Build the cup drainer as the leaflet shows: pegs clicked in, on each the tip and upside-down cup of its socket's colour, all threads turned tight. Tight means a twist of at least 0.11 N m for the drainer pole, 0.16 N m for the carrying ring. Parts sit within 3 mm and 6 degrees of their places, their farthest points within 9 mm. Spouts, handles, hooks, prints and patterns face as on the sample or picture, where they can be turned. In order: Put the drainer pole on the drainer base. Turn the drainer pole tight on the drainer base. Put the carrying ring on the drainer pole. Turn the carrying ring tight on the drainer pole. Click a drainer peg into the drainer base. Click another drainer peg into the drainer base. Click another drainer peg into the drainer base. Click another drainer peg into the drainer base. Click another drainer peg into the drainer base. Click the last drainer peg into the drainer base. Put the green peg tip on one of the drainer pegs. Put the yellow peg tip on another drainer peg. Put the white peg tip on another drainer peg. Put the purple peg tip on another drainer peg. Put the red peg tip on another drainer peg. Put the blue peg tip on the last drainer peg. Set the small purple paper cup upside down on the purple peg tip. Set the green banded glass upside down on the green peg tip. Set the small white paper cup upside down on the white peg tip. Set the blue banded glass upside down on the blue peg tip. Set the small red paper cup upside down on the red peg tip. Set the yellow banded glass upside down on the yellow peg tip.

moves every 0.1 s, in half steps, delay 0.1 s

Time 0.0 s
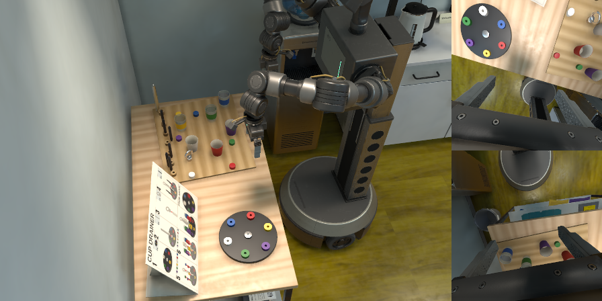C551 R536856639500600500521500402110e528753692 L514841535500600500479500598110e573761516

hold
R500494500 L500494500
R500480500e500482500 L500480500e500482500
R500464500e500464500 L500464500e500464500
R502450501e502452501 L502450501e502452501
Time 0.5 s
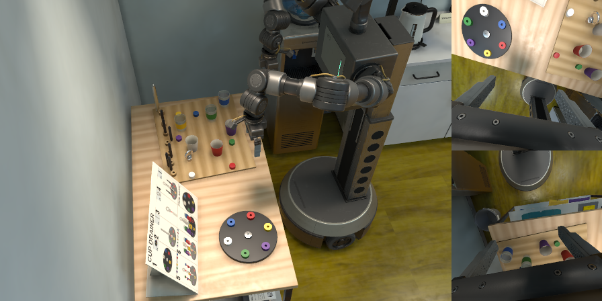C551 R536854639500600500521500402110e528752692 L514839535500600500479500598110e573760516

R502446501e505450503 L502446501e501450503
R502450501e503452502 L502450501e501454503
R500458500e500458500 L500456500e500458500
R500464500e497462498 L500462500e498460499
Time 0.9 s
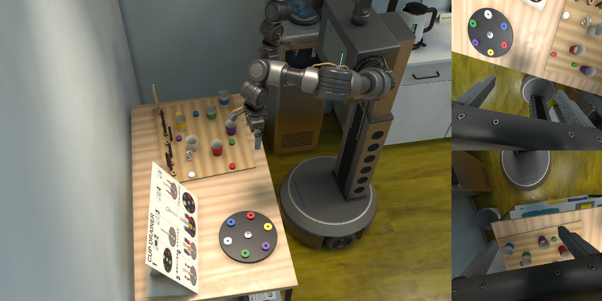C551 R536842639500600500521500402110e528740693 L515827535500600500479500598110e573748516

R500472500e494466494 L498472499e498464496
hold
hold
R500500500 L502502501
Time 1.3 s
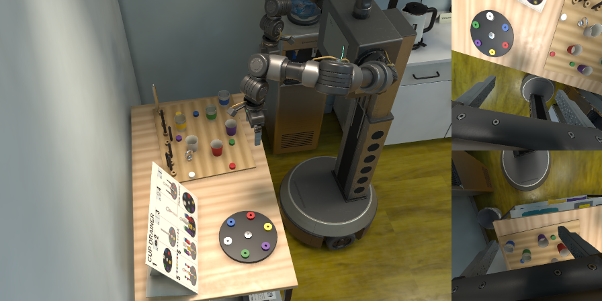C551 R536839639500600500521500402110e528736692 L514824535500600500479500598110e573744516

hold
hold
hold
B500500503
L500498500 B500500509
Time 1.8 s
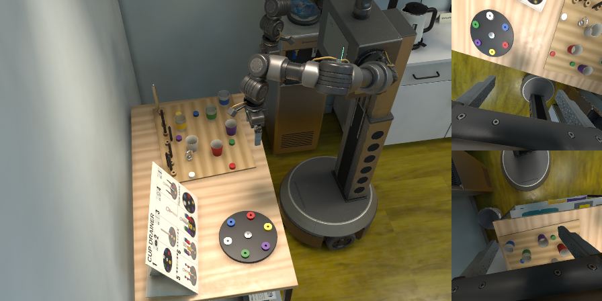C551 R536839639500600500521500402110e528736692 L515824535500600500479500598110e573744516

B500500518
B500500527
R502500497 L502500497 B500500536
L503500495 B500500543
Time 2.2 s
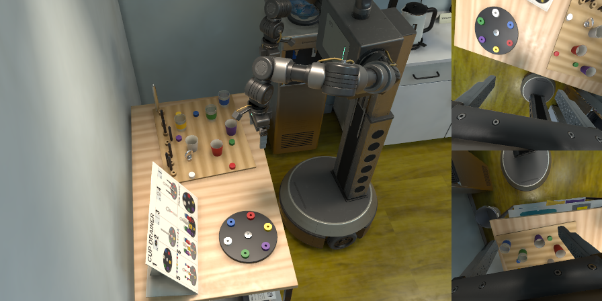C551 R536839635500600500526500403110e525736687 L520824529500600500474500597110e579744513

B500500550
L503500499 B500500556
B500500562
L503500499 B500500567
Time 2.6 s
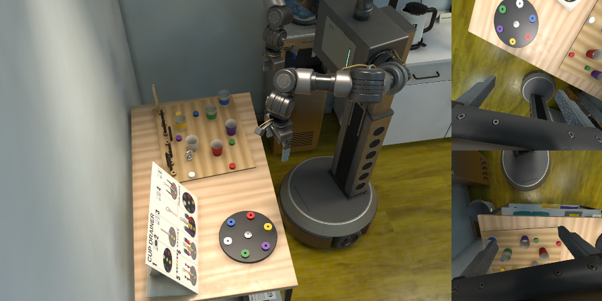C551 R538839620500600500540500408110e520736670 L537824513500600500460500592110e599744506

R501498498 B500500572
B500500575
B500500579
L502498501 B500500580
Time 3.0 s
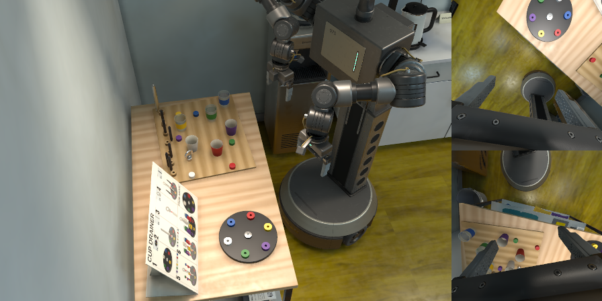C551 R545839600500600500559500419110e516736645 L567824496500600500441500581110e629744502

B500500583
R502500501 L502498501 B500500582
B500500580
B500500579
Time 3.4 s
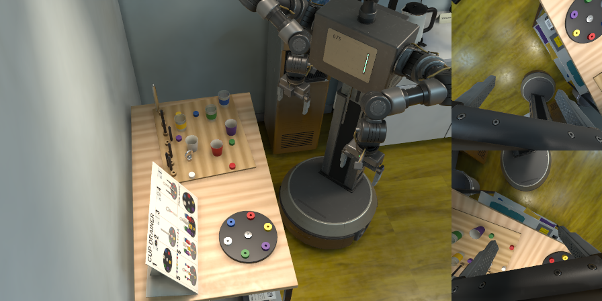C551 R557839579500600500577500436110e518736616 L605824484500600500423500564110e663744505

B500500577
B500500574
B500500570
B500500564
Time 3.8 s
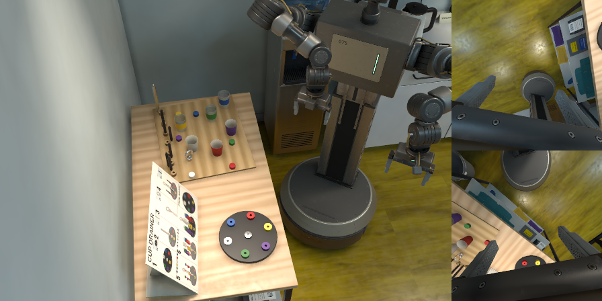C551 R574839563500600500590500456110e527736590 L642824482500600500410500544110e693744516

B500500558
B500500552
L496498502 B500500545
R496500502 B500500537
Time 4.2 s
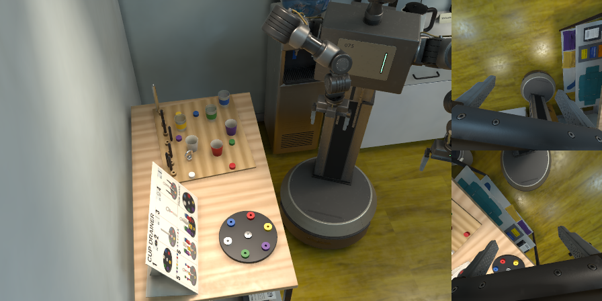C551 R589839554500600500596500473110e538736571 L671824486500600500404500527110e715744529

L496500500 B500500529
B500500521
B500500513
R497500501 L496498500 B501500505
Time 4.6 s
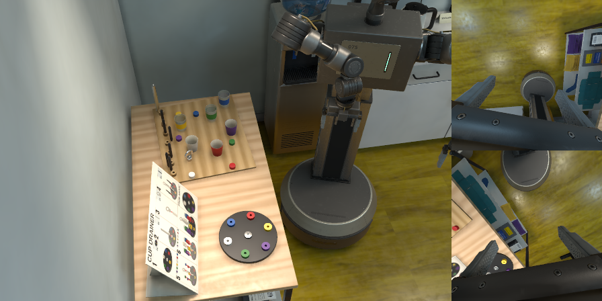C551 R597839550500600500598500482110e545736563 L685824490500600500402500518110e725744537

B506500500
B516500499
B527500500
L499506490 B537500500
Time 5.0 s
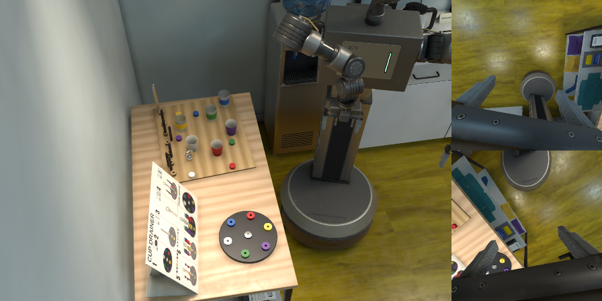C551 R597838548500600500599500483110e545736559 L685823489500600499401500517110e725744535

B546500500
B554500499
B559500500
B564500500
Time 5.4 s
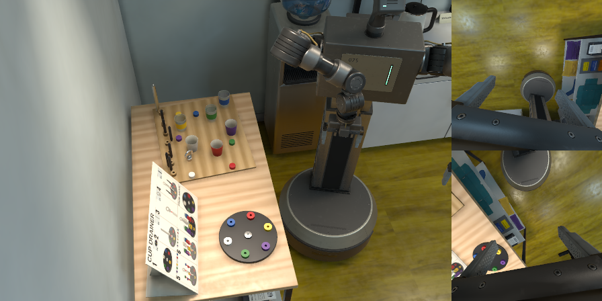C551 R593839525500600500599500483110e540736534 L682824466500600500401500517110e720744509

B565500500
B564500500
B563500500
B559500500
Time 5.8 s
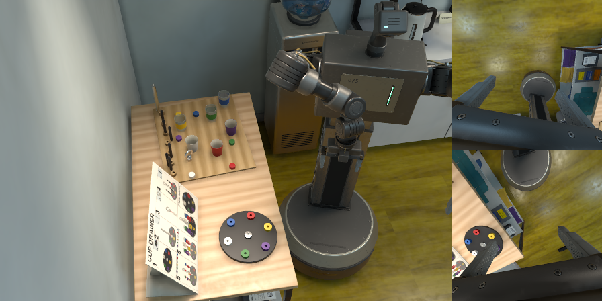C551 R589839500500600500599500483110e537736512 L677824441500600500401500517110e717744488

B554500500
B547500500
B539500500
B529500500
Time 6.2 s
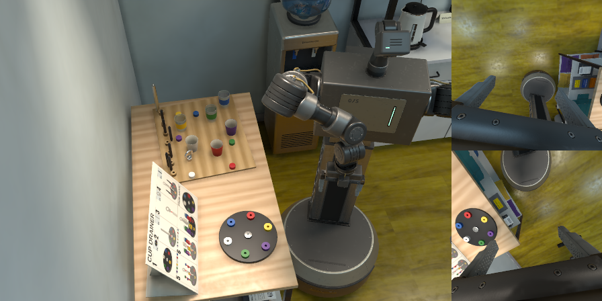C551 R585839476500600500599500483110e533736489 L673824417500600500401500517110e713744465

B519500500
B509500499
B502500494
B501500483
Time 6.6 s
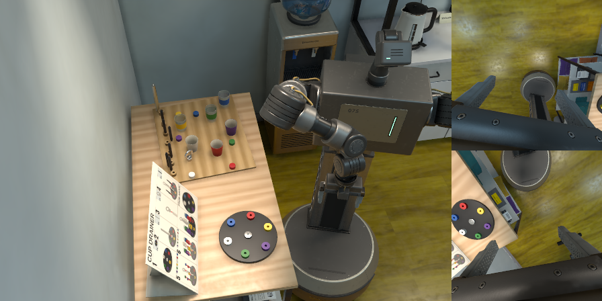C551 R583839467500600500599500483110e531736480 L671824407500600500401500517110e711744455

B502500470
L493500496 B504500457
R491502495 B506500447
B507500438
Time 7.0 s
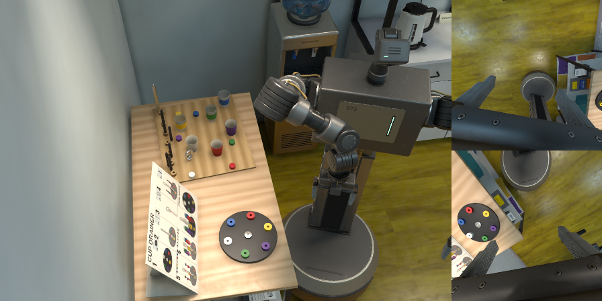C551 R576839471500600500597500475110e525736486 L660824404500600500403500525110e702744447

L495500501 B507499431
B507499427
B508499426
B508499425
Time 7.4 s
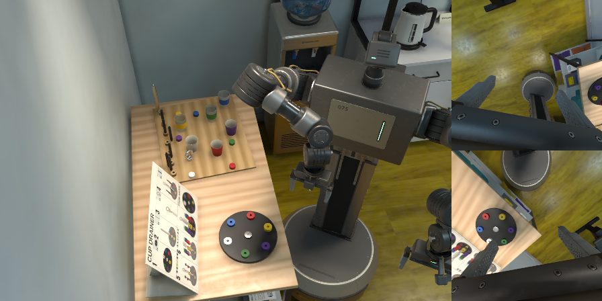C551 R558839478500600500590500456110e511736504 L625824395500600500410500544110e677744430

B508499427
B507499432
B506499439
L503498502 B505499447
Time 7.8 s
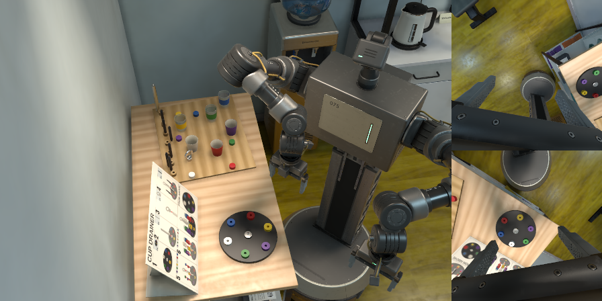C551 R539839491500600500576500435110e499736531 L584824395500600500424500565110e639744415

B504500458
B503500471
R504500498 L507500497 B502500483
R505500496
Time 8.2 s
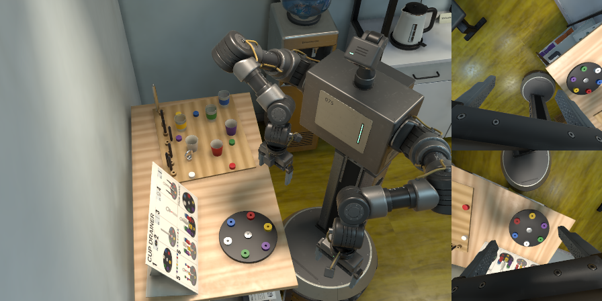C551 R532839499500600500569500427110e497736540 L567824399500600500431500573110e627744413

hold
hold
hold
hold
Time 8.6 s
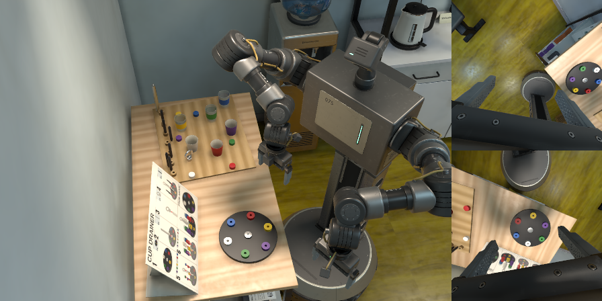C551 R532839499500600500568500427110e497736541 L566824398500600500432500573110e625744412

hold
L500500500
hold
hold
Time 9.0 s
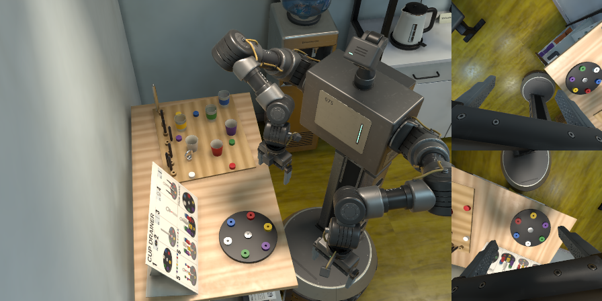C551 R531839500500600500568500427110e497736541 L565824399500600500432500573110e626744412

hold
hold
R490500508500504500500
R477500519497512501496
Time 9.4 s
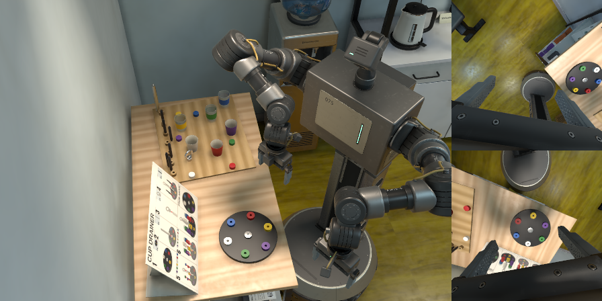C551 R531839500500600500568500427110e497736541 L566824399500600500432500573110e626744412

R458502535495522501500
R439502550493530503493
R428502562493536503500
R424502564492538502496e456506592
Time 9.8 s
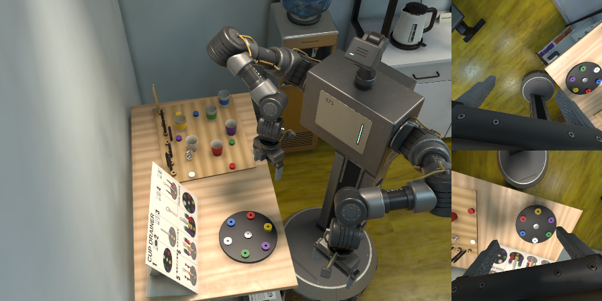C551 R524839506499600497558498418103e491736549 L566824398500600500432500573110e626744412

R423502566493540500500e458508601
R424502564493540500497e461514603
R424502564493540500500e465520605
R424502564492540502497e465528608
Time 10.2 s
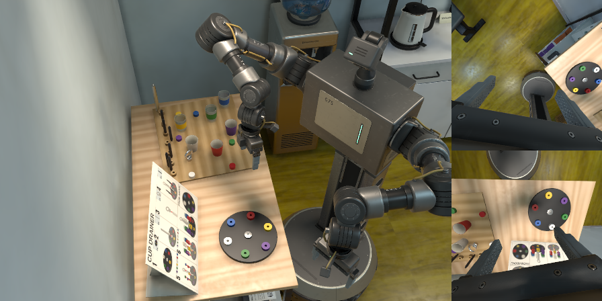C551 R508840519497600492533494406096e482739569 L566824399500600500432500573110e626744412

R422502563490538501500e464548614
R424502564491538499497e469554617
R423504566491540499500
R421502565491540499496
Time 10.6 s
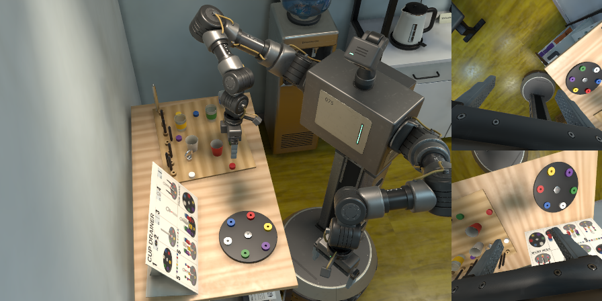C551 R493840531495599487507487401090e475747593 L566824399500600500432500573110e626744412

R424502564492538498500
R425502562492538498497
R424502564490540497500e514552597
R422502563489540498497e518552590
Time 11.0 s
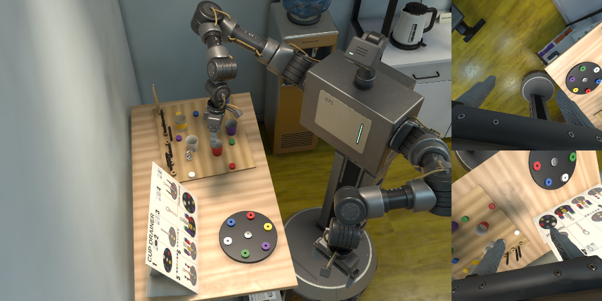C551 R478841544492598483479481404083e475758615 L566824399500600500432500573110e626744412

R422502563489538498500e520554582
R424502564490538497497
R424500564489538496500
R423500561489538496496
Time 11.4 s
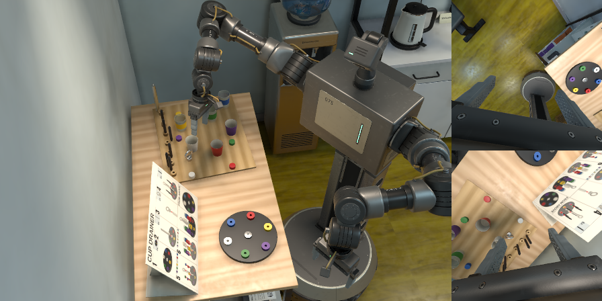C551 R462841557490597477454475415077e479770632 L566824399500600500432500573110e626744412

R423502561489538496500
R422502563490538494497
R421500565490538494500
R420500564490538494497
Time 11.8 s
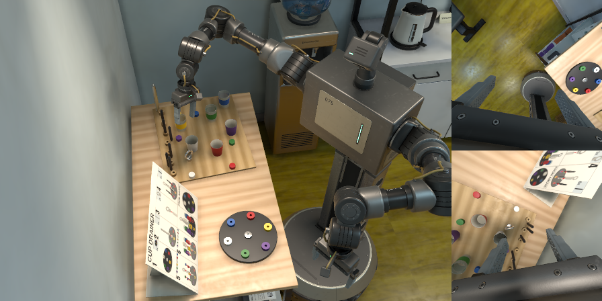C551 R447842570488595472432472432070e483781642 L566824399500600500432500573110e626744412

R421500562488538493500
R421500562488538493497
R422500563488538493500
R420498564488538493496
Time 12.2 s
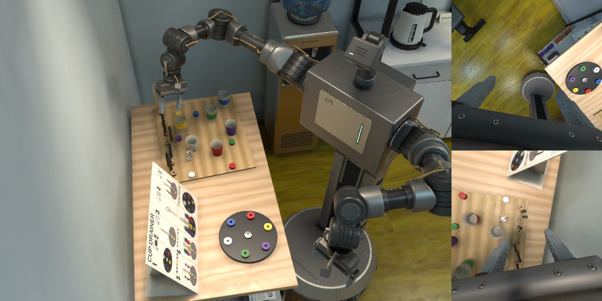C551 R432842583486594468416472455064e484786646 L566824399500600500432500573110e626744412

R421500562486536492500
R422500563486536492497
R433504565489538491500
R444510566491538492497
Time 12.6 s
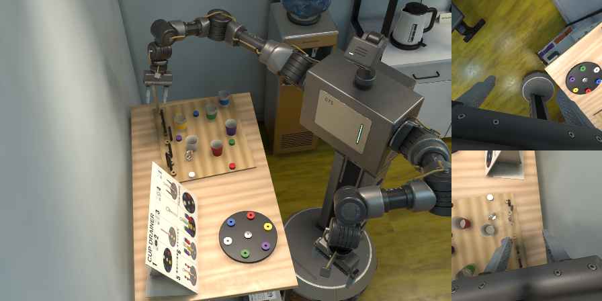C551 R416843596483591463405475480057e483786644 L566824399500600500432500573110e626744412

R462520571494538491500
R479528574496538491496
R488532577498538492500
R490534578498540492497
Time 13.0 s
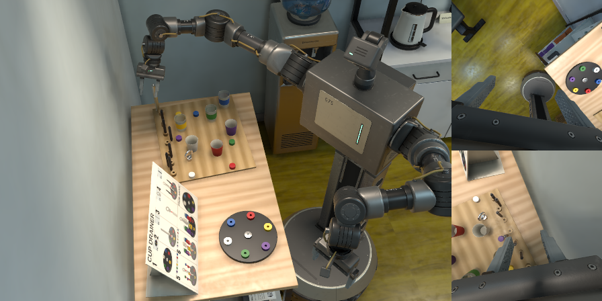C551 R408847610480591463402481507050e482786643 L565824399500600500432500573110e626744412

R490534578496540491500
R491534576496540491497
R493536577495538492500
R493536577495538492496
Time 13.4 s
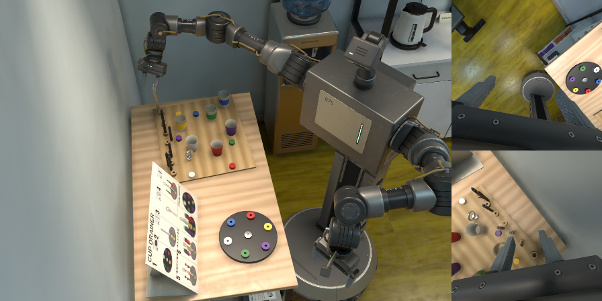C551 R406854626476591466407488534044e484789645 L566824399500600500432500573110e626744412

R492536579495540492500
R490534578495540492497
R492534575494538494500
R491532569494534494500e477516468
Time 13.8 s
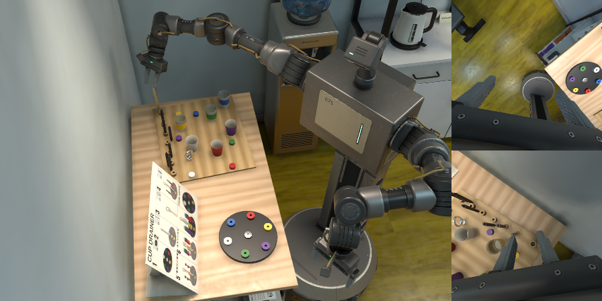C551 R405862644472591470421496561037e482791643 L566824399500600500432500573110e626744412

R493526554496526495500e476518469
R495516535499518497500e488514481
R497506517e499506495
Re499502497
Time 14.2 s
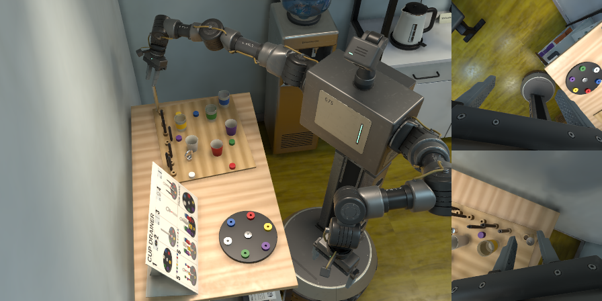C551 R404866653471591472431500573037e479794639 L565824399500600500432500573110e626744412

hold
hold
hold
R500502500499504497500
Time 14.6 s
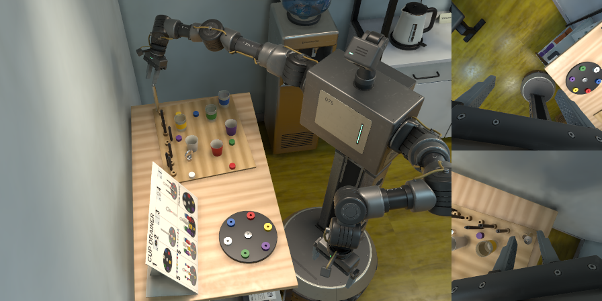C551 R404867654470591473433500574037e479794639 L566824399500600500432500573110e626744412

R502500501500510496500
R502500501501520494500
R502500501503528490500
R502500501503532488500
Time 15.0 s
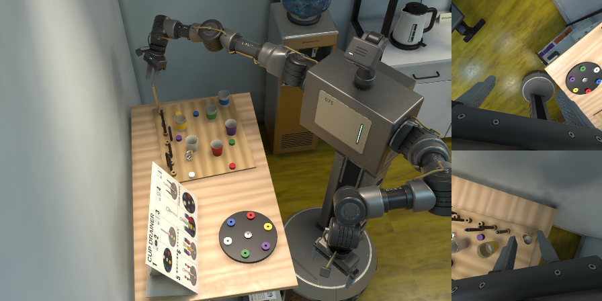C551 R403867654471592475438501578037e479794638 L565824399500600500432500573110e626744412

R502500501503534488500
R502500501504536489500
R502500501506536487500
R501500503506536490500
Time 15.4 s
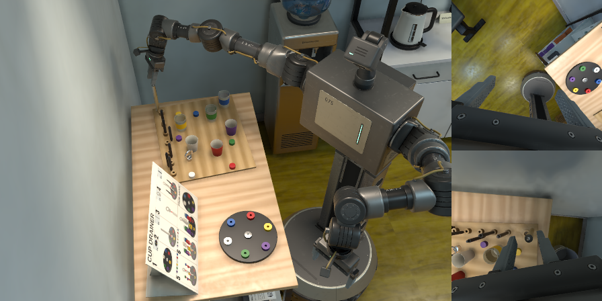C551 R404867654474595484458504591037e478793637 L565824399500600500432500573110e626744412

R501500503505538491500
R502500504507536492500
R502500501506532494500
R502500501505524496500
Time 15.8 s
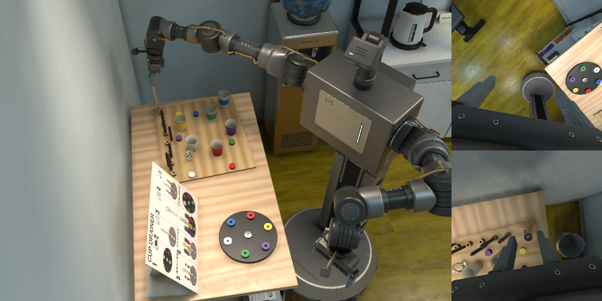C551 R404867655478597495486501599037e476793634 L566824399500600500432500573110e626744412

R502500501502516497500
R500500500501508498500
hold
hold
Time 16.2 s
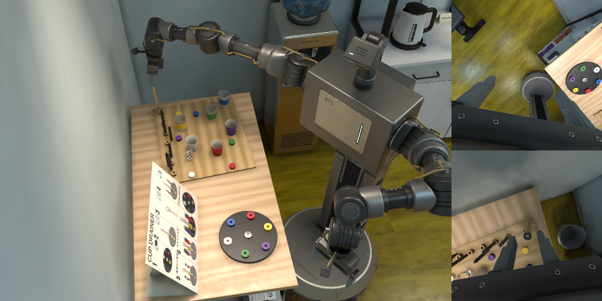C551 R404867655479598499496500600037e475793633 L566824399500600500432500573110e626744412

hold
R502512501
R503530499
R502554501
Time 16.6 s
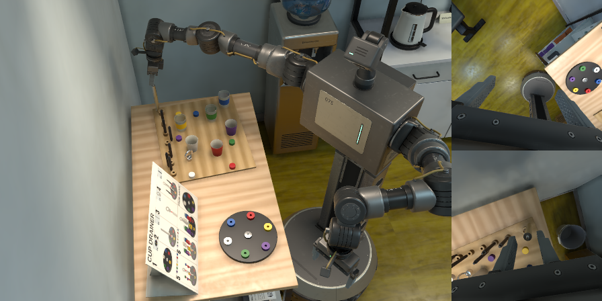C551 R404869655479598499496500600037e475793633 L566824399500600500432500573110e626744412

R500572500500500500497
R500578500
R498574499
R500554500500500500500
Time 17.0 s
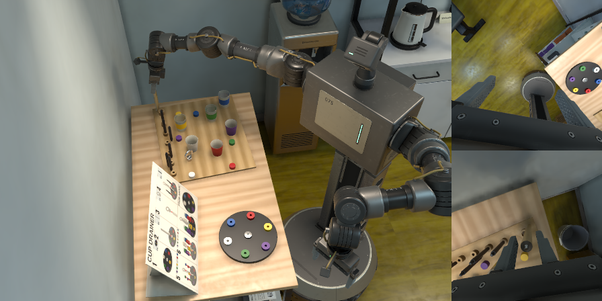C551 R404883655479598499496500600034e476799634 L566824399500600500432500573110e626744412

R502534501
R500514500
R500504500500500500497
R500498500500500500497
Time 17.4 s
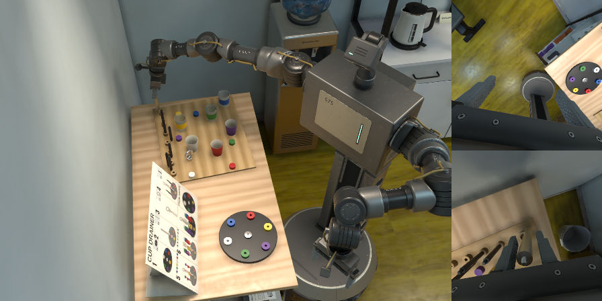C551 R404889655479598499496500600034e475803632 L566824399500600500432500573110e626744412

R500498500500500500468
hold
hold
hold
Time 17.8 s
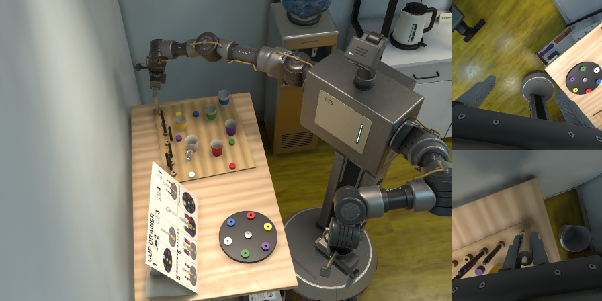C551 R404889655479598499496500600017e475804632 L566824399500600500432500573110e626744412

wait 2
R500490500
R500476500
R502452501
R503430499
R501422491500494500500
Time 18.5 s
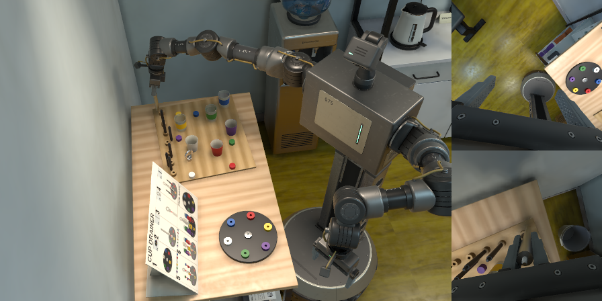C551 R404883655479598499496500600017e475799633 L565824399500600500432500573110e626744412

R498426480499486502500
R494442464501474503500
R491460453500466504500
R490470447500460504500
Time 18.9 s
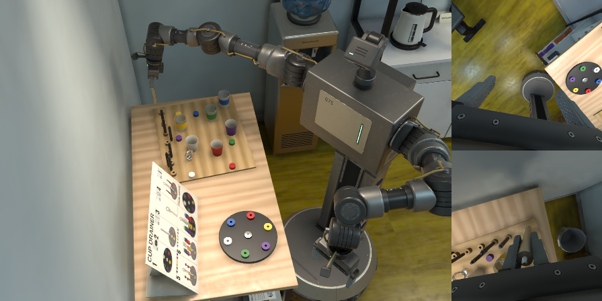C551 R403870651478598497487500599017e476794635 L566824399500600500432500573110e626744412

R491474445500460504500
R490474443499460506500
R490474443500460507500
R489474444499458509500
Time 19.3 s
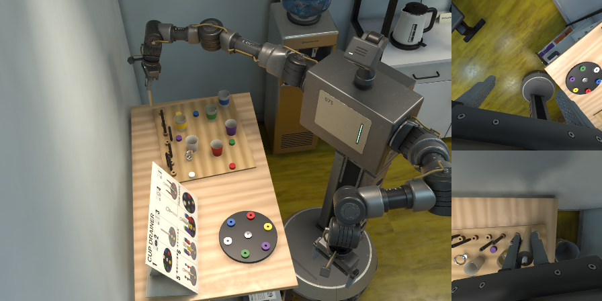C551 R401865640477597491460499592017e477791636 L565824399500600500432500573110e626744412

R490474443499458509500
R489474444501460510500
R489474444501460510500
R489474444501460510500
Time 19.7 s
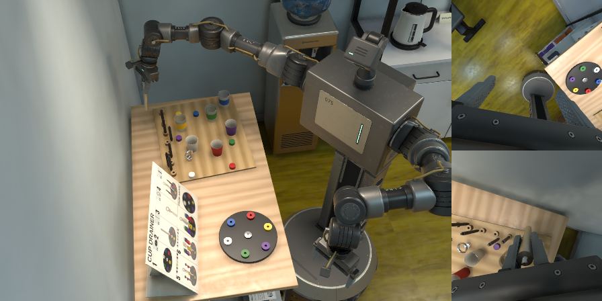C551 R399859628474595484433494574017e477789636 L565824399500600500432500573110e626744412

R493474442501460510500
R502480438503460511500
R517486433506462509500
R538496425509462505500
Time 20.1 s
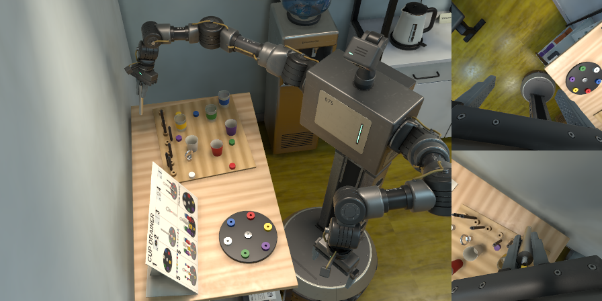C551 R398856617473594478418489556017e477788636 L565824399500600500432500573110e626744412

R559506419511464502500
R572514412510464499500e512500514
R579518408511462497500
R581518409511462497500
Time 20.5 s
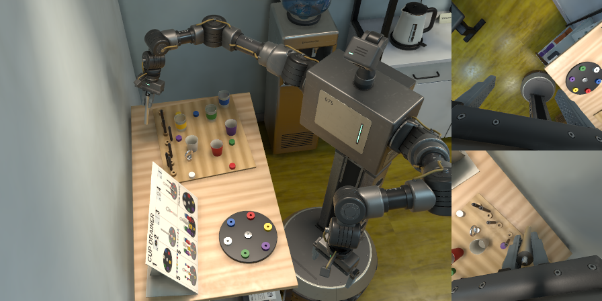C551 R408856601476595479407483532017e480789640 L566824399500600500432500573110e626744412

R581518409511464497500
R579516408511462497500
R579518408512462496500
R580518406510462495500
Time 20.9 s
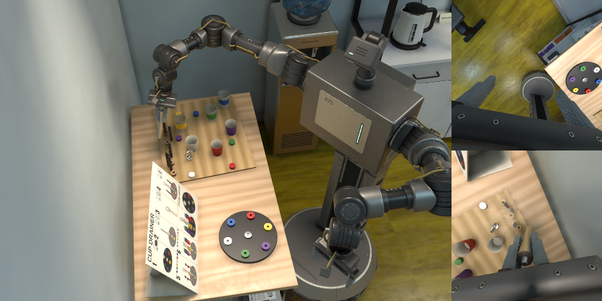C551 R423860583482597481402483505017e478789638 L566824399500600500432500573110e626744412

R579518408508462495500e473484451
R579516408508462495500e471482443
R579516408508462495500e469480435
R579518408508462495500e468484425
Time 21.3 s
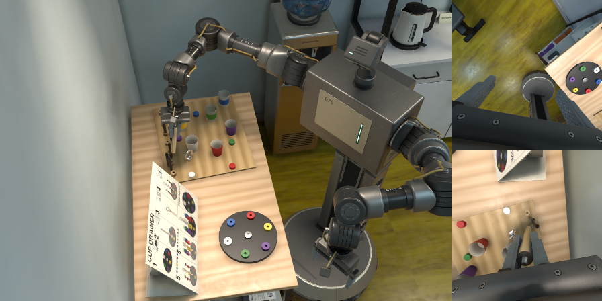C551 R441864562490598484404486475017e471785625 L566824399500600500432500573110e626744412

R579518408506462494500e470484421
R579516408506462494500
R579516408506462494500
R579516408505462496500
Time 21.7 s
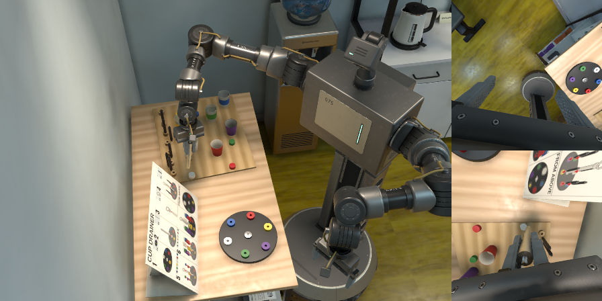C551 R455867546496599487412491453017e467783612 L566824399500600500432500573110e626744412

R576516408503462495500
R577516407501462494500
R579516408501462494500e496500387
R578514409501462494500e502498389
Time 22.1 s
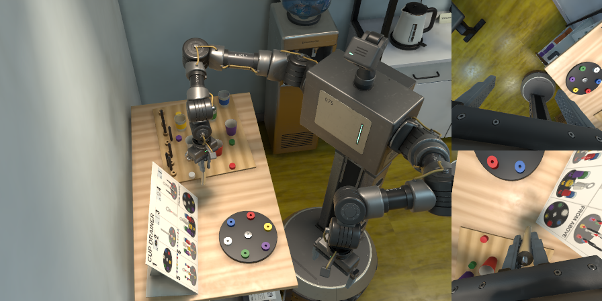C551 R470871527503599490428495431017e463783591 L566824399500600500432500573110e626744412

R578516409501462494500e508502386
R579516408500462493500e514508387
R579516408500460493500
R579516408498460492500
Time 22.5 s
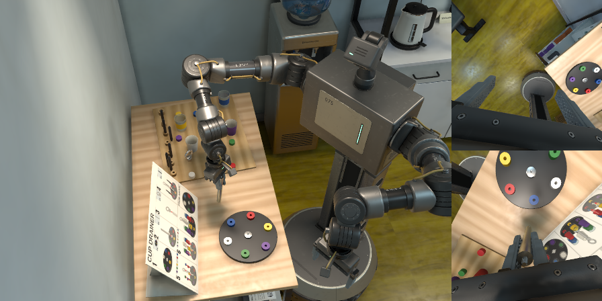C551 R486874509510599493449499414017e464783568 L566824399500600500432500573110e626744412

R575514410498462492500
R577514411498464492500
R570514419497466493500
R553510439499474495500
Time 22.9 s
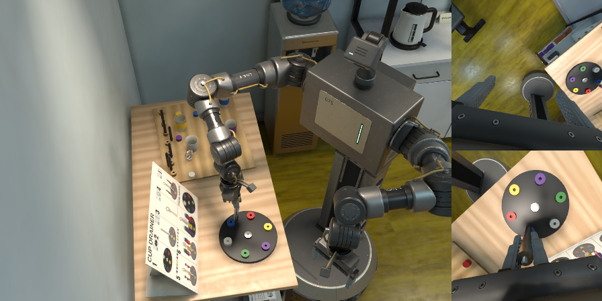C551 R501878490517598496473501404017e471786547 L565824399500600500432500573110e626744412

R534506460498484496500
R516502482
R505500496498498499500
hold
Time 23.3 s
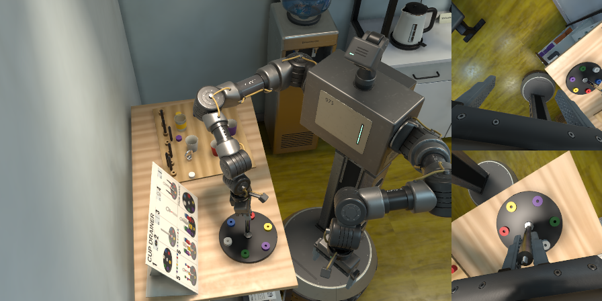C551 R510880481520598497486500401017e476788536 L566824398500600500432500573110e626744412

hold
hold
R502504501
R502510501
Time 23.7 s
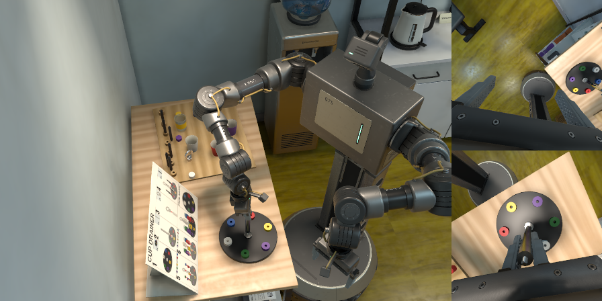C551 R510879481520598497487500401017e476788536 L566824399500600500432500573110e626744412

R502514501
R500516500
R500512500
R500508500
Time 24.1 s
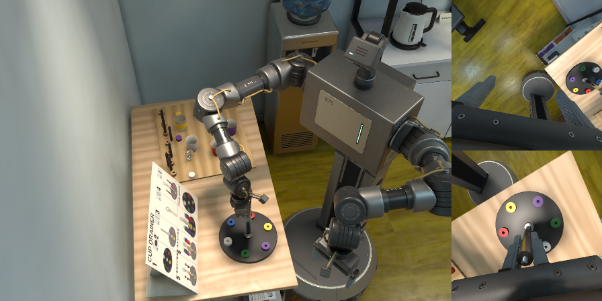C551 R510882481520598497487500401017e476790536 L566824399500600500432500573110e626744412

hold
hold
hold
R502502501
R500506500502500501500
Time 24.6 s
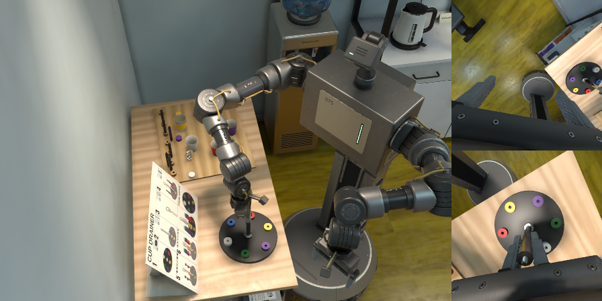C551 R510883481520598497487500401017e476791536 L566824399500600500432500573110e626744412

R500510500
R500510500500500500513
hold
hold
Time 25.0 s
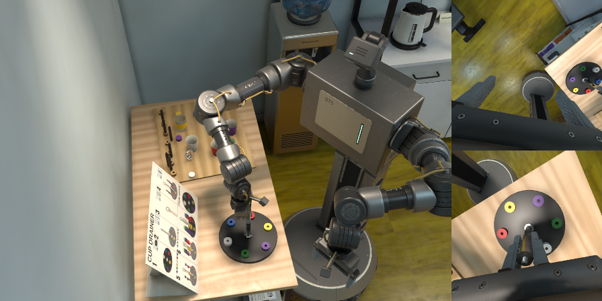C551 R510885481520598497487500401017e476792535 L566824399500600500432500573110e626744412

hold
hold
hold
hold
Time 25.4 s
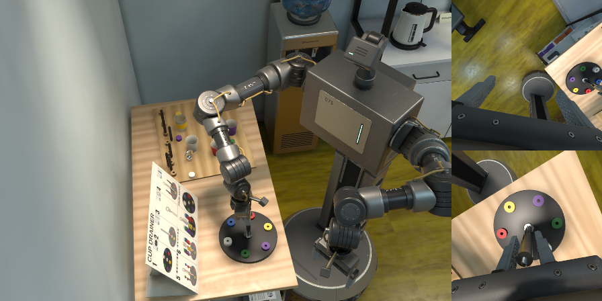C551 R510885481520598497487500401030e476792535 L566824399500600500432500573110e626744412

hold
R499500502501500505500
R497500501503500511500
R497498501502500520500
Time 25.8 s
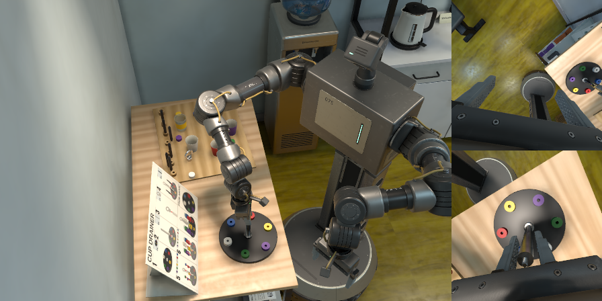C551 R510885481518598498487500401030e477792535 L565824399500600500432500573110e626744412

R496498500502500527500
R497498501503500525500
R497498501503500518500
hold
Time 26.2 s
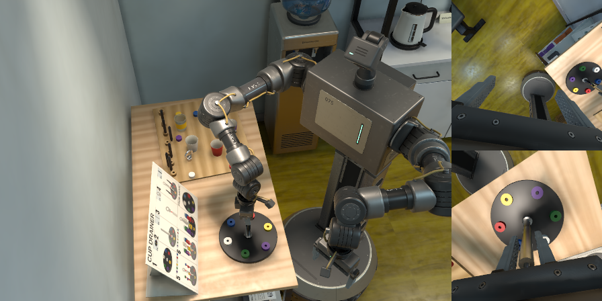C551 R509885481502600500486500401030e480789529 L566824399500600500432500573110e626744412

hold
hold
hold
R502500501500480500500
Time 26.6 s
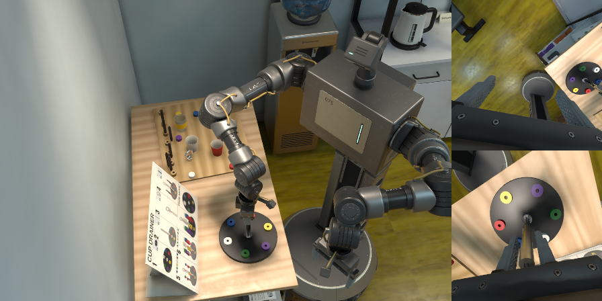C551 R509885481500600500487500401030e482789528 L565824399500600500432500573110e626744412

R502500501500458500500
R500500500500436500500e505480496
R500500500500424500500
R500498500500428500500
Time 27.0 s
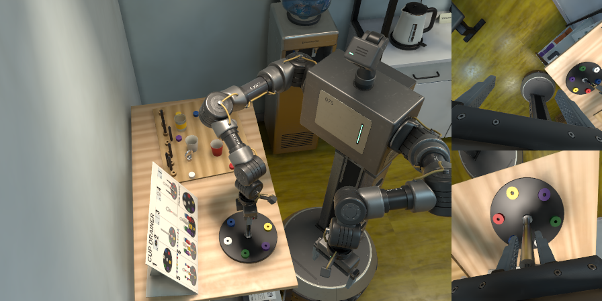C551 R509885481500600500519500402030e482787527 L566824399500600500432500573110e626744412

R500498500500444500500
R500500500500468500500
R500500500500488500500
hold
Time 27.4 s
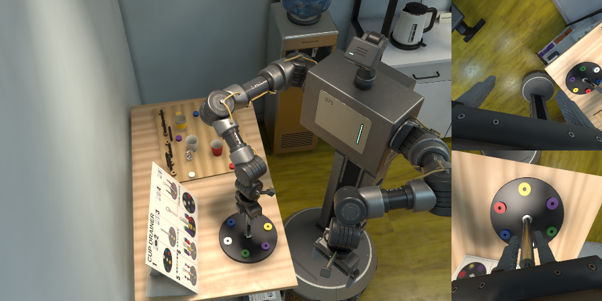C551 R509885481500600500550500413030e483784526 L566824399500600500432500573110e626744412

R500500500500500500470
hold
hold
hold
hold
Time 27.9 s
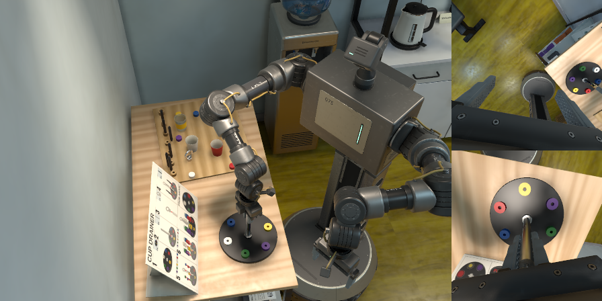C551 R509885481500600500550500413018e483784526 L566824399500600500432500573110e626744412

hold
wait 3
R499500502500504500500
R499502502500526500500
R499502502500554500500
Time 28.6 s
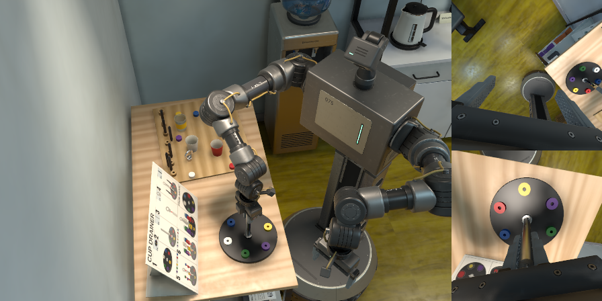C551 R509885481500600500548500412017e483784526 L566824399500600500432500573110e626744412

R499502502500584500500
R499502502500602500500
R499502502500612500500
R499502502500614500500
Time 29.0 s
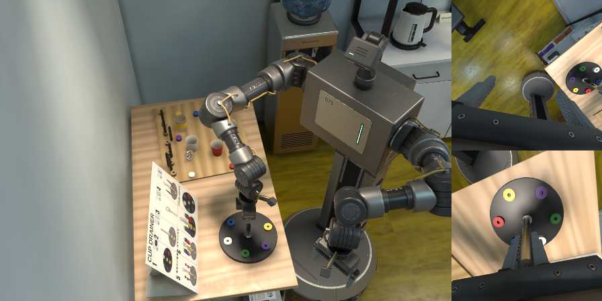C551 R509885481500600500491500400017e482787528 L566824399500600500432500573110e626744412

R499500502500614500500
R499500502500616500500e500498500
R499500502500616500500
R499500502502614501500e501502498
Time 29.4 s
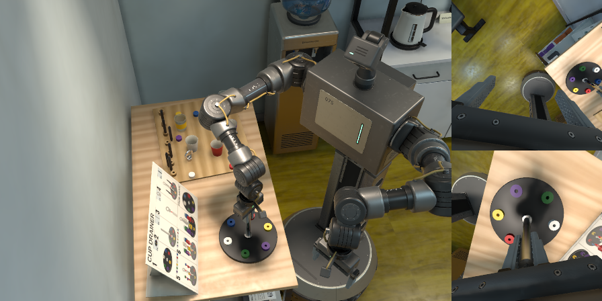C551 R509885481500600500423500436017e481791529 L566824399500600500432500573110e626744412

R499500502500614500500e503498499
R499500502500614500500
R499500502502614501500e502496497
R499500502500614500500e501494498
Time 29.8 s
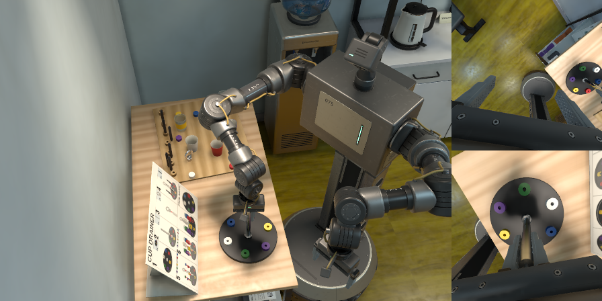C551 R509885481500600500402500520017e481791529 L566824399500600500432500573110e626744412

R499500502500614500500
R499500502500614500500e500496500
R499500502500614500500
R499500502500612500500e499504502
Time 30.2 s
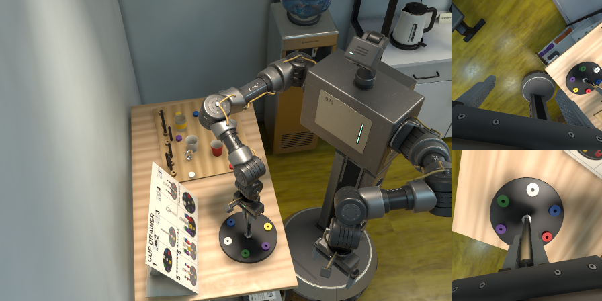C551 R509885481500600500445500584017e481790528 L566824399500600500432500573110e626744412

R499500502500614500500e500498500
R499500502500616500500
R499500502500614500500e500498500
R499500502500612500500e501492498
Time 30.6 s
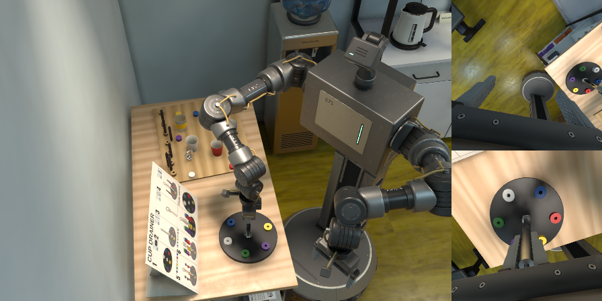C551 R509885481500600500511500599017e481791528 L566824399500600500432500573110e626744412

R499500502500612500500
R499500502500616500500e500498500
R499500502500616500500e500498500
R499500502500614500500e500498500
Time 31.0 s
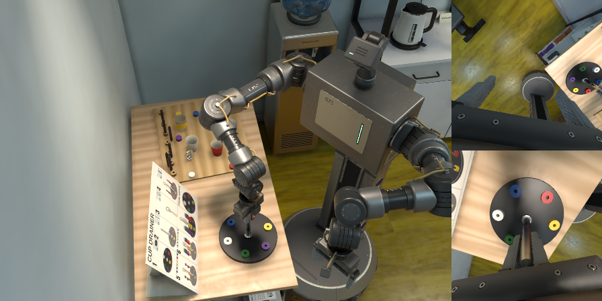C551 R509885481500600500578500562017e481791528 L566824399500600500432500573110e626744412

R499500502500614500500e500496500
R499500502500614500500
R499500502500614500500e495512504
R499500502500612500500
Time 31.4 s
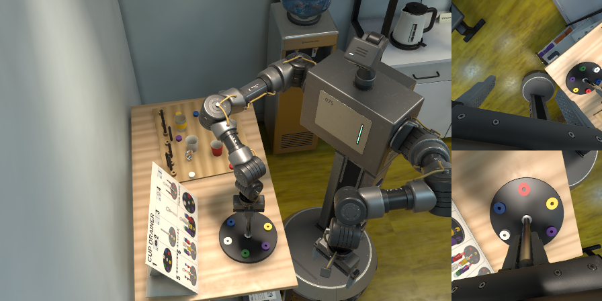C551 R509885481500600500599500489017e481791528 L566824399500600500432500573110e626744412

R499500502500598500500
R499500502500576500500
R499500502500544500500
hold
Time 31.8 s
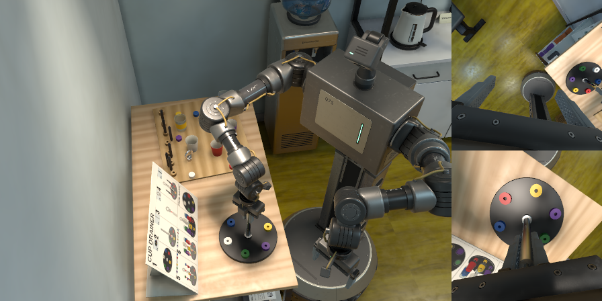C551 R509885481500600500575500433017e480795529 L566824399500600500432500573110e626744412

hold
hold
R499500502500500500510
hold
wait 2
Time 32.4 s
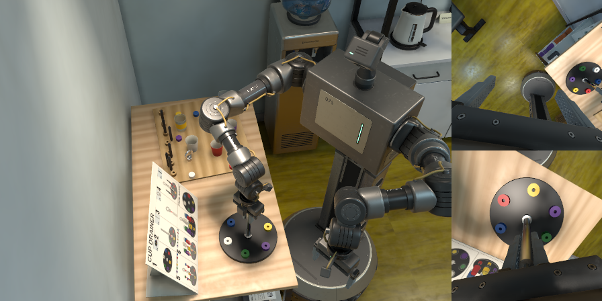C551 R509885481500600500572500430020e480795529 L566824399500600500432500573110e626744412

hold
hold
R503498499500486500500
R502498501500460500500e499486497
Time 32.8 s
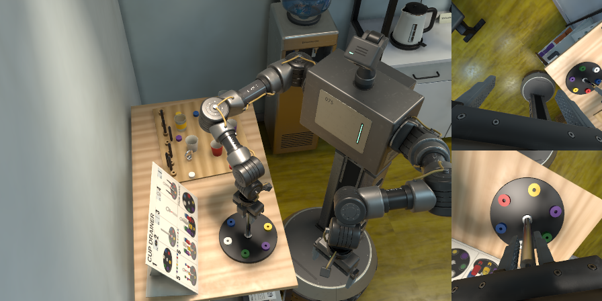C551 R509885481500600500572500431027e480795529 L566824399500600500432500573110e626744412

R500500500500430500500
R500500500500406500500
R500500500500392500500e507474492
R500500500500386500500
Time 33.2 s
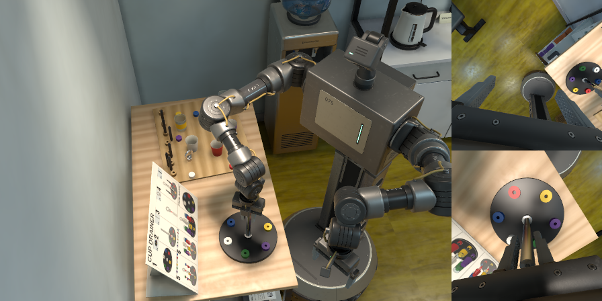C551 R509885481500600500597500476027e481793529 L566824399500600500432500573110e626744412

R500498500500386500500
R502500501500384500500
R500498500500384500500
R500500500500386500500e510474492
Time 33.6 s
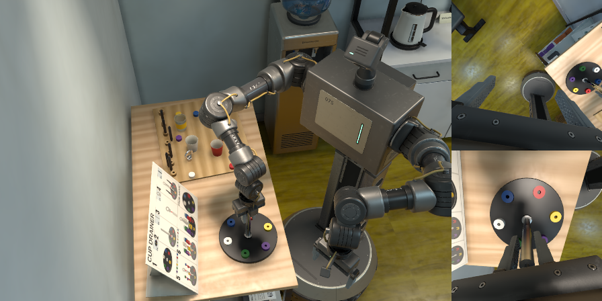C551 R509885481500600500585500553027e482788528 L566824399500600500432500573110e626744412

R500500500500386500500
R502500501500384500500
R500498500500384500500e508474495
R500500500500386500500
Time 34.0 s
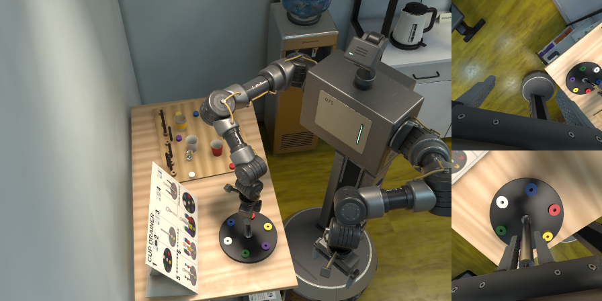C551 R509885481500600500521500598027e484783526 L566824399500600500432500573110e626744412

R500500500500386500500
R502500501500384500500e511474493
R500498500500386500500
R499498502500386500500e508488495
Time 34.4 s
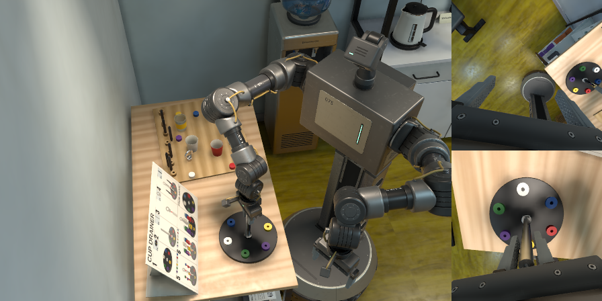C551 R509885481500600500437500578027e487777524 L566824399500600500432500573110e626744412

R500500500500386500500
R500500500500384500500e500500500
R500500500500384500500
R499500502501384498500e496506502
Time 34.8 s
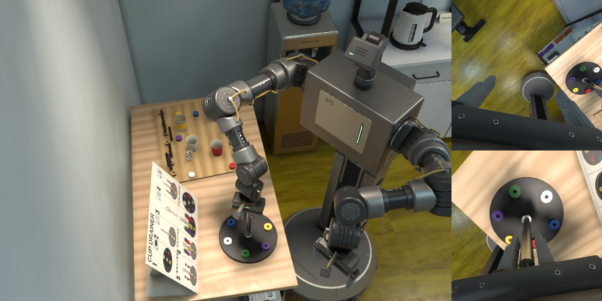C551 R509885481500600500402500520027e487776523 L566824399500600500432500573110e626744412

R500500500500384500500
R500500500500384500500e495504504
R500498500500386500500e500500500
R499500502500386500500
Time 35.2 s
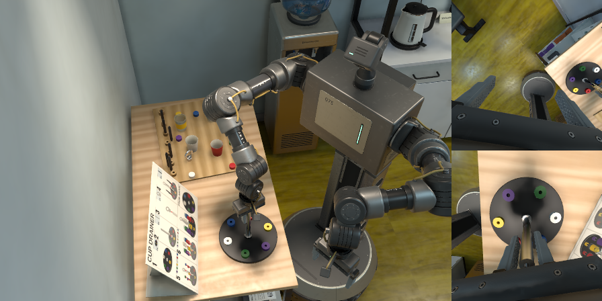C551 R509885481500600500418500443027e487776523 L566824399500600500432500573110e626744412

R500500500500384500500e500500500
R500500500500384500500
R500500500500386500500e496506502
R500500500500386500500
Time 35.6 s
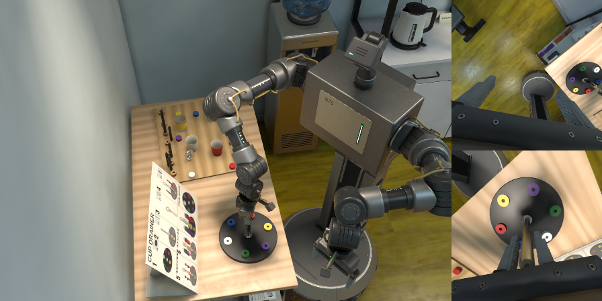C551 R509885481500600500483500401027e487776523 L566824399500600500432500573110e626744412

R502500501500394500500
R500498500500410500500
R500498500500438500500
R500500500500470500500
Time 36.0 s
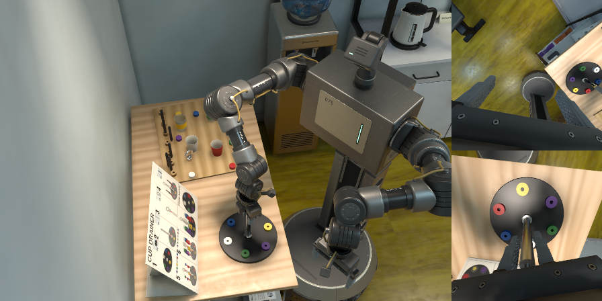C551 R509885481500600500549500413027e488774523 L566824399500600500432500573110e626744412

hold
hold
R499500502500502500473
hold
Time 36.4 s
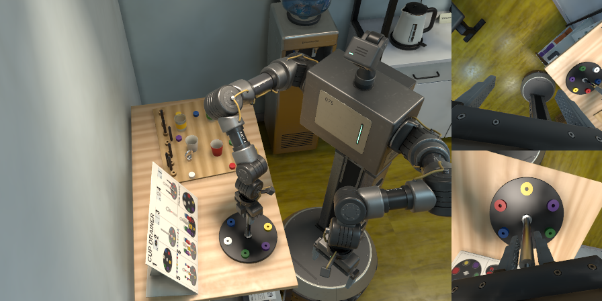C551 R509885481500600500556500417027e489774522 L566824399500600500432500573110e626744412

hold
hold
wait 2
R499500502500526500500
R499500502500554500500
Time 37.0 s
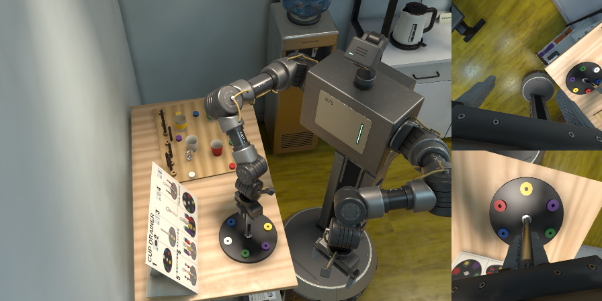C551 R509885481500600500554500416017e489774523 L566824399500600500432500573110e626744412

R499500502500582500500
R499500502500602500500
R501500503500612500500
R499500502500612500500
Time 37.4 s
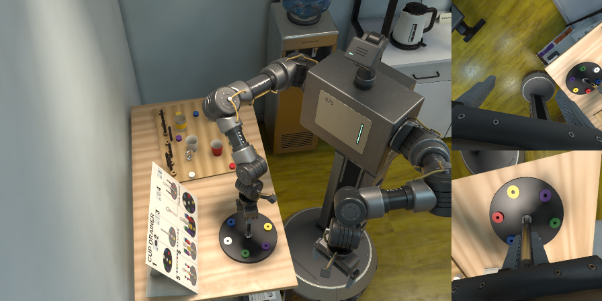C551 R509885481500600500507500400017e487777524 L566824399500600500432500573110e626744412

R499500502500612500500
R499500502500614500500
R499500502500614500500
R499500502500614500500
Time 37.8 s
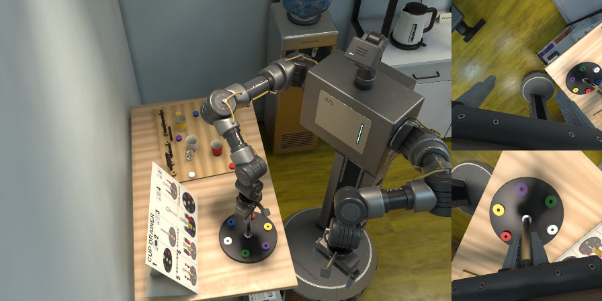C551 R509885481500600500435500424017e484782526 L566824399500600500432500573110e626744412

R500500500500614500500e490518508
R500500500500614500500
R499500502500614500500
R499500502500614500500
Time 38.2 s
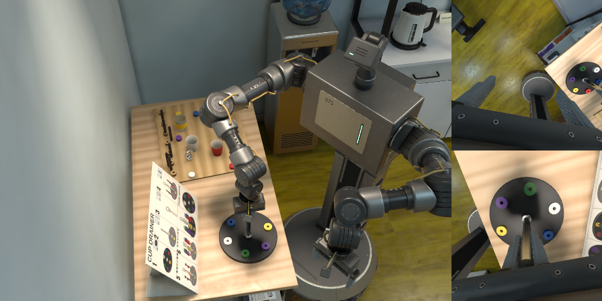C551 R509885481500600500400500492017e482787527 L566824399500600500432500573110e626744412

R499500502500612500500
R499500502500614500500e499504502
R499500502500614500500e500494500
R499500502500614500500
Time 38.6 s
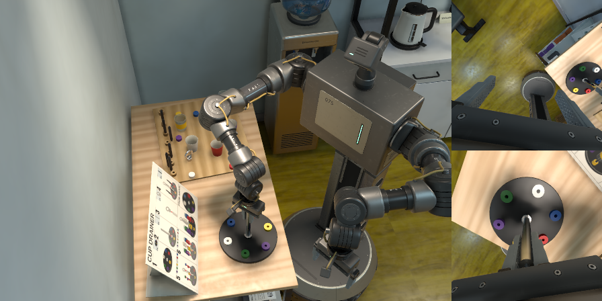C551 R509885481500600500424500565017e481791528 L566824399500600500432500573110e626744412

R499500502500614500500e499500502
R499500502500612500500e503500499
R499500502500612500500
R499500502500614500500e500496500
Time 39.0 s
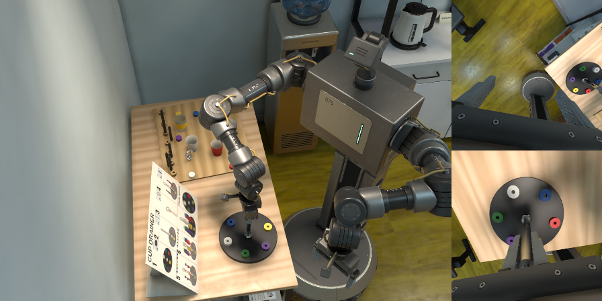C551 R509885481500600500492500600017e481791528 L566824399500600500432500573110e626744412

R499500502500612500500
R499500502500614500500e500496500
R499500502500614500500e500494500
R499500502500612500500
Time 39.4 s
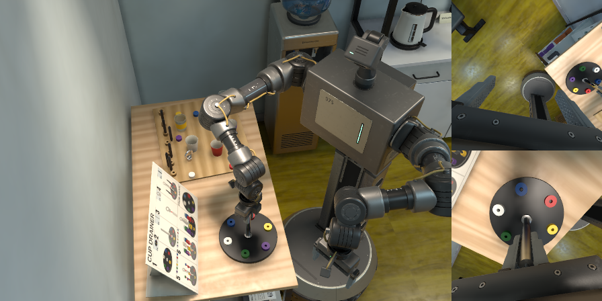C551 R509885481500600500566500575017e481791529 L566824399500600500432500573110e626744412

R499500502502612501500e502498497
R499500502500612500500e504498498
R499500502500614500500
R499500502500610500500
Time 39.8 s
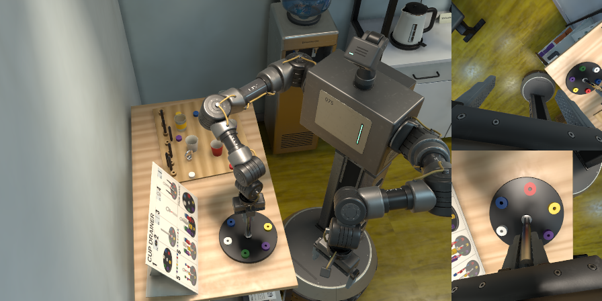C551 R509885481500600499600500507017e481791528 L566824399500600500432500573110e626744412

R499500502500594500500e496514502
R501500503500576500500
R501500503500544500500
hold
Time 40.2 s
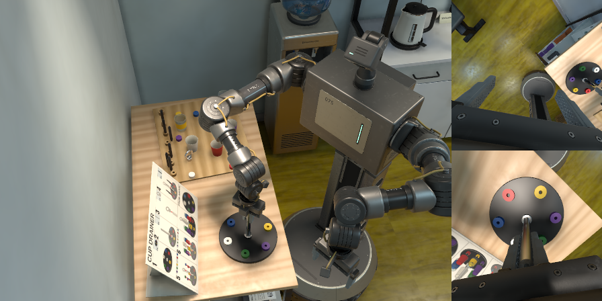C551 R509885481500600499580500440017e480794529 L566824399500600500432500573110e626744412

hold
R499500502500500500500
hold
R501500503500500500510
hold
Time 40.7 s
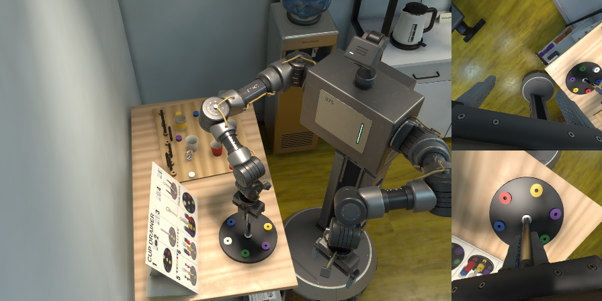C551 R509885481500600500578500437017e480794529 L566824399500600500432500573110e626744412

hold
hold
R500500500500484500500
R500500500500460500500
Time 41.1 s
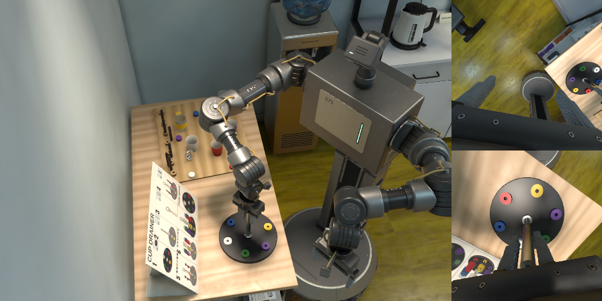C551 R509886481500600500579500438027e480794529 L566824399500600500432500573110e626744412

R501500498500432500500
R501498498500406500500e507476492
R500498500500392500500
R499498502500386500500
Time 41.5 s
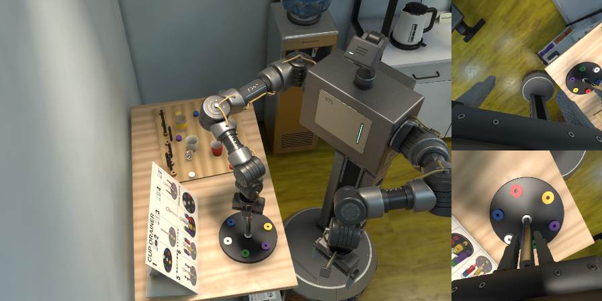C551 R509886481500600500599500484027e481792529 L566824399500600500432500573110e626744412

R502500501500386500500
R502500501500388500500e511476490
R500500500500386500500
R498500499500386500500
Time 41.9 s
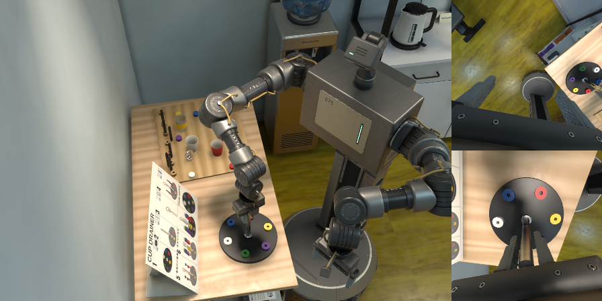C551 R509886481500600500581500559027e482788528 L566824399500600500432500573110e626744412

R500500500500386500500
R500500500500388500500e510476492
R500498500500388500500
R502498501500388500500e513472489
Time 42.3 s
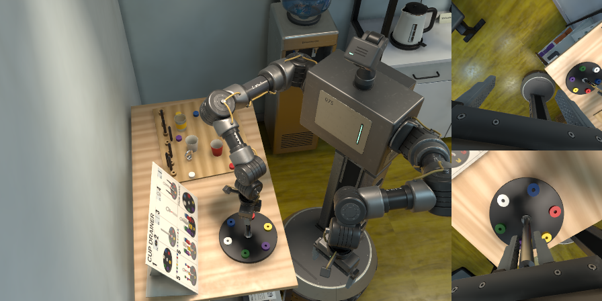C551 R509886481500600500515500599027e484783526 L566824399500600500432500573110e626744412

R502500501500388500500
R500500500500388500500
R499500502500386500500
R499498502498386499500e503492499
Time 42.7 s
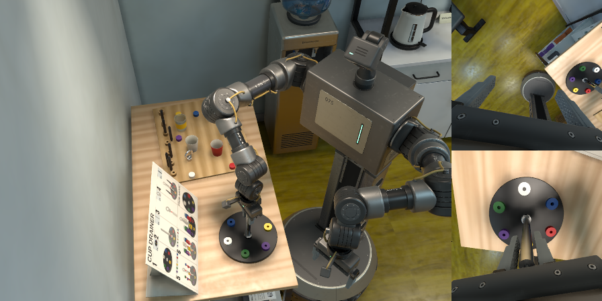C551 R509886481500600500441500581027e486778524 L566824399500600500432500573110e626744412

R500500500498386499500
R500500500500386500500e500502500
R500500500500386500500
R500500500500386500500e500500500
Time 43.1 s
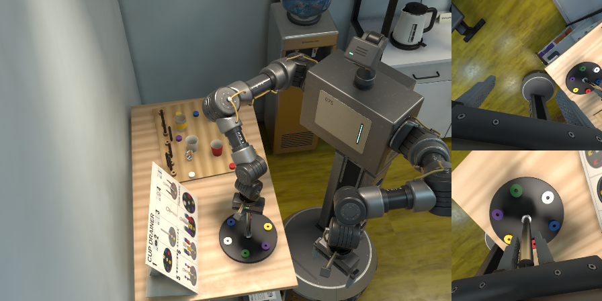C551 R509886481500600500400500505027e487777523 L566824399500600500432500573110e626744412

R500498500500386500500e500498500
R500500500500386500500e496506502
R500500500500386500500
R500500500500386500500e500498500
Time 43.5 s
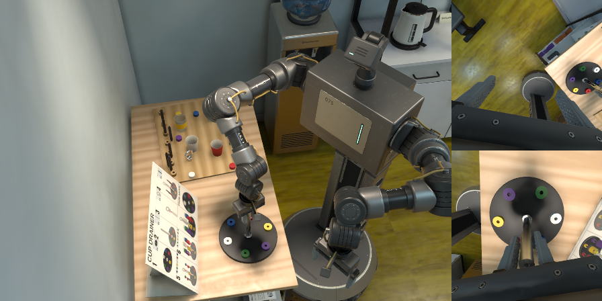C551 R509886481500600500426500433027e487777523 L566824399500600500432500573110e626744412

R500498500500386500500e500500500
R499500502500386500500
R500500500500388500500e499500502
R500500500500386500500
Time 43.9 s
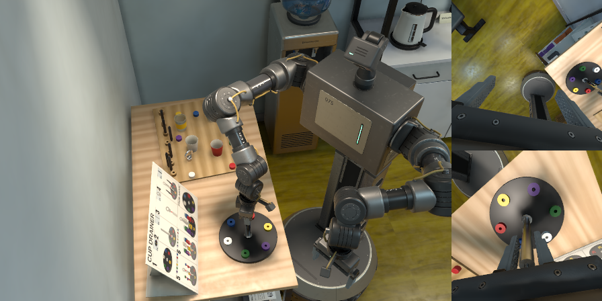C551 R509886481500600500485500401027e487776523 L566824399500600500432500573110e626744412

R500500500500396500500
R500500500500412500500
R502500501500442500500
R502500501500472500500
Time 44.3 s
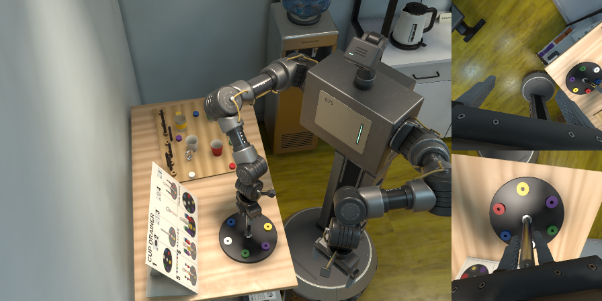C551 R509886481499600500550500413027e489775523 L566824399500600500432500573110e626744412

hold
hold
R499500502500500500473
hold
hold
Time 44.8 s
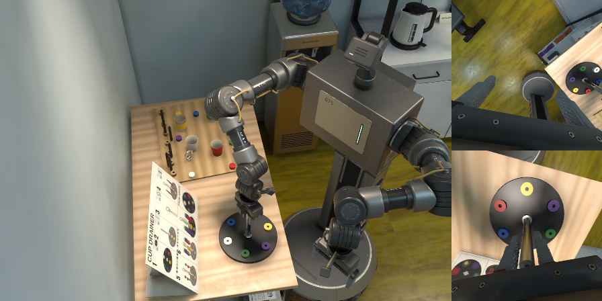C551 R509886481500600500556500417027e489774522 L566824399500600500432500573110e626744412

R500498500
hold
hold
hold
hold
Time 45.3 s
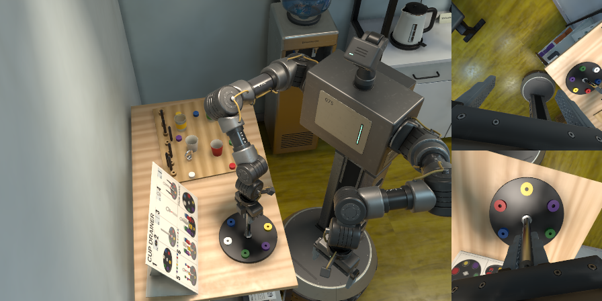C551 R509886481500600500556500417017e489774522 L566824399500600500432500573110e626744412

R499498502500526500500
R499498502500556500500
R499498502500584500500
R499498502500602500500
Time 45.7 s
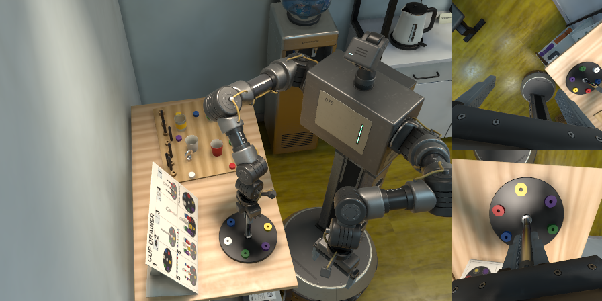C551 R509886481500600500534500406017e488775523 L566824399500600500432500573110e626744412

R499498502500612500500
R499498502500614500500
R499498502500612500500
R499498502500612500500
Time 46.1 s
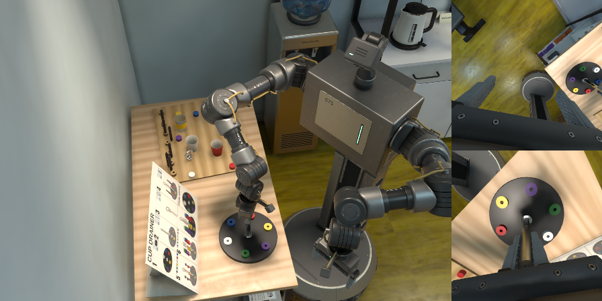C551 R509886481500600500459500409017e485780525 L566824399500600500432500573110e626744412

R499498502500612500500
R499500502500614500500e491522506
R499500502500614500500
R499500502500612500500
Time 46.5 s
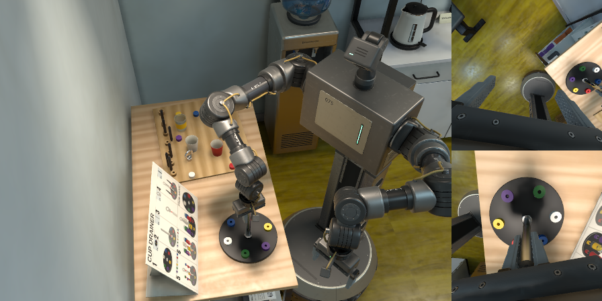C551 R509886481500600500404500473017e483786527 L566824399500600500432500573110e626744412

R499500502500614500500
R501500503500612500500
R501500503500612500500e494516506
R501500503500614500500
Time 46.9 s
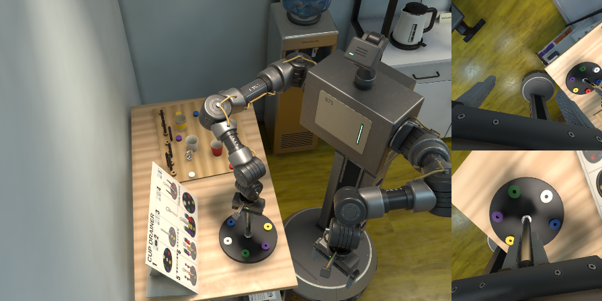C551 R509886481500600500409500540017e481790528 L566824399500600500432500573110e626744412

R501500503500614500500e499500502
R501500503500614500500
R501500503500612500500e500492500
R501500503500614500500e500494500
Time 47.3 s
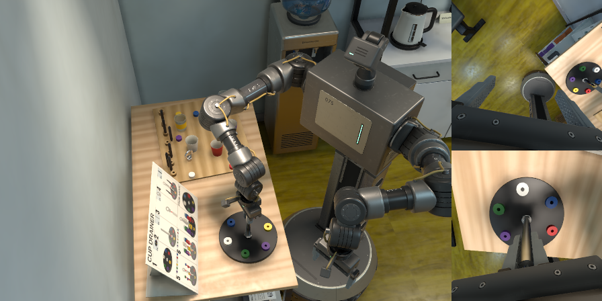C551 R509886481500600500464500593017e481792529 L566824399500600500432500573110e626744412

R501500503500614500500
R501500503500612500500e503496499
R499500502500612500500
R500500500500612500500e500502500
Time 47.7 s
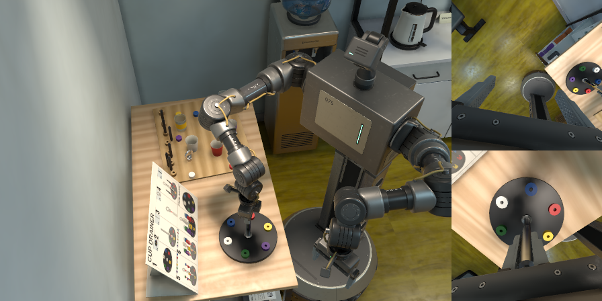C551 R509886481501600500541500591017e481792529 L566824399500600500432500573110e626744412

R500500500502614501500e502498497
R500500500502614501500
R499500502500612500500e500494500
R499500502500614500500e504494498
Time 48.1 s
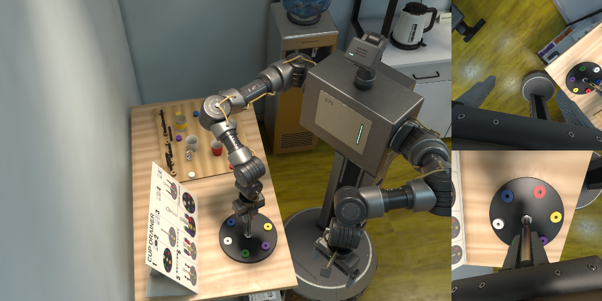C551 R509886481500600500593500536017e481792529 L566824399500600500432500573110e626744412

R500500500502614501500
R499500502502610501500
R499500502500598500500e498516503 Le499500502
R499500502500576500500
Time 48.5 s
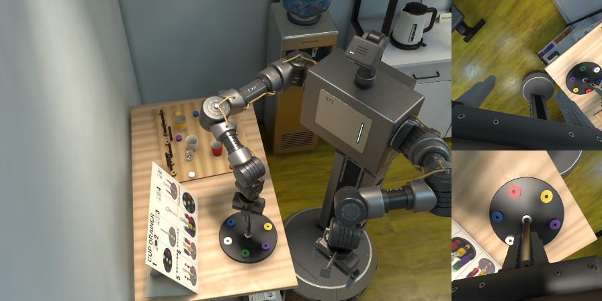C551 R509886481500600500592500461017e481793529 L566824399500600500432500573110e626744412

R499500502500544500500
R499500502500518500500
hold
hold
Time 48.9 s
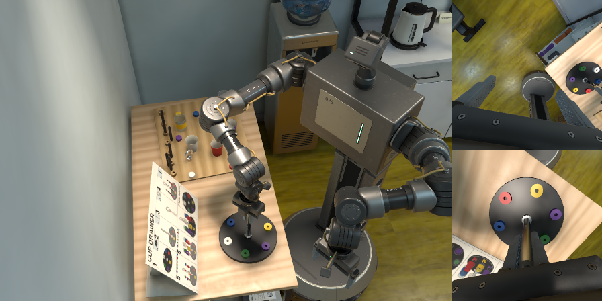C551 R509886481500600499578500438017e480795529 L566824399500600500432500573110e626743412

R499500502500500500510
hold
hold
hold
R500500500500496500500
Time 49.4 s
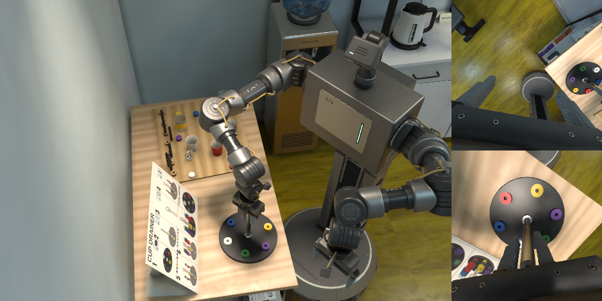C551 R509886481500600500578500437027e480795529 L566824399500600500432500573110e626743412

R501498498500476500500
R501498498500454500500
R501500498500430500500
R502500501500414500500e506480494
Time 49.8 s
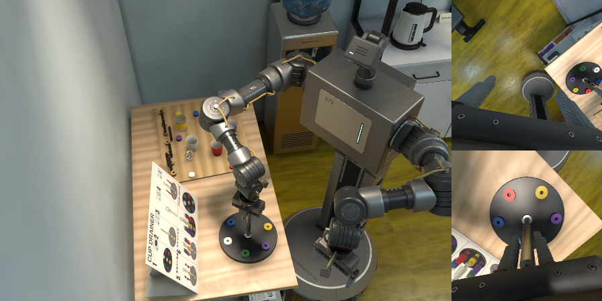C551 R509886481500600500589500455027e480794529 L566824399500600500432500573110e626743412

R502500501500404500500
R502500501500402500500
R500500500500402500500
R500500500500404500500
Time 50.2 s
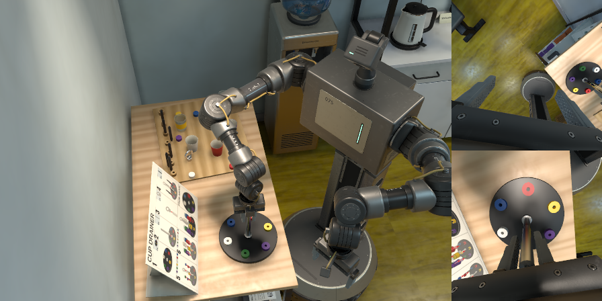C551 R509886481500600499598500519027e481790528 L566824399500600500432500573110e626744412

R500500500500416500500e506480494
R500500500500436500500
R499500502500464500500
R499500502500486500500
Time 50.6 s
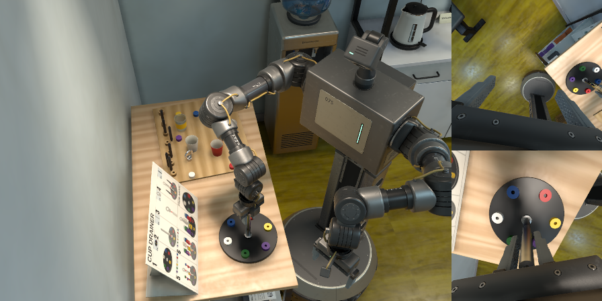C551 R509886481500600500574500567027e482787527 L566824399500600500432500573110e626744412

hold
R500500500500500500473
hold
hold
hold
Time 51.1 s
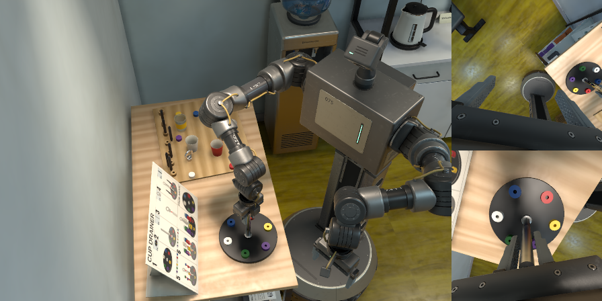C551 R509886481500600500573500568024e482787527 L566824399500600500432500573110e626744412

hold
hold
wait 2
R500498500500524500500
R500498500500552500500
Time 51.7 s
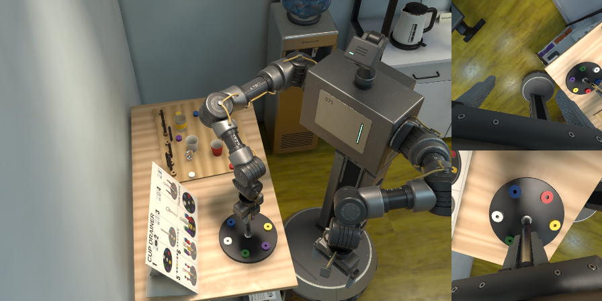C551 R509886481500600500576500565017e482787527 L566824399500600500432500573110e626744412

R500498500500578500500
R500498500500594500500e498516503
R500498500500602500500
R500498500500602500500
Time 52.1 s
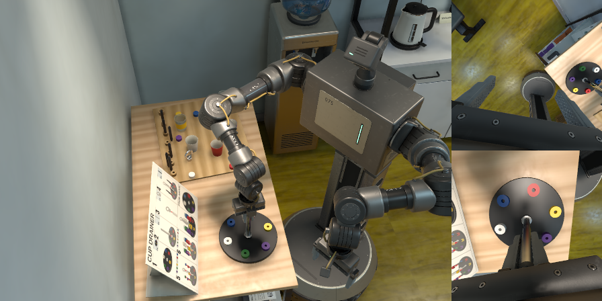C551 R509886481500600500598500518017e481790528 L566824399500600500432500573110e626744412

R500498500500588500500
R500498500500572500500e499510502
R500498500500556500500
R500500500500542500500
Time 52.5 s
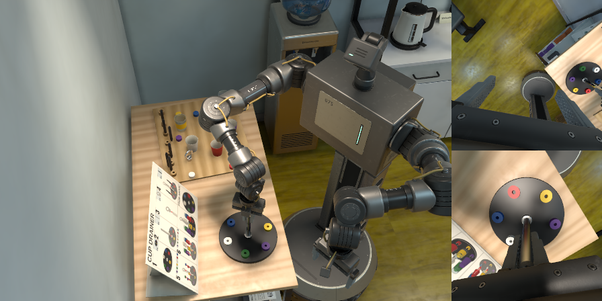C551 R509886481500600500591500459018e481794529 L566824399500600500432500573110e626744412

R499500502500524500500
hold
hold
R499500502500502500512
hold
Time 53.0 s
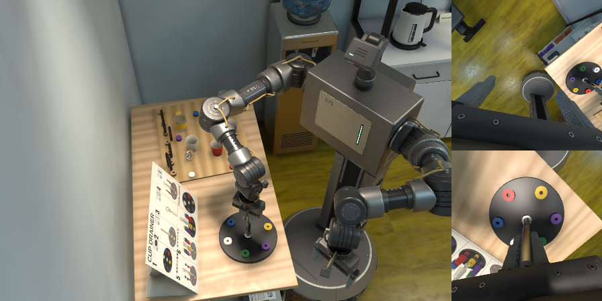C551 R509886481500600500587500450017e480794529 L566824399500600500432500573110e626744412

hold
hold
hold
hold
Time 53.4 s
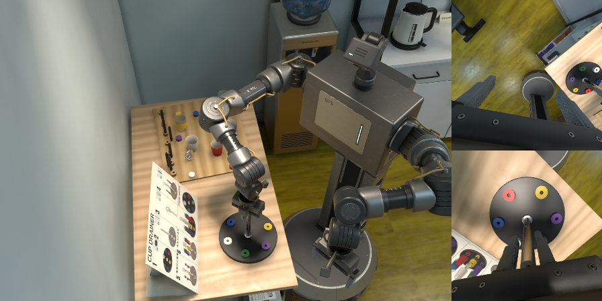C551 R509886481500600500586500449030e480794529 L566824399500600500432500573110e626744412

R503490499e501486498
R500476500500498500500e505464496
R500456500500492500500e507446497
R500442500500484500500e502442504
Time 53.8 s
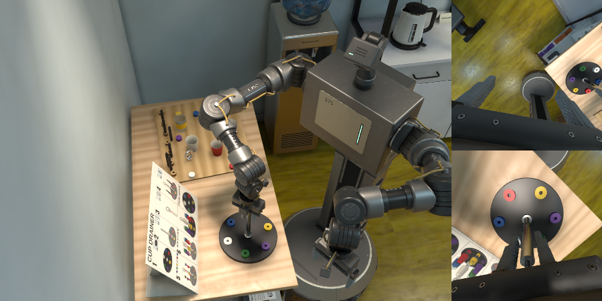C551 R509883481500600500587500450030e481791529 L565824399500600500432500573110e626744412

R502434501500474500500e503444507
R500430500500466500500
R499434502500460500500e506440509
R498436503500460500500e510430511
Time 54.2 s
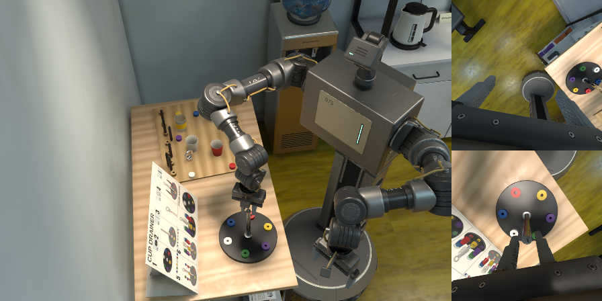C551 R509870481500600499595500468030e481780530 L566824399500600500432500573110e626744412

R491450511500460500500e507438516
R486470524502458501500e498458522
R476494539500458500500
R468510549501460498500
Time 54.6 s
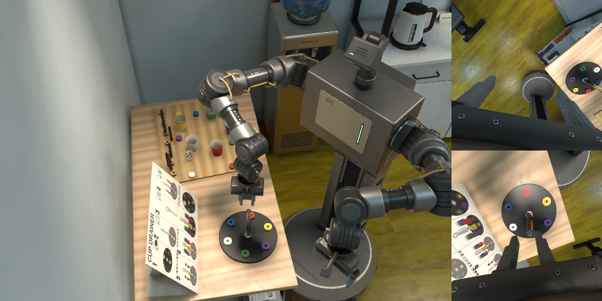C551 R507862484499600500600501496030e482768533 L566824399500600500432500573110e626744412

R462520554501460498500
R464522555500458500500
R467522555500458500500
R467520555500460500500
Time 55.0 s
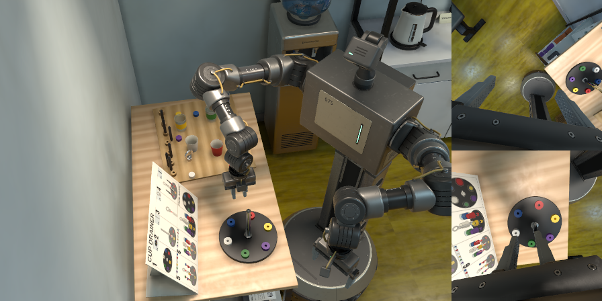C551 R499866496500600500596500528030e475769545 L565824399500600500432500573110e626744412

R464520555500460500500
R465520554500460500500
R464522555500460500500
R464522555500458500500
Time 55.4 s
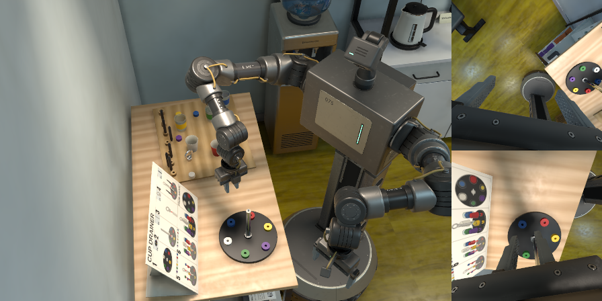C551 R493869506500600500586500551030e471771554 L566824399500600500432500573110e626744412

R465522554502458501500
R467520555502458501500
R467520555500460500500
R464520555500460500500
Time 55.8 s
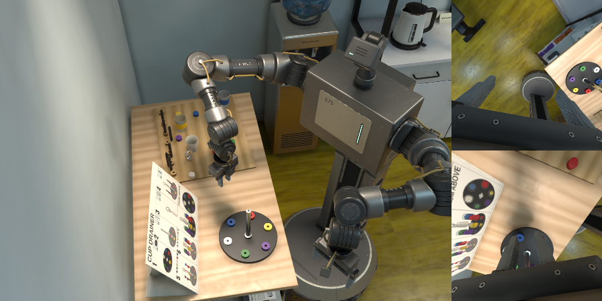C551 R486874517500600500568500573030e467774564 L566824399500600500432500573110e626744412

R464522555500460500500
R464522555499458502500
R467522555500458500500e488530565
R465520554500458500500
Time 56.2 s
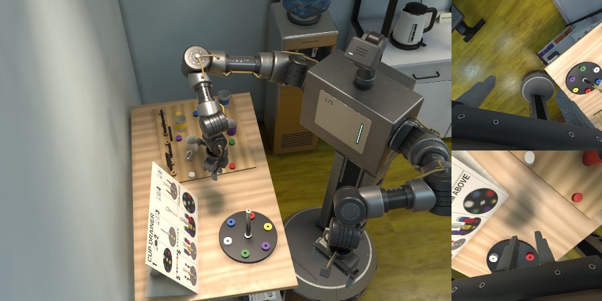C551 R479878528500600500545500589030e464777576 L566824399500600500432500573110e626744412

R465520554500460500500
R464520555500460500500e499522560
R466522556500458500500
R464522555499458502500e503530560
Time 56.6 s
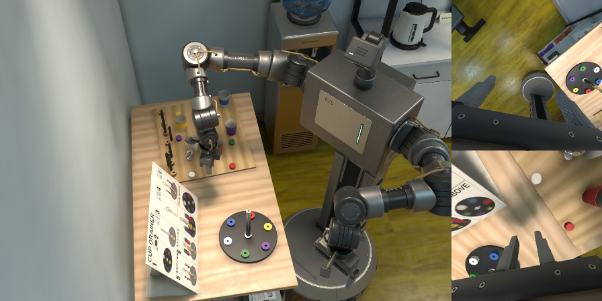C551 R471883540501600500514500599030e463784593 L566824399500600500432500573110e626744412

R465520554499458502500e504530563
R465520554500460500500
R465520554502460501500
R467522555502458501500
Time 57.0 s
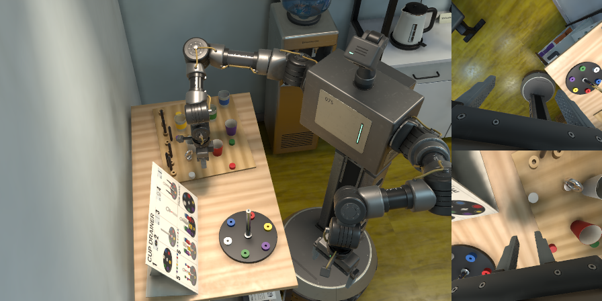C551 R465887550501600500489500599030e464788602 L566824399500600500432500573110e626743412

R465520554500458500500e511522551
R465520554500460500500e512522554
R466520556500460500500
R466522556500458500500
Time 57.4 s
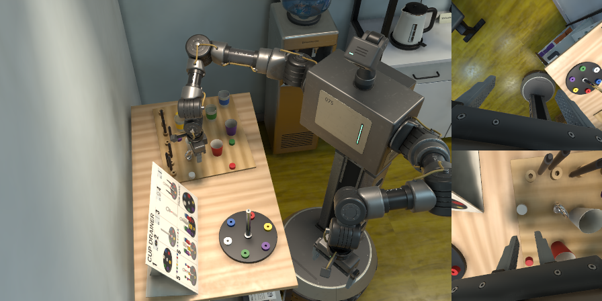C551 R457892562501600500458500591030e467792614 L566824399500600500432500573110e626744412

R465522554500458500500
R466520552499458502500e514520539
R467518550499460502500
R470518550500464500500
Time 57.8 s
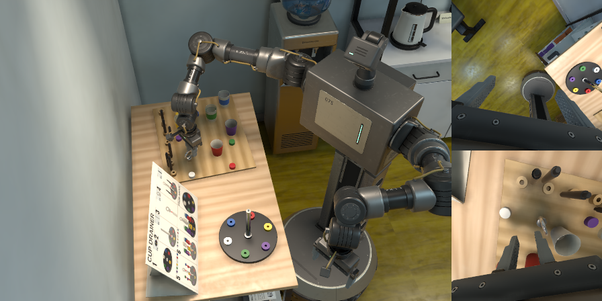C551 R451895572500600500437500577030e469794619 L566824399500600500432500573110e626744412

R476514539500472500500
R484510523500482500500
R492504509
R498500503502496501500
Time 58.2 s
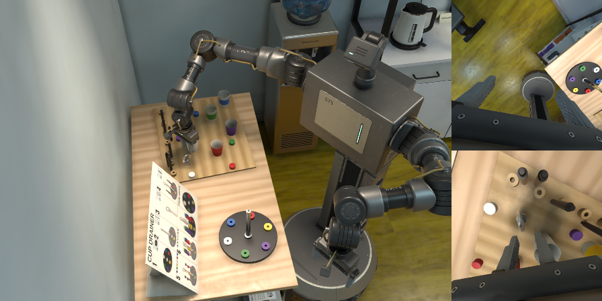C551 R446898579501600500424501565030e470796624 L566824399500600500432500573110e626744412

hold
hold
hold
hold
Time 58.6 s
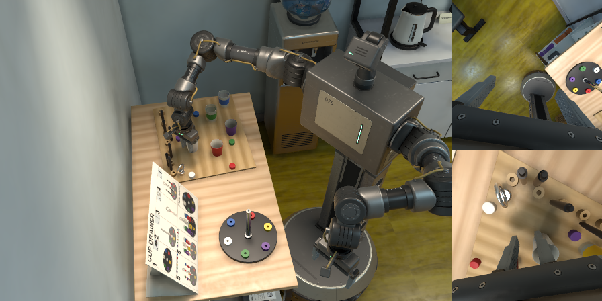C551 R447898579500600501423500564030e470796624 L566824399500600500432500573110e626744412

R495500485495500504500
R487500467490502508500
R478498440483502513500
R472498422478502517500
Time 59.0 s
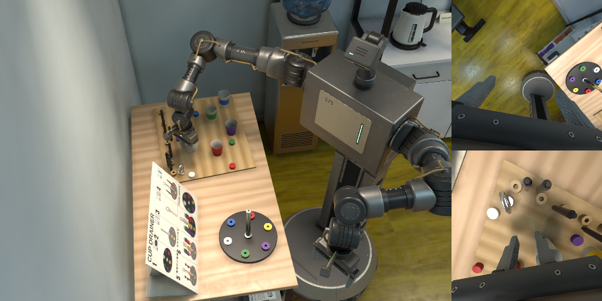C551 R445898574497600496424500565030e470796624 L566824399500600500432500573110e626744412

R474498431481500516500
R481498451486500512500
R489498475
hold
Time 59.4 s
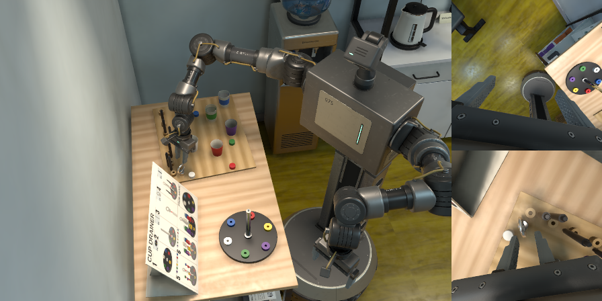C551 R440898562487598485424500565030e469798621 L566824399500600500432500573110e626744412

hold
hold
R499500497496498502500
R499498495494498506500
R498498492490494508500
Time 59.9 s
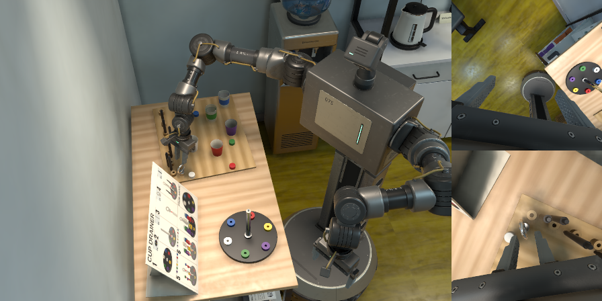C551 R440898561486598483424500565030e470798622 L566824399500600500432500573110e626744412

R497498486484492511500
R496498484483490513500
R497496486483492513500
R497496489487494511500
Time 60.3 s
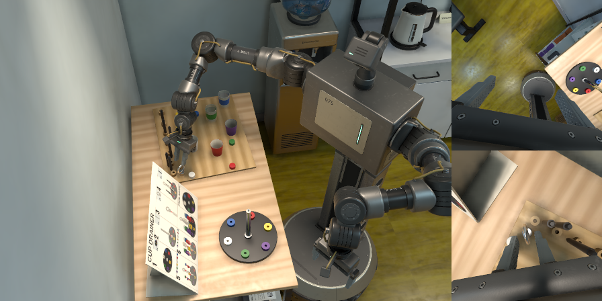C551 R439897559481595474421500561030e472799626 L566824399500600500432500573110e626744412

R498500492490496508500
R499500495
hold
hold
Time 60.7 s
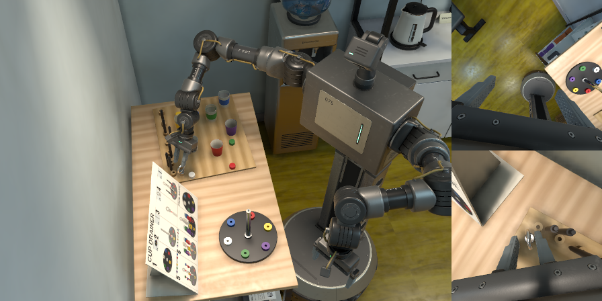C551 R439897557476591467419500558030e473800630 L566824399500600500432500573110e626744412

R501514503500506500500
R501530503500512500500
R501552503500512500500
R501564503500508500496e489522472
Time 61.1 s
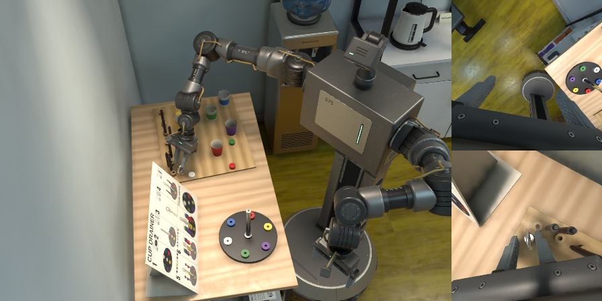C551 R439900558475591468421500561030e473801629 L566824399500600500432500573110e626744412

R502556501500504500500e489518475
R500534500
R502516501
R502504501
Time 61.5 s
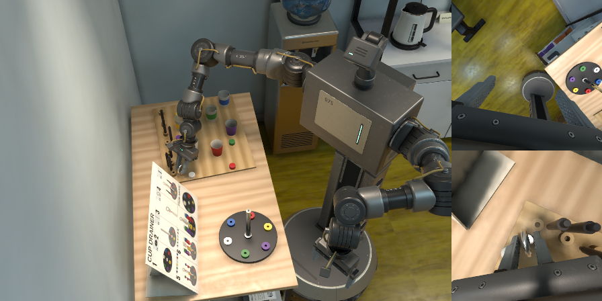C551 R439910558474591469423500564026e471805624 L565824399500600500432500573110e626744412

hold
R500498500500500500474
hold
hold
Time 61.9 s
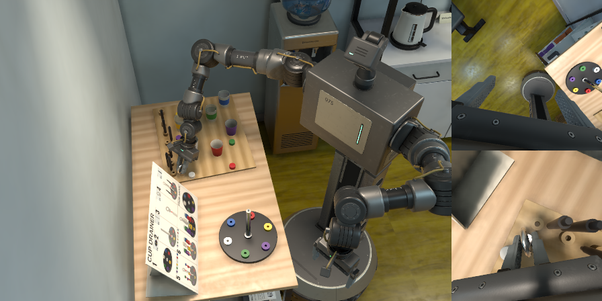C551 R439911558474591469423500564008e471805624 L566824399500600500432500573110e626744412

hold
R500500500
hold
hold
R500490500
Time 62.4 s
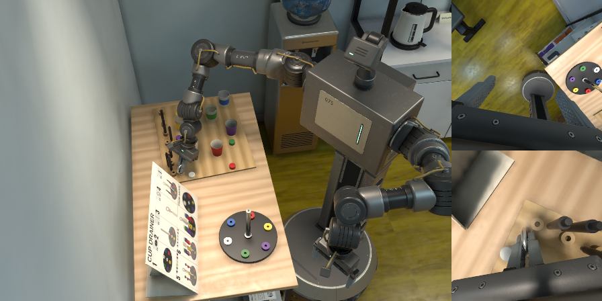C551 R439911558474591469423500564007e471805624 L566824399500600500432500573110e626744412

R501478498
R508458491500498500500
R520446479500494500500
R536440459500490500500
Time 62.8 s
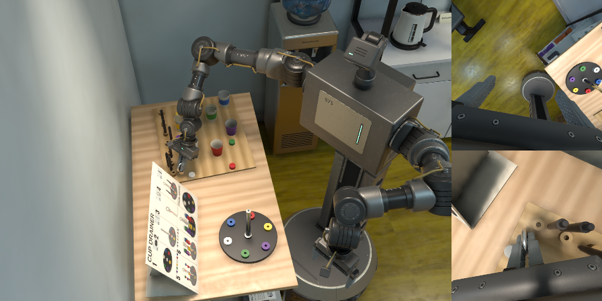C551 R440904556474591468422500563007e472802626 L565824399500600500432500573110e626744412

R552442440501488498500
R565446427501486498500
R569450420501486498500e477476449
R570452419501486498500
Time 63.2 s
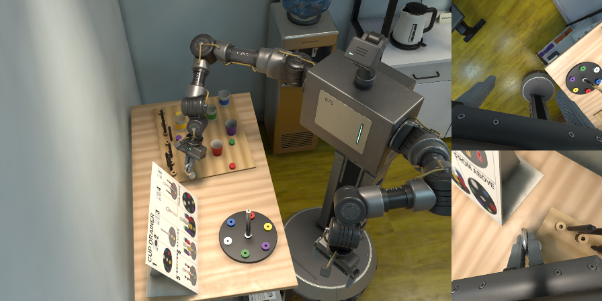C551 R452893543478591466417500556007e469799620 L566824399500600500432500573110e626744412

R569452420503486499500
R572452420500484500500
R571452421500484500500
R571454421500486500500
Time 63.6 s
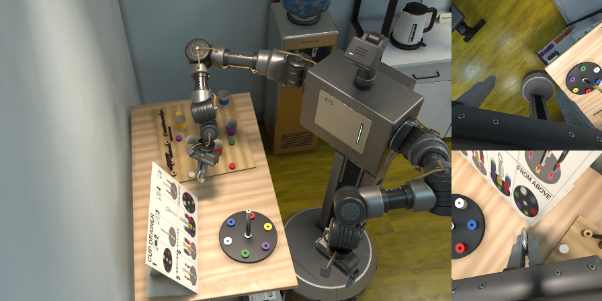C551 R466883527481592465412500547007e464794606 L566824399500600500432500573110e626744412

R571454421501486498500e486466403
R571452421500486500500e492458397
R572450420500484500500e499454394
R571452421500484500500
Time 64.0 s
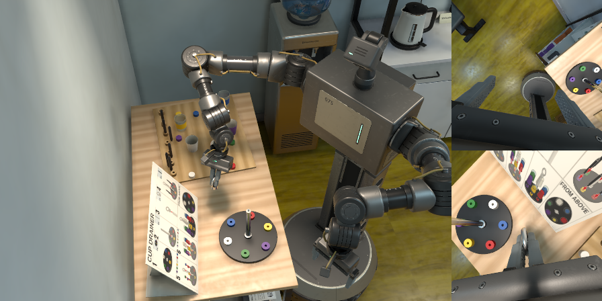C551 R480874511485592463407500538007e463786585 L566824399500600500432500573110e626744412

R571452421498486499500
R571452421498486499500
R571452421498486499500
R571452421500484500500e530456404
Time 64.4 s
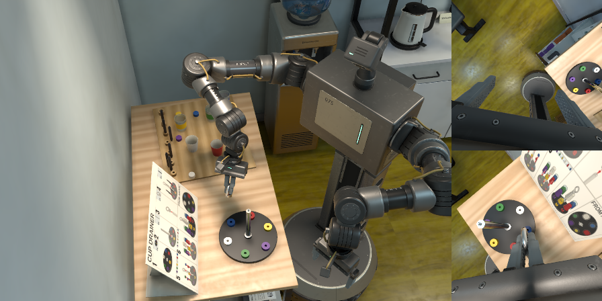C551 R493865497488592461404500529007e464781570 L566824399500600500432500573110e626744412

R569456425500486500500e537454408
R562468432497486501500
R548486447497488501500
R529502468498490499500
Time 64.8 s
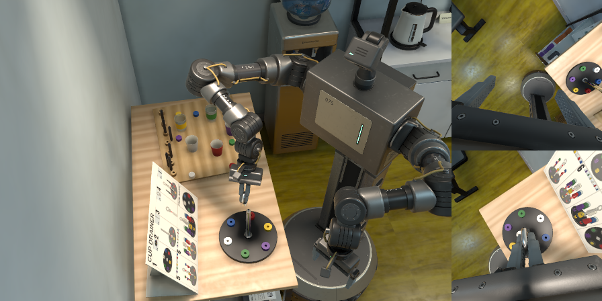C551 R506858482492591460402500520007e471773552 L566824398500600500432500573110e626744412

R514512485498494499500
R502512497
hold
hold
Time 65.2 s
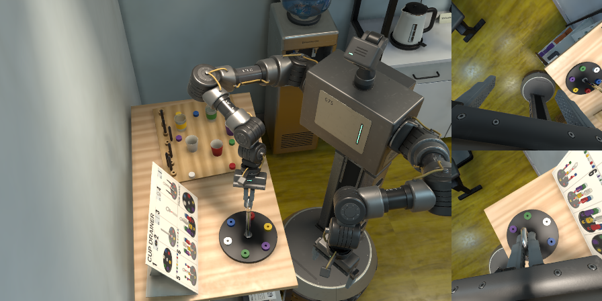C551 R508860479494591459401501516007e472774547 L565824399500600500432500573110e626744412

hold
R503504502502500501500
R502508504
R502514504
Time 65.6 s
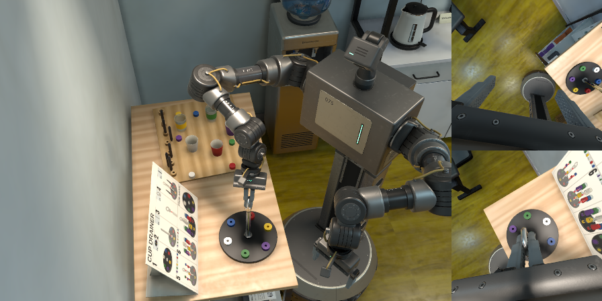C551 R509860479493591460401500516007e472775547 L566824399500600500432500573110e626744412

R501514503
R502512501
R500506500
R500504500
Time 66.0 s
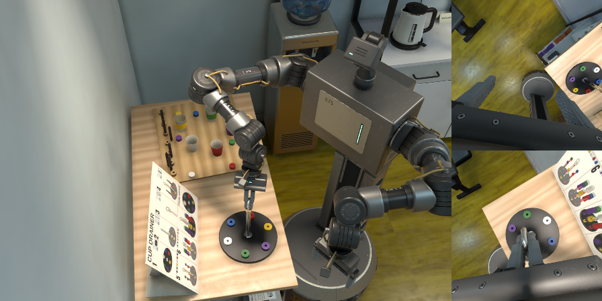C551 R509863480493591460401500516007e472776546 L566824399500600500432500573110e626744412

hold
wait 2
R502502501
R502504501
R500506500
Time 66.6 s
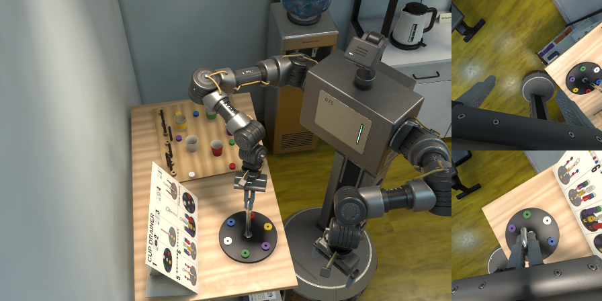C551 R509863480493591460401500516007e472777546 L566824399500600500432500573110e626744412

R500506500500500500523
R500504500
hold
R500502500
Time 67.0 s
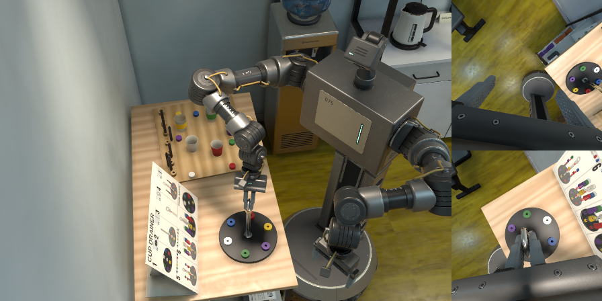C551 R509864480493591460401500516018e472778546 L566824399500600500432500573110e626744412

hold
hold
hold
R500498500504500500500
R502500501510500499500
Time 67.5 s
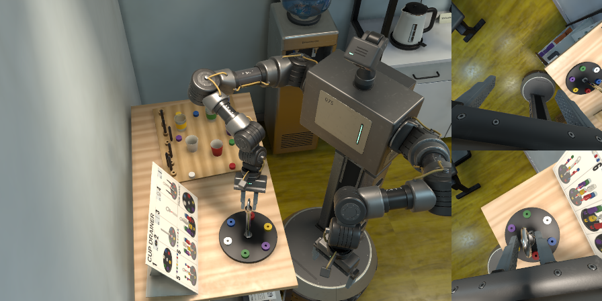C551 R509865480493591460401500516030e472778546 L566824399500600500432500573110e626744412

R502502501518500497500
R501502503526500495500
R501500503532500494500
R501500503534500495500
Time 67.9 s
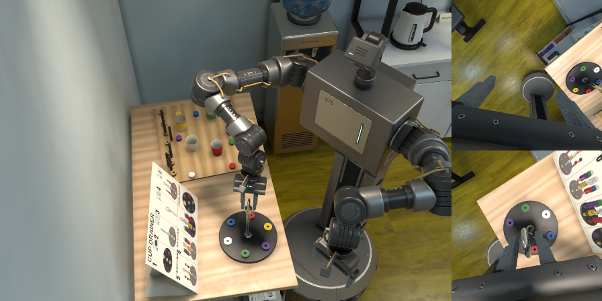C551 R509865480496596473401500516030e474776542 L566824399500600500432500573110e626744412

R501500503534500495500
R501500503533500496500
R501500503524500496500
R501500503515500498500
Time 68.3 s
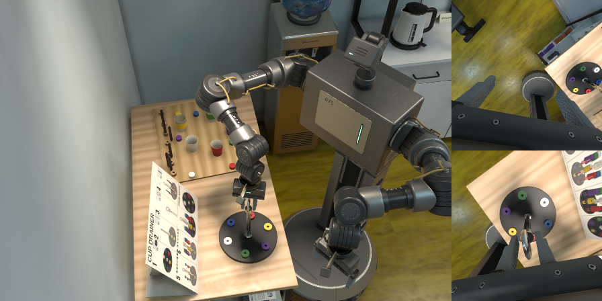C551 R509865480499600495401500516030e480773534 L566824399500600500432500573110e626744412

hold
hold
hold
hold
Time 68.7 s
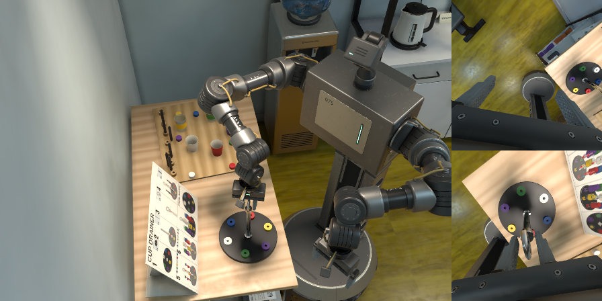C551 R509865481500600500401500516030e482773531 L566824399500600500432500573110e626744412

hold
R501500498500500500470
hold
hold
hold
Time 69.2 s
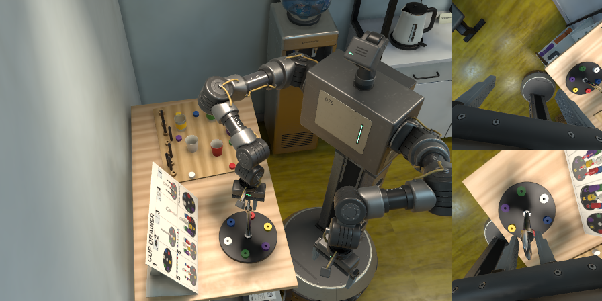C551 R509865481500600500401500516025e482773531 L566824399500600500432500573110e626744412

hold
hold
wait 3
R502502501500504500500
R502502501500526500500
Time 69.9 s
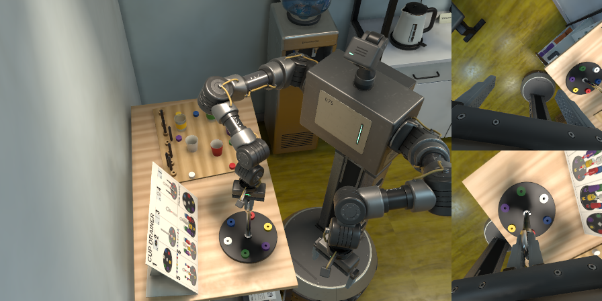C551 R509865481500600500401500517007e482773531 L566824399500600500432500573110e626744412

R502502501500554500500e504492498
R502502501500584500500e507486497
R502502501500604500500
R502502501501614498500e500502500
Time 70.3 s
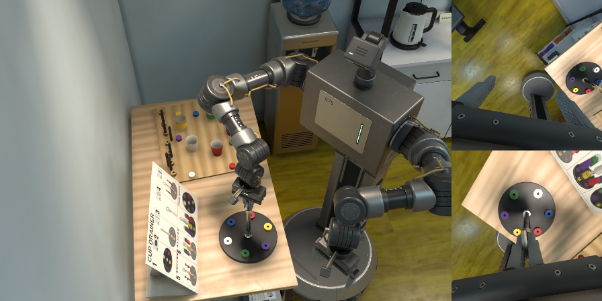C551 R509865481500600500417500555007e483772530 L566824399500600500432500573110e626744412

R502502501501616498500e500500500
R502502501500616500500
R502500501500616500500e500500500
R502500501501616498500e500498500
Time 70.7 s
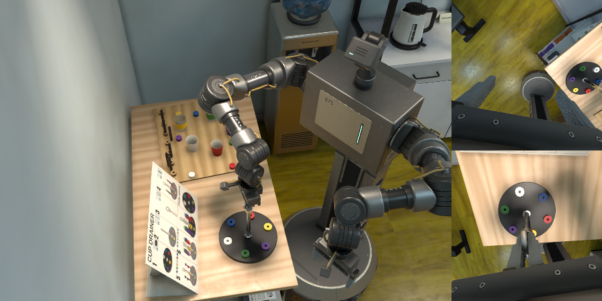C551 R509865481500600500481500598007e483772530 L566824399500600500432500573110e626744412

R503500499500616500500
R503500499500614500500e500500500
R503500499500616500500e503494499
R503500499500616500500
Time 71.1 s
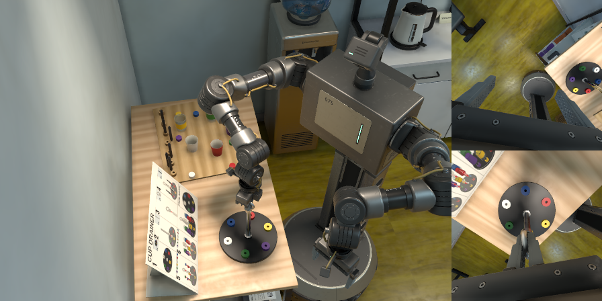C551 R509865481500600500565500576007e483772530 L565824399500600500432500573110e626744412

R501500498498616499500e499500502
R501500498498616499500e499498502
R501500498500614500500
R501500498500614500500e493514503
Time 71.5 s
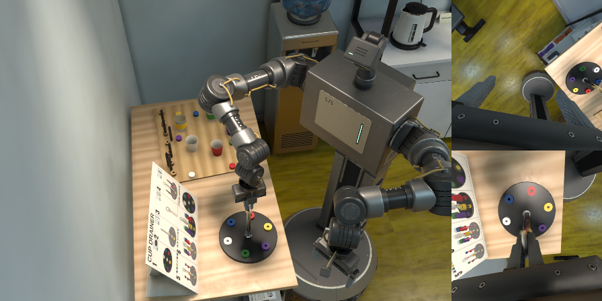C551 R509865481500600500599500516007e483772530 L566824399500600500432500573110e626744412

R501500498498612499500
R501500498500598500500e497508501
R501500498500578500500
R500500500500546500500
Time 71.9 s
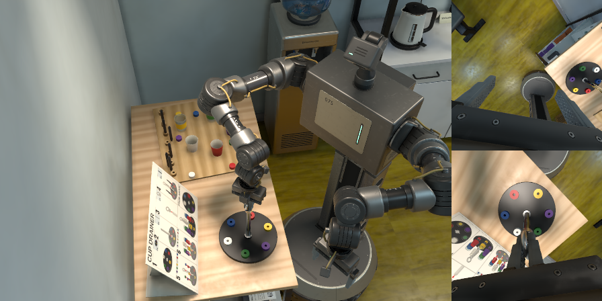C551 R509865481500600500585500447007e482775531 L565824399500600500432500573110e626744412

hold
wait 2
R500500500500500500527
hold
hold
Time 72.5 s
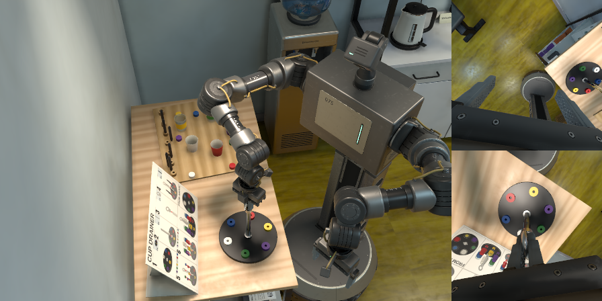C551 R509865481500600500577500436007e482775531 L566824399500600500432500573110e626744412

hold
hold
hold
R500500500500486500516
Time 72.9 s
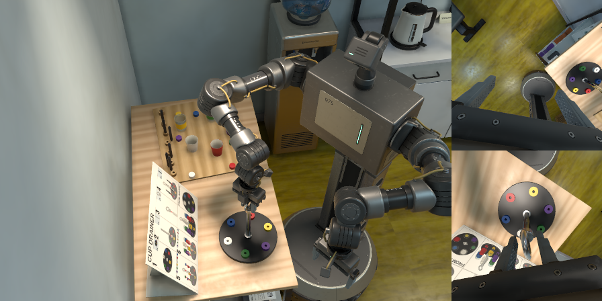C551 R509865481500600500577500436034e482775531 L566824399500600500432500573110e626744412

R500500500500460500500
R500500500500430500512
R502500501498406499500e504482500
R502500501498392499500
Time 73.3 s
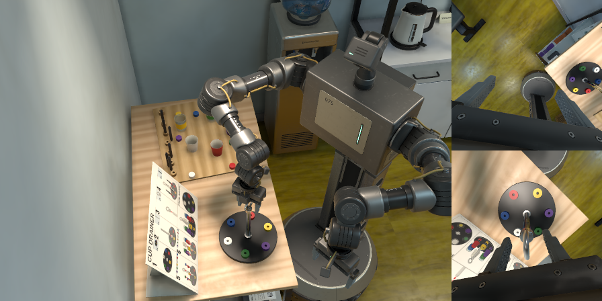C551 R509865481500600500594500465060e482774531 L566824399500600500432500573110e626744412

R500498500500384500500
R500498500500384500500e512476496
R500500500500386500500
R500500500500386500500
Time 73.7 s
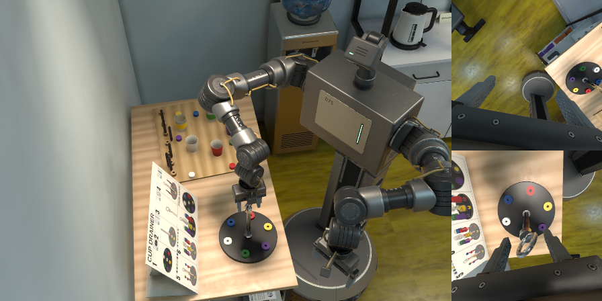C551 R509865481500600500591500542060e484769530 L566824399500600500432500573110e626744412

R500500500500386500500
R499500502500384500500e512476496
R502500501500384500500
R502498501500384500500
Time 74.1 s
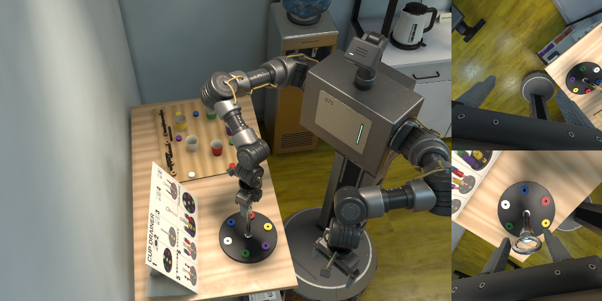C551 R509865481500600500533500594060e486765529 L566824399500600500432500573110e626744412

R502500501500386500500e514476497
R498498499498386499500
R500500500498384499500
R500498500500386500500
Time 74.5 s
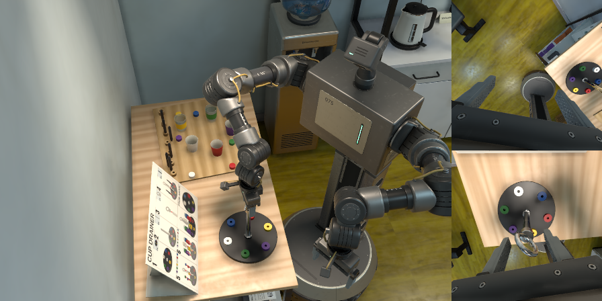C551 R509865481500600500465500593060e489762528 L566824399500600500432500573110e626744412

R499500502500384500500
R500500500500386500500e504494498
R500500500500386500500
R500500500500386500500e497504501
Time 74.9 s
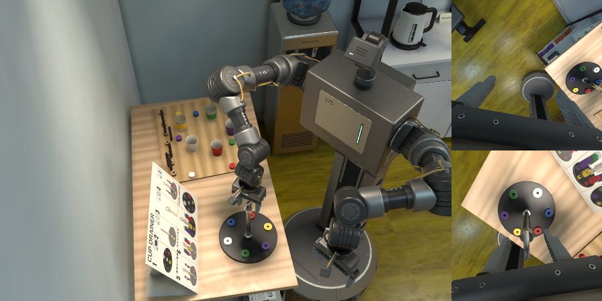C551 R509865481500600500405500530060e491759527 L566824399500600500432500573110e626744412

R500500500500384500500
R500500500500384500500e499500502
R500498500500384500500e499500502
R500500500500384500500
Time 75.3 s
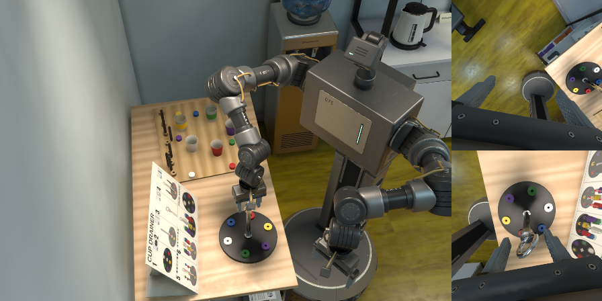C551 R509865481500600500408500462060e491759527 L566824399500600500432500573110e626744412

R500500500500386500500e499500502
R500500500500384500494
R502500501501384498500e497502501
R500500500500386500481e496502502
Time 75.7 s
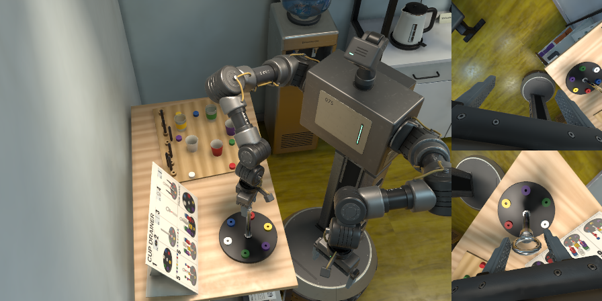C551 R509865481499600500463500407055e491759528 L566824399500600500432500573110e626744412

R500500500500386500500
R499500502500396500480
R502498501500410500500
R502500501500440500500
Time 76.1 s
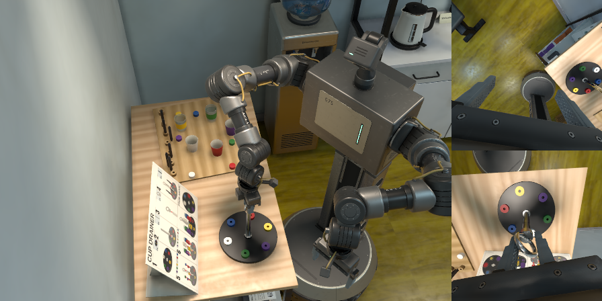C551 R509865481500600500539500408022e491758527 L566824399500600500432500573110e626744412

R500498500500470500500
hold
hold
R500500500500500500480
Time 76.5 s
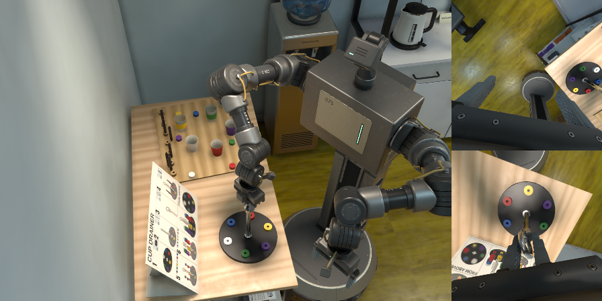C551 R509865481500600500563500422020e492756527 L566824399500600500432500573110e626744412

hold
hold
hold
hold
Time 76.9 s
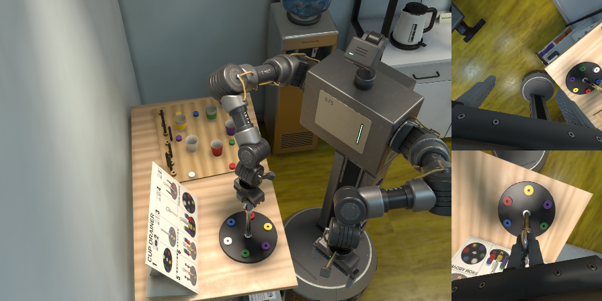C551 R509865481500600500563500422007e492756527 L566824399500600500432500573110e626744412

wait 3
R500500500500526500500
R500500500500556500500
R500500500500586500500
R500500500500602500500
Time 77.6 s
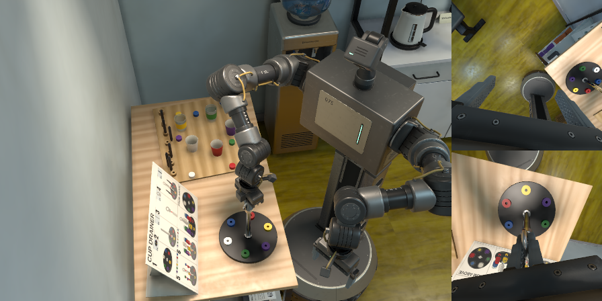C551 R509865481500600500542500409007e491758528 L566824399500600500432500573110e626744412

R500500500500612500500
R500500500500616500500
R500500500500614500500e488518504
R502500501500612500500
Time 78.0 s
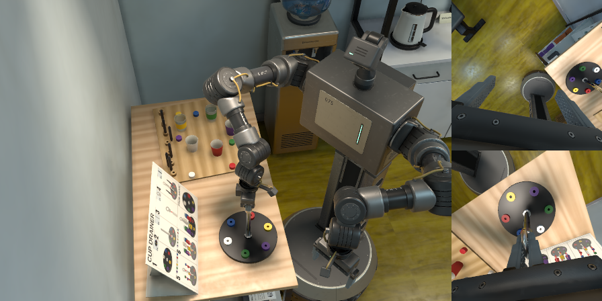C551 R509865481500600500476500403007e488762528 L566824399500600500432500573110e626744412

R502500501500614500500
R500500500500614500500
R500500500500614500500
R502502501500614500500e492516502
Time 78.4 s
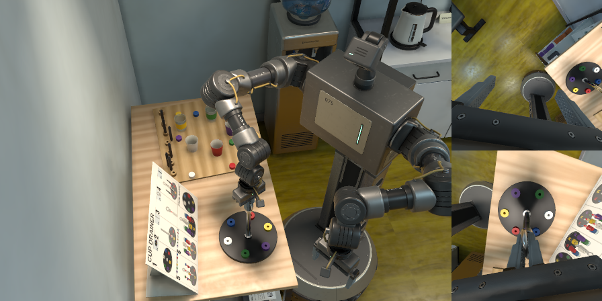C551 R509865481500600500414500448007e486766529 L566824399500600500432500573110e626744412

R502502501500614500500
R500502500500614500500
R500502500500616500500
R500502500500614500500
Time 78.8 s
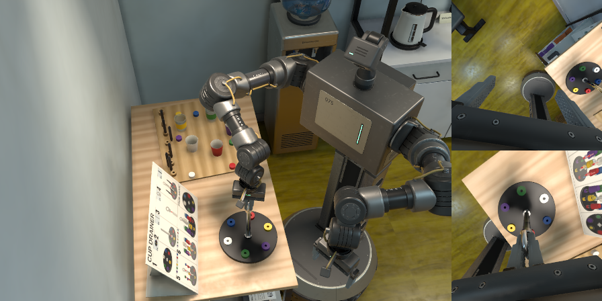C551 R509865481500600500403500525007e484770530 L566824399500600500432500573110e626744412

R502502501500614500500e492520502
R502502501500614500500e500500500
R500502500500614500500e503494499
R500502500500614500500
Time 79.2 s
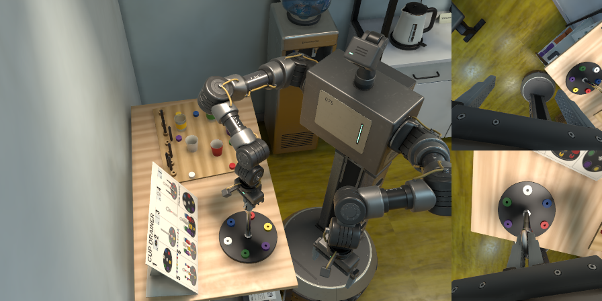C551 R509865481500600500450500586007e483773531 L566824399500600500432500573110e626744412

R500502500500616500500e500500500
R500502500500614500500e500498500
R502502501500614500500
R502502501500614500500e501502498
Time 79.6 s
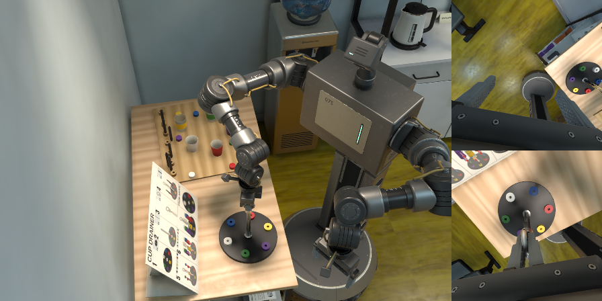C551 R509865481500600500526500597007e483772531 L566824399500600500432500573110e626744412

R500502500500614500500e504496498
R500502500500616500500
R500502500500616500500e501502498
R500502500500614500500e501498498
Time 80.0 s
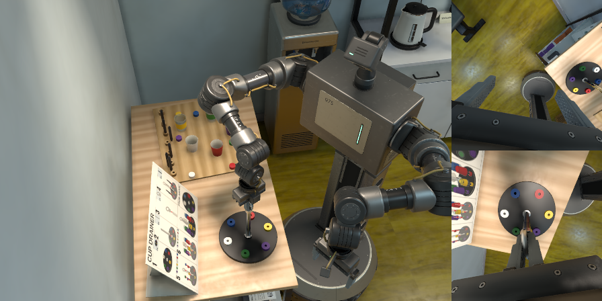C551 R509865481500600500592500540007e482773531 L566824399500600500432500573110e626744412

R500502500500614500500
R500502500500610500500e495514501
R500502500500596500500
R500502500500576500500
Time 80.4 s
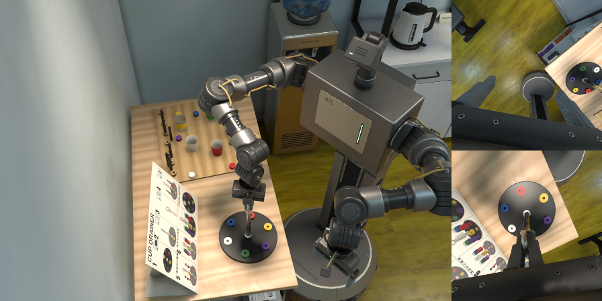C551 R509865481500600500596500473007e482774531 L566824399500600500432500573110e626744412

R500502500500546500500
hold
hold
hold
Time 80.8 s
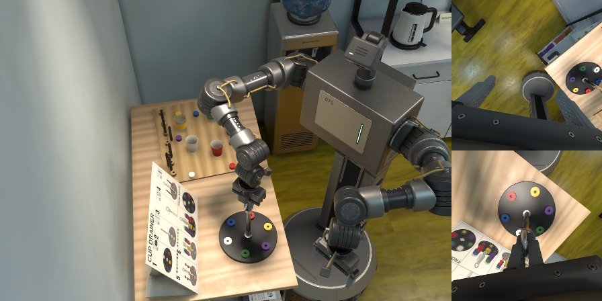C551 R509865481500600500581500441007e482776531 L566824399500600500432500573110e626744412

R500502500500500500527
hold
hold
hold
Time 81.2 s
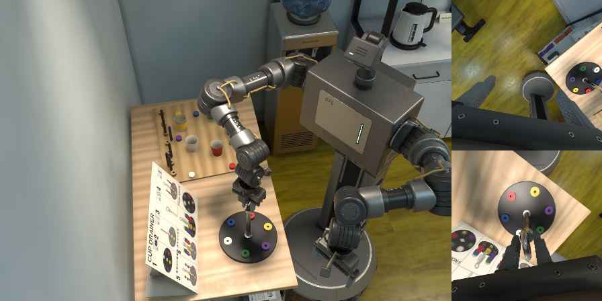C551 R509866481500600500581500441031e482776531 L566824399500600500432500573110e626744412

hold
hold
R502498501500484500516
R500500500500460500500e502490501
R500500500500430500522
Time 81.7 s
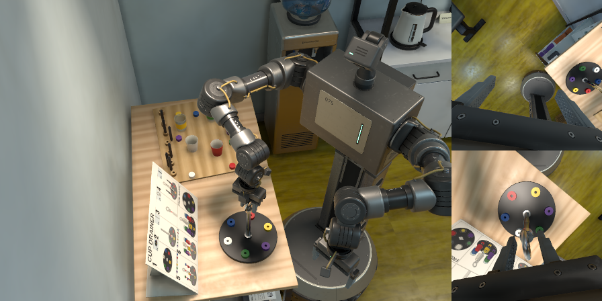C551 R509866481500600500585500447045e482776531 L566824399500600500432500573110e626744412

R500500500500408500500
R500498500500392500500e508478498
R500498500500386500500
R502500501500386500500
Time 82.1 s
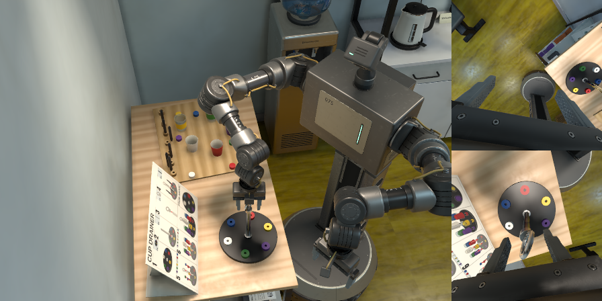C551 R509866481500600500600500509060e483773530 L566824399500600500432500573110e626744412

R502500501500388500500e509478496
R500500500500388500500
R499498502500388500500
R499500502500386500500e512480496
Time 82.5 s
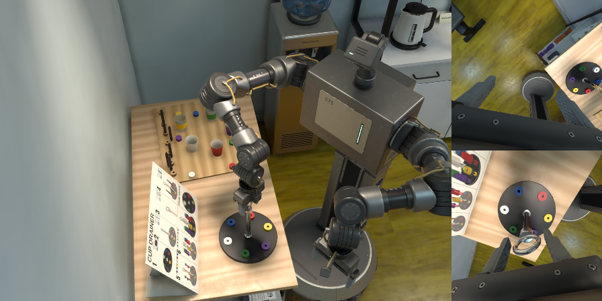C551 R509866481500600500564500577060e484768530 L566824399500600500432500573110e626744412

R500500500500386500500
R500500500500386500500
R502500501500386500500e515478495
R500498500500386500500
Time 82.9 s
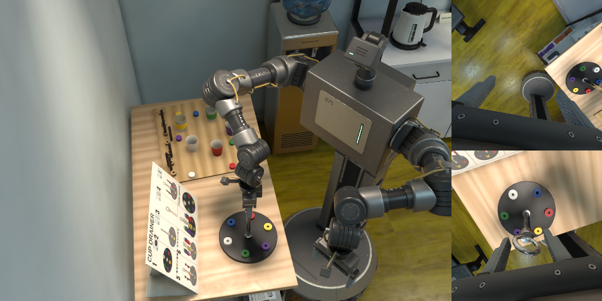C551 R509866481500600500490500599060e487765529 L566824399500600500432500573110e626744412

R500498500500388500500
R500500500500386500500
R500500500500386500500
R500500500500386500500e507490497
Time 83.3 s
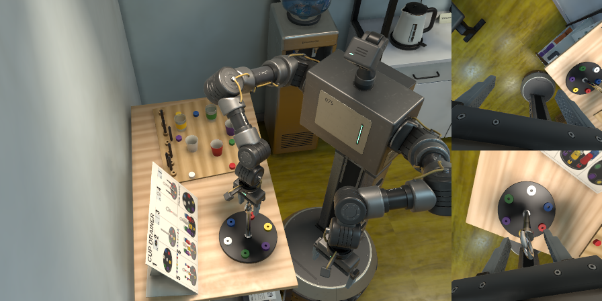C551 R509866481500600501422500563060e490761528 L566824399500600500432500573110e626744412

R500500500500386500500
R500500500500386500500e496502502
R500500500500386500500
R499500502500386500500
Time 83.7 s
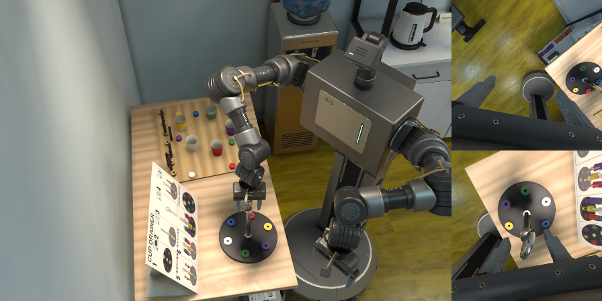C551 R509866481500600500401500489060e491759527 L566824399500600500432500573110e626744412

R500498500500386500500e496502502
R502500501500386500500
R502500501501386498500e493506503
R499500502500386500494
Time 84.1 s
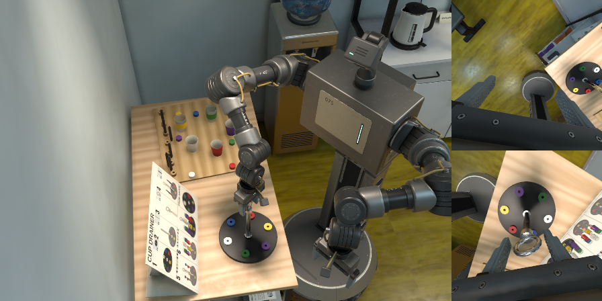C551 R509866481499600500438500422060e490759528 L566824399500600500432500573110e626744412

R500500500500386500500
R500500500500386500476
R500500500500384500500
R500498500500396500480
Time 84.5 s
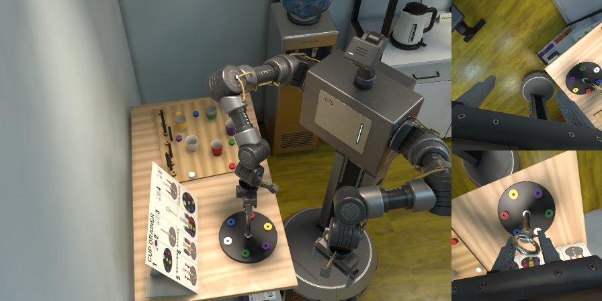C551 R509866481500600500513500401036e492757527 L566824399500600500432500573110e626744412

R500498500500414500500
R500500500500440500500
R500500500500470500500
hold
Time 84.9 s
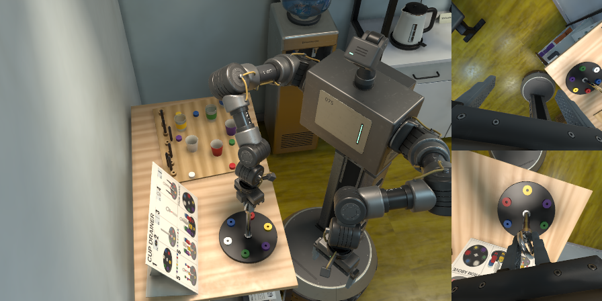C551 R509866481500600500561500421020e494755526 L566824399500600500432500573110e626744412

hold
R499500502500500500480
hold
hold
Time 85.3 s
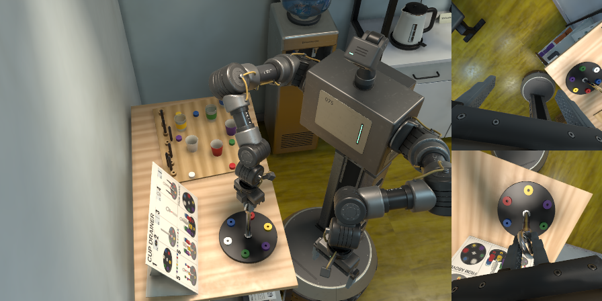C551 R509866481500600500563500422008e494755526 L566824399500600500432500573110e626744412

hold
hold
hold
R500500500500528500500
R500500500500556500500
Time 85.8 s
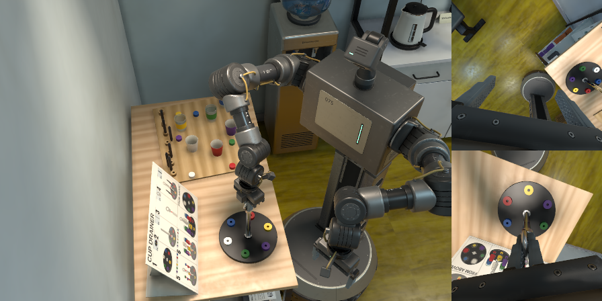C551 R509866481500600500563500422007e494755526 L566824399500600500432500573110e626744412

R500500500500584500500
R502500501500602500500
R502500501500612500500
R500500500500612500500e485518505
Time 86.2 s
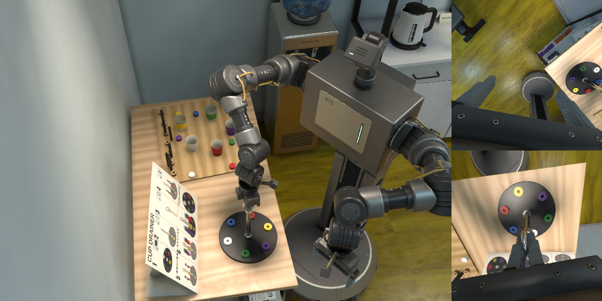C551 R509866481499600500515500401007e492758527 L566824399500600500432500573110e626744412

R500500500500612500500
R500500500500614500500
R502500501500614500500
R500500500500612500500e488518504
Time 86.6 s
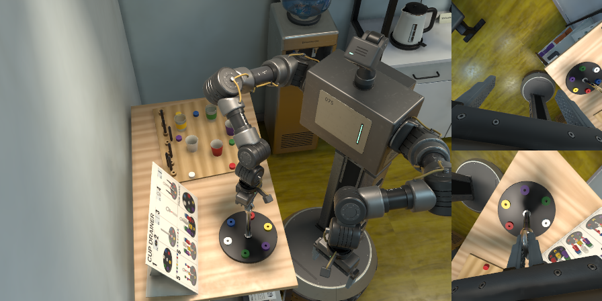C551 R509866481500600500441500420007e488762528 L566824399500600500432500573110e626744412

R500500500500612500500
R502500501500614500500
R502500501500616500500
R500500500500612500500e491518504
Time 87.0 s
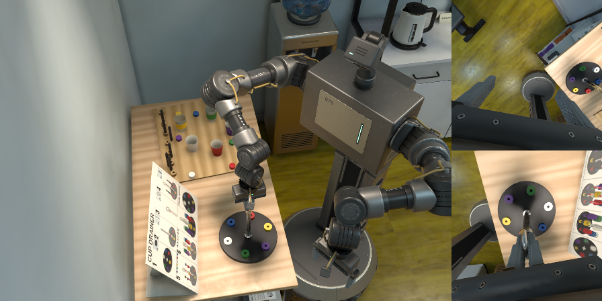C551 R509866481500600500401500485007e486766529 L566824399500600500432500573110e626744412

R500500500500612500500
R502500501500612500500
R500500500500614500500
R500500500500614500500e496516500
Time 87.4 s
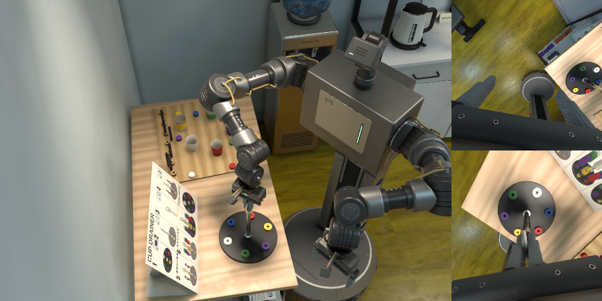C551 R509866481500600500419500559007e484770530 L566824399500600500432500573110e626744412

R500500500500616500500
R502500501500616500500e500502500
R500500500500614500500e500500500
R500500500500614500500
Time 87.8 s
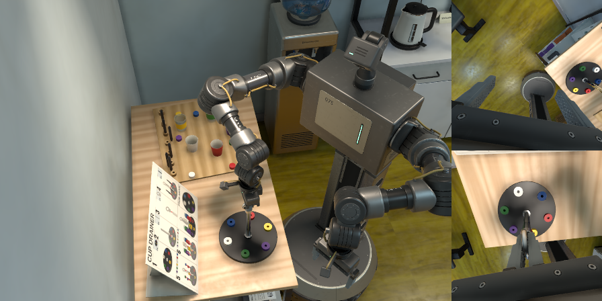C551 R509866481500600500486500599007e482773531 L566824399500600500432500573110e626744412

R500500500500616500500e501502498
R500500500500614500500e504494498
R502500501500614500500
R502502501500612500500e501500498
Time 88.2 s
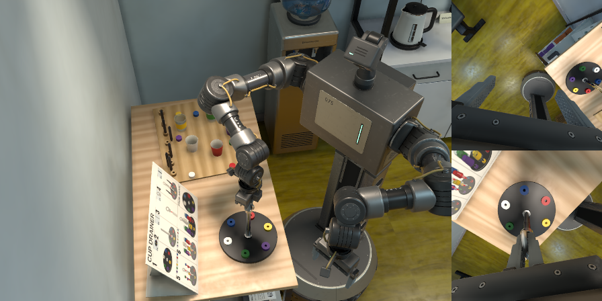C551 R509866481500600500561500580007e483773531 L566824399500600500432500573110e626744412

R500502500500614500500e504496498
R500502500500614500500
R500502500500616500500
R500502500500612500500e496514500
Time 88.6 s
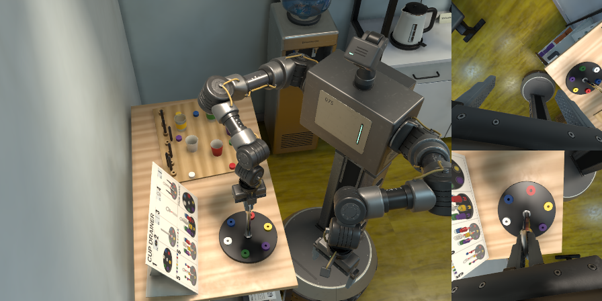C551 R509866481500600500599500514007e483773531 L566824399500600500432500573110e626744412

R500502500500596500500e504492498
R502502501500576500500
R502500501500544500500
hold
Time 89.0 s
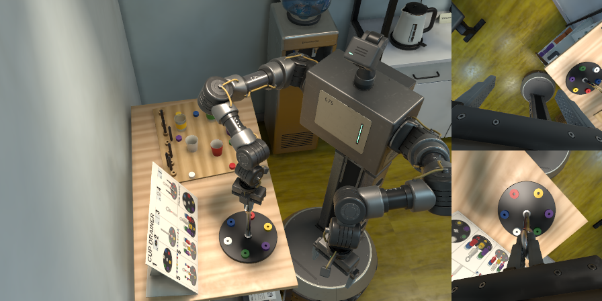C551 R509866481500600500586500449007e482774530 L566824399500600500432500573110e626744412

hold
hold
hold
R500500500500500500527
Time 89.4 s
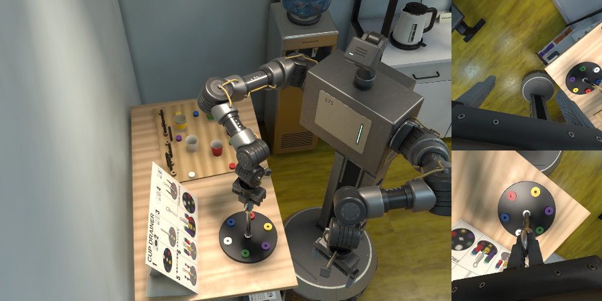C551 R509866481500600500582500443007e482774531 L566824399500600500432500573110e626744412

hold
hold
R500500500
hold
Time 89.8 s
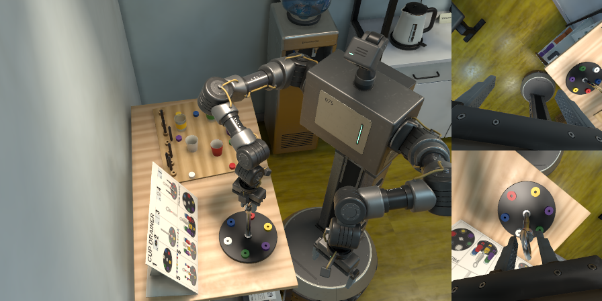C551 R509866481500600500582500443034e482774531 L566824399500600500432500573110e626744412

hold
R500500500500486500516
R500500500500462500500e503490499
R502500501500434500526
R502500501500410500500
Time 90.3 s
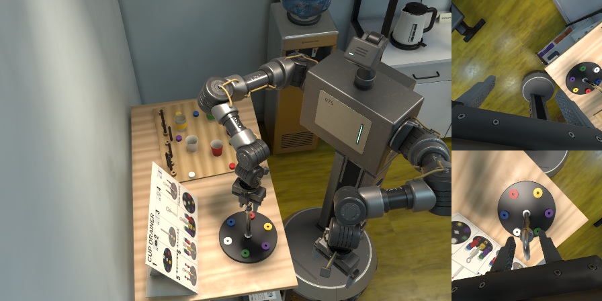C551 R509866481500600500593500464057e483773530 L566824399500600500432500573110e626744412

R502500501500396500500e509480496
R500500500500392500500
R500500500500390500500
R500500500500390500500e512478496
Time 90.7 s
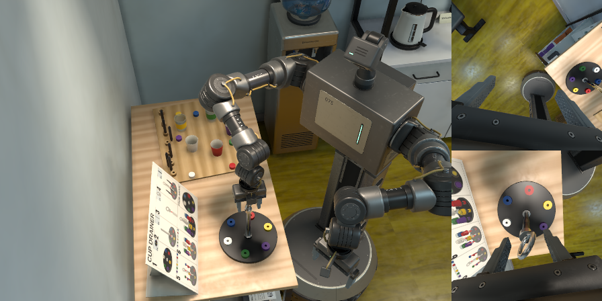C551 R509866481500600500593500536060e484769530 L566824399500600500432500573110e626744412

R499498502500388500500
R500498500500390500500
R500500500500390500500
R500500500500390500500e516476493
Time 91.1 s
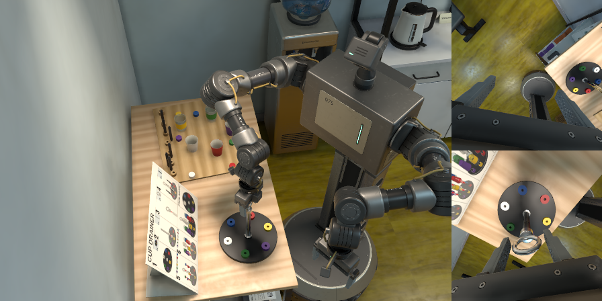C551 R509866481500600500542500591060e486765529 L566824399500600500432500573110e626744412

R500500500500390500494
R500500500500392500500
R502500501500390500476
R500498500500390500500
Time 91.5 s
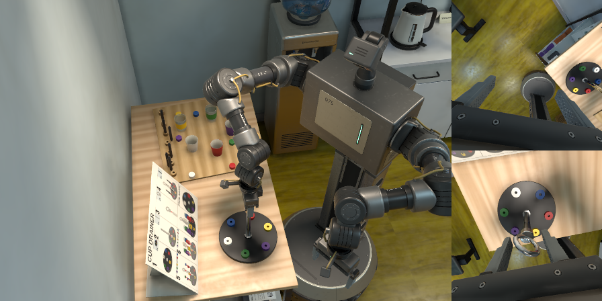C551 R509866481500600500477500597047e489762528 L566824399500600500432500573110e626744412

R500500500500398500480
R500500500500416500500
R500500500500442500500e499498502
R500500500500472500500
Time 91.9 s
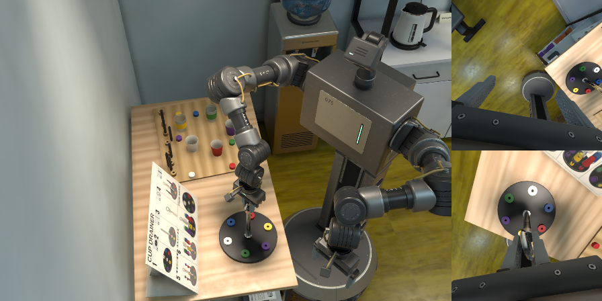C551 R509866481500600501420500560020e491759527 L566824399500600500432500573110e626744412

hold
hold
R499500502500500500480
hold
hold
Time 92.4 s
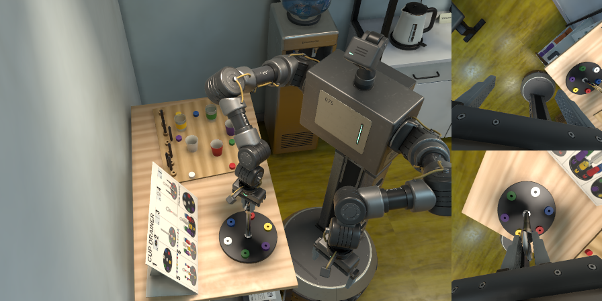C551 R509866481500600501418500557020e491760527 L566824399500600500432500573110e626744412

hold
hold
hold
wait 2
R500498500500524500500
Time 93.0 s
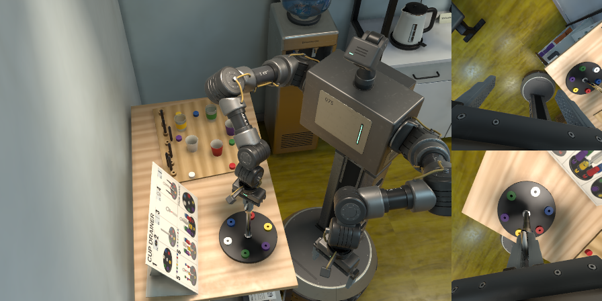C551 R509866481500600501418500557007e490760527 L566824399500600500432500573110e626744412

R500498500500552500500
R500498500500580500500
R500498500500594500500
R500500500499602502500
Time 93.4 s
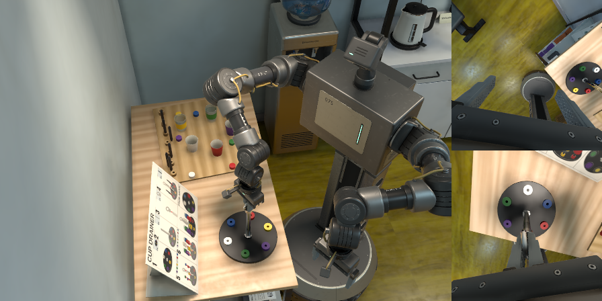C551 R509866481500600500446500584007e489762528 L566824399500600500432500573110e626744412

R502500501499606502500e491514504
R500500500500606500500
R500500500500606500500
R500500500500606500500
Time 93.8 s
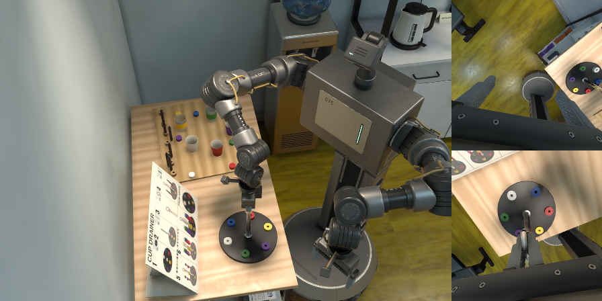C551 R509866481501600500516500599007e486765529 L566824399500600500432500573110e626744412

R502500501500606500500
R500500500500606500500e492518502
R500500500500606500500
R500500500500606500500
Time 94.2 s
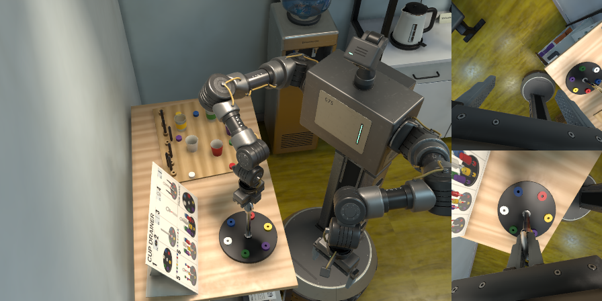C551 R509866481500600500578500563007e484770530 L565824399500600500432500573110e626744412

R502500501500604500500e496516500
R500500500500588500500
R500500500500572500500
R502500501500556500500
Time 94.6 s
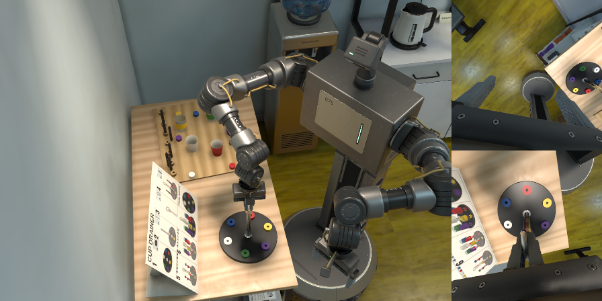C551 R509866481500600500600500502007e483773530 L566824399500600500432500573110e626744412

R502500501500542500500
R500500500501524498500
hold
R502500501500506500500
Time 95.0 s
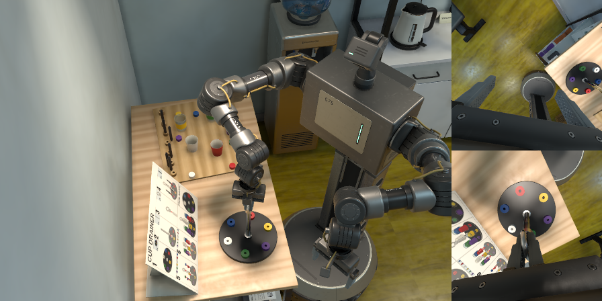C551 R509866481500600500598500480008e482775531 L566824399500600500432500573110e626744412

hold
hold
hold
R500500500500506500522
hold
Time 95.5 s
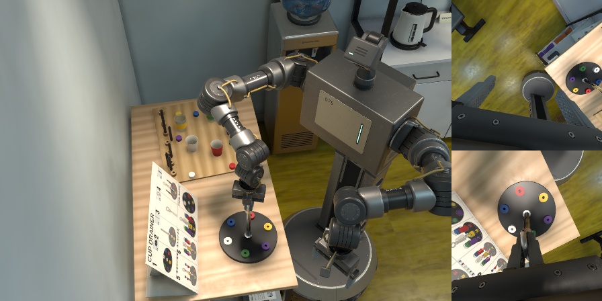C551 R509866481500600500598500479008e482775531 L566824399500600500432500573110e626744412

hold
hold
hold
hold
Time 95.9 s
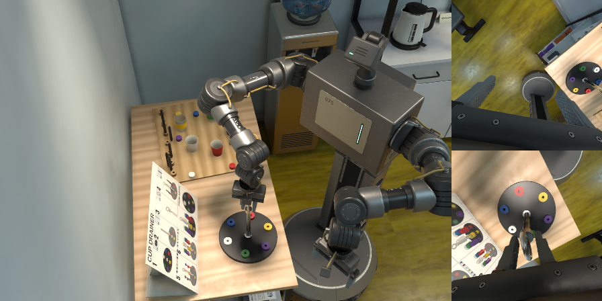C551 R509866481500600500597500477030e482775531 L566824399500600500432500573110e626744412

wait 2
R502490501
R502476501
R500450500e510454506
R498432503500498500500e515428514
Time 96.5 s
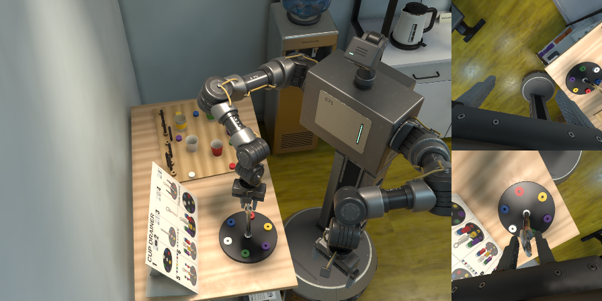C551 R509863481500600500597500477030e482774531 L566824399500600500432500573110e626744412

R492426514e510428527
R481440531e494448541
R462470554501498498500
R447500576
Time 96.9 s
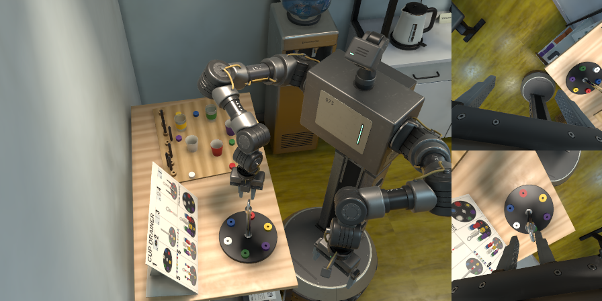C551 R506850486500600499598500478030e481760539 L566824399500600500432500573110e626744412

R439520589
R436526594500498500500
R437526593e459514595
R440526592502498501500
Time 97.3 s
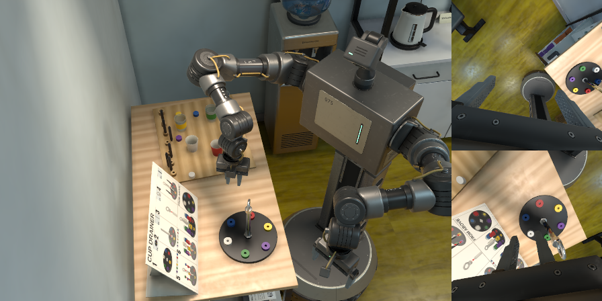C551 R494854502500600499598499479030e474763553 L565824399500600500432500573110e626744412

R440524592
R439526594502498501500
R437526593500498500500
R436528594500498500500e486520604
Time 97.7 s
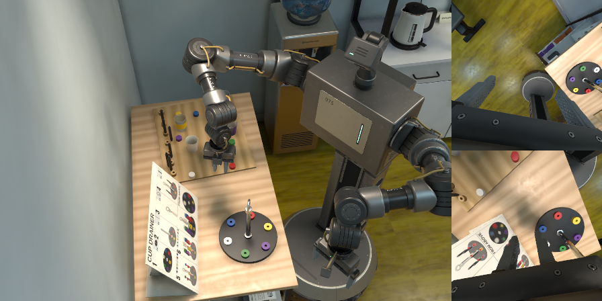C551 R482859521500600500598500481030e467767572 L566824399500600500432500573110e626744412

R436528594500498500500
R439526594
R437526593
R437526593502498501500
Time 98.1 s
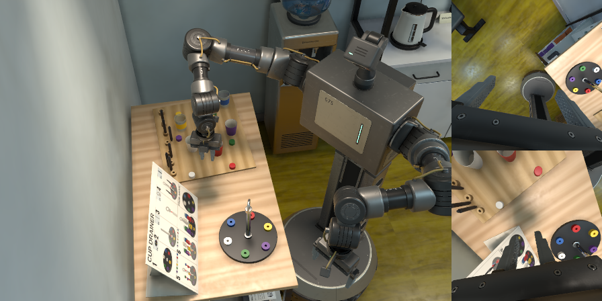C551 R469865540500600499598499482030e465772593 L566824399500600500432500573110e626744412

R437526593e511526586
R436526594e515524579
R437526593500498500500e518526579
R440526592e520524571
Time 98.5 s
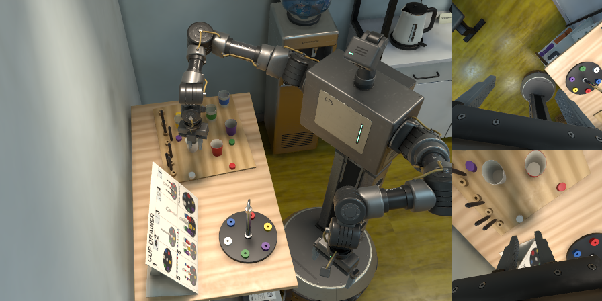C551 R457870558501600500598499483030e467778611 L565824399500600500432500573110e626744412

R439526594
R438526591501498503500
R437526593
R437526593502498501500
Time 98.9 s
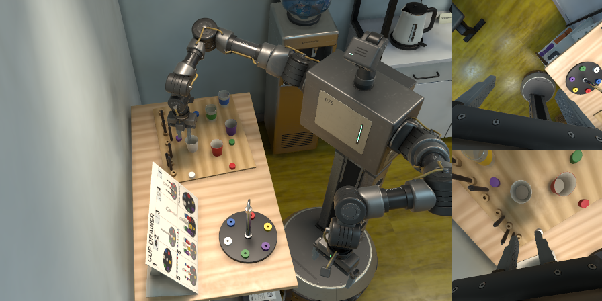C551 R444875577500600500599500484030e472783625 L566824399500600500432500573110e626744412

R437526593
R438526591500498500500
R437526593e505530515
R437526593501498503500e503526507
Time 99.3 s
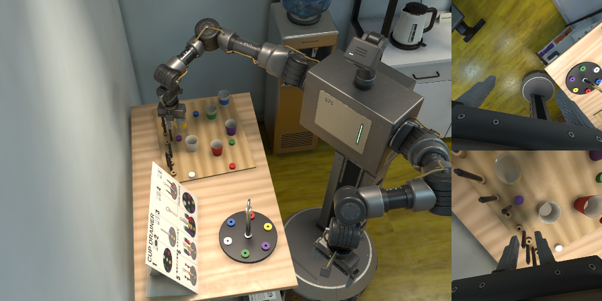C551 R432881596501600500599499485030e474788631 L566824399500600500432500573110e626744412

R439526589e497520498
R444522581501498503500e495518485
R458516559
R474510536
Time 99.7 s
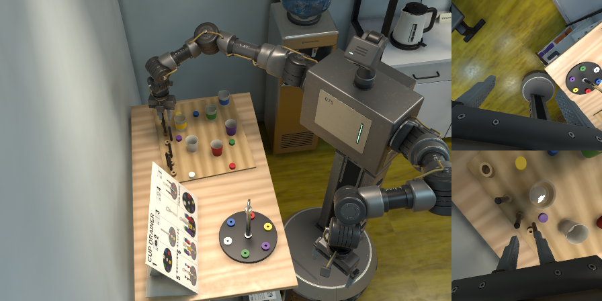C551 R420886613500600500599500486030e474792631 L566824399500600500432500573110e626744412

R485504517
hold
R500500500
hold
hold
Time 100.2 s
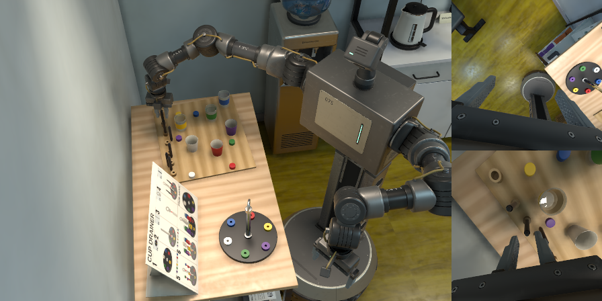C551 R418887617500600500599500487030e473794629 L566824399500600500432500573110e626744412

R501516498
R501534498501500498497
R501556498
R501566498
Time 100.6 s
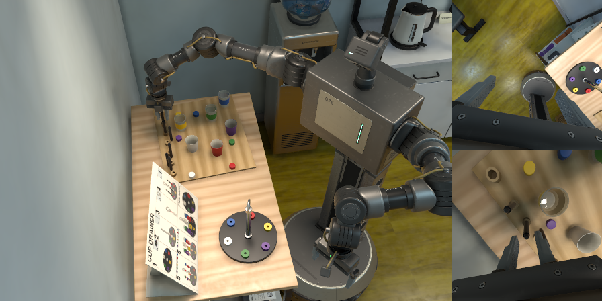C551 R418893616501600500599500487027e472796627 L566824399500600500432500573110e626744412

R500556500500500500497
R500536500
R500516500
R502504501499500502500
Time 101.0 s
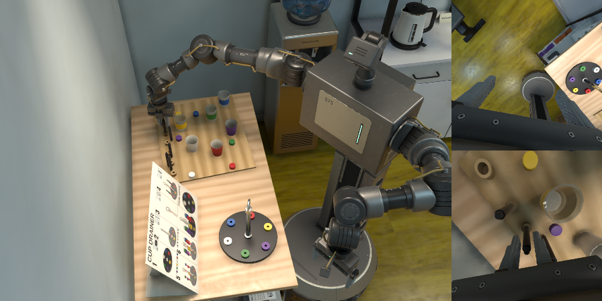C551 R418901616501600501599499487024e471800624 L565824399500600500432500573110e626744412

hold
R500498500500500500476
hold
hold
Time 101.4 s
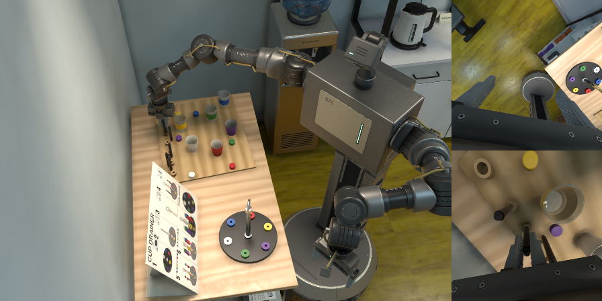C551 R418901616500600500599500487012e471800624 L566824399500600500432500573110e626744412

hold
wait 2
R500490500
R500478500
R501454498
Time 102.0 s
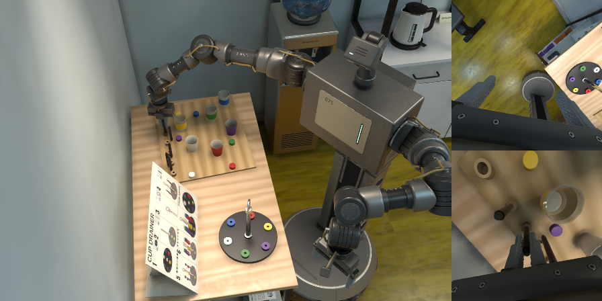C551 R417900616500600500599500487012e471799625 L565824399500600500432500573110e626744412

R503432499
R501408498
R504400498
R511406486
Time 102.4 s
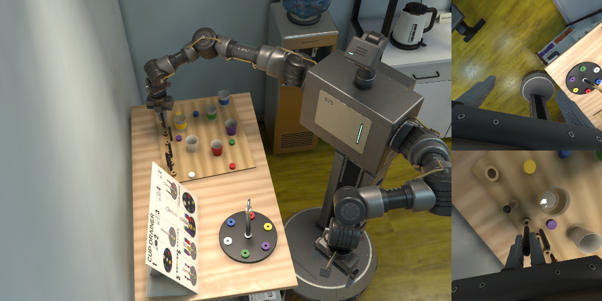C551 R418888616500600500599500487012e473795629 L566824399500600500432500573110e626744412

R524424472
R543458449
R561490427
R572510415
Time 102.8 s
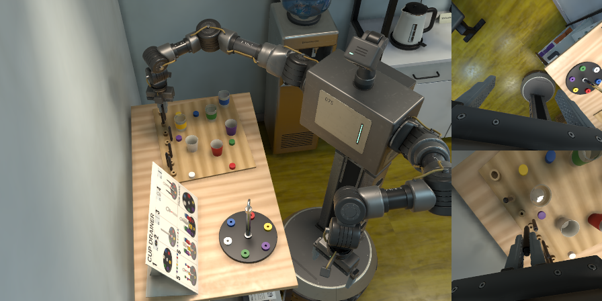C551 R422873611500600500599500487012e476790634 L566824399500600500432500573110e626744412

R577516411
R576518408
R576520408
R577520407
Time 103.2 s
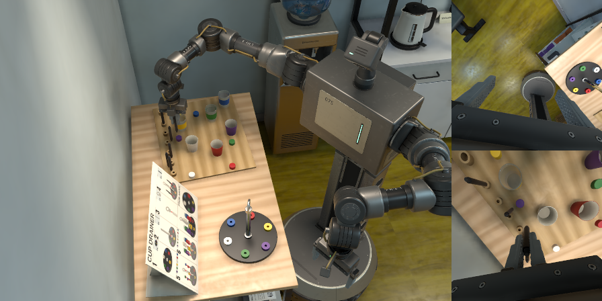C551 R437876594500600501599500487012e476791635 L566824399500600500432500573110e626744412

R577520407e479494462
R577520407e474492447
R579518408
R579518408
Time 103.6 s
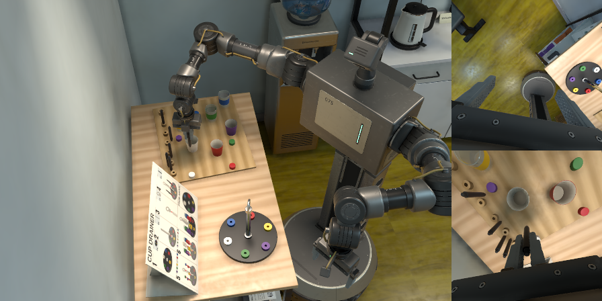C551 R452879575500600501599500487012e472790627 L566824399500600500432500573110e626744412

R577520407
R576520408
R576518408e473500402
R576518408
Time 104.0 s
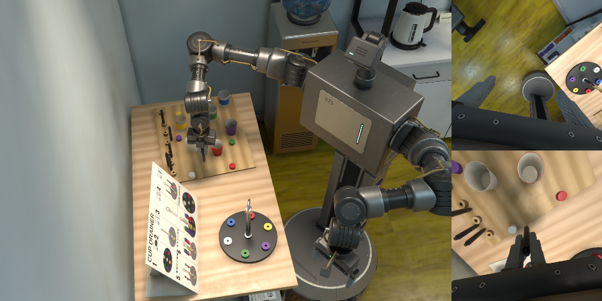C551 R469884555500600501599500487012e465791607 L566824399500600500432500573110e626744412

R578518409
R578518409
R576516408
R575516410e505514377
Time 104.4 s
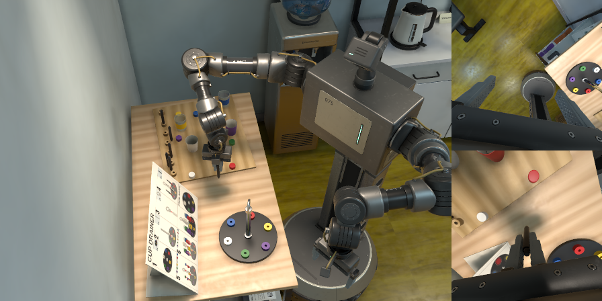C551 R482887538500600501599500487012e462793589 L566824399500600500432500573110e626744412

R575518410e514512373
R575518410
R575518410
R574516412
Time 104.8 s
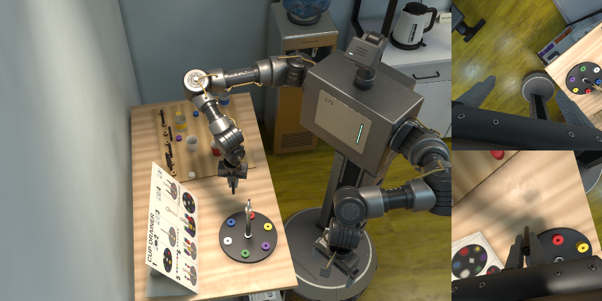C551 R497891520500600501599500487012e465796564 L566824399500600500432500573110e626744412

R567516419
R551512439
R534508460e527506448
R518502483
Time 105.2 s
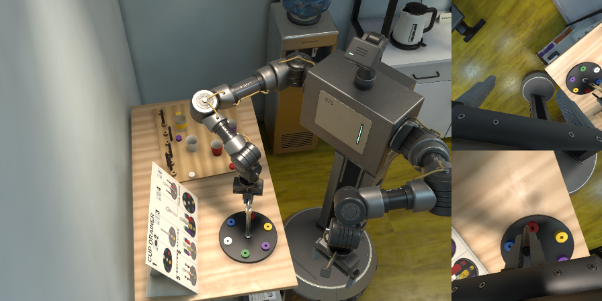C551 R511894504500600501599500487012e472800543 L566824399500600500432500573110e626744412

R505500496
R499500502
hold
hold
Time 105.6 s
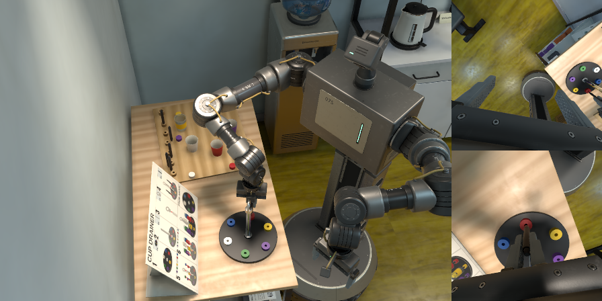C551 R513894502501600500599499487012e474800540 L566824399500600500432500573110e626744412

R500506500
R497512501
R497520501
R497524501
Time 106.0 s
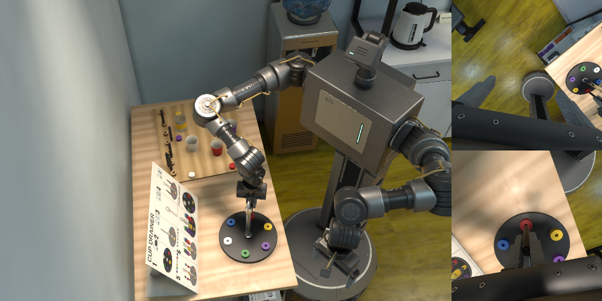C551 R513895502501600501599499487012e474801540 L566824399500600500432500573110e626744412

R500526500
R500526500
R500524500
R500524500
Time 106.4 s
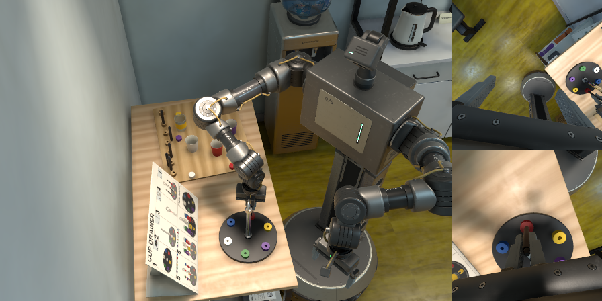C551 R512899502500600500599500487012e474804540 L566824399500600500432500573110e626743412

hold
hold
hold
R500512500
R500506500
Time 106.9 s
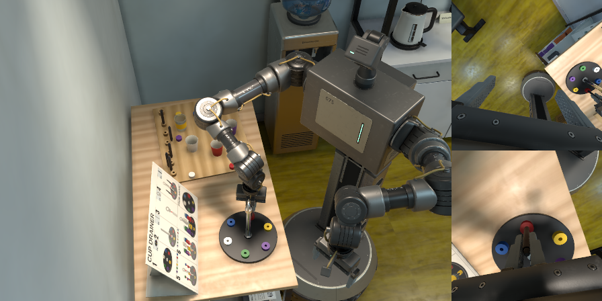C551 R512900502500600500599500487012e474805540 L566824399500600500432500573110e626744412

R500502500
R500496500
hold
hold
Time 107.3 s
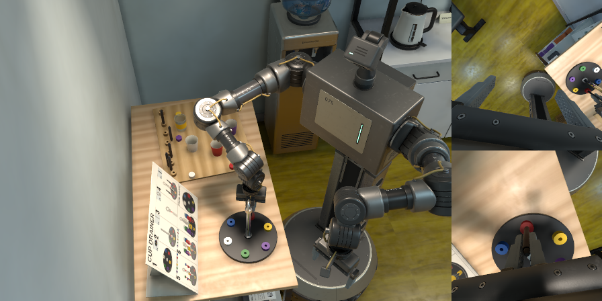C551 R512900502501600501599499487012e474805540 L565824399500600500432500573110e626744412

hold
R500496500499500502514
hold
hold
hold
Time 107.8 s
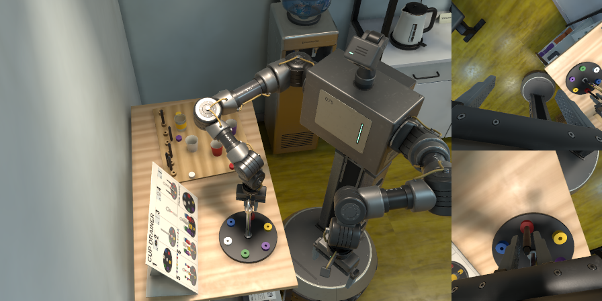C551 R512900502500600500599500487026e474805540 L566824399500600500432500573110e626743412

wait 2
R499490502
R500474500
R500448500
R498428503500504500500e495426501
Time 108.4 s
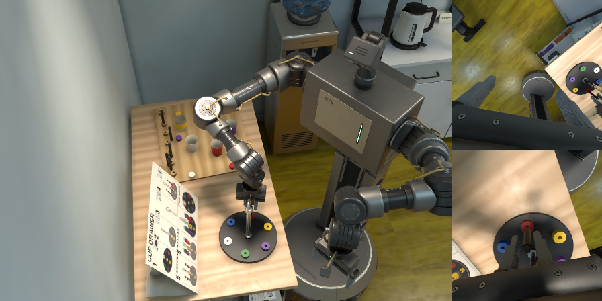C551 R512898502500600500599500487026e474803541 L566824399500600500432500573110e626744412

R485424517500506500500e490412517
R467434531503508499500e484428537
R445462553501508498500e469458575
R425486569500510500500
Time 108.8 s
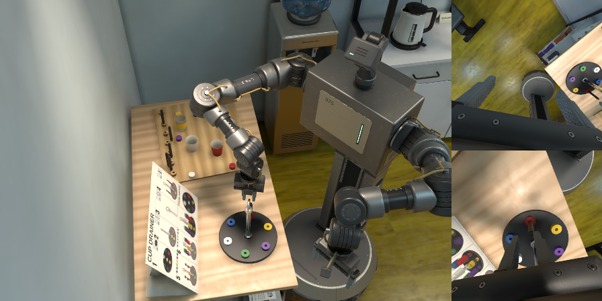C551 R509884505500600500599500483026e472789544 L566824399500600500432500573110e626744412

R414504581500510500500
R410508583500510500500
R413508583500510500500
R414506581500508500500
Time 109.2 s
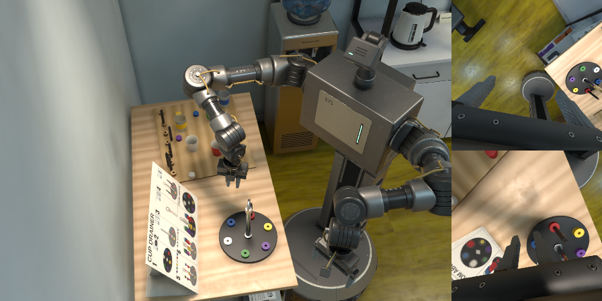C551 R493883520500600500597500477026e464787566 L565824399500600500432500573110e626744412

R413506583502508501500e492498610
R413506583502510501500e499496602
R411506582500510500500
R411508582500510500500
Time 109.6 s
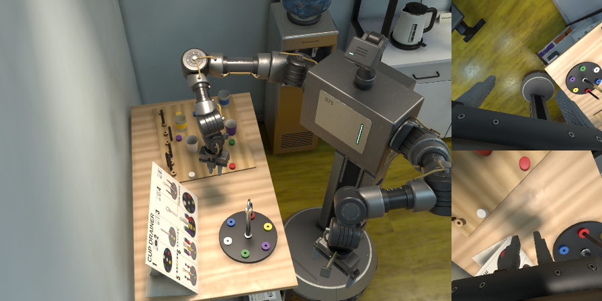C551 R476884536500600500596500471026e462788589 L566824399500600500432500573110e626744412

R413508583500510500500
R414506581502508501503
R414506581501508503500e515502560
R414506581501510503500e515500553
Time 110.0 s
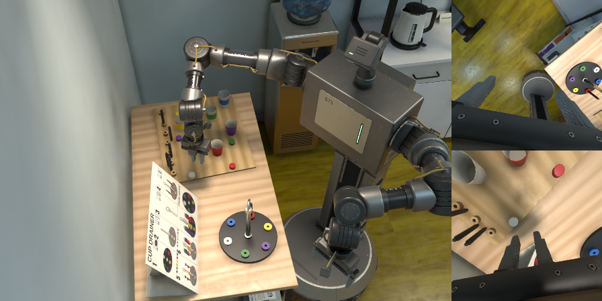C551 R458885553501600500593499464026e465790607 L566824399500600500432500573110e626744412

R412506580499510502500e514504543
R412506580500510500500e511506537
R414508581500510500500e508506526
R422506575502508501500
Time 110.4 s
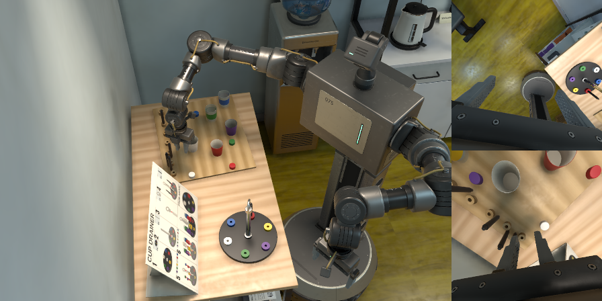C551 R440887569501600500591499458029e467790616 L566824399500600500432500573110e626744412

R441504555502506501500
R460502535
R481500516499502502500
hold
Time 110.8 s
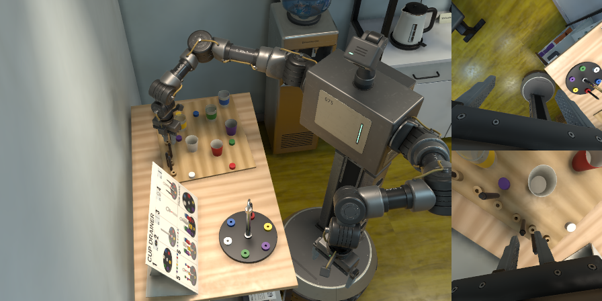C551 R427888581501600500589499454029e468791618 L565824399500600500432500573110e626744412

R500500500
hold
hold
R500514500
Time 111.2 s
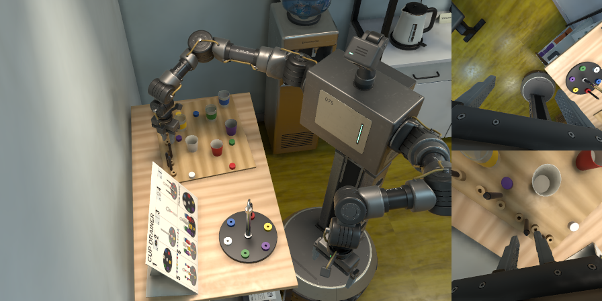C551 R427888582500600500589500454029e468791618 L566824399500600500432500573110e626744412

R500532500502500501497
R500556500
R500568500500500500500
R500556500
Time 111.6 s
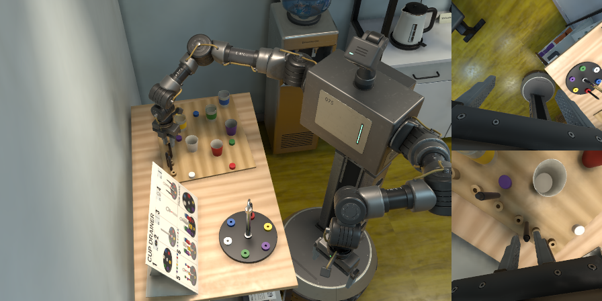C551 R427896582500600500589500454026e467794616 L566824399500600500432500573110e626744412

R500536500
R501516498
hold
hold
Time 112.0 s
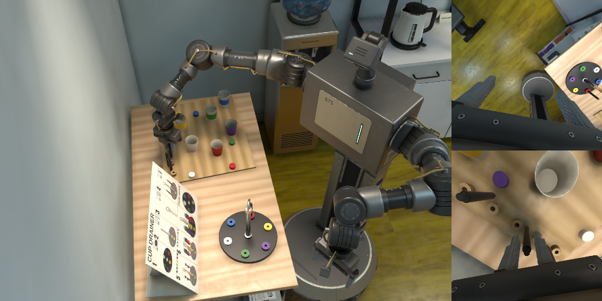C551 R427902582500600500589500454026e467799614 L565824399500600500432500573110e626744412

R500500500500500500474
hold
hold
hold
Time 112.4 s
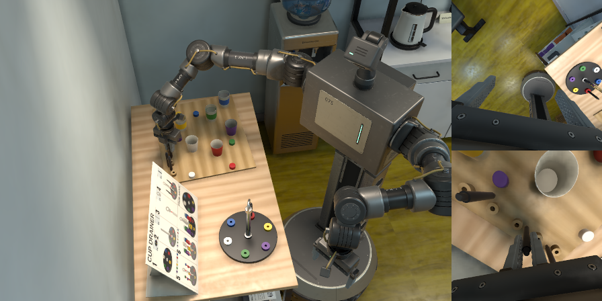C551 R427902582500600500589500454012e467799614 L566824399500600500432500573110e626744412

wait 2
R500490500
R500476500
R500454500
R502436497
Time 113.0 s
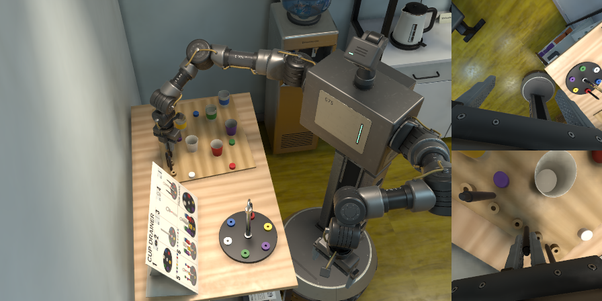C551 R427899582500600500589500454012e467797615 L565824399500600500432500573110e626744412

R511432481
R523438462
R535458435
R546476413
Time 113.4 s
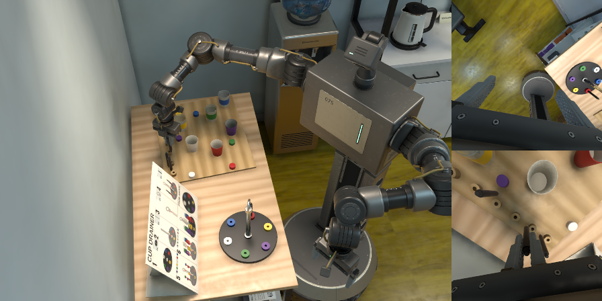C551 R429888578500600500589500454012e468792617 L566824399500600500432500573110e626744412

R552488398
R556492396
R556492396
R557492394e485490428
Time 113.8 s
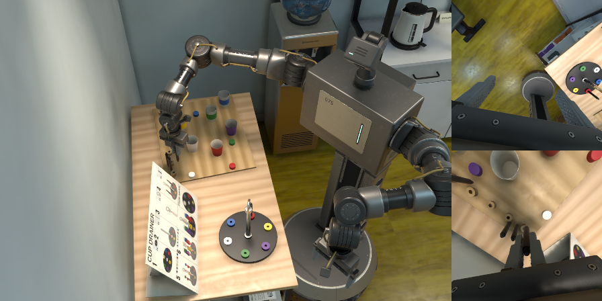C551 R438884559500600500589500454012e465791608 L566824399500600500432500573110e626744412

R556492396
R556492396
R556494396
R556492396
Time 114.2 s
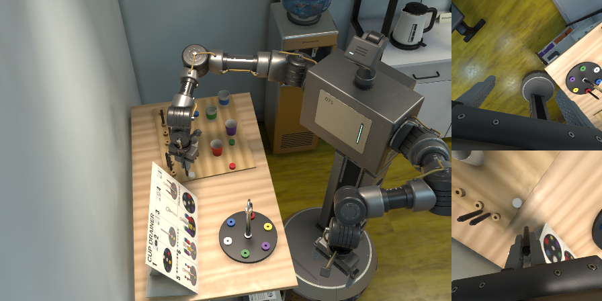C551 R451883536500600500589500454012e462790588 L566824399500600500432500573110e626744412

R556490396e505484403
R555492398e512474395
R556490396e517482394
R557490394e521492400
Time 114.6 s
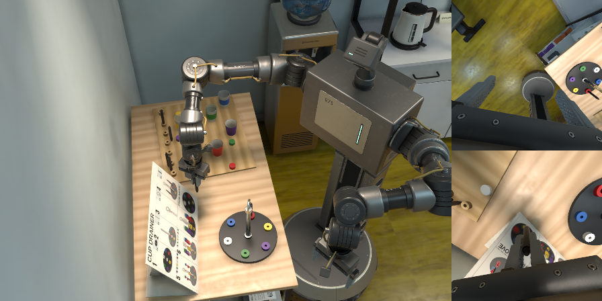C551 R462881515500600500589500454012e464787567 L566824399500600500432500573110e626744412

R556492396
R555492398
R556492396
R556492396
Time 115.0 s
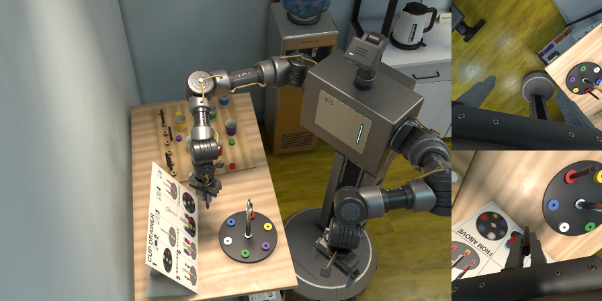C551 R472880496500600500589500454012e468787552 L566824399500600500432500573110e626744412

R556492396e559486395
R556492396e568478396
R558490400
R563490407
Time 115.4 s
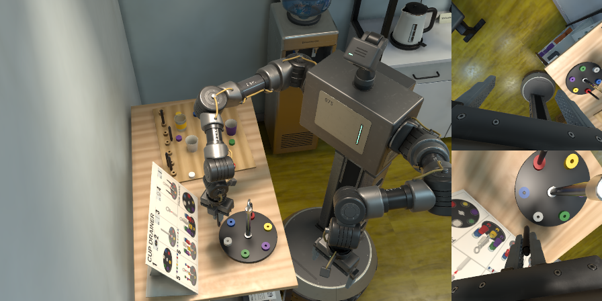C551 R484878473500600501589500454012e483785527 L566824399500600500432500573110e626744412

R573496430
R581502455
R575522480
R560542494
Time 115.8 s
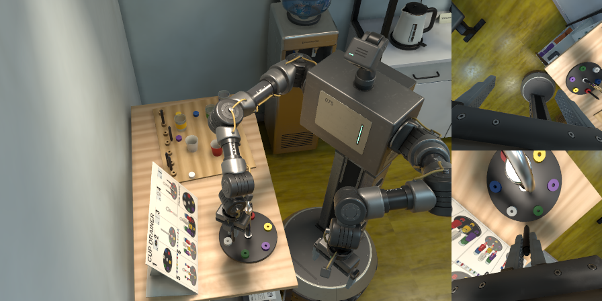C551 R499878460500600500589500454012e492788516 L566824399500600500432500573110e626744412

R535564500
R515574502e509546489
R501564503
R498542499
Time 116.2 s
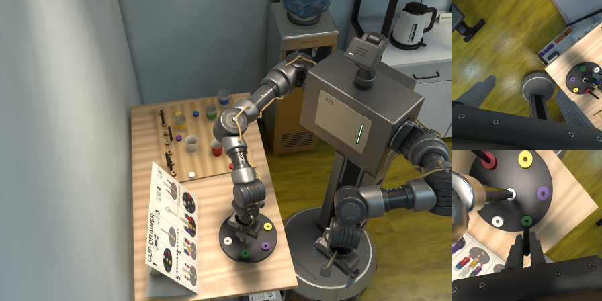C551 R505889460500600501589500454012e494795514 L566824399500600500432500573110e626744412

R500522500
hold
hold
hold
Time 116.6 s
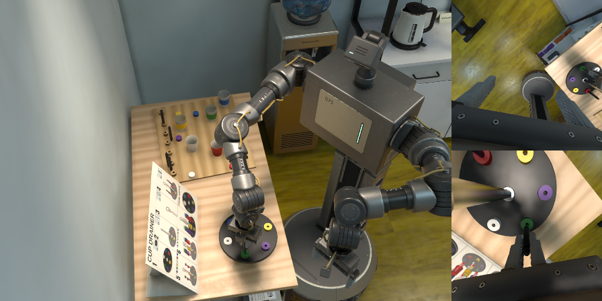C551 R505894460500600500589500454012e495798513 L566824399500600500432500573110e626743412

hold
R500506500
R502512501
R502520501
R500524500
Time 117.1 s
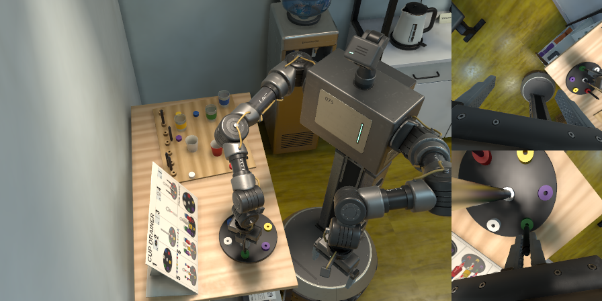C551 R505896460500600500589500454012e495799513 L566824399500600500432500573110e626743412

R500528500
R499526502
R499526502
R499526502
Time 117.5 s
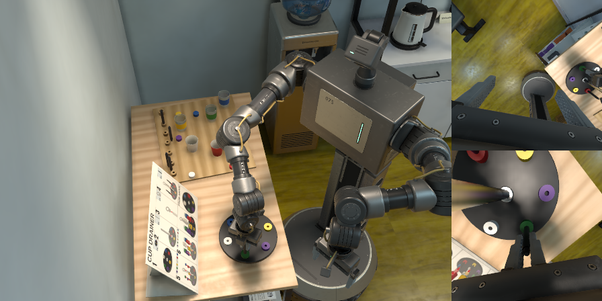C551 R505899460500600500589500454012e496802513 L566824399500600500432500573110e626743412

R499526502
hold
hold
hold
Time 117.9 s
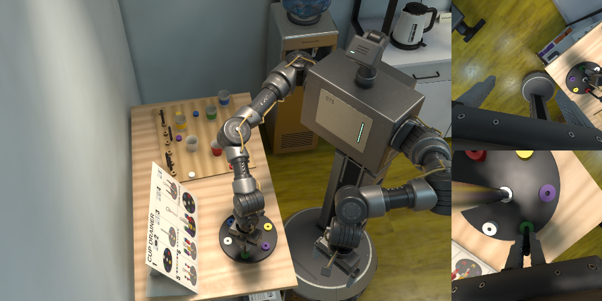C551 R505900460500600500589500454012e496803513 L566824399500600500432500573110e626743412

hold
R499512502
R499506502
R499502502
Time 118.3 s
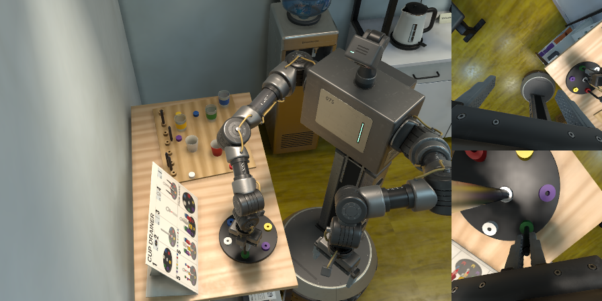C551 R505900460500600500589500454012e496803513 L566824399500600500432500573110e626743412

R499496502
hold
hold
R499496502502500501514
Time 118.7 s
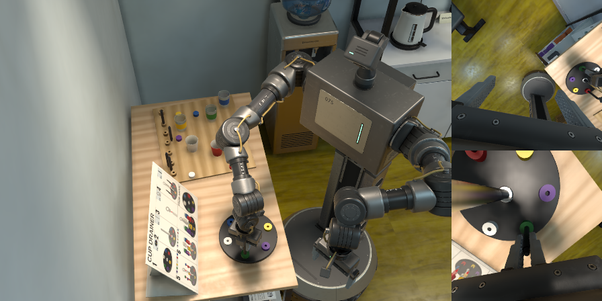C551 R505900460500600500589500454012e496803513 L566824399500600500432500573110e626743412

hold
hold
hold
R500500500
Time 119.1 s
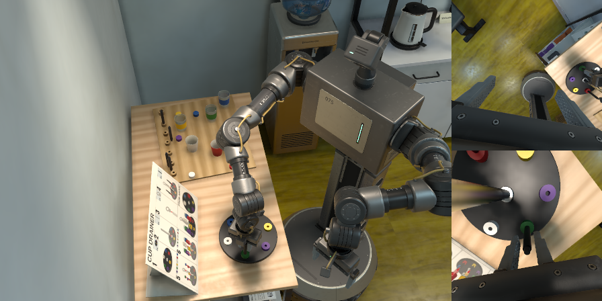C551 R505900460500600501589500454026e496803513 L566824399500600500432500573110e626743412

hold
hold
R500490500
R500476500
R500450500500496500500
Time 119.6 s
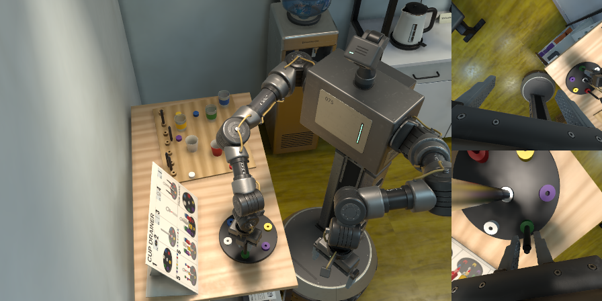C551 R505898460500600501589501454026e496801513 L566824399500600500432500573110e626743412

R497428501500492500500
R481416500500486500500
R461420502500482500500
R437436511500480500500
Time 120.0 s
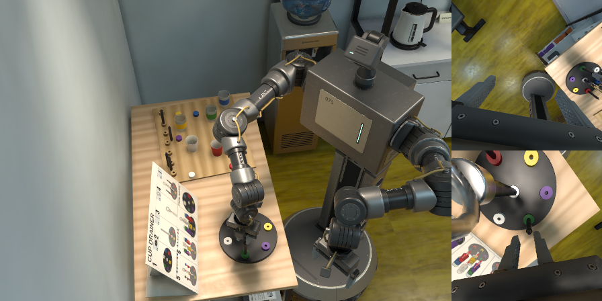C551 R502883460499600500592501462026e493791515 L566824399500600500432500573110e626743412

R421458522500478500500
R416478550501478498500
R425490574501478498500e440478571
R431496591500478500500e437474586
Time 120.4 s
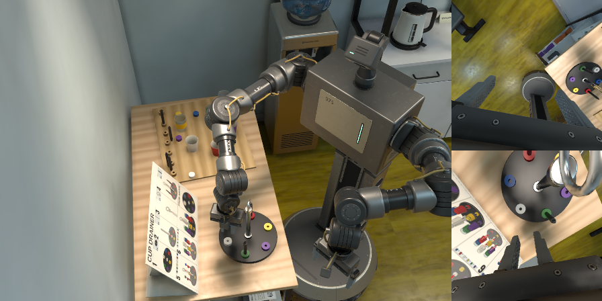C551 R486877468500600501597500476026e484785525 L566824398500600500432500573110e626744412

R438498598500478500500
R439498601500478500500
R439500601500478500500
R439502601500478500500
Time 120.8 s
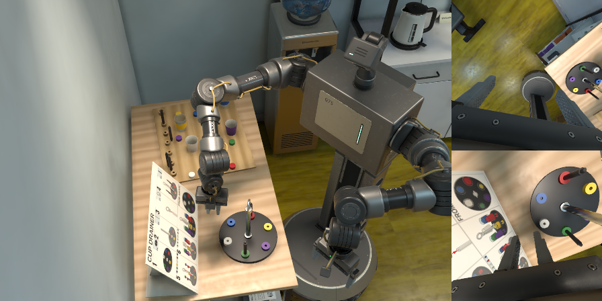C551 R474876489500600500600500492026e473781544 L566824399500600500432500573110e626744412

R439502601500478500500e464484595
R439500601500478500500
R439498601500478500500
R438500603502478501500
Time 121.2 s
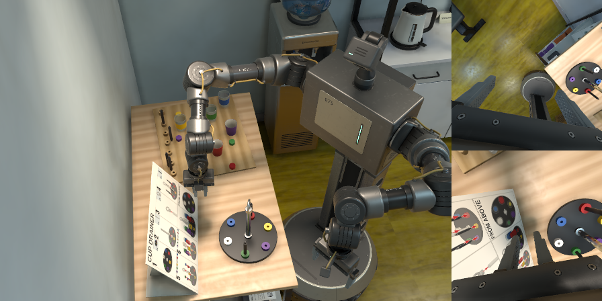C551 R463877506500600500600500506026e467779558 L565824399500600500432500573110e626744412

R436500602502478501500
R437500600500478500500e487508591
R439500601501478498500e492508591
R439500601500478500500
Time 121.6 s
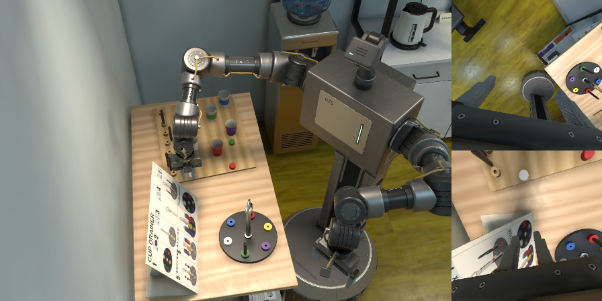C551 R450877527500600500598500521026e464779577 L566824399500600500432500573110e626744412

R439498601502478501503
R437498600502478501500e503512576
R439500601500478500500e505516573
R443508594500478500500
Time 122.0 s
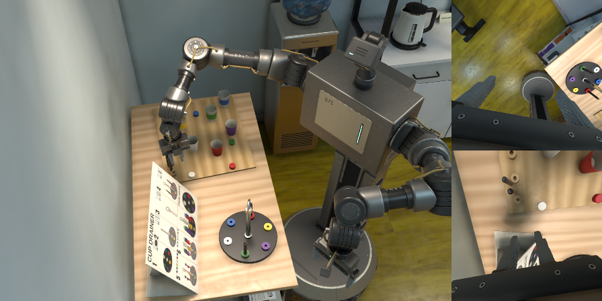C551 R438876547500600500593500536029e464781594 L566824399500600500432500573110e626744412

R448516586500478500500
R463534562502478501500e502532532
R478550536502482501500e498538511
R489550514502488501500
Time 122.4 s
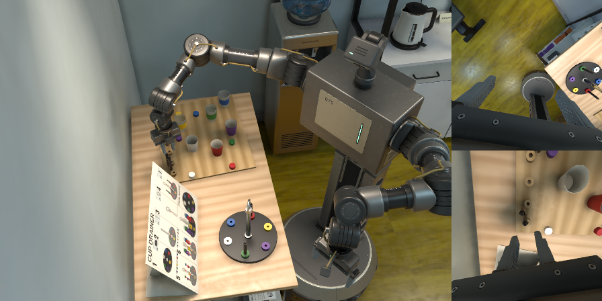C551 R429883563500600500586500551029e464787604 L566824399500600500432500573110e626744412

R495538504500492500500
R501518498
R503506499499498502500
hold
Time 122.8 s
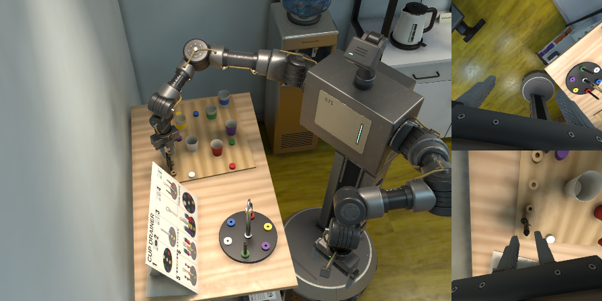C551 R428888563500600500584500554029e464790603 L565824399500600500432500573110e626744412

hold
hold
R498516499
R498532499500500500497
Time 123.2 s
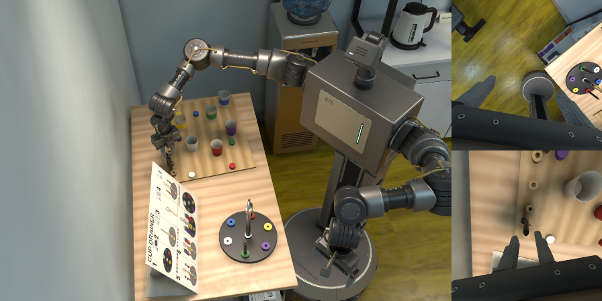C551 R428889563500600500584500554029e464790604 L566824399500600500432500573110e626744412

R500554500
R498566499e495546485
R500558500e497542489
R499538502
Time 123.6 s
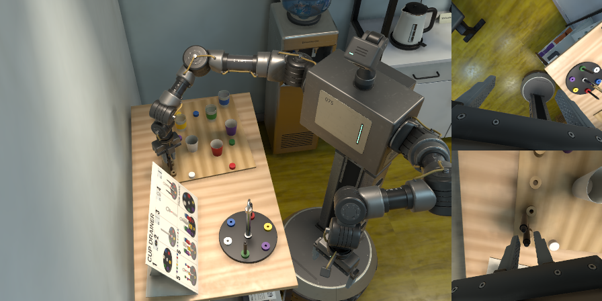C551 R428899563500600500584500554026e464796601 L566824399500600500432500573110e626744412

R500516500
hold
R503498499500500500497
hold
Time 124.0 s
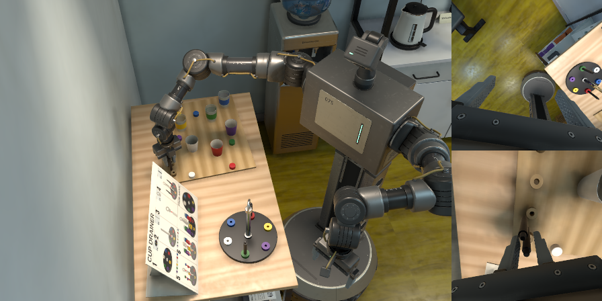C551 R428903563500600500584500554026e464799600 L566824399500600500432500573110e626744412

R500500500500500500475
hold
hold
hold
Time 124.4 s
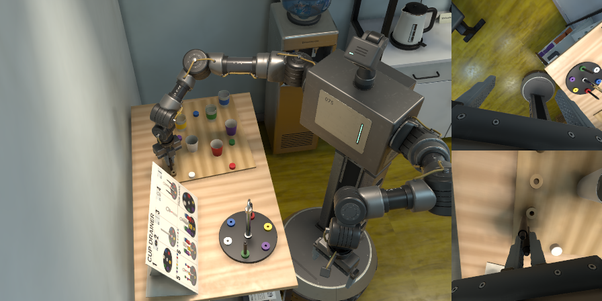C551 R428902563500600500584500554012e464799600 L566824399500600500432500573110e626744412

hold
R500490500
R500478500
R500456500
R501440498500496500500
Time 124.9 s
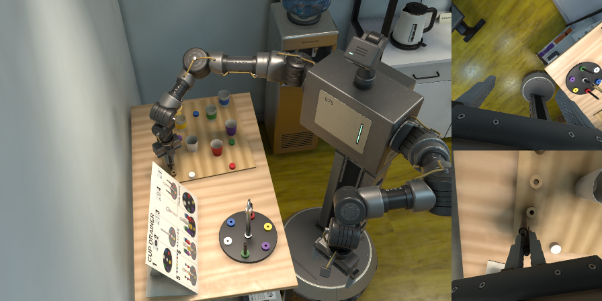C551 R428900563500600500584500554012e464798601 L565824399500600500432500573110e626744412

R511432486500490500500
R526440469500484500500
R544462447501480498500
R558482427501478498500
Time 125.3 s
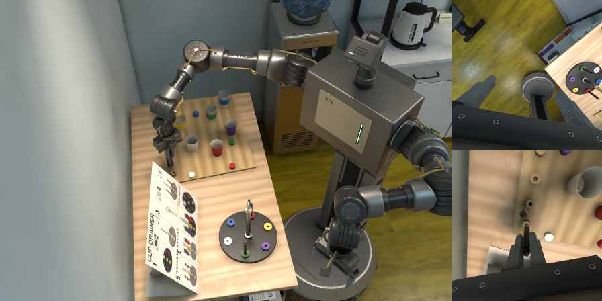C551 R431887559499600500580501560012e464792604 L566824399500600500432500573110e626744412

R567494412500476500500e493490454
R571498410500476500500e494492440
R573500411500476500500e494494436
R573500411500474500500e497500428
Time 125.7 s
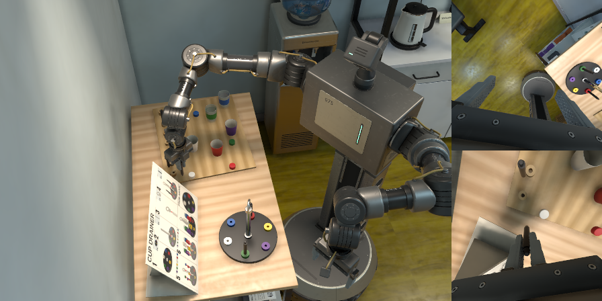C551 R444886542499600500569500573012e463790595 L566824399500600500432500573110e626744412

R571498410498474499500e499498429
R570500411499476497500e502500424
R571500410500476500500e506498413
R574500409500476500500
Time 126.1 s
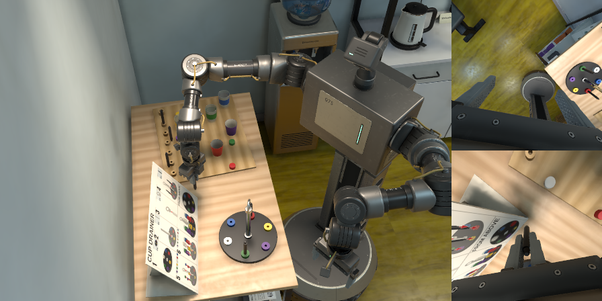C551 R458886524500600500555500583012e462789580 L566824399500600500432500573110e626744412

R572500408500476500500
R568504410500476500500
R563510407498476499500
R556516403498474499500
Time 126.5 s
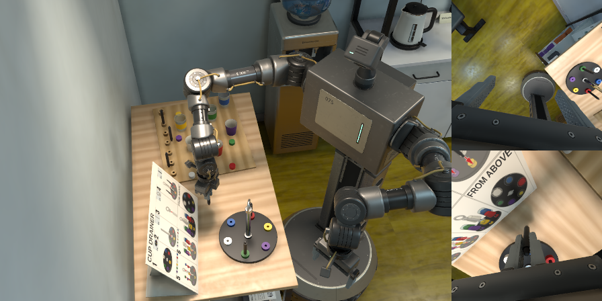C551 R472887506499600500540500592012e465790561 L566824399500600500432500573110e626743412

R553522401500474500500e539512397
R550524402500476500500e548514398
R547524402500478500500e552516403 Le501500503
R543520414499478502500
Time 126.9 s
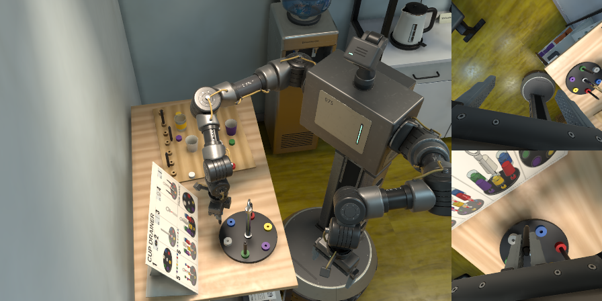C551 R483891486500600500524500597012e473793541 L566824399500600500432500573110e626744412

R532516435499484502500
R520510459497490501500
R510506480498494499500
hold
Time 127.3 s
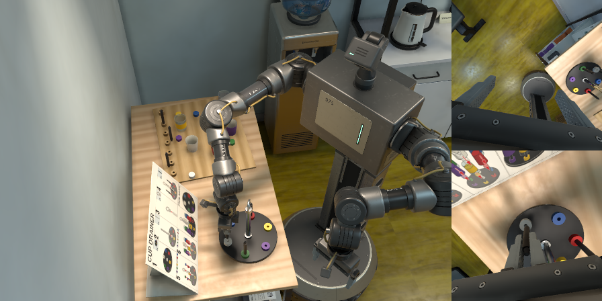C551 R489894473500600500514500599012e482796528 L566824399500600500432500573110e626744412

R500500500500500500500
hold
hold
R500504500
R500512500
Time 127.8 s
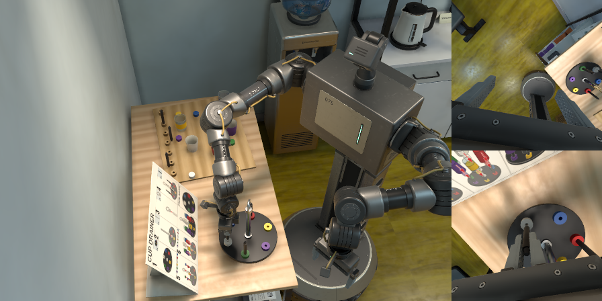C551 R489894473500600500513500599012e482797527 L566824399500600500432500573110e626744412

R499520502
R499524502
R500526500
R500526500
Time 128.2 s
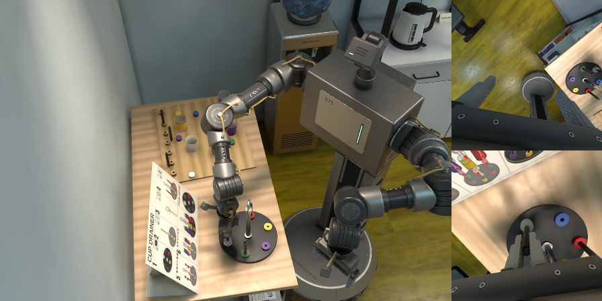C551 R489898473500600500513500599012e483799526 L566824399500600500432500573110e626744412

R500526500
R500526500
hold
hold
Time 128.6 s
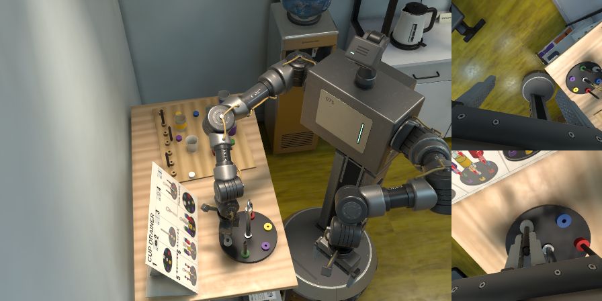C551 R489900473499600500513500599012e483801526 L566823399500600500432500573110e626744412

hold
hold
R500512500
R500506500
R500502500
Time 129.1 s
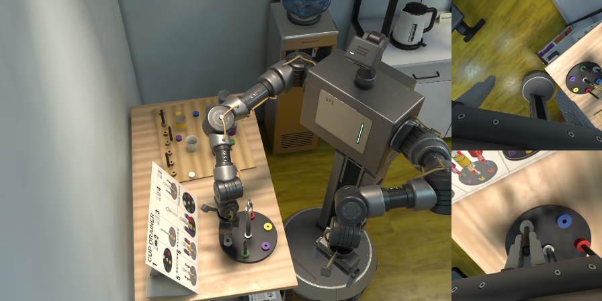C551 R489900473499600500513500599012e483801526 L566824399500600500432500573110e626744412

R500496500
hold
hold
hold
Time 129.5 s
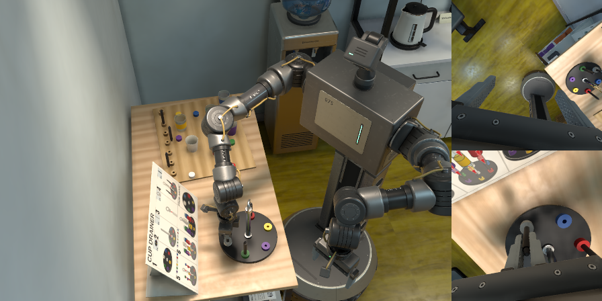C551 R489900473500600500513500599012e483801526 L565824399500600500432500573110e626744412

R500496500500500500514
hold
hold
hold
hold
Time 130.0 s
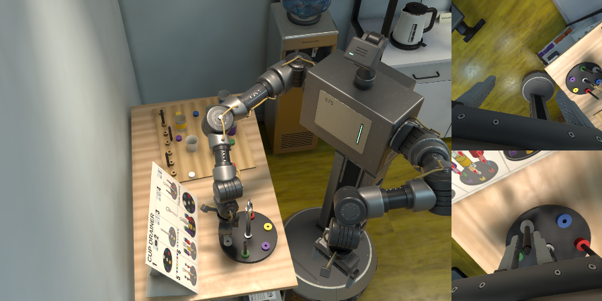C551 R489900473500600500513500599026e483800526 L566824399500600500432500573110e626743412

hold
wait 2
R502490501
R502474501
R500448500500502500500
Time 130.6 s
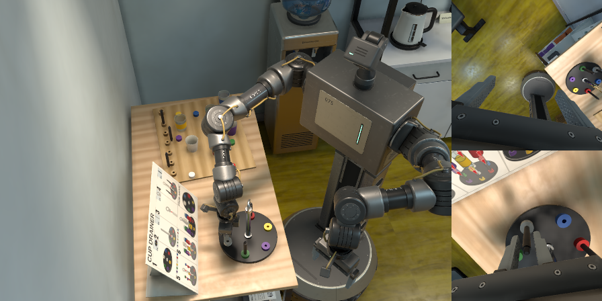C551 R489899473500600500513500599026e483800526 L566824399500600500432500573110e626744412

R498426503500504500500
R491422518500506500500
R481432540500508500500e471448543
R468456569500508500500e461458565
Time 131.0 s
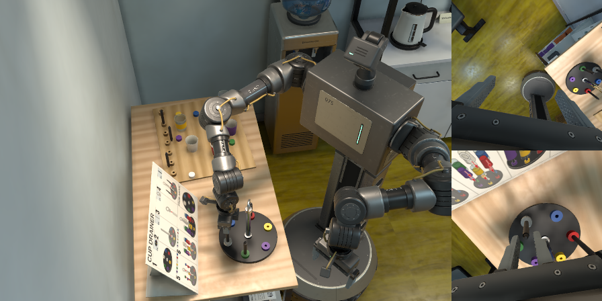C551 R488887474500600500516500599026e480792529 L566824399500600500432500573110e626744412

R456480592500510500500
R449496604501510498500
R448500606501510498500
R444502604500508500500
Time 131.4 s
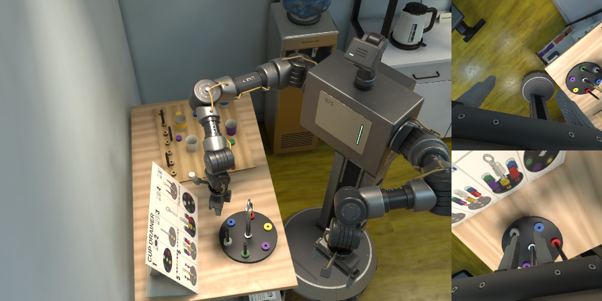C551 R481881491499600500522500598026e471786545 L566824399500600500432500573110e626744413

R441504602500508500500
R434506598500510500500
R429508598503510499500e481498594
R428510596503510499500e487498588
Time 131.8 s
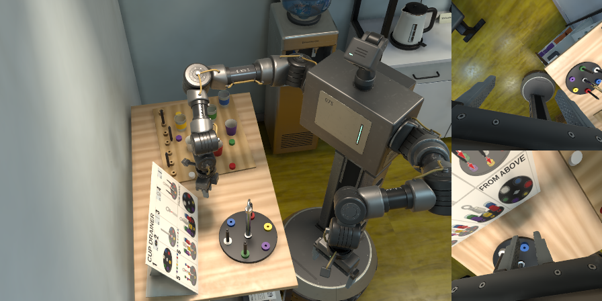C551 R469882511500600499528501596026e464787566 L566824399500600500432500573110e626744413

R427510594500510500500e491500588
R426512595500510500500e495506586
R429510595500508500503e499506579
R429510595500508500500e502506574
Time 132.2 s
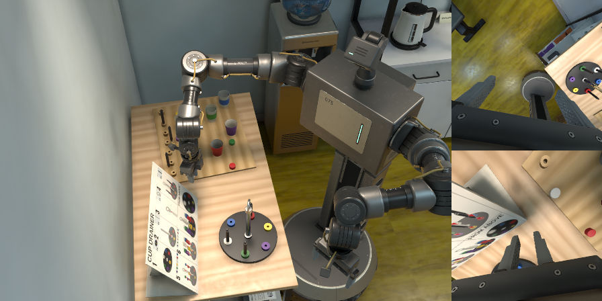C551 R452884533500600500535500594026e462787588 L566824399500600500432500573110e626743412

R430508593500510500500
R427510594502510501500
R427508594502510501500
R431510591502508501500
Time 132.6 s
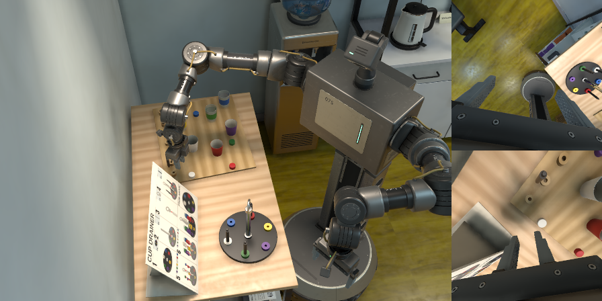C551 R439886549501600500541500591029e463788598 L566824399500600500432500573110e626743412

R437510586500508500500
R450506563499506502500
R468504541499504502500
R484500518
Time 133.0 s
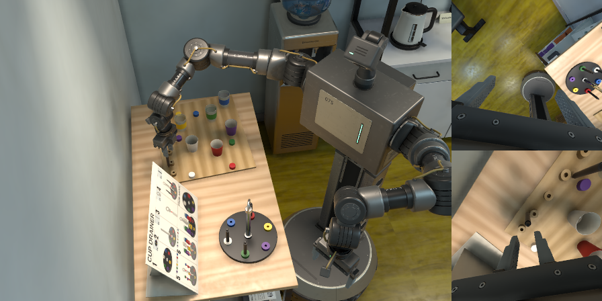C551 R427888566501600500545500589029e464791606 L566824399500600500432500573110e626743412

R494500506502502501500
hold
hold
hold
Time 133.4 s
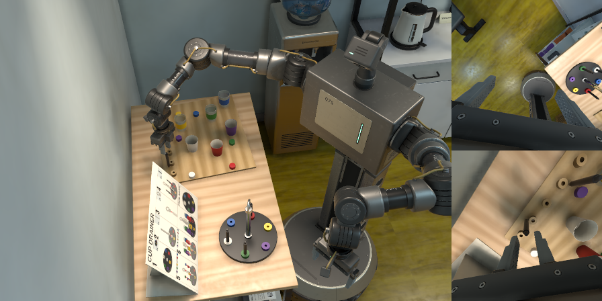C551 R425888569500600500547500588029e465791606 L566824399500600500432500573110e626743412

R500514500
R501532498500500500497
R501554498
R500566500
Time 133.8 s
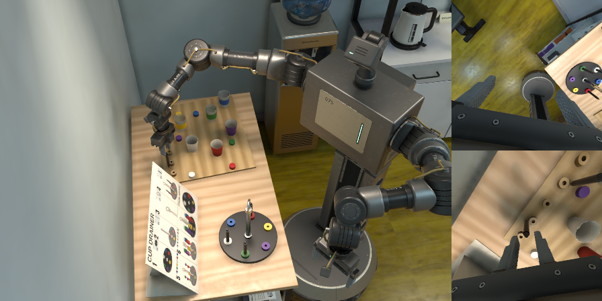C551 R425891569500600500547500589029e464792605 L566824399500600500432500573110e626743412

R500558500
R500538500
R500516500
hold
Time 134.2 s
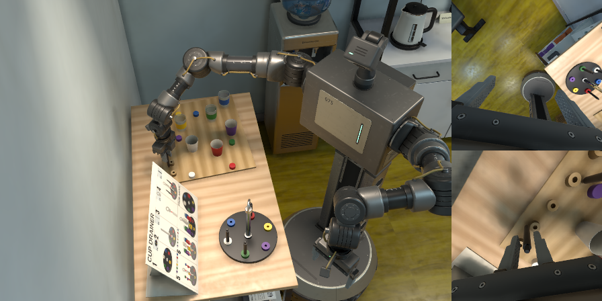C551 R425902568500600501547499588026e464799602 L565824399500600500432500573110e626743412

hold
R501500498500500500474
hold
R500500500
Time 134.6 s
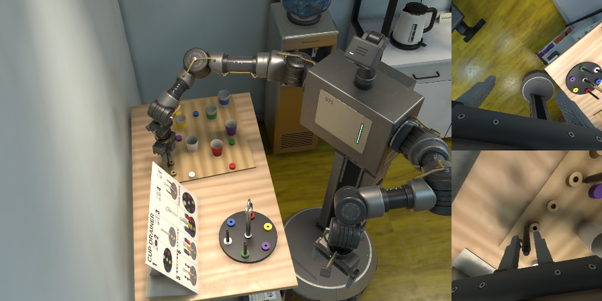C551 R425902568500600500547500588026e464799602 L566824399500600500432500573110e626743412

hold
hold
hold
R500488500
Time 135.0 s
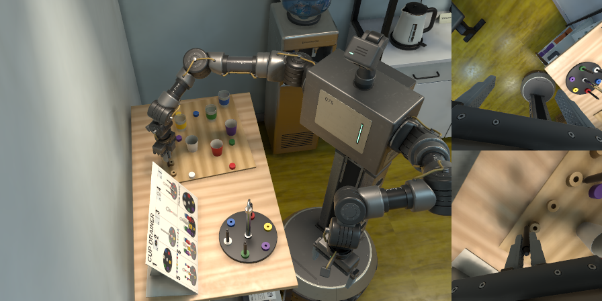C551 R425902568500600500547500588012e464799602 L566824399500600500432500573110e626743412

R501476498
R507460492
R517454484
R534460462
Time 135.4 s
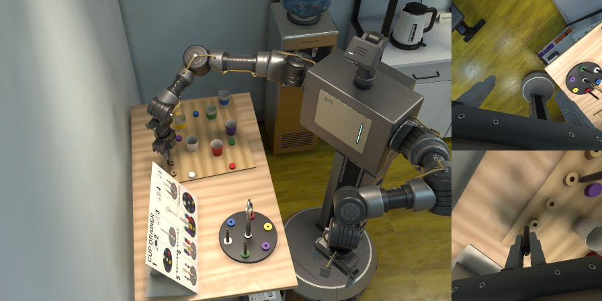C551 R426896567500600500547500588012e464795604 L565824399500600500432500573110e626743412

R555476440
R571490421
R580500415
R583502410
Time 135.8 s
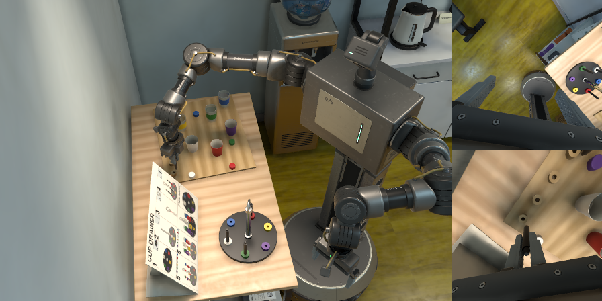C551 R437893555500600501547500588012e464794602 L566824399500600500432500573110e626743412

R584504411e493500442
R584502411
R582502411
R583502410
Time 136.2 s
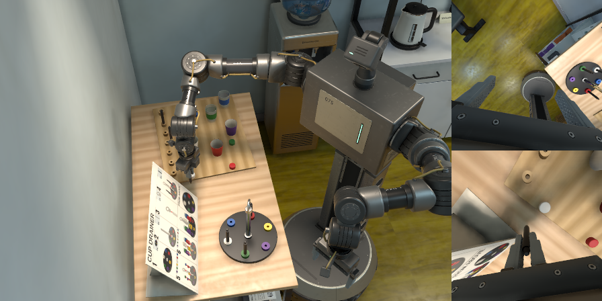C551 R453893537500600501547500588012e462794591 L566824399500600500432500573110e626743412

R583502410
R584502411
R583502410e513502405
R582502411
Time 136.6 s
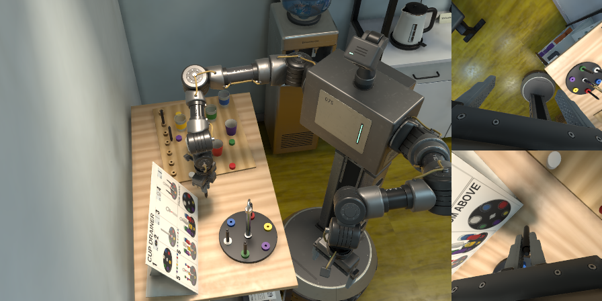C551 R470894519500600501547500588012e463797574 L565824399500600500432500573110e626743412

R582502411
R580502415
R574502421
R558500439
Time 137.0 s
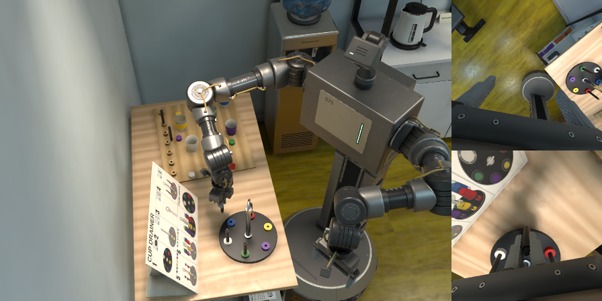C551 R486894501500600501547499588012e467798555 L566824399500600500432500573110e626743412

R538500460
R518500483
hold
R500500500
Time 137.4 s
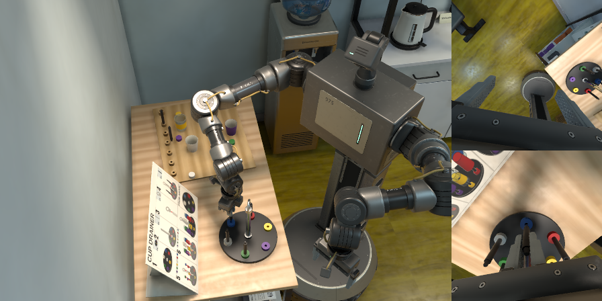C551 R493894494500600501547499588012e472800544 L566824399500600500432500573110e626743412

hold
hold
R500506500
R500512500
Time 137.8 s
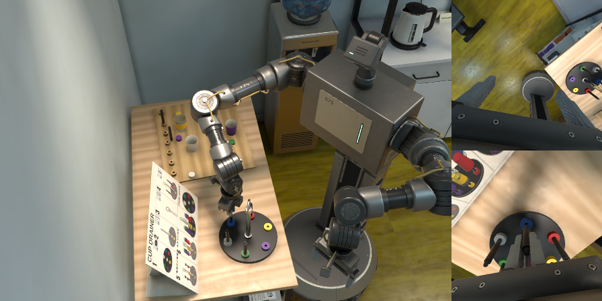C551 R493894494500600500547500588012e472800544 L566824399500600500432500573110e626743412

R499520502
R497524501
R499528502
R500526500
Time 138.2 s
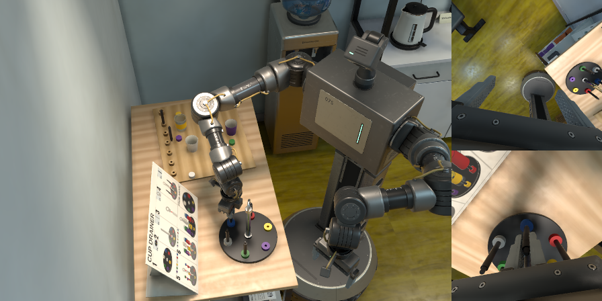C551 R493899494500600500547499588012e472803544 L566824399500600500432500573110e626743412

R500526500499500502500
R500526500e503510495
hold
hold
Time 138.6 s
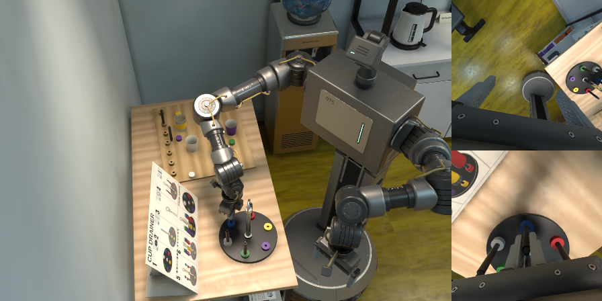C551 R493901494499600500547501588012e472804543 L566824399500600500432500573110e626743412

R499518502
hold
hold
R499512502
R499508502
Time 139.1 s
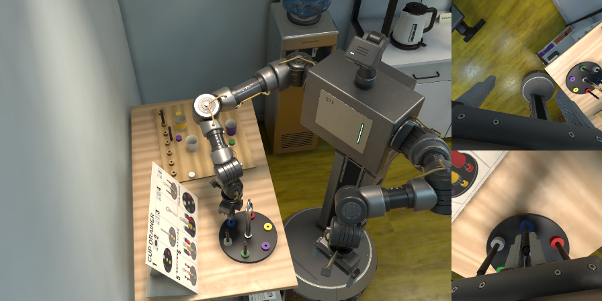C551 R493901494499600500547500588012e472803543 L566824399500600500432500573110e626744412

R500502500
R500498500
R500496500
hold
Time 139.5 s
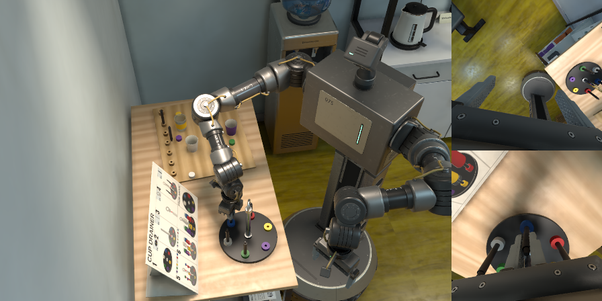C551 R493901494499600500547500588012e472803543 L566824399500600500432500573110e626744412

hold
R500496500500500500514
hold
hold
hold
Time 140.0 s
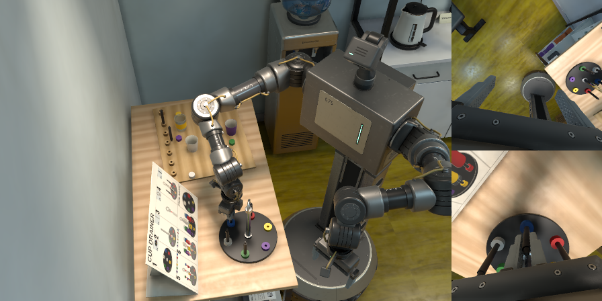C551 R493900494500600500547500588020e472803543 L566824399500600500432500573110e626743412

hold
hold
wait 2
R502490501
R499478502
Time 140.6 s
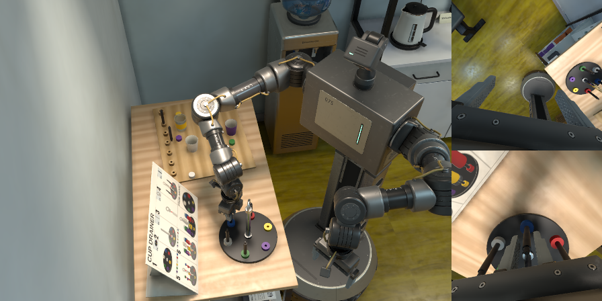C551 R493900494500600500547500588026e472803543 L566824399500600500432500573110e626744412

R495456504
R487442511
R466446529
R447464550
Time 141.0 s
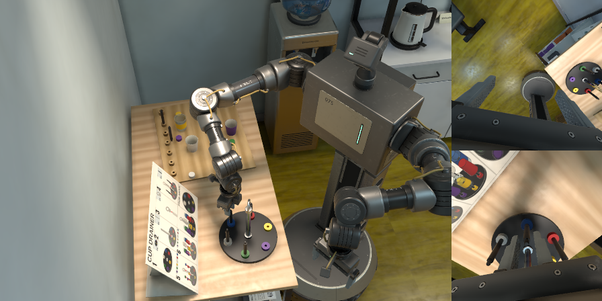C551 R490890496499600500547500588026e470796548 L566824399500600500432500573110e626744412

R435484573
R431494587e472484593
R435500596
R442500600
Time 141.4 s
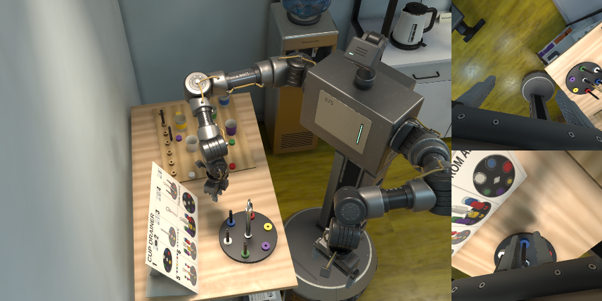C551 R478888510500600500547500588026e465794561 L565824399500600500432500573110e626744412

R445500602
R445500602
R441500605
R442500603e504494601
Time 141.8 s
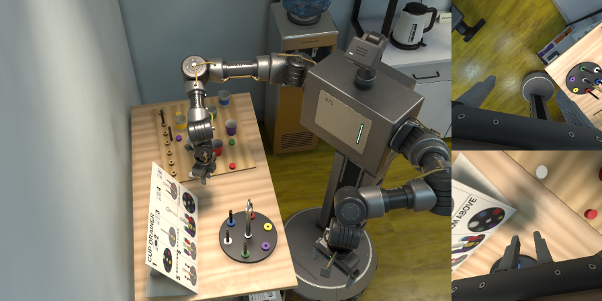C551 R467888531500600500547500588026e462793583 L566824399500600500432500573110e626743412

R445500602e509490597
R445500602
R444500604
R442500603
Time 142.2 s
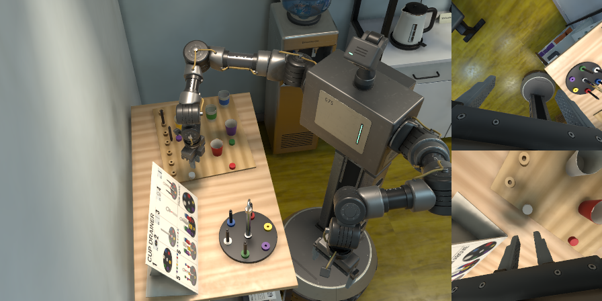C551 R455888552500600500547500588026e464792603 L566824399500600500432500573110e626744412

R442500603
R441500605
R445500602500498500500
R445500602500498500503
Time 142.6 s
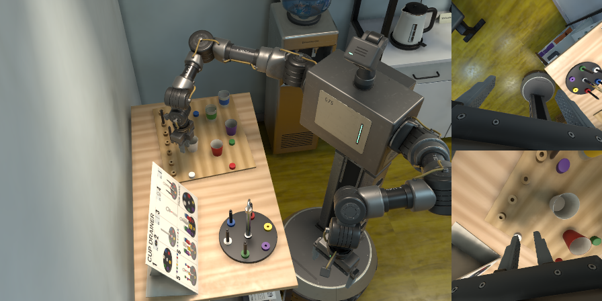C551 R444888573500600500546500589026e469793619 L566824399500600500432500573110e626744412

R445500602e522498548
R445500602
R445500598
R450500591
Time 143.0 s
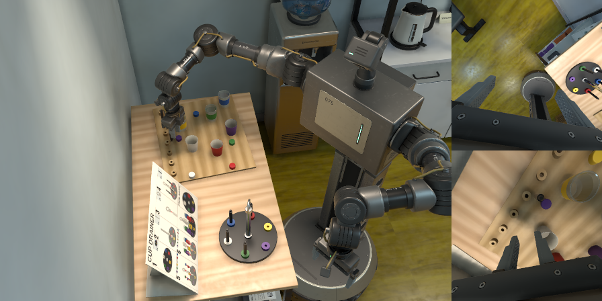C551 R433888593500600499546500589029e473793630 L566824399500600500432500573110e626744412

R460500570
R475500546
R489500522
hold
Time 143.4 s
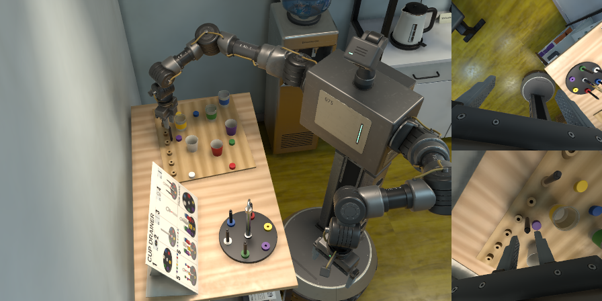C551 R425888606500600499546500589029e475794632 L565824399500600500432500573110e626744412

hold
hold
hold
R498514499
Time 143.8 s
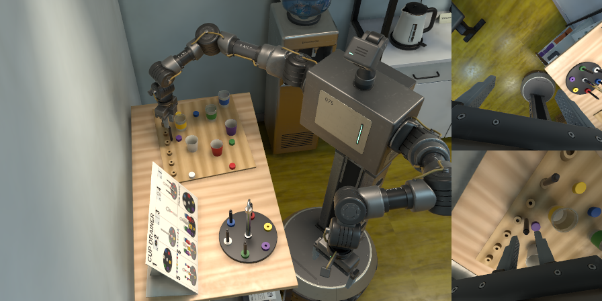C551 R425888606500600500546500589029e475794632 L566824399500600500432500573110e626744412

R498532499500500500497
R498554499
R500566500
R500558500
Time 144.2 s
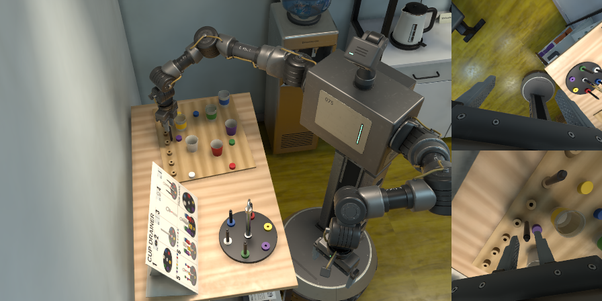C551 R425897606500600500546500589026e473798629 L566824399500600500432500573110e626744412

R500538500
R500514500
hold
hold
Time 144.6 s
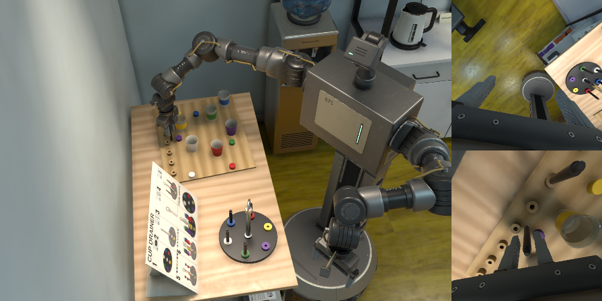C551 R425902606500600500546500589026e472800628 L565824399500600500432500573110e626744412

R500500500500500500474
hold
hold
hold
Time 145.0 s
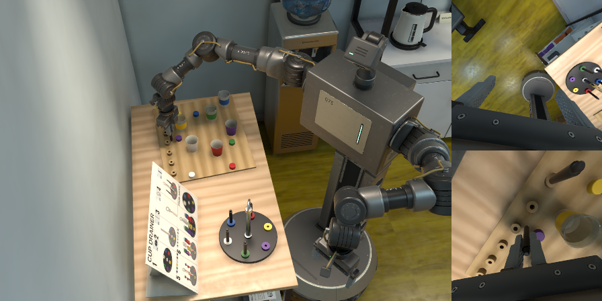C551 R425902606500600500546500589012e472800628 L566824399500600500432500573110e626744412

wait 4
R502490501
R503478499
R504460493
R509448485
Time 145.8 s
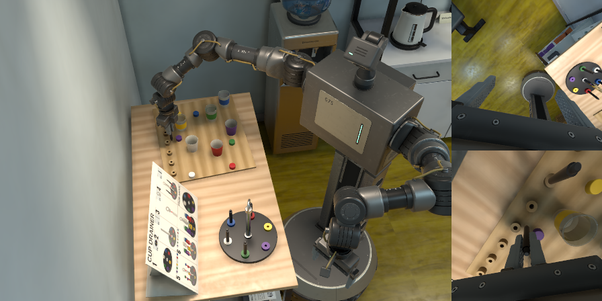C551 R425901606500600500546500589012e473799629 L565824399500600500432500573110e626744412

R527448463e508474514
R543456440
R558466420
R564472413
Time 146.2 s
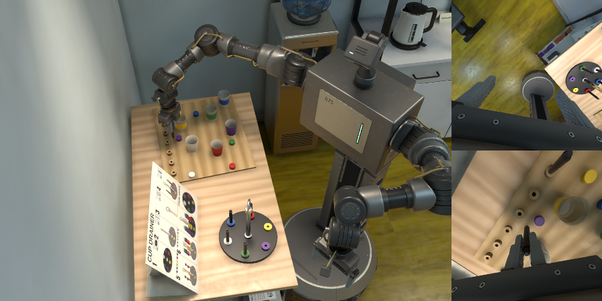C551 R430891599500600500546500589012e474795632 L566823399500600500432500573110e626743412

R569474406
R569474406
R569474406e481484458 Le499500502
R570474407e478480447
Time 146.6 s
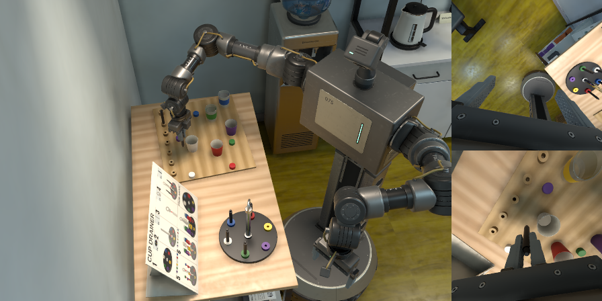C551 R443885581499600500546500589012e473793629 L566824399500600500432500573110e626743412

R569474406
R569474406
R568474408
R568474408e477478418
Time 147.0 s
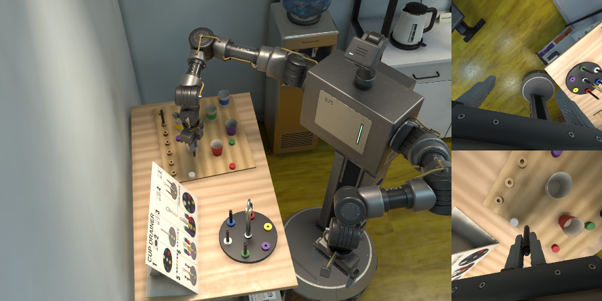C551 R457880562499600500546500589012e468789617 L566824399500600500432500573110e626743412

R568476408e481464404
R567474405e485460397
R569474406e491470392
R568472408e496474395
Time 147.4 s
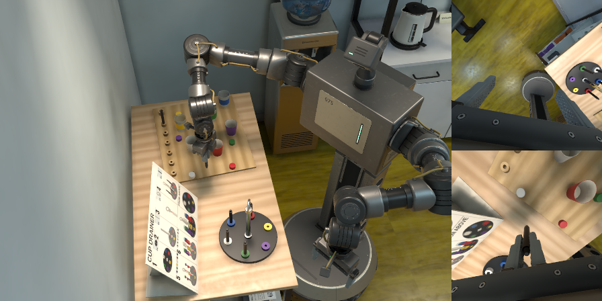C551 R470875544500600500546500589012e464783599 L566824399500600500432500573110e626744412

R571478410e503468390
R572480412e513460386
R578486417e519468388
R585490421
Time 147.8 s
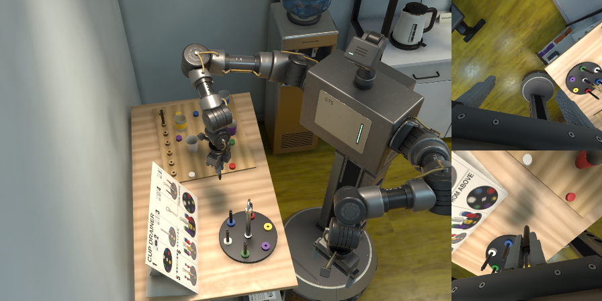C551 R484871525500600500546500589012e464777577 L566824399500600500432500573110e626743412

R589496426
R591498427
R593500428
R593500428e549498392
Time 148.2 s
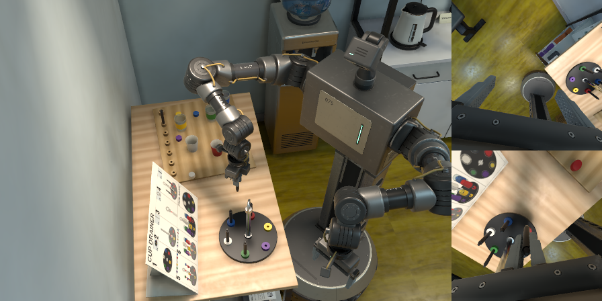C551 R502869510500600500546500589012e470775554 L566824399500600500432500573110e626743413

R590500428e556498396
R590502428e560502401
R579516438e556516415
R562532451
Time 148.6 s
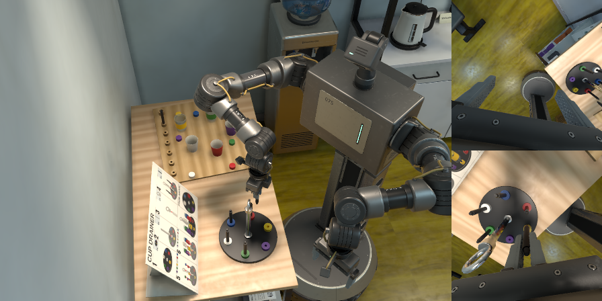C551 R520869495500600500546500589012e480775533 L566824399500600500432500573110e626743412

R536558471
R514576488
R501588498
R499584502
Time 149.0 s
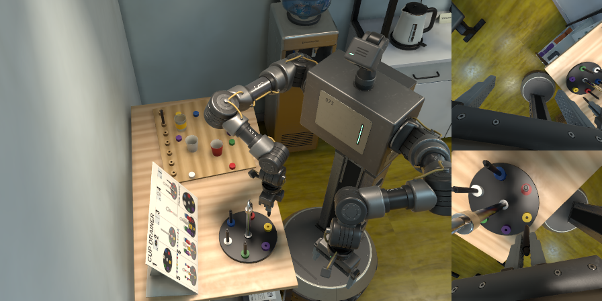C551 R529880488500600500546500589012e487784522 L566824399500600500432500573110e626744413

R499566502
R500542500500502500500
R500520500
hold
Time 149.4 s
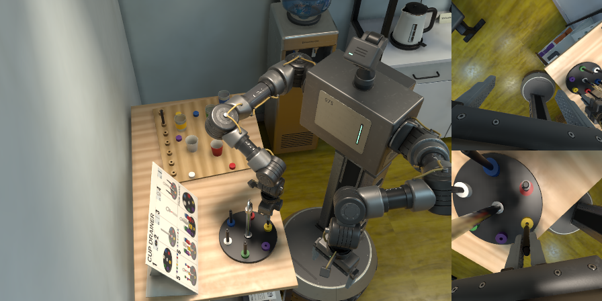C551 R529894488500600500547500589012e487796521 L566824399500600500432500573110e626743413

hold
hold
hold
R500506500
R502512501
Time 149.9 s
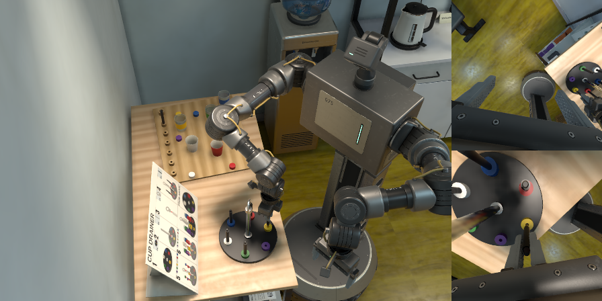C551 R529894488500600500547500588012e487796521 L566824399500600500432500573110e626744413

R501520503
R499524502
R500526500
R500526500
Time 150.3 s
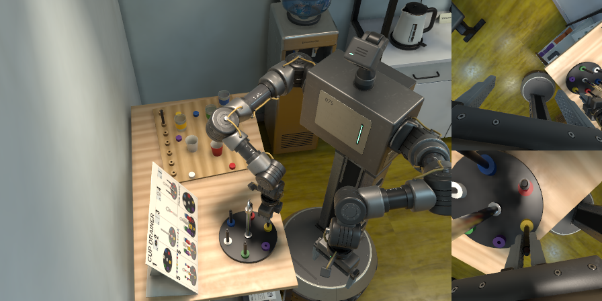C551 R529898488500600500547500588012e487799521 L566824399500600500432500573110e626744413

R500524500
R500524500
R500520500
hold
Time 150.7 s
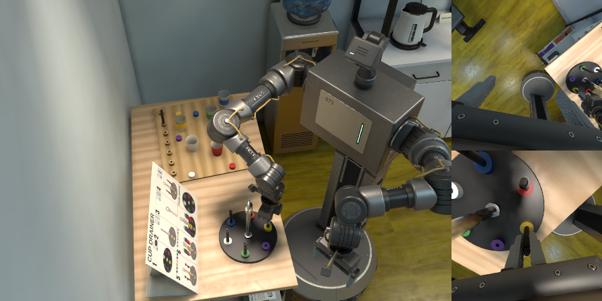C551 R529900488500600500547500588012e488801521 L566824399500600500432500573110e626743412

hold
R500512500
R500508500
R500502500
R500498500
R500496500
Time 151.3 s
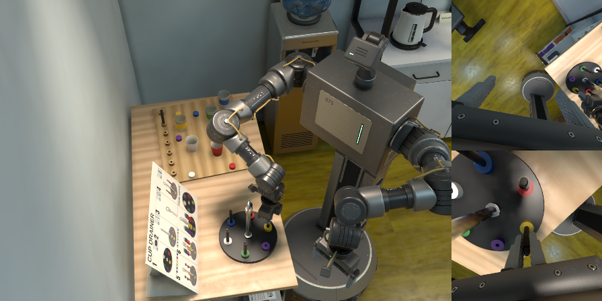C551 R529900488500600500547500589012e488801521 L566824399500600500432500573110e626744413

hold
hold
R500496500500500500514
hold
hold
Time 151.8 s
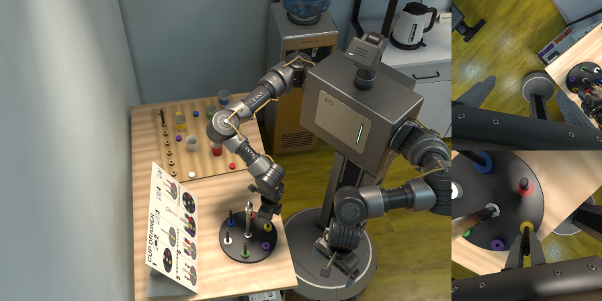C551 R529900488500600500547500589013e487801521 L566824399500600500432500573110e626743413

hold
hold
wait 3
R500490500
R500474500
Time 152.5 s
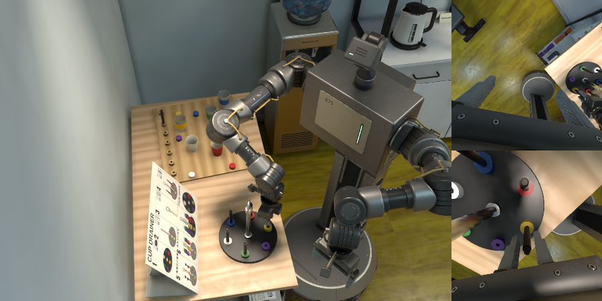C551 R529900488500600500547500588026e487800521 L566824399500600500432500573110e626744413

R500446500499502502500
R501422503500504500500
R499404506500508500500
R497402517500510500500
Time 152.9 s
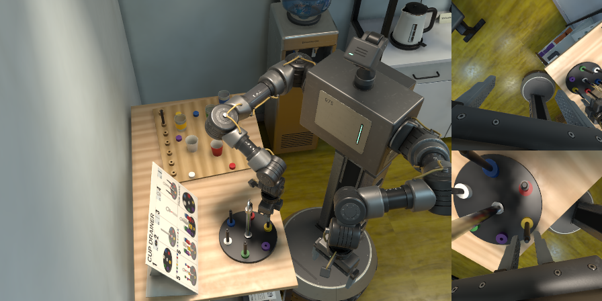C551 R529890488500600500548500588026e487793522 L566824399500600500432500573110e626744413

R491424541500512500500
R482452569500512500500e471442548
R464480590500512500500e464450563
R449498600501512498500e454472580
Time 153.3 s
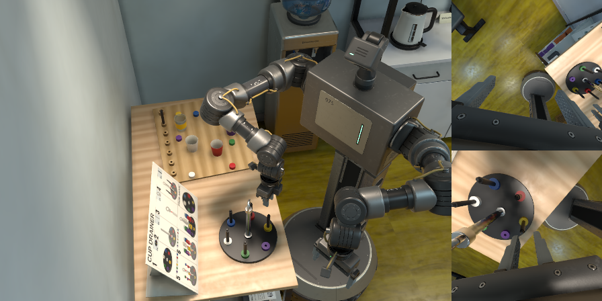C551 R526874498500600499555501583026e480778532 L566824399500600500432500573110e626743412

R436508599501512498500e443500599
R424510594503512499500
R420510594502512501500
R421510592500512500500
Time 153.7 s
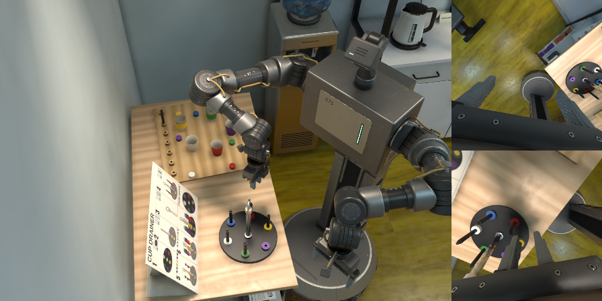C551 R513875517500600500562500578026e469778554 L566824399500600500432500573110e626743412

R422510591500512500500
R422508591500512500500e475506639
R421508592502512501500
R418508593502512501500
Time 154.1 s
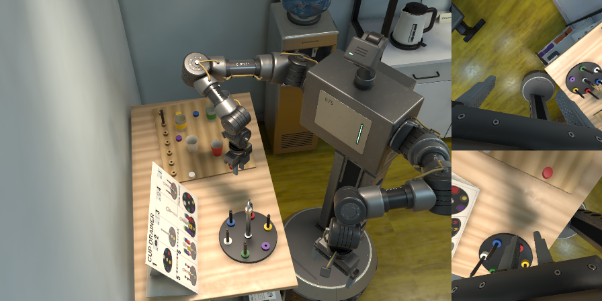C551 R499877534500600499568500574026e464780575 L566824399500600500432500573110e626743412

R418510593502512501500
R419510591500512500500
R421510592500512500500
R421510592500510500500
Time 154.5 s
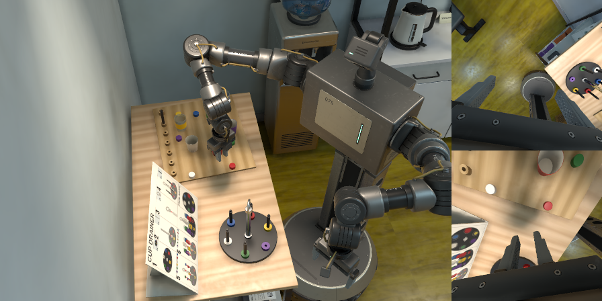C551 R483879552500600500574500568026e465784604 L566824399500600500432500573110e626743412

R422508591502512501500e534512602
R421508592501512503500
R420508590501512503500
R422510591502512501500
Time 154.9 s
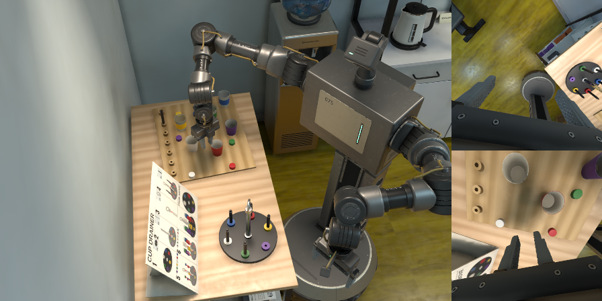C551 R467881571500600500579500561026e472788626 L566824399500600500432500573110e626743412

R420508590500512500500
R419508591500512500500
R420508590501512503500
R420510590501512503500
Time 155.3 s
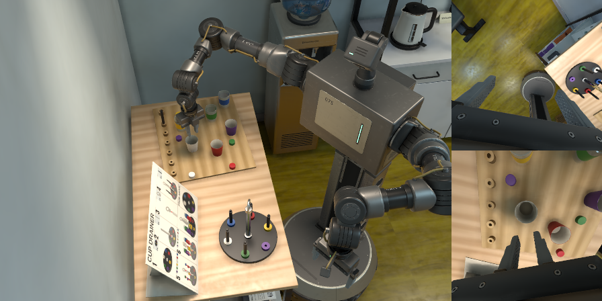C551 R451883589501600499584499555026e478792638 L566824399500600500432500573110e626743412

R420508590502512501500
R418508589502512501500
R416508589502512501500
R417510588501512503500
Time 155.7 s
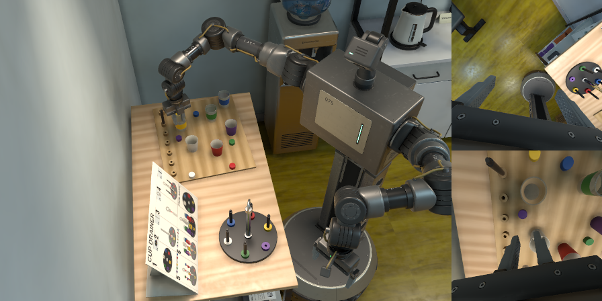C551 R435885608501600500588499547026e480794641 L566824399500600500432500573110e626743412

R420508585501510503500
R426508579501510503500
R443504559502508501500
R461504537502506501500
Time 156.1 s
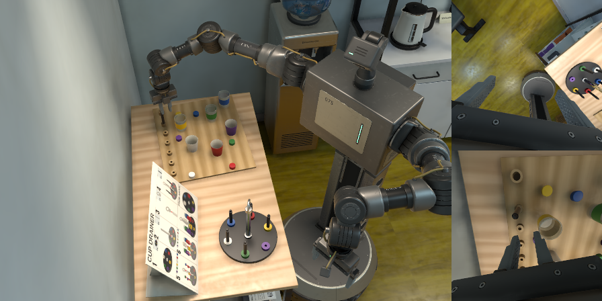C551 R420886626500600499591500540026e476795634 L566824399500600500432500573110e626743412

R477500514
hold
hold
hold
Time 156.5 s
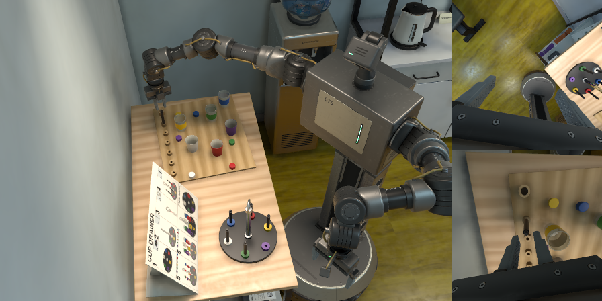C551 R414887631500600500592500538026e472796628 L565824399500600500432500573110e626743412

R500500500
R500510500
R500524500
R500544500
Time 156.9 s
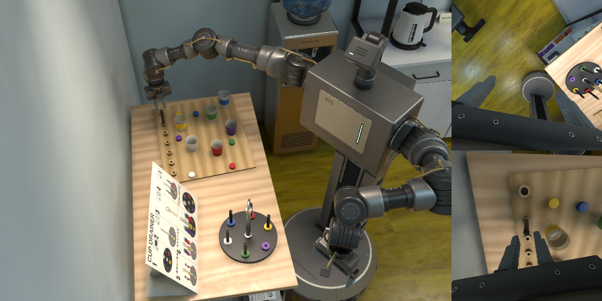C551 R414887631500600500592500538026e472796628 L566824399500600500432500573110e626743412

R498562499
R500564500500500500497
R500548500
R500524500
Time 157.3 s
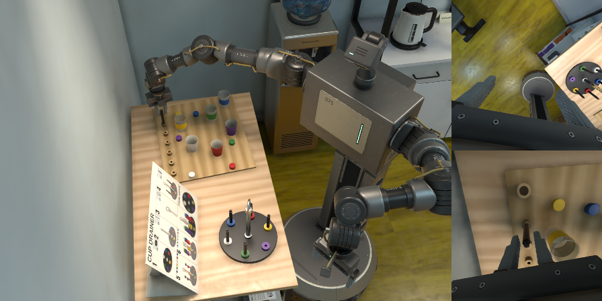C551 R414898631500600500592500538024e471802624 L566824399500600500432500573110e626743412

R500508500
hold
hold
R500500500500500500477
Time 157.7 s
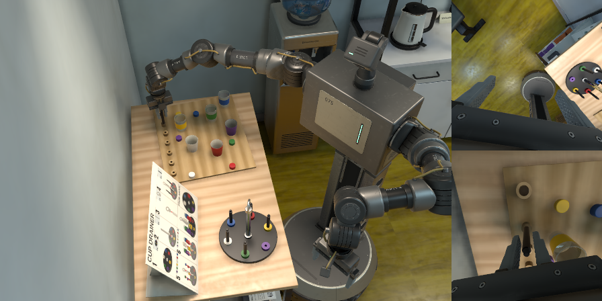C551 R414902631500600500592500538023e471804623 L566824399500600500432500573110e626743412

hold
hold
hold
hold
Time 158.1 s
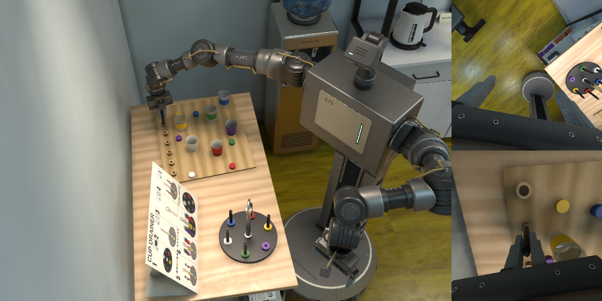C551 R414902631500600500592500538012e471804623 L565824399500600500432500573110e626743412

hold
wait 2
R500490500
R500476500
R501452498
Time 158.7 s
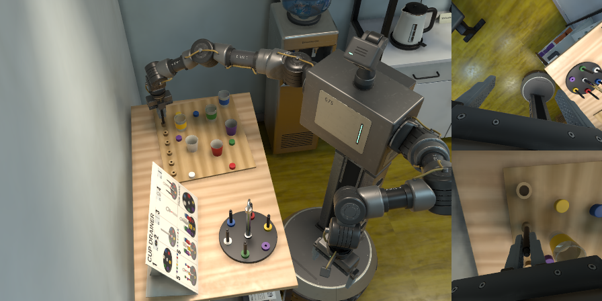C551 R414901631500600500592500538012e471804624 L565824399500600500432500573110e626743412

R503432499
R508416495
R515414486
R535432465
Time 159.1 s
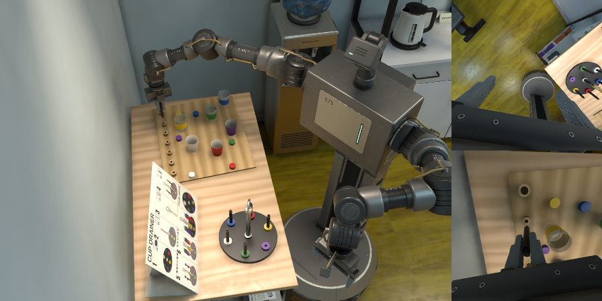C551 R415887630500600500592500538012e473797628 L566824399500600500432500573110e626743412

R555458444
R571482429
R580494418
R585500413
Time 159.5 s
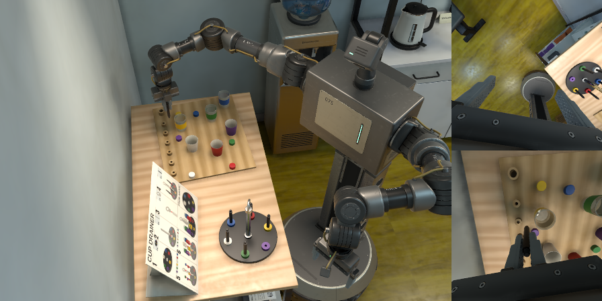C551 R426879619500600500592500538012e479793639 L566824399500600500432500573110e626743412

R588502413
R588502413
R586500412
R587502410
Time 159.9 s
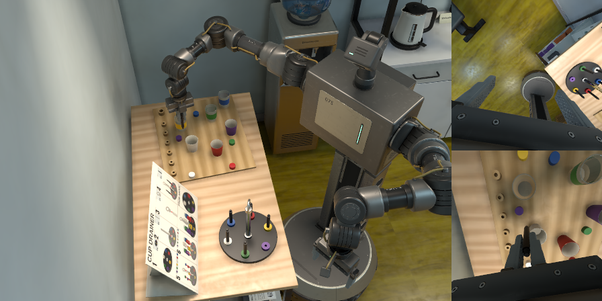C551 R443879602499600500592501538012e482794644 L566824399500600500432500573110e626743412

R588502413
R588502413
R588502413e466486452 Le500500500
R588502413
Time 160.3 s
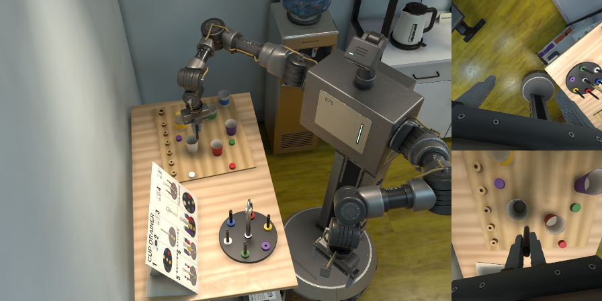C551 R460879584499600500592501538012e479794640 L566824399500600500432500573110e626743412

R586502412
R589502411
R589502411e455480393
R589502411e457472374
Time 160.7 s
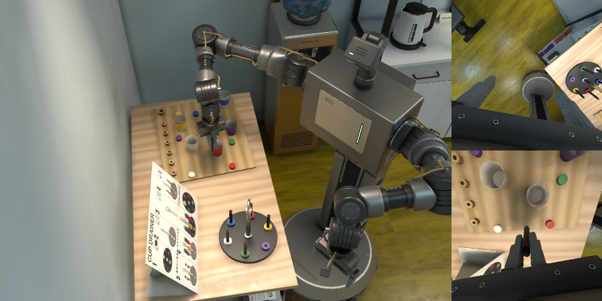C551 R477879567499600500592501538012e471791626 L566824399500600500432500573110e626743412

R588502413e463478363
R588500413e472484352
R587500415
R587500415
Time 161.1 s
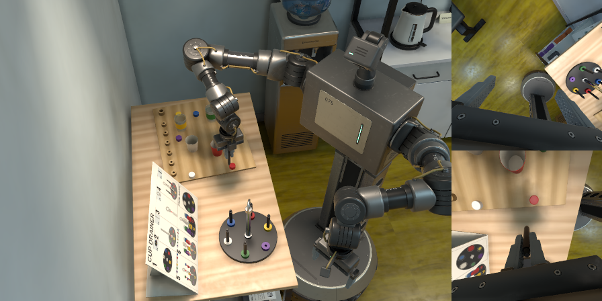C551 R494879549500600500592500538012e464787599 L566824399500600500432500573110e626743412

R586502416
R585500413e524480337
R585500413e544470335
R584498415e556476345
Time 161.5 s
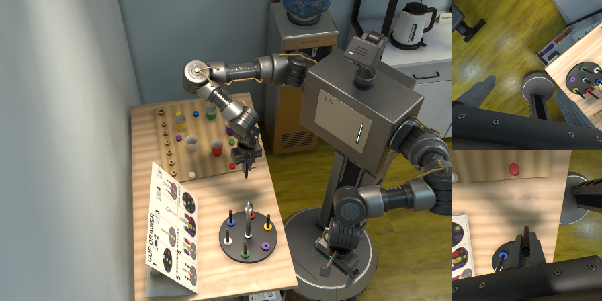C551 R511879532500600500592500538012e465785566 L565824399500600500432500573110e626743412

R584498415
R585498413
R584500415
R584500415
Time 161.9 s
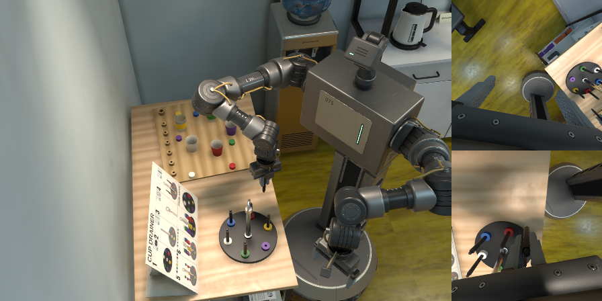C551 R528879515500600500593500538012e476782537 L566824399500600500432500573110e626743412

R584500415
R578502414e578502417
R560508417
R519518418
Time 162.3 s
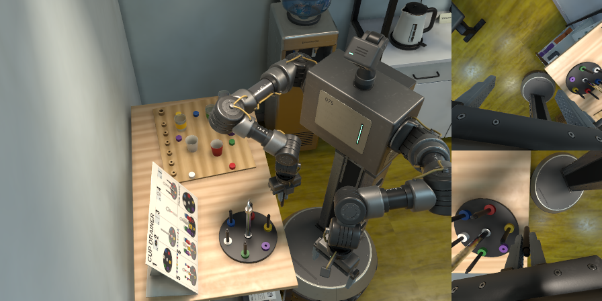C551 R544879497500600500593500538012e491783518 L566824399500600500432500573110e626743412

R480530420
R444540422
R429548424
R423548426
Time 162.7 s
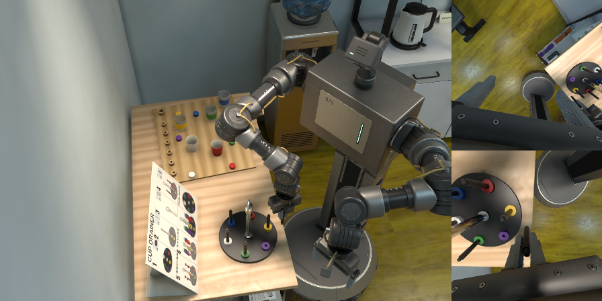C551 R539886481500600501592499538012e496787513 L566824399500600500432500573110e626743412

R428544430
R443534447
R462522466
R479510485
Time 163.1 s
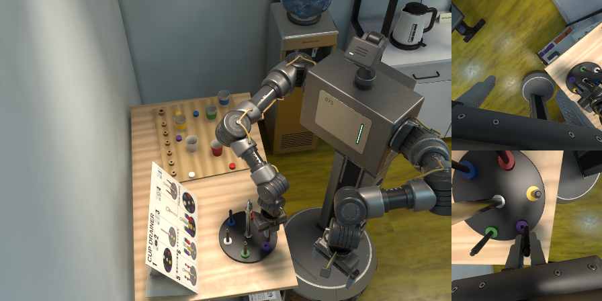C551 R527894468501600500592499538012e496794512 L566824399500600500432500573110e626743412

hold
hold
hold
R500500500
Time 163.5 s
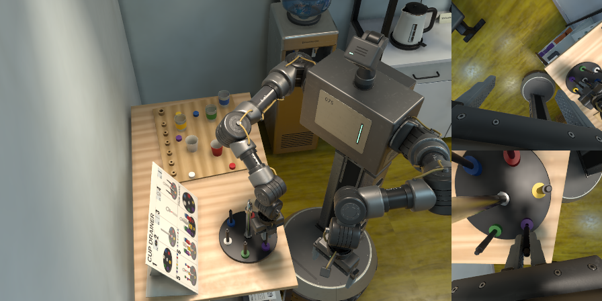C551 R525895467500600500592500538012e497795512 L566824399500600500432500573110e626743412

R500504500
R500510500
R500516500
R500522500
R500526500
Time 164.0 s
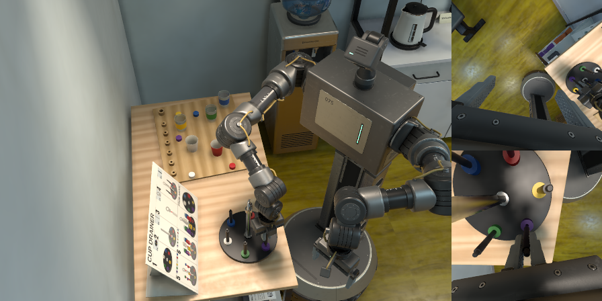C551 R525896467500600500592500538012e497796512 L566824399500600500432500573110e626743412

R500526500
R500526500
R500524500
R500524500
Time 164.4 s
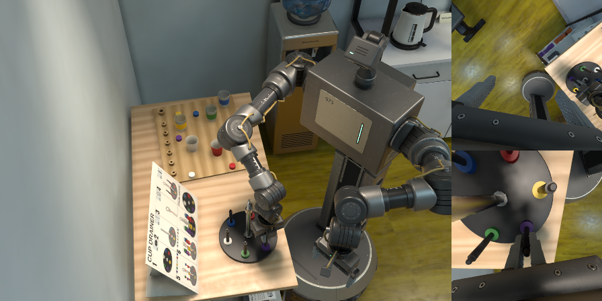C551 R525900467500600500593500538012e498799511 L566823399500600500432500573110e626743412

hold
hold
R500514500
R500508500
R500502500
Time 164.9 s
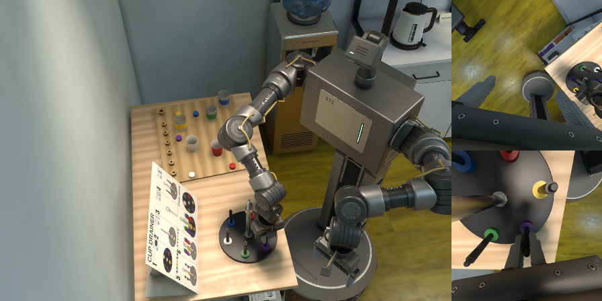C551 R525901467500600500592500538012e498800511 L566824399500600500432500573110e626743412

R500498500
hold
R500496500
hold
hold
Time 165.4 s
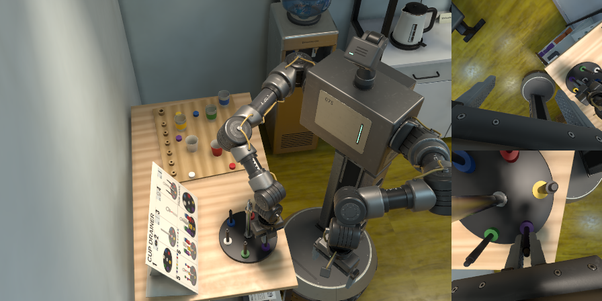C551 R525901467500600500592500538012e497800511 L566824399500600500432500573110e626743412

R500496500500500500514
hold
hold
hold
hold
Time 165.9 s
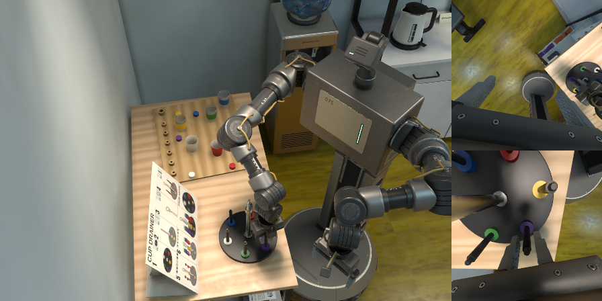C551 R525900467500600500592500538026e497799511 L566824399500600500432500573110e626743412

hold
R500490500
R500476500
R500448500
R500422500e494440506
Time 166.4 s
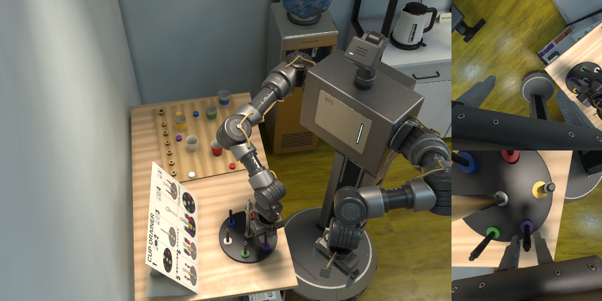C551 R525897467500600500592500538026e497798512 L566824399500600500432500573110e626743412

R499398502e495420509
R499386502
R501382503
R502384504
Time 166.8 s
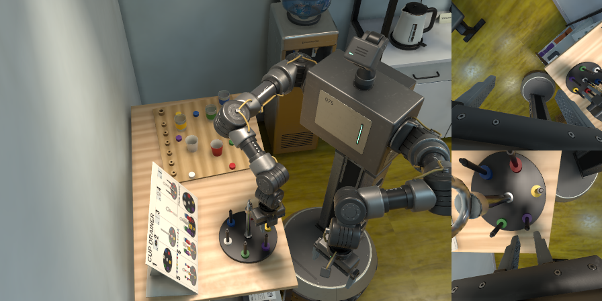C551 R525877467500600500592500538026e495784514 L566824399500600500432500573110e626743412

R504410516e498426522
R507446535502498497503e493438526
R512496561501498494500e476476532
R516534582503498490504
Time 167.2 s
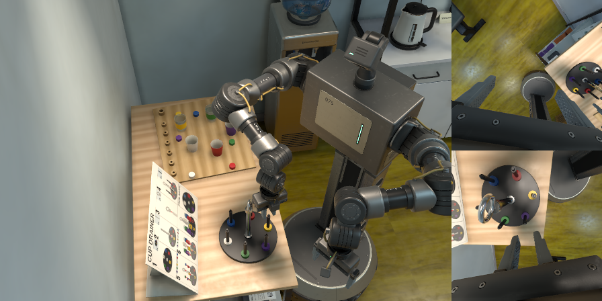C551 R526861472501600500592499539028e495769518 L566824399500600500432500573110e626743412

R518558595503496490500
R520566599502496489500
R522568600502496489500
R522568600502496489503
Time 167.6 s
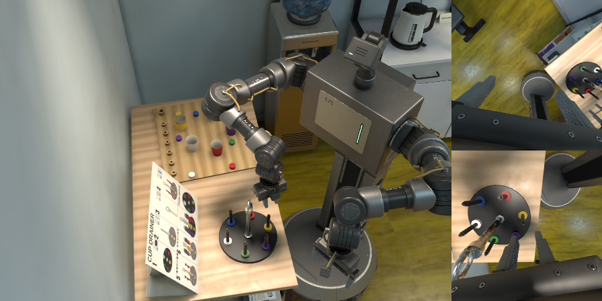C551 R530873491508600501591492541030e485776526 L565824399500600500432500573110e626743412

R523568601503496490500e461560537
R522566600503496490500e466560538
R522566600502496489500e471568541
R520568599502496489504
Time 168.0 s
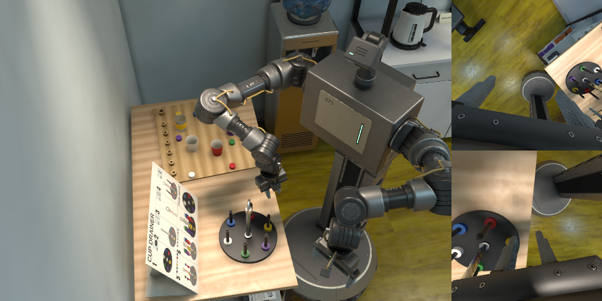C551 R535888513515599503589485543033e476792536 L566824399500600500432500573110e626743412

R522568600502496489500
R520566599502498489500
R515560598501498491500
R504554598501496494503
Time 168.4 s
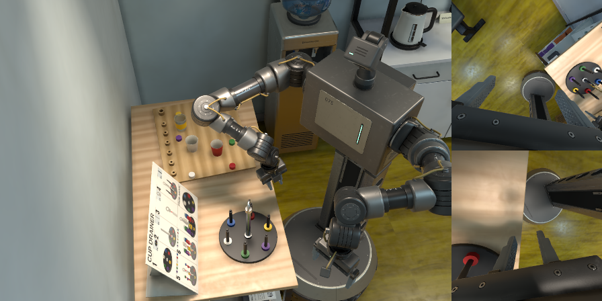C551 R539900530522598504587479545037e472805544 L566824399500600500432500573110e626743412

R482540599501496498500
R459524599500496504500e470520611
R439510597498496508500
R430504596497496510500e480498656
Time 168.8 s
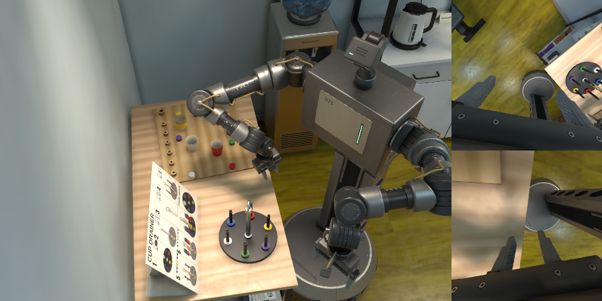C551 R534907550521598505586479547040e467815564 L566824399500600500432500573110e626743412

R425500597497496512500e490492671
R424500599497496512503e506482676
R425500597497496512500
R425502597497498512504e543474685
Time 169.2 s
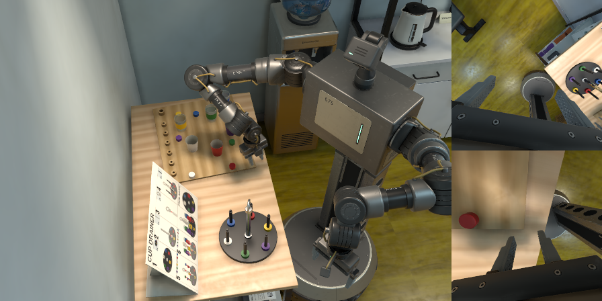C551 R519907569514599503586486550043e465813597 L565824399500600500432500573110e626743412

R423500596497496512500e560470674
R425500597499496513500
R427500594497496512500
R434500586497496512500
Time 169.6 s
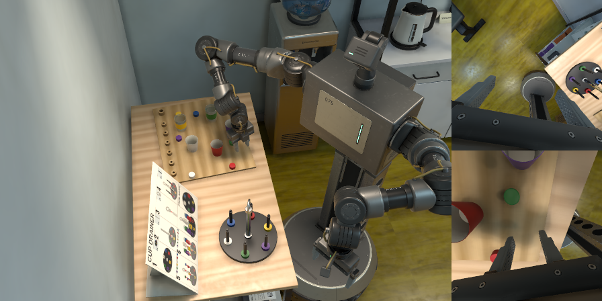C551 R502907591505600501585495552045e479804638 L566824399500600500432500573110e626743412

R448498567
R466498545499498506500
R481500519
hold
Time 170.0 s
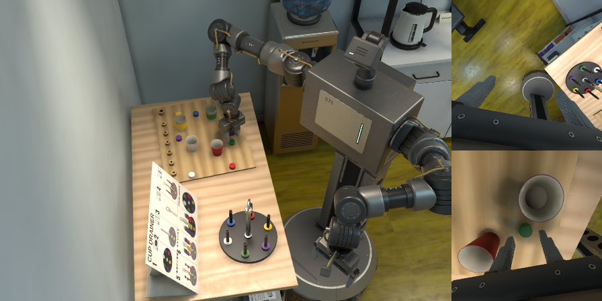C551 R495907601500600500584500554045e488801650 L566824399500600500432500573110e626743412

R498500499
hold
hold
R500510500
R501520498
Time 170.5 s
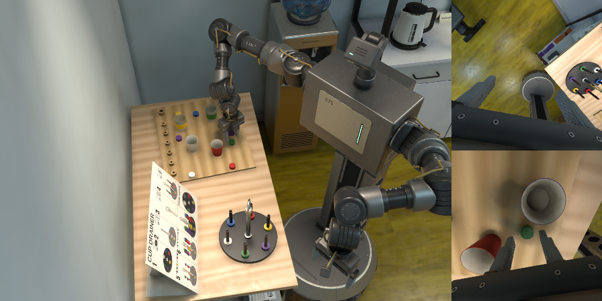C551 R494907601500600500584500554045e489800650 L566824399500600500432500573110e626743412

R501534498
R501540498502500501497
R501536498
R501522498
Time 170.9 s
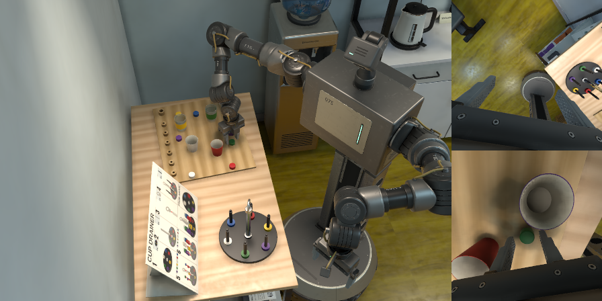C551 R494913601500600500584500554044e486802647 L566824399500600500432500573110e626743412

R502510501
hold
hold
R500500500498500499460
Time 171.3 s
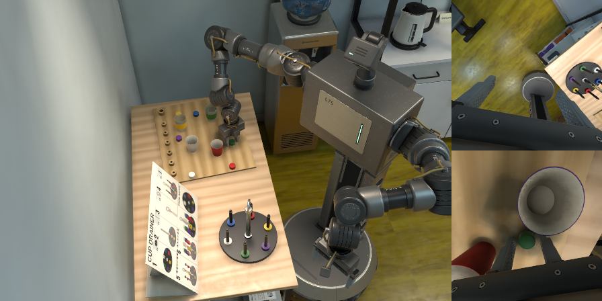C551 R495916601500600501584500554042e485804646 L566824399500600500432500573110e626743412

R500500500498500499460
R500500500500500500460
R500498500500500500467
hold
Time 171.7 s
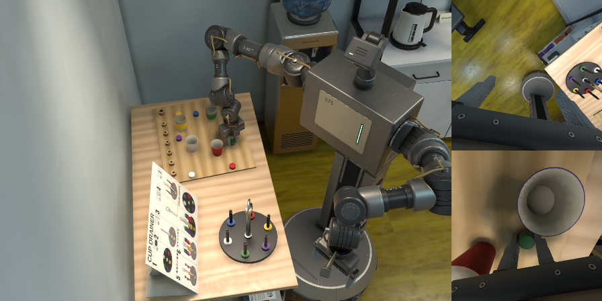C551 R495916601500600500584500554027e485804646 L566824399500600500432500573110e626743412

hold
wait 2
R500490500
R500478500
R501454498
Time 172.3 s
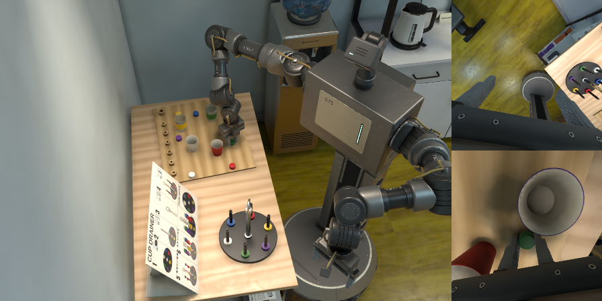C551 R494915601500600500584500554027e486803647 L565824399500600500432500573110e626743412

R500432493
R498424473501500498500
R492432451504500498500
R487448422505500496500
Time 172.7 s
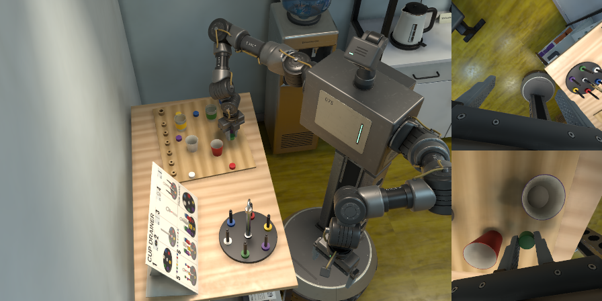C551 R494904599500600500584500554027e488800650 L566824399500600500432500573110e626743412

R482462403506500494500
R482470391504500493500
R483472389504500493500e432496377
R486472388504500493500e439482372
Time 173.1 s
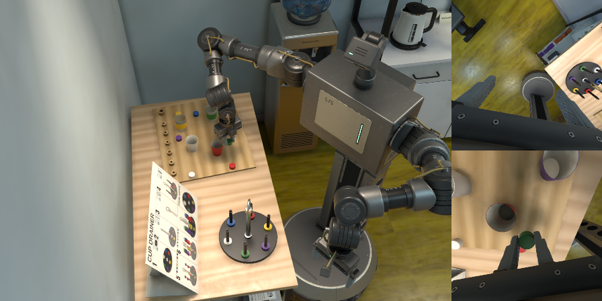C551 R491895581504600503584495554027e475802633 L565824399500600500432500573110e626743413

R486472388504500493500e449472371
R484472387503500495500e460462373
R483472389501500494500e472458380 Le500500500
R483472389501500494500
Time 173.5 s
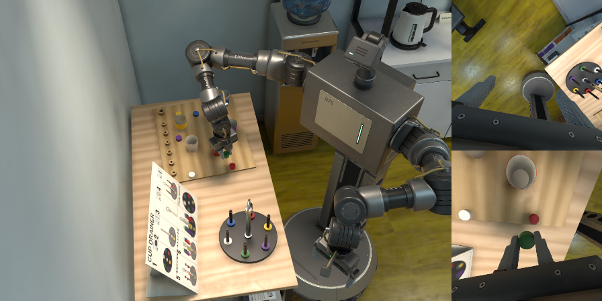C551 R488889559508600505584490553027e465797607 L566824399500600500432500573110e626743412

R483472389504500493500e488466388
R485472390504500493500e499460382
R483472389503500495500
R483470389503500495500
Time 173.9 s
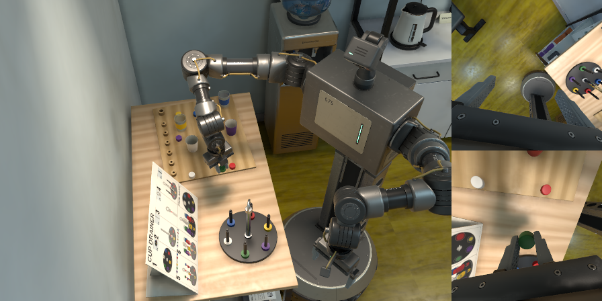C551 R484883534514599509583484553027e463787578 L565824399500600500432500573110e626743412

R484472392501500494500
R484472392501500494500e524480398
R484472392503500495500e534466390
R488472392503500495500e543472383
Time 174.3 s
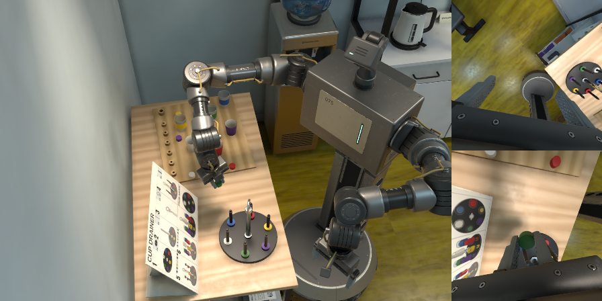C551 R480878511518598510583479552027e467783557 L565824399500600500432500573110e626744413

R497472393e545480394
R517480398498500503500
R536484405495500509500
R558484409492500514500
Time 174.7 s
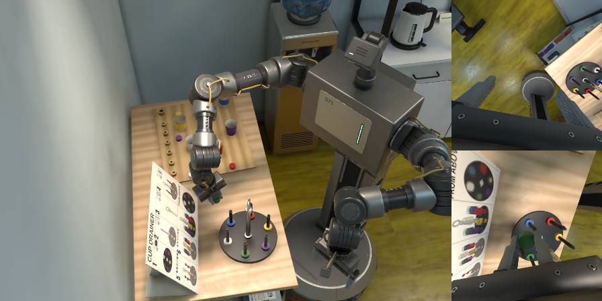C551 R480873493519597512582478552027e474780541 L566824399500600500432500573110e626744412

R570486411491500515500
R573486413490500517500
R573488413491500515500
R569496420491500515500e557492436
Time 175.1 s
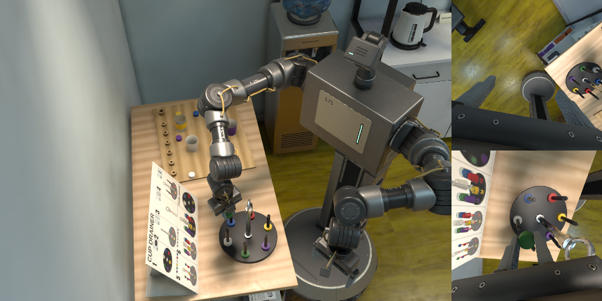C551 R495870472508600505584491553027e486779524 L566824399500600500432500573110e626743412

R557510432492500514500
R540532454
R522550476495500504500
R506550490
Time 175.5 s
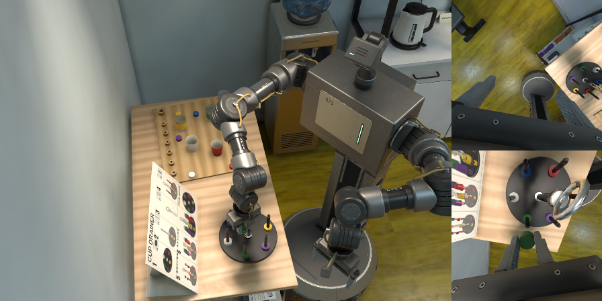C551 R505872461500600501584499554027e494780516 L566824398500600500432500573110e626743412

R499538497
R500520500500500500500
hold
R502500501
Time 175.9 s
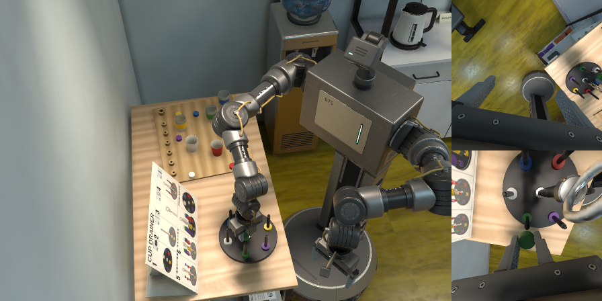C551 R505880459500600500584500553027e494786514 L565824399500600500432500573110e626743412

hold
hold
hold
R499510502
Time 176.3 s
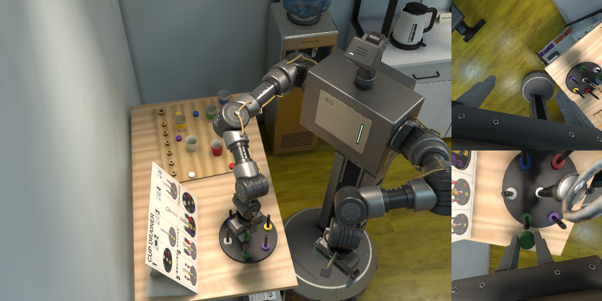C551 R506880459499600500584500554027e495786514 L566824399500600500432500573110e626743412

R498520503
R498534503
R498538503
R499538502
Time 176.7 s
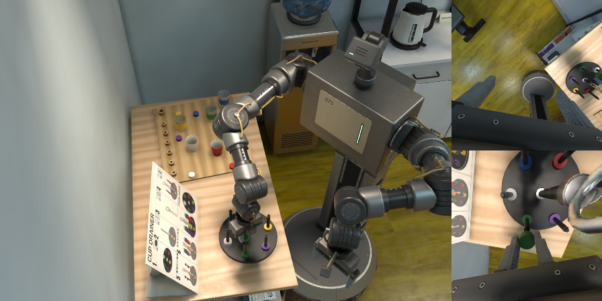C551 R505885460499600500584500554027e494790514 L566824399500600500432500573110e626743412

R500530500
R500526500
R502524501
R500520500
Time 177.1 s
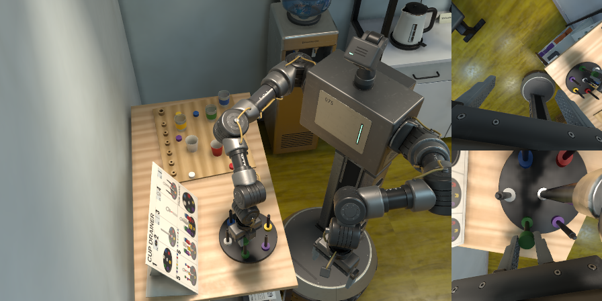C551 R505890460500600500584500554027e495794514 L566824399500600500432500573110e626743412

R499520502
R499516502501500498500
hold
hold
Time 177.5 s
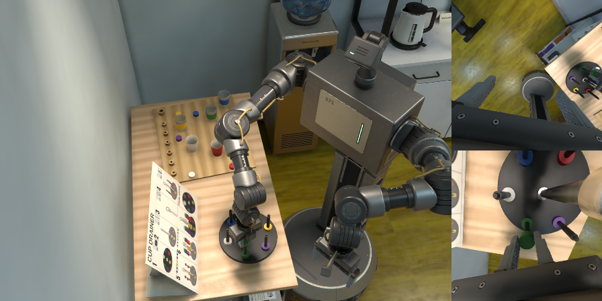C551 R505892460500600500584501554027e495795513 L566824399500600500432500573110e626743412

R499512502
R499508502
R499504502
R499500502500500500515
hold
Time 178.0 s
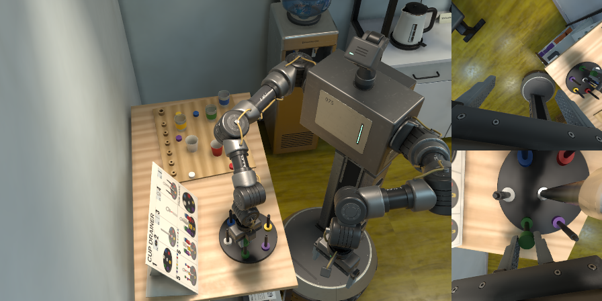C551 R505892460500600500584500554027e495795513 L566824399500600500432500573110e626743412

hold
hold
hold
hold
R500488500
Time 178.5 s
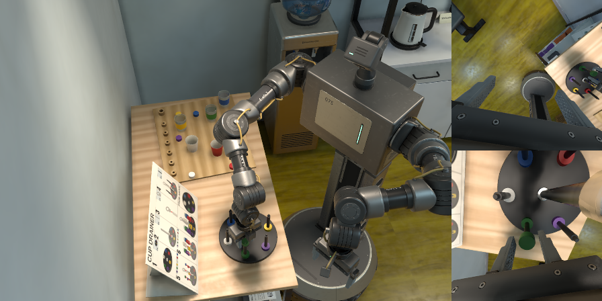C551 R505892460500600500585500553042e494795514 L566824399500600500432500573110e626743412

R500474500
R500446500e501456503
R500420500
R500398500
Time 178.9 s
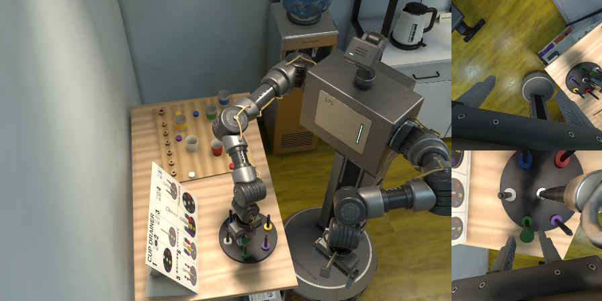C551 R505884460500600500584500553042e494791514 L565824399500600500432500573110e626743412

R501388503
R496390507
R488402516e499418525
R472434539499500497500e479434543
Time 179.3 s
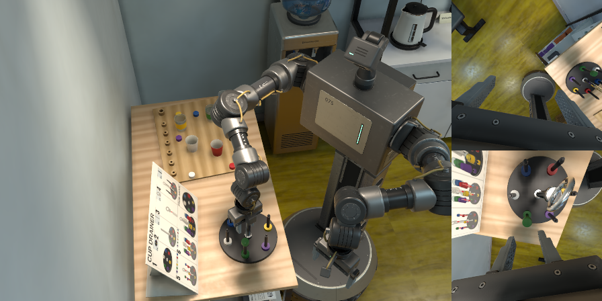C551 R505863460500600500584500554042e493776517 L566824399500600500432500573110e626743412

R456466562500500496500e453460565
R441494581499500495500e434490582
R431508591497500493500e429500595
R429514595497500493500e432506601
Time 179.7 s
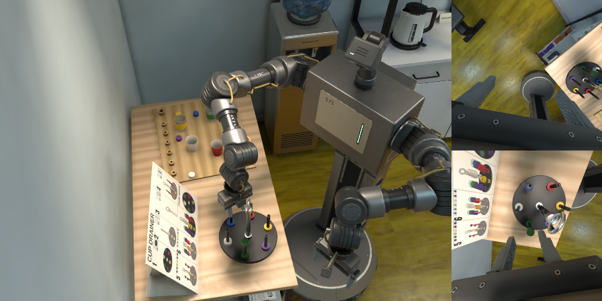C551 R496857473502600499584499553042e485767529 L566824399500600500432500573110e626743412

R431512594497500493500e441506602
R433512595497500493500e449510600
R433512595e455508606
R433514595499500495500e462512601
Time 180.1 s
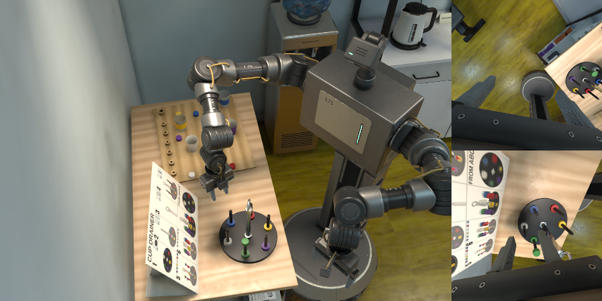C551 R482859493507600496584496554042e473768550 L566824399500600500432500573110e626743412

R433514595497500493500e469512601
R431514594497500493500
R431514594496500495500
R431514594499500495500
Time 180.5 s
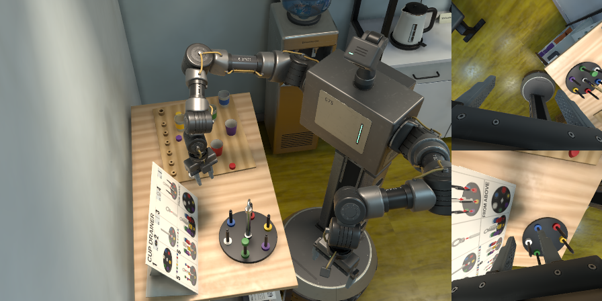C551 R468862512511599494584494554042e466771571 L565824399500600500432500573110e626743412

R432512597499500495500
R430512596499500495500e498510581
R431514594496500495503e501510575
R431514594496500495500e502518567
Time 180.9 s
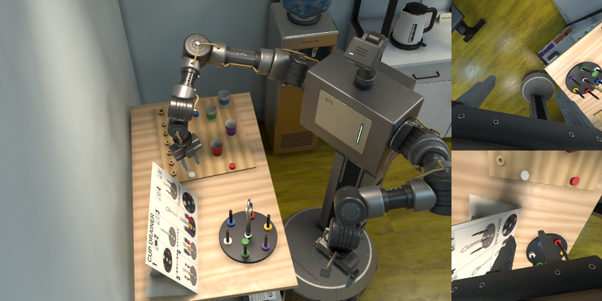C551 R454865531515599492584492554042e465774589 L566824399500600500432500573110e626743412

R432512597498500496500e502526559
R432514597499500495500
R431514594499500495500
R431514594497500493500
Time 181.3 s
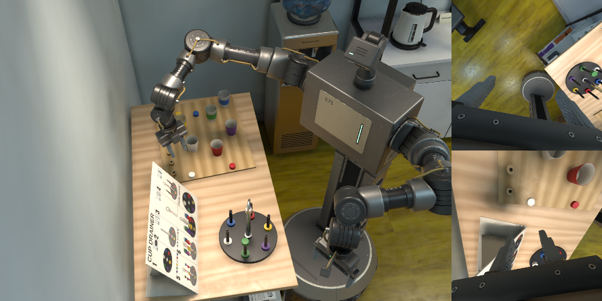C551 R440868550519598490583490554045e465778601 L566824399500600500432500573110e626743412

R432512592496500495500
R434512593498500496500
R438514595499500497500
R452522595
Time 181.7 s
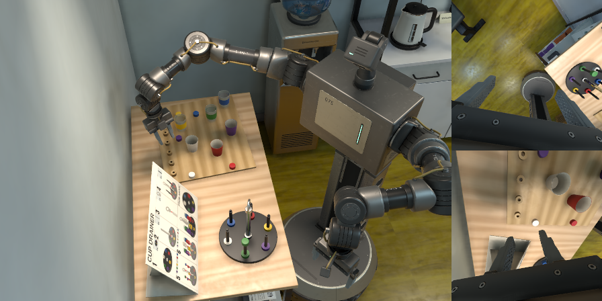C551 R427870569523597487583488555045e465781604 L566824399500600500432500573110e626743412

R469530601502500504500
R491538604505500508500
R507544612505500510500e520530587
R517546611507500511500
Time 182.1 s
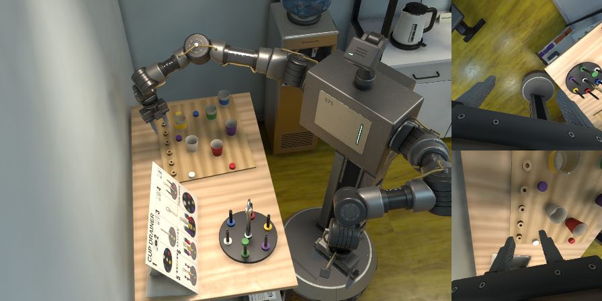C551 R422877589521597489583489554045e465786607 L565824398500600500432500573110e626743412

R517546611506500513500
R516546608506500513500e538530588
R518546609507500511500e536536583
R516546608507500511500
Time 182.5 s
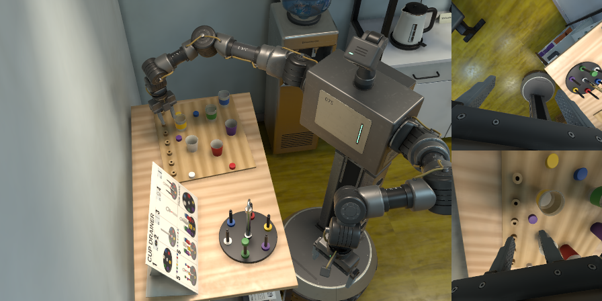C551 R425886612512599493584493554045e471792626 L566824399500600500432500573110e626743412

R516546608507500511500
R515546610507500511500
R516546605507500511500
R513552590505500510500
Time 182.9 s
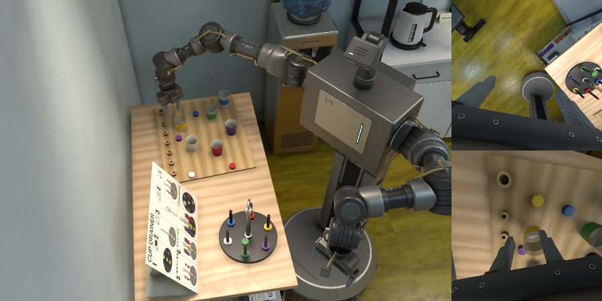C551 R429897636504600498584497554045e481798641 L566824399500600500432500573110e626743412

R510554569504500509500
R506546541
R503534518
R501518503
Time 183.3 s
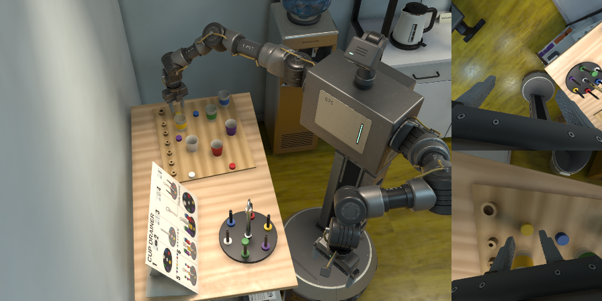C551 R430906646500600500584500554045e482801643 L566824399500600500432500573110e626743412

hold
R501500498
hold
hold
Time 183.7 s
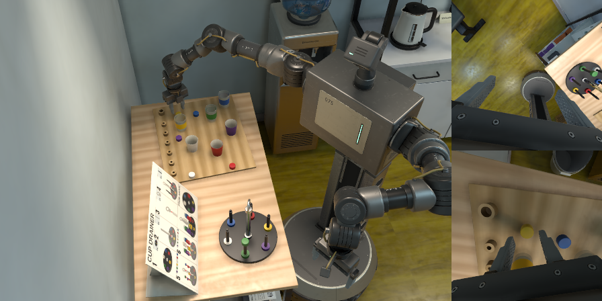C551 R431907646500600500584500554045e482801643 L566824399500600500432500573110e626743412

R500510500
R500520500
R500534500e494522487
R500540500500500500497e493526484
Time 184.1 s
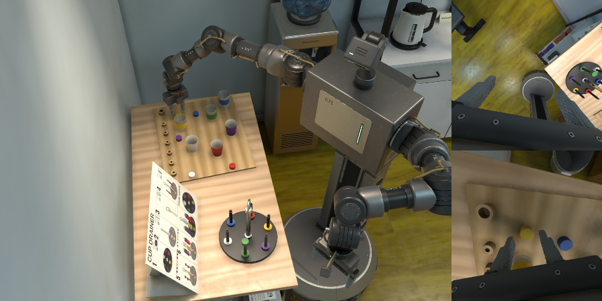C551 R430910646500600500584500554045e481802642 L566824399500600500432500573110e626743412

R502534501e494522487
R500522500
hold
R501502498
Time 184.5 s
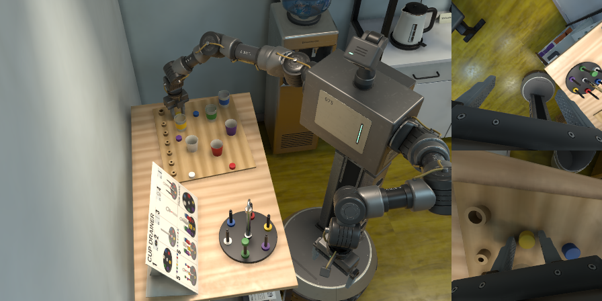C551 R430916646500600500584500554042e480806639 L565824399500600500432500573110e626743412

hold
R500500500500500500460
R500500500500500500460
R500500500500500500472
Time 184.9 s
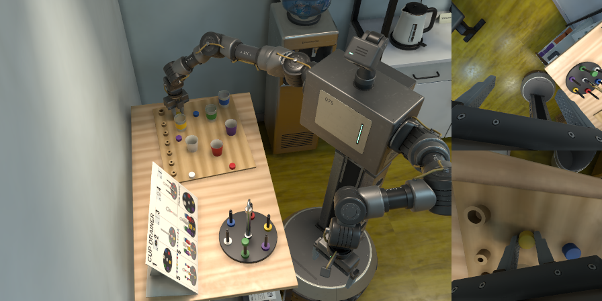C551 R431916646500600500584500554027e480806639 L566824399500600500432500573110e626743412

hold
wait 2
R500490500
R500474500
R500448500
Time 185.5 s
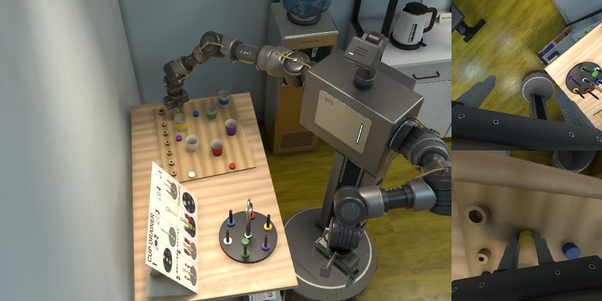C551 R430915646500600500584500554027e480806639 L565824399500600500432500573110e626743412

R501424498
R504412489501498498500
R508412472500496496500
R514436443500492493500
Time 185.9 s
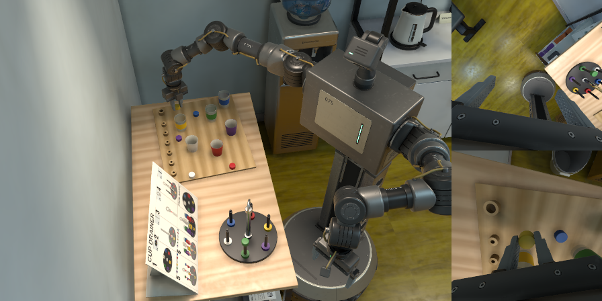C551 R431898644500600500584500555027e485799646 L566824399500600500432500573110e626743412

R518464415499488490500
R521482391500484488500
R523490385501484487500
R523492381499484486500
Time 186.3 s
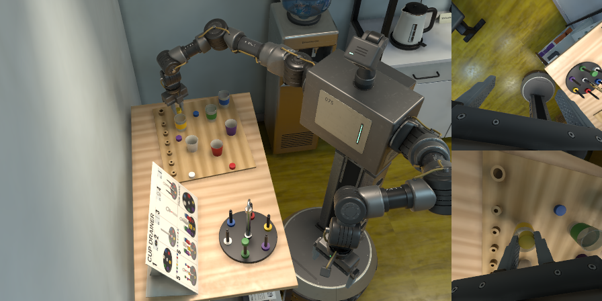C551 R434893627506600500579495561027e483798645 L566824399500600500432500573110e626743412

R525494382497484486500
R526494380497482486500
R530492385498482487500e465494439
R537490389498486492500e470490449
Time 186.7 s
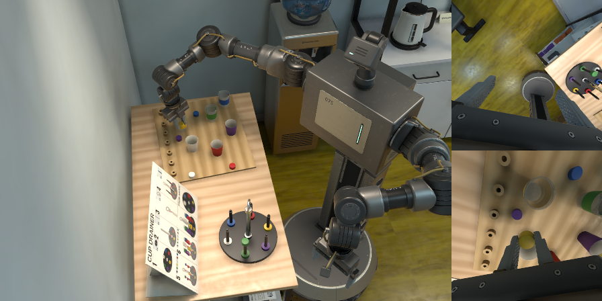C551 R439891604516599501570488570027e476798634 L566824399500600500432500573110e626743412

R547486395498490496500e480486464
R563484403498492499500e487486476
R572480408496492502500
R575480410498494503500
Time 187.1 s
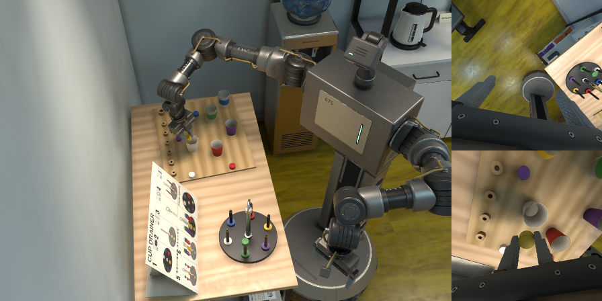C551 R450889583517598502565487575027e471796626 L565824399500600500432500573110e626743412

R575480410498494503500
R575480410498494503500e482480456
R575480410498494503500e478478447
R576478408498494503500e478482433
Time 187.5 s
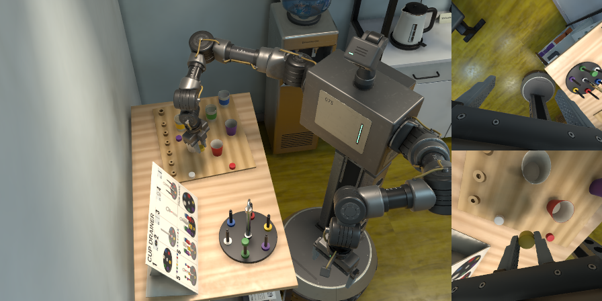C551 R465885565514599501562491578027e469794620 L565824399500600500432500573110e626743412

R577480411498494503500e479488422
R578480409498494503500e478484412
R575480410500494504500e481472395
R575480410500494504500e487472387
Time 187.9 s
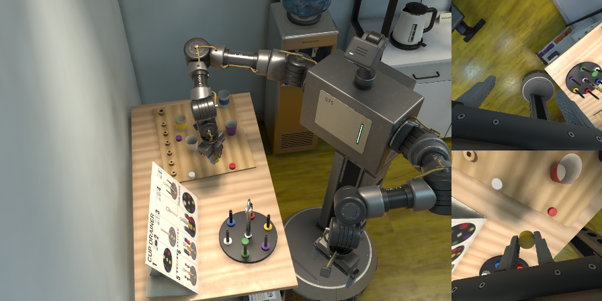C551 R480881547511599500559493581027e464791604 L566824399500600500432500573110e626743412

R576480408500492504500e492474381
R575480410498492503500e503482378
R575480410498494503500e510478375
R574480412500494504500e517482375
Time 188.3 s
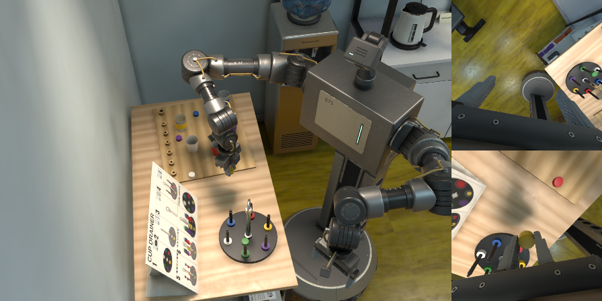C551 R495877528508600501555495584027e463785580 L566824399500600500432500573110e626744412

R575480410500494504500e528484372
R577480411500494504500e544470370
R576478408499494506500e553456373
R575478410499494506500e560462382
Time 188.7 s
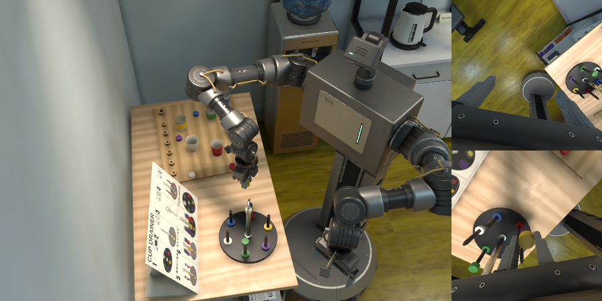C551 R510873510504600501551497586027e468781554 L565824399500600500432500573110e626743412

R576480413498494503500e565476392
R570490419498494503500
R562502428501494503500
R543528449499496502500
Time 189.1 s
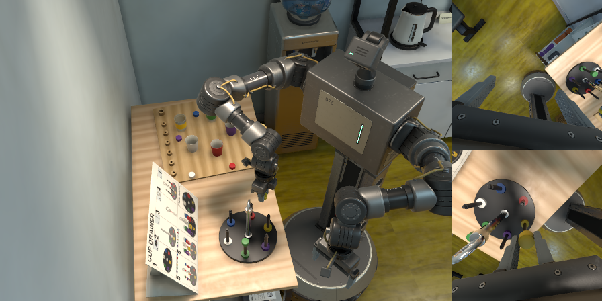C551 R526870492501600501547499588027e484776527 L566824399500600500432500573110e626743412

R523550470499498502500
R508552491
R501538498
R499520502
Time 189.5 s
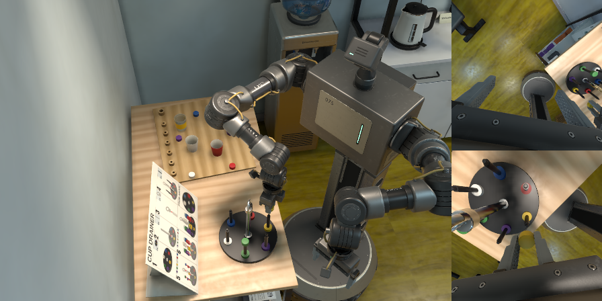C551 R529878487500600501546500589027e487782522 L566824399500600500432500573110e626743412

hold
hold
hold
hold
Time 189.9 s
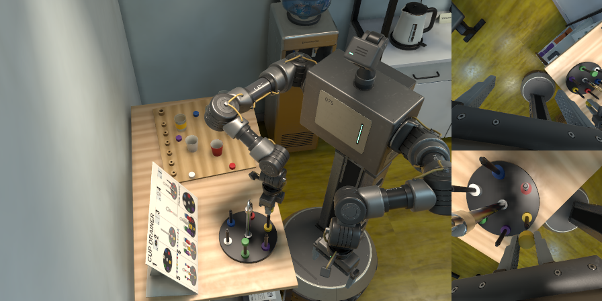C551 R529880488500600500546500589027e487784522 L566824399500600500432500573110e626743412

R498510503
R498522503
R498534503
R498540503
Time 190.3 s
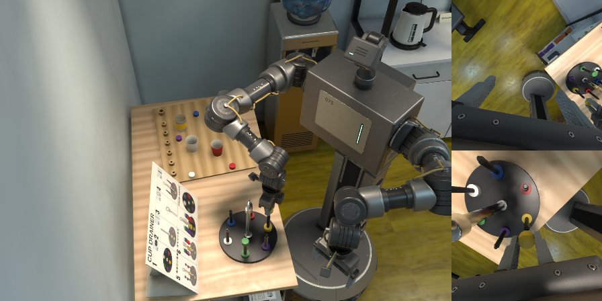C551 R529884488500600500546500589027e487787521 L566824399500600500432500573110e626743412

R498538503
R499532502e502522497
R500526500e499514497
R502524501e499514497
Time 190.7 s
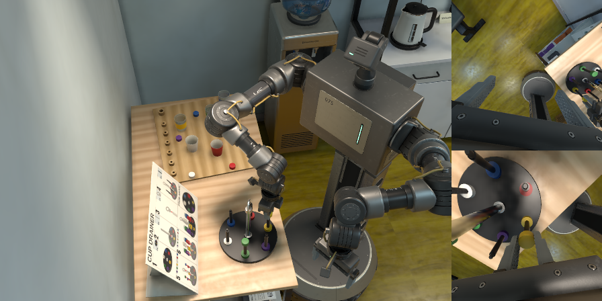C551 R529890488500600500546500589027e487791521 L566824399500600500432500573110e626743412

R502520501
R500520500
hold
hold
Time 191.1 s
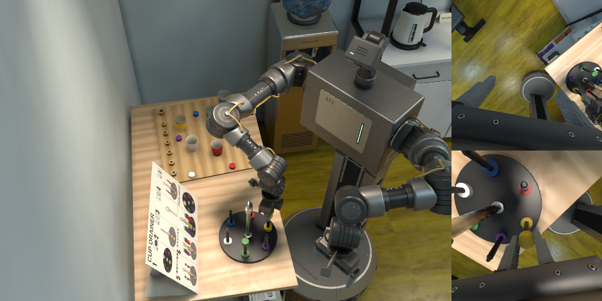C551 R529892488499600500546500589027e488793520 L566824399500600500432500573110e626743412

hold
R497512501
R497508501
R499504502
R499500502500500500515
hold
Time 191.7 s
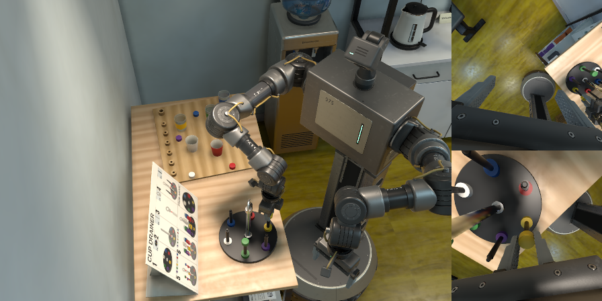C551 R529892488500600500546500589027e487793521 L566824399500600500432500573110e626744412

hold
hold
hold
hold
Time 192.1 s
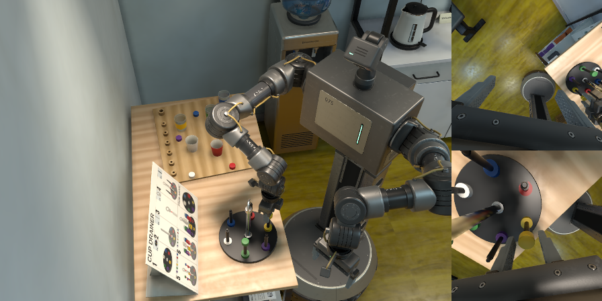C551 R529892488500600500546500589042e487793521 L566824399500600500432500573110e626743412

R500488500
R500474500
R499448502
R498428508500498500500
R493424526500496500500
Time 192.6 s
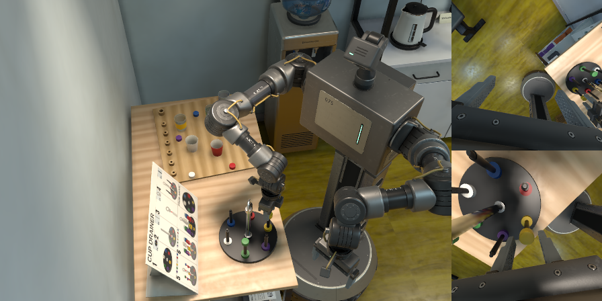C551 R529885488500600500546500589042e486786522 L566824399500600500432500573110e626743412

R487440553500496500500e475446541
R476466582500496500500e459462560
R468488602501496498500
R465500612501494498500
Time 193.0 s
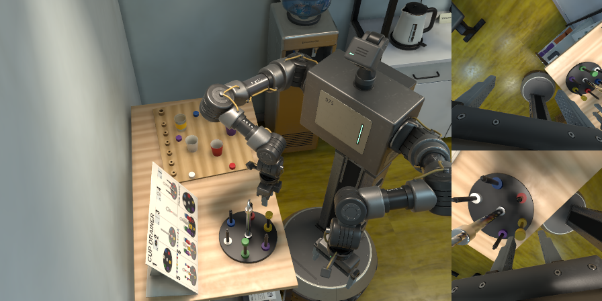C551 R525874500499600500544501590042e479778533 L566824399500600500432500573110e626744412

R462504610
R451514597500496500500
R436524583502496501503
R419534565502494501500e457530610
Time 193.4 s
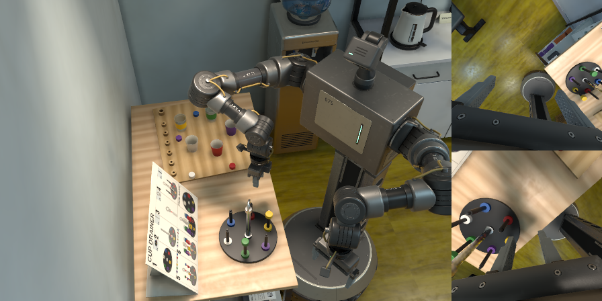C551 R518875519500600499541501591042e471780547 L566824399500600500432500573110e626744412

R406542555e463532615
R400548549500496500500e471536618
R398548548500496500500e480532610
R401548548500494500500e489530599
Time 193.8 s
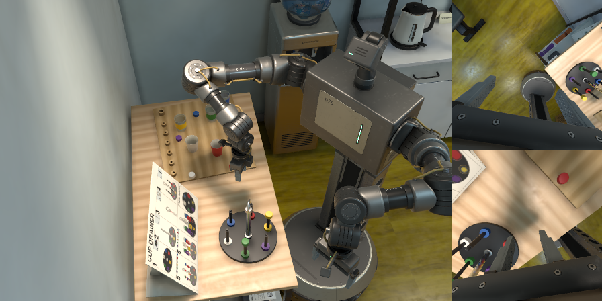C551 R498885532500600500538500593045e463788576 L565824399500600500432500573110e626743412

R401546548e495530593
R401548548500494500500e500530582
R399546547
R399546547499494502500
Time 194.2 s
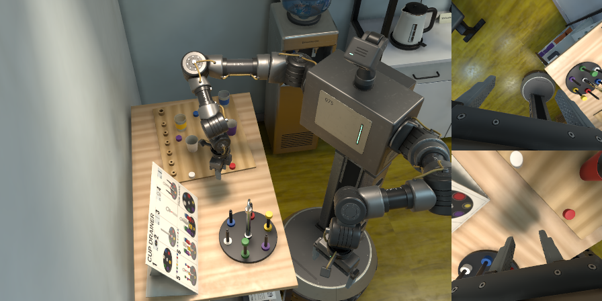C551 R478894542501600500534500594045e463793593 L566824399500600500432500573110e626744413

R404546547
R405544545501496503500
R411540542501496503500e506530529
R432530531499496502500
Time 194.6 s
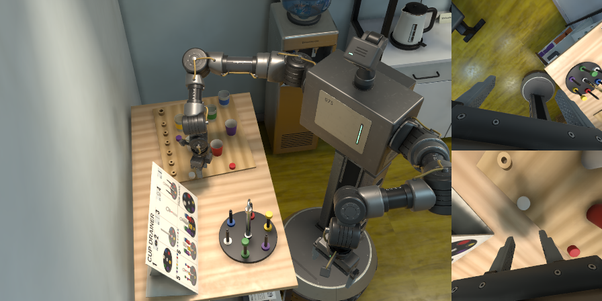C551 R461902550500600500532500595045e463797599 L566824399500600500432500573110e626744413

R457520521
R478510510
hold
hold
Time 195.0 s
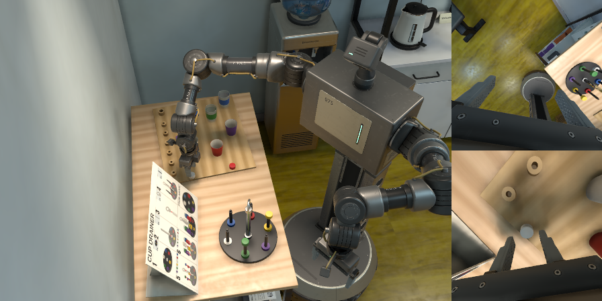C551 R450907555500600500531500595045e464801602 L565824399500600500432500573110e626744412

hold
hold
R501508498
R503520499
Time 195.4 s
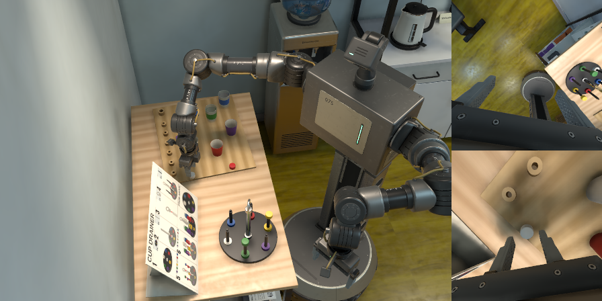C551 R450907555500600500531500595045e464801602 L566824399500600500432500573110e626744412

R503534499
R503542499500500500497
R501536498
R500522500
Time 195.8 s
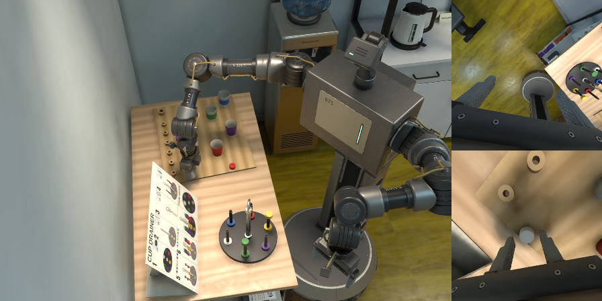C551 R451913555500600500531500595042e464804600 L566824399500600500432500573110e626744412

R500508500
hold
hold
R500500500500500500460
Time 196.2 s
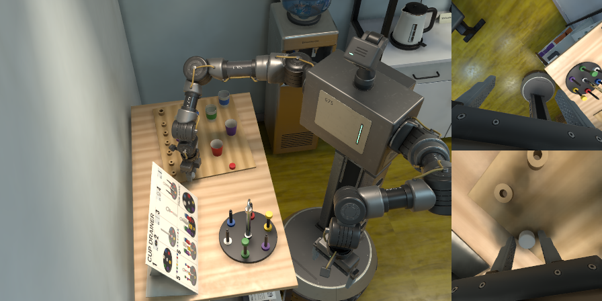C551 R451916555500600500531500595042e464806599 L566824399500600500432500573110e626744412

R500500500500500500460
R500500500500500500460
R500500500500500500464
hold
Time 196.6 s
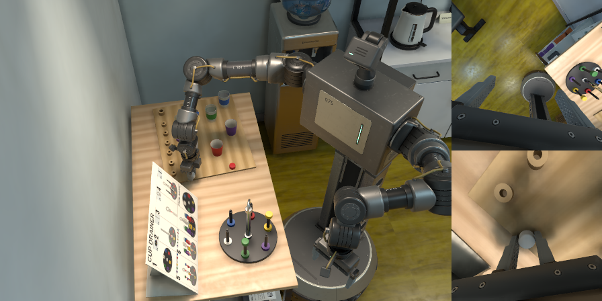C551 R451916555500600500531500595027e464806599 L566824399500600500432500573110e626744412

hold
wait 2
R500490500
R501478498
R506462490500498500500
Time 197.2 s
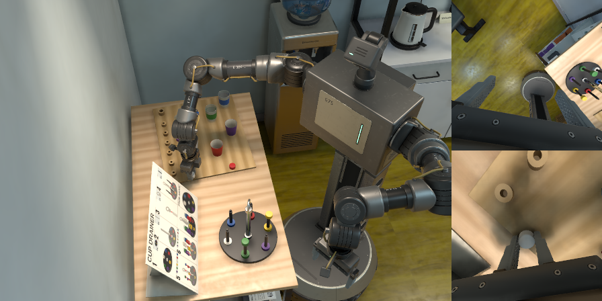C551 R451915555500600500531500595027e464806600 L566824399500600500432500573110e626744412

R513450475
R523448451503496499500
R535454427501494498500e492474444
R542462411500494500500 Le500504496
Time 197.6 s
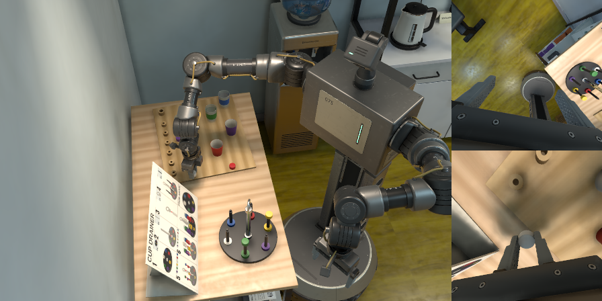C551 R454906548500600500528500596027e463802598 L566824399500600500432500573110e626744412

R546466404500494500500
R548470405500494500500
R546466401500494500500e502482408
R547468402500494500500
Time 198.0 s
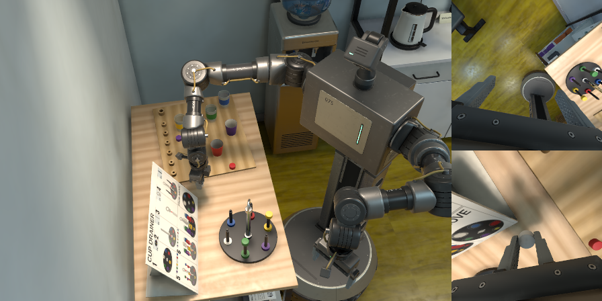C551 R463899529500600500524500597027e462799584 L566824399500600500432500573110e626744412

R547466402500494500500
R547466402500494500500
R547468402500494500500
R547468402500494500500
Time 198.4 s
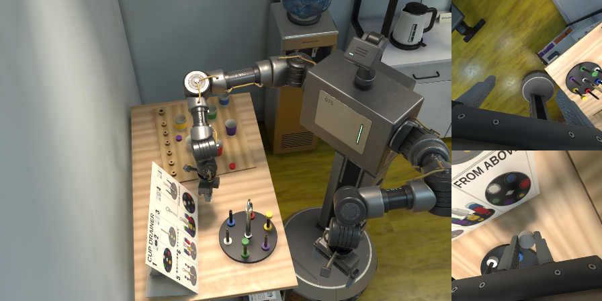C551 R474891507500600500520500598027e466795560 L566824399500600500432500573110e626744412

R546468404500494500500e533480407
R548466401498494499500e541478405
R547466402500494500500
R547468407
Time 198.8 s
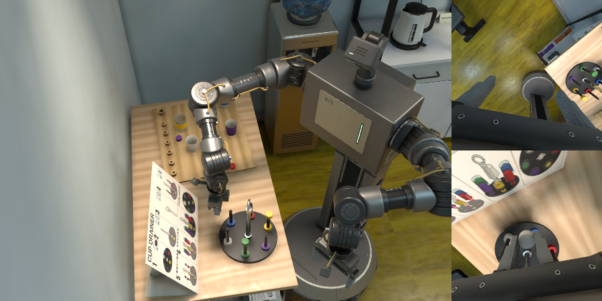C551 R482886490500600500516500599027e471792546 L565824399500600500432500573110e626744412

R542472415500496500500
R531478437498496499500e538480446
R520486459e531474460
R509492482
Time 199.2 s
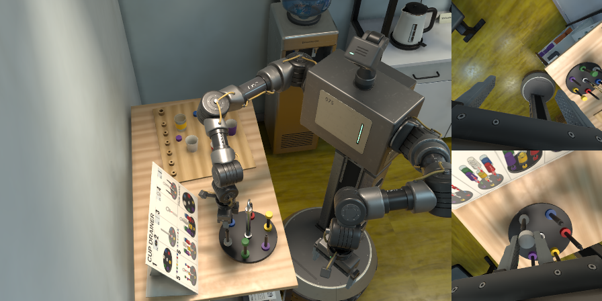C551 R489881474500600500514500599027e480789531 L566824398500600500432500573110e626744412

hold
hold
hold
hold
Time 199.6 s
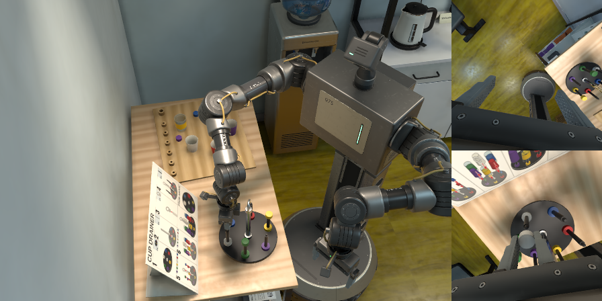C551 R490880473500600500514500599027e482786528 L566824399500600500432500573110e626744412

R500512500
R497522501
R496534502
R495538501
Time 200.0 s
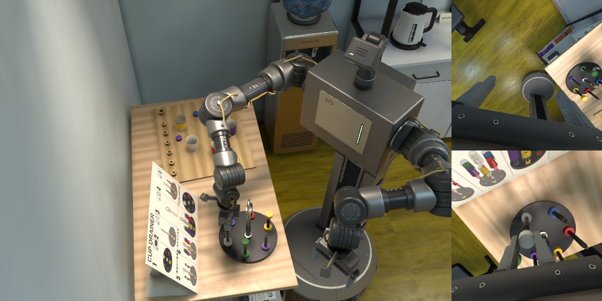C551 R490883473500600500513500599027e482788528 L566824399500600500432500573110e626744412

R499538502
R500532500
R500526500
R500524500
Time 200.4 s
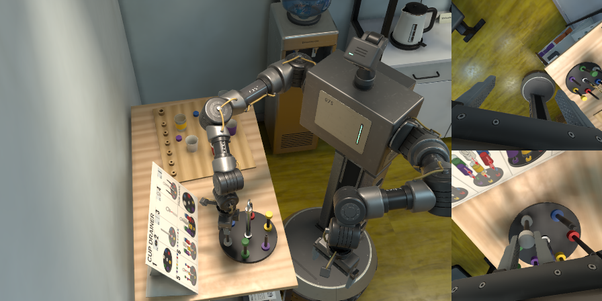C551 R489890473500600500513500599027e482793527 L566824399500600500432500573110e626744412

R500522500
R500522500
hold
hold
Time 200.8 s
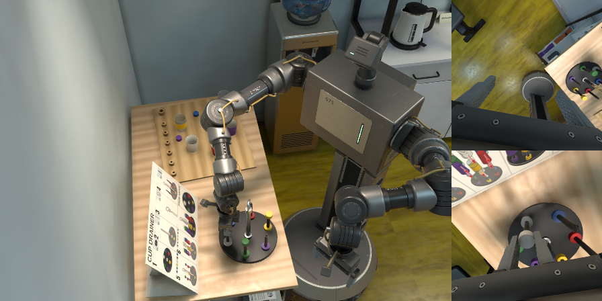C551 R489892473500600500514500599027e482795527 L566823399500600500432500573110e626744412

R499514502500498500500
R499510502
R499504502
R500502500500500500515
R500500500
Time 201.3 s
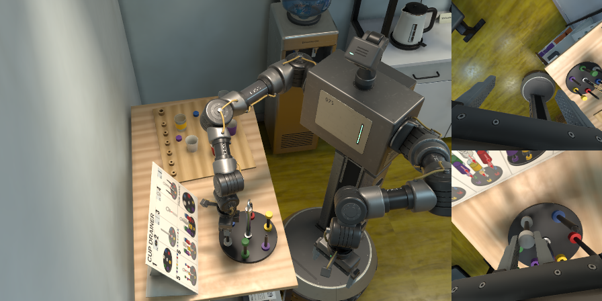C551 R489892473500600500513500599027e482795527 L566824399500600500432500573110e626744412

hold
hold
hold
hold
hold
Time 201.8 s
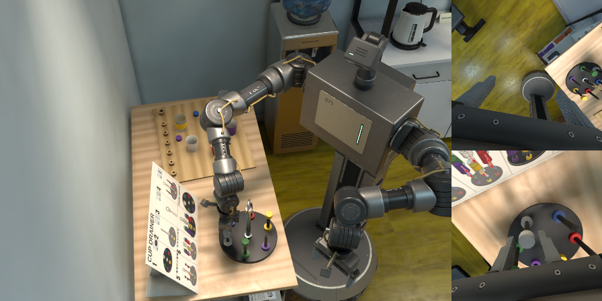C551 R489892473500600500513500599042e482795527 L566824399500600500432500573110e626744412

R499490502
R499476502500502500500
R496458511500508500500
R490448524500516500500
R478458552500524500500e466466552
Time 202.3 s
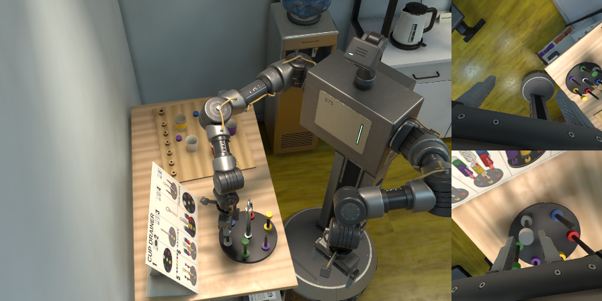C551 R489887474500600500515500599042e481792528 L566824399500600500432500573110e626744412

R467480578500530500500
R459500599501532498500
R455508609501532498500
R454512610500532500500
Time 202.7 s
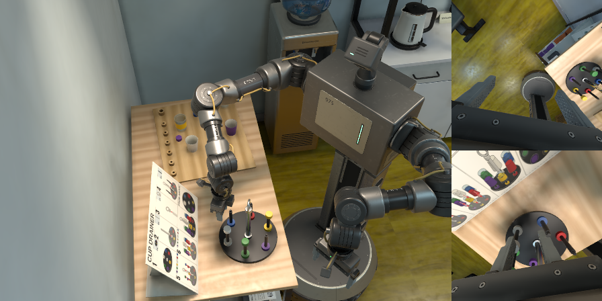C551 R483882488500600500534500594042e473788542 L566824399500600500432500573110e626744412

R453514612500532500500
R454514610500532500500e470506608
R455512609503532499500e476506605
R455512609503534499500e483506606
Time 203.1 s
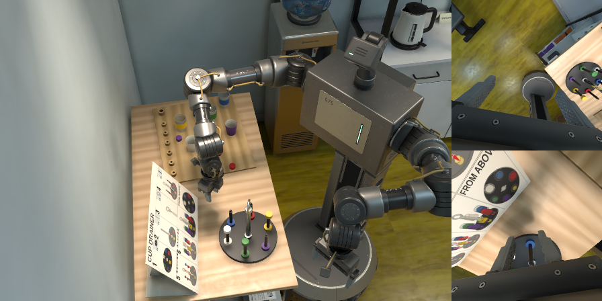C551 R474885510500600499554501584042e465790564 L566824399500600500432500573110e626744412

R454512610500534500503e488506612
R454514610500532500500e496508607
R453512612500532500500e502506609
R456514611500532500500
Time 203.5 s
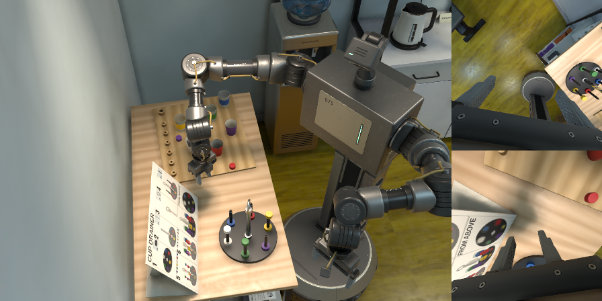C551 R465887532500600500572500569044e462791586 L565824399500600500432500573110e626744412

R455512609500532500500
R454512610502534501500
R453512612502534501500
R454512610500532500500
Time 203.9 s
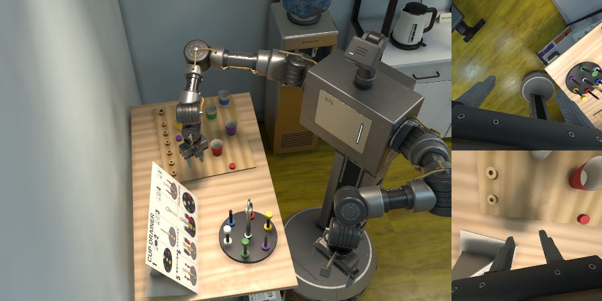C551 R456890554500600500586500551045e465793607 L566824399500600500432500573110e626744412

R455512609500532500500
R455512609500532500500
R454512610502534501500e529502564
R454512610502534501500
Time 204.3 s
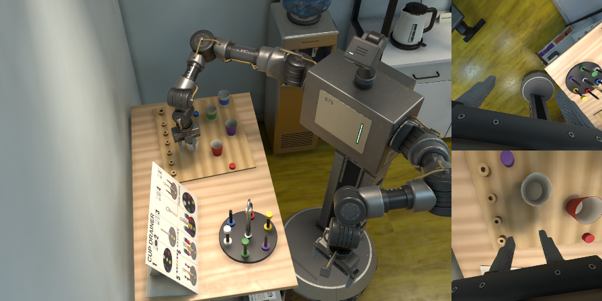C551 R447892576500600500595500530045e471795625 L566824399500600500432500573110e626744412

R454512608500532500500
R457518605500532500500
R462524594500532500500
R473540568502530501500
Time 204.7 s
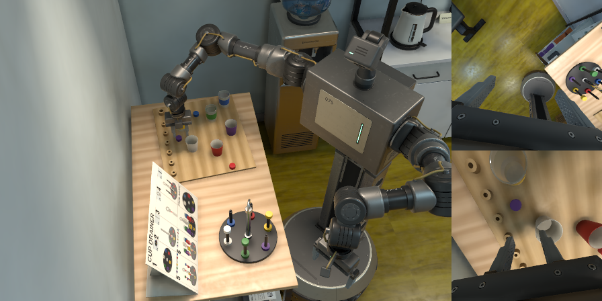C551 R437895598500600500600500508045e476796635 L566824399500600500432500573110e626744412

R482554541502526501500
R492552516502518501500
R498538503500512500500
R500520500
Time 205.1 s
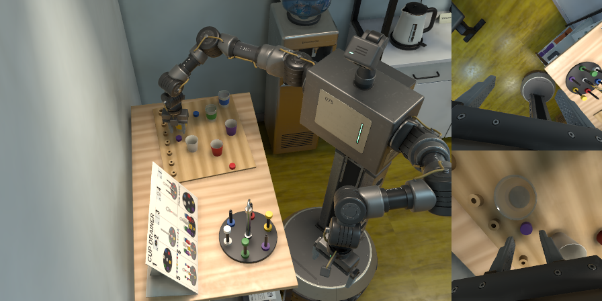C551 R433905608500600500599500490045e476800634 L566824399500600500432500573110e626744412

hold
hold
R501500498
hold
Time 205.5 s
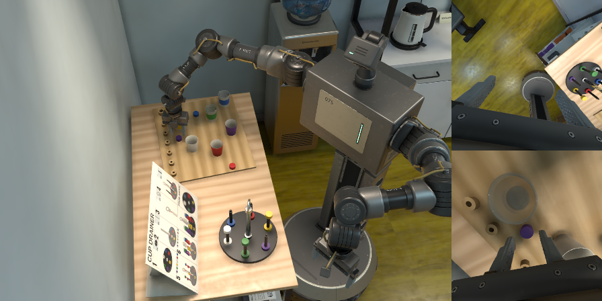C551 R433907609501600500599499487045e476801633 L566824399500600500432500573110e626744412

R501504498
R500514500
R500526500
R502540501
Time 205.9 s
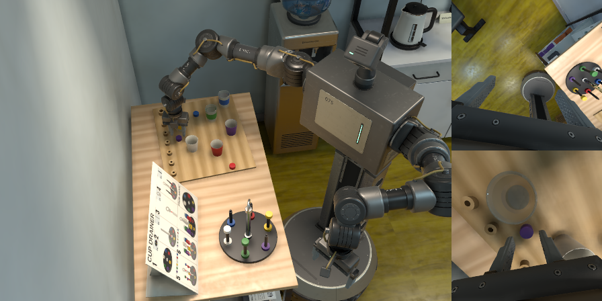C551 R433908608500600500599500487045e475801633 L566824399500600500432500573110e626744412

R500540500501500503497
R500530500
R500514500
Re496496495
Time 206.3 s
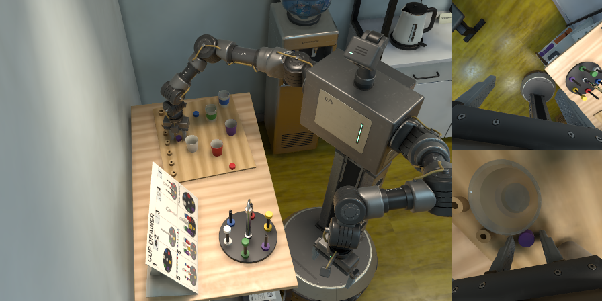C551 R433916608500600500599500487045e474804630 L565824399500600500432500573110e626744412

hold
hold
R500500500500502500460
R502500501500500500460
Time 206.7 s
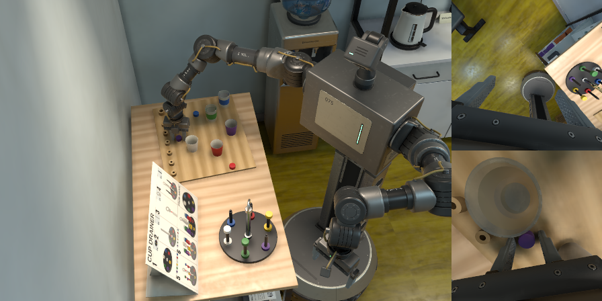C551 R433916608499600500599501487035e474804629 L566824399500600500432500573110e626744412

R500500500500500500472
hold
R500500500
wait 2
R500490500
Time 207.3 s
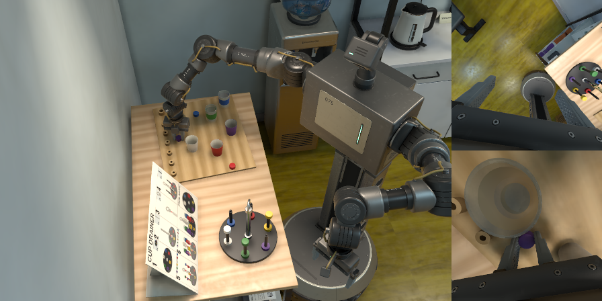C551 R433916608499600500599501487027e474804629 L566824399500600500432500573110e626744412

R502474501
R502446501
R501422498500498500500
R510412487500496500500
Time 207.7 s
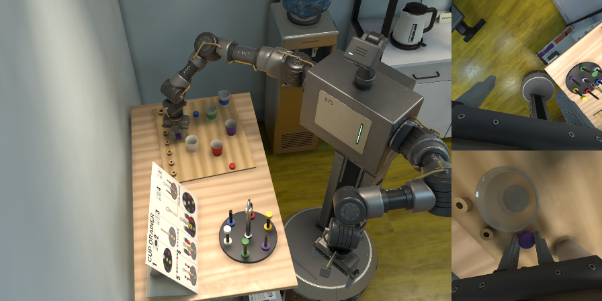C551 R433911608499600500599501487027e475802632 L565824399500600500432500573110e626744412

R524418475501494498500
R548442452501494498500
R566464433501494498500
R579482419500494500500
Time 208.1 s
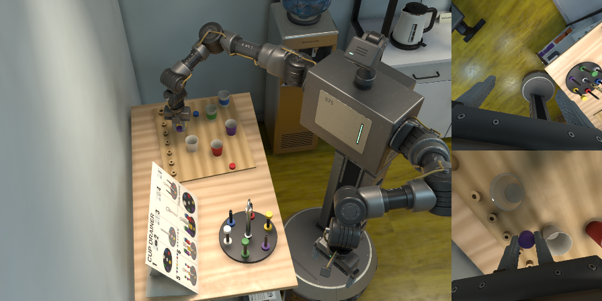C551 R438895604499600500600501490027e479797638 L566824399500600500432500573110e626744412

R584488415498494499500
R588490413499494497500e480492471
R587490415499494497500e473490460
R587490415e468492448
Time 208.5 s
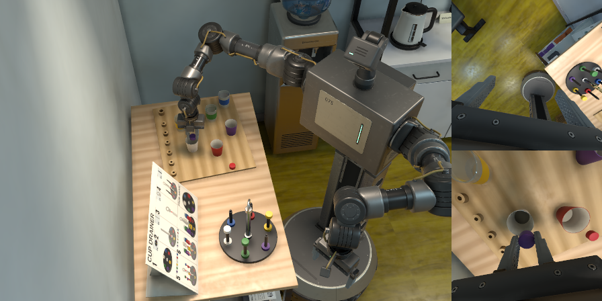C551 R454892587499600500600501494027e477796636 L566824399500600500432500573110e626744412

R587490415500496500500e466496437
R586488412500494500500e462496423
R588488413498494499500e462496409
R587490415499494497500e463496396
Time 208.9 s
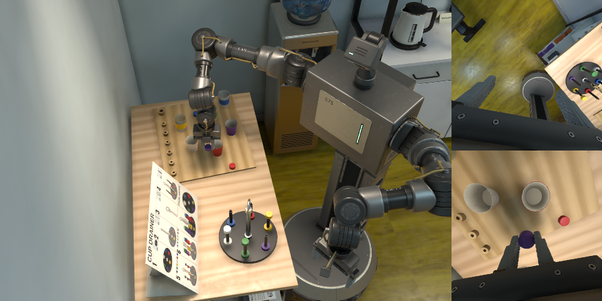C551 R472890570499600501600501498027e470795624 L566824399500600500432500573110e626744412

R587490415501494498500e465496381
R585490413500494500500e472494369 Le498496499
R586490412498494499500e481494358
R588490413498494499500
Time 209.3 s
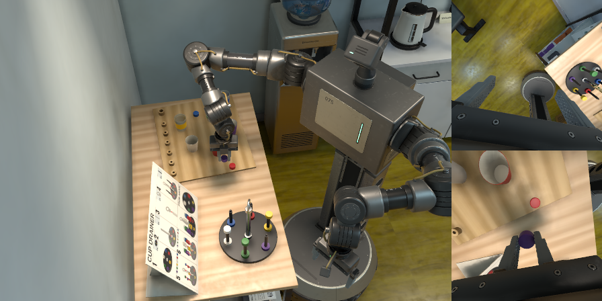C551 R491888550499600501600501503027e462794593 L565824399500600500432500573110e626744412

R587488415501494498500
R587488415e519476336
R587488415500496500500e534470336
R586488416498494499500e546474350
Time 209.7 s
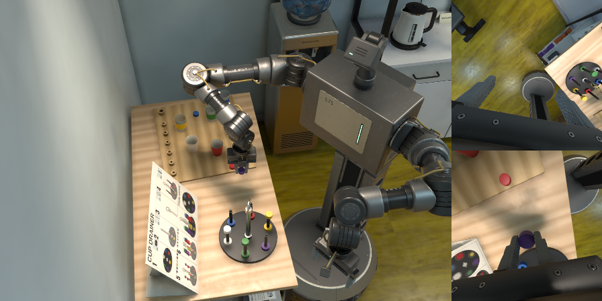C551 R508886533499600501600500506027e466790560 L565824399500600500432500573110e626744412

R587488415498494499500
R587488415500494500500
R586490416500494500500
R586490416498494499500
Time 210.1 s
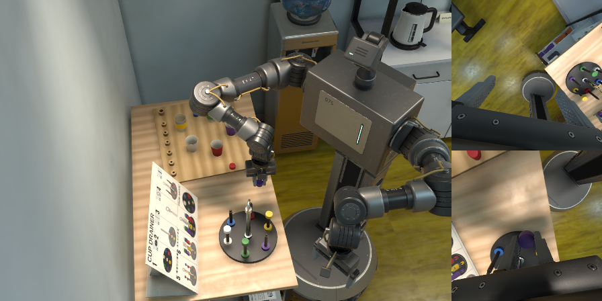C551 R523884518499600501600501510027e474788539 L566824399500600500432500573110e626744412

R584490415498494499500
R582488414500494500500e576490413
R575488414500494500500e573490425
R542492415e550490453
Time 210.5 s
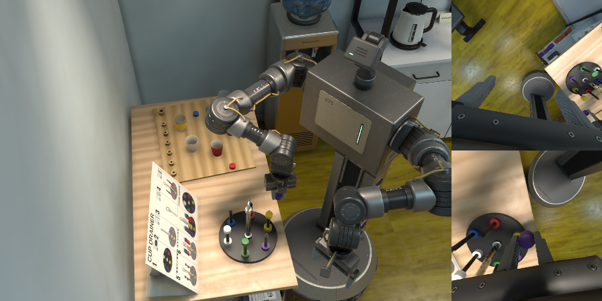C551 R540882501499600501599501514027e489787519 L566824399500600500432500573110e626744412

R504494416498496499500e525492478
R459498417498494499500e504494498
R429498417498494499500e493492508
R416500419500494500500
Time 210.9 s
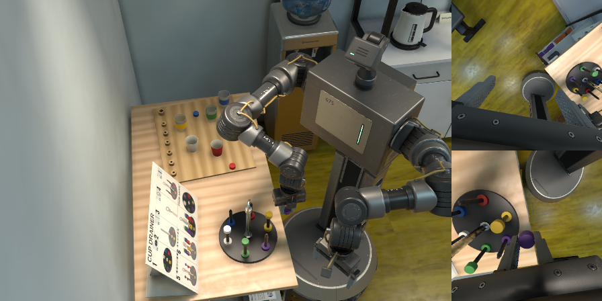C551 R541880481500600501598500518027e496785513 L566824399500600500432500573110e626744412

R422500425500494500500
R440500440
R461500460
R481500481
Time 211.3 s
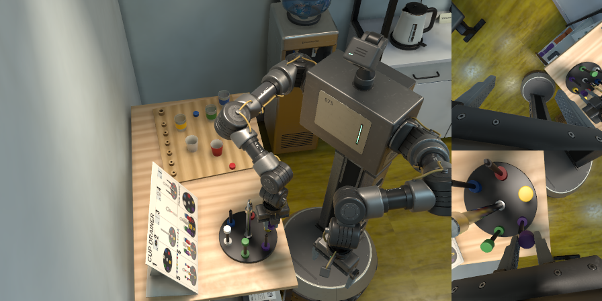C551 R528880468500600501598499521027e496785513 L565824399500600500432500573110e626744412

hold
hold
hold
hold
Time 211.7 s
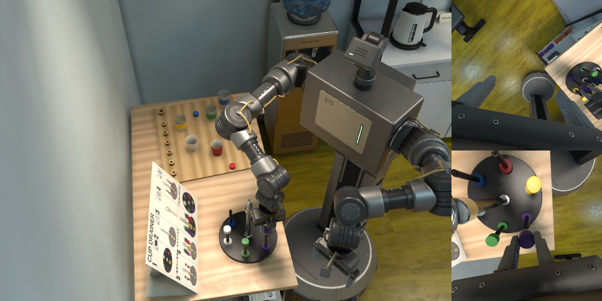C551 R525880466500600501598500521027e497785513 L566824399500600500432500573110e626744412

R501510503
R501520505
R500532507
R501538505
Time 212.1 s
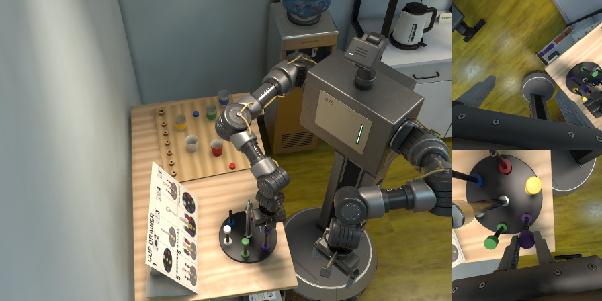C551 R526883467500600501598500521027e497786513 L566824399500600500432500573110e626744412

R501536503
R500532500
R500528500
R499524502
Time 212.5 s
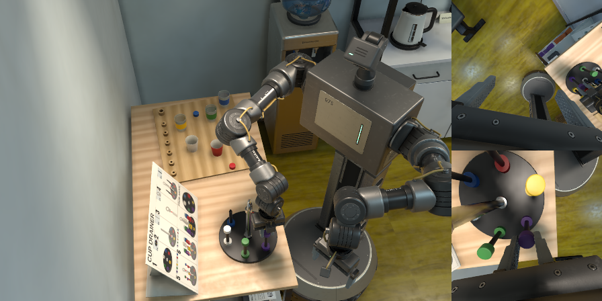C551 R525890467500600501598500521027e497792512 L566824399500600500432500573110e626744412

R499520502
R499518502
R500516500
hold
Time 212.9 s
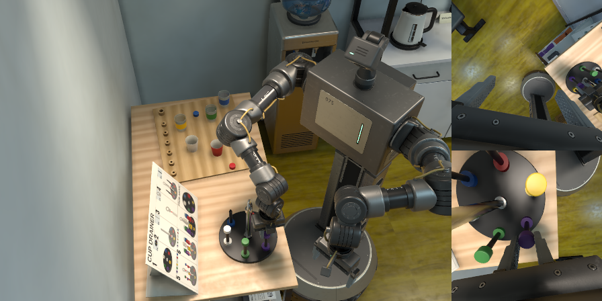C551 R525892467499600500598501521027e497794512 L566823399500600500432500573110e626744412

hold
R499514502e499500497
R499508502
R499504502
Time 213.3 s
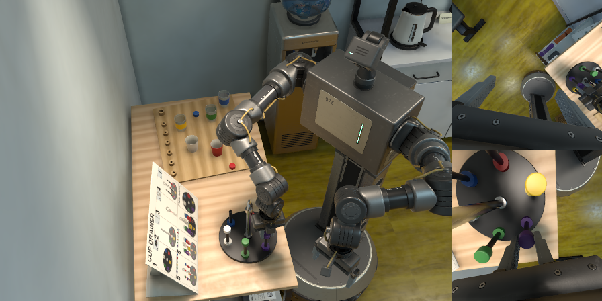C551 R525892467500600500598500521027e497793512 L566824399500600500432500573110e626744412

R500502500500498500515
R500500500
R500500500500500500500
hold
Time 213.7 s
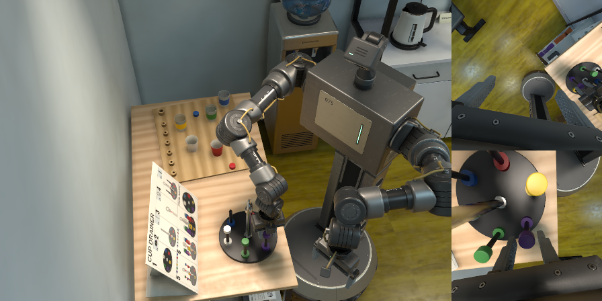C551 R525892467500600500598500522042e497793512 L566824399500600500432500573110e626744412

hold
hold
R499490502
R499474502
R500446500
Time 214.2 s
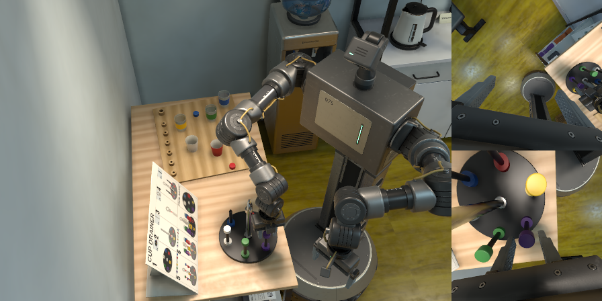C551 R525890467500600500598500521042e497791512 L566824399500600500432500573110e626744412

R502422501
R499404509
R499404521
R496428549e473444537
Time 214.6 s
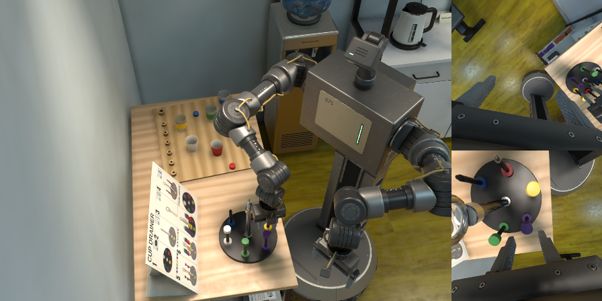C551 R525872469500600500598500521042e494780515 L566824399500600500432500573110e626744412

R493458577e457462551
R492482603e446478563
R491494616e446490566
R490500620e447494568
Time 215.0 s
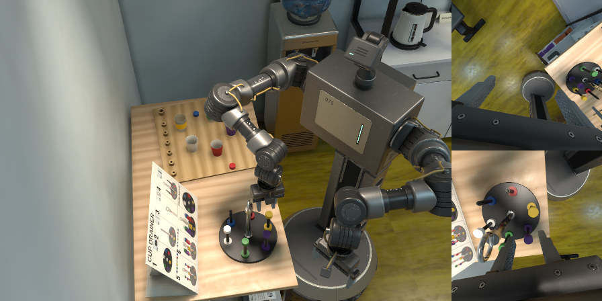C551 R524867487499600500598501521042e485774527 L566824399500600500432500573110e626744412

R490502620500500500503e451498569
R491504616e454500568
R486512608e458508566
R472534588e461528561
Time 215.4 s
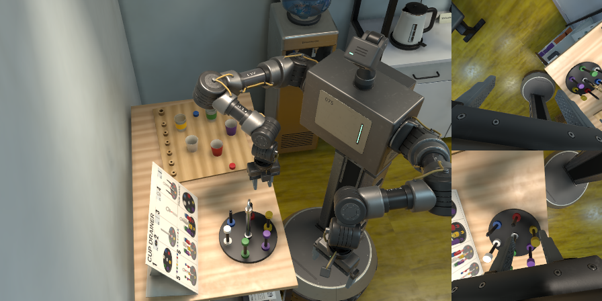C551 R522867508499600499598501521045e478773537 L566824399500600500432500573110e626744412

R460558562
R447580541
R441592525
R436600520
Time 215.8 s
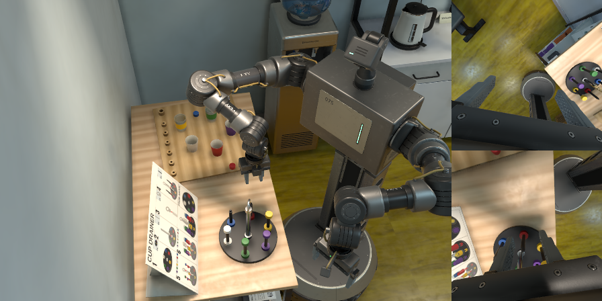C551 R512882520500600500598500521045e468787552 L566824399500600500432500573110e626744412

R436600517
R438596518e484568553
R440590518e491558546
R455568513
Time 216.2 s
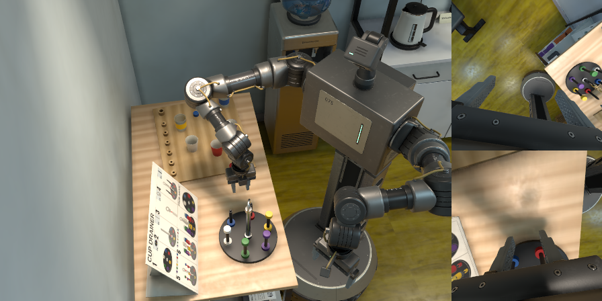C551 R500901524500600500598500521045e465801563 L566824399500600500432500573110e626744412

R472544508
R486520503
R496506500
hold
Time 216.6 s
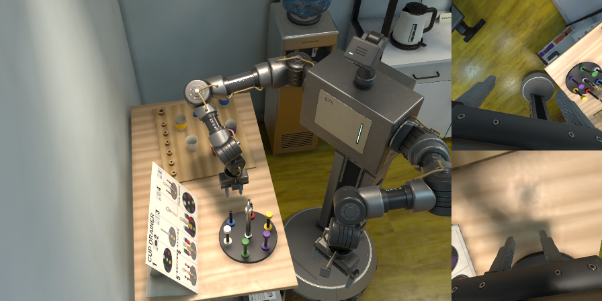C551 R496907525500600500598500521045e465805566 L565824399500600500432500573110e626744412

hold
hold
B500500496
B500500484
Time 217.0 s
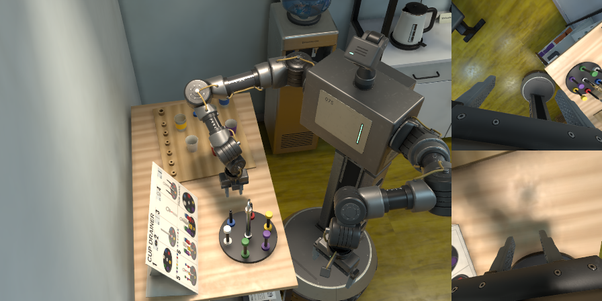C551 R496907525500600500598500521045e465805566 L566824399500600500432500573110e626744412

B500500467
R500500504 L495498504 B500500451
B500500439
B500500435
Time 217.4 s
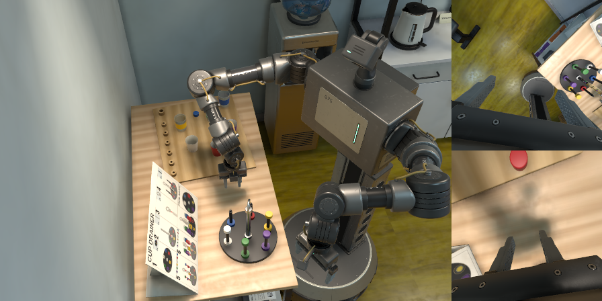C551 R494907538499600500599501510045e467805579 L549824405500600500441500581110e613744412

R498500503 L498500503 B500500435
B500500440
B500500451
B500500465
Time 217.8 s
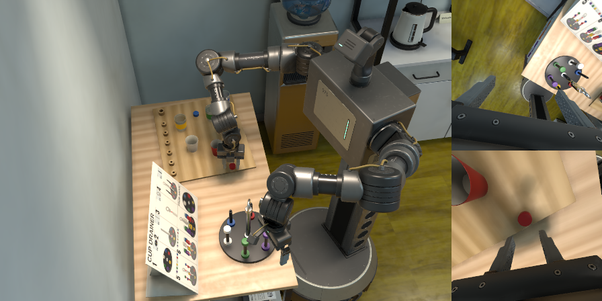C551 R494907562500600500600500491045e475805607 L522824421500600500457500590110e586744415

R502500497 L503500495 B500500482
R500500496 L503500495
hold
hold
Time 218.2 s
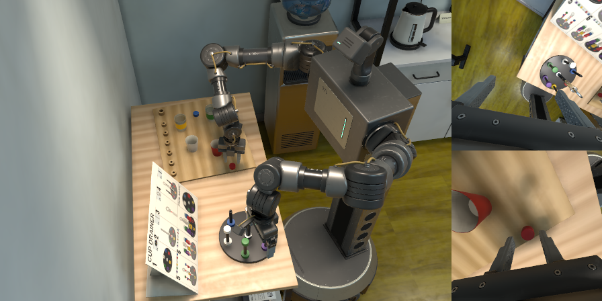C551 R495907567500600500599500486045e480805616 L516824425500600500461500592110e577744417

L503500499
hold
hold
hold
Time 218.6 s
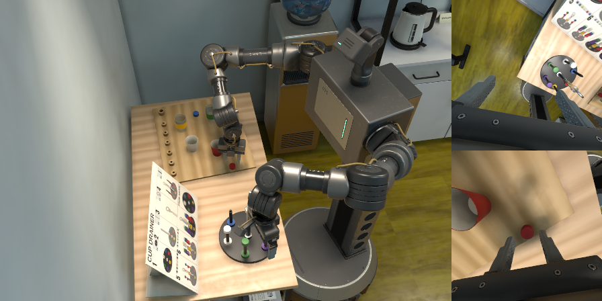C551 R494907567500600500599500486045e480805616 L517824425500600500461500592110e578744416

hold
R501508498
R501520498
R501534498
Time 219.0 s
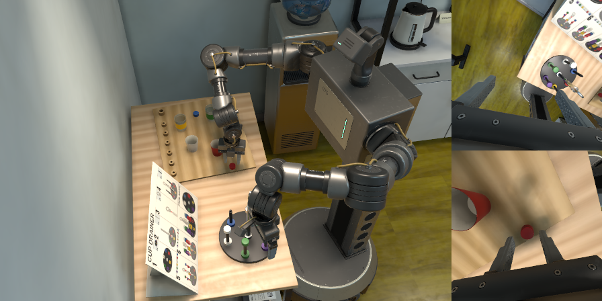C551 R495909567500600500599500487045e480807616 L517824424500600500461500592110e578744416

R499542497500500500497
R501534498
R501522498
hold
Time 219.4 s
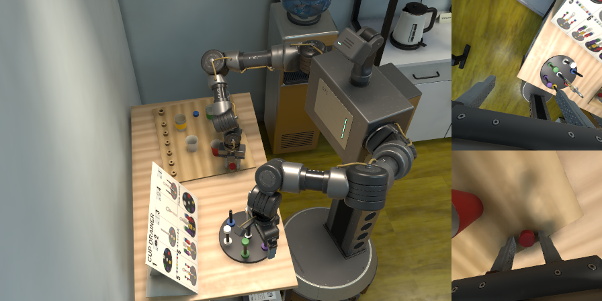C551 R495915566500600500599500486042e480811615 L517824425500600500461500592110e578744416

R500502500
hold
R500500500500500500460
R500500500500500500460
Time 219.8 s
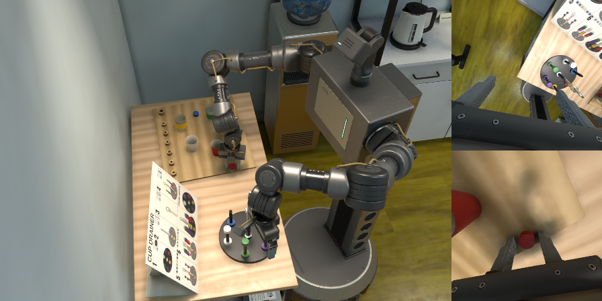C551 R495916566500600500599500487035e480812615 L517824424500600500461500592110e578744416

R500500500500500500472
hold
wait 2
R500490500
R501478498
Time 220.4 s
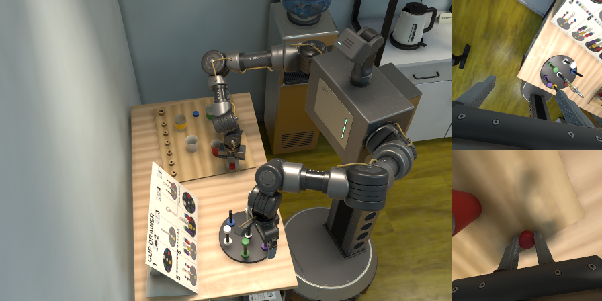C551 R495915566500600500599500487027e480812615 L517824424500600500461500592110e578744416

R503460488
R508448475
R515444448e489458449
R519448425501500498500
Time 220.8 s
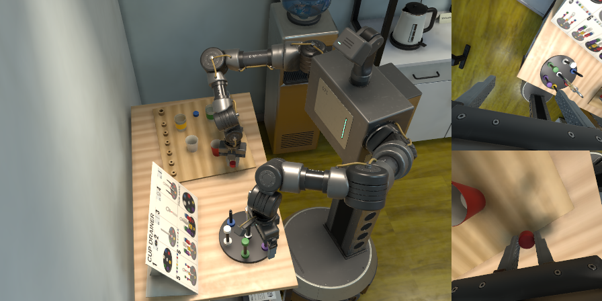C551 R496908563499600500599501487027e479808613 L517824425500600500461500592110e578744416

R524452407
R528456400
R529458398
R529456398
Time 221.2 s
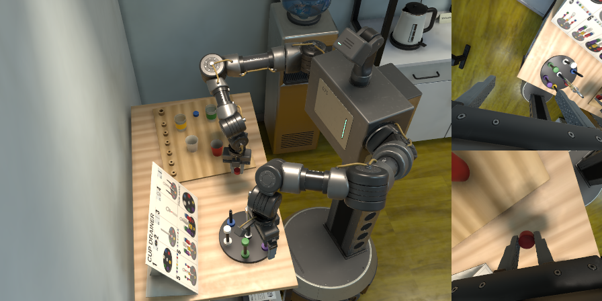C551 R500898544500600501599500486027e478801596 L517824424500600500461500592110e578744416

R529456398e519466399
R529458398
R527458397
R528458400e535452407
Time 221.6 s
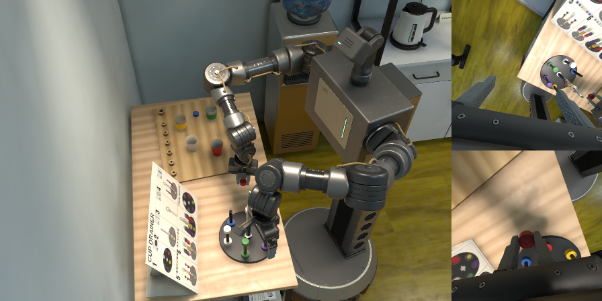C551 R506889524500600501599500486027e482796575 L517824425500600500461500592110e578744416

R527458402e540448410
R523462411e539462423
R520472432e529482448
R511480458
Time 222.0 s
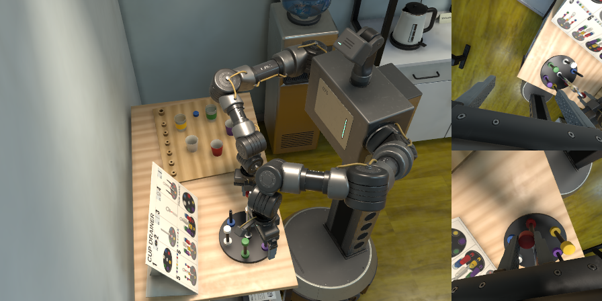C551 R511881505500600501599500486027e490788557 L517824424500600500461500592110e578744416

R504492481
R501496494
hold
hold
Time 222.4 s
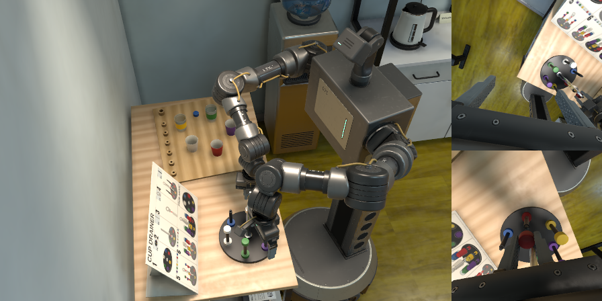C551 R512880501500600500599500486027e493786552 L517824424500600500461500592110e578744416

hold
R501510503
R500522504
R501534505
R502540504
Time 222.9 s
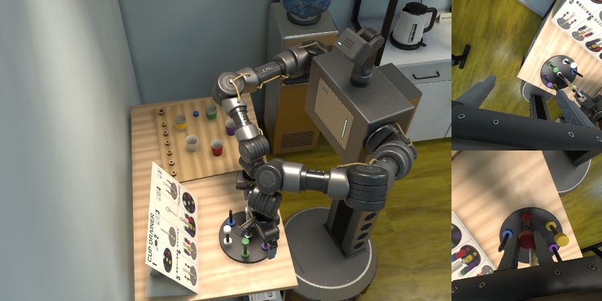C551 R512882501500600500599500487027e492788552 L517824424500600500461500592110e578744416

R501538503
R500530500
R500526500
R499524502
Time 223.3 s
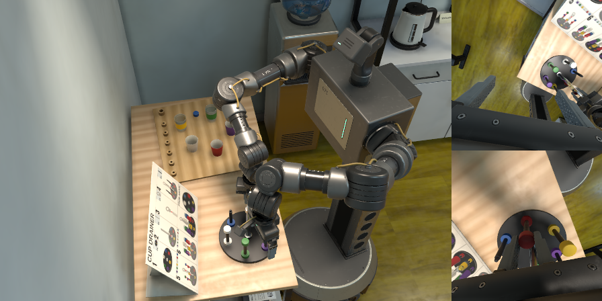C551 R512890501500600500599500486027e493794552 L517824424500600500461500592110e578744416

R499522502
R499520502
hold
hold
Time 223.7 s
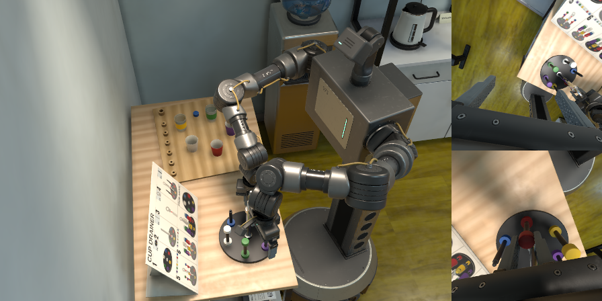C551 R512892502500600500599500486027e493795552 L517824425500600500461500592110e578744416

hold
R499512502
R499508502
R499504502
R500500500500500500515
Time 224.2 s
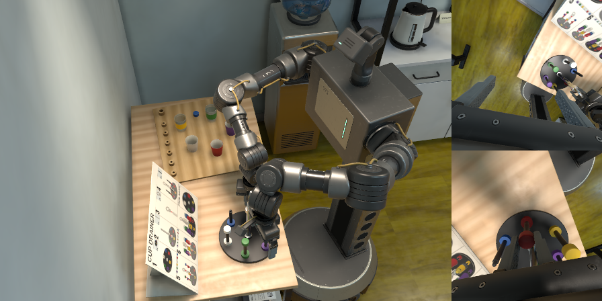C551 R512892502500600500599500486027e493795552 L517824425500600500461500592110e578744416

hold
hold
hold
hold
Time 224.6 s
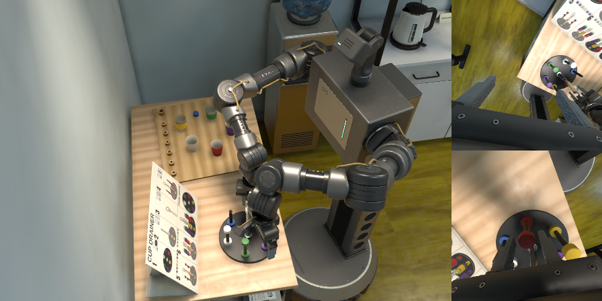C551 R512892501500600500599500486042e493795552 L517824424500600500461500592110e578744416

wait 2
R499488502
R499476502500498500500
R496458511500494500500e492460514
R492450525500488500500
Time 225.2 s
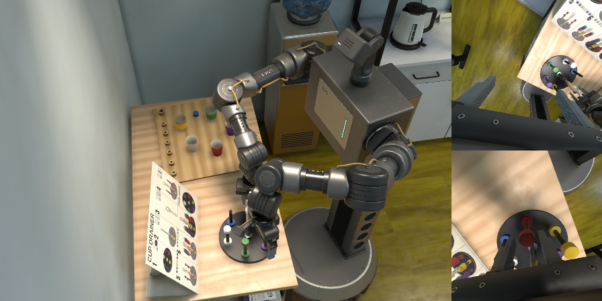C551 R512889502500600500599500487042e492794552 L517824424500600500461500592110e578744416

R478458552500482500500
R468478576500478500500
R459498599501476498500
R455508606501476498500
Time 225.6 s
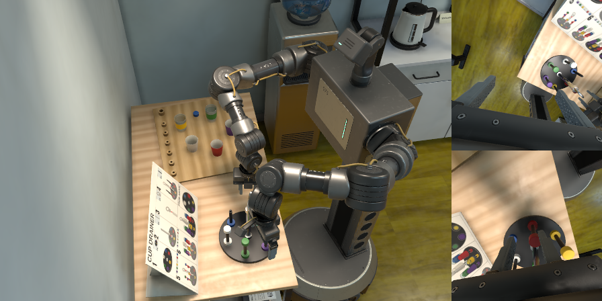C551 R508882511499600500600501498042e488786562 L517824424500600500461500592110e578744416

R454512610500478500500e466492603
R454512610500478500500
R456510611500476500500
R454512610500476500500
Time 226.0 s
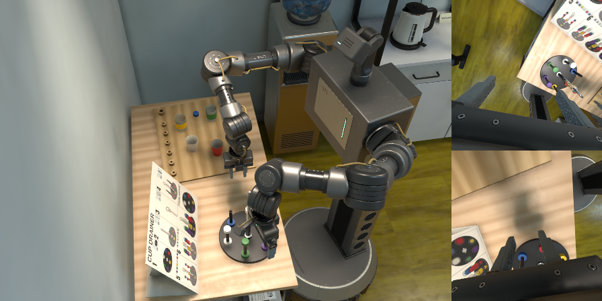C551 R498884535500600500599500516042e479785588 L517824424500600500461500592110e578744416

R454512610500476500500
R453512612500476500503e499498614
R454512610503476499500e505498608
R455510609502476501500e512498608
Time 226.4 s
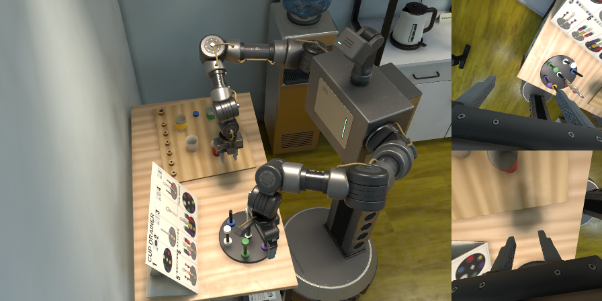C551 R490886555500600499595500531042e478785606 L517824424500600500461500592110e578744416

R454512610500476500500e518498609
R454510610500476500500e524506611
R453510609500476500500e530518605
R454512610502476501500e535528608
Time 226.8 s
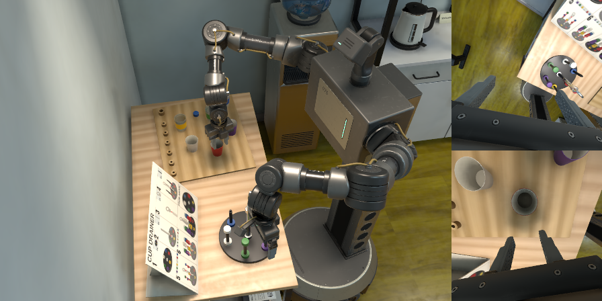C551 R481888577500600500589500546045e482785628 L517824424500600500461500592110e578744416

R453512612502476501500e539524601
R454512610500476500500e542516586
R454514610500476500500e542518577
R456510607500476500500e542522570
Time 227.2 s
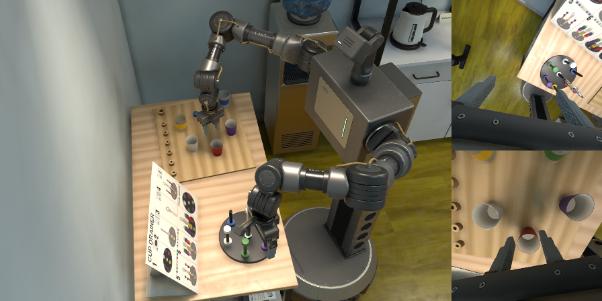C551 R472891599500600500580500560045e490790648 L517824425500600500461500592110e578744416

R455508609502476501500e538512558
R455512609502476501500e531506545
R454512608499476502500e529502534
R454512608499476502500
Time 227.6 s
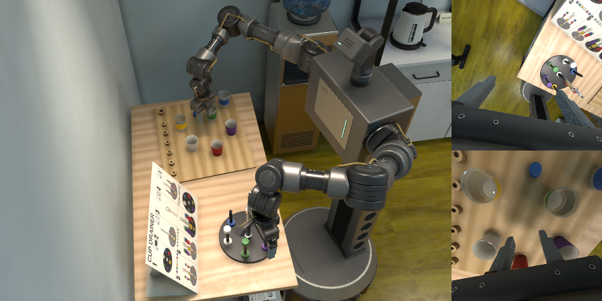C551 R463893621501600500569500573045e497793660 L517824425500600500461500592110e578744416

R457516602502476501500
R462524594502476501500e510524511
R473542568502478501500
R484556542500480500500
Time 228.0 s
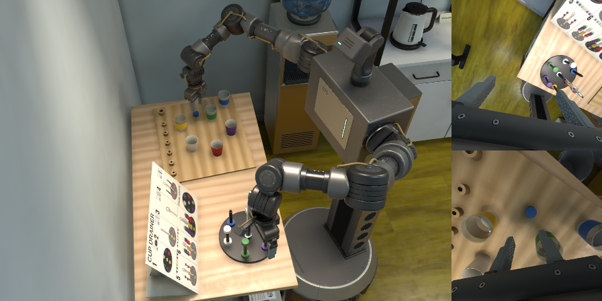C551 R453897644500600500554500584045e501797664 L517824425500600500461500592110e578744416

R492550516500486500500
R497538505500490500500
R499520497
hold
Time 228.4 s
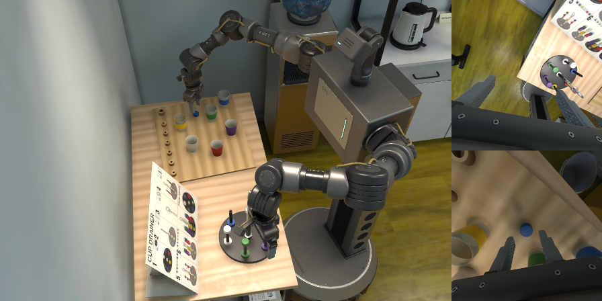C551 R452907647501600500546500589045e499801662 L517824424500600500461500592110e578744416

R501500498501500503500
hold
hold
hold
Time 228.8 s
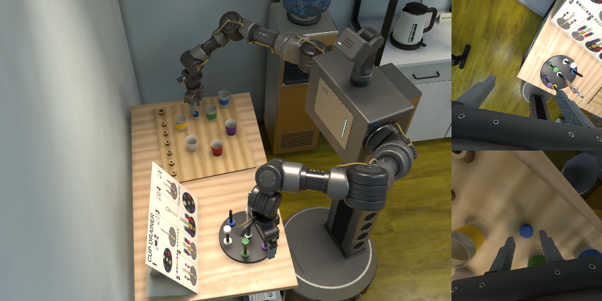C551 R452907647500600500546500589045e499801662 L517824425500600500461500592110e578744416

R500508500
R500520500
R500534500
R500542500500500500497
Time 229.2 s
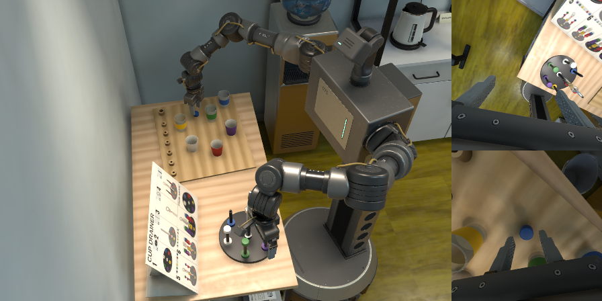C551 R452911647500600500546500589045e498803661 L517824424500600500461500592110e578744416

R500534500
R500522500
hold
hold
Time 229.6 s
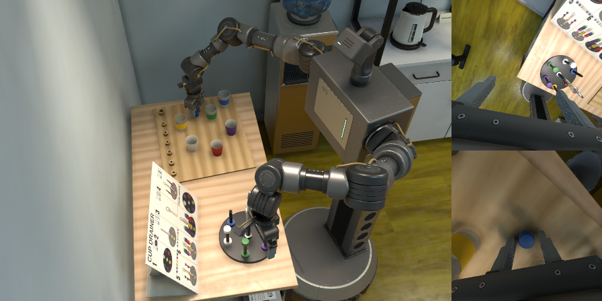C551 R452916647500600500546500589042e498806659 L517824425500600500461500592110e578744416

R502500501
R500500500500500500460
R500500500500500500460
R500500500500500500472
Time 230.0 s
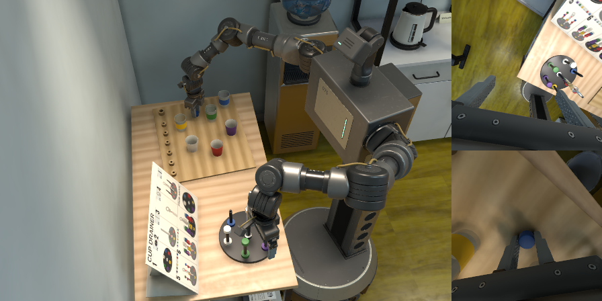C551 R452916647500600500546500589027e498806659 L517824425500600500461500592110e578744416

hold
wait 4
R500490500
R501478498
R502452497
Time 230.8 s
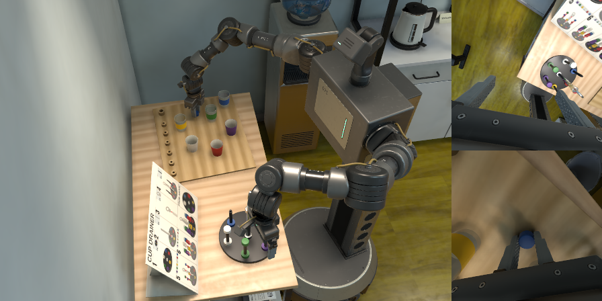C551 R452915647500600500546500589027e498806659 L517824425500600500461500592110e578744416

R502432492
R506430471
R511440443e497466501
R517458414e488474486
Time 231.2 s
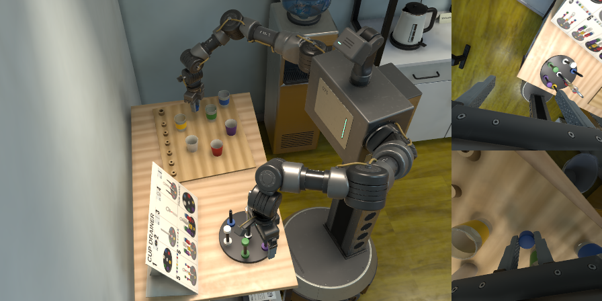C551 R453903643499600500546500589027e500800663 L517824425500600500461500592110e578744416

R521472396e479482473
R523482388
R523484388
R523484388
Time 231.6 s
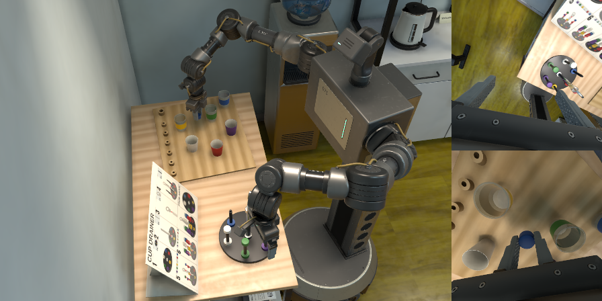C551 R457897623500600500546500589027e496796659 L517824424500600500461500592110e578744416

R526484387
R524484386
R524482383e462492428
R524484386e464488420
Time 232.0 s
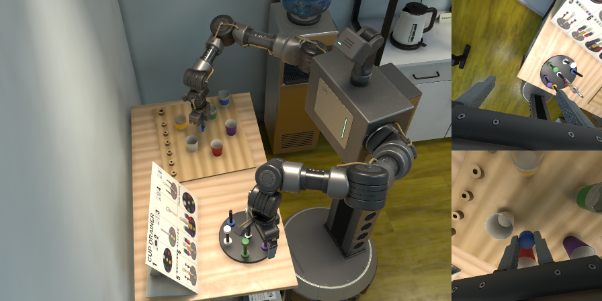C551 R461894600500600500546500589027e489796648 L517824425500600500461500592110e578744416

R524482386
R524482386
R524484386498500499500
R525484389
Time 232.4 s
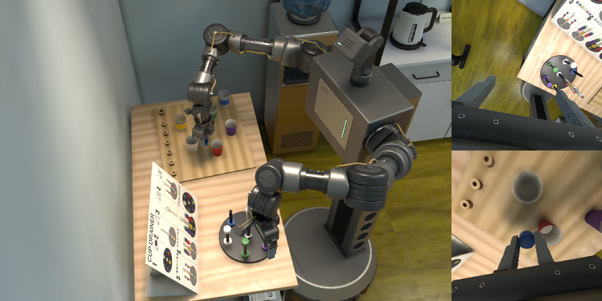C551 R467890574500600500546500589027e481794626 L517824424500600500461500592110e578744416

R523484388
R524482386e486494400
R523484388e490488396
R524482386e496484395
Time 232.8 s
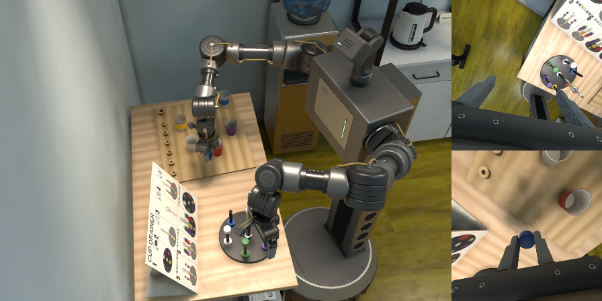C551 R471887554500600500546500589027e478794612 L517824425500600500461500592110e578744416

R524482386e506474386
R524484386e512478388
R523482388e519486392
R523482388e524496395
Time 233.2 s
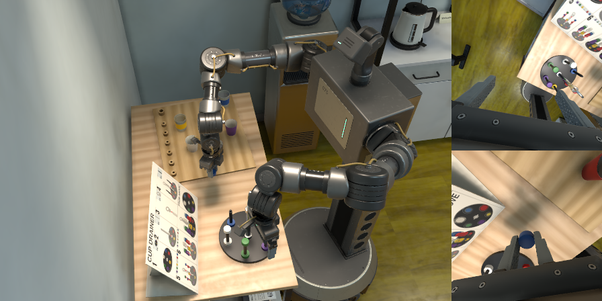C551 R476884532500600500546500589027e479789589 L517824424500600500461500592110e578744416

R524482386e529498394
R530484389e535498395
R539490397e540498403
R550490406e547482407
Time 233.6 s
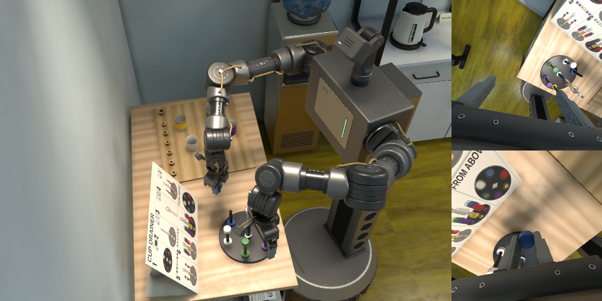C551 R481881509500600500546500589027e485789568 L517824424500600500461500592110e578743416

R559492421
R553496448
R537498469
R517500487
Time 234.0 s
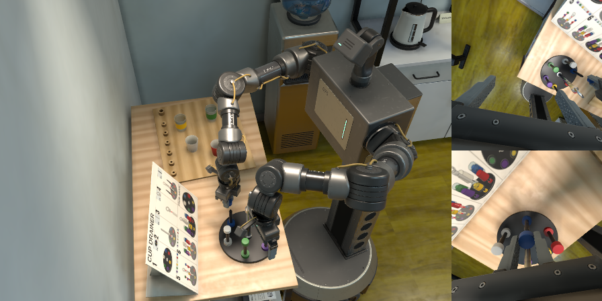C551 R492880494500600500546500589027e493787551 L517824424500600500461500592110e578744416

hold
hold
R500500500
hold
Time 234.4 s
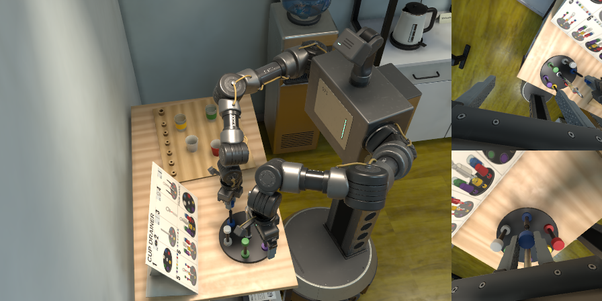C551 R493880494500600500546500589027e494787550 L517824425500600500461500592110e578744416

R500506500
R498516503
R498528503
R498538503
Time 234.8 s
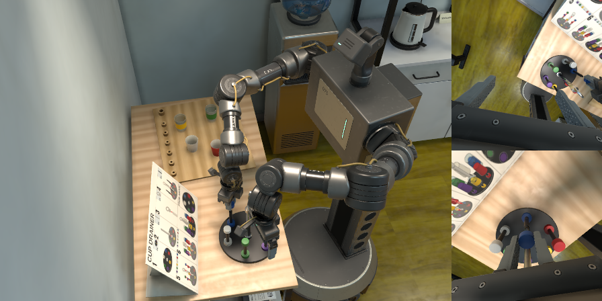C551 R493882494500600500546500589027e494788550 L517824424500600500461500592110e578744416

R499540502
R499534502
R500528500
R501524498
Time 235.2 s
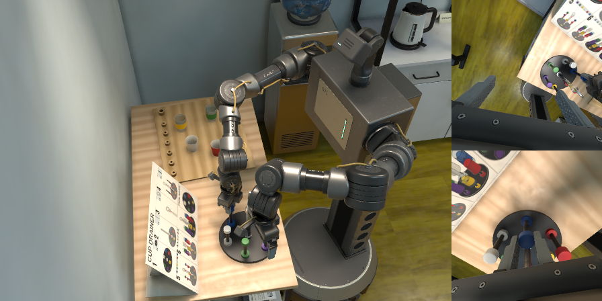C551 R492889494500600500546500589027e494793550 L517824424500600500461500592110e578744416

R501522498
R500522500
R500518500
hold
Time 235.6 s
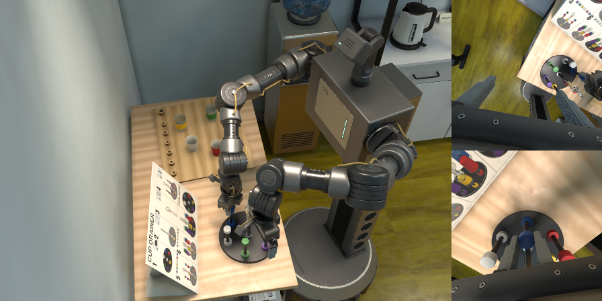C551 R492891494500600500546500589027e494796549 L517824425500600500461500592110e578744416

hold
R500512500
R500508500
R500504500500500500500
R500500500500500500515
hold
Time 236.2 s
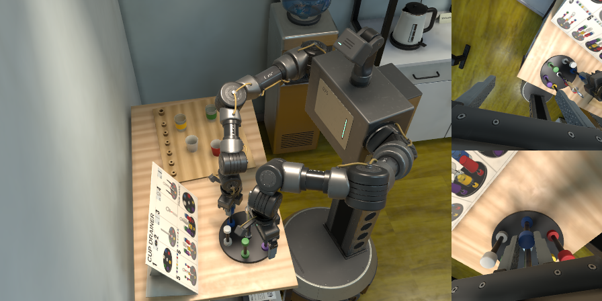C551 R492891494500600500546500589027e494796549 L517824425500600500461500592110e578744416

hold
hold
hold
hold
R500488500
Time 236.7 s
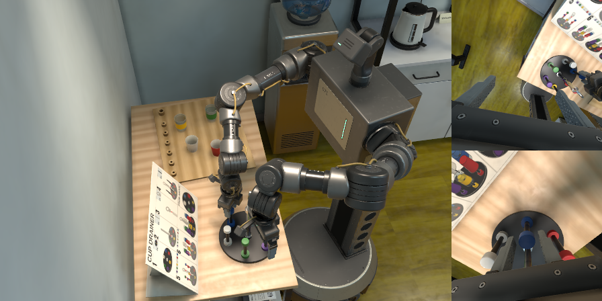C551 R492892494500600500546500589042e494796549 L517824424500600500461500592110e578744416

R501476503
R505458508497504498503
R510448518495506497504e478462536
R521454543491508495500e462464566
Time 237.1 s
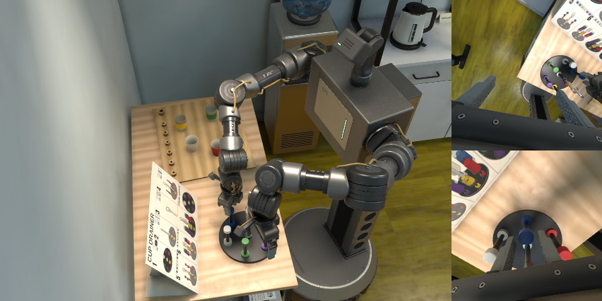C551 R493887494500600499547501588042e493793551 L517824424500600500461500592110e578744416

R531472568489510491503
R530490590488512488500
R521506601488514488500
R508514607488514488500
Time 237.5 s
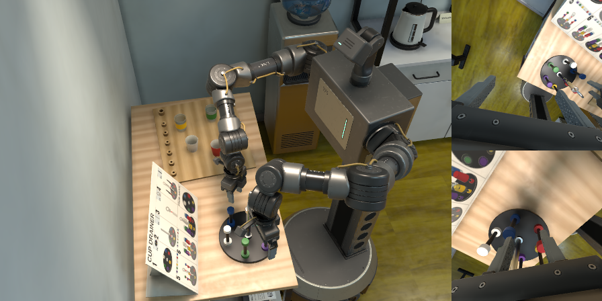C551 R498881506505600492553504585049e485789567 L517824424500600500461500592110e578744416

R501518610488512488505
R497518610488512488500
R496518612490512489500e490522641
R497518610490512489500e501518641
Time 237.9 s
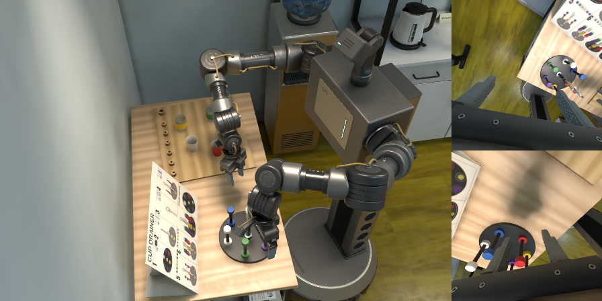C551 R498884530511598482562507578054e478795602 L517824424500600500461500592110e578744416

R497516610488512488505e513518645 Le500500500
R497516610488512488500
R495514609488512488500
R497520610491512488500
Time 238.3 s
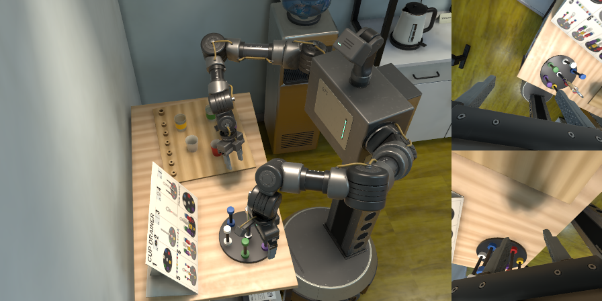C551 R498887550516595474568508573059e481798625 L517823424500600500461500592110e578744416

R497518610491512488505
R497516610489512487500
R497518610489512487500
R495516609491512488500
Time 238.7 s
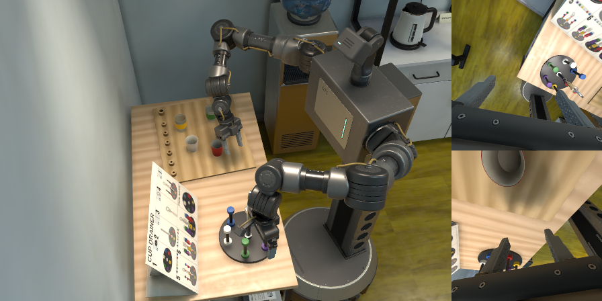C551 R497890572522591466575507566064e492801651 L517824424500600500461500592110e578744416

R497516610491510488505e569498586
R496516612489510487500e565492574
R496516607489512487500
R495514605492512486500
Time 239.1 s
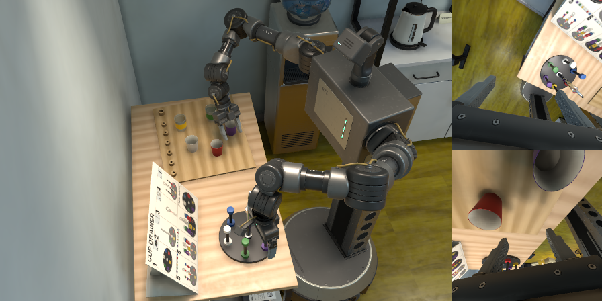C551 R496894597527586456581504559069e509801672 L517824425500600500461500592110e578744416

R496514596494510487503
R497510571495506490500
R498508546497504493500
R499504521
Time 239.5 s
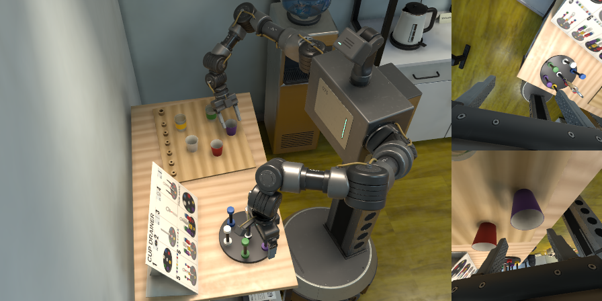C551 R495897614531581450584500554072e515801678 L517824425500600500461500592110e578744416

hold
R500500500
hold
hold
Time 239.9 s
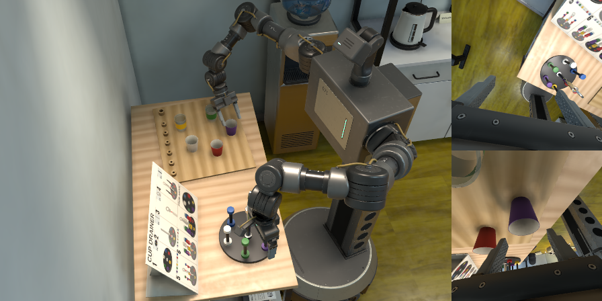C551 R495897616532581450585500553072e516801678 L517824424500600500461500592110e578744416

R500510500
R500520500
R501534498
R501542498500500500496
R500536500
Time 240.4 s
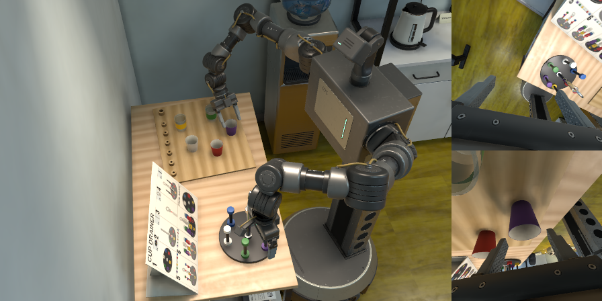C551 R495901616532581450585500553072e514803677 L517824425500600500461500592110e578744416

R500522500
R500510500
hold
hold
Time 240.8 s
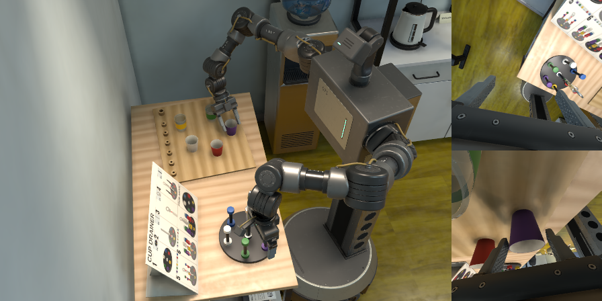C551 R495906616532581450585500553068e512805675 L517824425500600500461500592110e578744416

R500498500500500500486
hold
hold
hold
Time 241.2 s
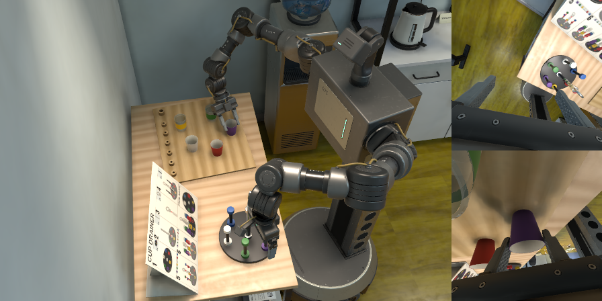C551 R495906616532581450585500553056e512805675 L517824424500600500461500592110e578744416

hold
R500500500500500500497
R500500500500500500496
R500500500500500500510
hold
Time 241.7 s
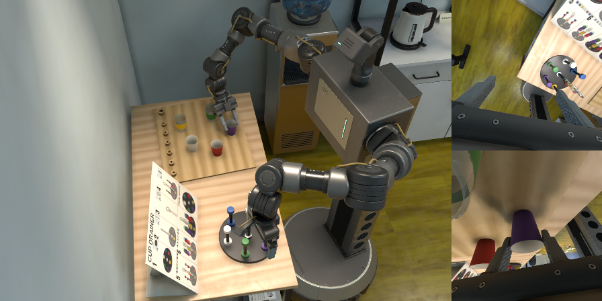C551 R495906616532581450585500553052e512805675 L517824425500600500461500592110e578744416

hold
hold
R502500501500500500490
R500500500
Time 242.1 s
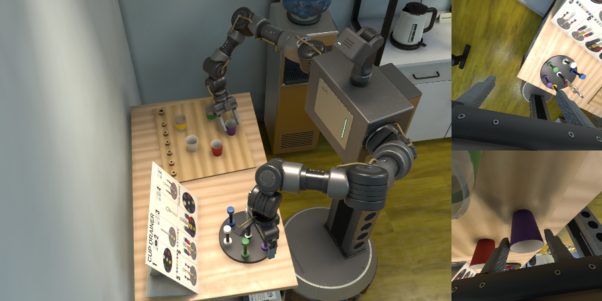C551 R495906616532581450585500553063e512805675 L517824425500600500461500592110e578744416

hold
hold
hold
hold
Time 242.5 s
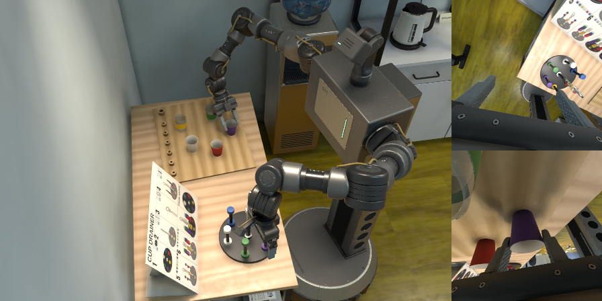C551 R495906616532581450585500553054e512805675 L517824425500600500461500592110e578744416

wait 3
R500490500 L496504507504502500500
R501478498 L493510515512502500495
R500458496495494501500 L487518529522504502500
R499440490490490501500 L480526541531506503491
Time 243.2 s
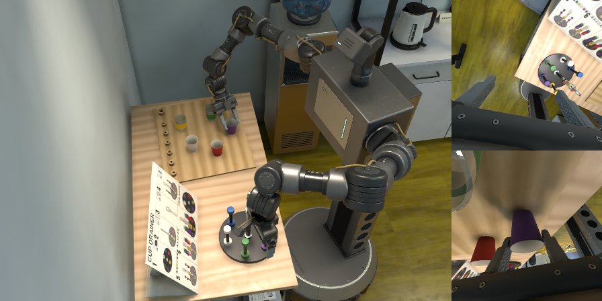C551 R495903616532581450584500554054e513804676 L516825427500600505462495593105e577745416

R500438472485482502500 L475532548536508503500
R499446451478476505500 L473532552537508504495
R497458428474474505500 L471532552539508505500
R495468415471474506500 L471532552539508505496
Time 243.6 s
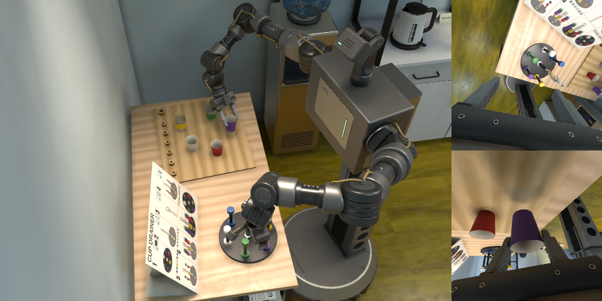C551 R495892609536575445576510564054e514801676 L511831437499596529468472590096e575753412

R495472408471474506500 L473532552541508506500
R495474408470474507500 L473530552540508508496
R495472408470476507500e459506456 L473528552540506508500e490558485
R495472408469476509500 L473528552540506508495
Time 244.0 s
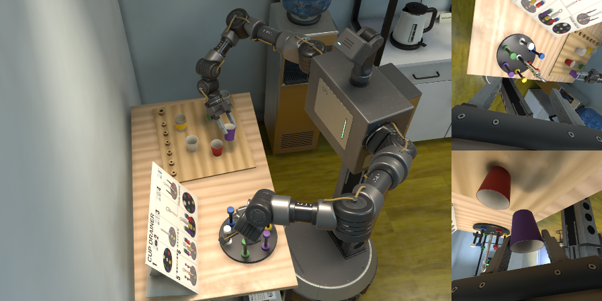C551 R494885588545564437561529574054e504804667 L505838449497582557475444579088e572768407

R494472410469478509500 L475528553540506508500
R495472408468480511500 L473528552539506509496
R495472408468480511500 L473528552539506509500
R494472410468482511500 L473526549539506509496
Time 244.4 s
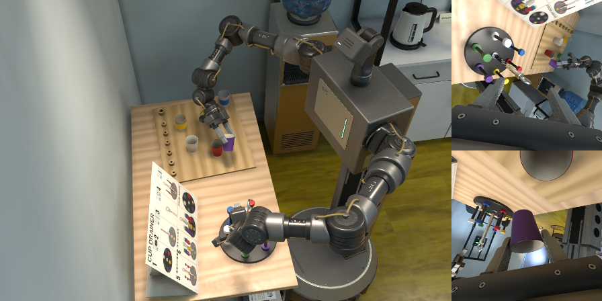C551 R493880572550554432549547574054e498805661 L500843458496566575481426564079e569779406

R494472410466482510500 L474526550539504509500
R494470410465484512500 L473526549539504509496
R495472411465484512500 L473526549540502510500
R495472411465486512500 L473526549540502510495
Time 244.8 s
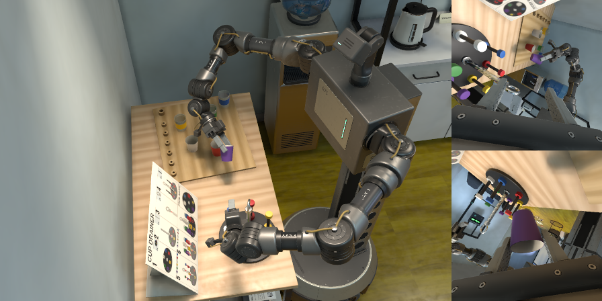C551 R491875554555542428535567566054e492810650 L494848468496543590488410543071e565795407

R493472411464488513500 L474526547539502509500
R493472411466488514500e478520440 L474524547538502511496
R494470410464490513500e477522434 L475524546538500511500
R494472410464490513500 L478522540534500509500
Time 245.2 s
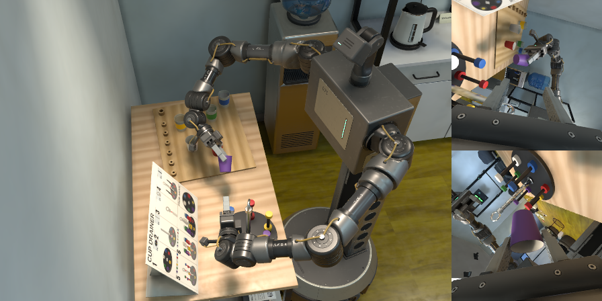C551 R490868533559527424521585548054e486815635 L488854479496514599496401514062e560816415

R494472410464492513500 L484518530526500507500
R494470410463494515500 L489510519517500506500
R494470413463494515500 L495504509
R496472414464496513500 L500500504
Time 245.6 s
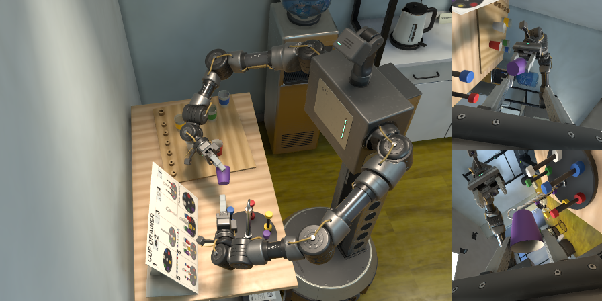C551 R488863517561515423511595528054e484820625 L486857483496500600500400500062e558824421

R493472414464496513500
R494474421468498511500
R494478440476500509500
R498488461484500507500
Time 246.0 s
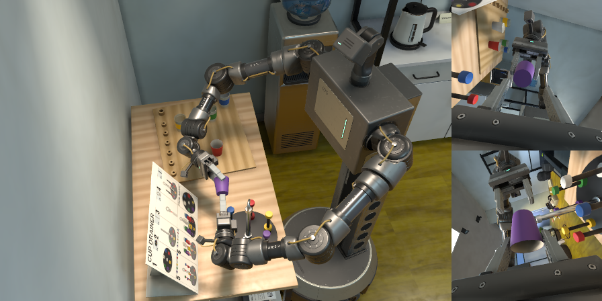C551 R487858501563503422502600505054e484826610 L486857483495500600500400500062e557825421

R499494483
R500498496
R500500500500502500500
hold
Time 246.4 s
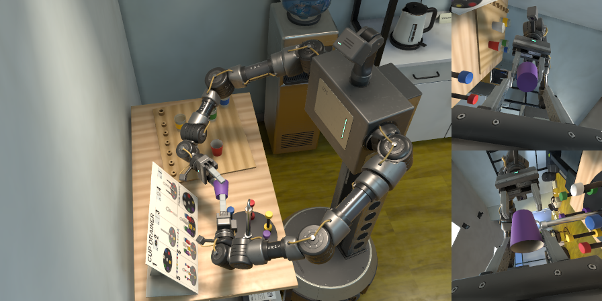C551 R487857498563500422500600500054e484827605 L486857483495500600500400500062e557825421

hold
L498500508
L495500520500500500496
L494500536
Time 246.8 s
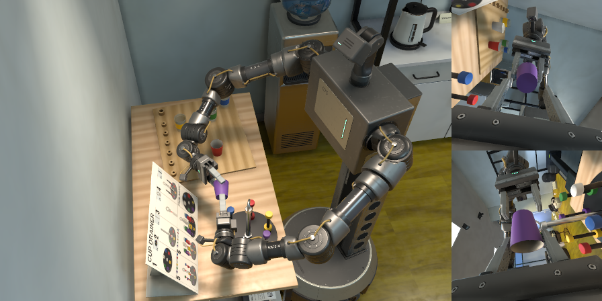C551 R487857497563500422500600500054e484828605 L485857484495500600500400500062e557825421

L495498546
L497498543
L499498529
L501500514
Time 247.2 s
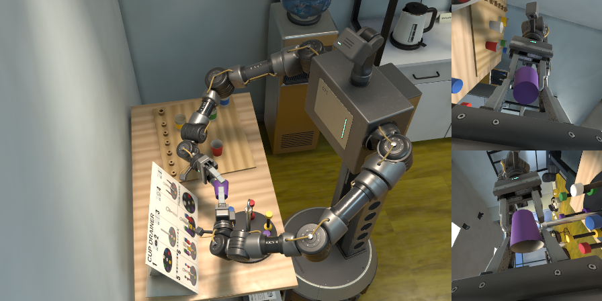C551 R487857498563500422500600500054e484828605 L485856492495500600500400500058e556826424

L501500505503500499497
L500500500503500499497
L500500500500500500500
hold
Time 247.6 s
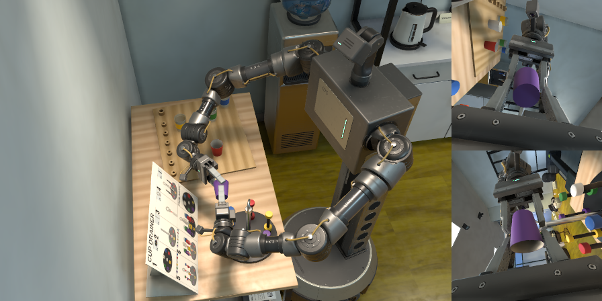C551 R487857497563500422500600500054e484828605 L485856493495499600500400499055e556828424

hold
hold
L500500500500500500497
L500500500500500500496
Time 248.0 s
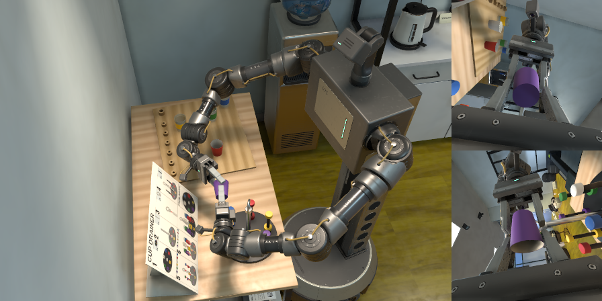C551 R487857497563500422500600500054e484828605 L485856493495500600500400500052e556827424

hold
L500500500500500500497
hold
L500500500500500500497
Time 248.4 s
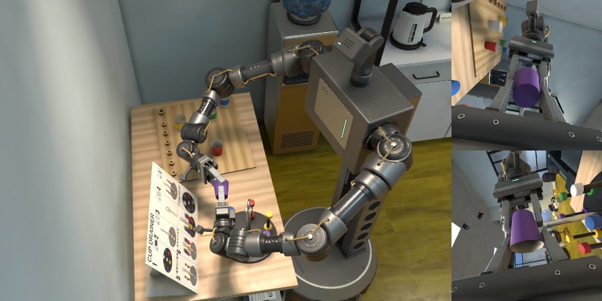C551 R487857497563500422500600500054e484828605 L485857493495500600500400500048e556827424

hold
hold
R500500500500500500519
hold
hold
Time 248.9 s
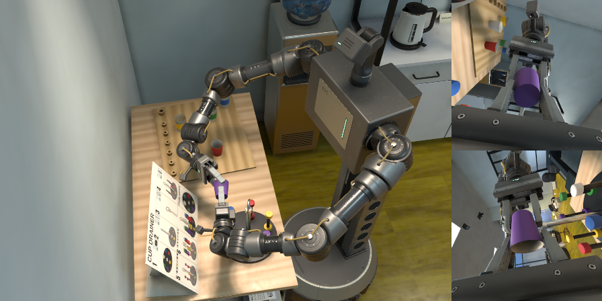C551 R487857497563500422500600500056e484828605 L484857493495500600500400500045e556827424

hold
hold
hold
R501498510 L502500492
R500500523 L503500479
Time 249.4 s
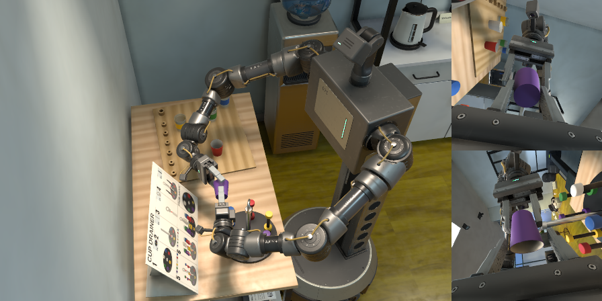C551 R487857497563500422500600500072e484828605 L484857493495500600500400500045e556827424

R496504545504500498500 L503500460495500501500
R496508565510500495500 L504502444489500503500
R493514582521500492500 L504504432479500504500
R492520591530502490500 L505508430469500505500
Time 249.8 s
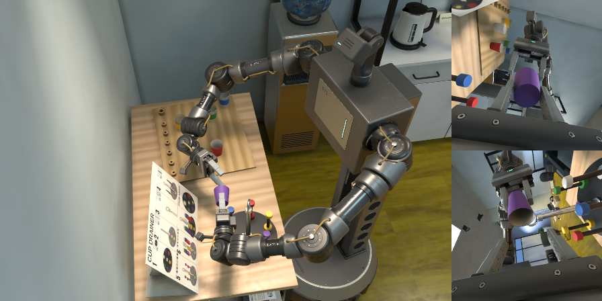C551 R486858508562503422502600505072e484826612 L485857484495505600501400505045e556824422

R491526595533504487500 L505508430464502506500
R492528598536504487500 L506510429461502507500
R490528597537504485500 L504508428459502506500
R490528597537506485500 L504508428459504506500
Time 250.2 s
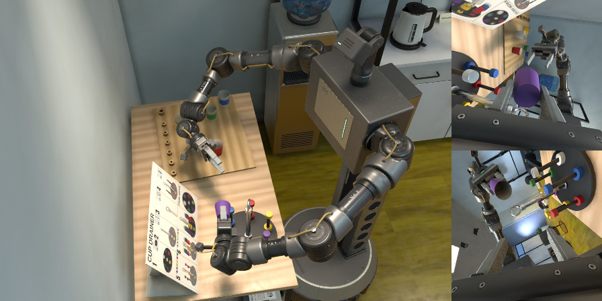C551 R484863527561516422512595528072e485820627 L486859470495529596505405529045e556811417

R489528596536508487500 L505508426459504506500
R490528597536510487500 L506508429459504506500
R490528597536510487500 L513510440459504506500
R490528597536510487500 L523514458460506504500e511432490
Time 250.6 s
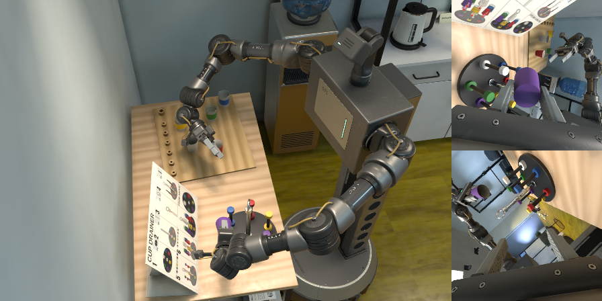C551 R482869546558529424524583550072e487813639 L487861455496554584510417554045e556797416

R489528596535512488500 L537518485460506504500
R489528596535514488500 L547520507460506504500
R490526597535516488500e516466540 L555520521460508504500
R489528599535516488500 L559520526460508504500e520462491
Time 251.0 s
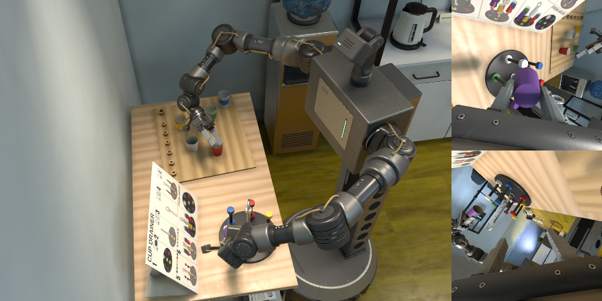C551 R480875566554542427536567565072e491807649 L494864453497575566515435575045e559784413

R489528599533516487500 L558522528461508502500
R488528598533518487500 L559522526461508502500
R489528596532520489500 L557522525460508501500e497474510
R488528598534520490500 L559520526460508501500e488482516
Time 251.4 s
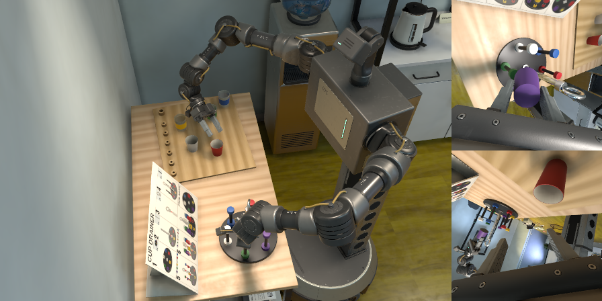C551 R478880586550554432550547573072e494802655 L506869458498590544521458588045e563777411

R488528600534522490500 L558518528461510500500
R488526598531522491500 L557518525461510500500
R490528597530524493500 L555518524463508499500
R489528599530524493500 L551516524466508498500
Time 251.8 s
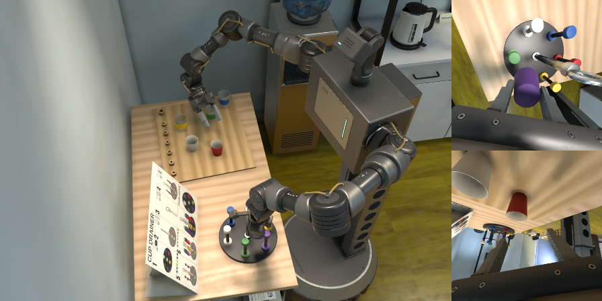C551 R476886606543565438564526572072e498799661 L518873464499599517527484595045e559773416

R489528599530526493500 L538510518473506498500
R488528598530526493500 L526506511482504499500
R487526595527526493500e513512513 L513504506491502499500
R489522587524524496500e512514514
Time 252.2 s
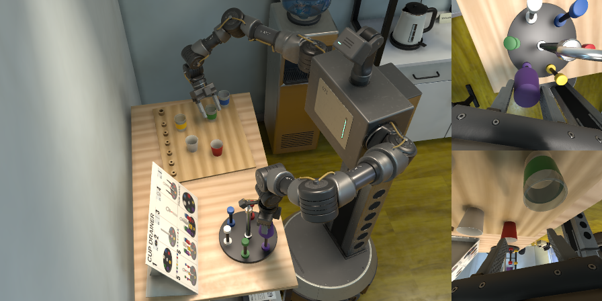C551 R473891626536575445577509563072e501799665 L525875467500600501530499595045e553770424

R493518566520518498500
R496512542513512498500
R498506520507506500500
hold
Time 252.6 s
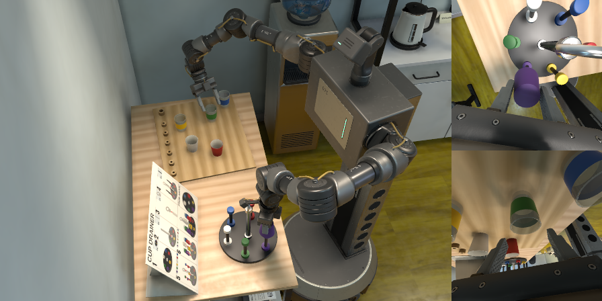C551 R472895638532581450584500554072e503801667 L525875467500600500530500595045e552770425

hold
hold
hold
R500508500 L500510500503500499500
R500520500500500500497 L500522500e496514500
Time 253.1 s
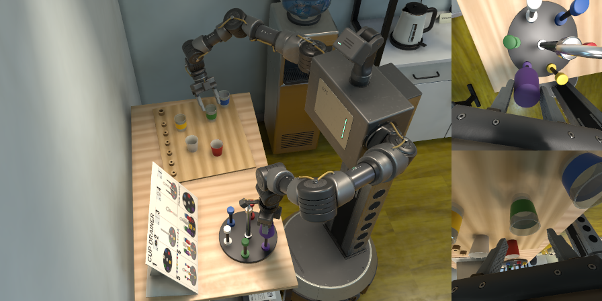C551 R472895638531581451584500554072e504801667 L525875467500600500530500595045e552770425

R503534499 L500542500504500498500e491528499
R501540498 L499554502e489552496
R500536500 L502562501
R500522500 L500556500e495560490
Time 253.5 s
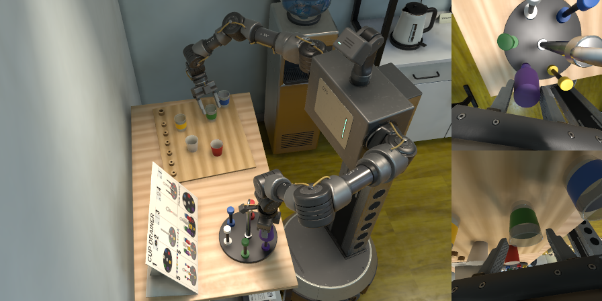C551 R472902638532581451584500554069e502805665 L525885467502600502530497595045e550779424

R500510500500500500500 L501544498e499550490
L503532499e502540489
L502520501
L499510502
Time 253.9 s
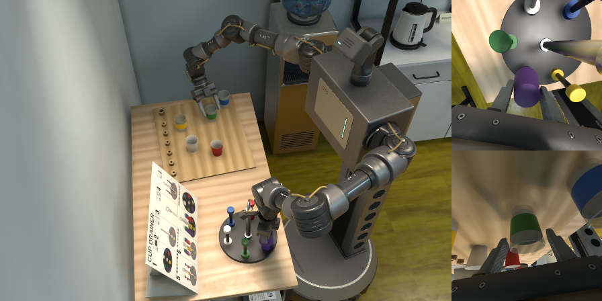C551 R472904638532581451584500554069e501806664 L525893467502600502530497595045e550787423

hold
L500500500
R502500501500500500480 L500500500500500500517
hold
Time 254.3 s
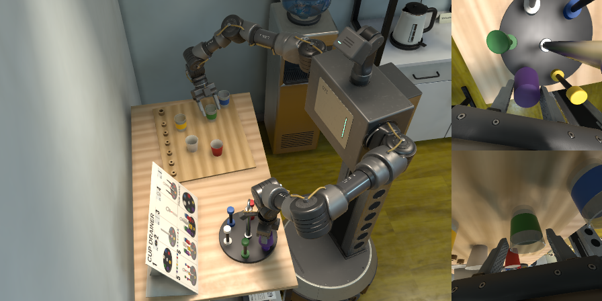C551 R472904638532581450584500554069e501806664 L525893467502600502530497595045e549788423

hold
hold
hold
R500498500500500500494
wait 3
R501490498 L501490498
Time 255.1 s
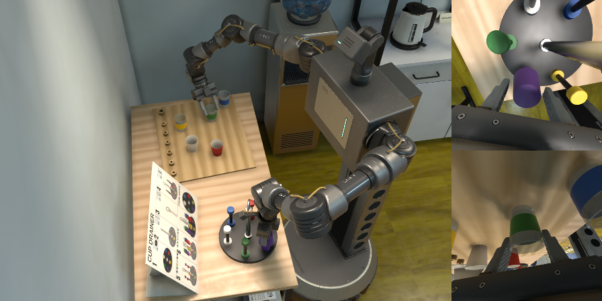C551 R472904638532581450584500554055e501806664 L525893467502600502530497595062e549788423

R502478497 L500478500502500501500
R506460487496496500500 L502460501506500501500
R512446472488492500500 L502444504511502502500
R518438450479486499500 L501434503520504505500
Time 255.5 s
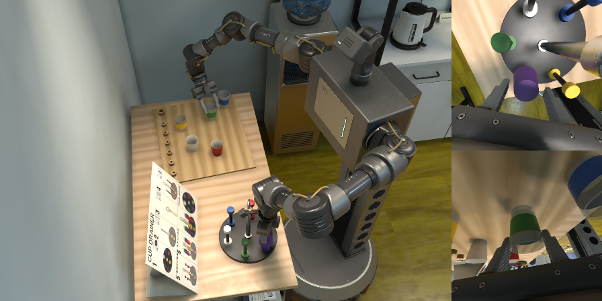C551 R472898636532580449583501555055e502803665 L525888468501600505530495595062e551785422

R526436434472480500500 L499428506529504506500
R529434424469478500500 L499426506535504507500e572476438
R530434420467478501500 L499426509539506509500e578478440
R530434420467478501500 L498424511539506512500
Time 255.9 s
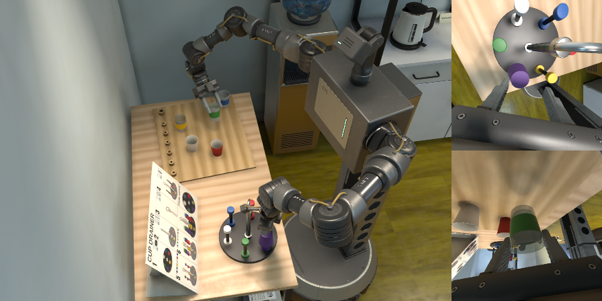C551 R477886623539570440576512564055e504799668 L525873469497597525534478592062e562779412

R530434423464480502500 L497424512538506511500
R529436424466482503500 L495430520538506511500
R529436424464482502500 L491438530539506509500
R529436422463484503500 L485446545539504509500
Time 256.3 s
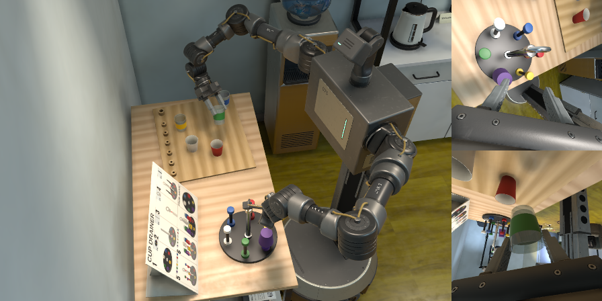C551 R483873608547556432566530569055e506798669 L524858472491586549540458581062e576778402

R529436422462484505500 L480452556538504511500
R528436423464486506500e508500507 L479454562537504513500e508528491
R528434426464488506500 L480454565538504514500e503530495
R528434426462490505500 L478454564539504512500
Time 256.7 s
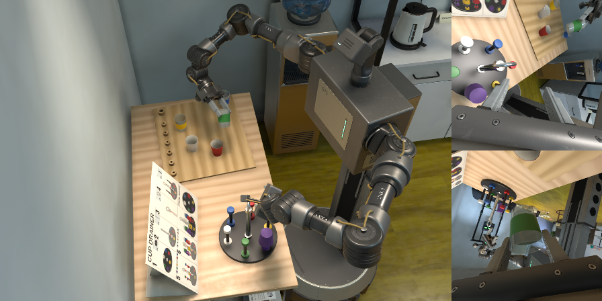C551 R489860592554539425556549566055e507799670 L520848484487570570546442567062e580783399

R528436426462490505500 L479454562539502512500
R527436425461492507500 L479454562537502513500
R525434424461494507500 L479452562538502514500
R525434424461496507500 L479452562538502514500
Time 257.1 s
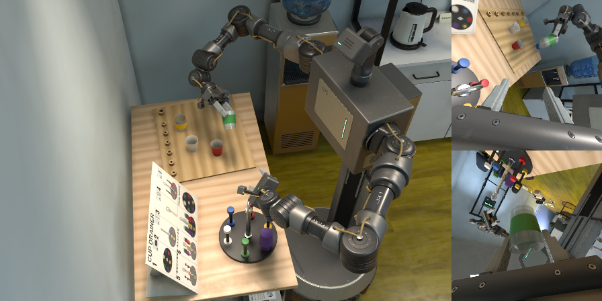C551 R495847577558522421549568555055e507801671 L516839496484548586553431549062e579791399

R528434423461496507500 L479452562538502514500
R527434425461498507500 L478452559537502516500
R525434424459500506500 L478452559537500516503e474550519
R525434424459502506500 L480452560538500514500
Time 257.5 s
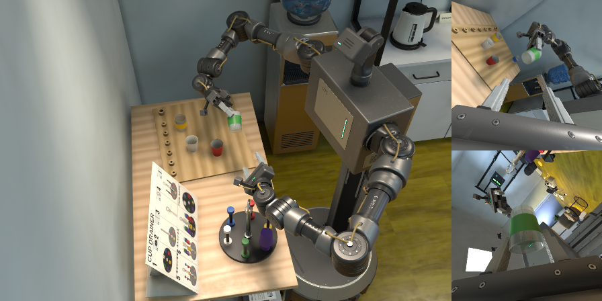C551 R500834562560504420544582536055e506806669 L511829508482523596561426529062e575801401

R525436424459502506500 L481452559538500514500
R525436428461504507500e474532461 L480454556537500513500
R521442434466504505500e474528458 L483456548534498513500
R517456449474504505500e478520466 L489466538526498511500
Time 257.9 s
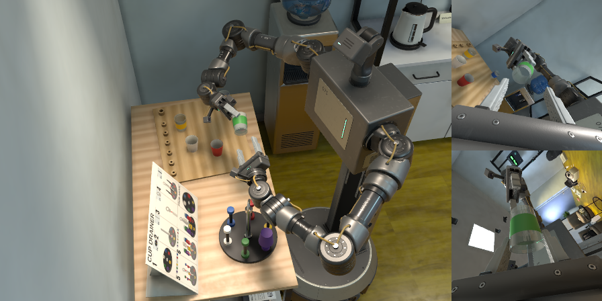C551 R506819546559483421539591510055e500814660 L507819521481493598568428508065e568815408

R512472468482504503500 L493478524517498506500
R507486485 L496488511508500502500
hold
hold
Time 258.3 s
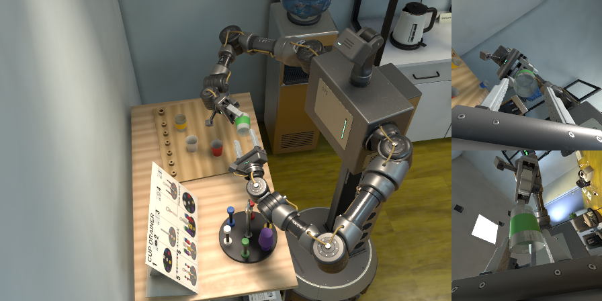C551 R507816541558478422538592502055e498816657 L506816524481485597570429503065e566819411

hold
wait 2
L501500510
L498500522500500500496
L497500536
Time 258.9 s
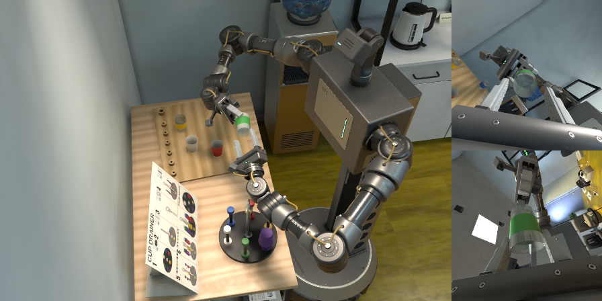C551 R507816541558478422538592502055e498816657 L506816525481485597570429503065e565819411

L496500545500500500494
L498500541
L500500531
L501500514
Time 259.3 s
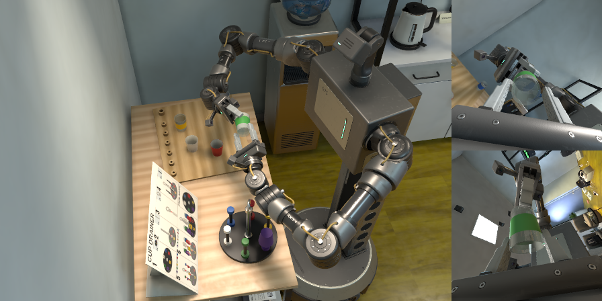C551 R507816541558478422538592502055e498816657 L505816533481485597571429503059e561821416

L501500505
hold
L500500500500500500485
L500500500
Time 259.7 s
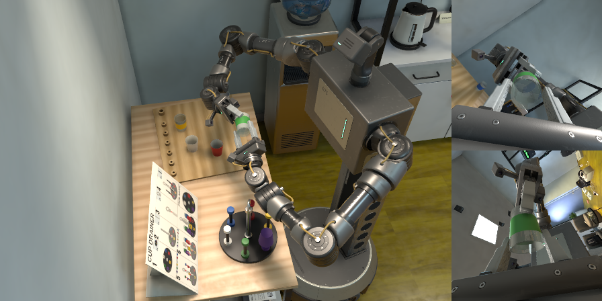C551 R507816541558478422538592502055e498816657 L505816535481485597571429503059e560821417

hold
hold
hold
hold
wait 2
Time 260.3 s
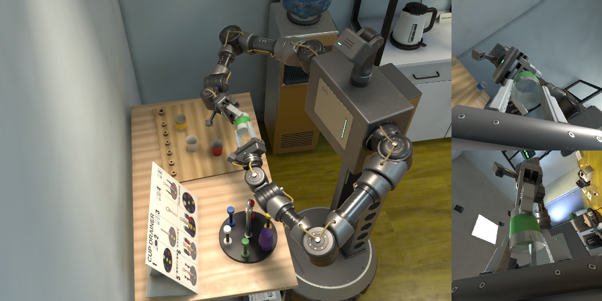C551 R507816541558478422538592502055e498816657 L505816535481485597571429503049e560821417

R500500500498500499517
hold
hold
hold
hold
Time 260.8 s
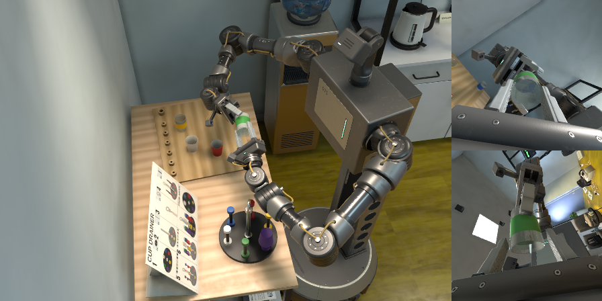C551 R507816541558477422539592502072e498816657 L505816535481485597570429503049e560821417

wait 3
R501500510 L501500491
R499500521502500501500 L502500478
R493508535504498500500 L503502457495498501500e524482472
R486518546510498499500 L503506441489498503500e531464460
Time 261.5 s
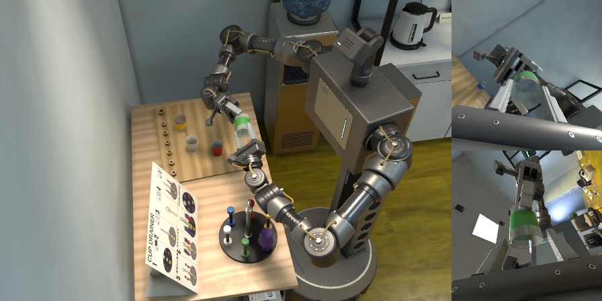C551 R507816543558477422539592502072e499815659 L505816533481485597570429503049e561821416

R477536547521498496500 L501514426477498503500
R469550540532496494500 L499522420470500503500
R460558535537496492500 L499524417463500503500
R458562531537498492500 L499528417461500502500
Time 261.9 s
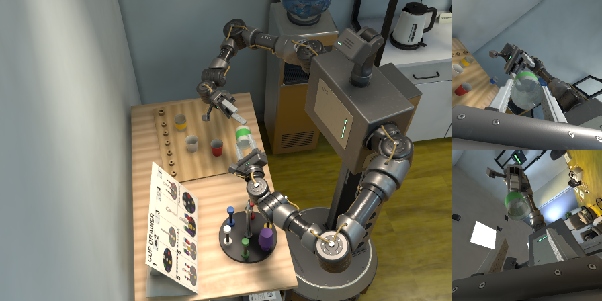C551 R503822552559486420541590515072e503812664 L505819519480498598572432514049e568812408

R457566532539500493500 L498528415460500504500
R457566532539500493500 L500528416460500504500e530424474
R457564532539502493500e486472489 L500526416460502504500
R456566534539504493500 L500526416458502503500
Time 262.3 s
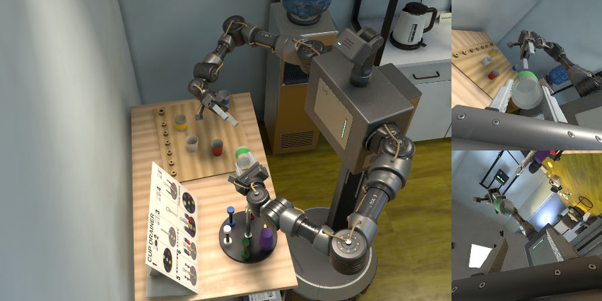C551 R494835558559504419545581538072e502808664 L505825502479524595573439531049e575798401

R456566534541506494500 L499528413458504503500
R457568532542506493500 L499530413458504503500
R457564532539508493500 L499526413461504502500
R456564534539510493500 L499526413460504501500
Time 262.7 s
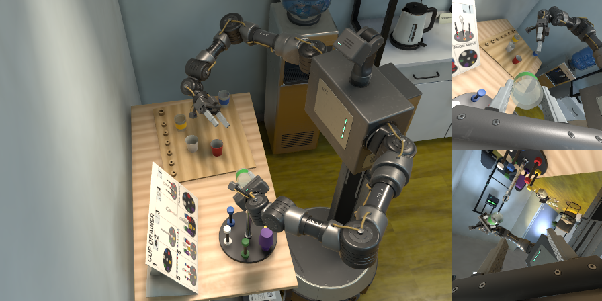C551 R484850566557525422552563558072e497802659 L505831483480551584576454546049e579782399

R456566534538512495500 L501530417460506501500
R456566534538512495500 L501536426458506503500
R456564534538512495500 L501550444460506501500
R453564535538514495500 L499566462460506501500e469466528
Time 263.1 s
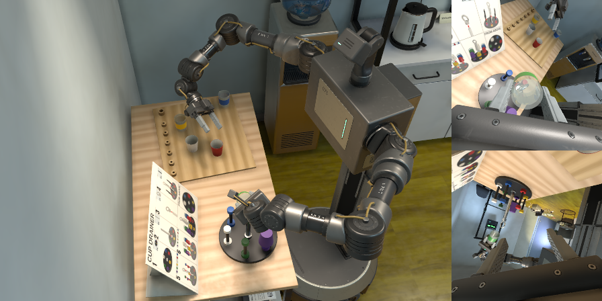C551 R476862572552541425559546566072e494800656 L505836468482570570578467553049e580774401

R455564536535516496500 L499580478461508500500
R455566536535518496500 L500586488461508500500
R455566536536518498500 L501588494459508498500
R455564536536520498500 L502588492459508498500
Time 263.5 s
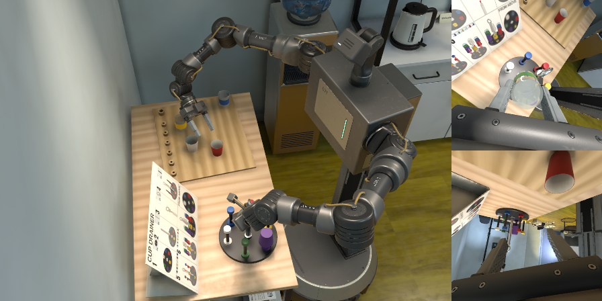C551 R467875579547557432568527569072e490800649 L505851462485586549581482556049e572770407

R455564536534520497500 L502584492462508498500
R455564536533522499500 L502576492466508498500e445508544
R456560534532522501500 L501558494473506498500e456506539
R460554532529520501500 L500536496482504499500e470506526
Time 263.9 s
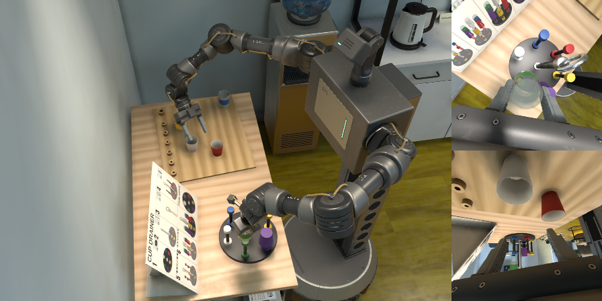C551 R458888587539571442577509563072e487802642 L505869461488596525584496555049e561771415

R471542525522516502500 L501516498e485504514
R481526516515512502500 L503504499497500501500
R491512506
hold
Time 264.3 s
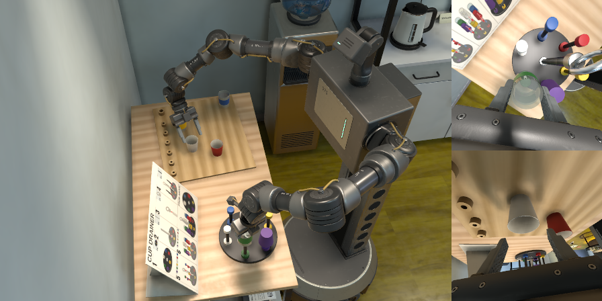C551 R451897592532580450584500554072e485805638 L505874460489598517585500553049e557772419

R500500500
hold
hold
R502508501 L500510500
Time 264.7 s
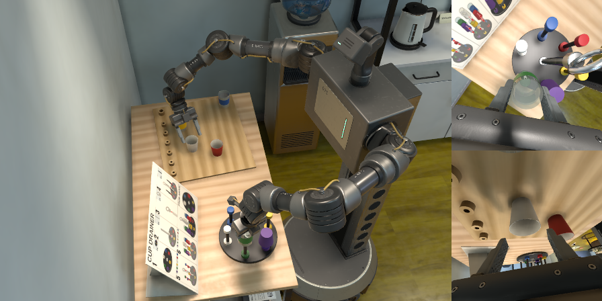C551 R451897592531581450584500553072e485805637 L505874460489598517584500554049e557772419

R502520501 L500522500
R501534498 L500542500e495542492
R498542499500500500496 L500558500501500498500e494558491
R500536500 L500564500
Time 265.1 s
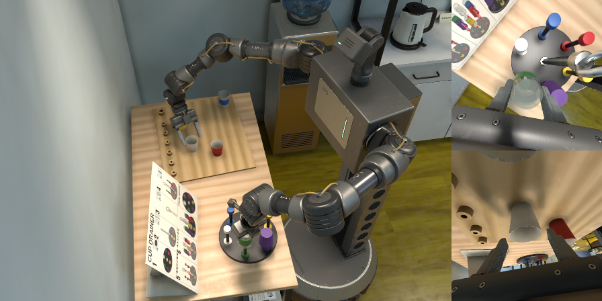C551 R451902592531581450584500554072e485808636 L505879461489598518585500553049e556776418

R500524500 L500560500
L500546500
L502530501
L502518501
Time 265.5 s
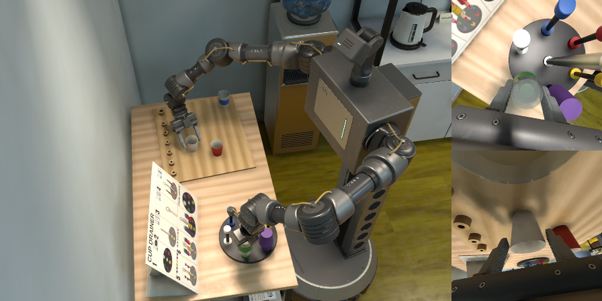C551 R451906592531581450584500554068e485812634 L505890460490598518584499553049e554786418

L502512501
hold
L500502500
R500500500500500500486 L500502500500500500517
hold
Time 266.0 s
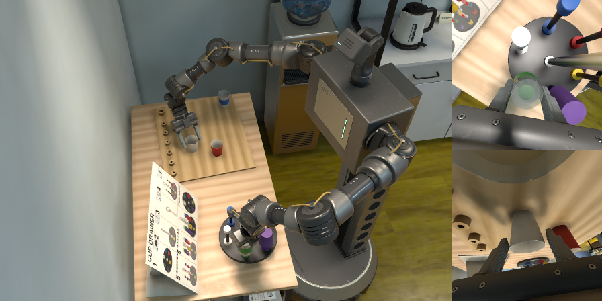C551 R451906592531581450584500554068e485812634 L505892461490598518584499554049e554788418

hold
hold
hold
hold
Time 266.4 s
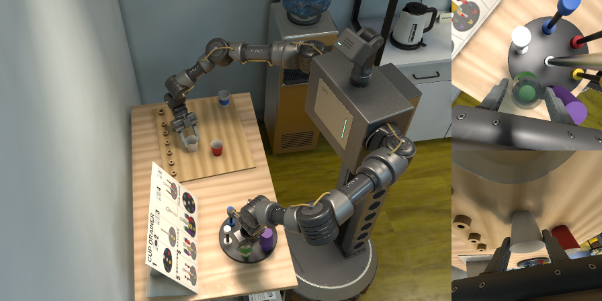C551 R451906592531581450584500554055e485812634 L505893460490598518584499554066e554789419

hold
R501500498500500500497
R501500498500500500496
R500500500500500500510
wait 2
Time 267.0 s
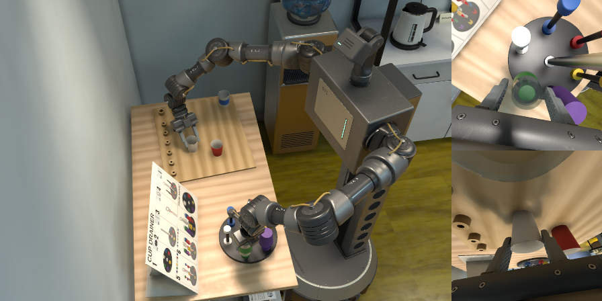C551 R451906592531581450584500553051e485812634 L505893461490598518584499554066e553789418

hold
R500500500500500500490
hold
hold
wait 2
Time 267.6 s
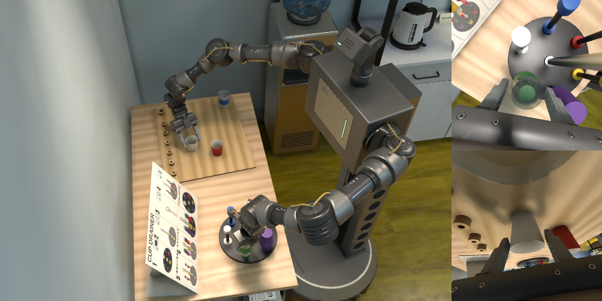C551 R451906592531581450584500554063e485812633 L505893460490598518584499554066e554789418

hold
hold
hold
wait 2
R500490500 L500490500
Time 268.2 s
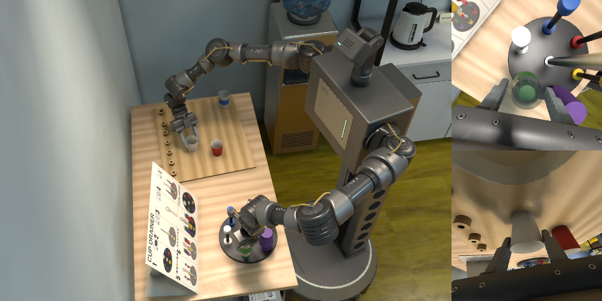C551 R451906592531581450584500554054e485812633 L505893460490598518584499554066e554789418

R501478498 L500476500
R507464492495494501500 L502456501505498499500
R512454484490490501500 L502440504512494496500
R519452472484482504500 L502430504521490492500
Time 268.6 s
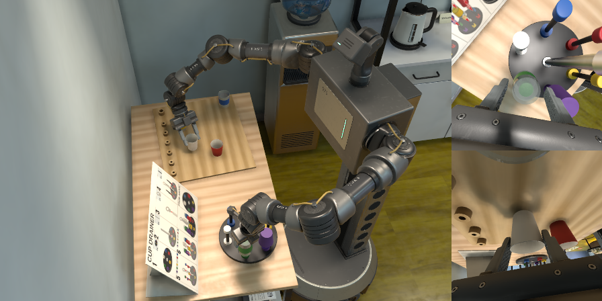C551 R451901591532580449583502556054e485809635 L505887461490597520584497554066e555786418

R526454462478476505500 L503428507528486489500
R530458458474474505500 L501428505533484485500e533478473
R531460453472474504500 L500426507535482484500e531480476
R530460455471474506500 L502428508535484481500e528488477
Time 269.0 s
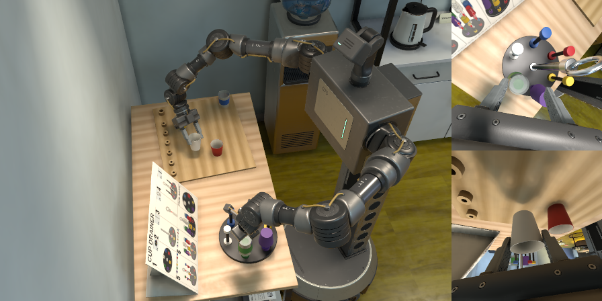C551 R457892584538573443573514567054e485805638 L505872462495592538577479560066e561781413

R531460456470474507500 L501428510535484481500
R531460456470476507500 L499438521535486481500
R531458456469476509500 L495448532535486481497
R530460455469478509500 L489464549534486478500
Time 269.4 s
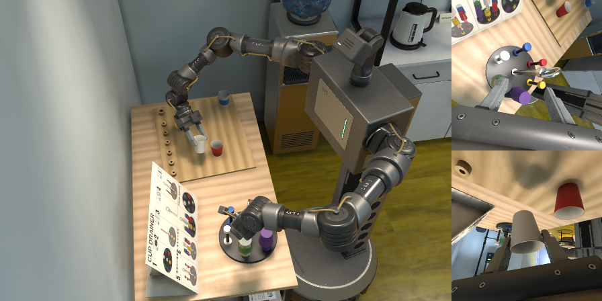C551 R463884575545562436559532574054e486804640 L505858465501581559566456560066e565780409

R530460455469478509500 L483476562532486477500
R530460455468480511500 L482484573533488476500
R530460458468480511500 L480486572532490477500
R530458458466482510500 L482486573533490476500
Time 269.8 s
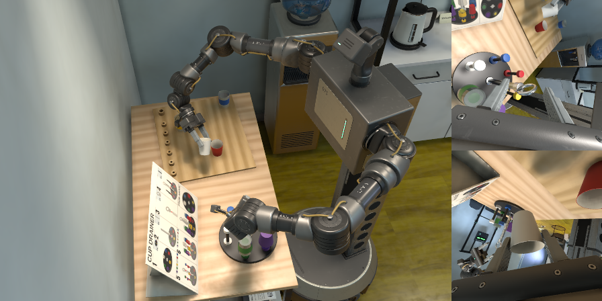C551 R469875564552550431543555572054e487804642 L502853479508563578550430551063e560790412

R530458458466484510500 L481484570533490476500
R530460458465484512500 L482484569533490476500
R530458455464484513500 L481484570532492475500
R530458455464486513500 L480484572533494473500
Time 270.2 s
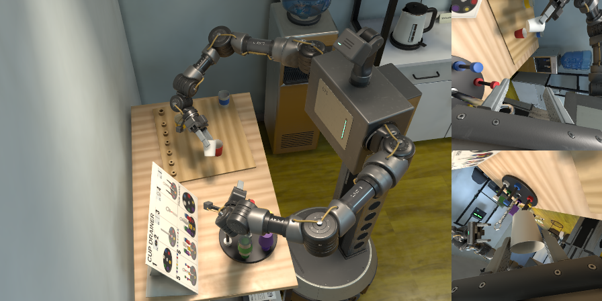C551 R475868557556539427532571562054e487805643 L498850492511545589536415538063e557799415

R529458457465488512500 L479484569533494473500
R530460458465490512500 L479484569533496473500
R530460458464490513500 L480482568532496475500
R530458458464490513500 L481482566530498474500
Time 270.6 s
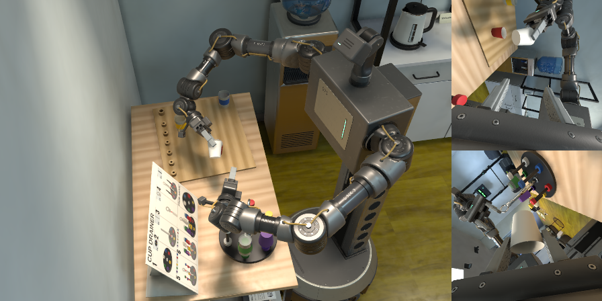C551 R481860548559526424520587545054e488808643 L494847506515522597517403519063e551812423

R529458457464492513500 L483484560527500474500
R529458457462494512500 L486488546521500480500
R528458458461496514500 L490492532514500488500
R528460461464496513500e499518490 L496496514
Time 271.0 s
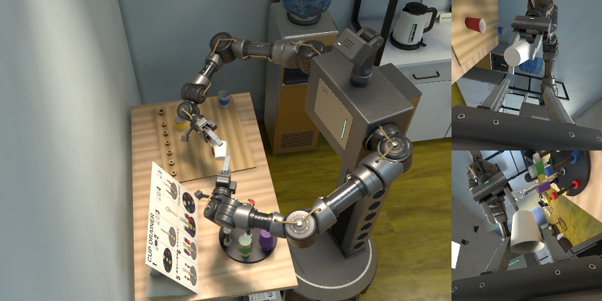C551 R486851539562512422509597522054e489813642 L491844516516503599502400502063e547822433

R527462463467498513500 L500498504504500498500
R520470470476498509500
R512482479484500507500
R505492491492500502500
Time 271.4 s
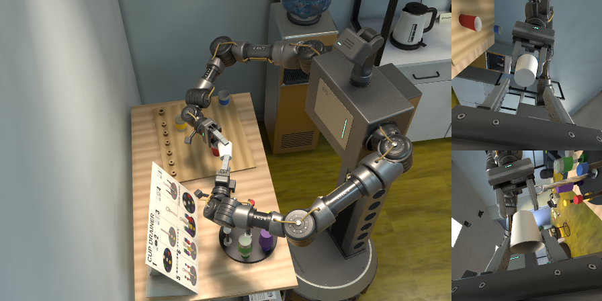C551 R491845532563501422501600503054e489816641 L491844518516500599500400500063e547824435

hold
hold
hold
hold
L499500509
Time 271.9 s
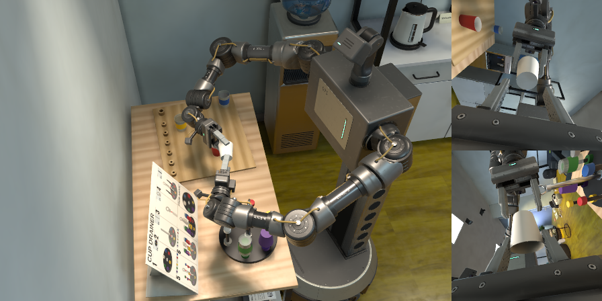C551 R491844532563500422500600500054e489817640 L491844518516500599500400500063e547824435

L499500521500500500495
L499500537e497506510
L498500546500498500493e494510513
L497500543
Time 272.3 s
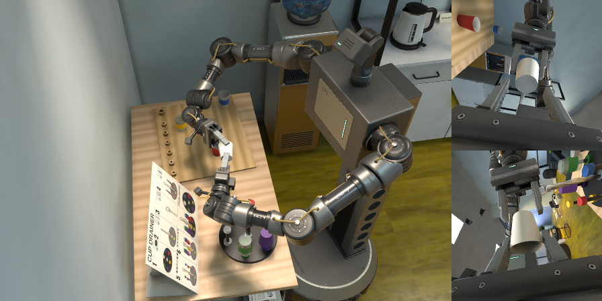C551 R491844532563500422501600500054e489817640 L490844523516500599500400500056e546825437

L499500529
R501500498 L501502514
hold
L500500500
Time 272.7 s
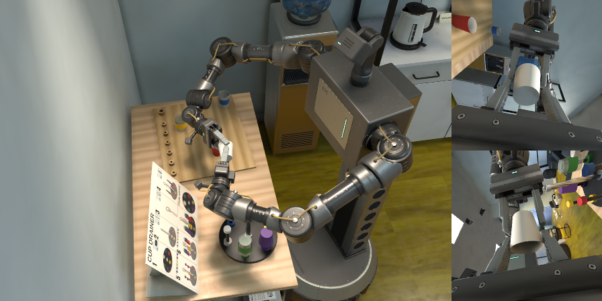C551 R491844532563500422500600500054e489817640 L490844528516500599500400500056e545826439

hold
hold
L500498500499500502497
hold
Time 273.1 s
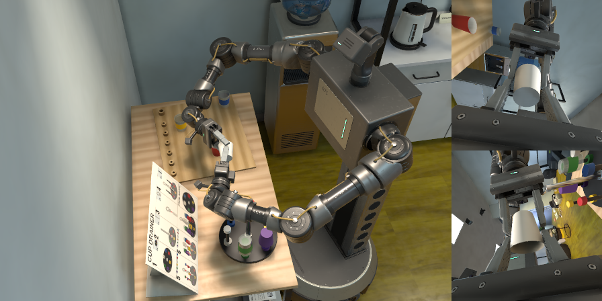C551 R491844532563500422500600500054e489817640 L490844528515500599500400500056e545826439

hold
L500500500500500500497
hold
L502500501500502500497
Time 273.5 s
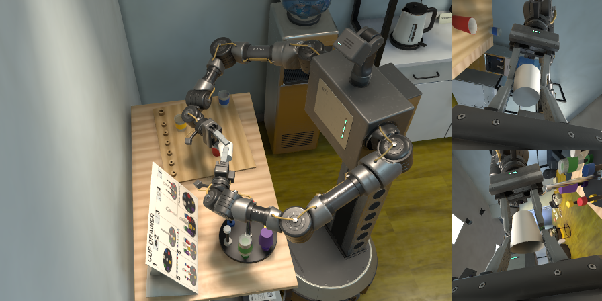C551 R491844532563500422500600500054e489817640 L490844528515500599501400500050e545826439

hold
L500500500500500500497
L500500500
hold
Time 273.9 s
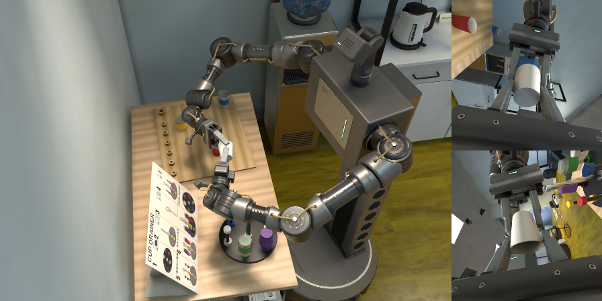C551 R491844532563500422501600500053e489817640 L490844528516500599500400500045e545825439

hold
R502500501500500500519
hold
R500500500
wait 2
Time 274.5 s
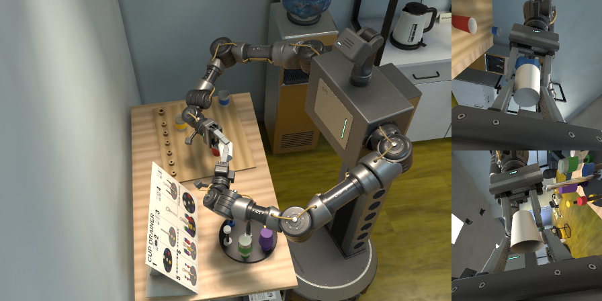C551 R491844532563500422501600500072e489817640 L490844528516500599500400500044e545826439

hold
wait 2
R501498510 L501500491
R501500522 L501500479
R499504544505500499500 L503504464495500501500
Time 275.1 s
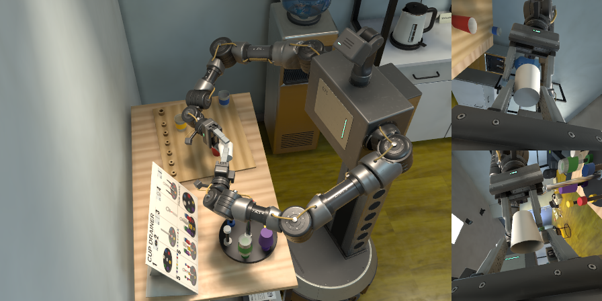C551 R491844532563500422501600500072e489817640 L490844527516500599500400500044e545825439

R498512562511500497500 L504508455491502504500
R497520578520502494500 L502514454481502507500
R498528585528502489500 L502520459472504511500
R498534588534502486500 L502524466467504513500
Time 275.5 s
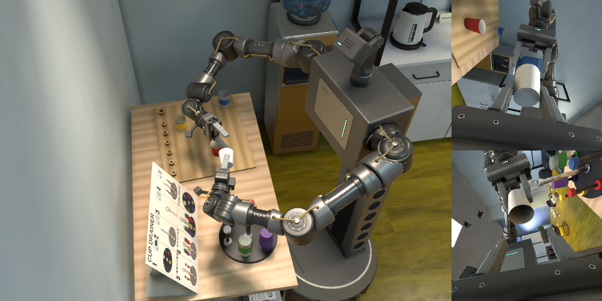C551 R491847546562505422504599510072e493812651 L490846518516510598504401509044e545818434

R497536590536504487500 L502528466464506513500
R499538591537506485500 L500528465463506515500
R499538591537506485500 L498528464461506514500
R498538588536508487500 L500528465464508513500
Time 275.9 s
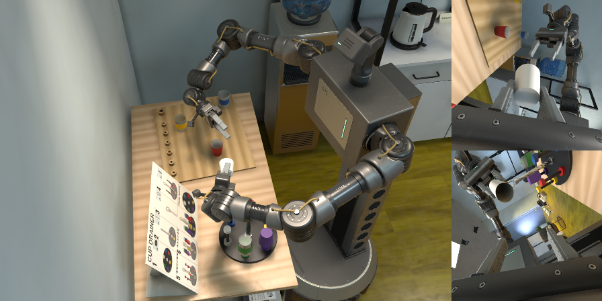C551 R491854562561517422513594531072e497807658 L490851512518532593513405530044e544808433

R496536588538508488500 L500526465464508513500
R497538590538510488500 L499528462462510512500
R497536590536510487500 L499526462462510512500
R497538590536512487500 L499526462463510511500
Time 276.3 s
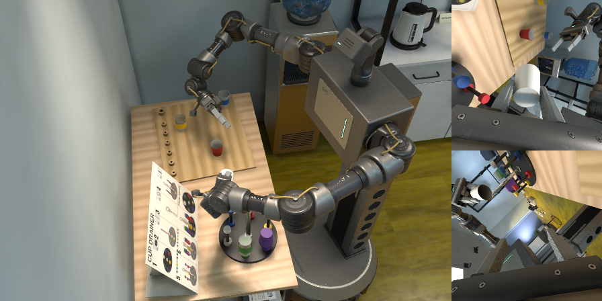C551 R490861580558531425525582552072e501801665 L490857505518556581523417551044e542797434

R497538590536514487500 L501526463463510511500
R497538590535514488500 L501526463463512511500
R497538590535516488500 L500524461462512509500
R496538591534518490500 L499522460463514508500
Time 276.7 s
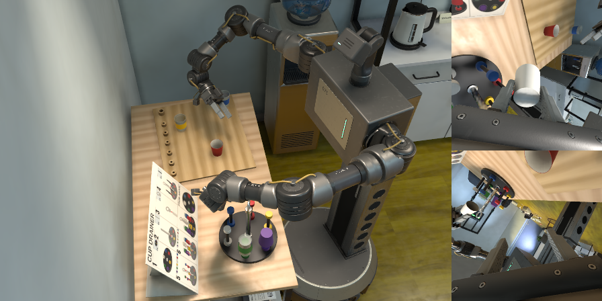C551 R490869598554543428538564567072e505798669 L490862498519575563533435568044e539787439

R496538591534518490500 L499524460463514508500e487456541
R496536591534518490500 L498524461464514509500
R497536590534520490500 L500522461463514508500
R496536588532522489500 L500520458464514506500
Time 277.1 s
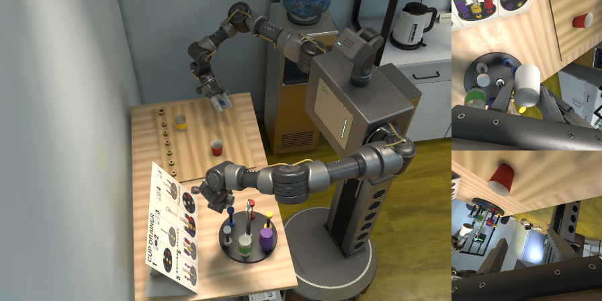C551 R489876616549556433551544574072e509797672 L490867490519590540544456578044e537779446

R496538591531524491500 L500520458462514505500
R496538591531524491500 L499520460463514503500
R496538591533524492500 L499520462463514503500e485502547
R495536590530524493500 L499520462466514503500e487510541
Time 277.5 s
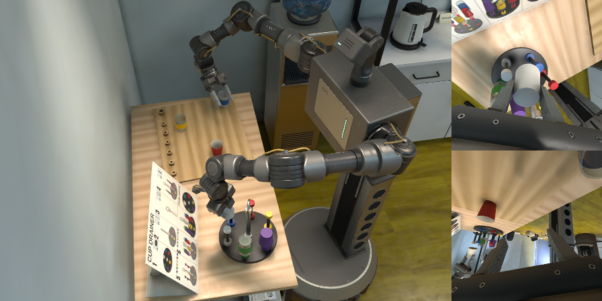C551 R488884635542567439566524572072e511798675 L490871481518597514553478582044e534775456

R495536590529526494500 L499518462468512502500e487516537
R497534587526526495500 L500512469474510501500e491512530
R497532582525524497500 L500506481483506501500e493512519
R498524562520520498500 L500502493
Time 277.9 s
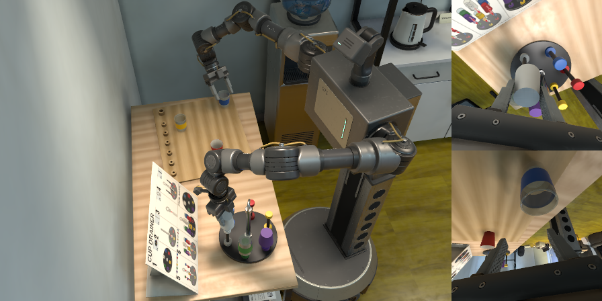C551 R487891653536576446578507562072e513799676 L489875474517598491560497580044e532777463

R500516539513512498500 L502500497497502501500
R499506518507506500500
R500502504503502499500 L501500498
hold
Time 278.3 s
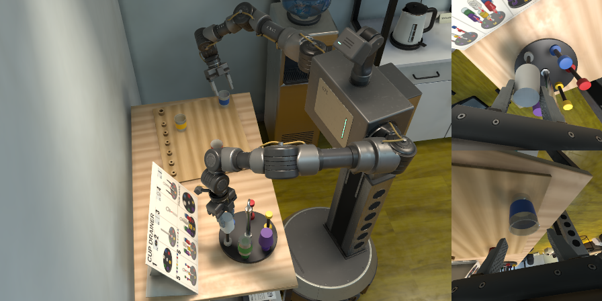C551 R487895662531581450584500554072e514800677 L490875473516598487562500579044e532778464

hold
hold
R501508498 L500510500501498498500
R501520498500500500497 L500524500
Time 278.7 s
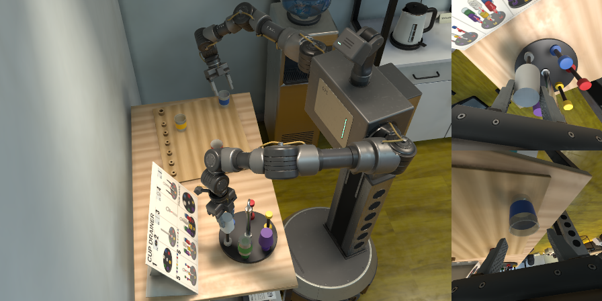C551 R487895662532581450584500554072e514800677 L489875473516598487561500579044e532778464

R501534498e494524491 L501542498499500497500e493546508
R499542497e489532491 L498556499499500497500
R499536497 L500562500
R500522500 L500558500
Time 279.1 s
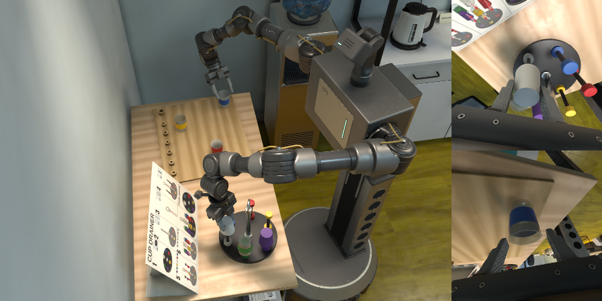C551 R487901662532581450584500554069e513804675 L489882473518598488561499579044e530786465

R500508500 L503546499
L503530499
L501518498e501526498
L500512500
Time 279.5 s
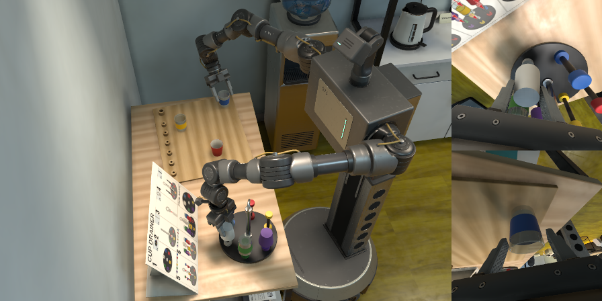C551 R487904662532581450584500554069e512806674 L489892473518598488561499579044e530793467

hold
hold
hold
R501500498500500500480 L500502500500500500518
hold
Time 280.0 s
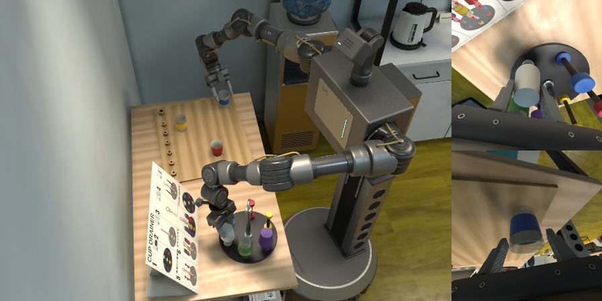C551 R487904662532581450584500554069e512806674 L489893473518598487561499579044e530796467

R500500500
L501500498
hold
R502500501500500500494
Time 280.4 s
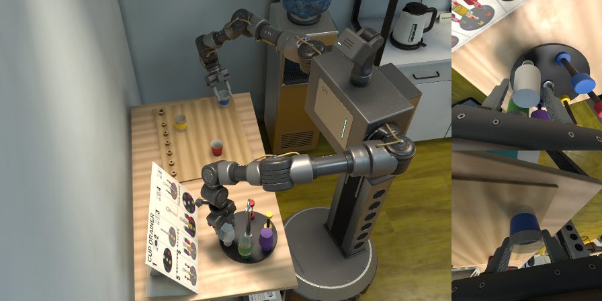C551 R487904662532581450584500554055e512806674 L489894473518598487561499579062e530796467

hold
hold
R501490498 L500490500
R502478497 L500478500
R503462483495494501500 L501460503506500501500
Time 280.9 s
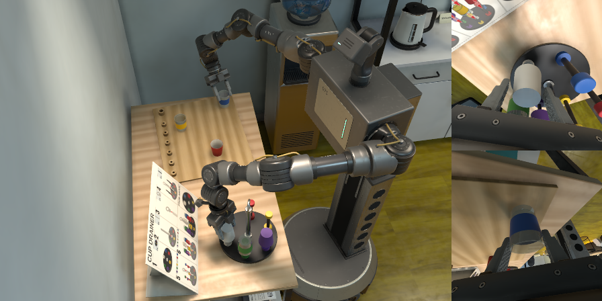C551 R487903662532581450584500554055e512806675 L489893473518598487561499579062e530796467

R507452469490488501500 L502448504511498502500
R511446443485482502500 L503444507521494503500
R513448424479478504500 L503448514528492503500
R516450412474474505500 L506454525535490505500
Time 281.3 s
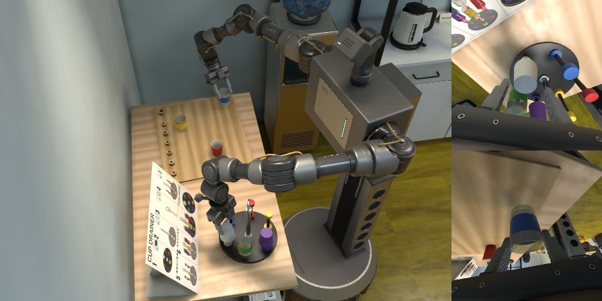C551 R488895656534578448580504559055e514802677 L490884474517598495559494580062e531789460

R517450410471474506500 L509458536538490507500
R517450410470474507500 L514460543539490505500
R516450412470474507500 L516460547540490503500
R516452412469476509500 L516462547538490502500
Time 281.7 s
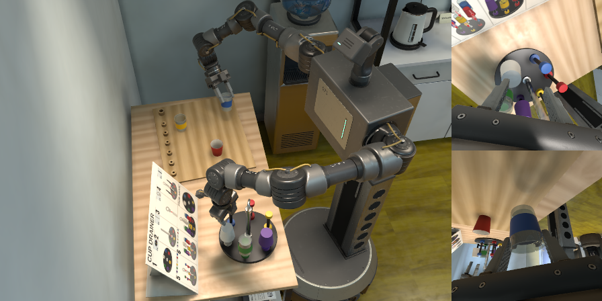C551 R491885638541570441568520571054e516799678 L491875481513597520555476580062e537786444

R516452412467476508500 L516462547538490502500
R517452410467478508500 L516460547540490503500
R516452412467480508500 L516460547540490503500
R516450412468480511500 L514458546538490502500e534530451
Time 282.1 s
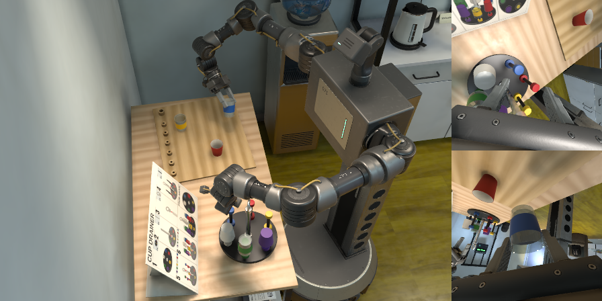C551 R494875620548559435554539575054e515799678 L494867490509588546550456575062e543789432

R516450412468480511500 L516458547539492500500e531534456
R516452412466482510500 L515458544539492500500e530540458
R513452412465484512500 L515458544539492500500
R514450411464486513500 L515456544540492499500
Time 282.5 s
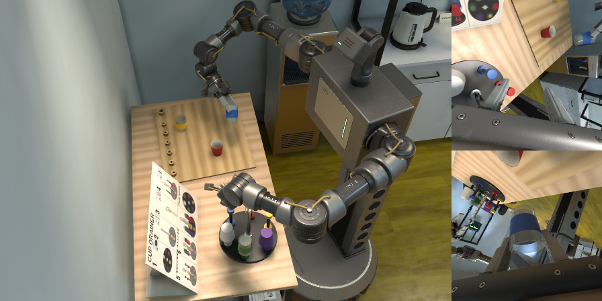C551 R498865600554546429538561569054e513799676 L498858500504571570546436562062e552799420

R514450411464486513500e486504489 L515456544540492499500
R516450412463486511500e480504483 L516456543540494499500
R513450412463488511500e479506480 L516456543540494499500
R513452412464490513500 L515456542540494499500
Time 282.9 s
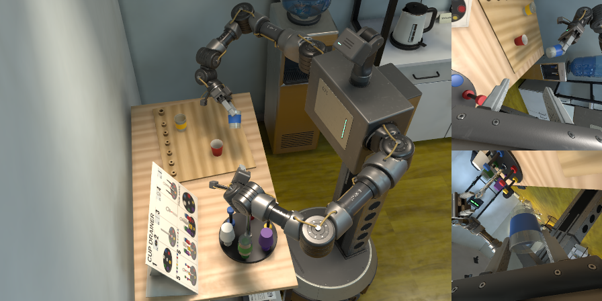C551 R501856585558534426527578557054e510800674 L500850508501552585543423547062e556807417

R513452412464492513500 L515454542540494499503
R513450412463492515500 L516454543540494499500
R513450412461494514500 L517454541539496498500
R512452414462494512500 L515456537537496497500
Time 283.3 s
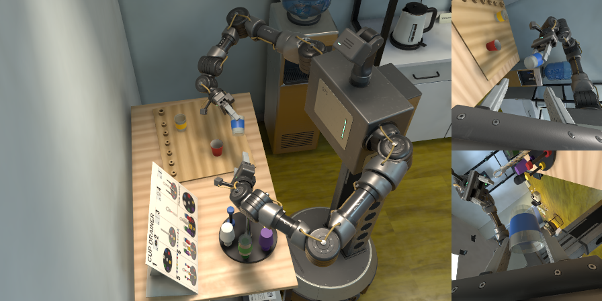C551 R504845565561520423513593535055e504804667 L504840518497524597540411523065e562823416

R513452412462496512500 L514460534536496498500
R511454416464498513500 L511470525529498499500
R510456422467500513500 L507480516519500500500
R507466441473500510500 L505488508
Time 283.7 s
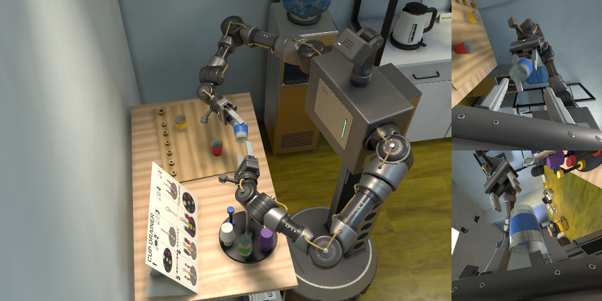C551 R506836550563507422505599513055e499808661 L506833524495504600538408505065e565832418

R507478462482500506500 L502496504503500499500
R501490482
hold
hold
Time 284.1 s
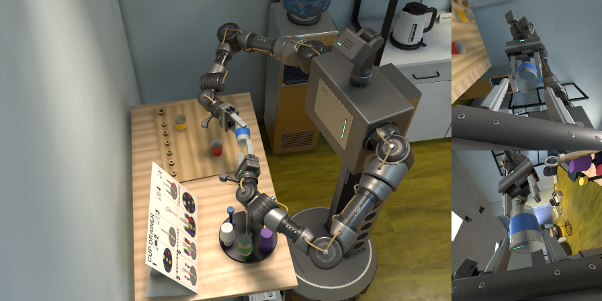C551 R508831541563500422500600500055e496811656 L506831524495500600538408502065e565834418

hold
hold
L499500509
L498500520500500500496
L497500536e482500517
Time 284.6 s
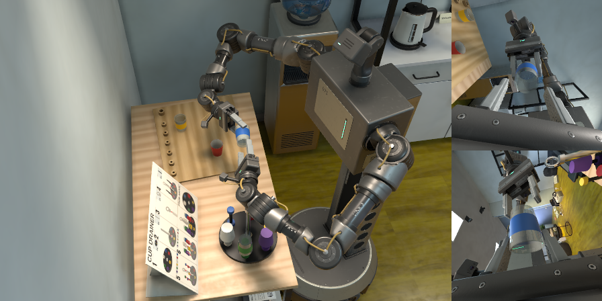C551 R507832541563500422500600500055e496811655 L506831525495500600538408502065e565834419

L496500545500500500495
L497498543
L499498529
L501500514
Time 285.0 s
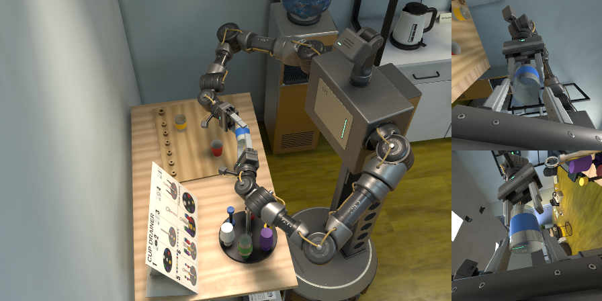C551 R507832541563500422500600500055e496811655 L506831533496500600538408502060e561835423

hold
L500500500
L500498500500500500485
hold
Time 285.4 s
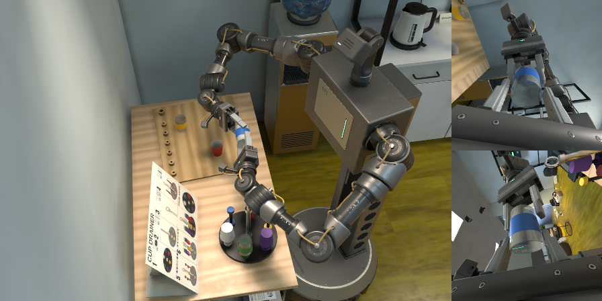C551 R507832541563500422500600501055e496811655 L506831535495500600538408502060e560835424

L500500500
hold
hold
hold
L500498500500498500495
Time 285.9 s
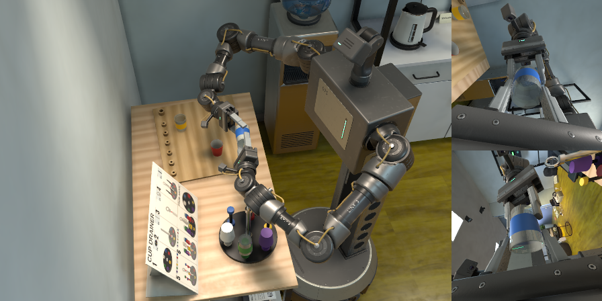C551 R507831541563500422500600500054e496811655 L505832535496500600538407502050e560835424

hold
hold
R501500498500500500518
hold
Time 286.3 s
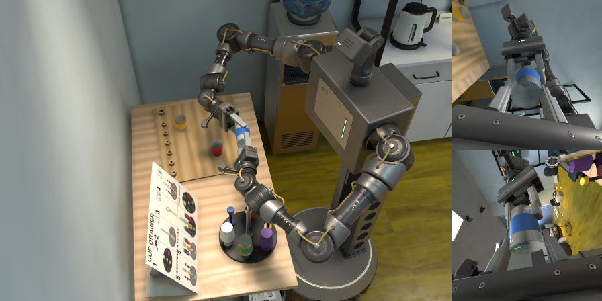C551 R507831541563500422500600500055e496811655 L505831535495500600538407502050e560835424

hold
hold
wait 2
R501500510 L502500489
R498500522 L502502480
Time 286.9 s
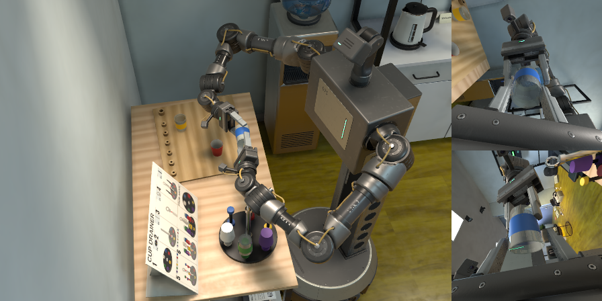C551 R507831541563500422500600500073e496811655 L505831535495500600538407502050e560835424

R496508537501500505500 L502504466496500500500
R494516545500502512500 L500510458489502498500
R488532544501502522500 L496520460479502497500
R482546538502502532500 L492530467471500494500
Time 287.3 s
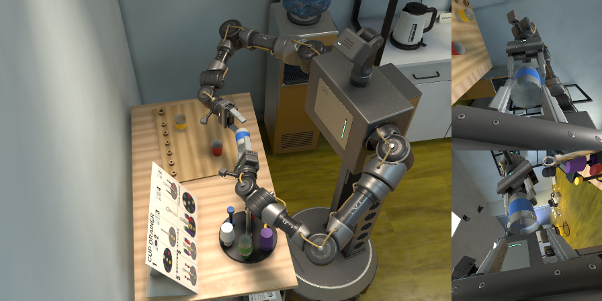C551 R506834549562503422495600500073e500808661 L505833528495505600537407507050e562831419

R476554532503502537500e505470510 L489536472465498493500
R476556532504504540500 L488540474462498493500
R477558530504502540500 L489540475459500494500
R478558529504500540500 L489540475459498494500
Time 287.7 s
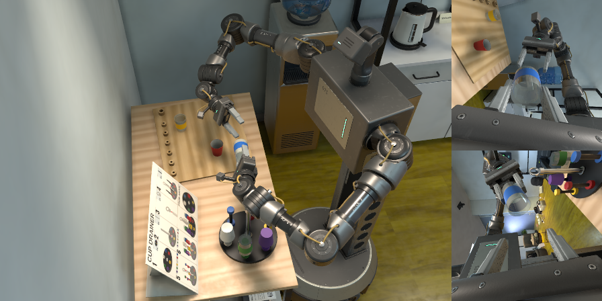C551 R502845555557520420470595503073e501804664 L503840522495529596533410529050e559819418

R477556530504500540500 L488536474460498492500
R476558532504498540500 L489538472462498493500
R474558531506498541500 L489538472462498493500
R475558529506496541500 L489538472461496495500
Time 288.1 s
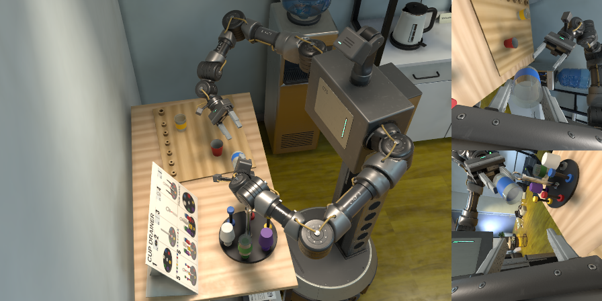C551 R498855561551535421448585504073e502802665 L501847517496551586529418550050e555811419

R477556530506496541500 L489536472459496494500
R476556532507496539500 L490536470459496494500e469444528
R474554531507496539500e503492507 L490534470461496495500
R473556533508494540500 L488534469461496495500
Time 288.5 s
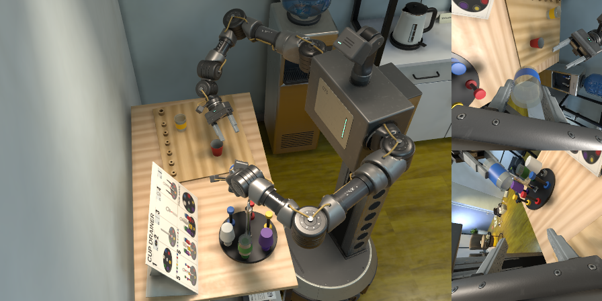C551 R492868568539553424424565506073e503801666 L499856511497575566524437574050e548798425

R474554531508492540500 L488534469461496495500
R476556532509492538500 L489536468461496495500
R475556534509492538500 L491534469460496497500
R473556533509492538500 L491532469460494497500
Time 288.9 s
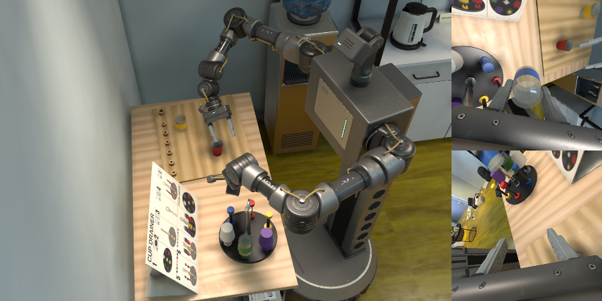C551 R487879574527566430409541504073e504801667 L496863505498590543520458588050e542791434

R473554533511490537500 L490532470460494497500
R473554533512490538500 L489530468460494497500
R474552531513490536500 L488530469463496496500e473470563
R478548529513492533500 L490526470466496498500e477466565
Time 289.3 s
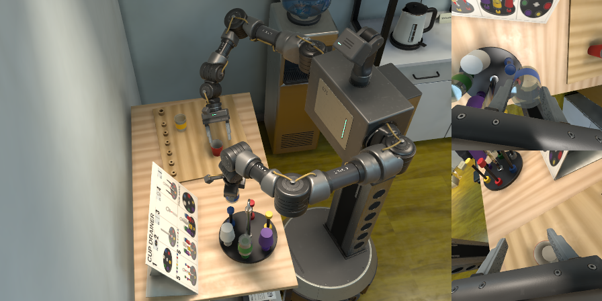C551 R482889580514575435402519500073e504802668 L494869499499598520516480597050e537788443

R484536523509494524500 L492518479473496498500e483476551
R491522515506496518500 L497510486481498500500e490488532
R494510506 L498504492
L500502496497500501500
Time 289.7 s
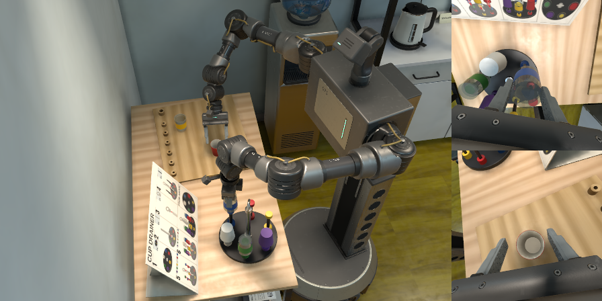C551 R478897585503581441400501496073e505803668 L493873495500600501513499599050e534783453

hold
hold
hold
R502508501 L502508501
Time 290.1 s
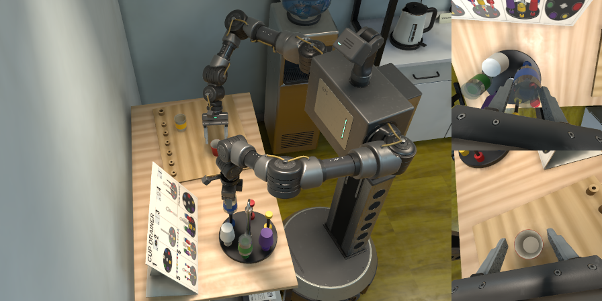C551 R478897585502581441400500496073e505804668 L492874494500600500513500599050e533783454

R502520501500500500497 L502522501501500498500
R502534501 L501542498
R503542499 L501558498
R502536501 L501564498
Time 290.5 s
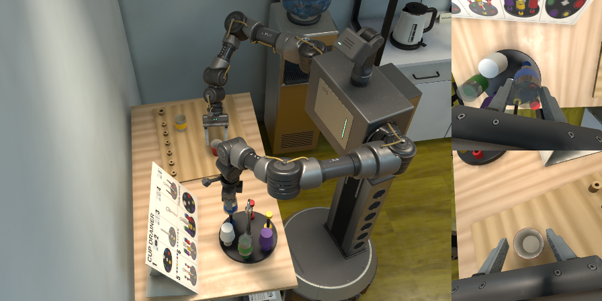C551 R478901585502581441400500496070e504805667 L493878494500600500513500599050e533786454

R500522500 L500560500
R500508500 L500546500
L502532501
L502518501
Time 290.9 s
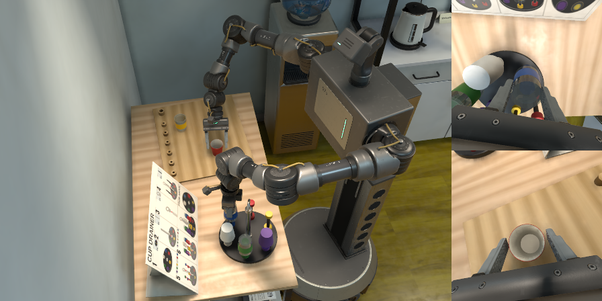C551 R478906585502581441400500496070e503808666 L493890494501600500513500599050e532795455

L500512500
R500500500
hold
hold
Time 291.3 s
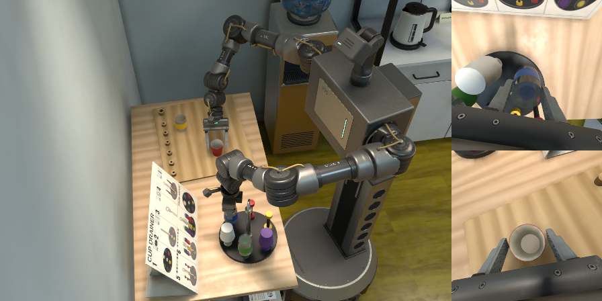C551 R478906585502581441400500496070e503808666 L493892494500600500513500599050e532797456

R500500500500498500484 L500502500500500500516
hold
R500500500500500500500
hold
hold
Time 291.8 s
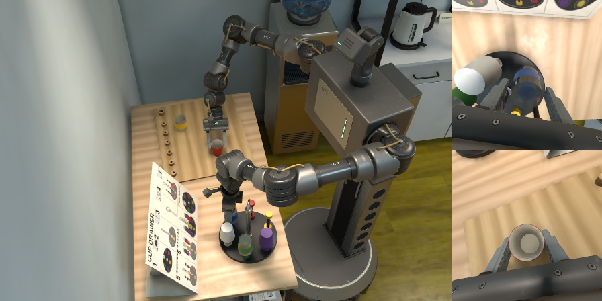C551 R478906585503581441400500495055e503808666 L493893494500600500513500599066e532797456

hold
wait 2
R501490498 L501490498
R502478497 L500476500
R504464493496504495500 L502458501503496502500e503466483
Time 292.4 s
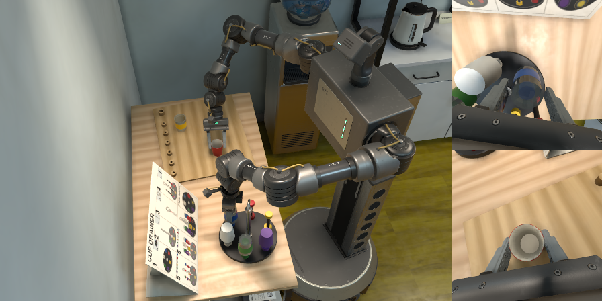C551 R478906585502581441400500496054e503808666 L493892494500600500513500599066e532797456

R508456486492510490500 L501444503509494508500
R513456475489516484500 L498438503515488514500
R517460464485520479500 L495438504522484518500
R520464459481524474500e506500506 L495438504527482521500
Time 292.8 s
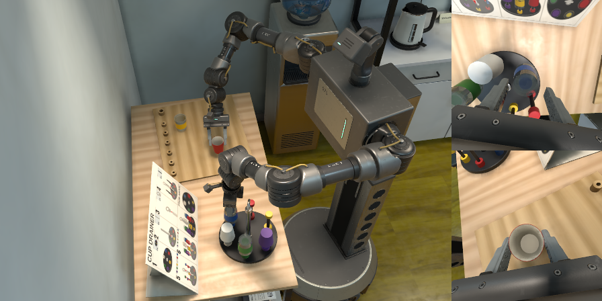C551 R480898583503578437400506502054e505806668 L492882495495600506509495599066e534790449

R519468460479524473500e506500506 L492438505530480520500
R519466460479524473500 L495438509530480520500
R521466461482522473500 L498440515531482519500
R520466463483520471500 L504446524531482519500
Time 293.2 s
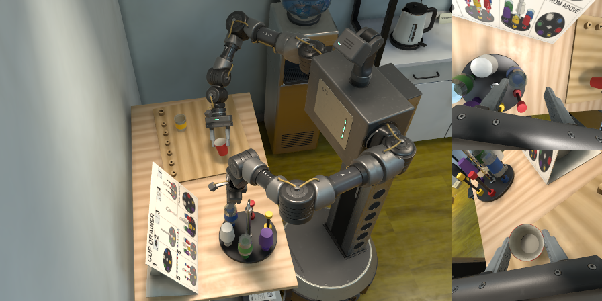C551 R483891575505568427404525516054e506806669 L491870496479595523498476597066e542788434

R519466460481520470500 L509450531534482518497e539512447
R519466460481520470500e503510502 L512454538534482518500e533520452
R521466461479518469500e501508498 L514454543535484516500e532528459
R518464462479516469500 L516454547535484516500e526534464
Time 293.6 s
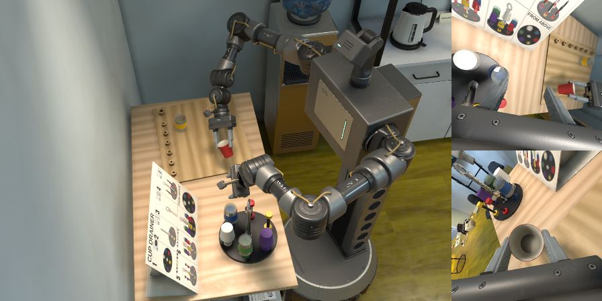C551 R488884567507557418415546524054e507808670 L493860502464585539490455589065e550791423

R520470463482516468500 L521464546536486515500e529544468
R521466461483514466500 L525468543537486516500e532552470
R520466463483514466500 L531476542538486514500
R518464462481512465500 L540486543538488514500
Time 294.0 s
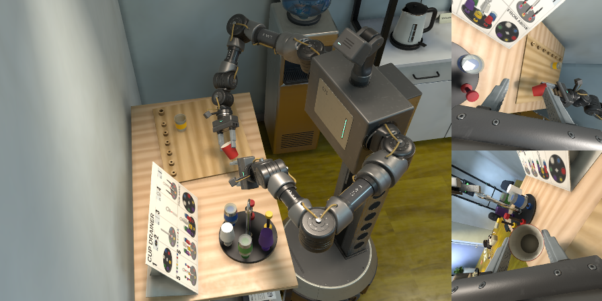C551 R492877558509542410433570525054e507810669 L497851512449566555487431571063e557802415

R520464463481512465500 L542490542537490513500
R521464461481510465500 L544492543538490511500
R520466463481510465500 L542492542539492512500
R519466465481508465500 L542494539539492512500
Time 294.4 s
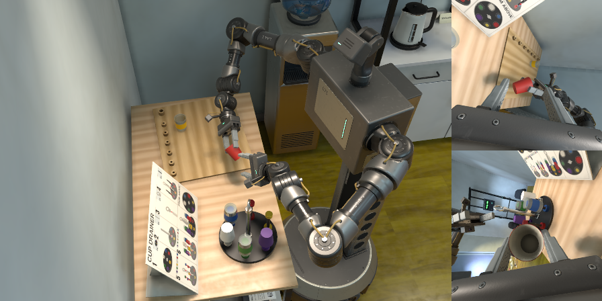C551 R496869551510528404454587520054e506814667 L506848520440546565489414550063e565822413

R520466463481506465500 L541496536539494512500
R520464463482504464500 L535506531540494510500
R519466465484504465500 L523520521540496510500
R518466466484504465500 L512534512539496512500
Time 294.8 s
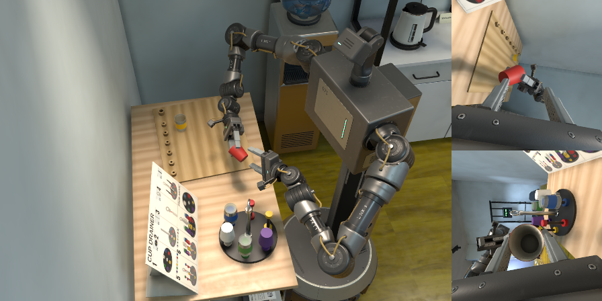C551 R499863544511515402475596511054e505818665 L512848526435526571493404528063e575841415

R517470468485502467500 L504540505538496511500e578588533
R514476476487500476500 L499536502528498508500e553556525
R509484485491500483500 L499524502517500506500e532534517
R504492493 L499512502510500503500e515518509
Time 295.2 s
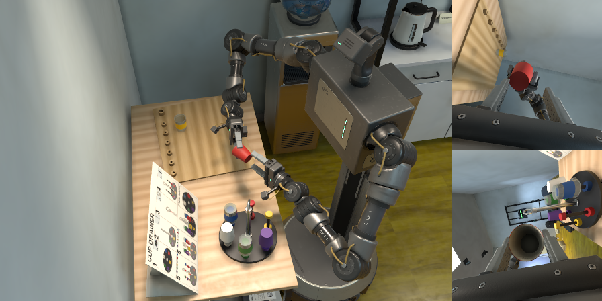C551 R502857538512502401496600502054e504822661 L514855528432504573498400504063e590858421

hold
hold
hold
L494498506499500502497
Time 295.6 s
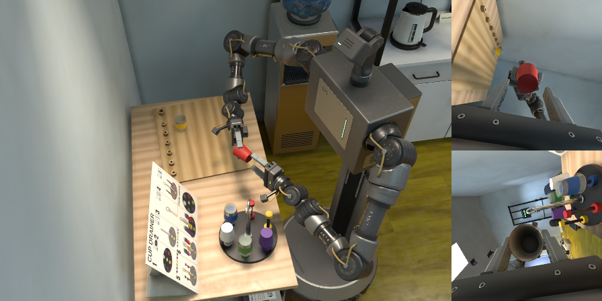C551 R503856537512500401500600500054e504823661 L514856528432500573500400499063e592861422

L486498515
L475498527
L468500534498500499494
L471500532
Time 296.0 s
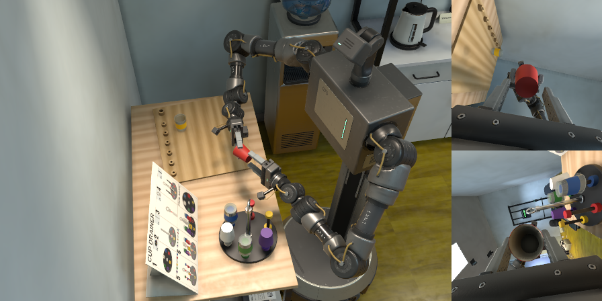C551 R503856537512500401500600500054e504823661 L510856532432500573501400500056e589862424

L479500523
L491498511
hold
hold
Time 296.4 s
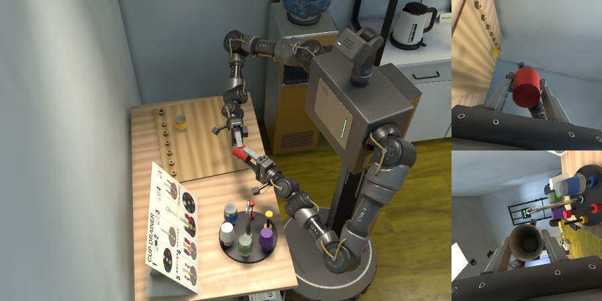C551 R503856537512500401500600500054e504823661 L507856536432500573500400500056e584863429

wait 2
L500500500500500500497
hold
L500500500500500500496
hold
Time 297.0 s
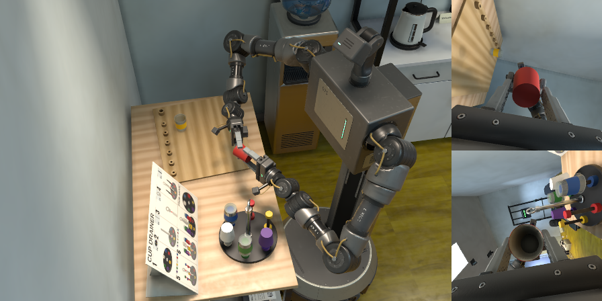C551 R503856537512500401500600500054e504823661 L507856536432500573500400500053e584863429

L500500500500500500497
hold
L500500500500500500497
hold
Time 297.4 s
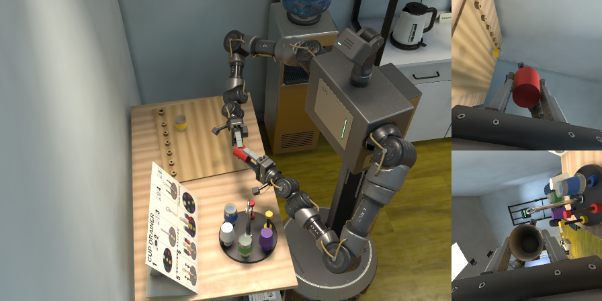C551 R503856537512500401500600500054e504823661 L507856536432500573500400500049e584863429

L500500500500500500497
hold
L500500500500500500490
hold
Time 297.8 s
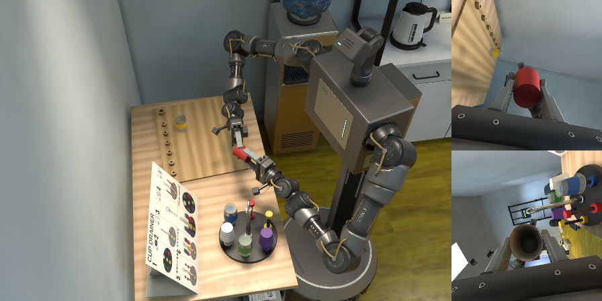C551 R503856537512500401500600500054e504823661 L507856536432500573500400500045e584863429

L503500499500500500504
hold
L500500500
L500500500500500500497
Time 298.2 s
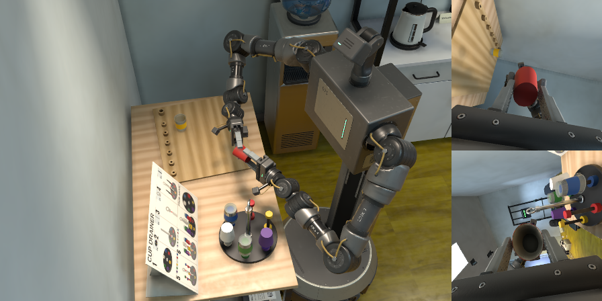C551 R503856537512500401500600500054e504823661 L507856536432500573500400500046e584863429

hold
L500498500500500500497
hold
hold
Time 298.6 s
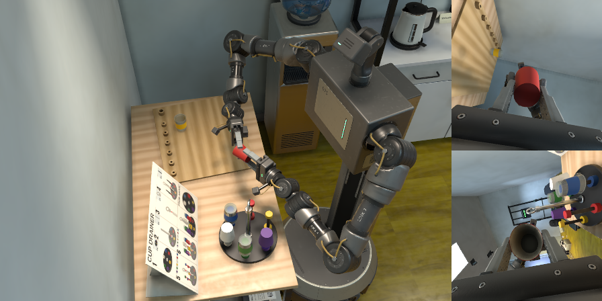C551 R503856537512500401500600500054e504823661 L507856536432500573500400501042e584863429

L500500500500500500496
L500500500500500500509
hold
hold
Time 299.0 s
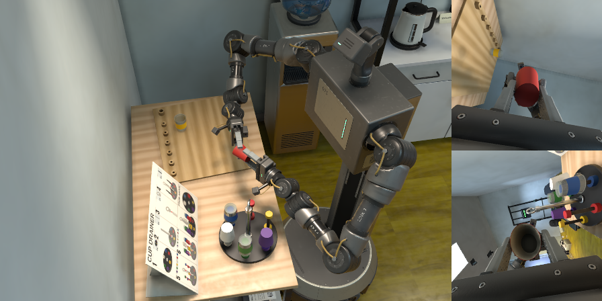C551 R503856537512500401500600500054e504823661 L507856536432500573500400501040e584863429

hold
hold
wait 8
R500500500500500500519
hold
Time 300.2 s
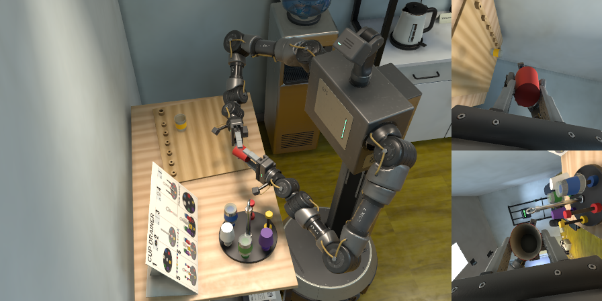C551 R503856537512500401500600500054e504823661 L507856536432500573500400500041e584863429

hold
hold
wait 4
R493500508 L507500492
R485500517 L514500485
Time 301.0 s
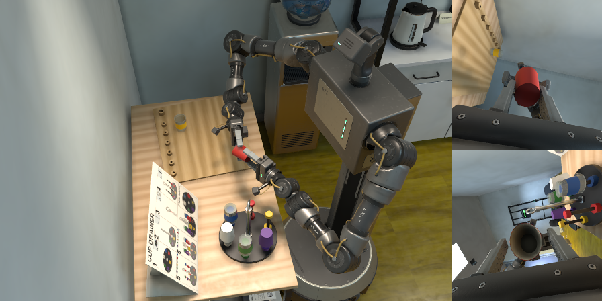C551 R503856537512500401500600500073e504823661 L507856536432500573500400501041e584863429

R471504532503500495500 L522498476495500501500
R461508544508500491500 L525494473487500502500
R452516555515500483500 L521490480477502503500
R452524560520500475500 L511486490468502502500
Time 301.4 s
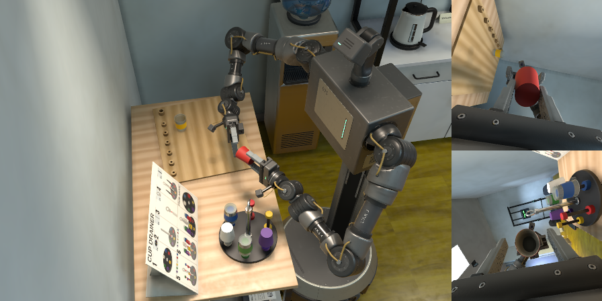C551 R498857543512502401503600502073e506820664 L510856531432503573501400505041e587861425

R451528562525502471500 L503486495463504503500
R450532563526504469500 L499486497461504502500
R448530562526506469500 L499490495458506503500
R451532562526506469500 L499494490458508503500
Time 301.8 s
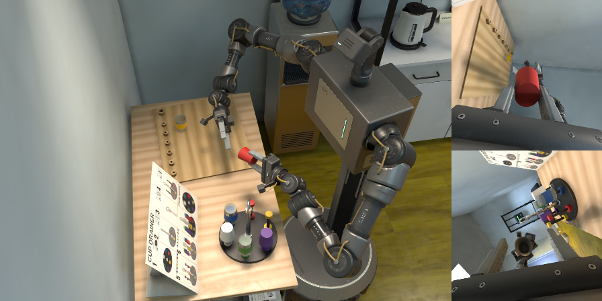C551 R487863557512517402525595519073e509813671 L512853530434521572503405531041e577848419

R451530562525506471500 L499500483461510502500e441406478
R451530562525508471500 L497504477461510502500
R450530563528510470500 L497506475460512501500
R450530563528510470500e494478499 L497506475461514500500
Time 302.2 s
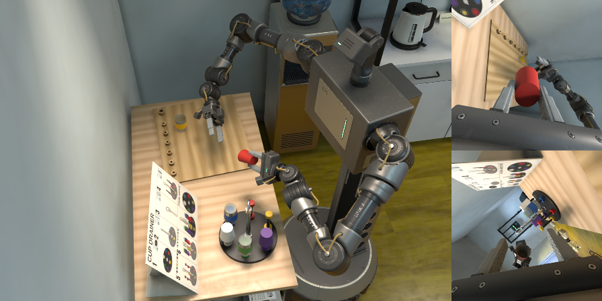C551 R478869568512529405543585532073e510810672 L511853527437537568508415553041e569834416

R450530563527510472500 L497506475461514500500
R451530562527512472500 L497508475462514501500
R453532563527514472500 L498508476462516501500
R452530564525516473500 L500512477463518499500
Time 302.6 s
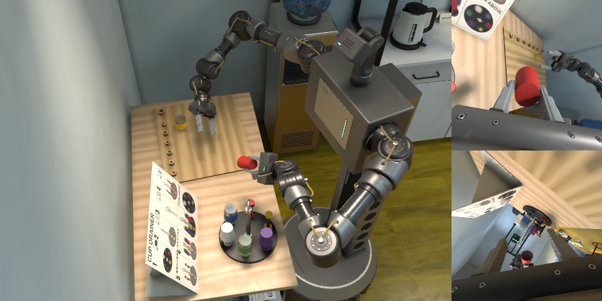C551 R468875581513544411562567542073e509807671 L511854522443554562514433573041e560816415

R452530564527516474500 L501516479464520497500
R450530563527516474500 L501522482463520496500
R450530563527518474500 L501524482464522497500
R449532565527520474500 L500522481465522495500
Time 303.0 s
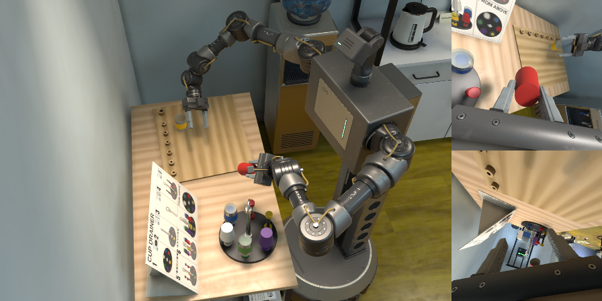C551 R457882595513558420579543544073e504806667 L511858517452571552526455586041e552801420

R450530563526520476500 L501522482466522494500
R452530564528520477500 L501520482466524494500
R452530564527522479500 L502522480468526495500e476456532
R450530563527522479500 L502522480469526493500e476460537
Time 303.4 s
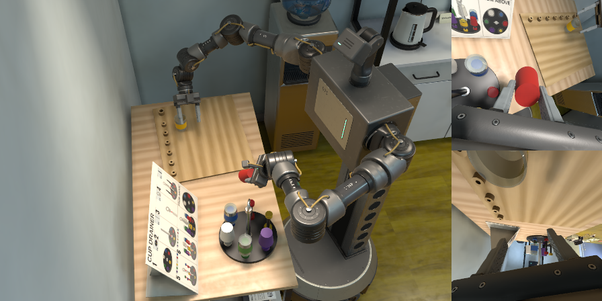C551 R447888609513570429590521537073e497805658 L511862514462583541539474588041e547792426

R453530563526522481500 L502522480469526493500
R456528557525522482500 L503520483470526491500
R466520545519516488500 L501520482471528490500
R478514529514510492500 L502520480474528489500
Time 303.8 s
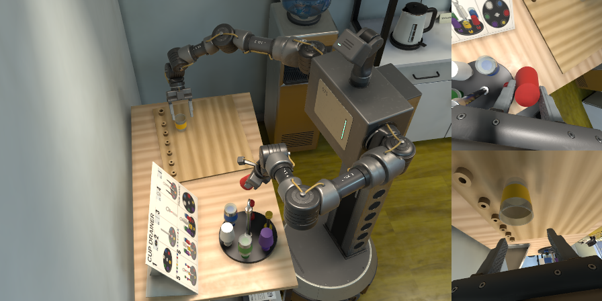C551 R439893620513578438596505526073e490807648 L511866510472591530552488584041e544787432

R489508514 L503520479474528489500
R496502502503502499500 L504518481474528489500
L504518481475530487500
L503518483476530486500
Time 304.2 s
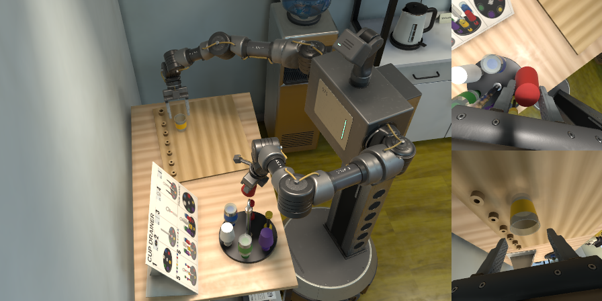C551 R435894623513581443598500522073e488810642 L512870506484597517568498574041e540784439

L502518480477528484500
L503516483480526486500
L501512487486520489500
L501508491491514492500
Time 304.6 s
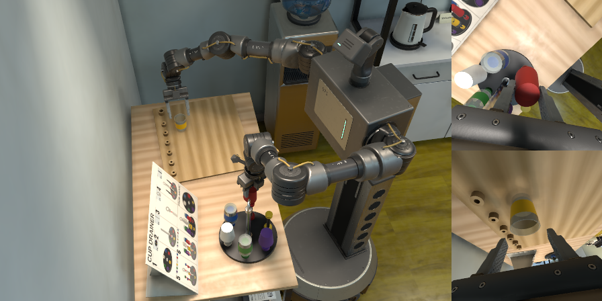C551 R435895624513581443598500521073e488809642 L512874503496600504581501559041e536782448

hold
L503502499498502499500
L503500499
hold
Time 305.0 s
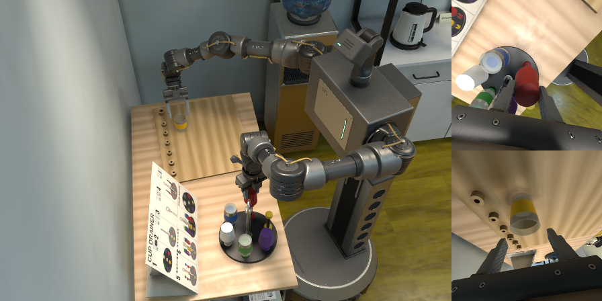C551 R435894623513581443598500522073e488809642 L512875502500600500585500553041e535782451

hold
R502510501 L501510498499500497500
R503522499500500500497 L501522498500500496500
R503536499 L501542498501500494500e494524506
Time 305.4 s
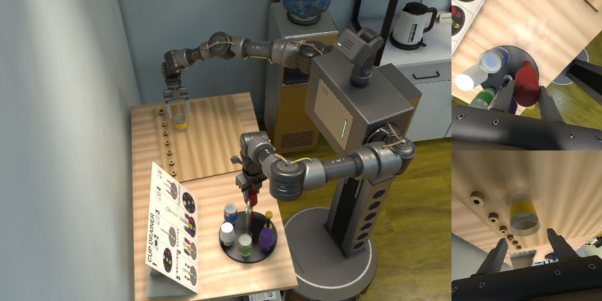C551 R436896624513581443598500522073e488811641 L513877502501600499585499553041e534784451

R501542498e501532487 L500556500
R500536500e502528489 L500560500
R500522500 L500556500
R500508500 L500542500500500500500
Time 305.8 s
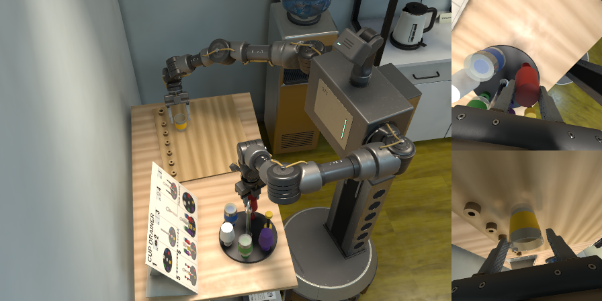C551 R436903623513581442598500522070e488817639 L512888502503600500585497553041e533791453

L503530499
L501518498
L500510500
L500504500
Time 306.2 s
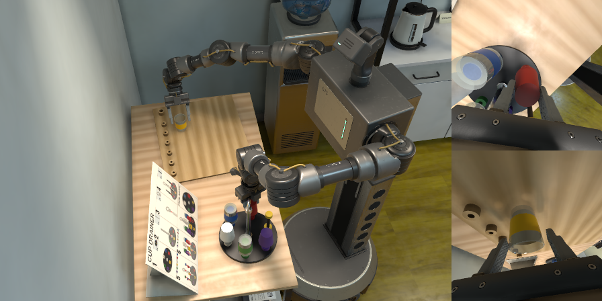C551 R436904623513581443598500522070e488817639 L512893501503600500585497553041e533794453

R500500500
hold
R500500500500500500479 L500500500500500500521
hold
hold
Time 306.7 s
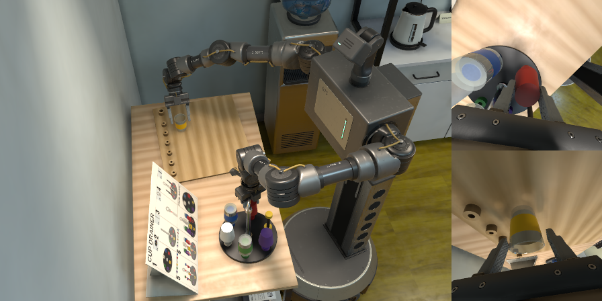C551 R436904623513581443598500522064e488817639 L512893501503600500585497553041e533795453

hold
hold
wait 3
R501490498 L502490501
R502480497 L500478500
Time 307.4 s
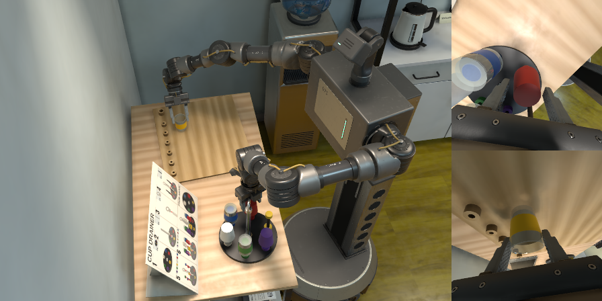C551 R436904623513581443598500522055e488817639 L512893501503600500585497553062e533794453

R507464485493500500500 L496462500506502501500
R514452469487502499500 L490450501513504501500
R520448447476504497500 L481450505522506502500
R527448428469504497500 L473456510531510503500
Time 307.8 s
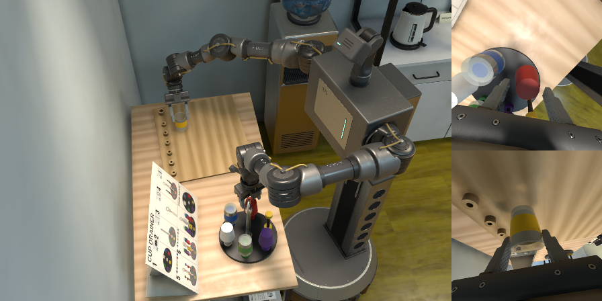C551 R437898621512578439598501521055e489812644 L511886502503600504585496552062e534791450

R532452416463504496500 L466460510536510506500
R532452412460506497500 L463460511538512507500
R534452413460506497500 L463460511538512507500
R533450415460506497500 L465460512540512508500
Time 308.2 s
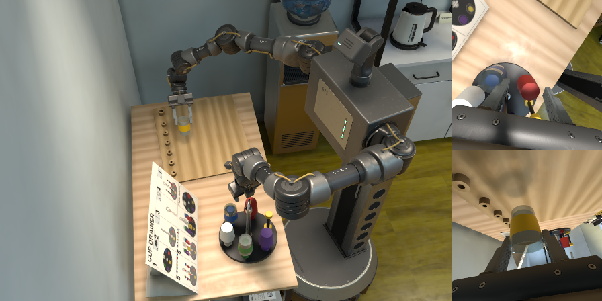C551 R443888605512562422598503517055e495811655 L505878504501596527589487544062e539790439

R533450415460504497500 L465460512540510508500e525514459
R533450415459504494500 L463458511540510508500e520514463
R533450415459504494500 L463458511540510510500e521518469
R534452417459504494500 L464458509540510510500
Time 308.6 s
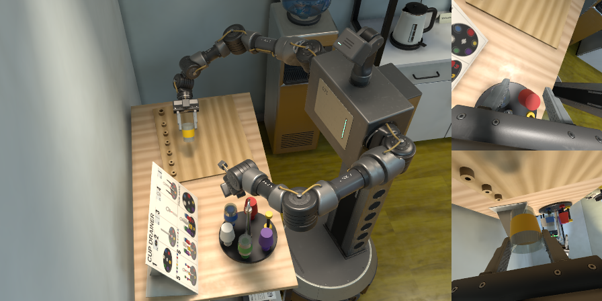C551 R449878588510539408599505513055e503818662 L498869506500586551593481532062e544792431

R534452417458504496500 L464456509539508512500
R536454417458504496500 L464456509539508512500
R534452417459504494500 L464456509539506512500
R533450419461504495500e518558483 L464456509539506512500
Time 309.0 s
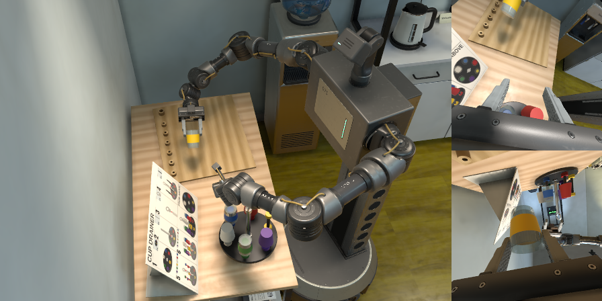C551 R455869571509512401599505509055e509829663 L490861508498568573596481521062e547798426

R533450419461502495500 L465456507538506514500
R533452422461502495500 L465456507538506514503
R533452422459502494500 L465454507538504514500
R535452423461502495500 L465456507538504514500
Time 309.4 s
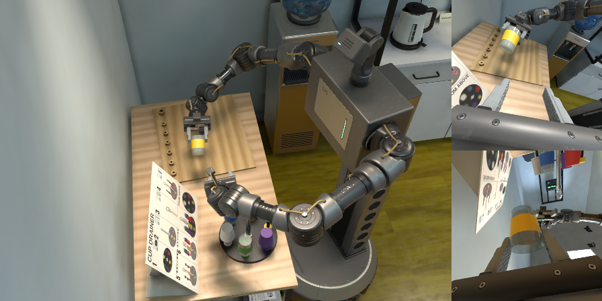C551 R462859554507485401600503506055e512841659 L483852510496546589598486511062e548804426

R533452422461500495500 L466456505540504515500
R532454424461500495500 L467460504539502517500
R533454426461500495500 L475478503537500516500
R530456431465500495500 L484496504534500513500
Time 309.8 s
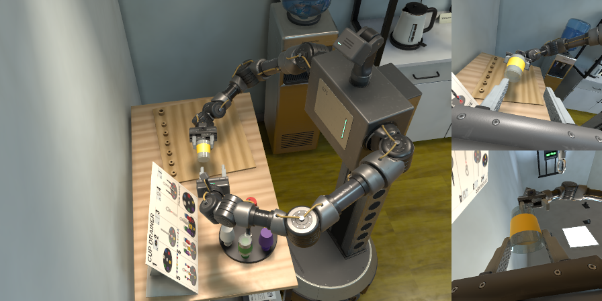C551 R468849539505459409600501505055e515856647 L476843511496521598600493506065e547813429

R523468451474500496500 L493508503527500509500
R514480469482500499500 L497510501519500507500
R508490486 L500508500
hold
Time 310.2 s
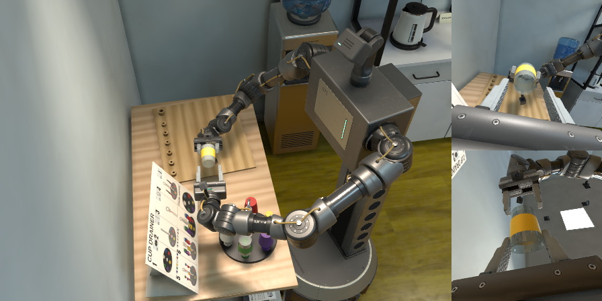C551 R473843528504442419600500505055e518865634 L474844511495501600600500505065e547822433

hold
L502500501
hold
L500500504
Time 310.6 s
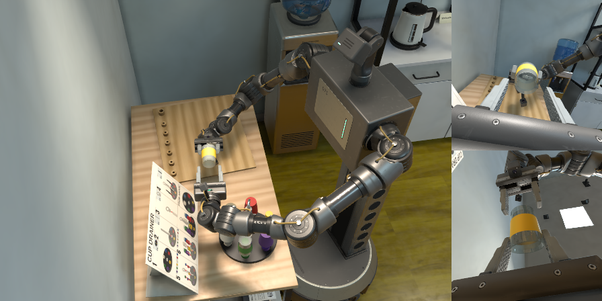C551 R473842528504441419600500505055e518866634 L474844511495500600600500505065e547823433

L501500514
L499498529500500500497
L499498544
L498498546
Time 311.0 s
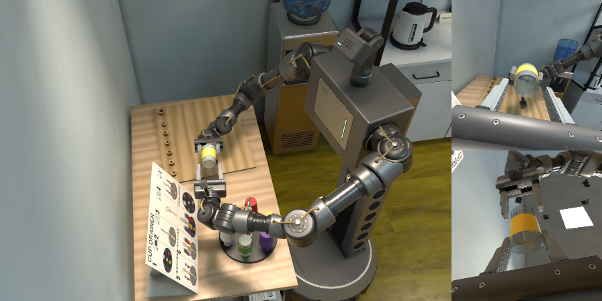C551 R473842528504441419600500505055e518866634 L474844515495500600600500505064e547823435

L499500537
L500500523
hold
hold
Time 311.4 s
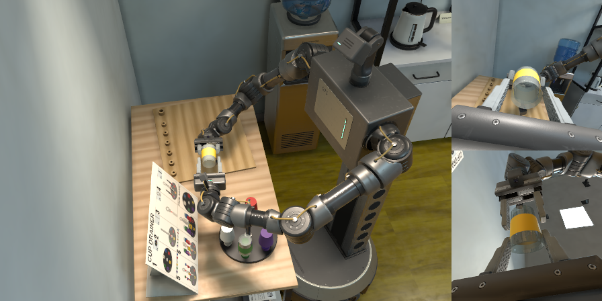C551 R473842528504441419600500505055e518866634 L474844522495500600600500505062e545825438

L501500498500500500497
L500500500500500500483
hold
hold
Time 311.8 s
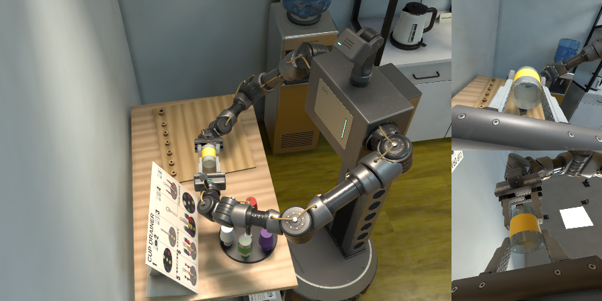C551 R473842528504441419600500505055e518866634 L474844522495500600600500505050e545825438

hold
hold
hold
R500500500500500500517
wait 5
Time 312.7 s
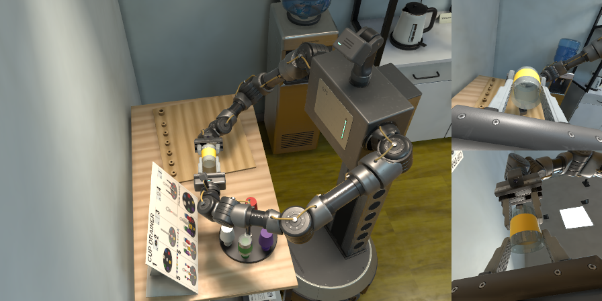C551 R473842528504441419600500505063e518866634 L474844522495500600600500505050e545825438

hold
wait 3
R500500507 L502498489
R500500516 L503500479
R496500533 L510502464495500501500
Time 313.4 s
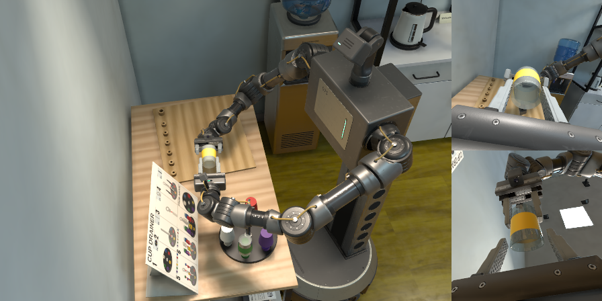C551 R473842529504441419600500505072e518866634 L474844520495500600600500505050e545825438

R492498549 L520506456489500503500
R485498568 L534510460477500507500
R477500577 L546516470469502509500
R473500579 L554518477463504511500
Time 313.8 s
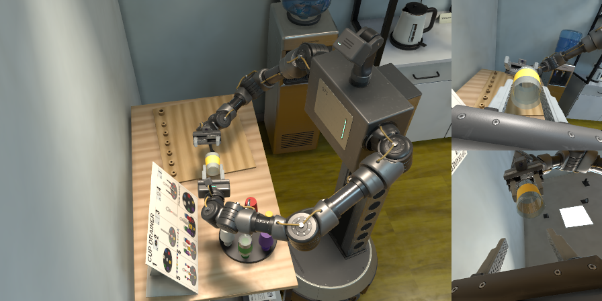C551 R471842539504442419600500505072e520864640 L478846513494511599600504505050e549821430

R473500572 L556520478462504509500e524436449
R477500554 L556520478461504511500
R487500534 L556520478461504511500
R493498515 L557520476462506509500
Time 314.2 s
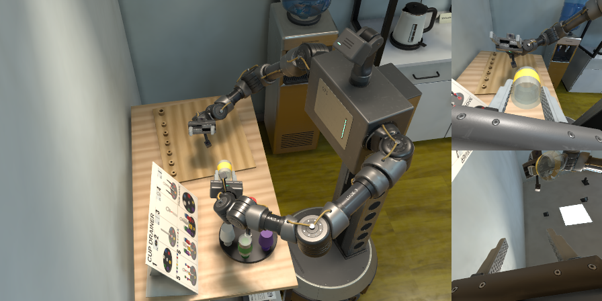C551 R466842553504442419600500505072e521861647 L489850508495537593599512501050e554809420

L557518476460508508500
L557518476460508508500
L557518476460508508500
L557518476461510507500
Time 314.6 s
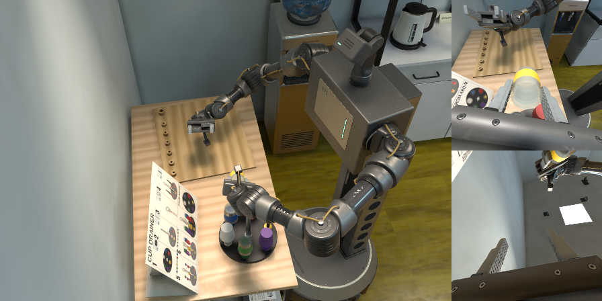C551 R465842554504441419600500505072e522861647 L502854503496563578598518491050e558795414

L558516474461510507500
L558516474461510507500
L558518474459510506500e498442508
L558516474460512504500e493442515
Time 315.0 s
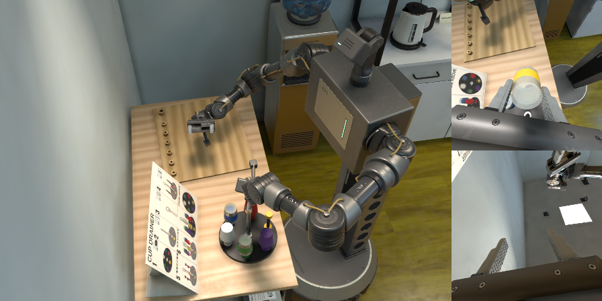C551 R465842553504441419600500505072e522861647 L514858498496582558596519479050e559784414

L556516473460512504500e489444522
L556516473460512504500
L553516474460512501500
L542526476461512500500
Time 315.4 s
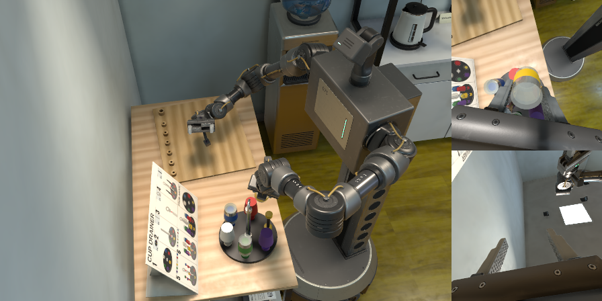C551 R465842554504441419600500505072e522861647 L523861493497593537594515468050e557776417

L530536481461514500500
L515546486462514501500
L506550490465512500500
L501540494474508501500
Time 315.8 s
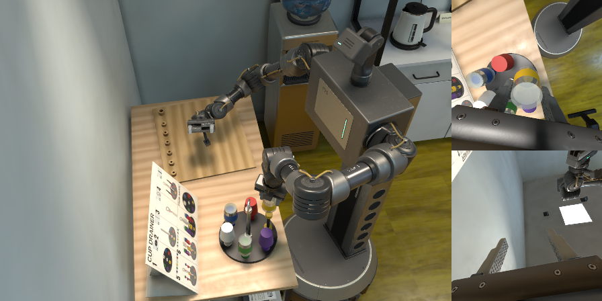C551 R465842554504441419600500505072e522861647 L529870489500600508590504456050e546772432

L500526496481506500500
L500510496
hold
hold
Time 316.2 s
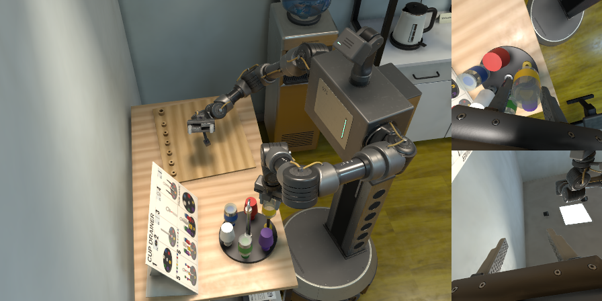C551 R465842554504441419600500505072e522861647 L529873488500600500589500453050e542773438

hold
hold
L501510503
L501524503498500499500
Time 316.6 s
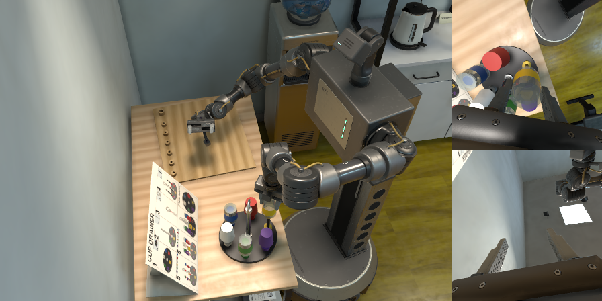C551 R465842554504441419600500505072e522861647 L529874488500600500589500454050e542773438

L501544503
L499556502e486540512
L500564500
L500560500
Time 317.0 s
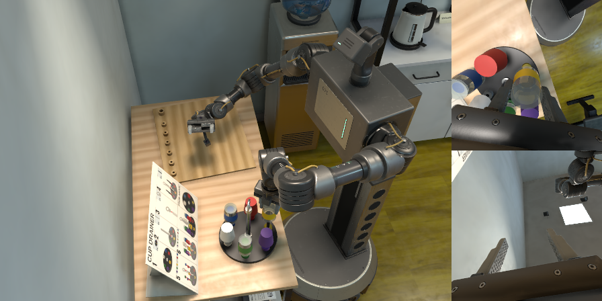C551 R465842554504441419600500505072e522861647 L529883489500600499589499454050e540779439

L501548498
L500532500
L501518498
L502510501500500500516
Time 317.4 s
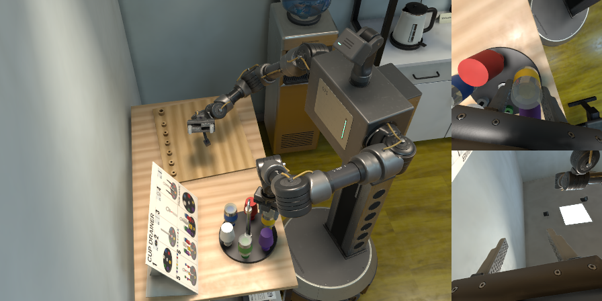C551 R465842554504441419600500505072e522861647 L529892489500600499589500454050e539787440

L500504500
hold
hold
hold
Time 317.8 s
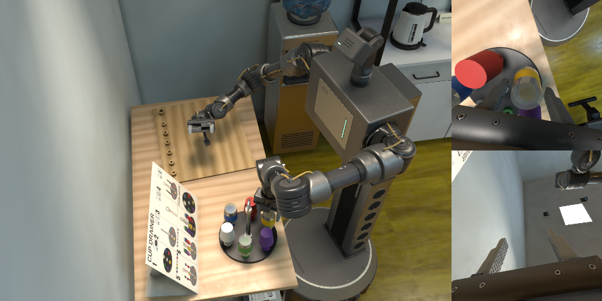C551 R465842554504441419600500505072e522861647 L529893489500600499589500454066e539789440

hold
L502494501
L502484501
L502466501
L504448500
L510428503
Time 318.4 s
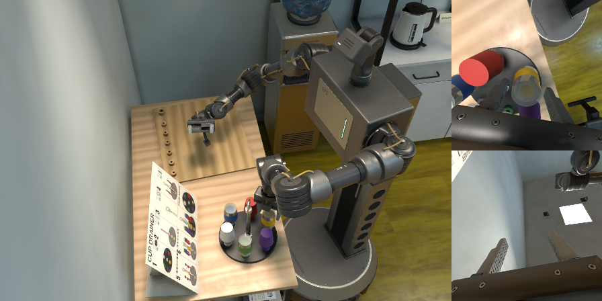C551 R465842554504441419600500505072e522861647 L529888489500600499589500454066e539784439

L513416506e514426499
L517412506e518420501
L519414507
L515434507
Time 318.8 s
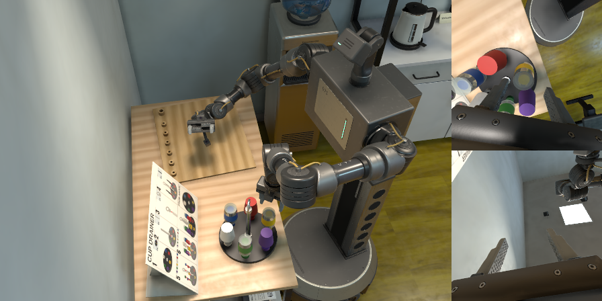C551 R465842554504441419600500505072e522861647 L532872490500600499589500454066e543769439

L510458503
L504482500
R500500500
hold
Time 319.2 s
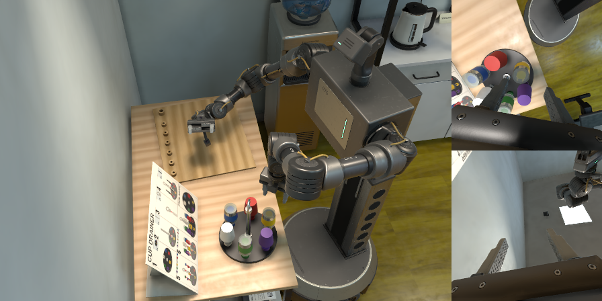C551 R465842554504441419600500505072e522861647 L533864490500600499589500454066e545764439

hold
hold
hold
hold
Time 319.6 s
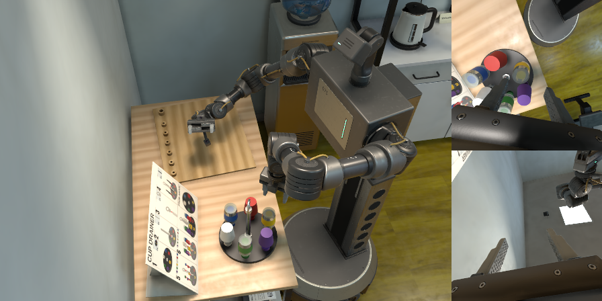C551 R465842554504441419600500505072e522861647 L533864490500600499589500454066e545764439

hold
hold
hold
hold
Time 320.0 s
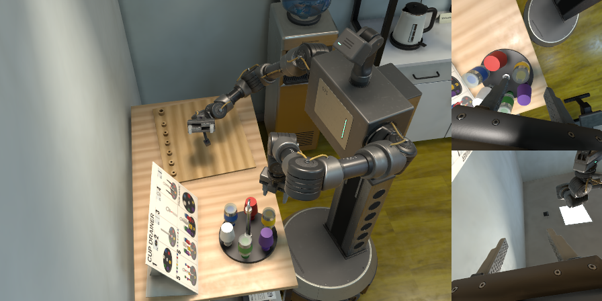C551 R465842554504441419600500505072e522861647 L533864490500600499589500454066e545765439

done
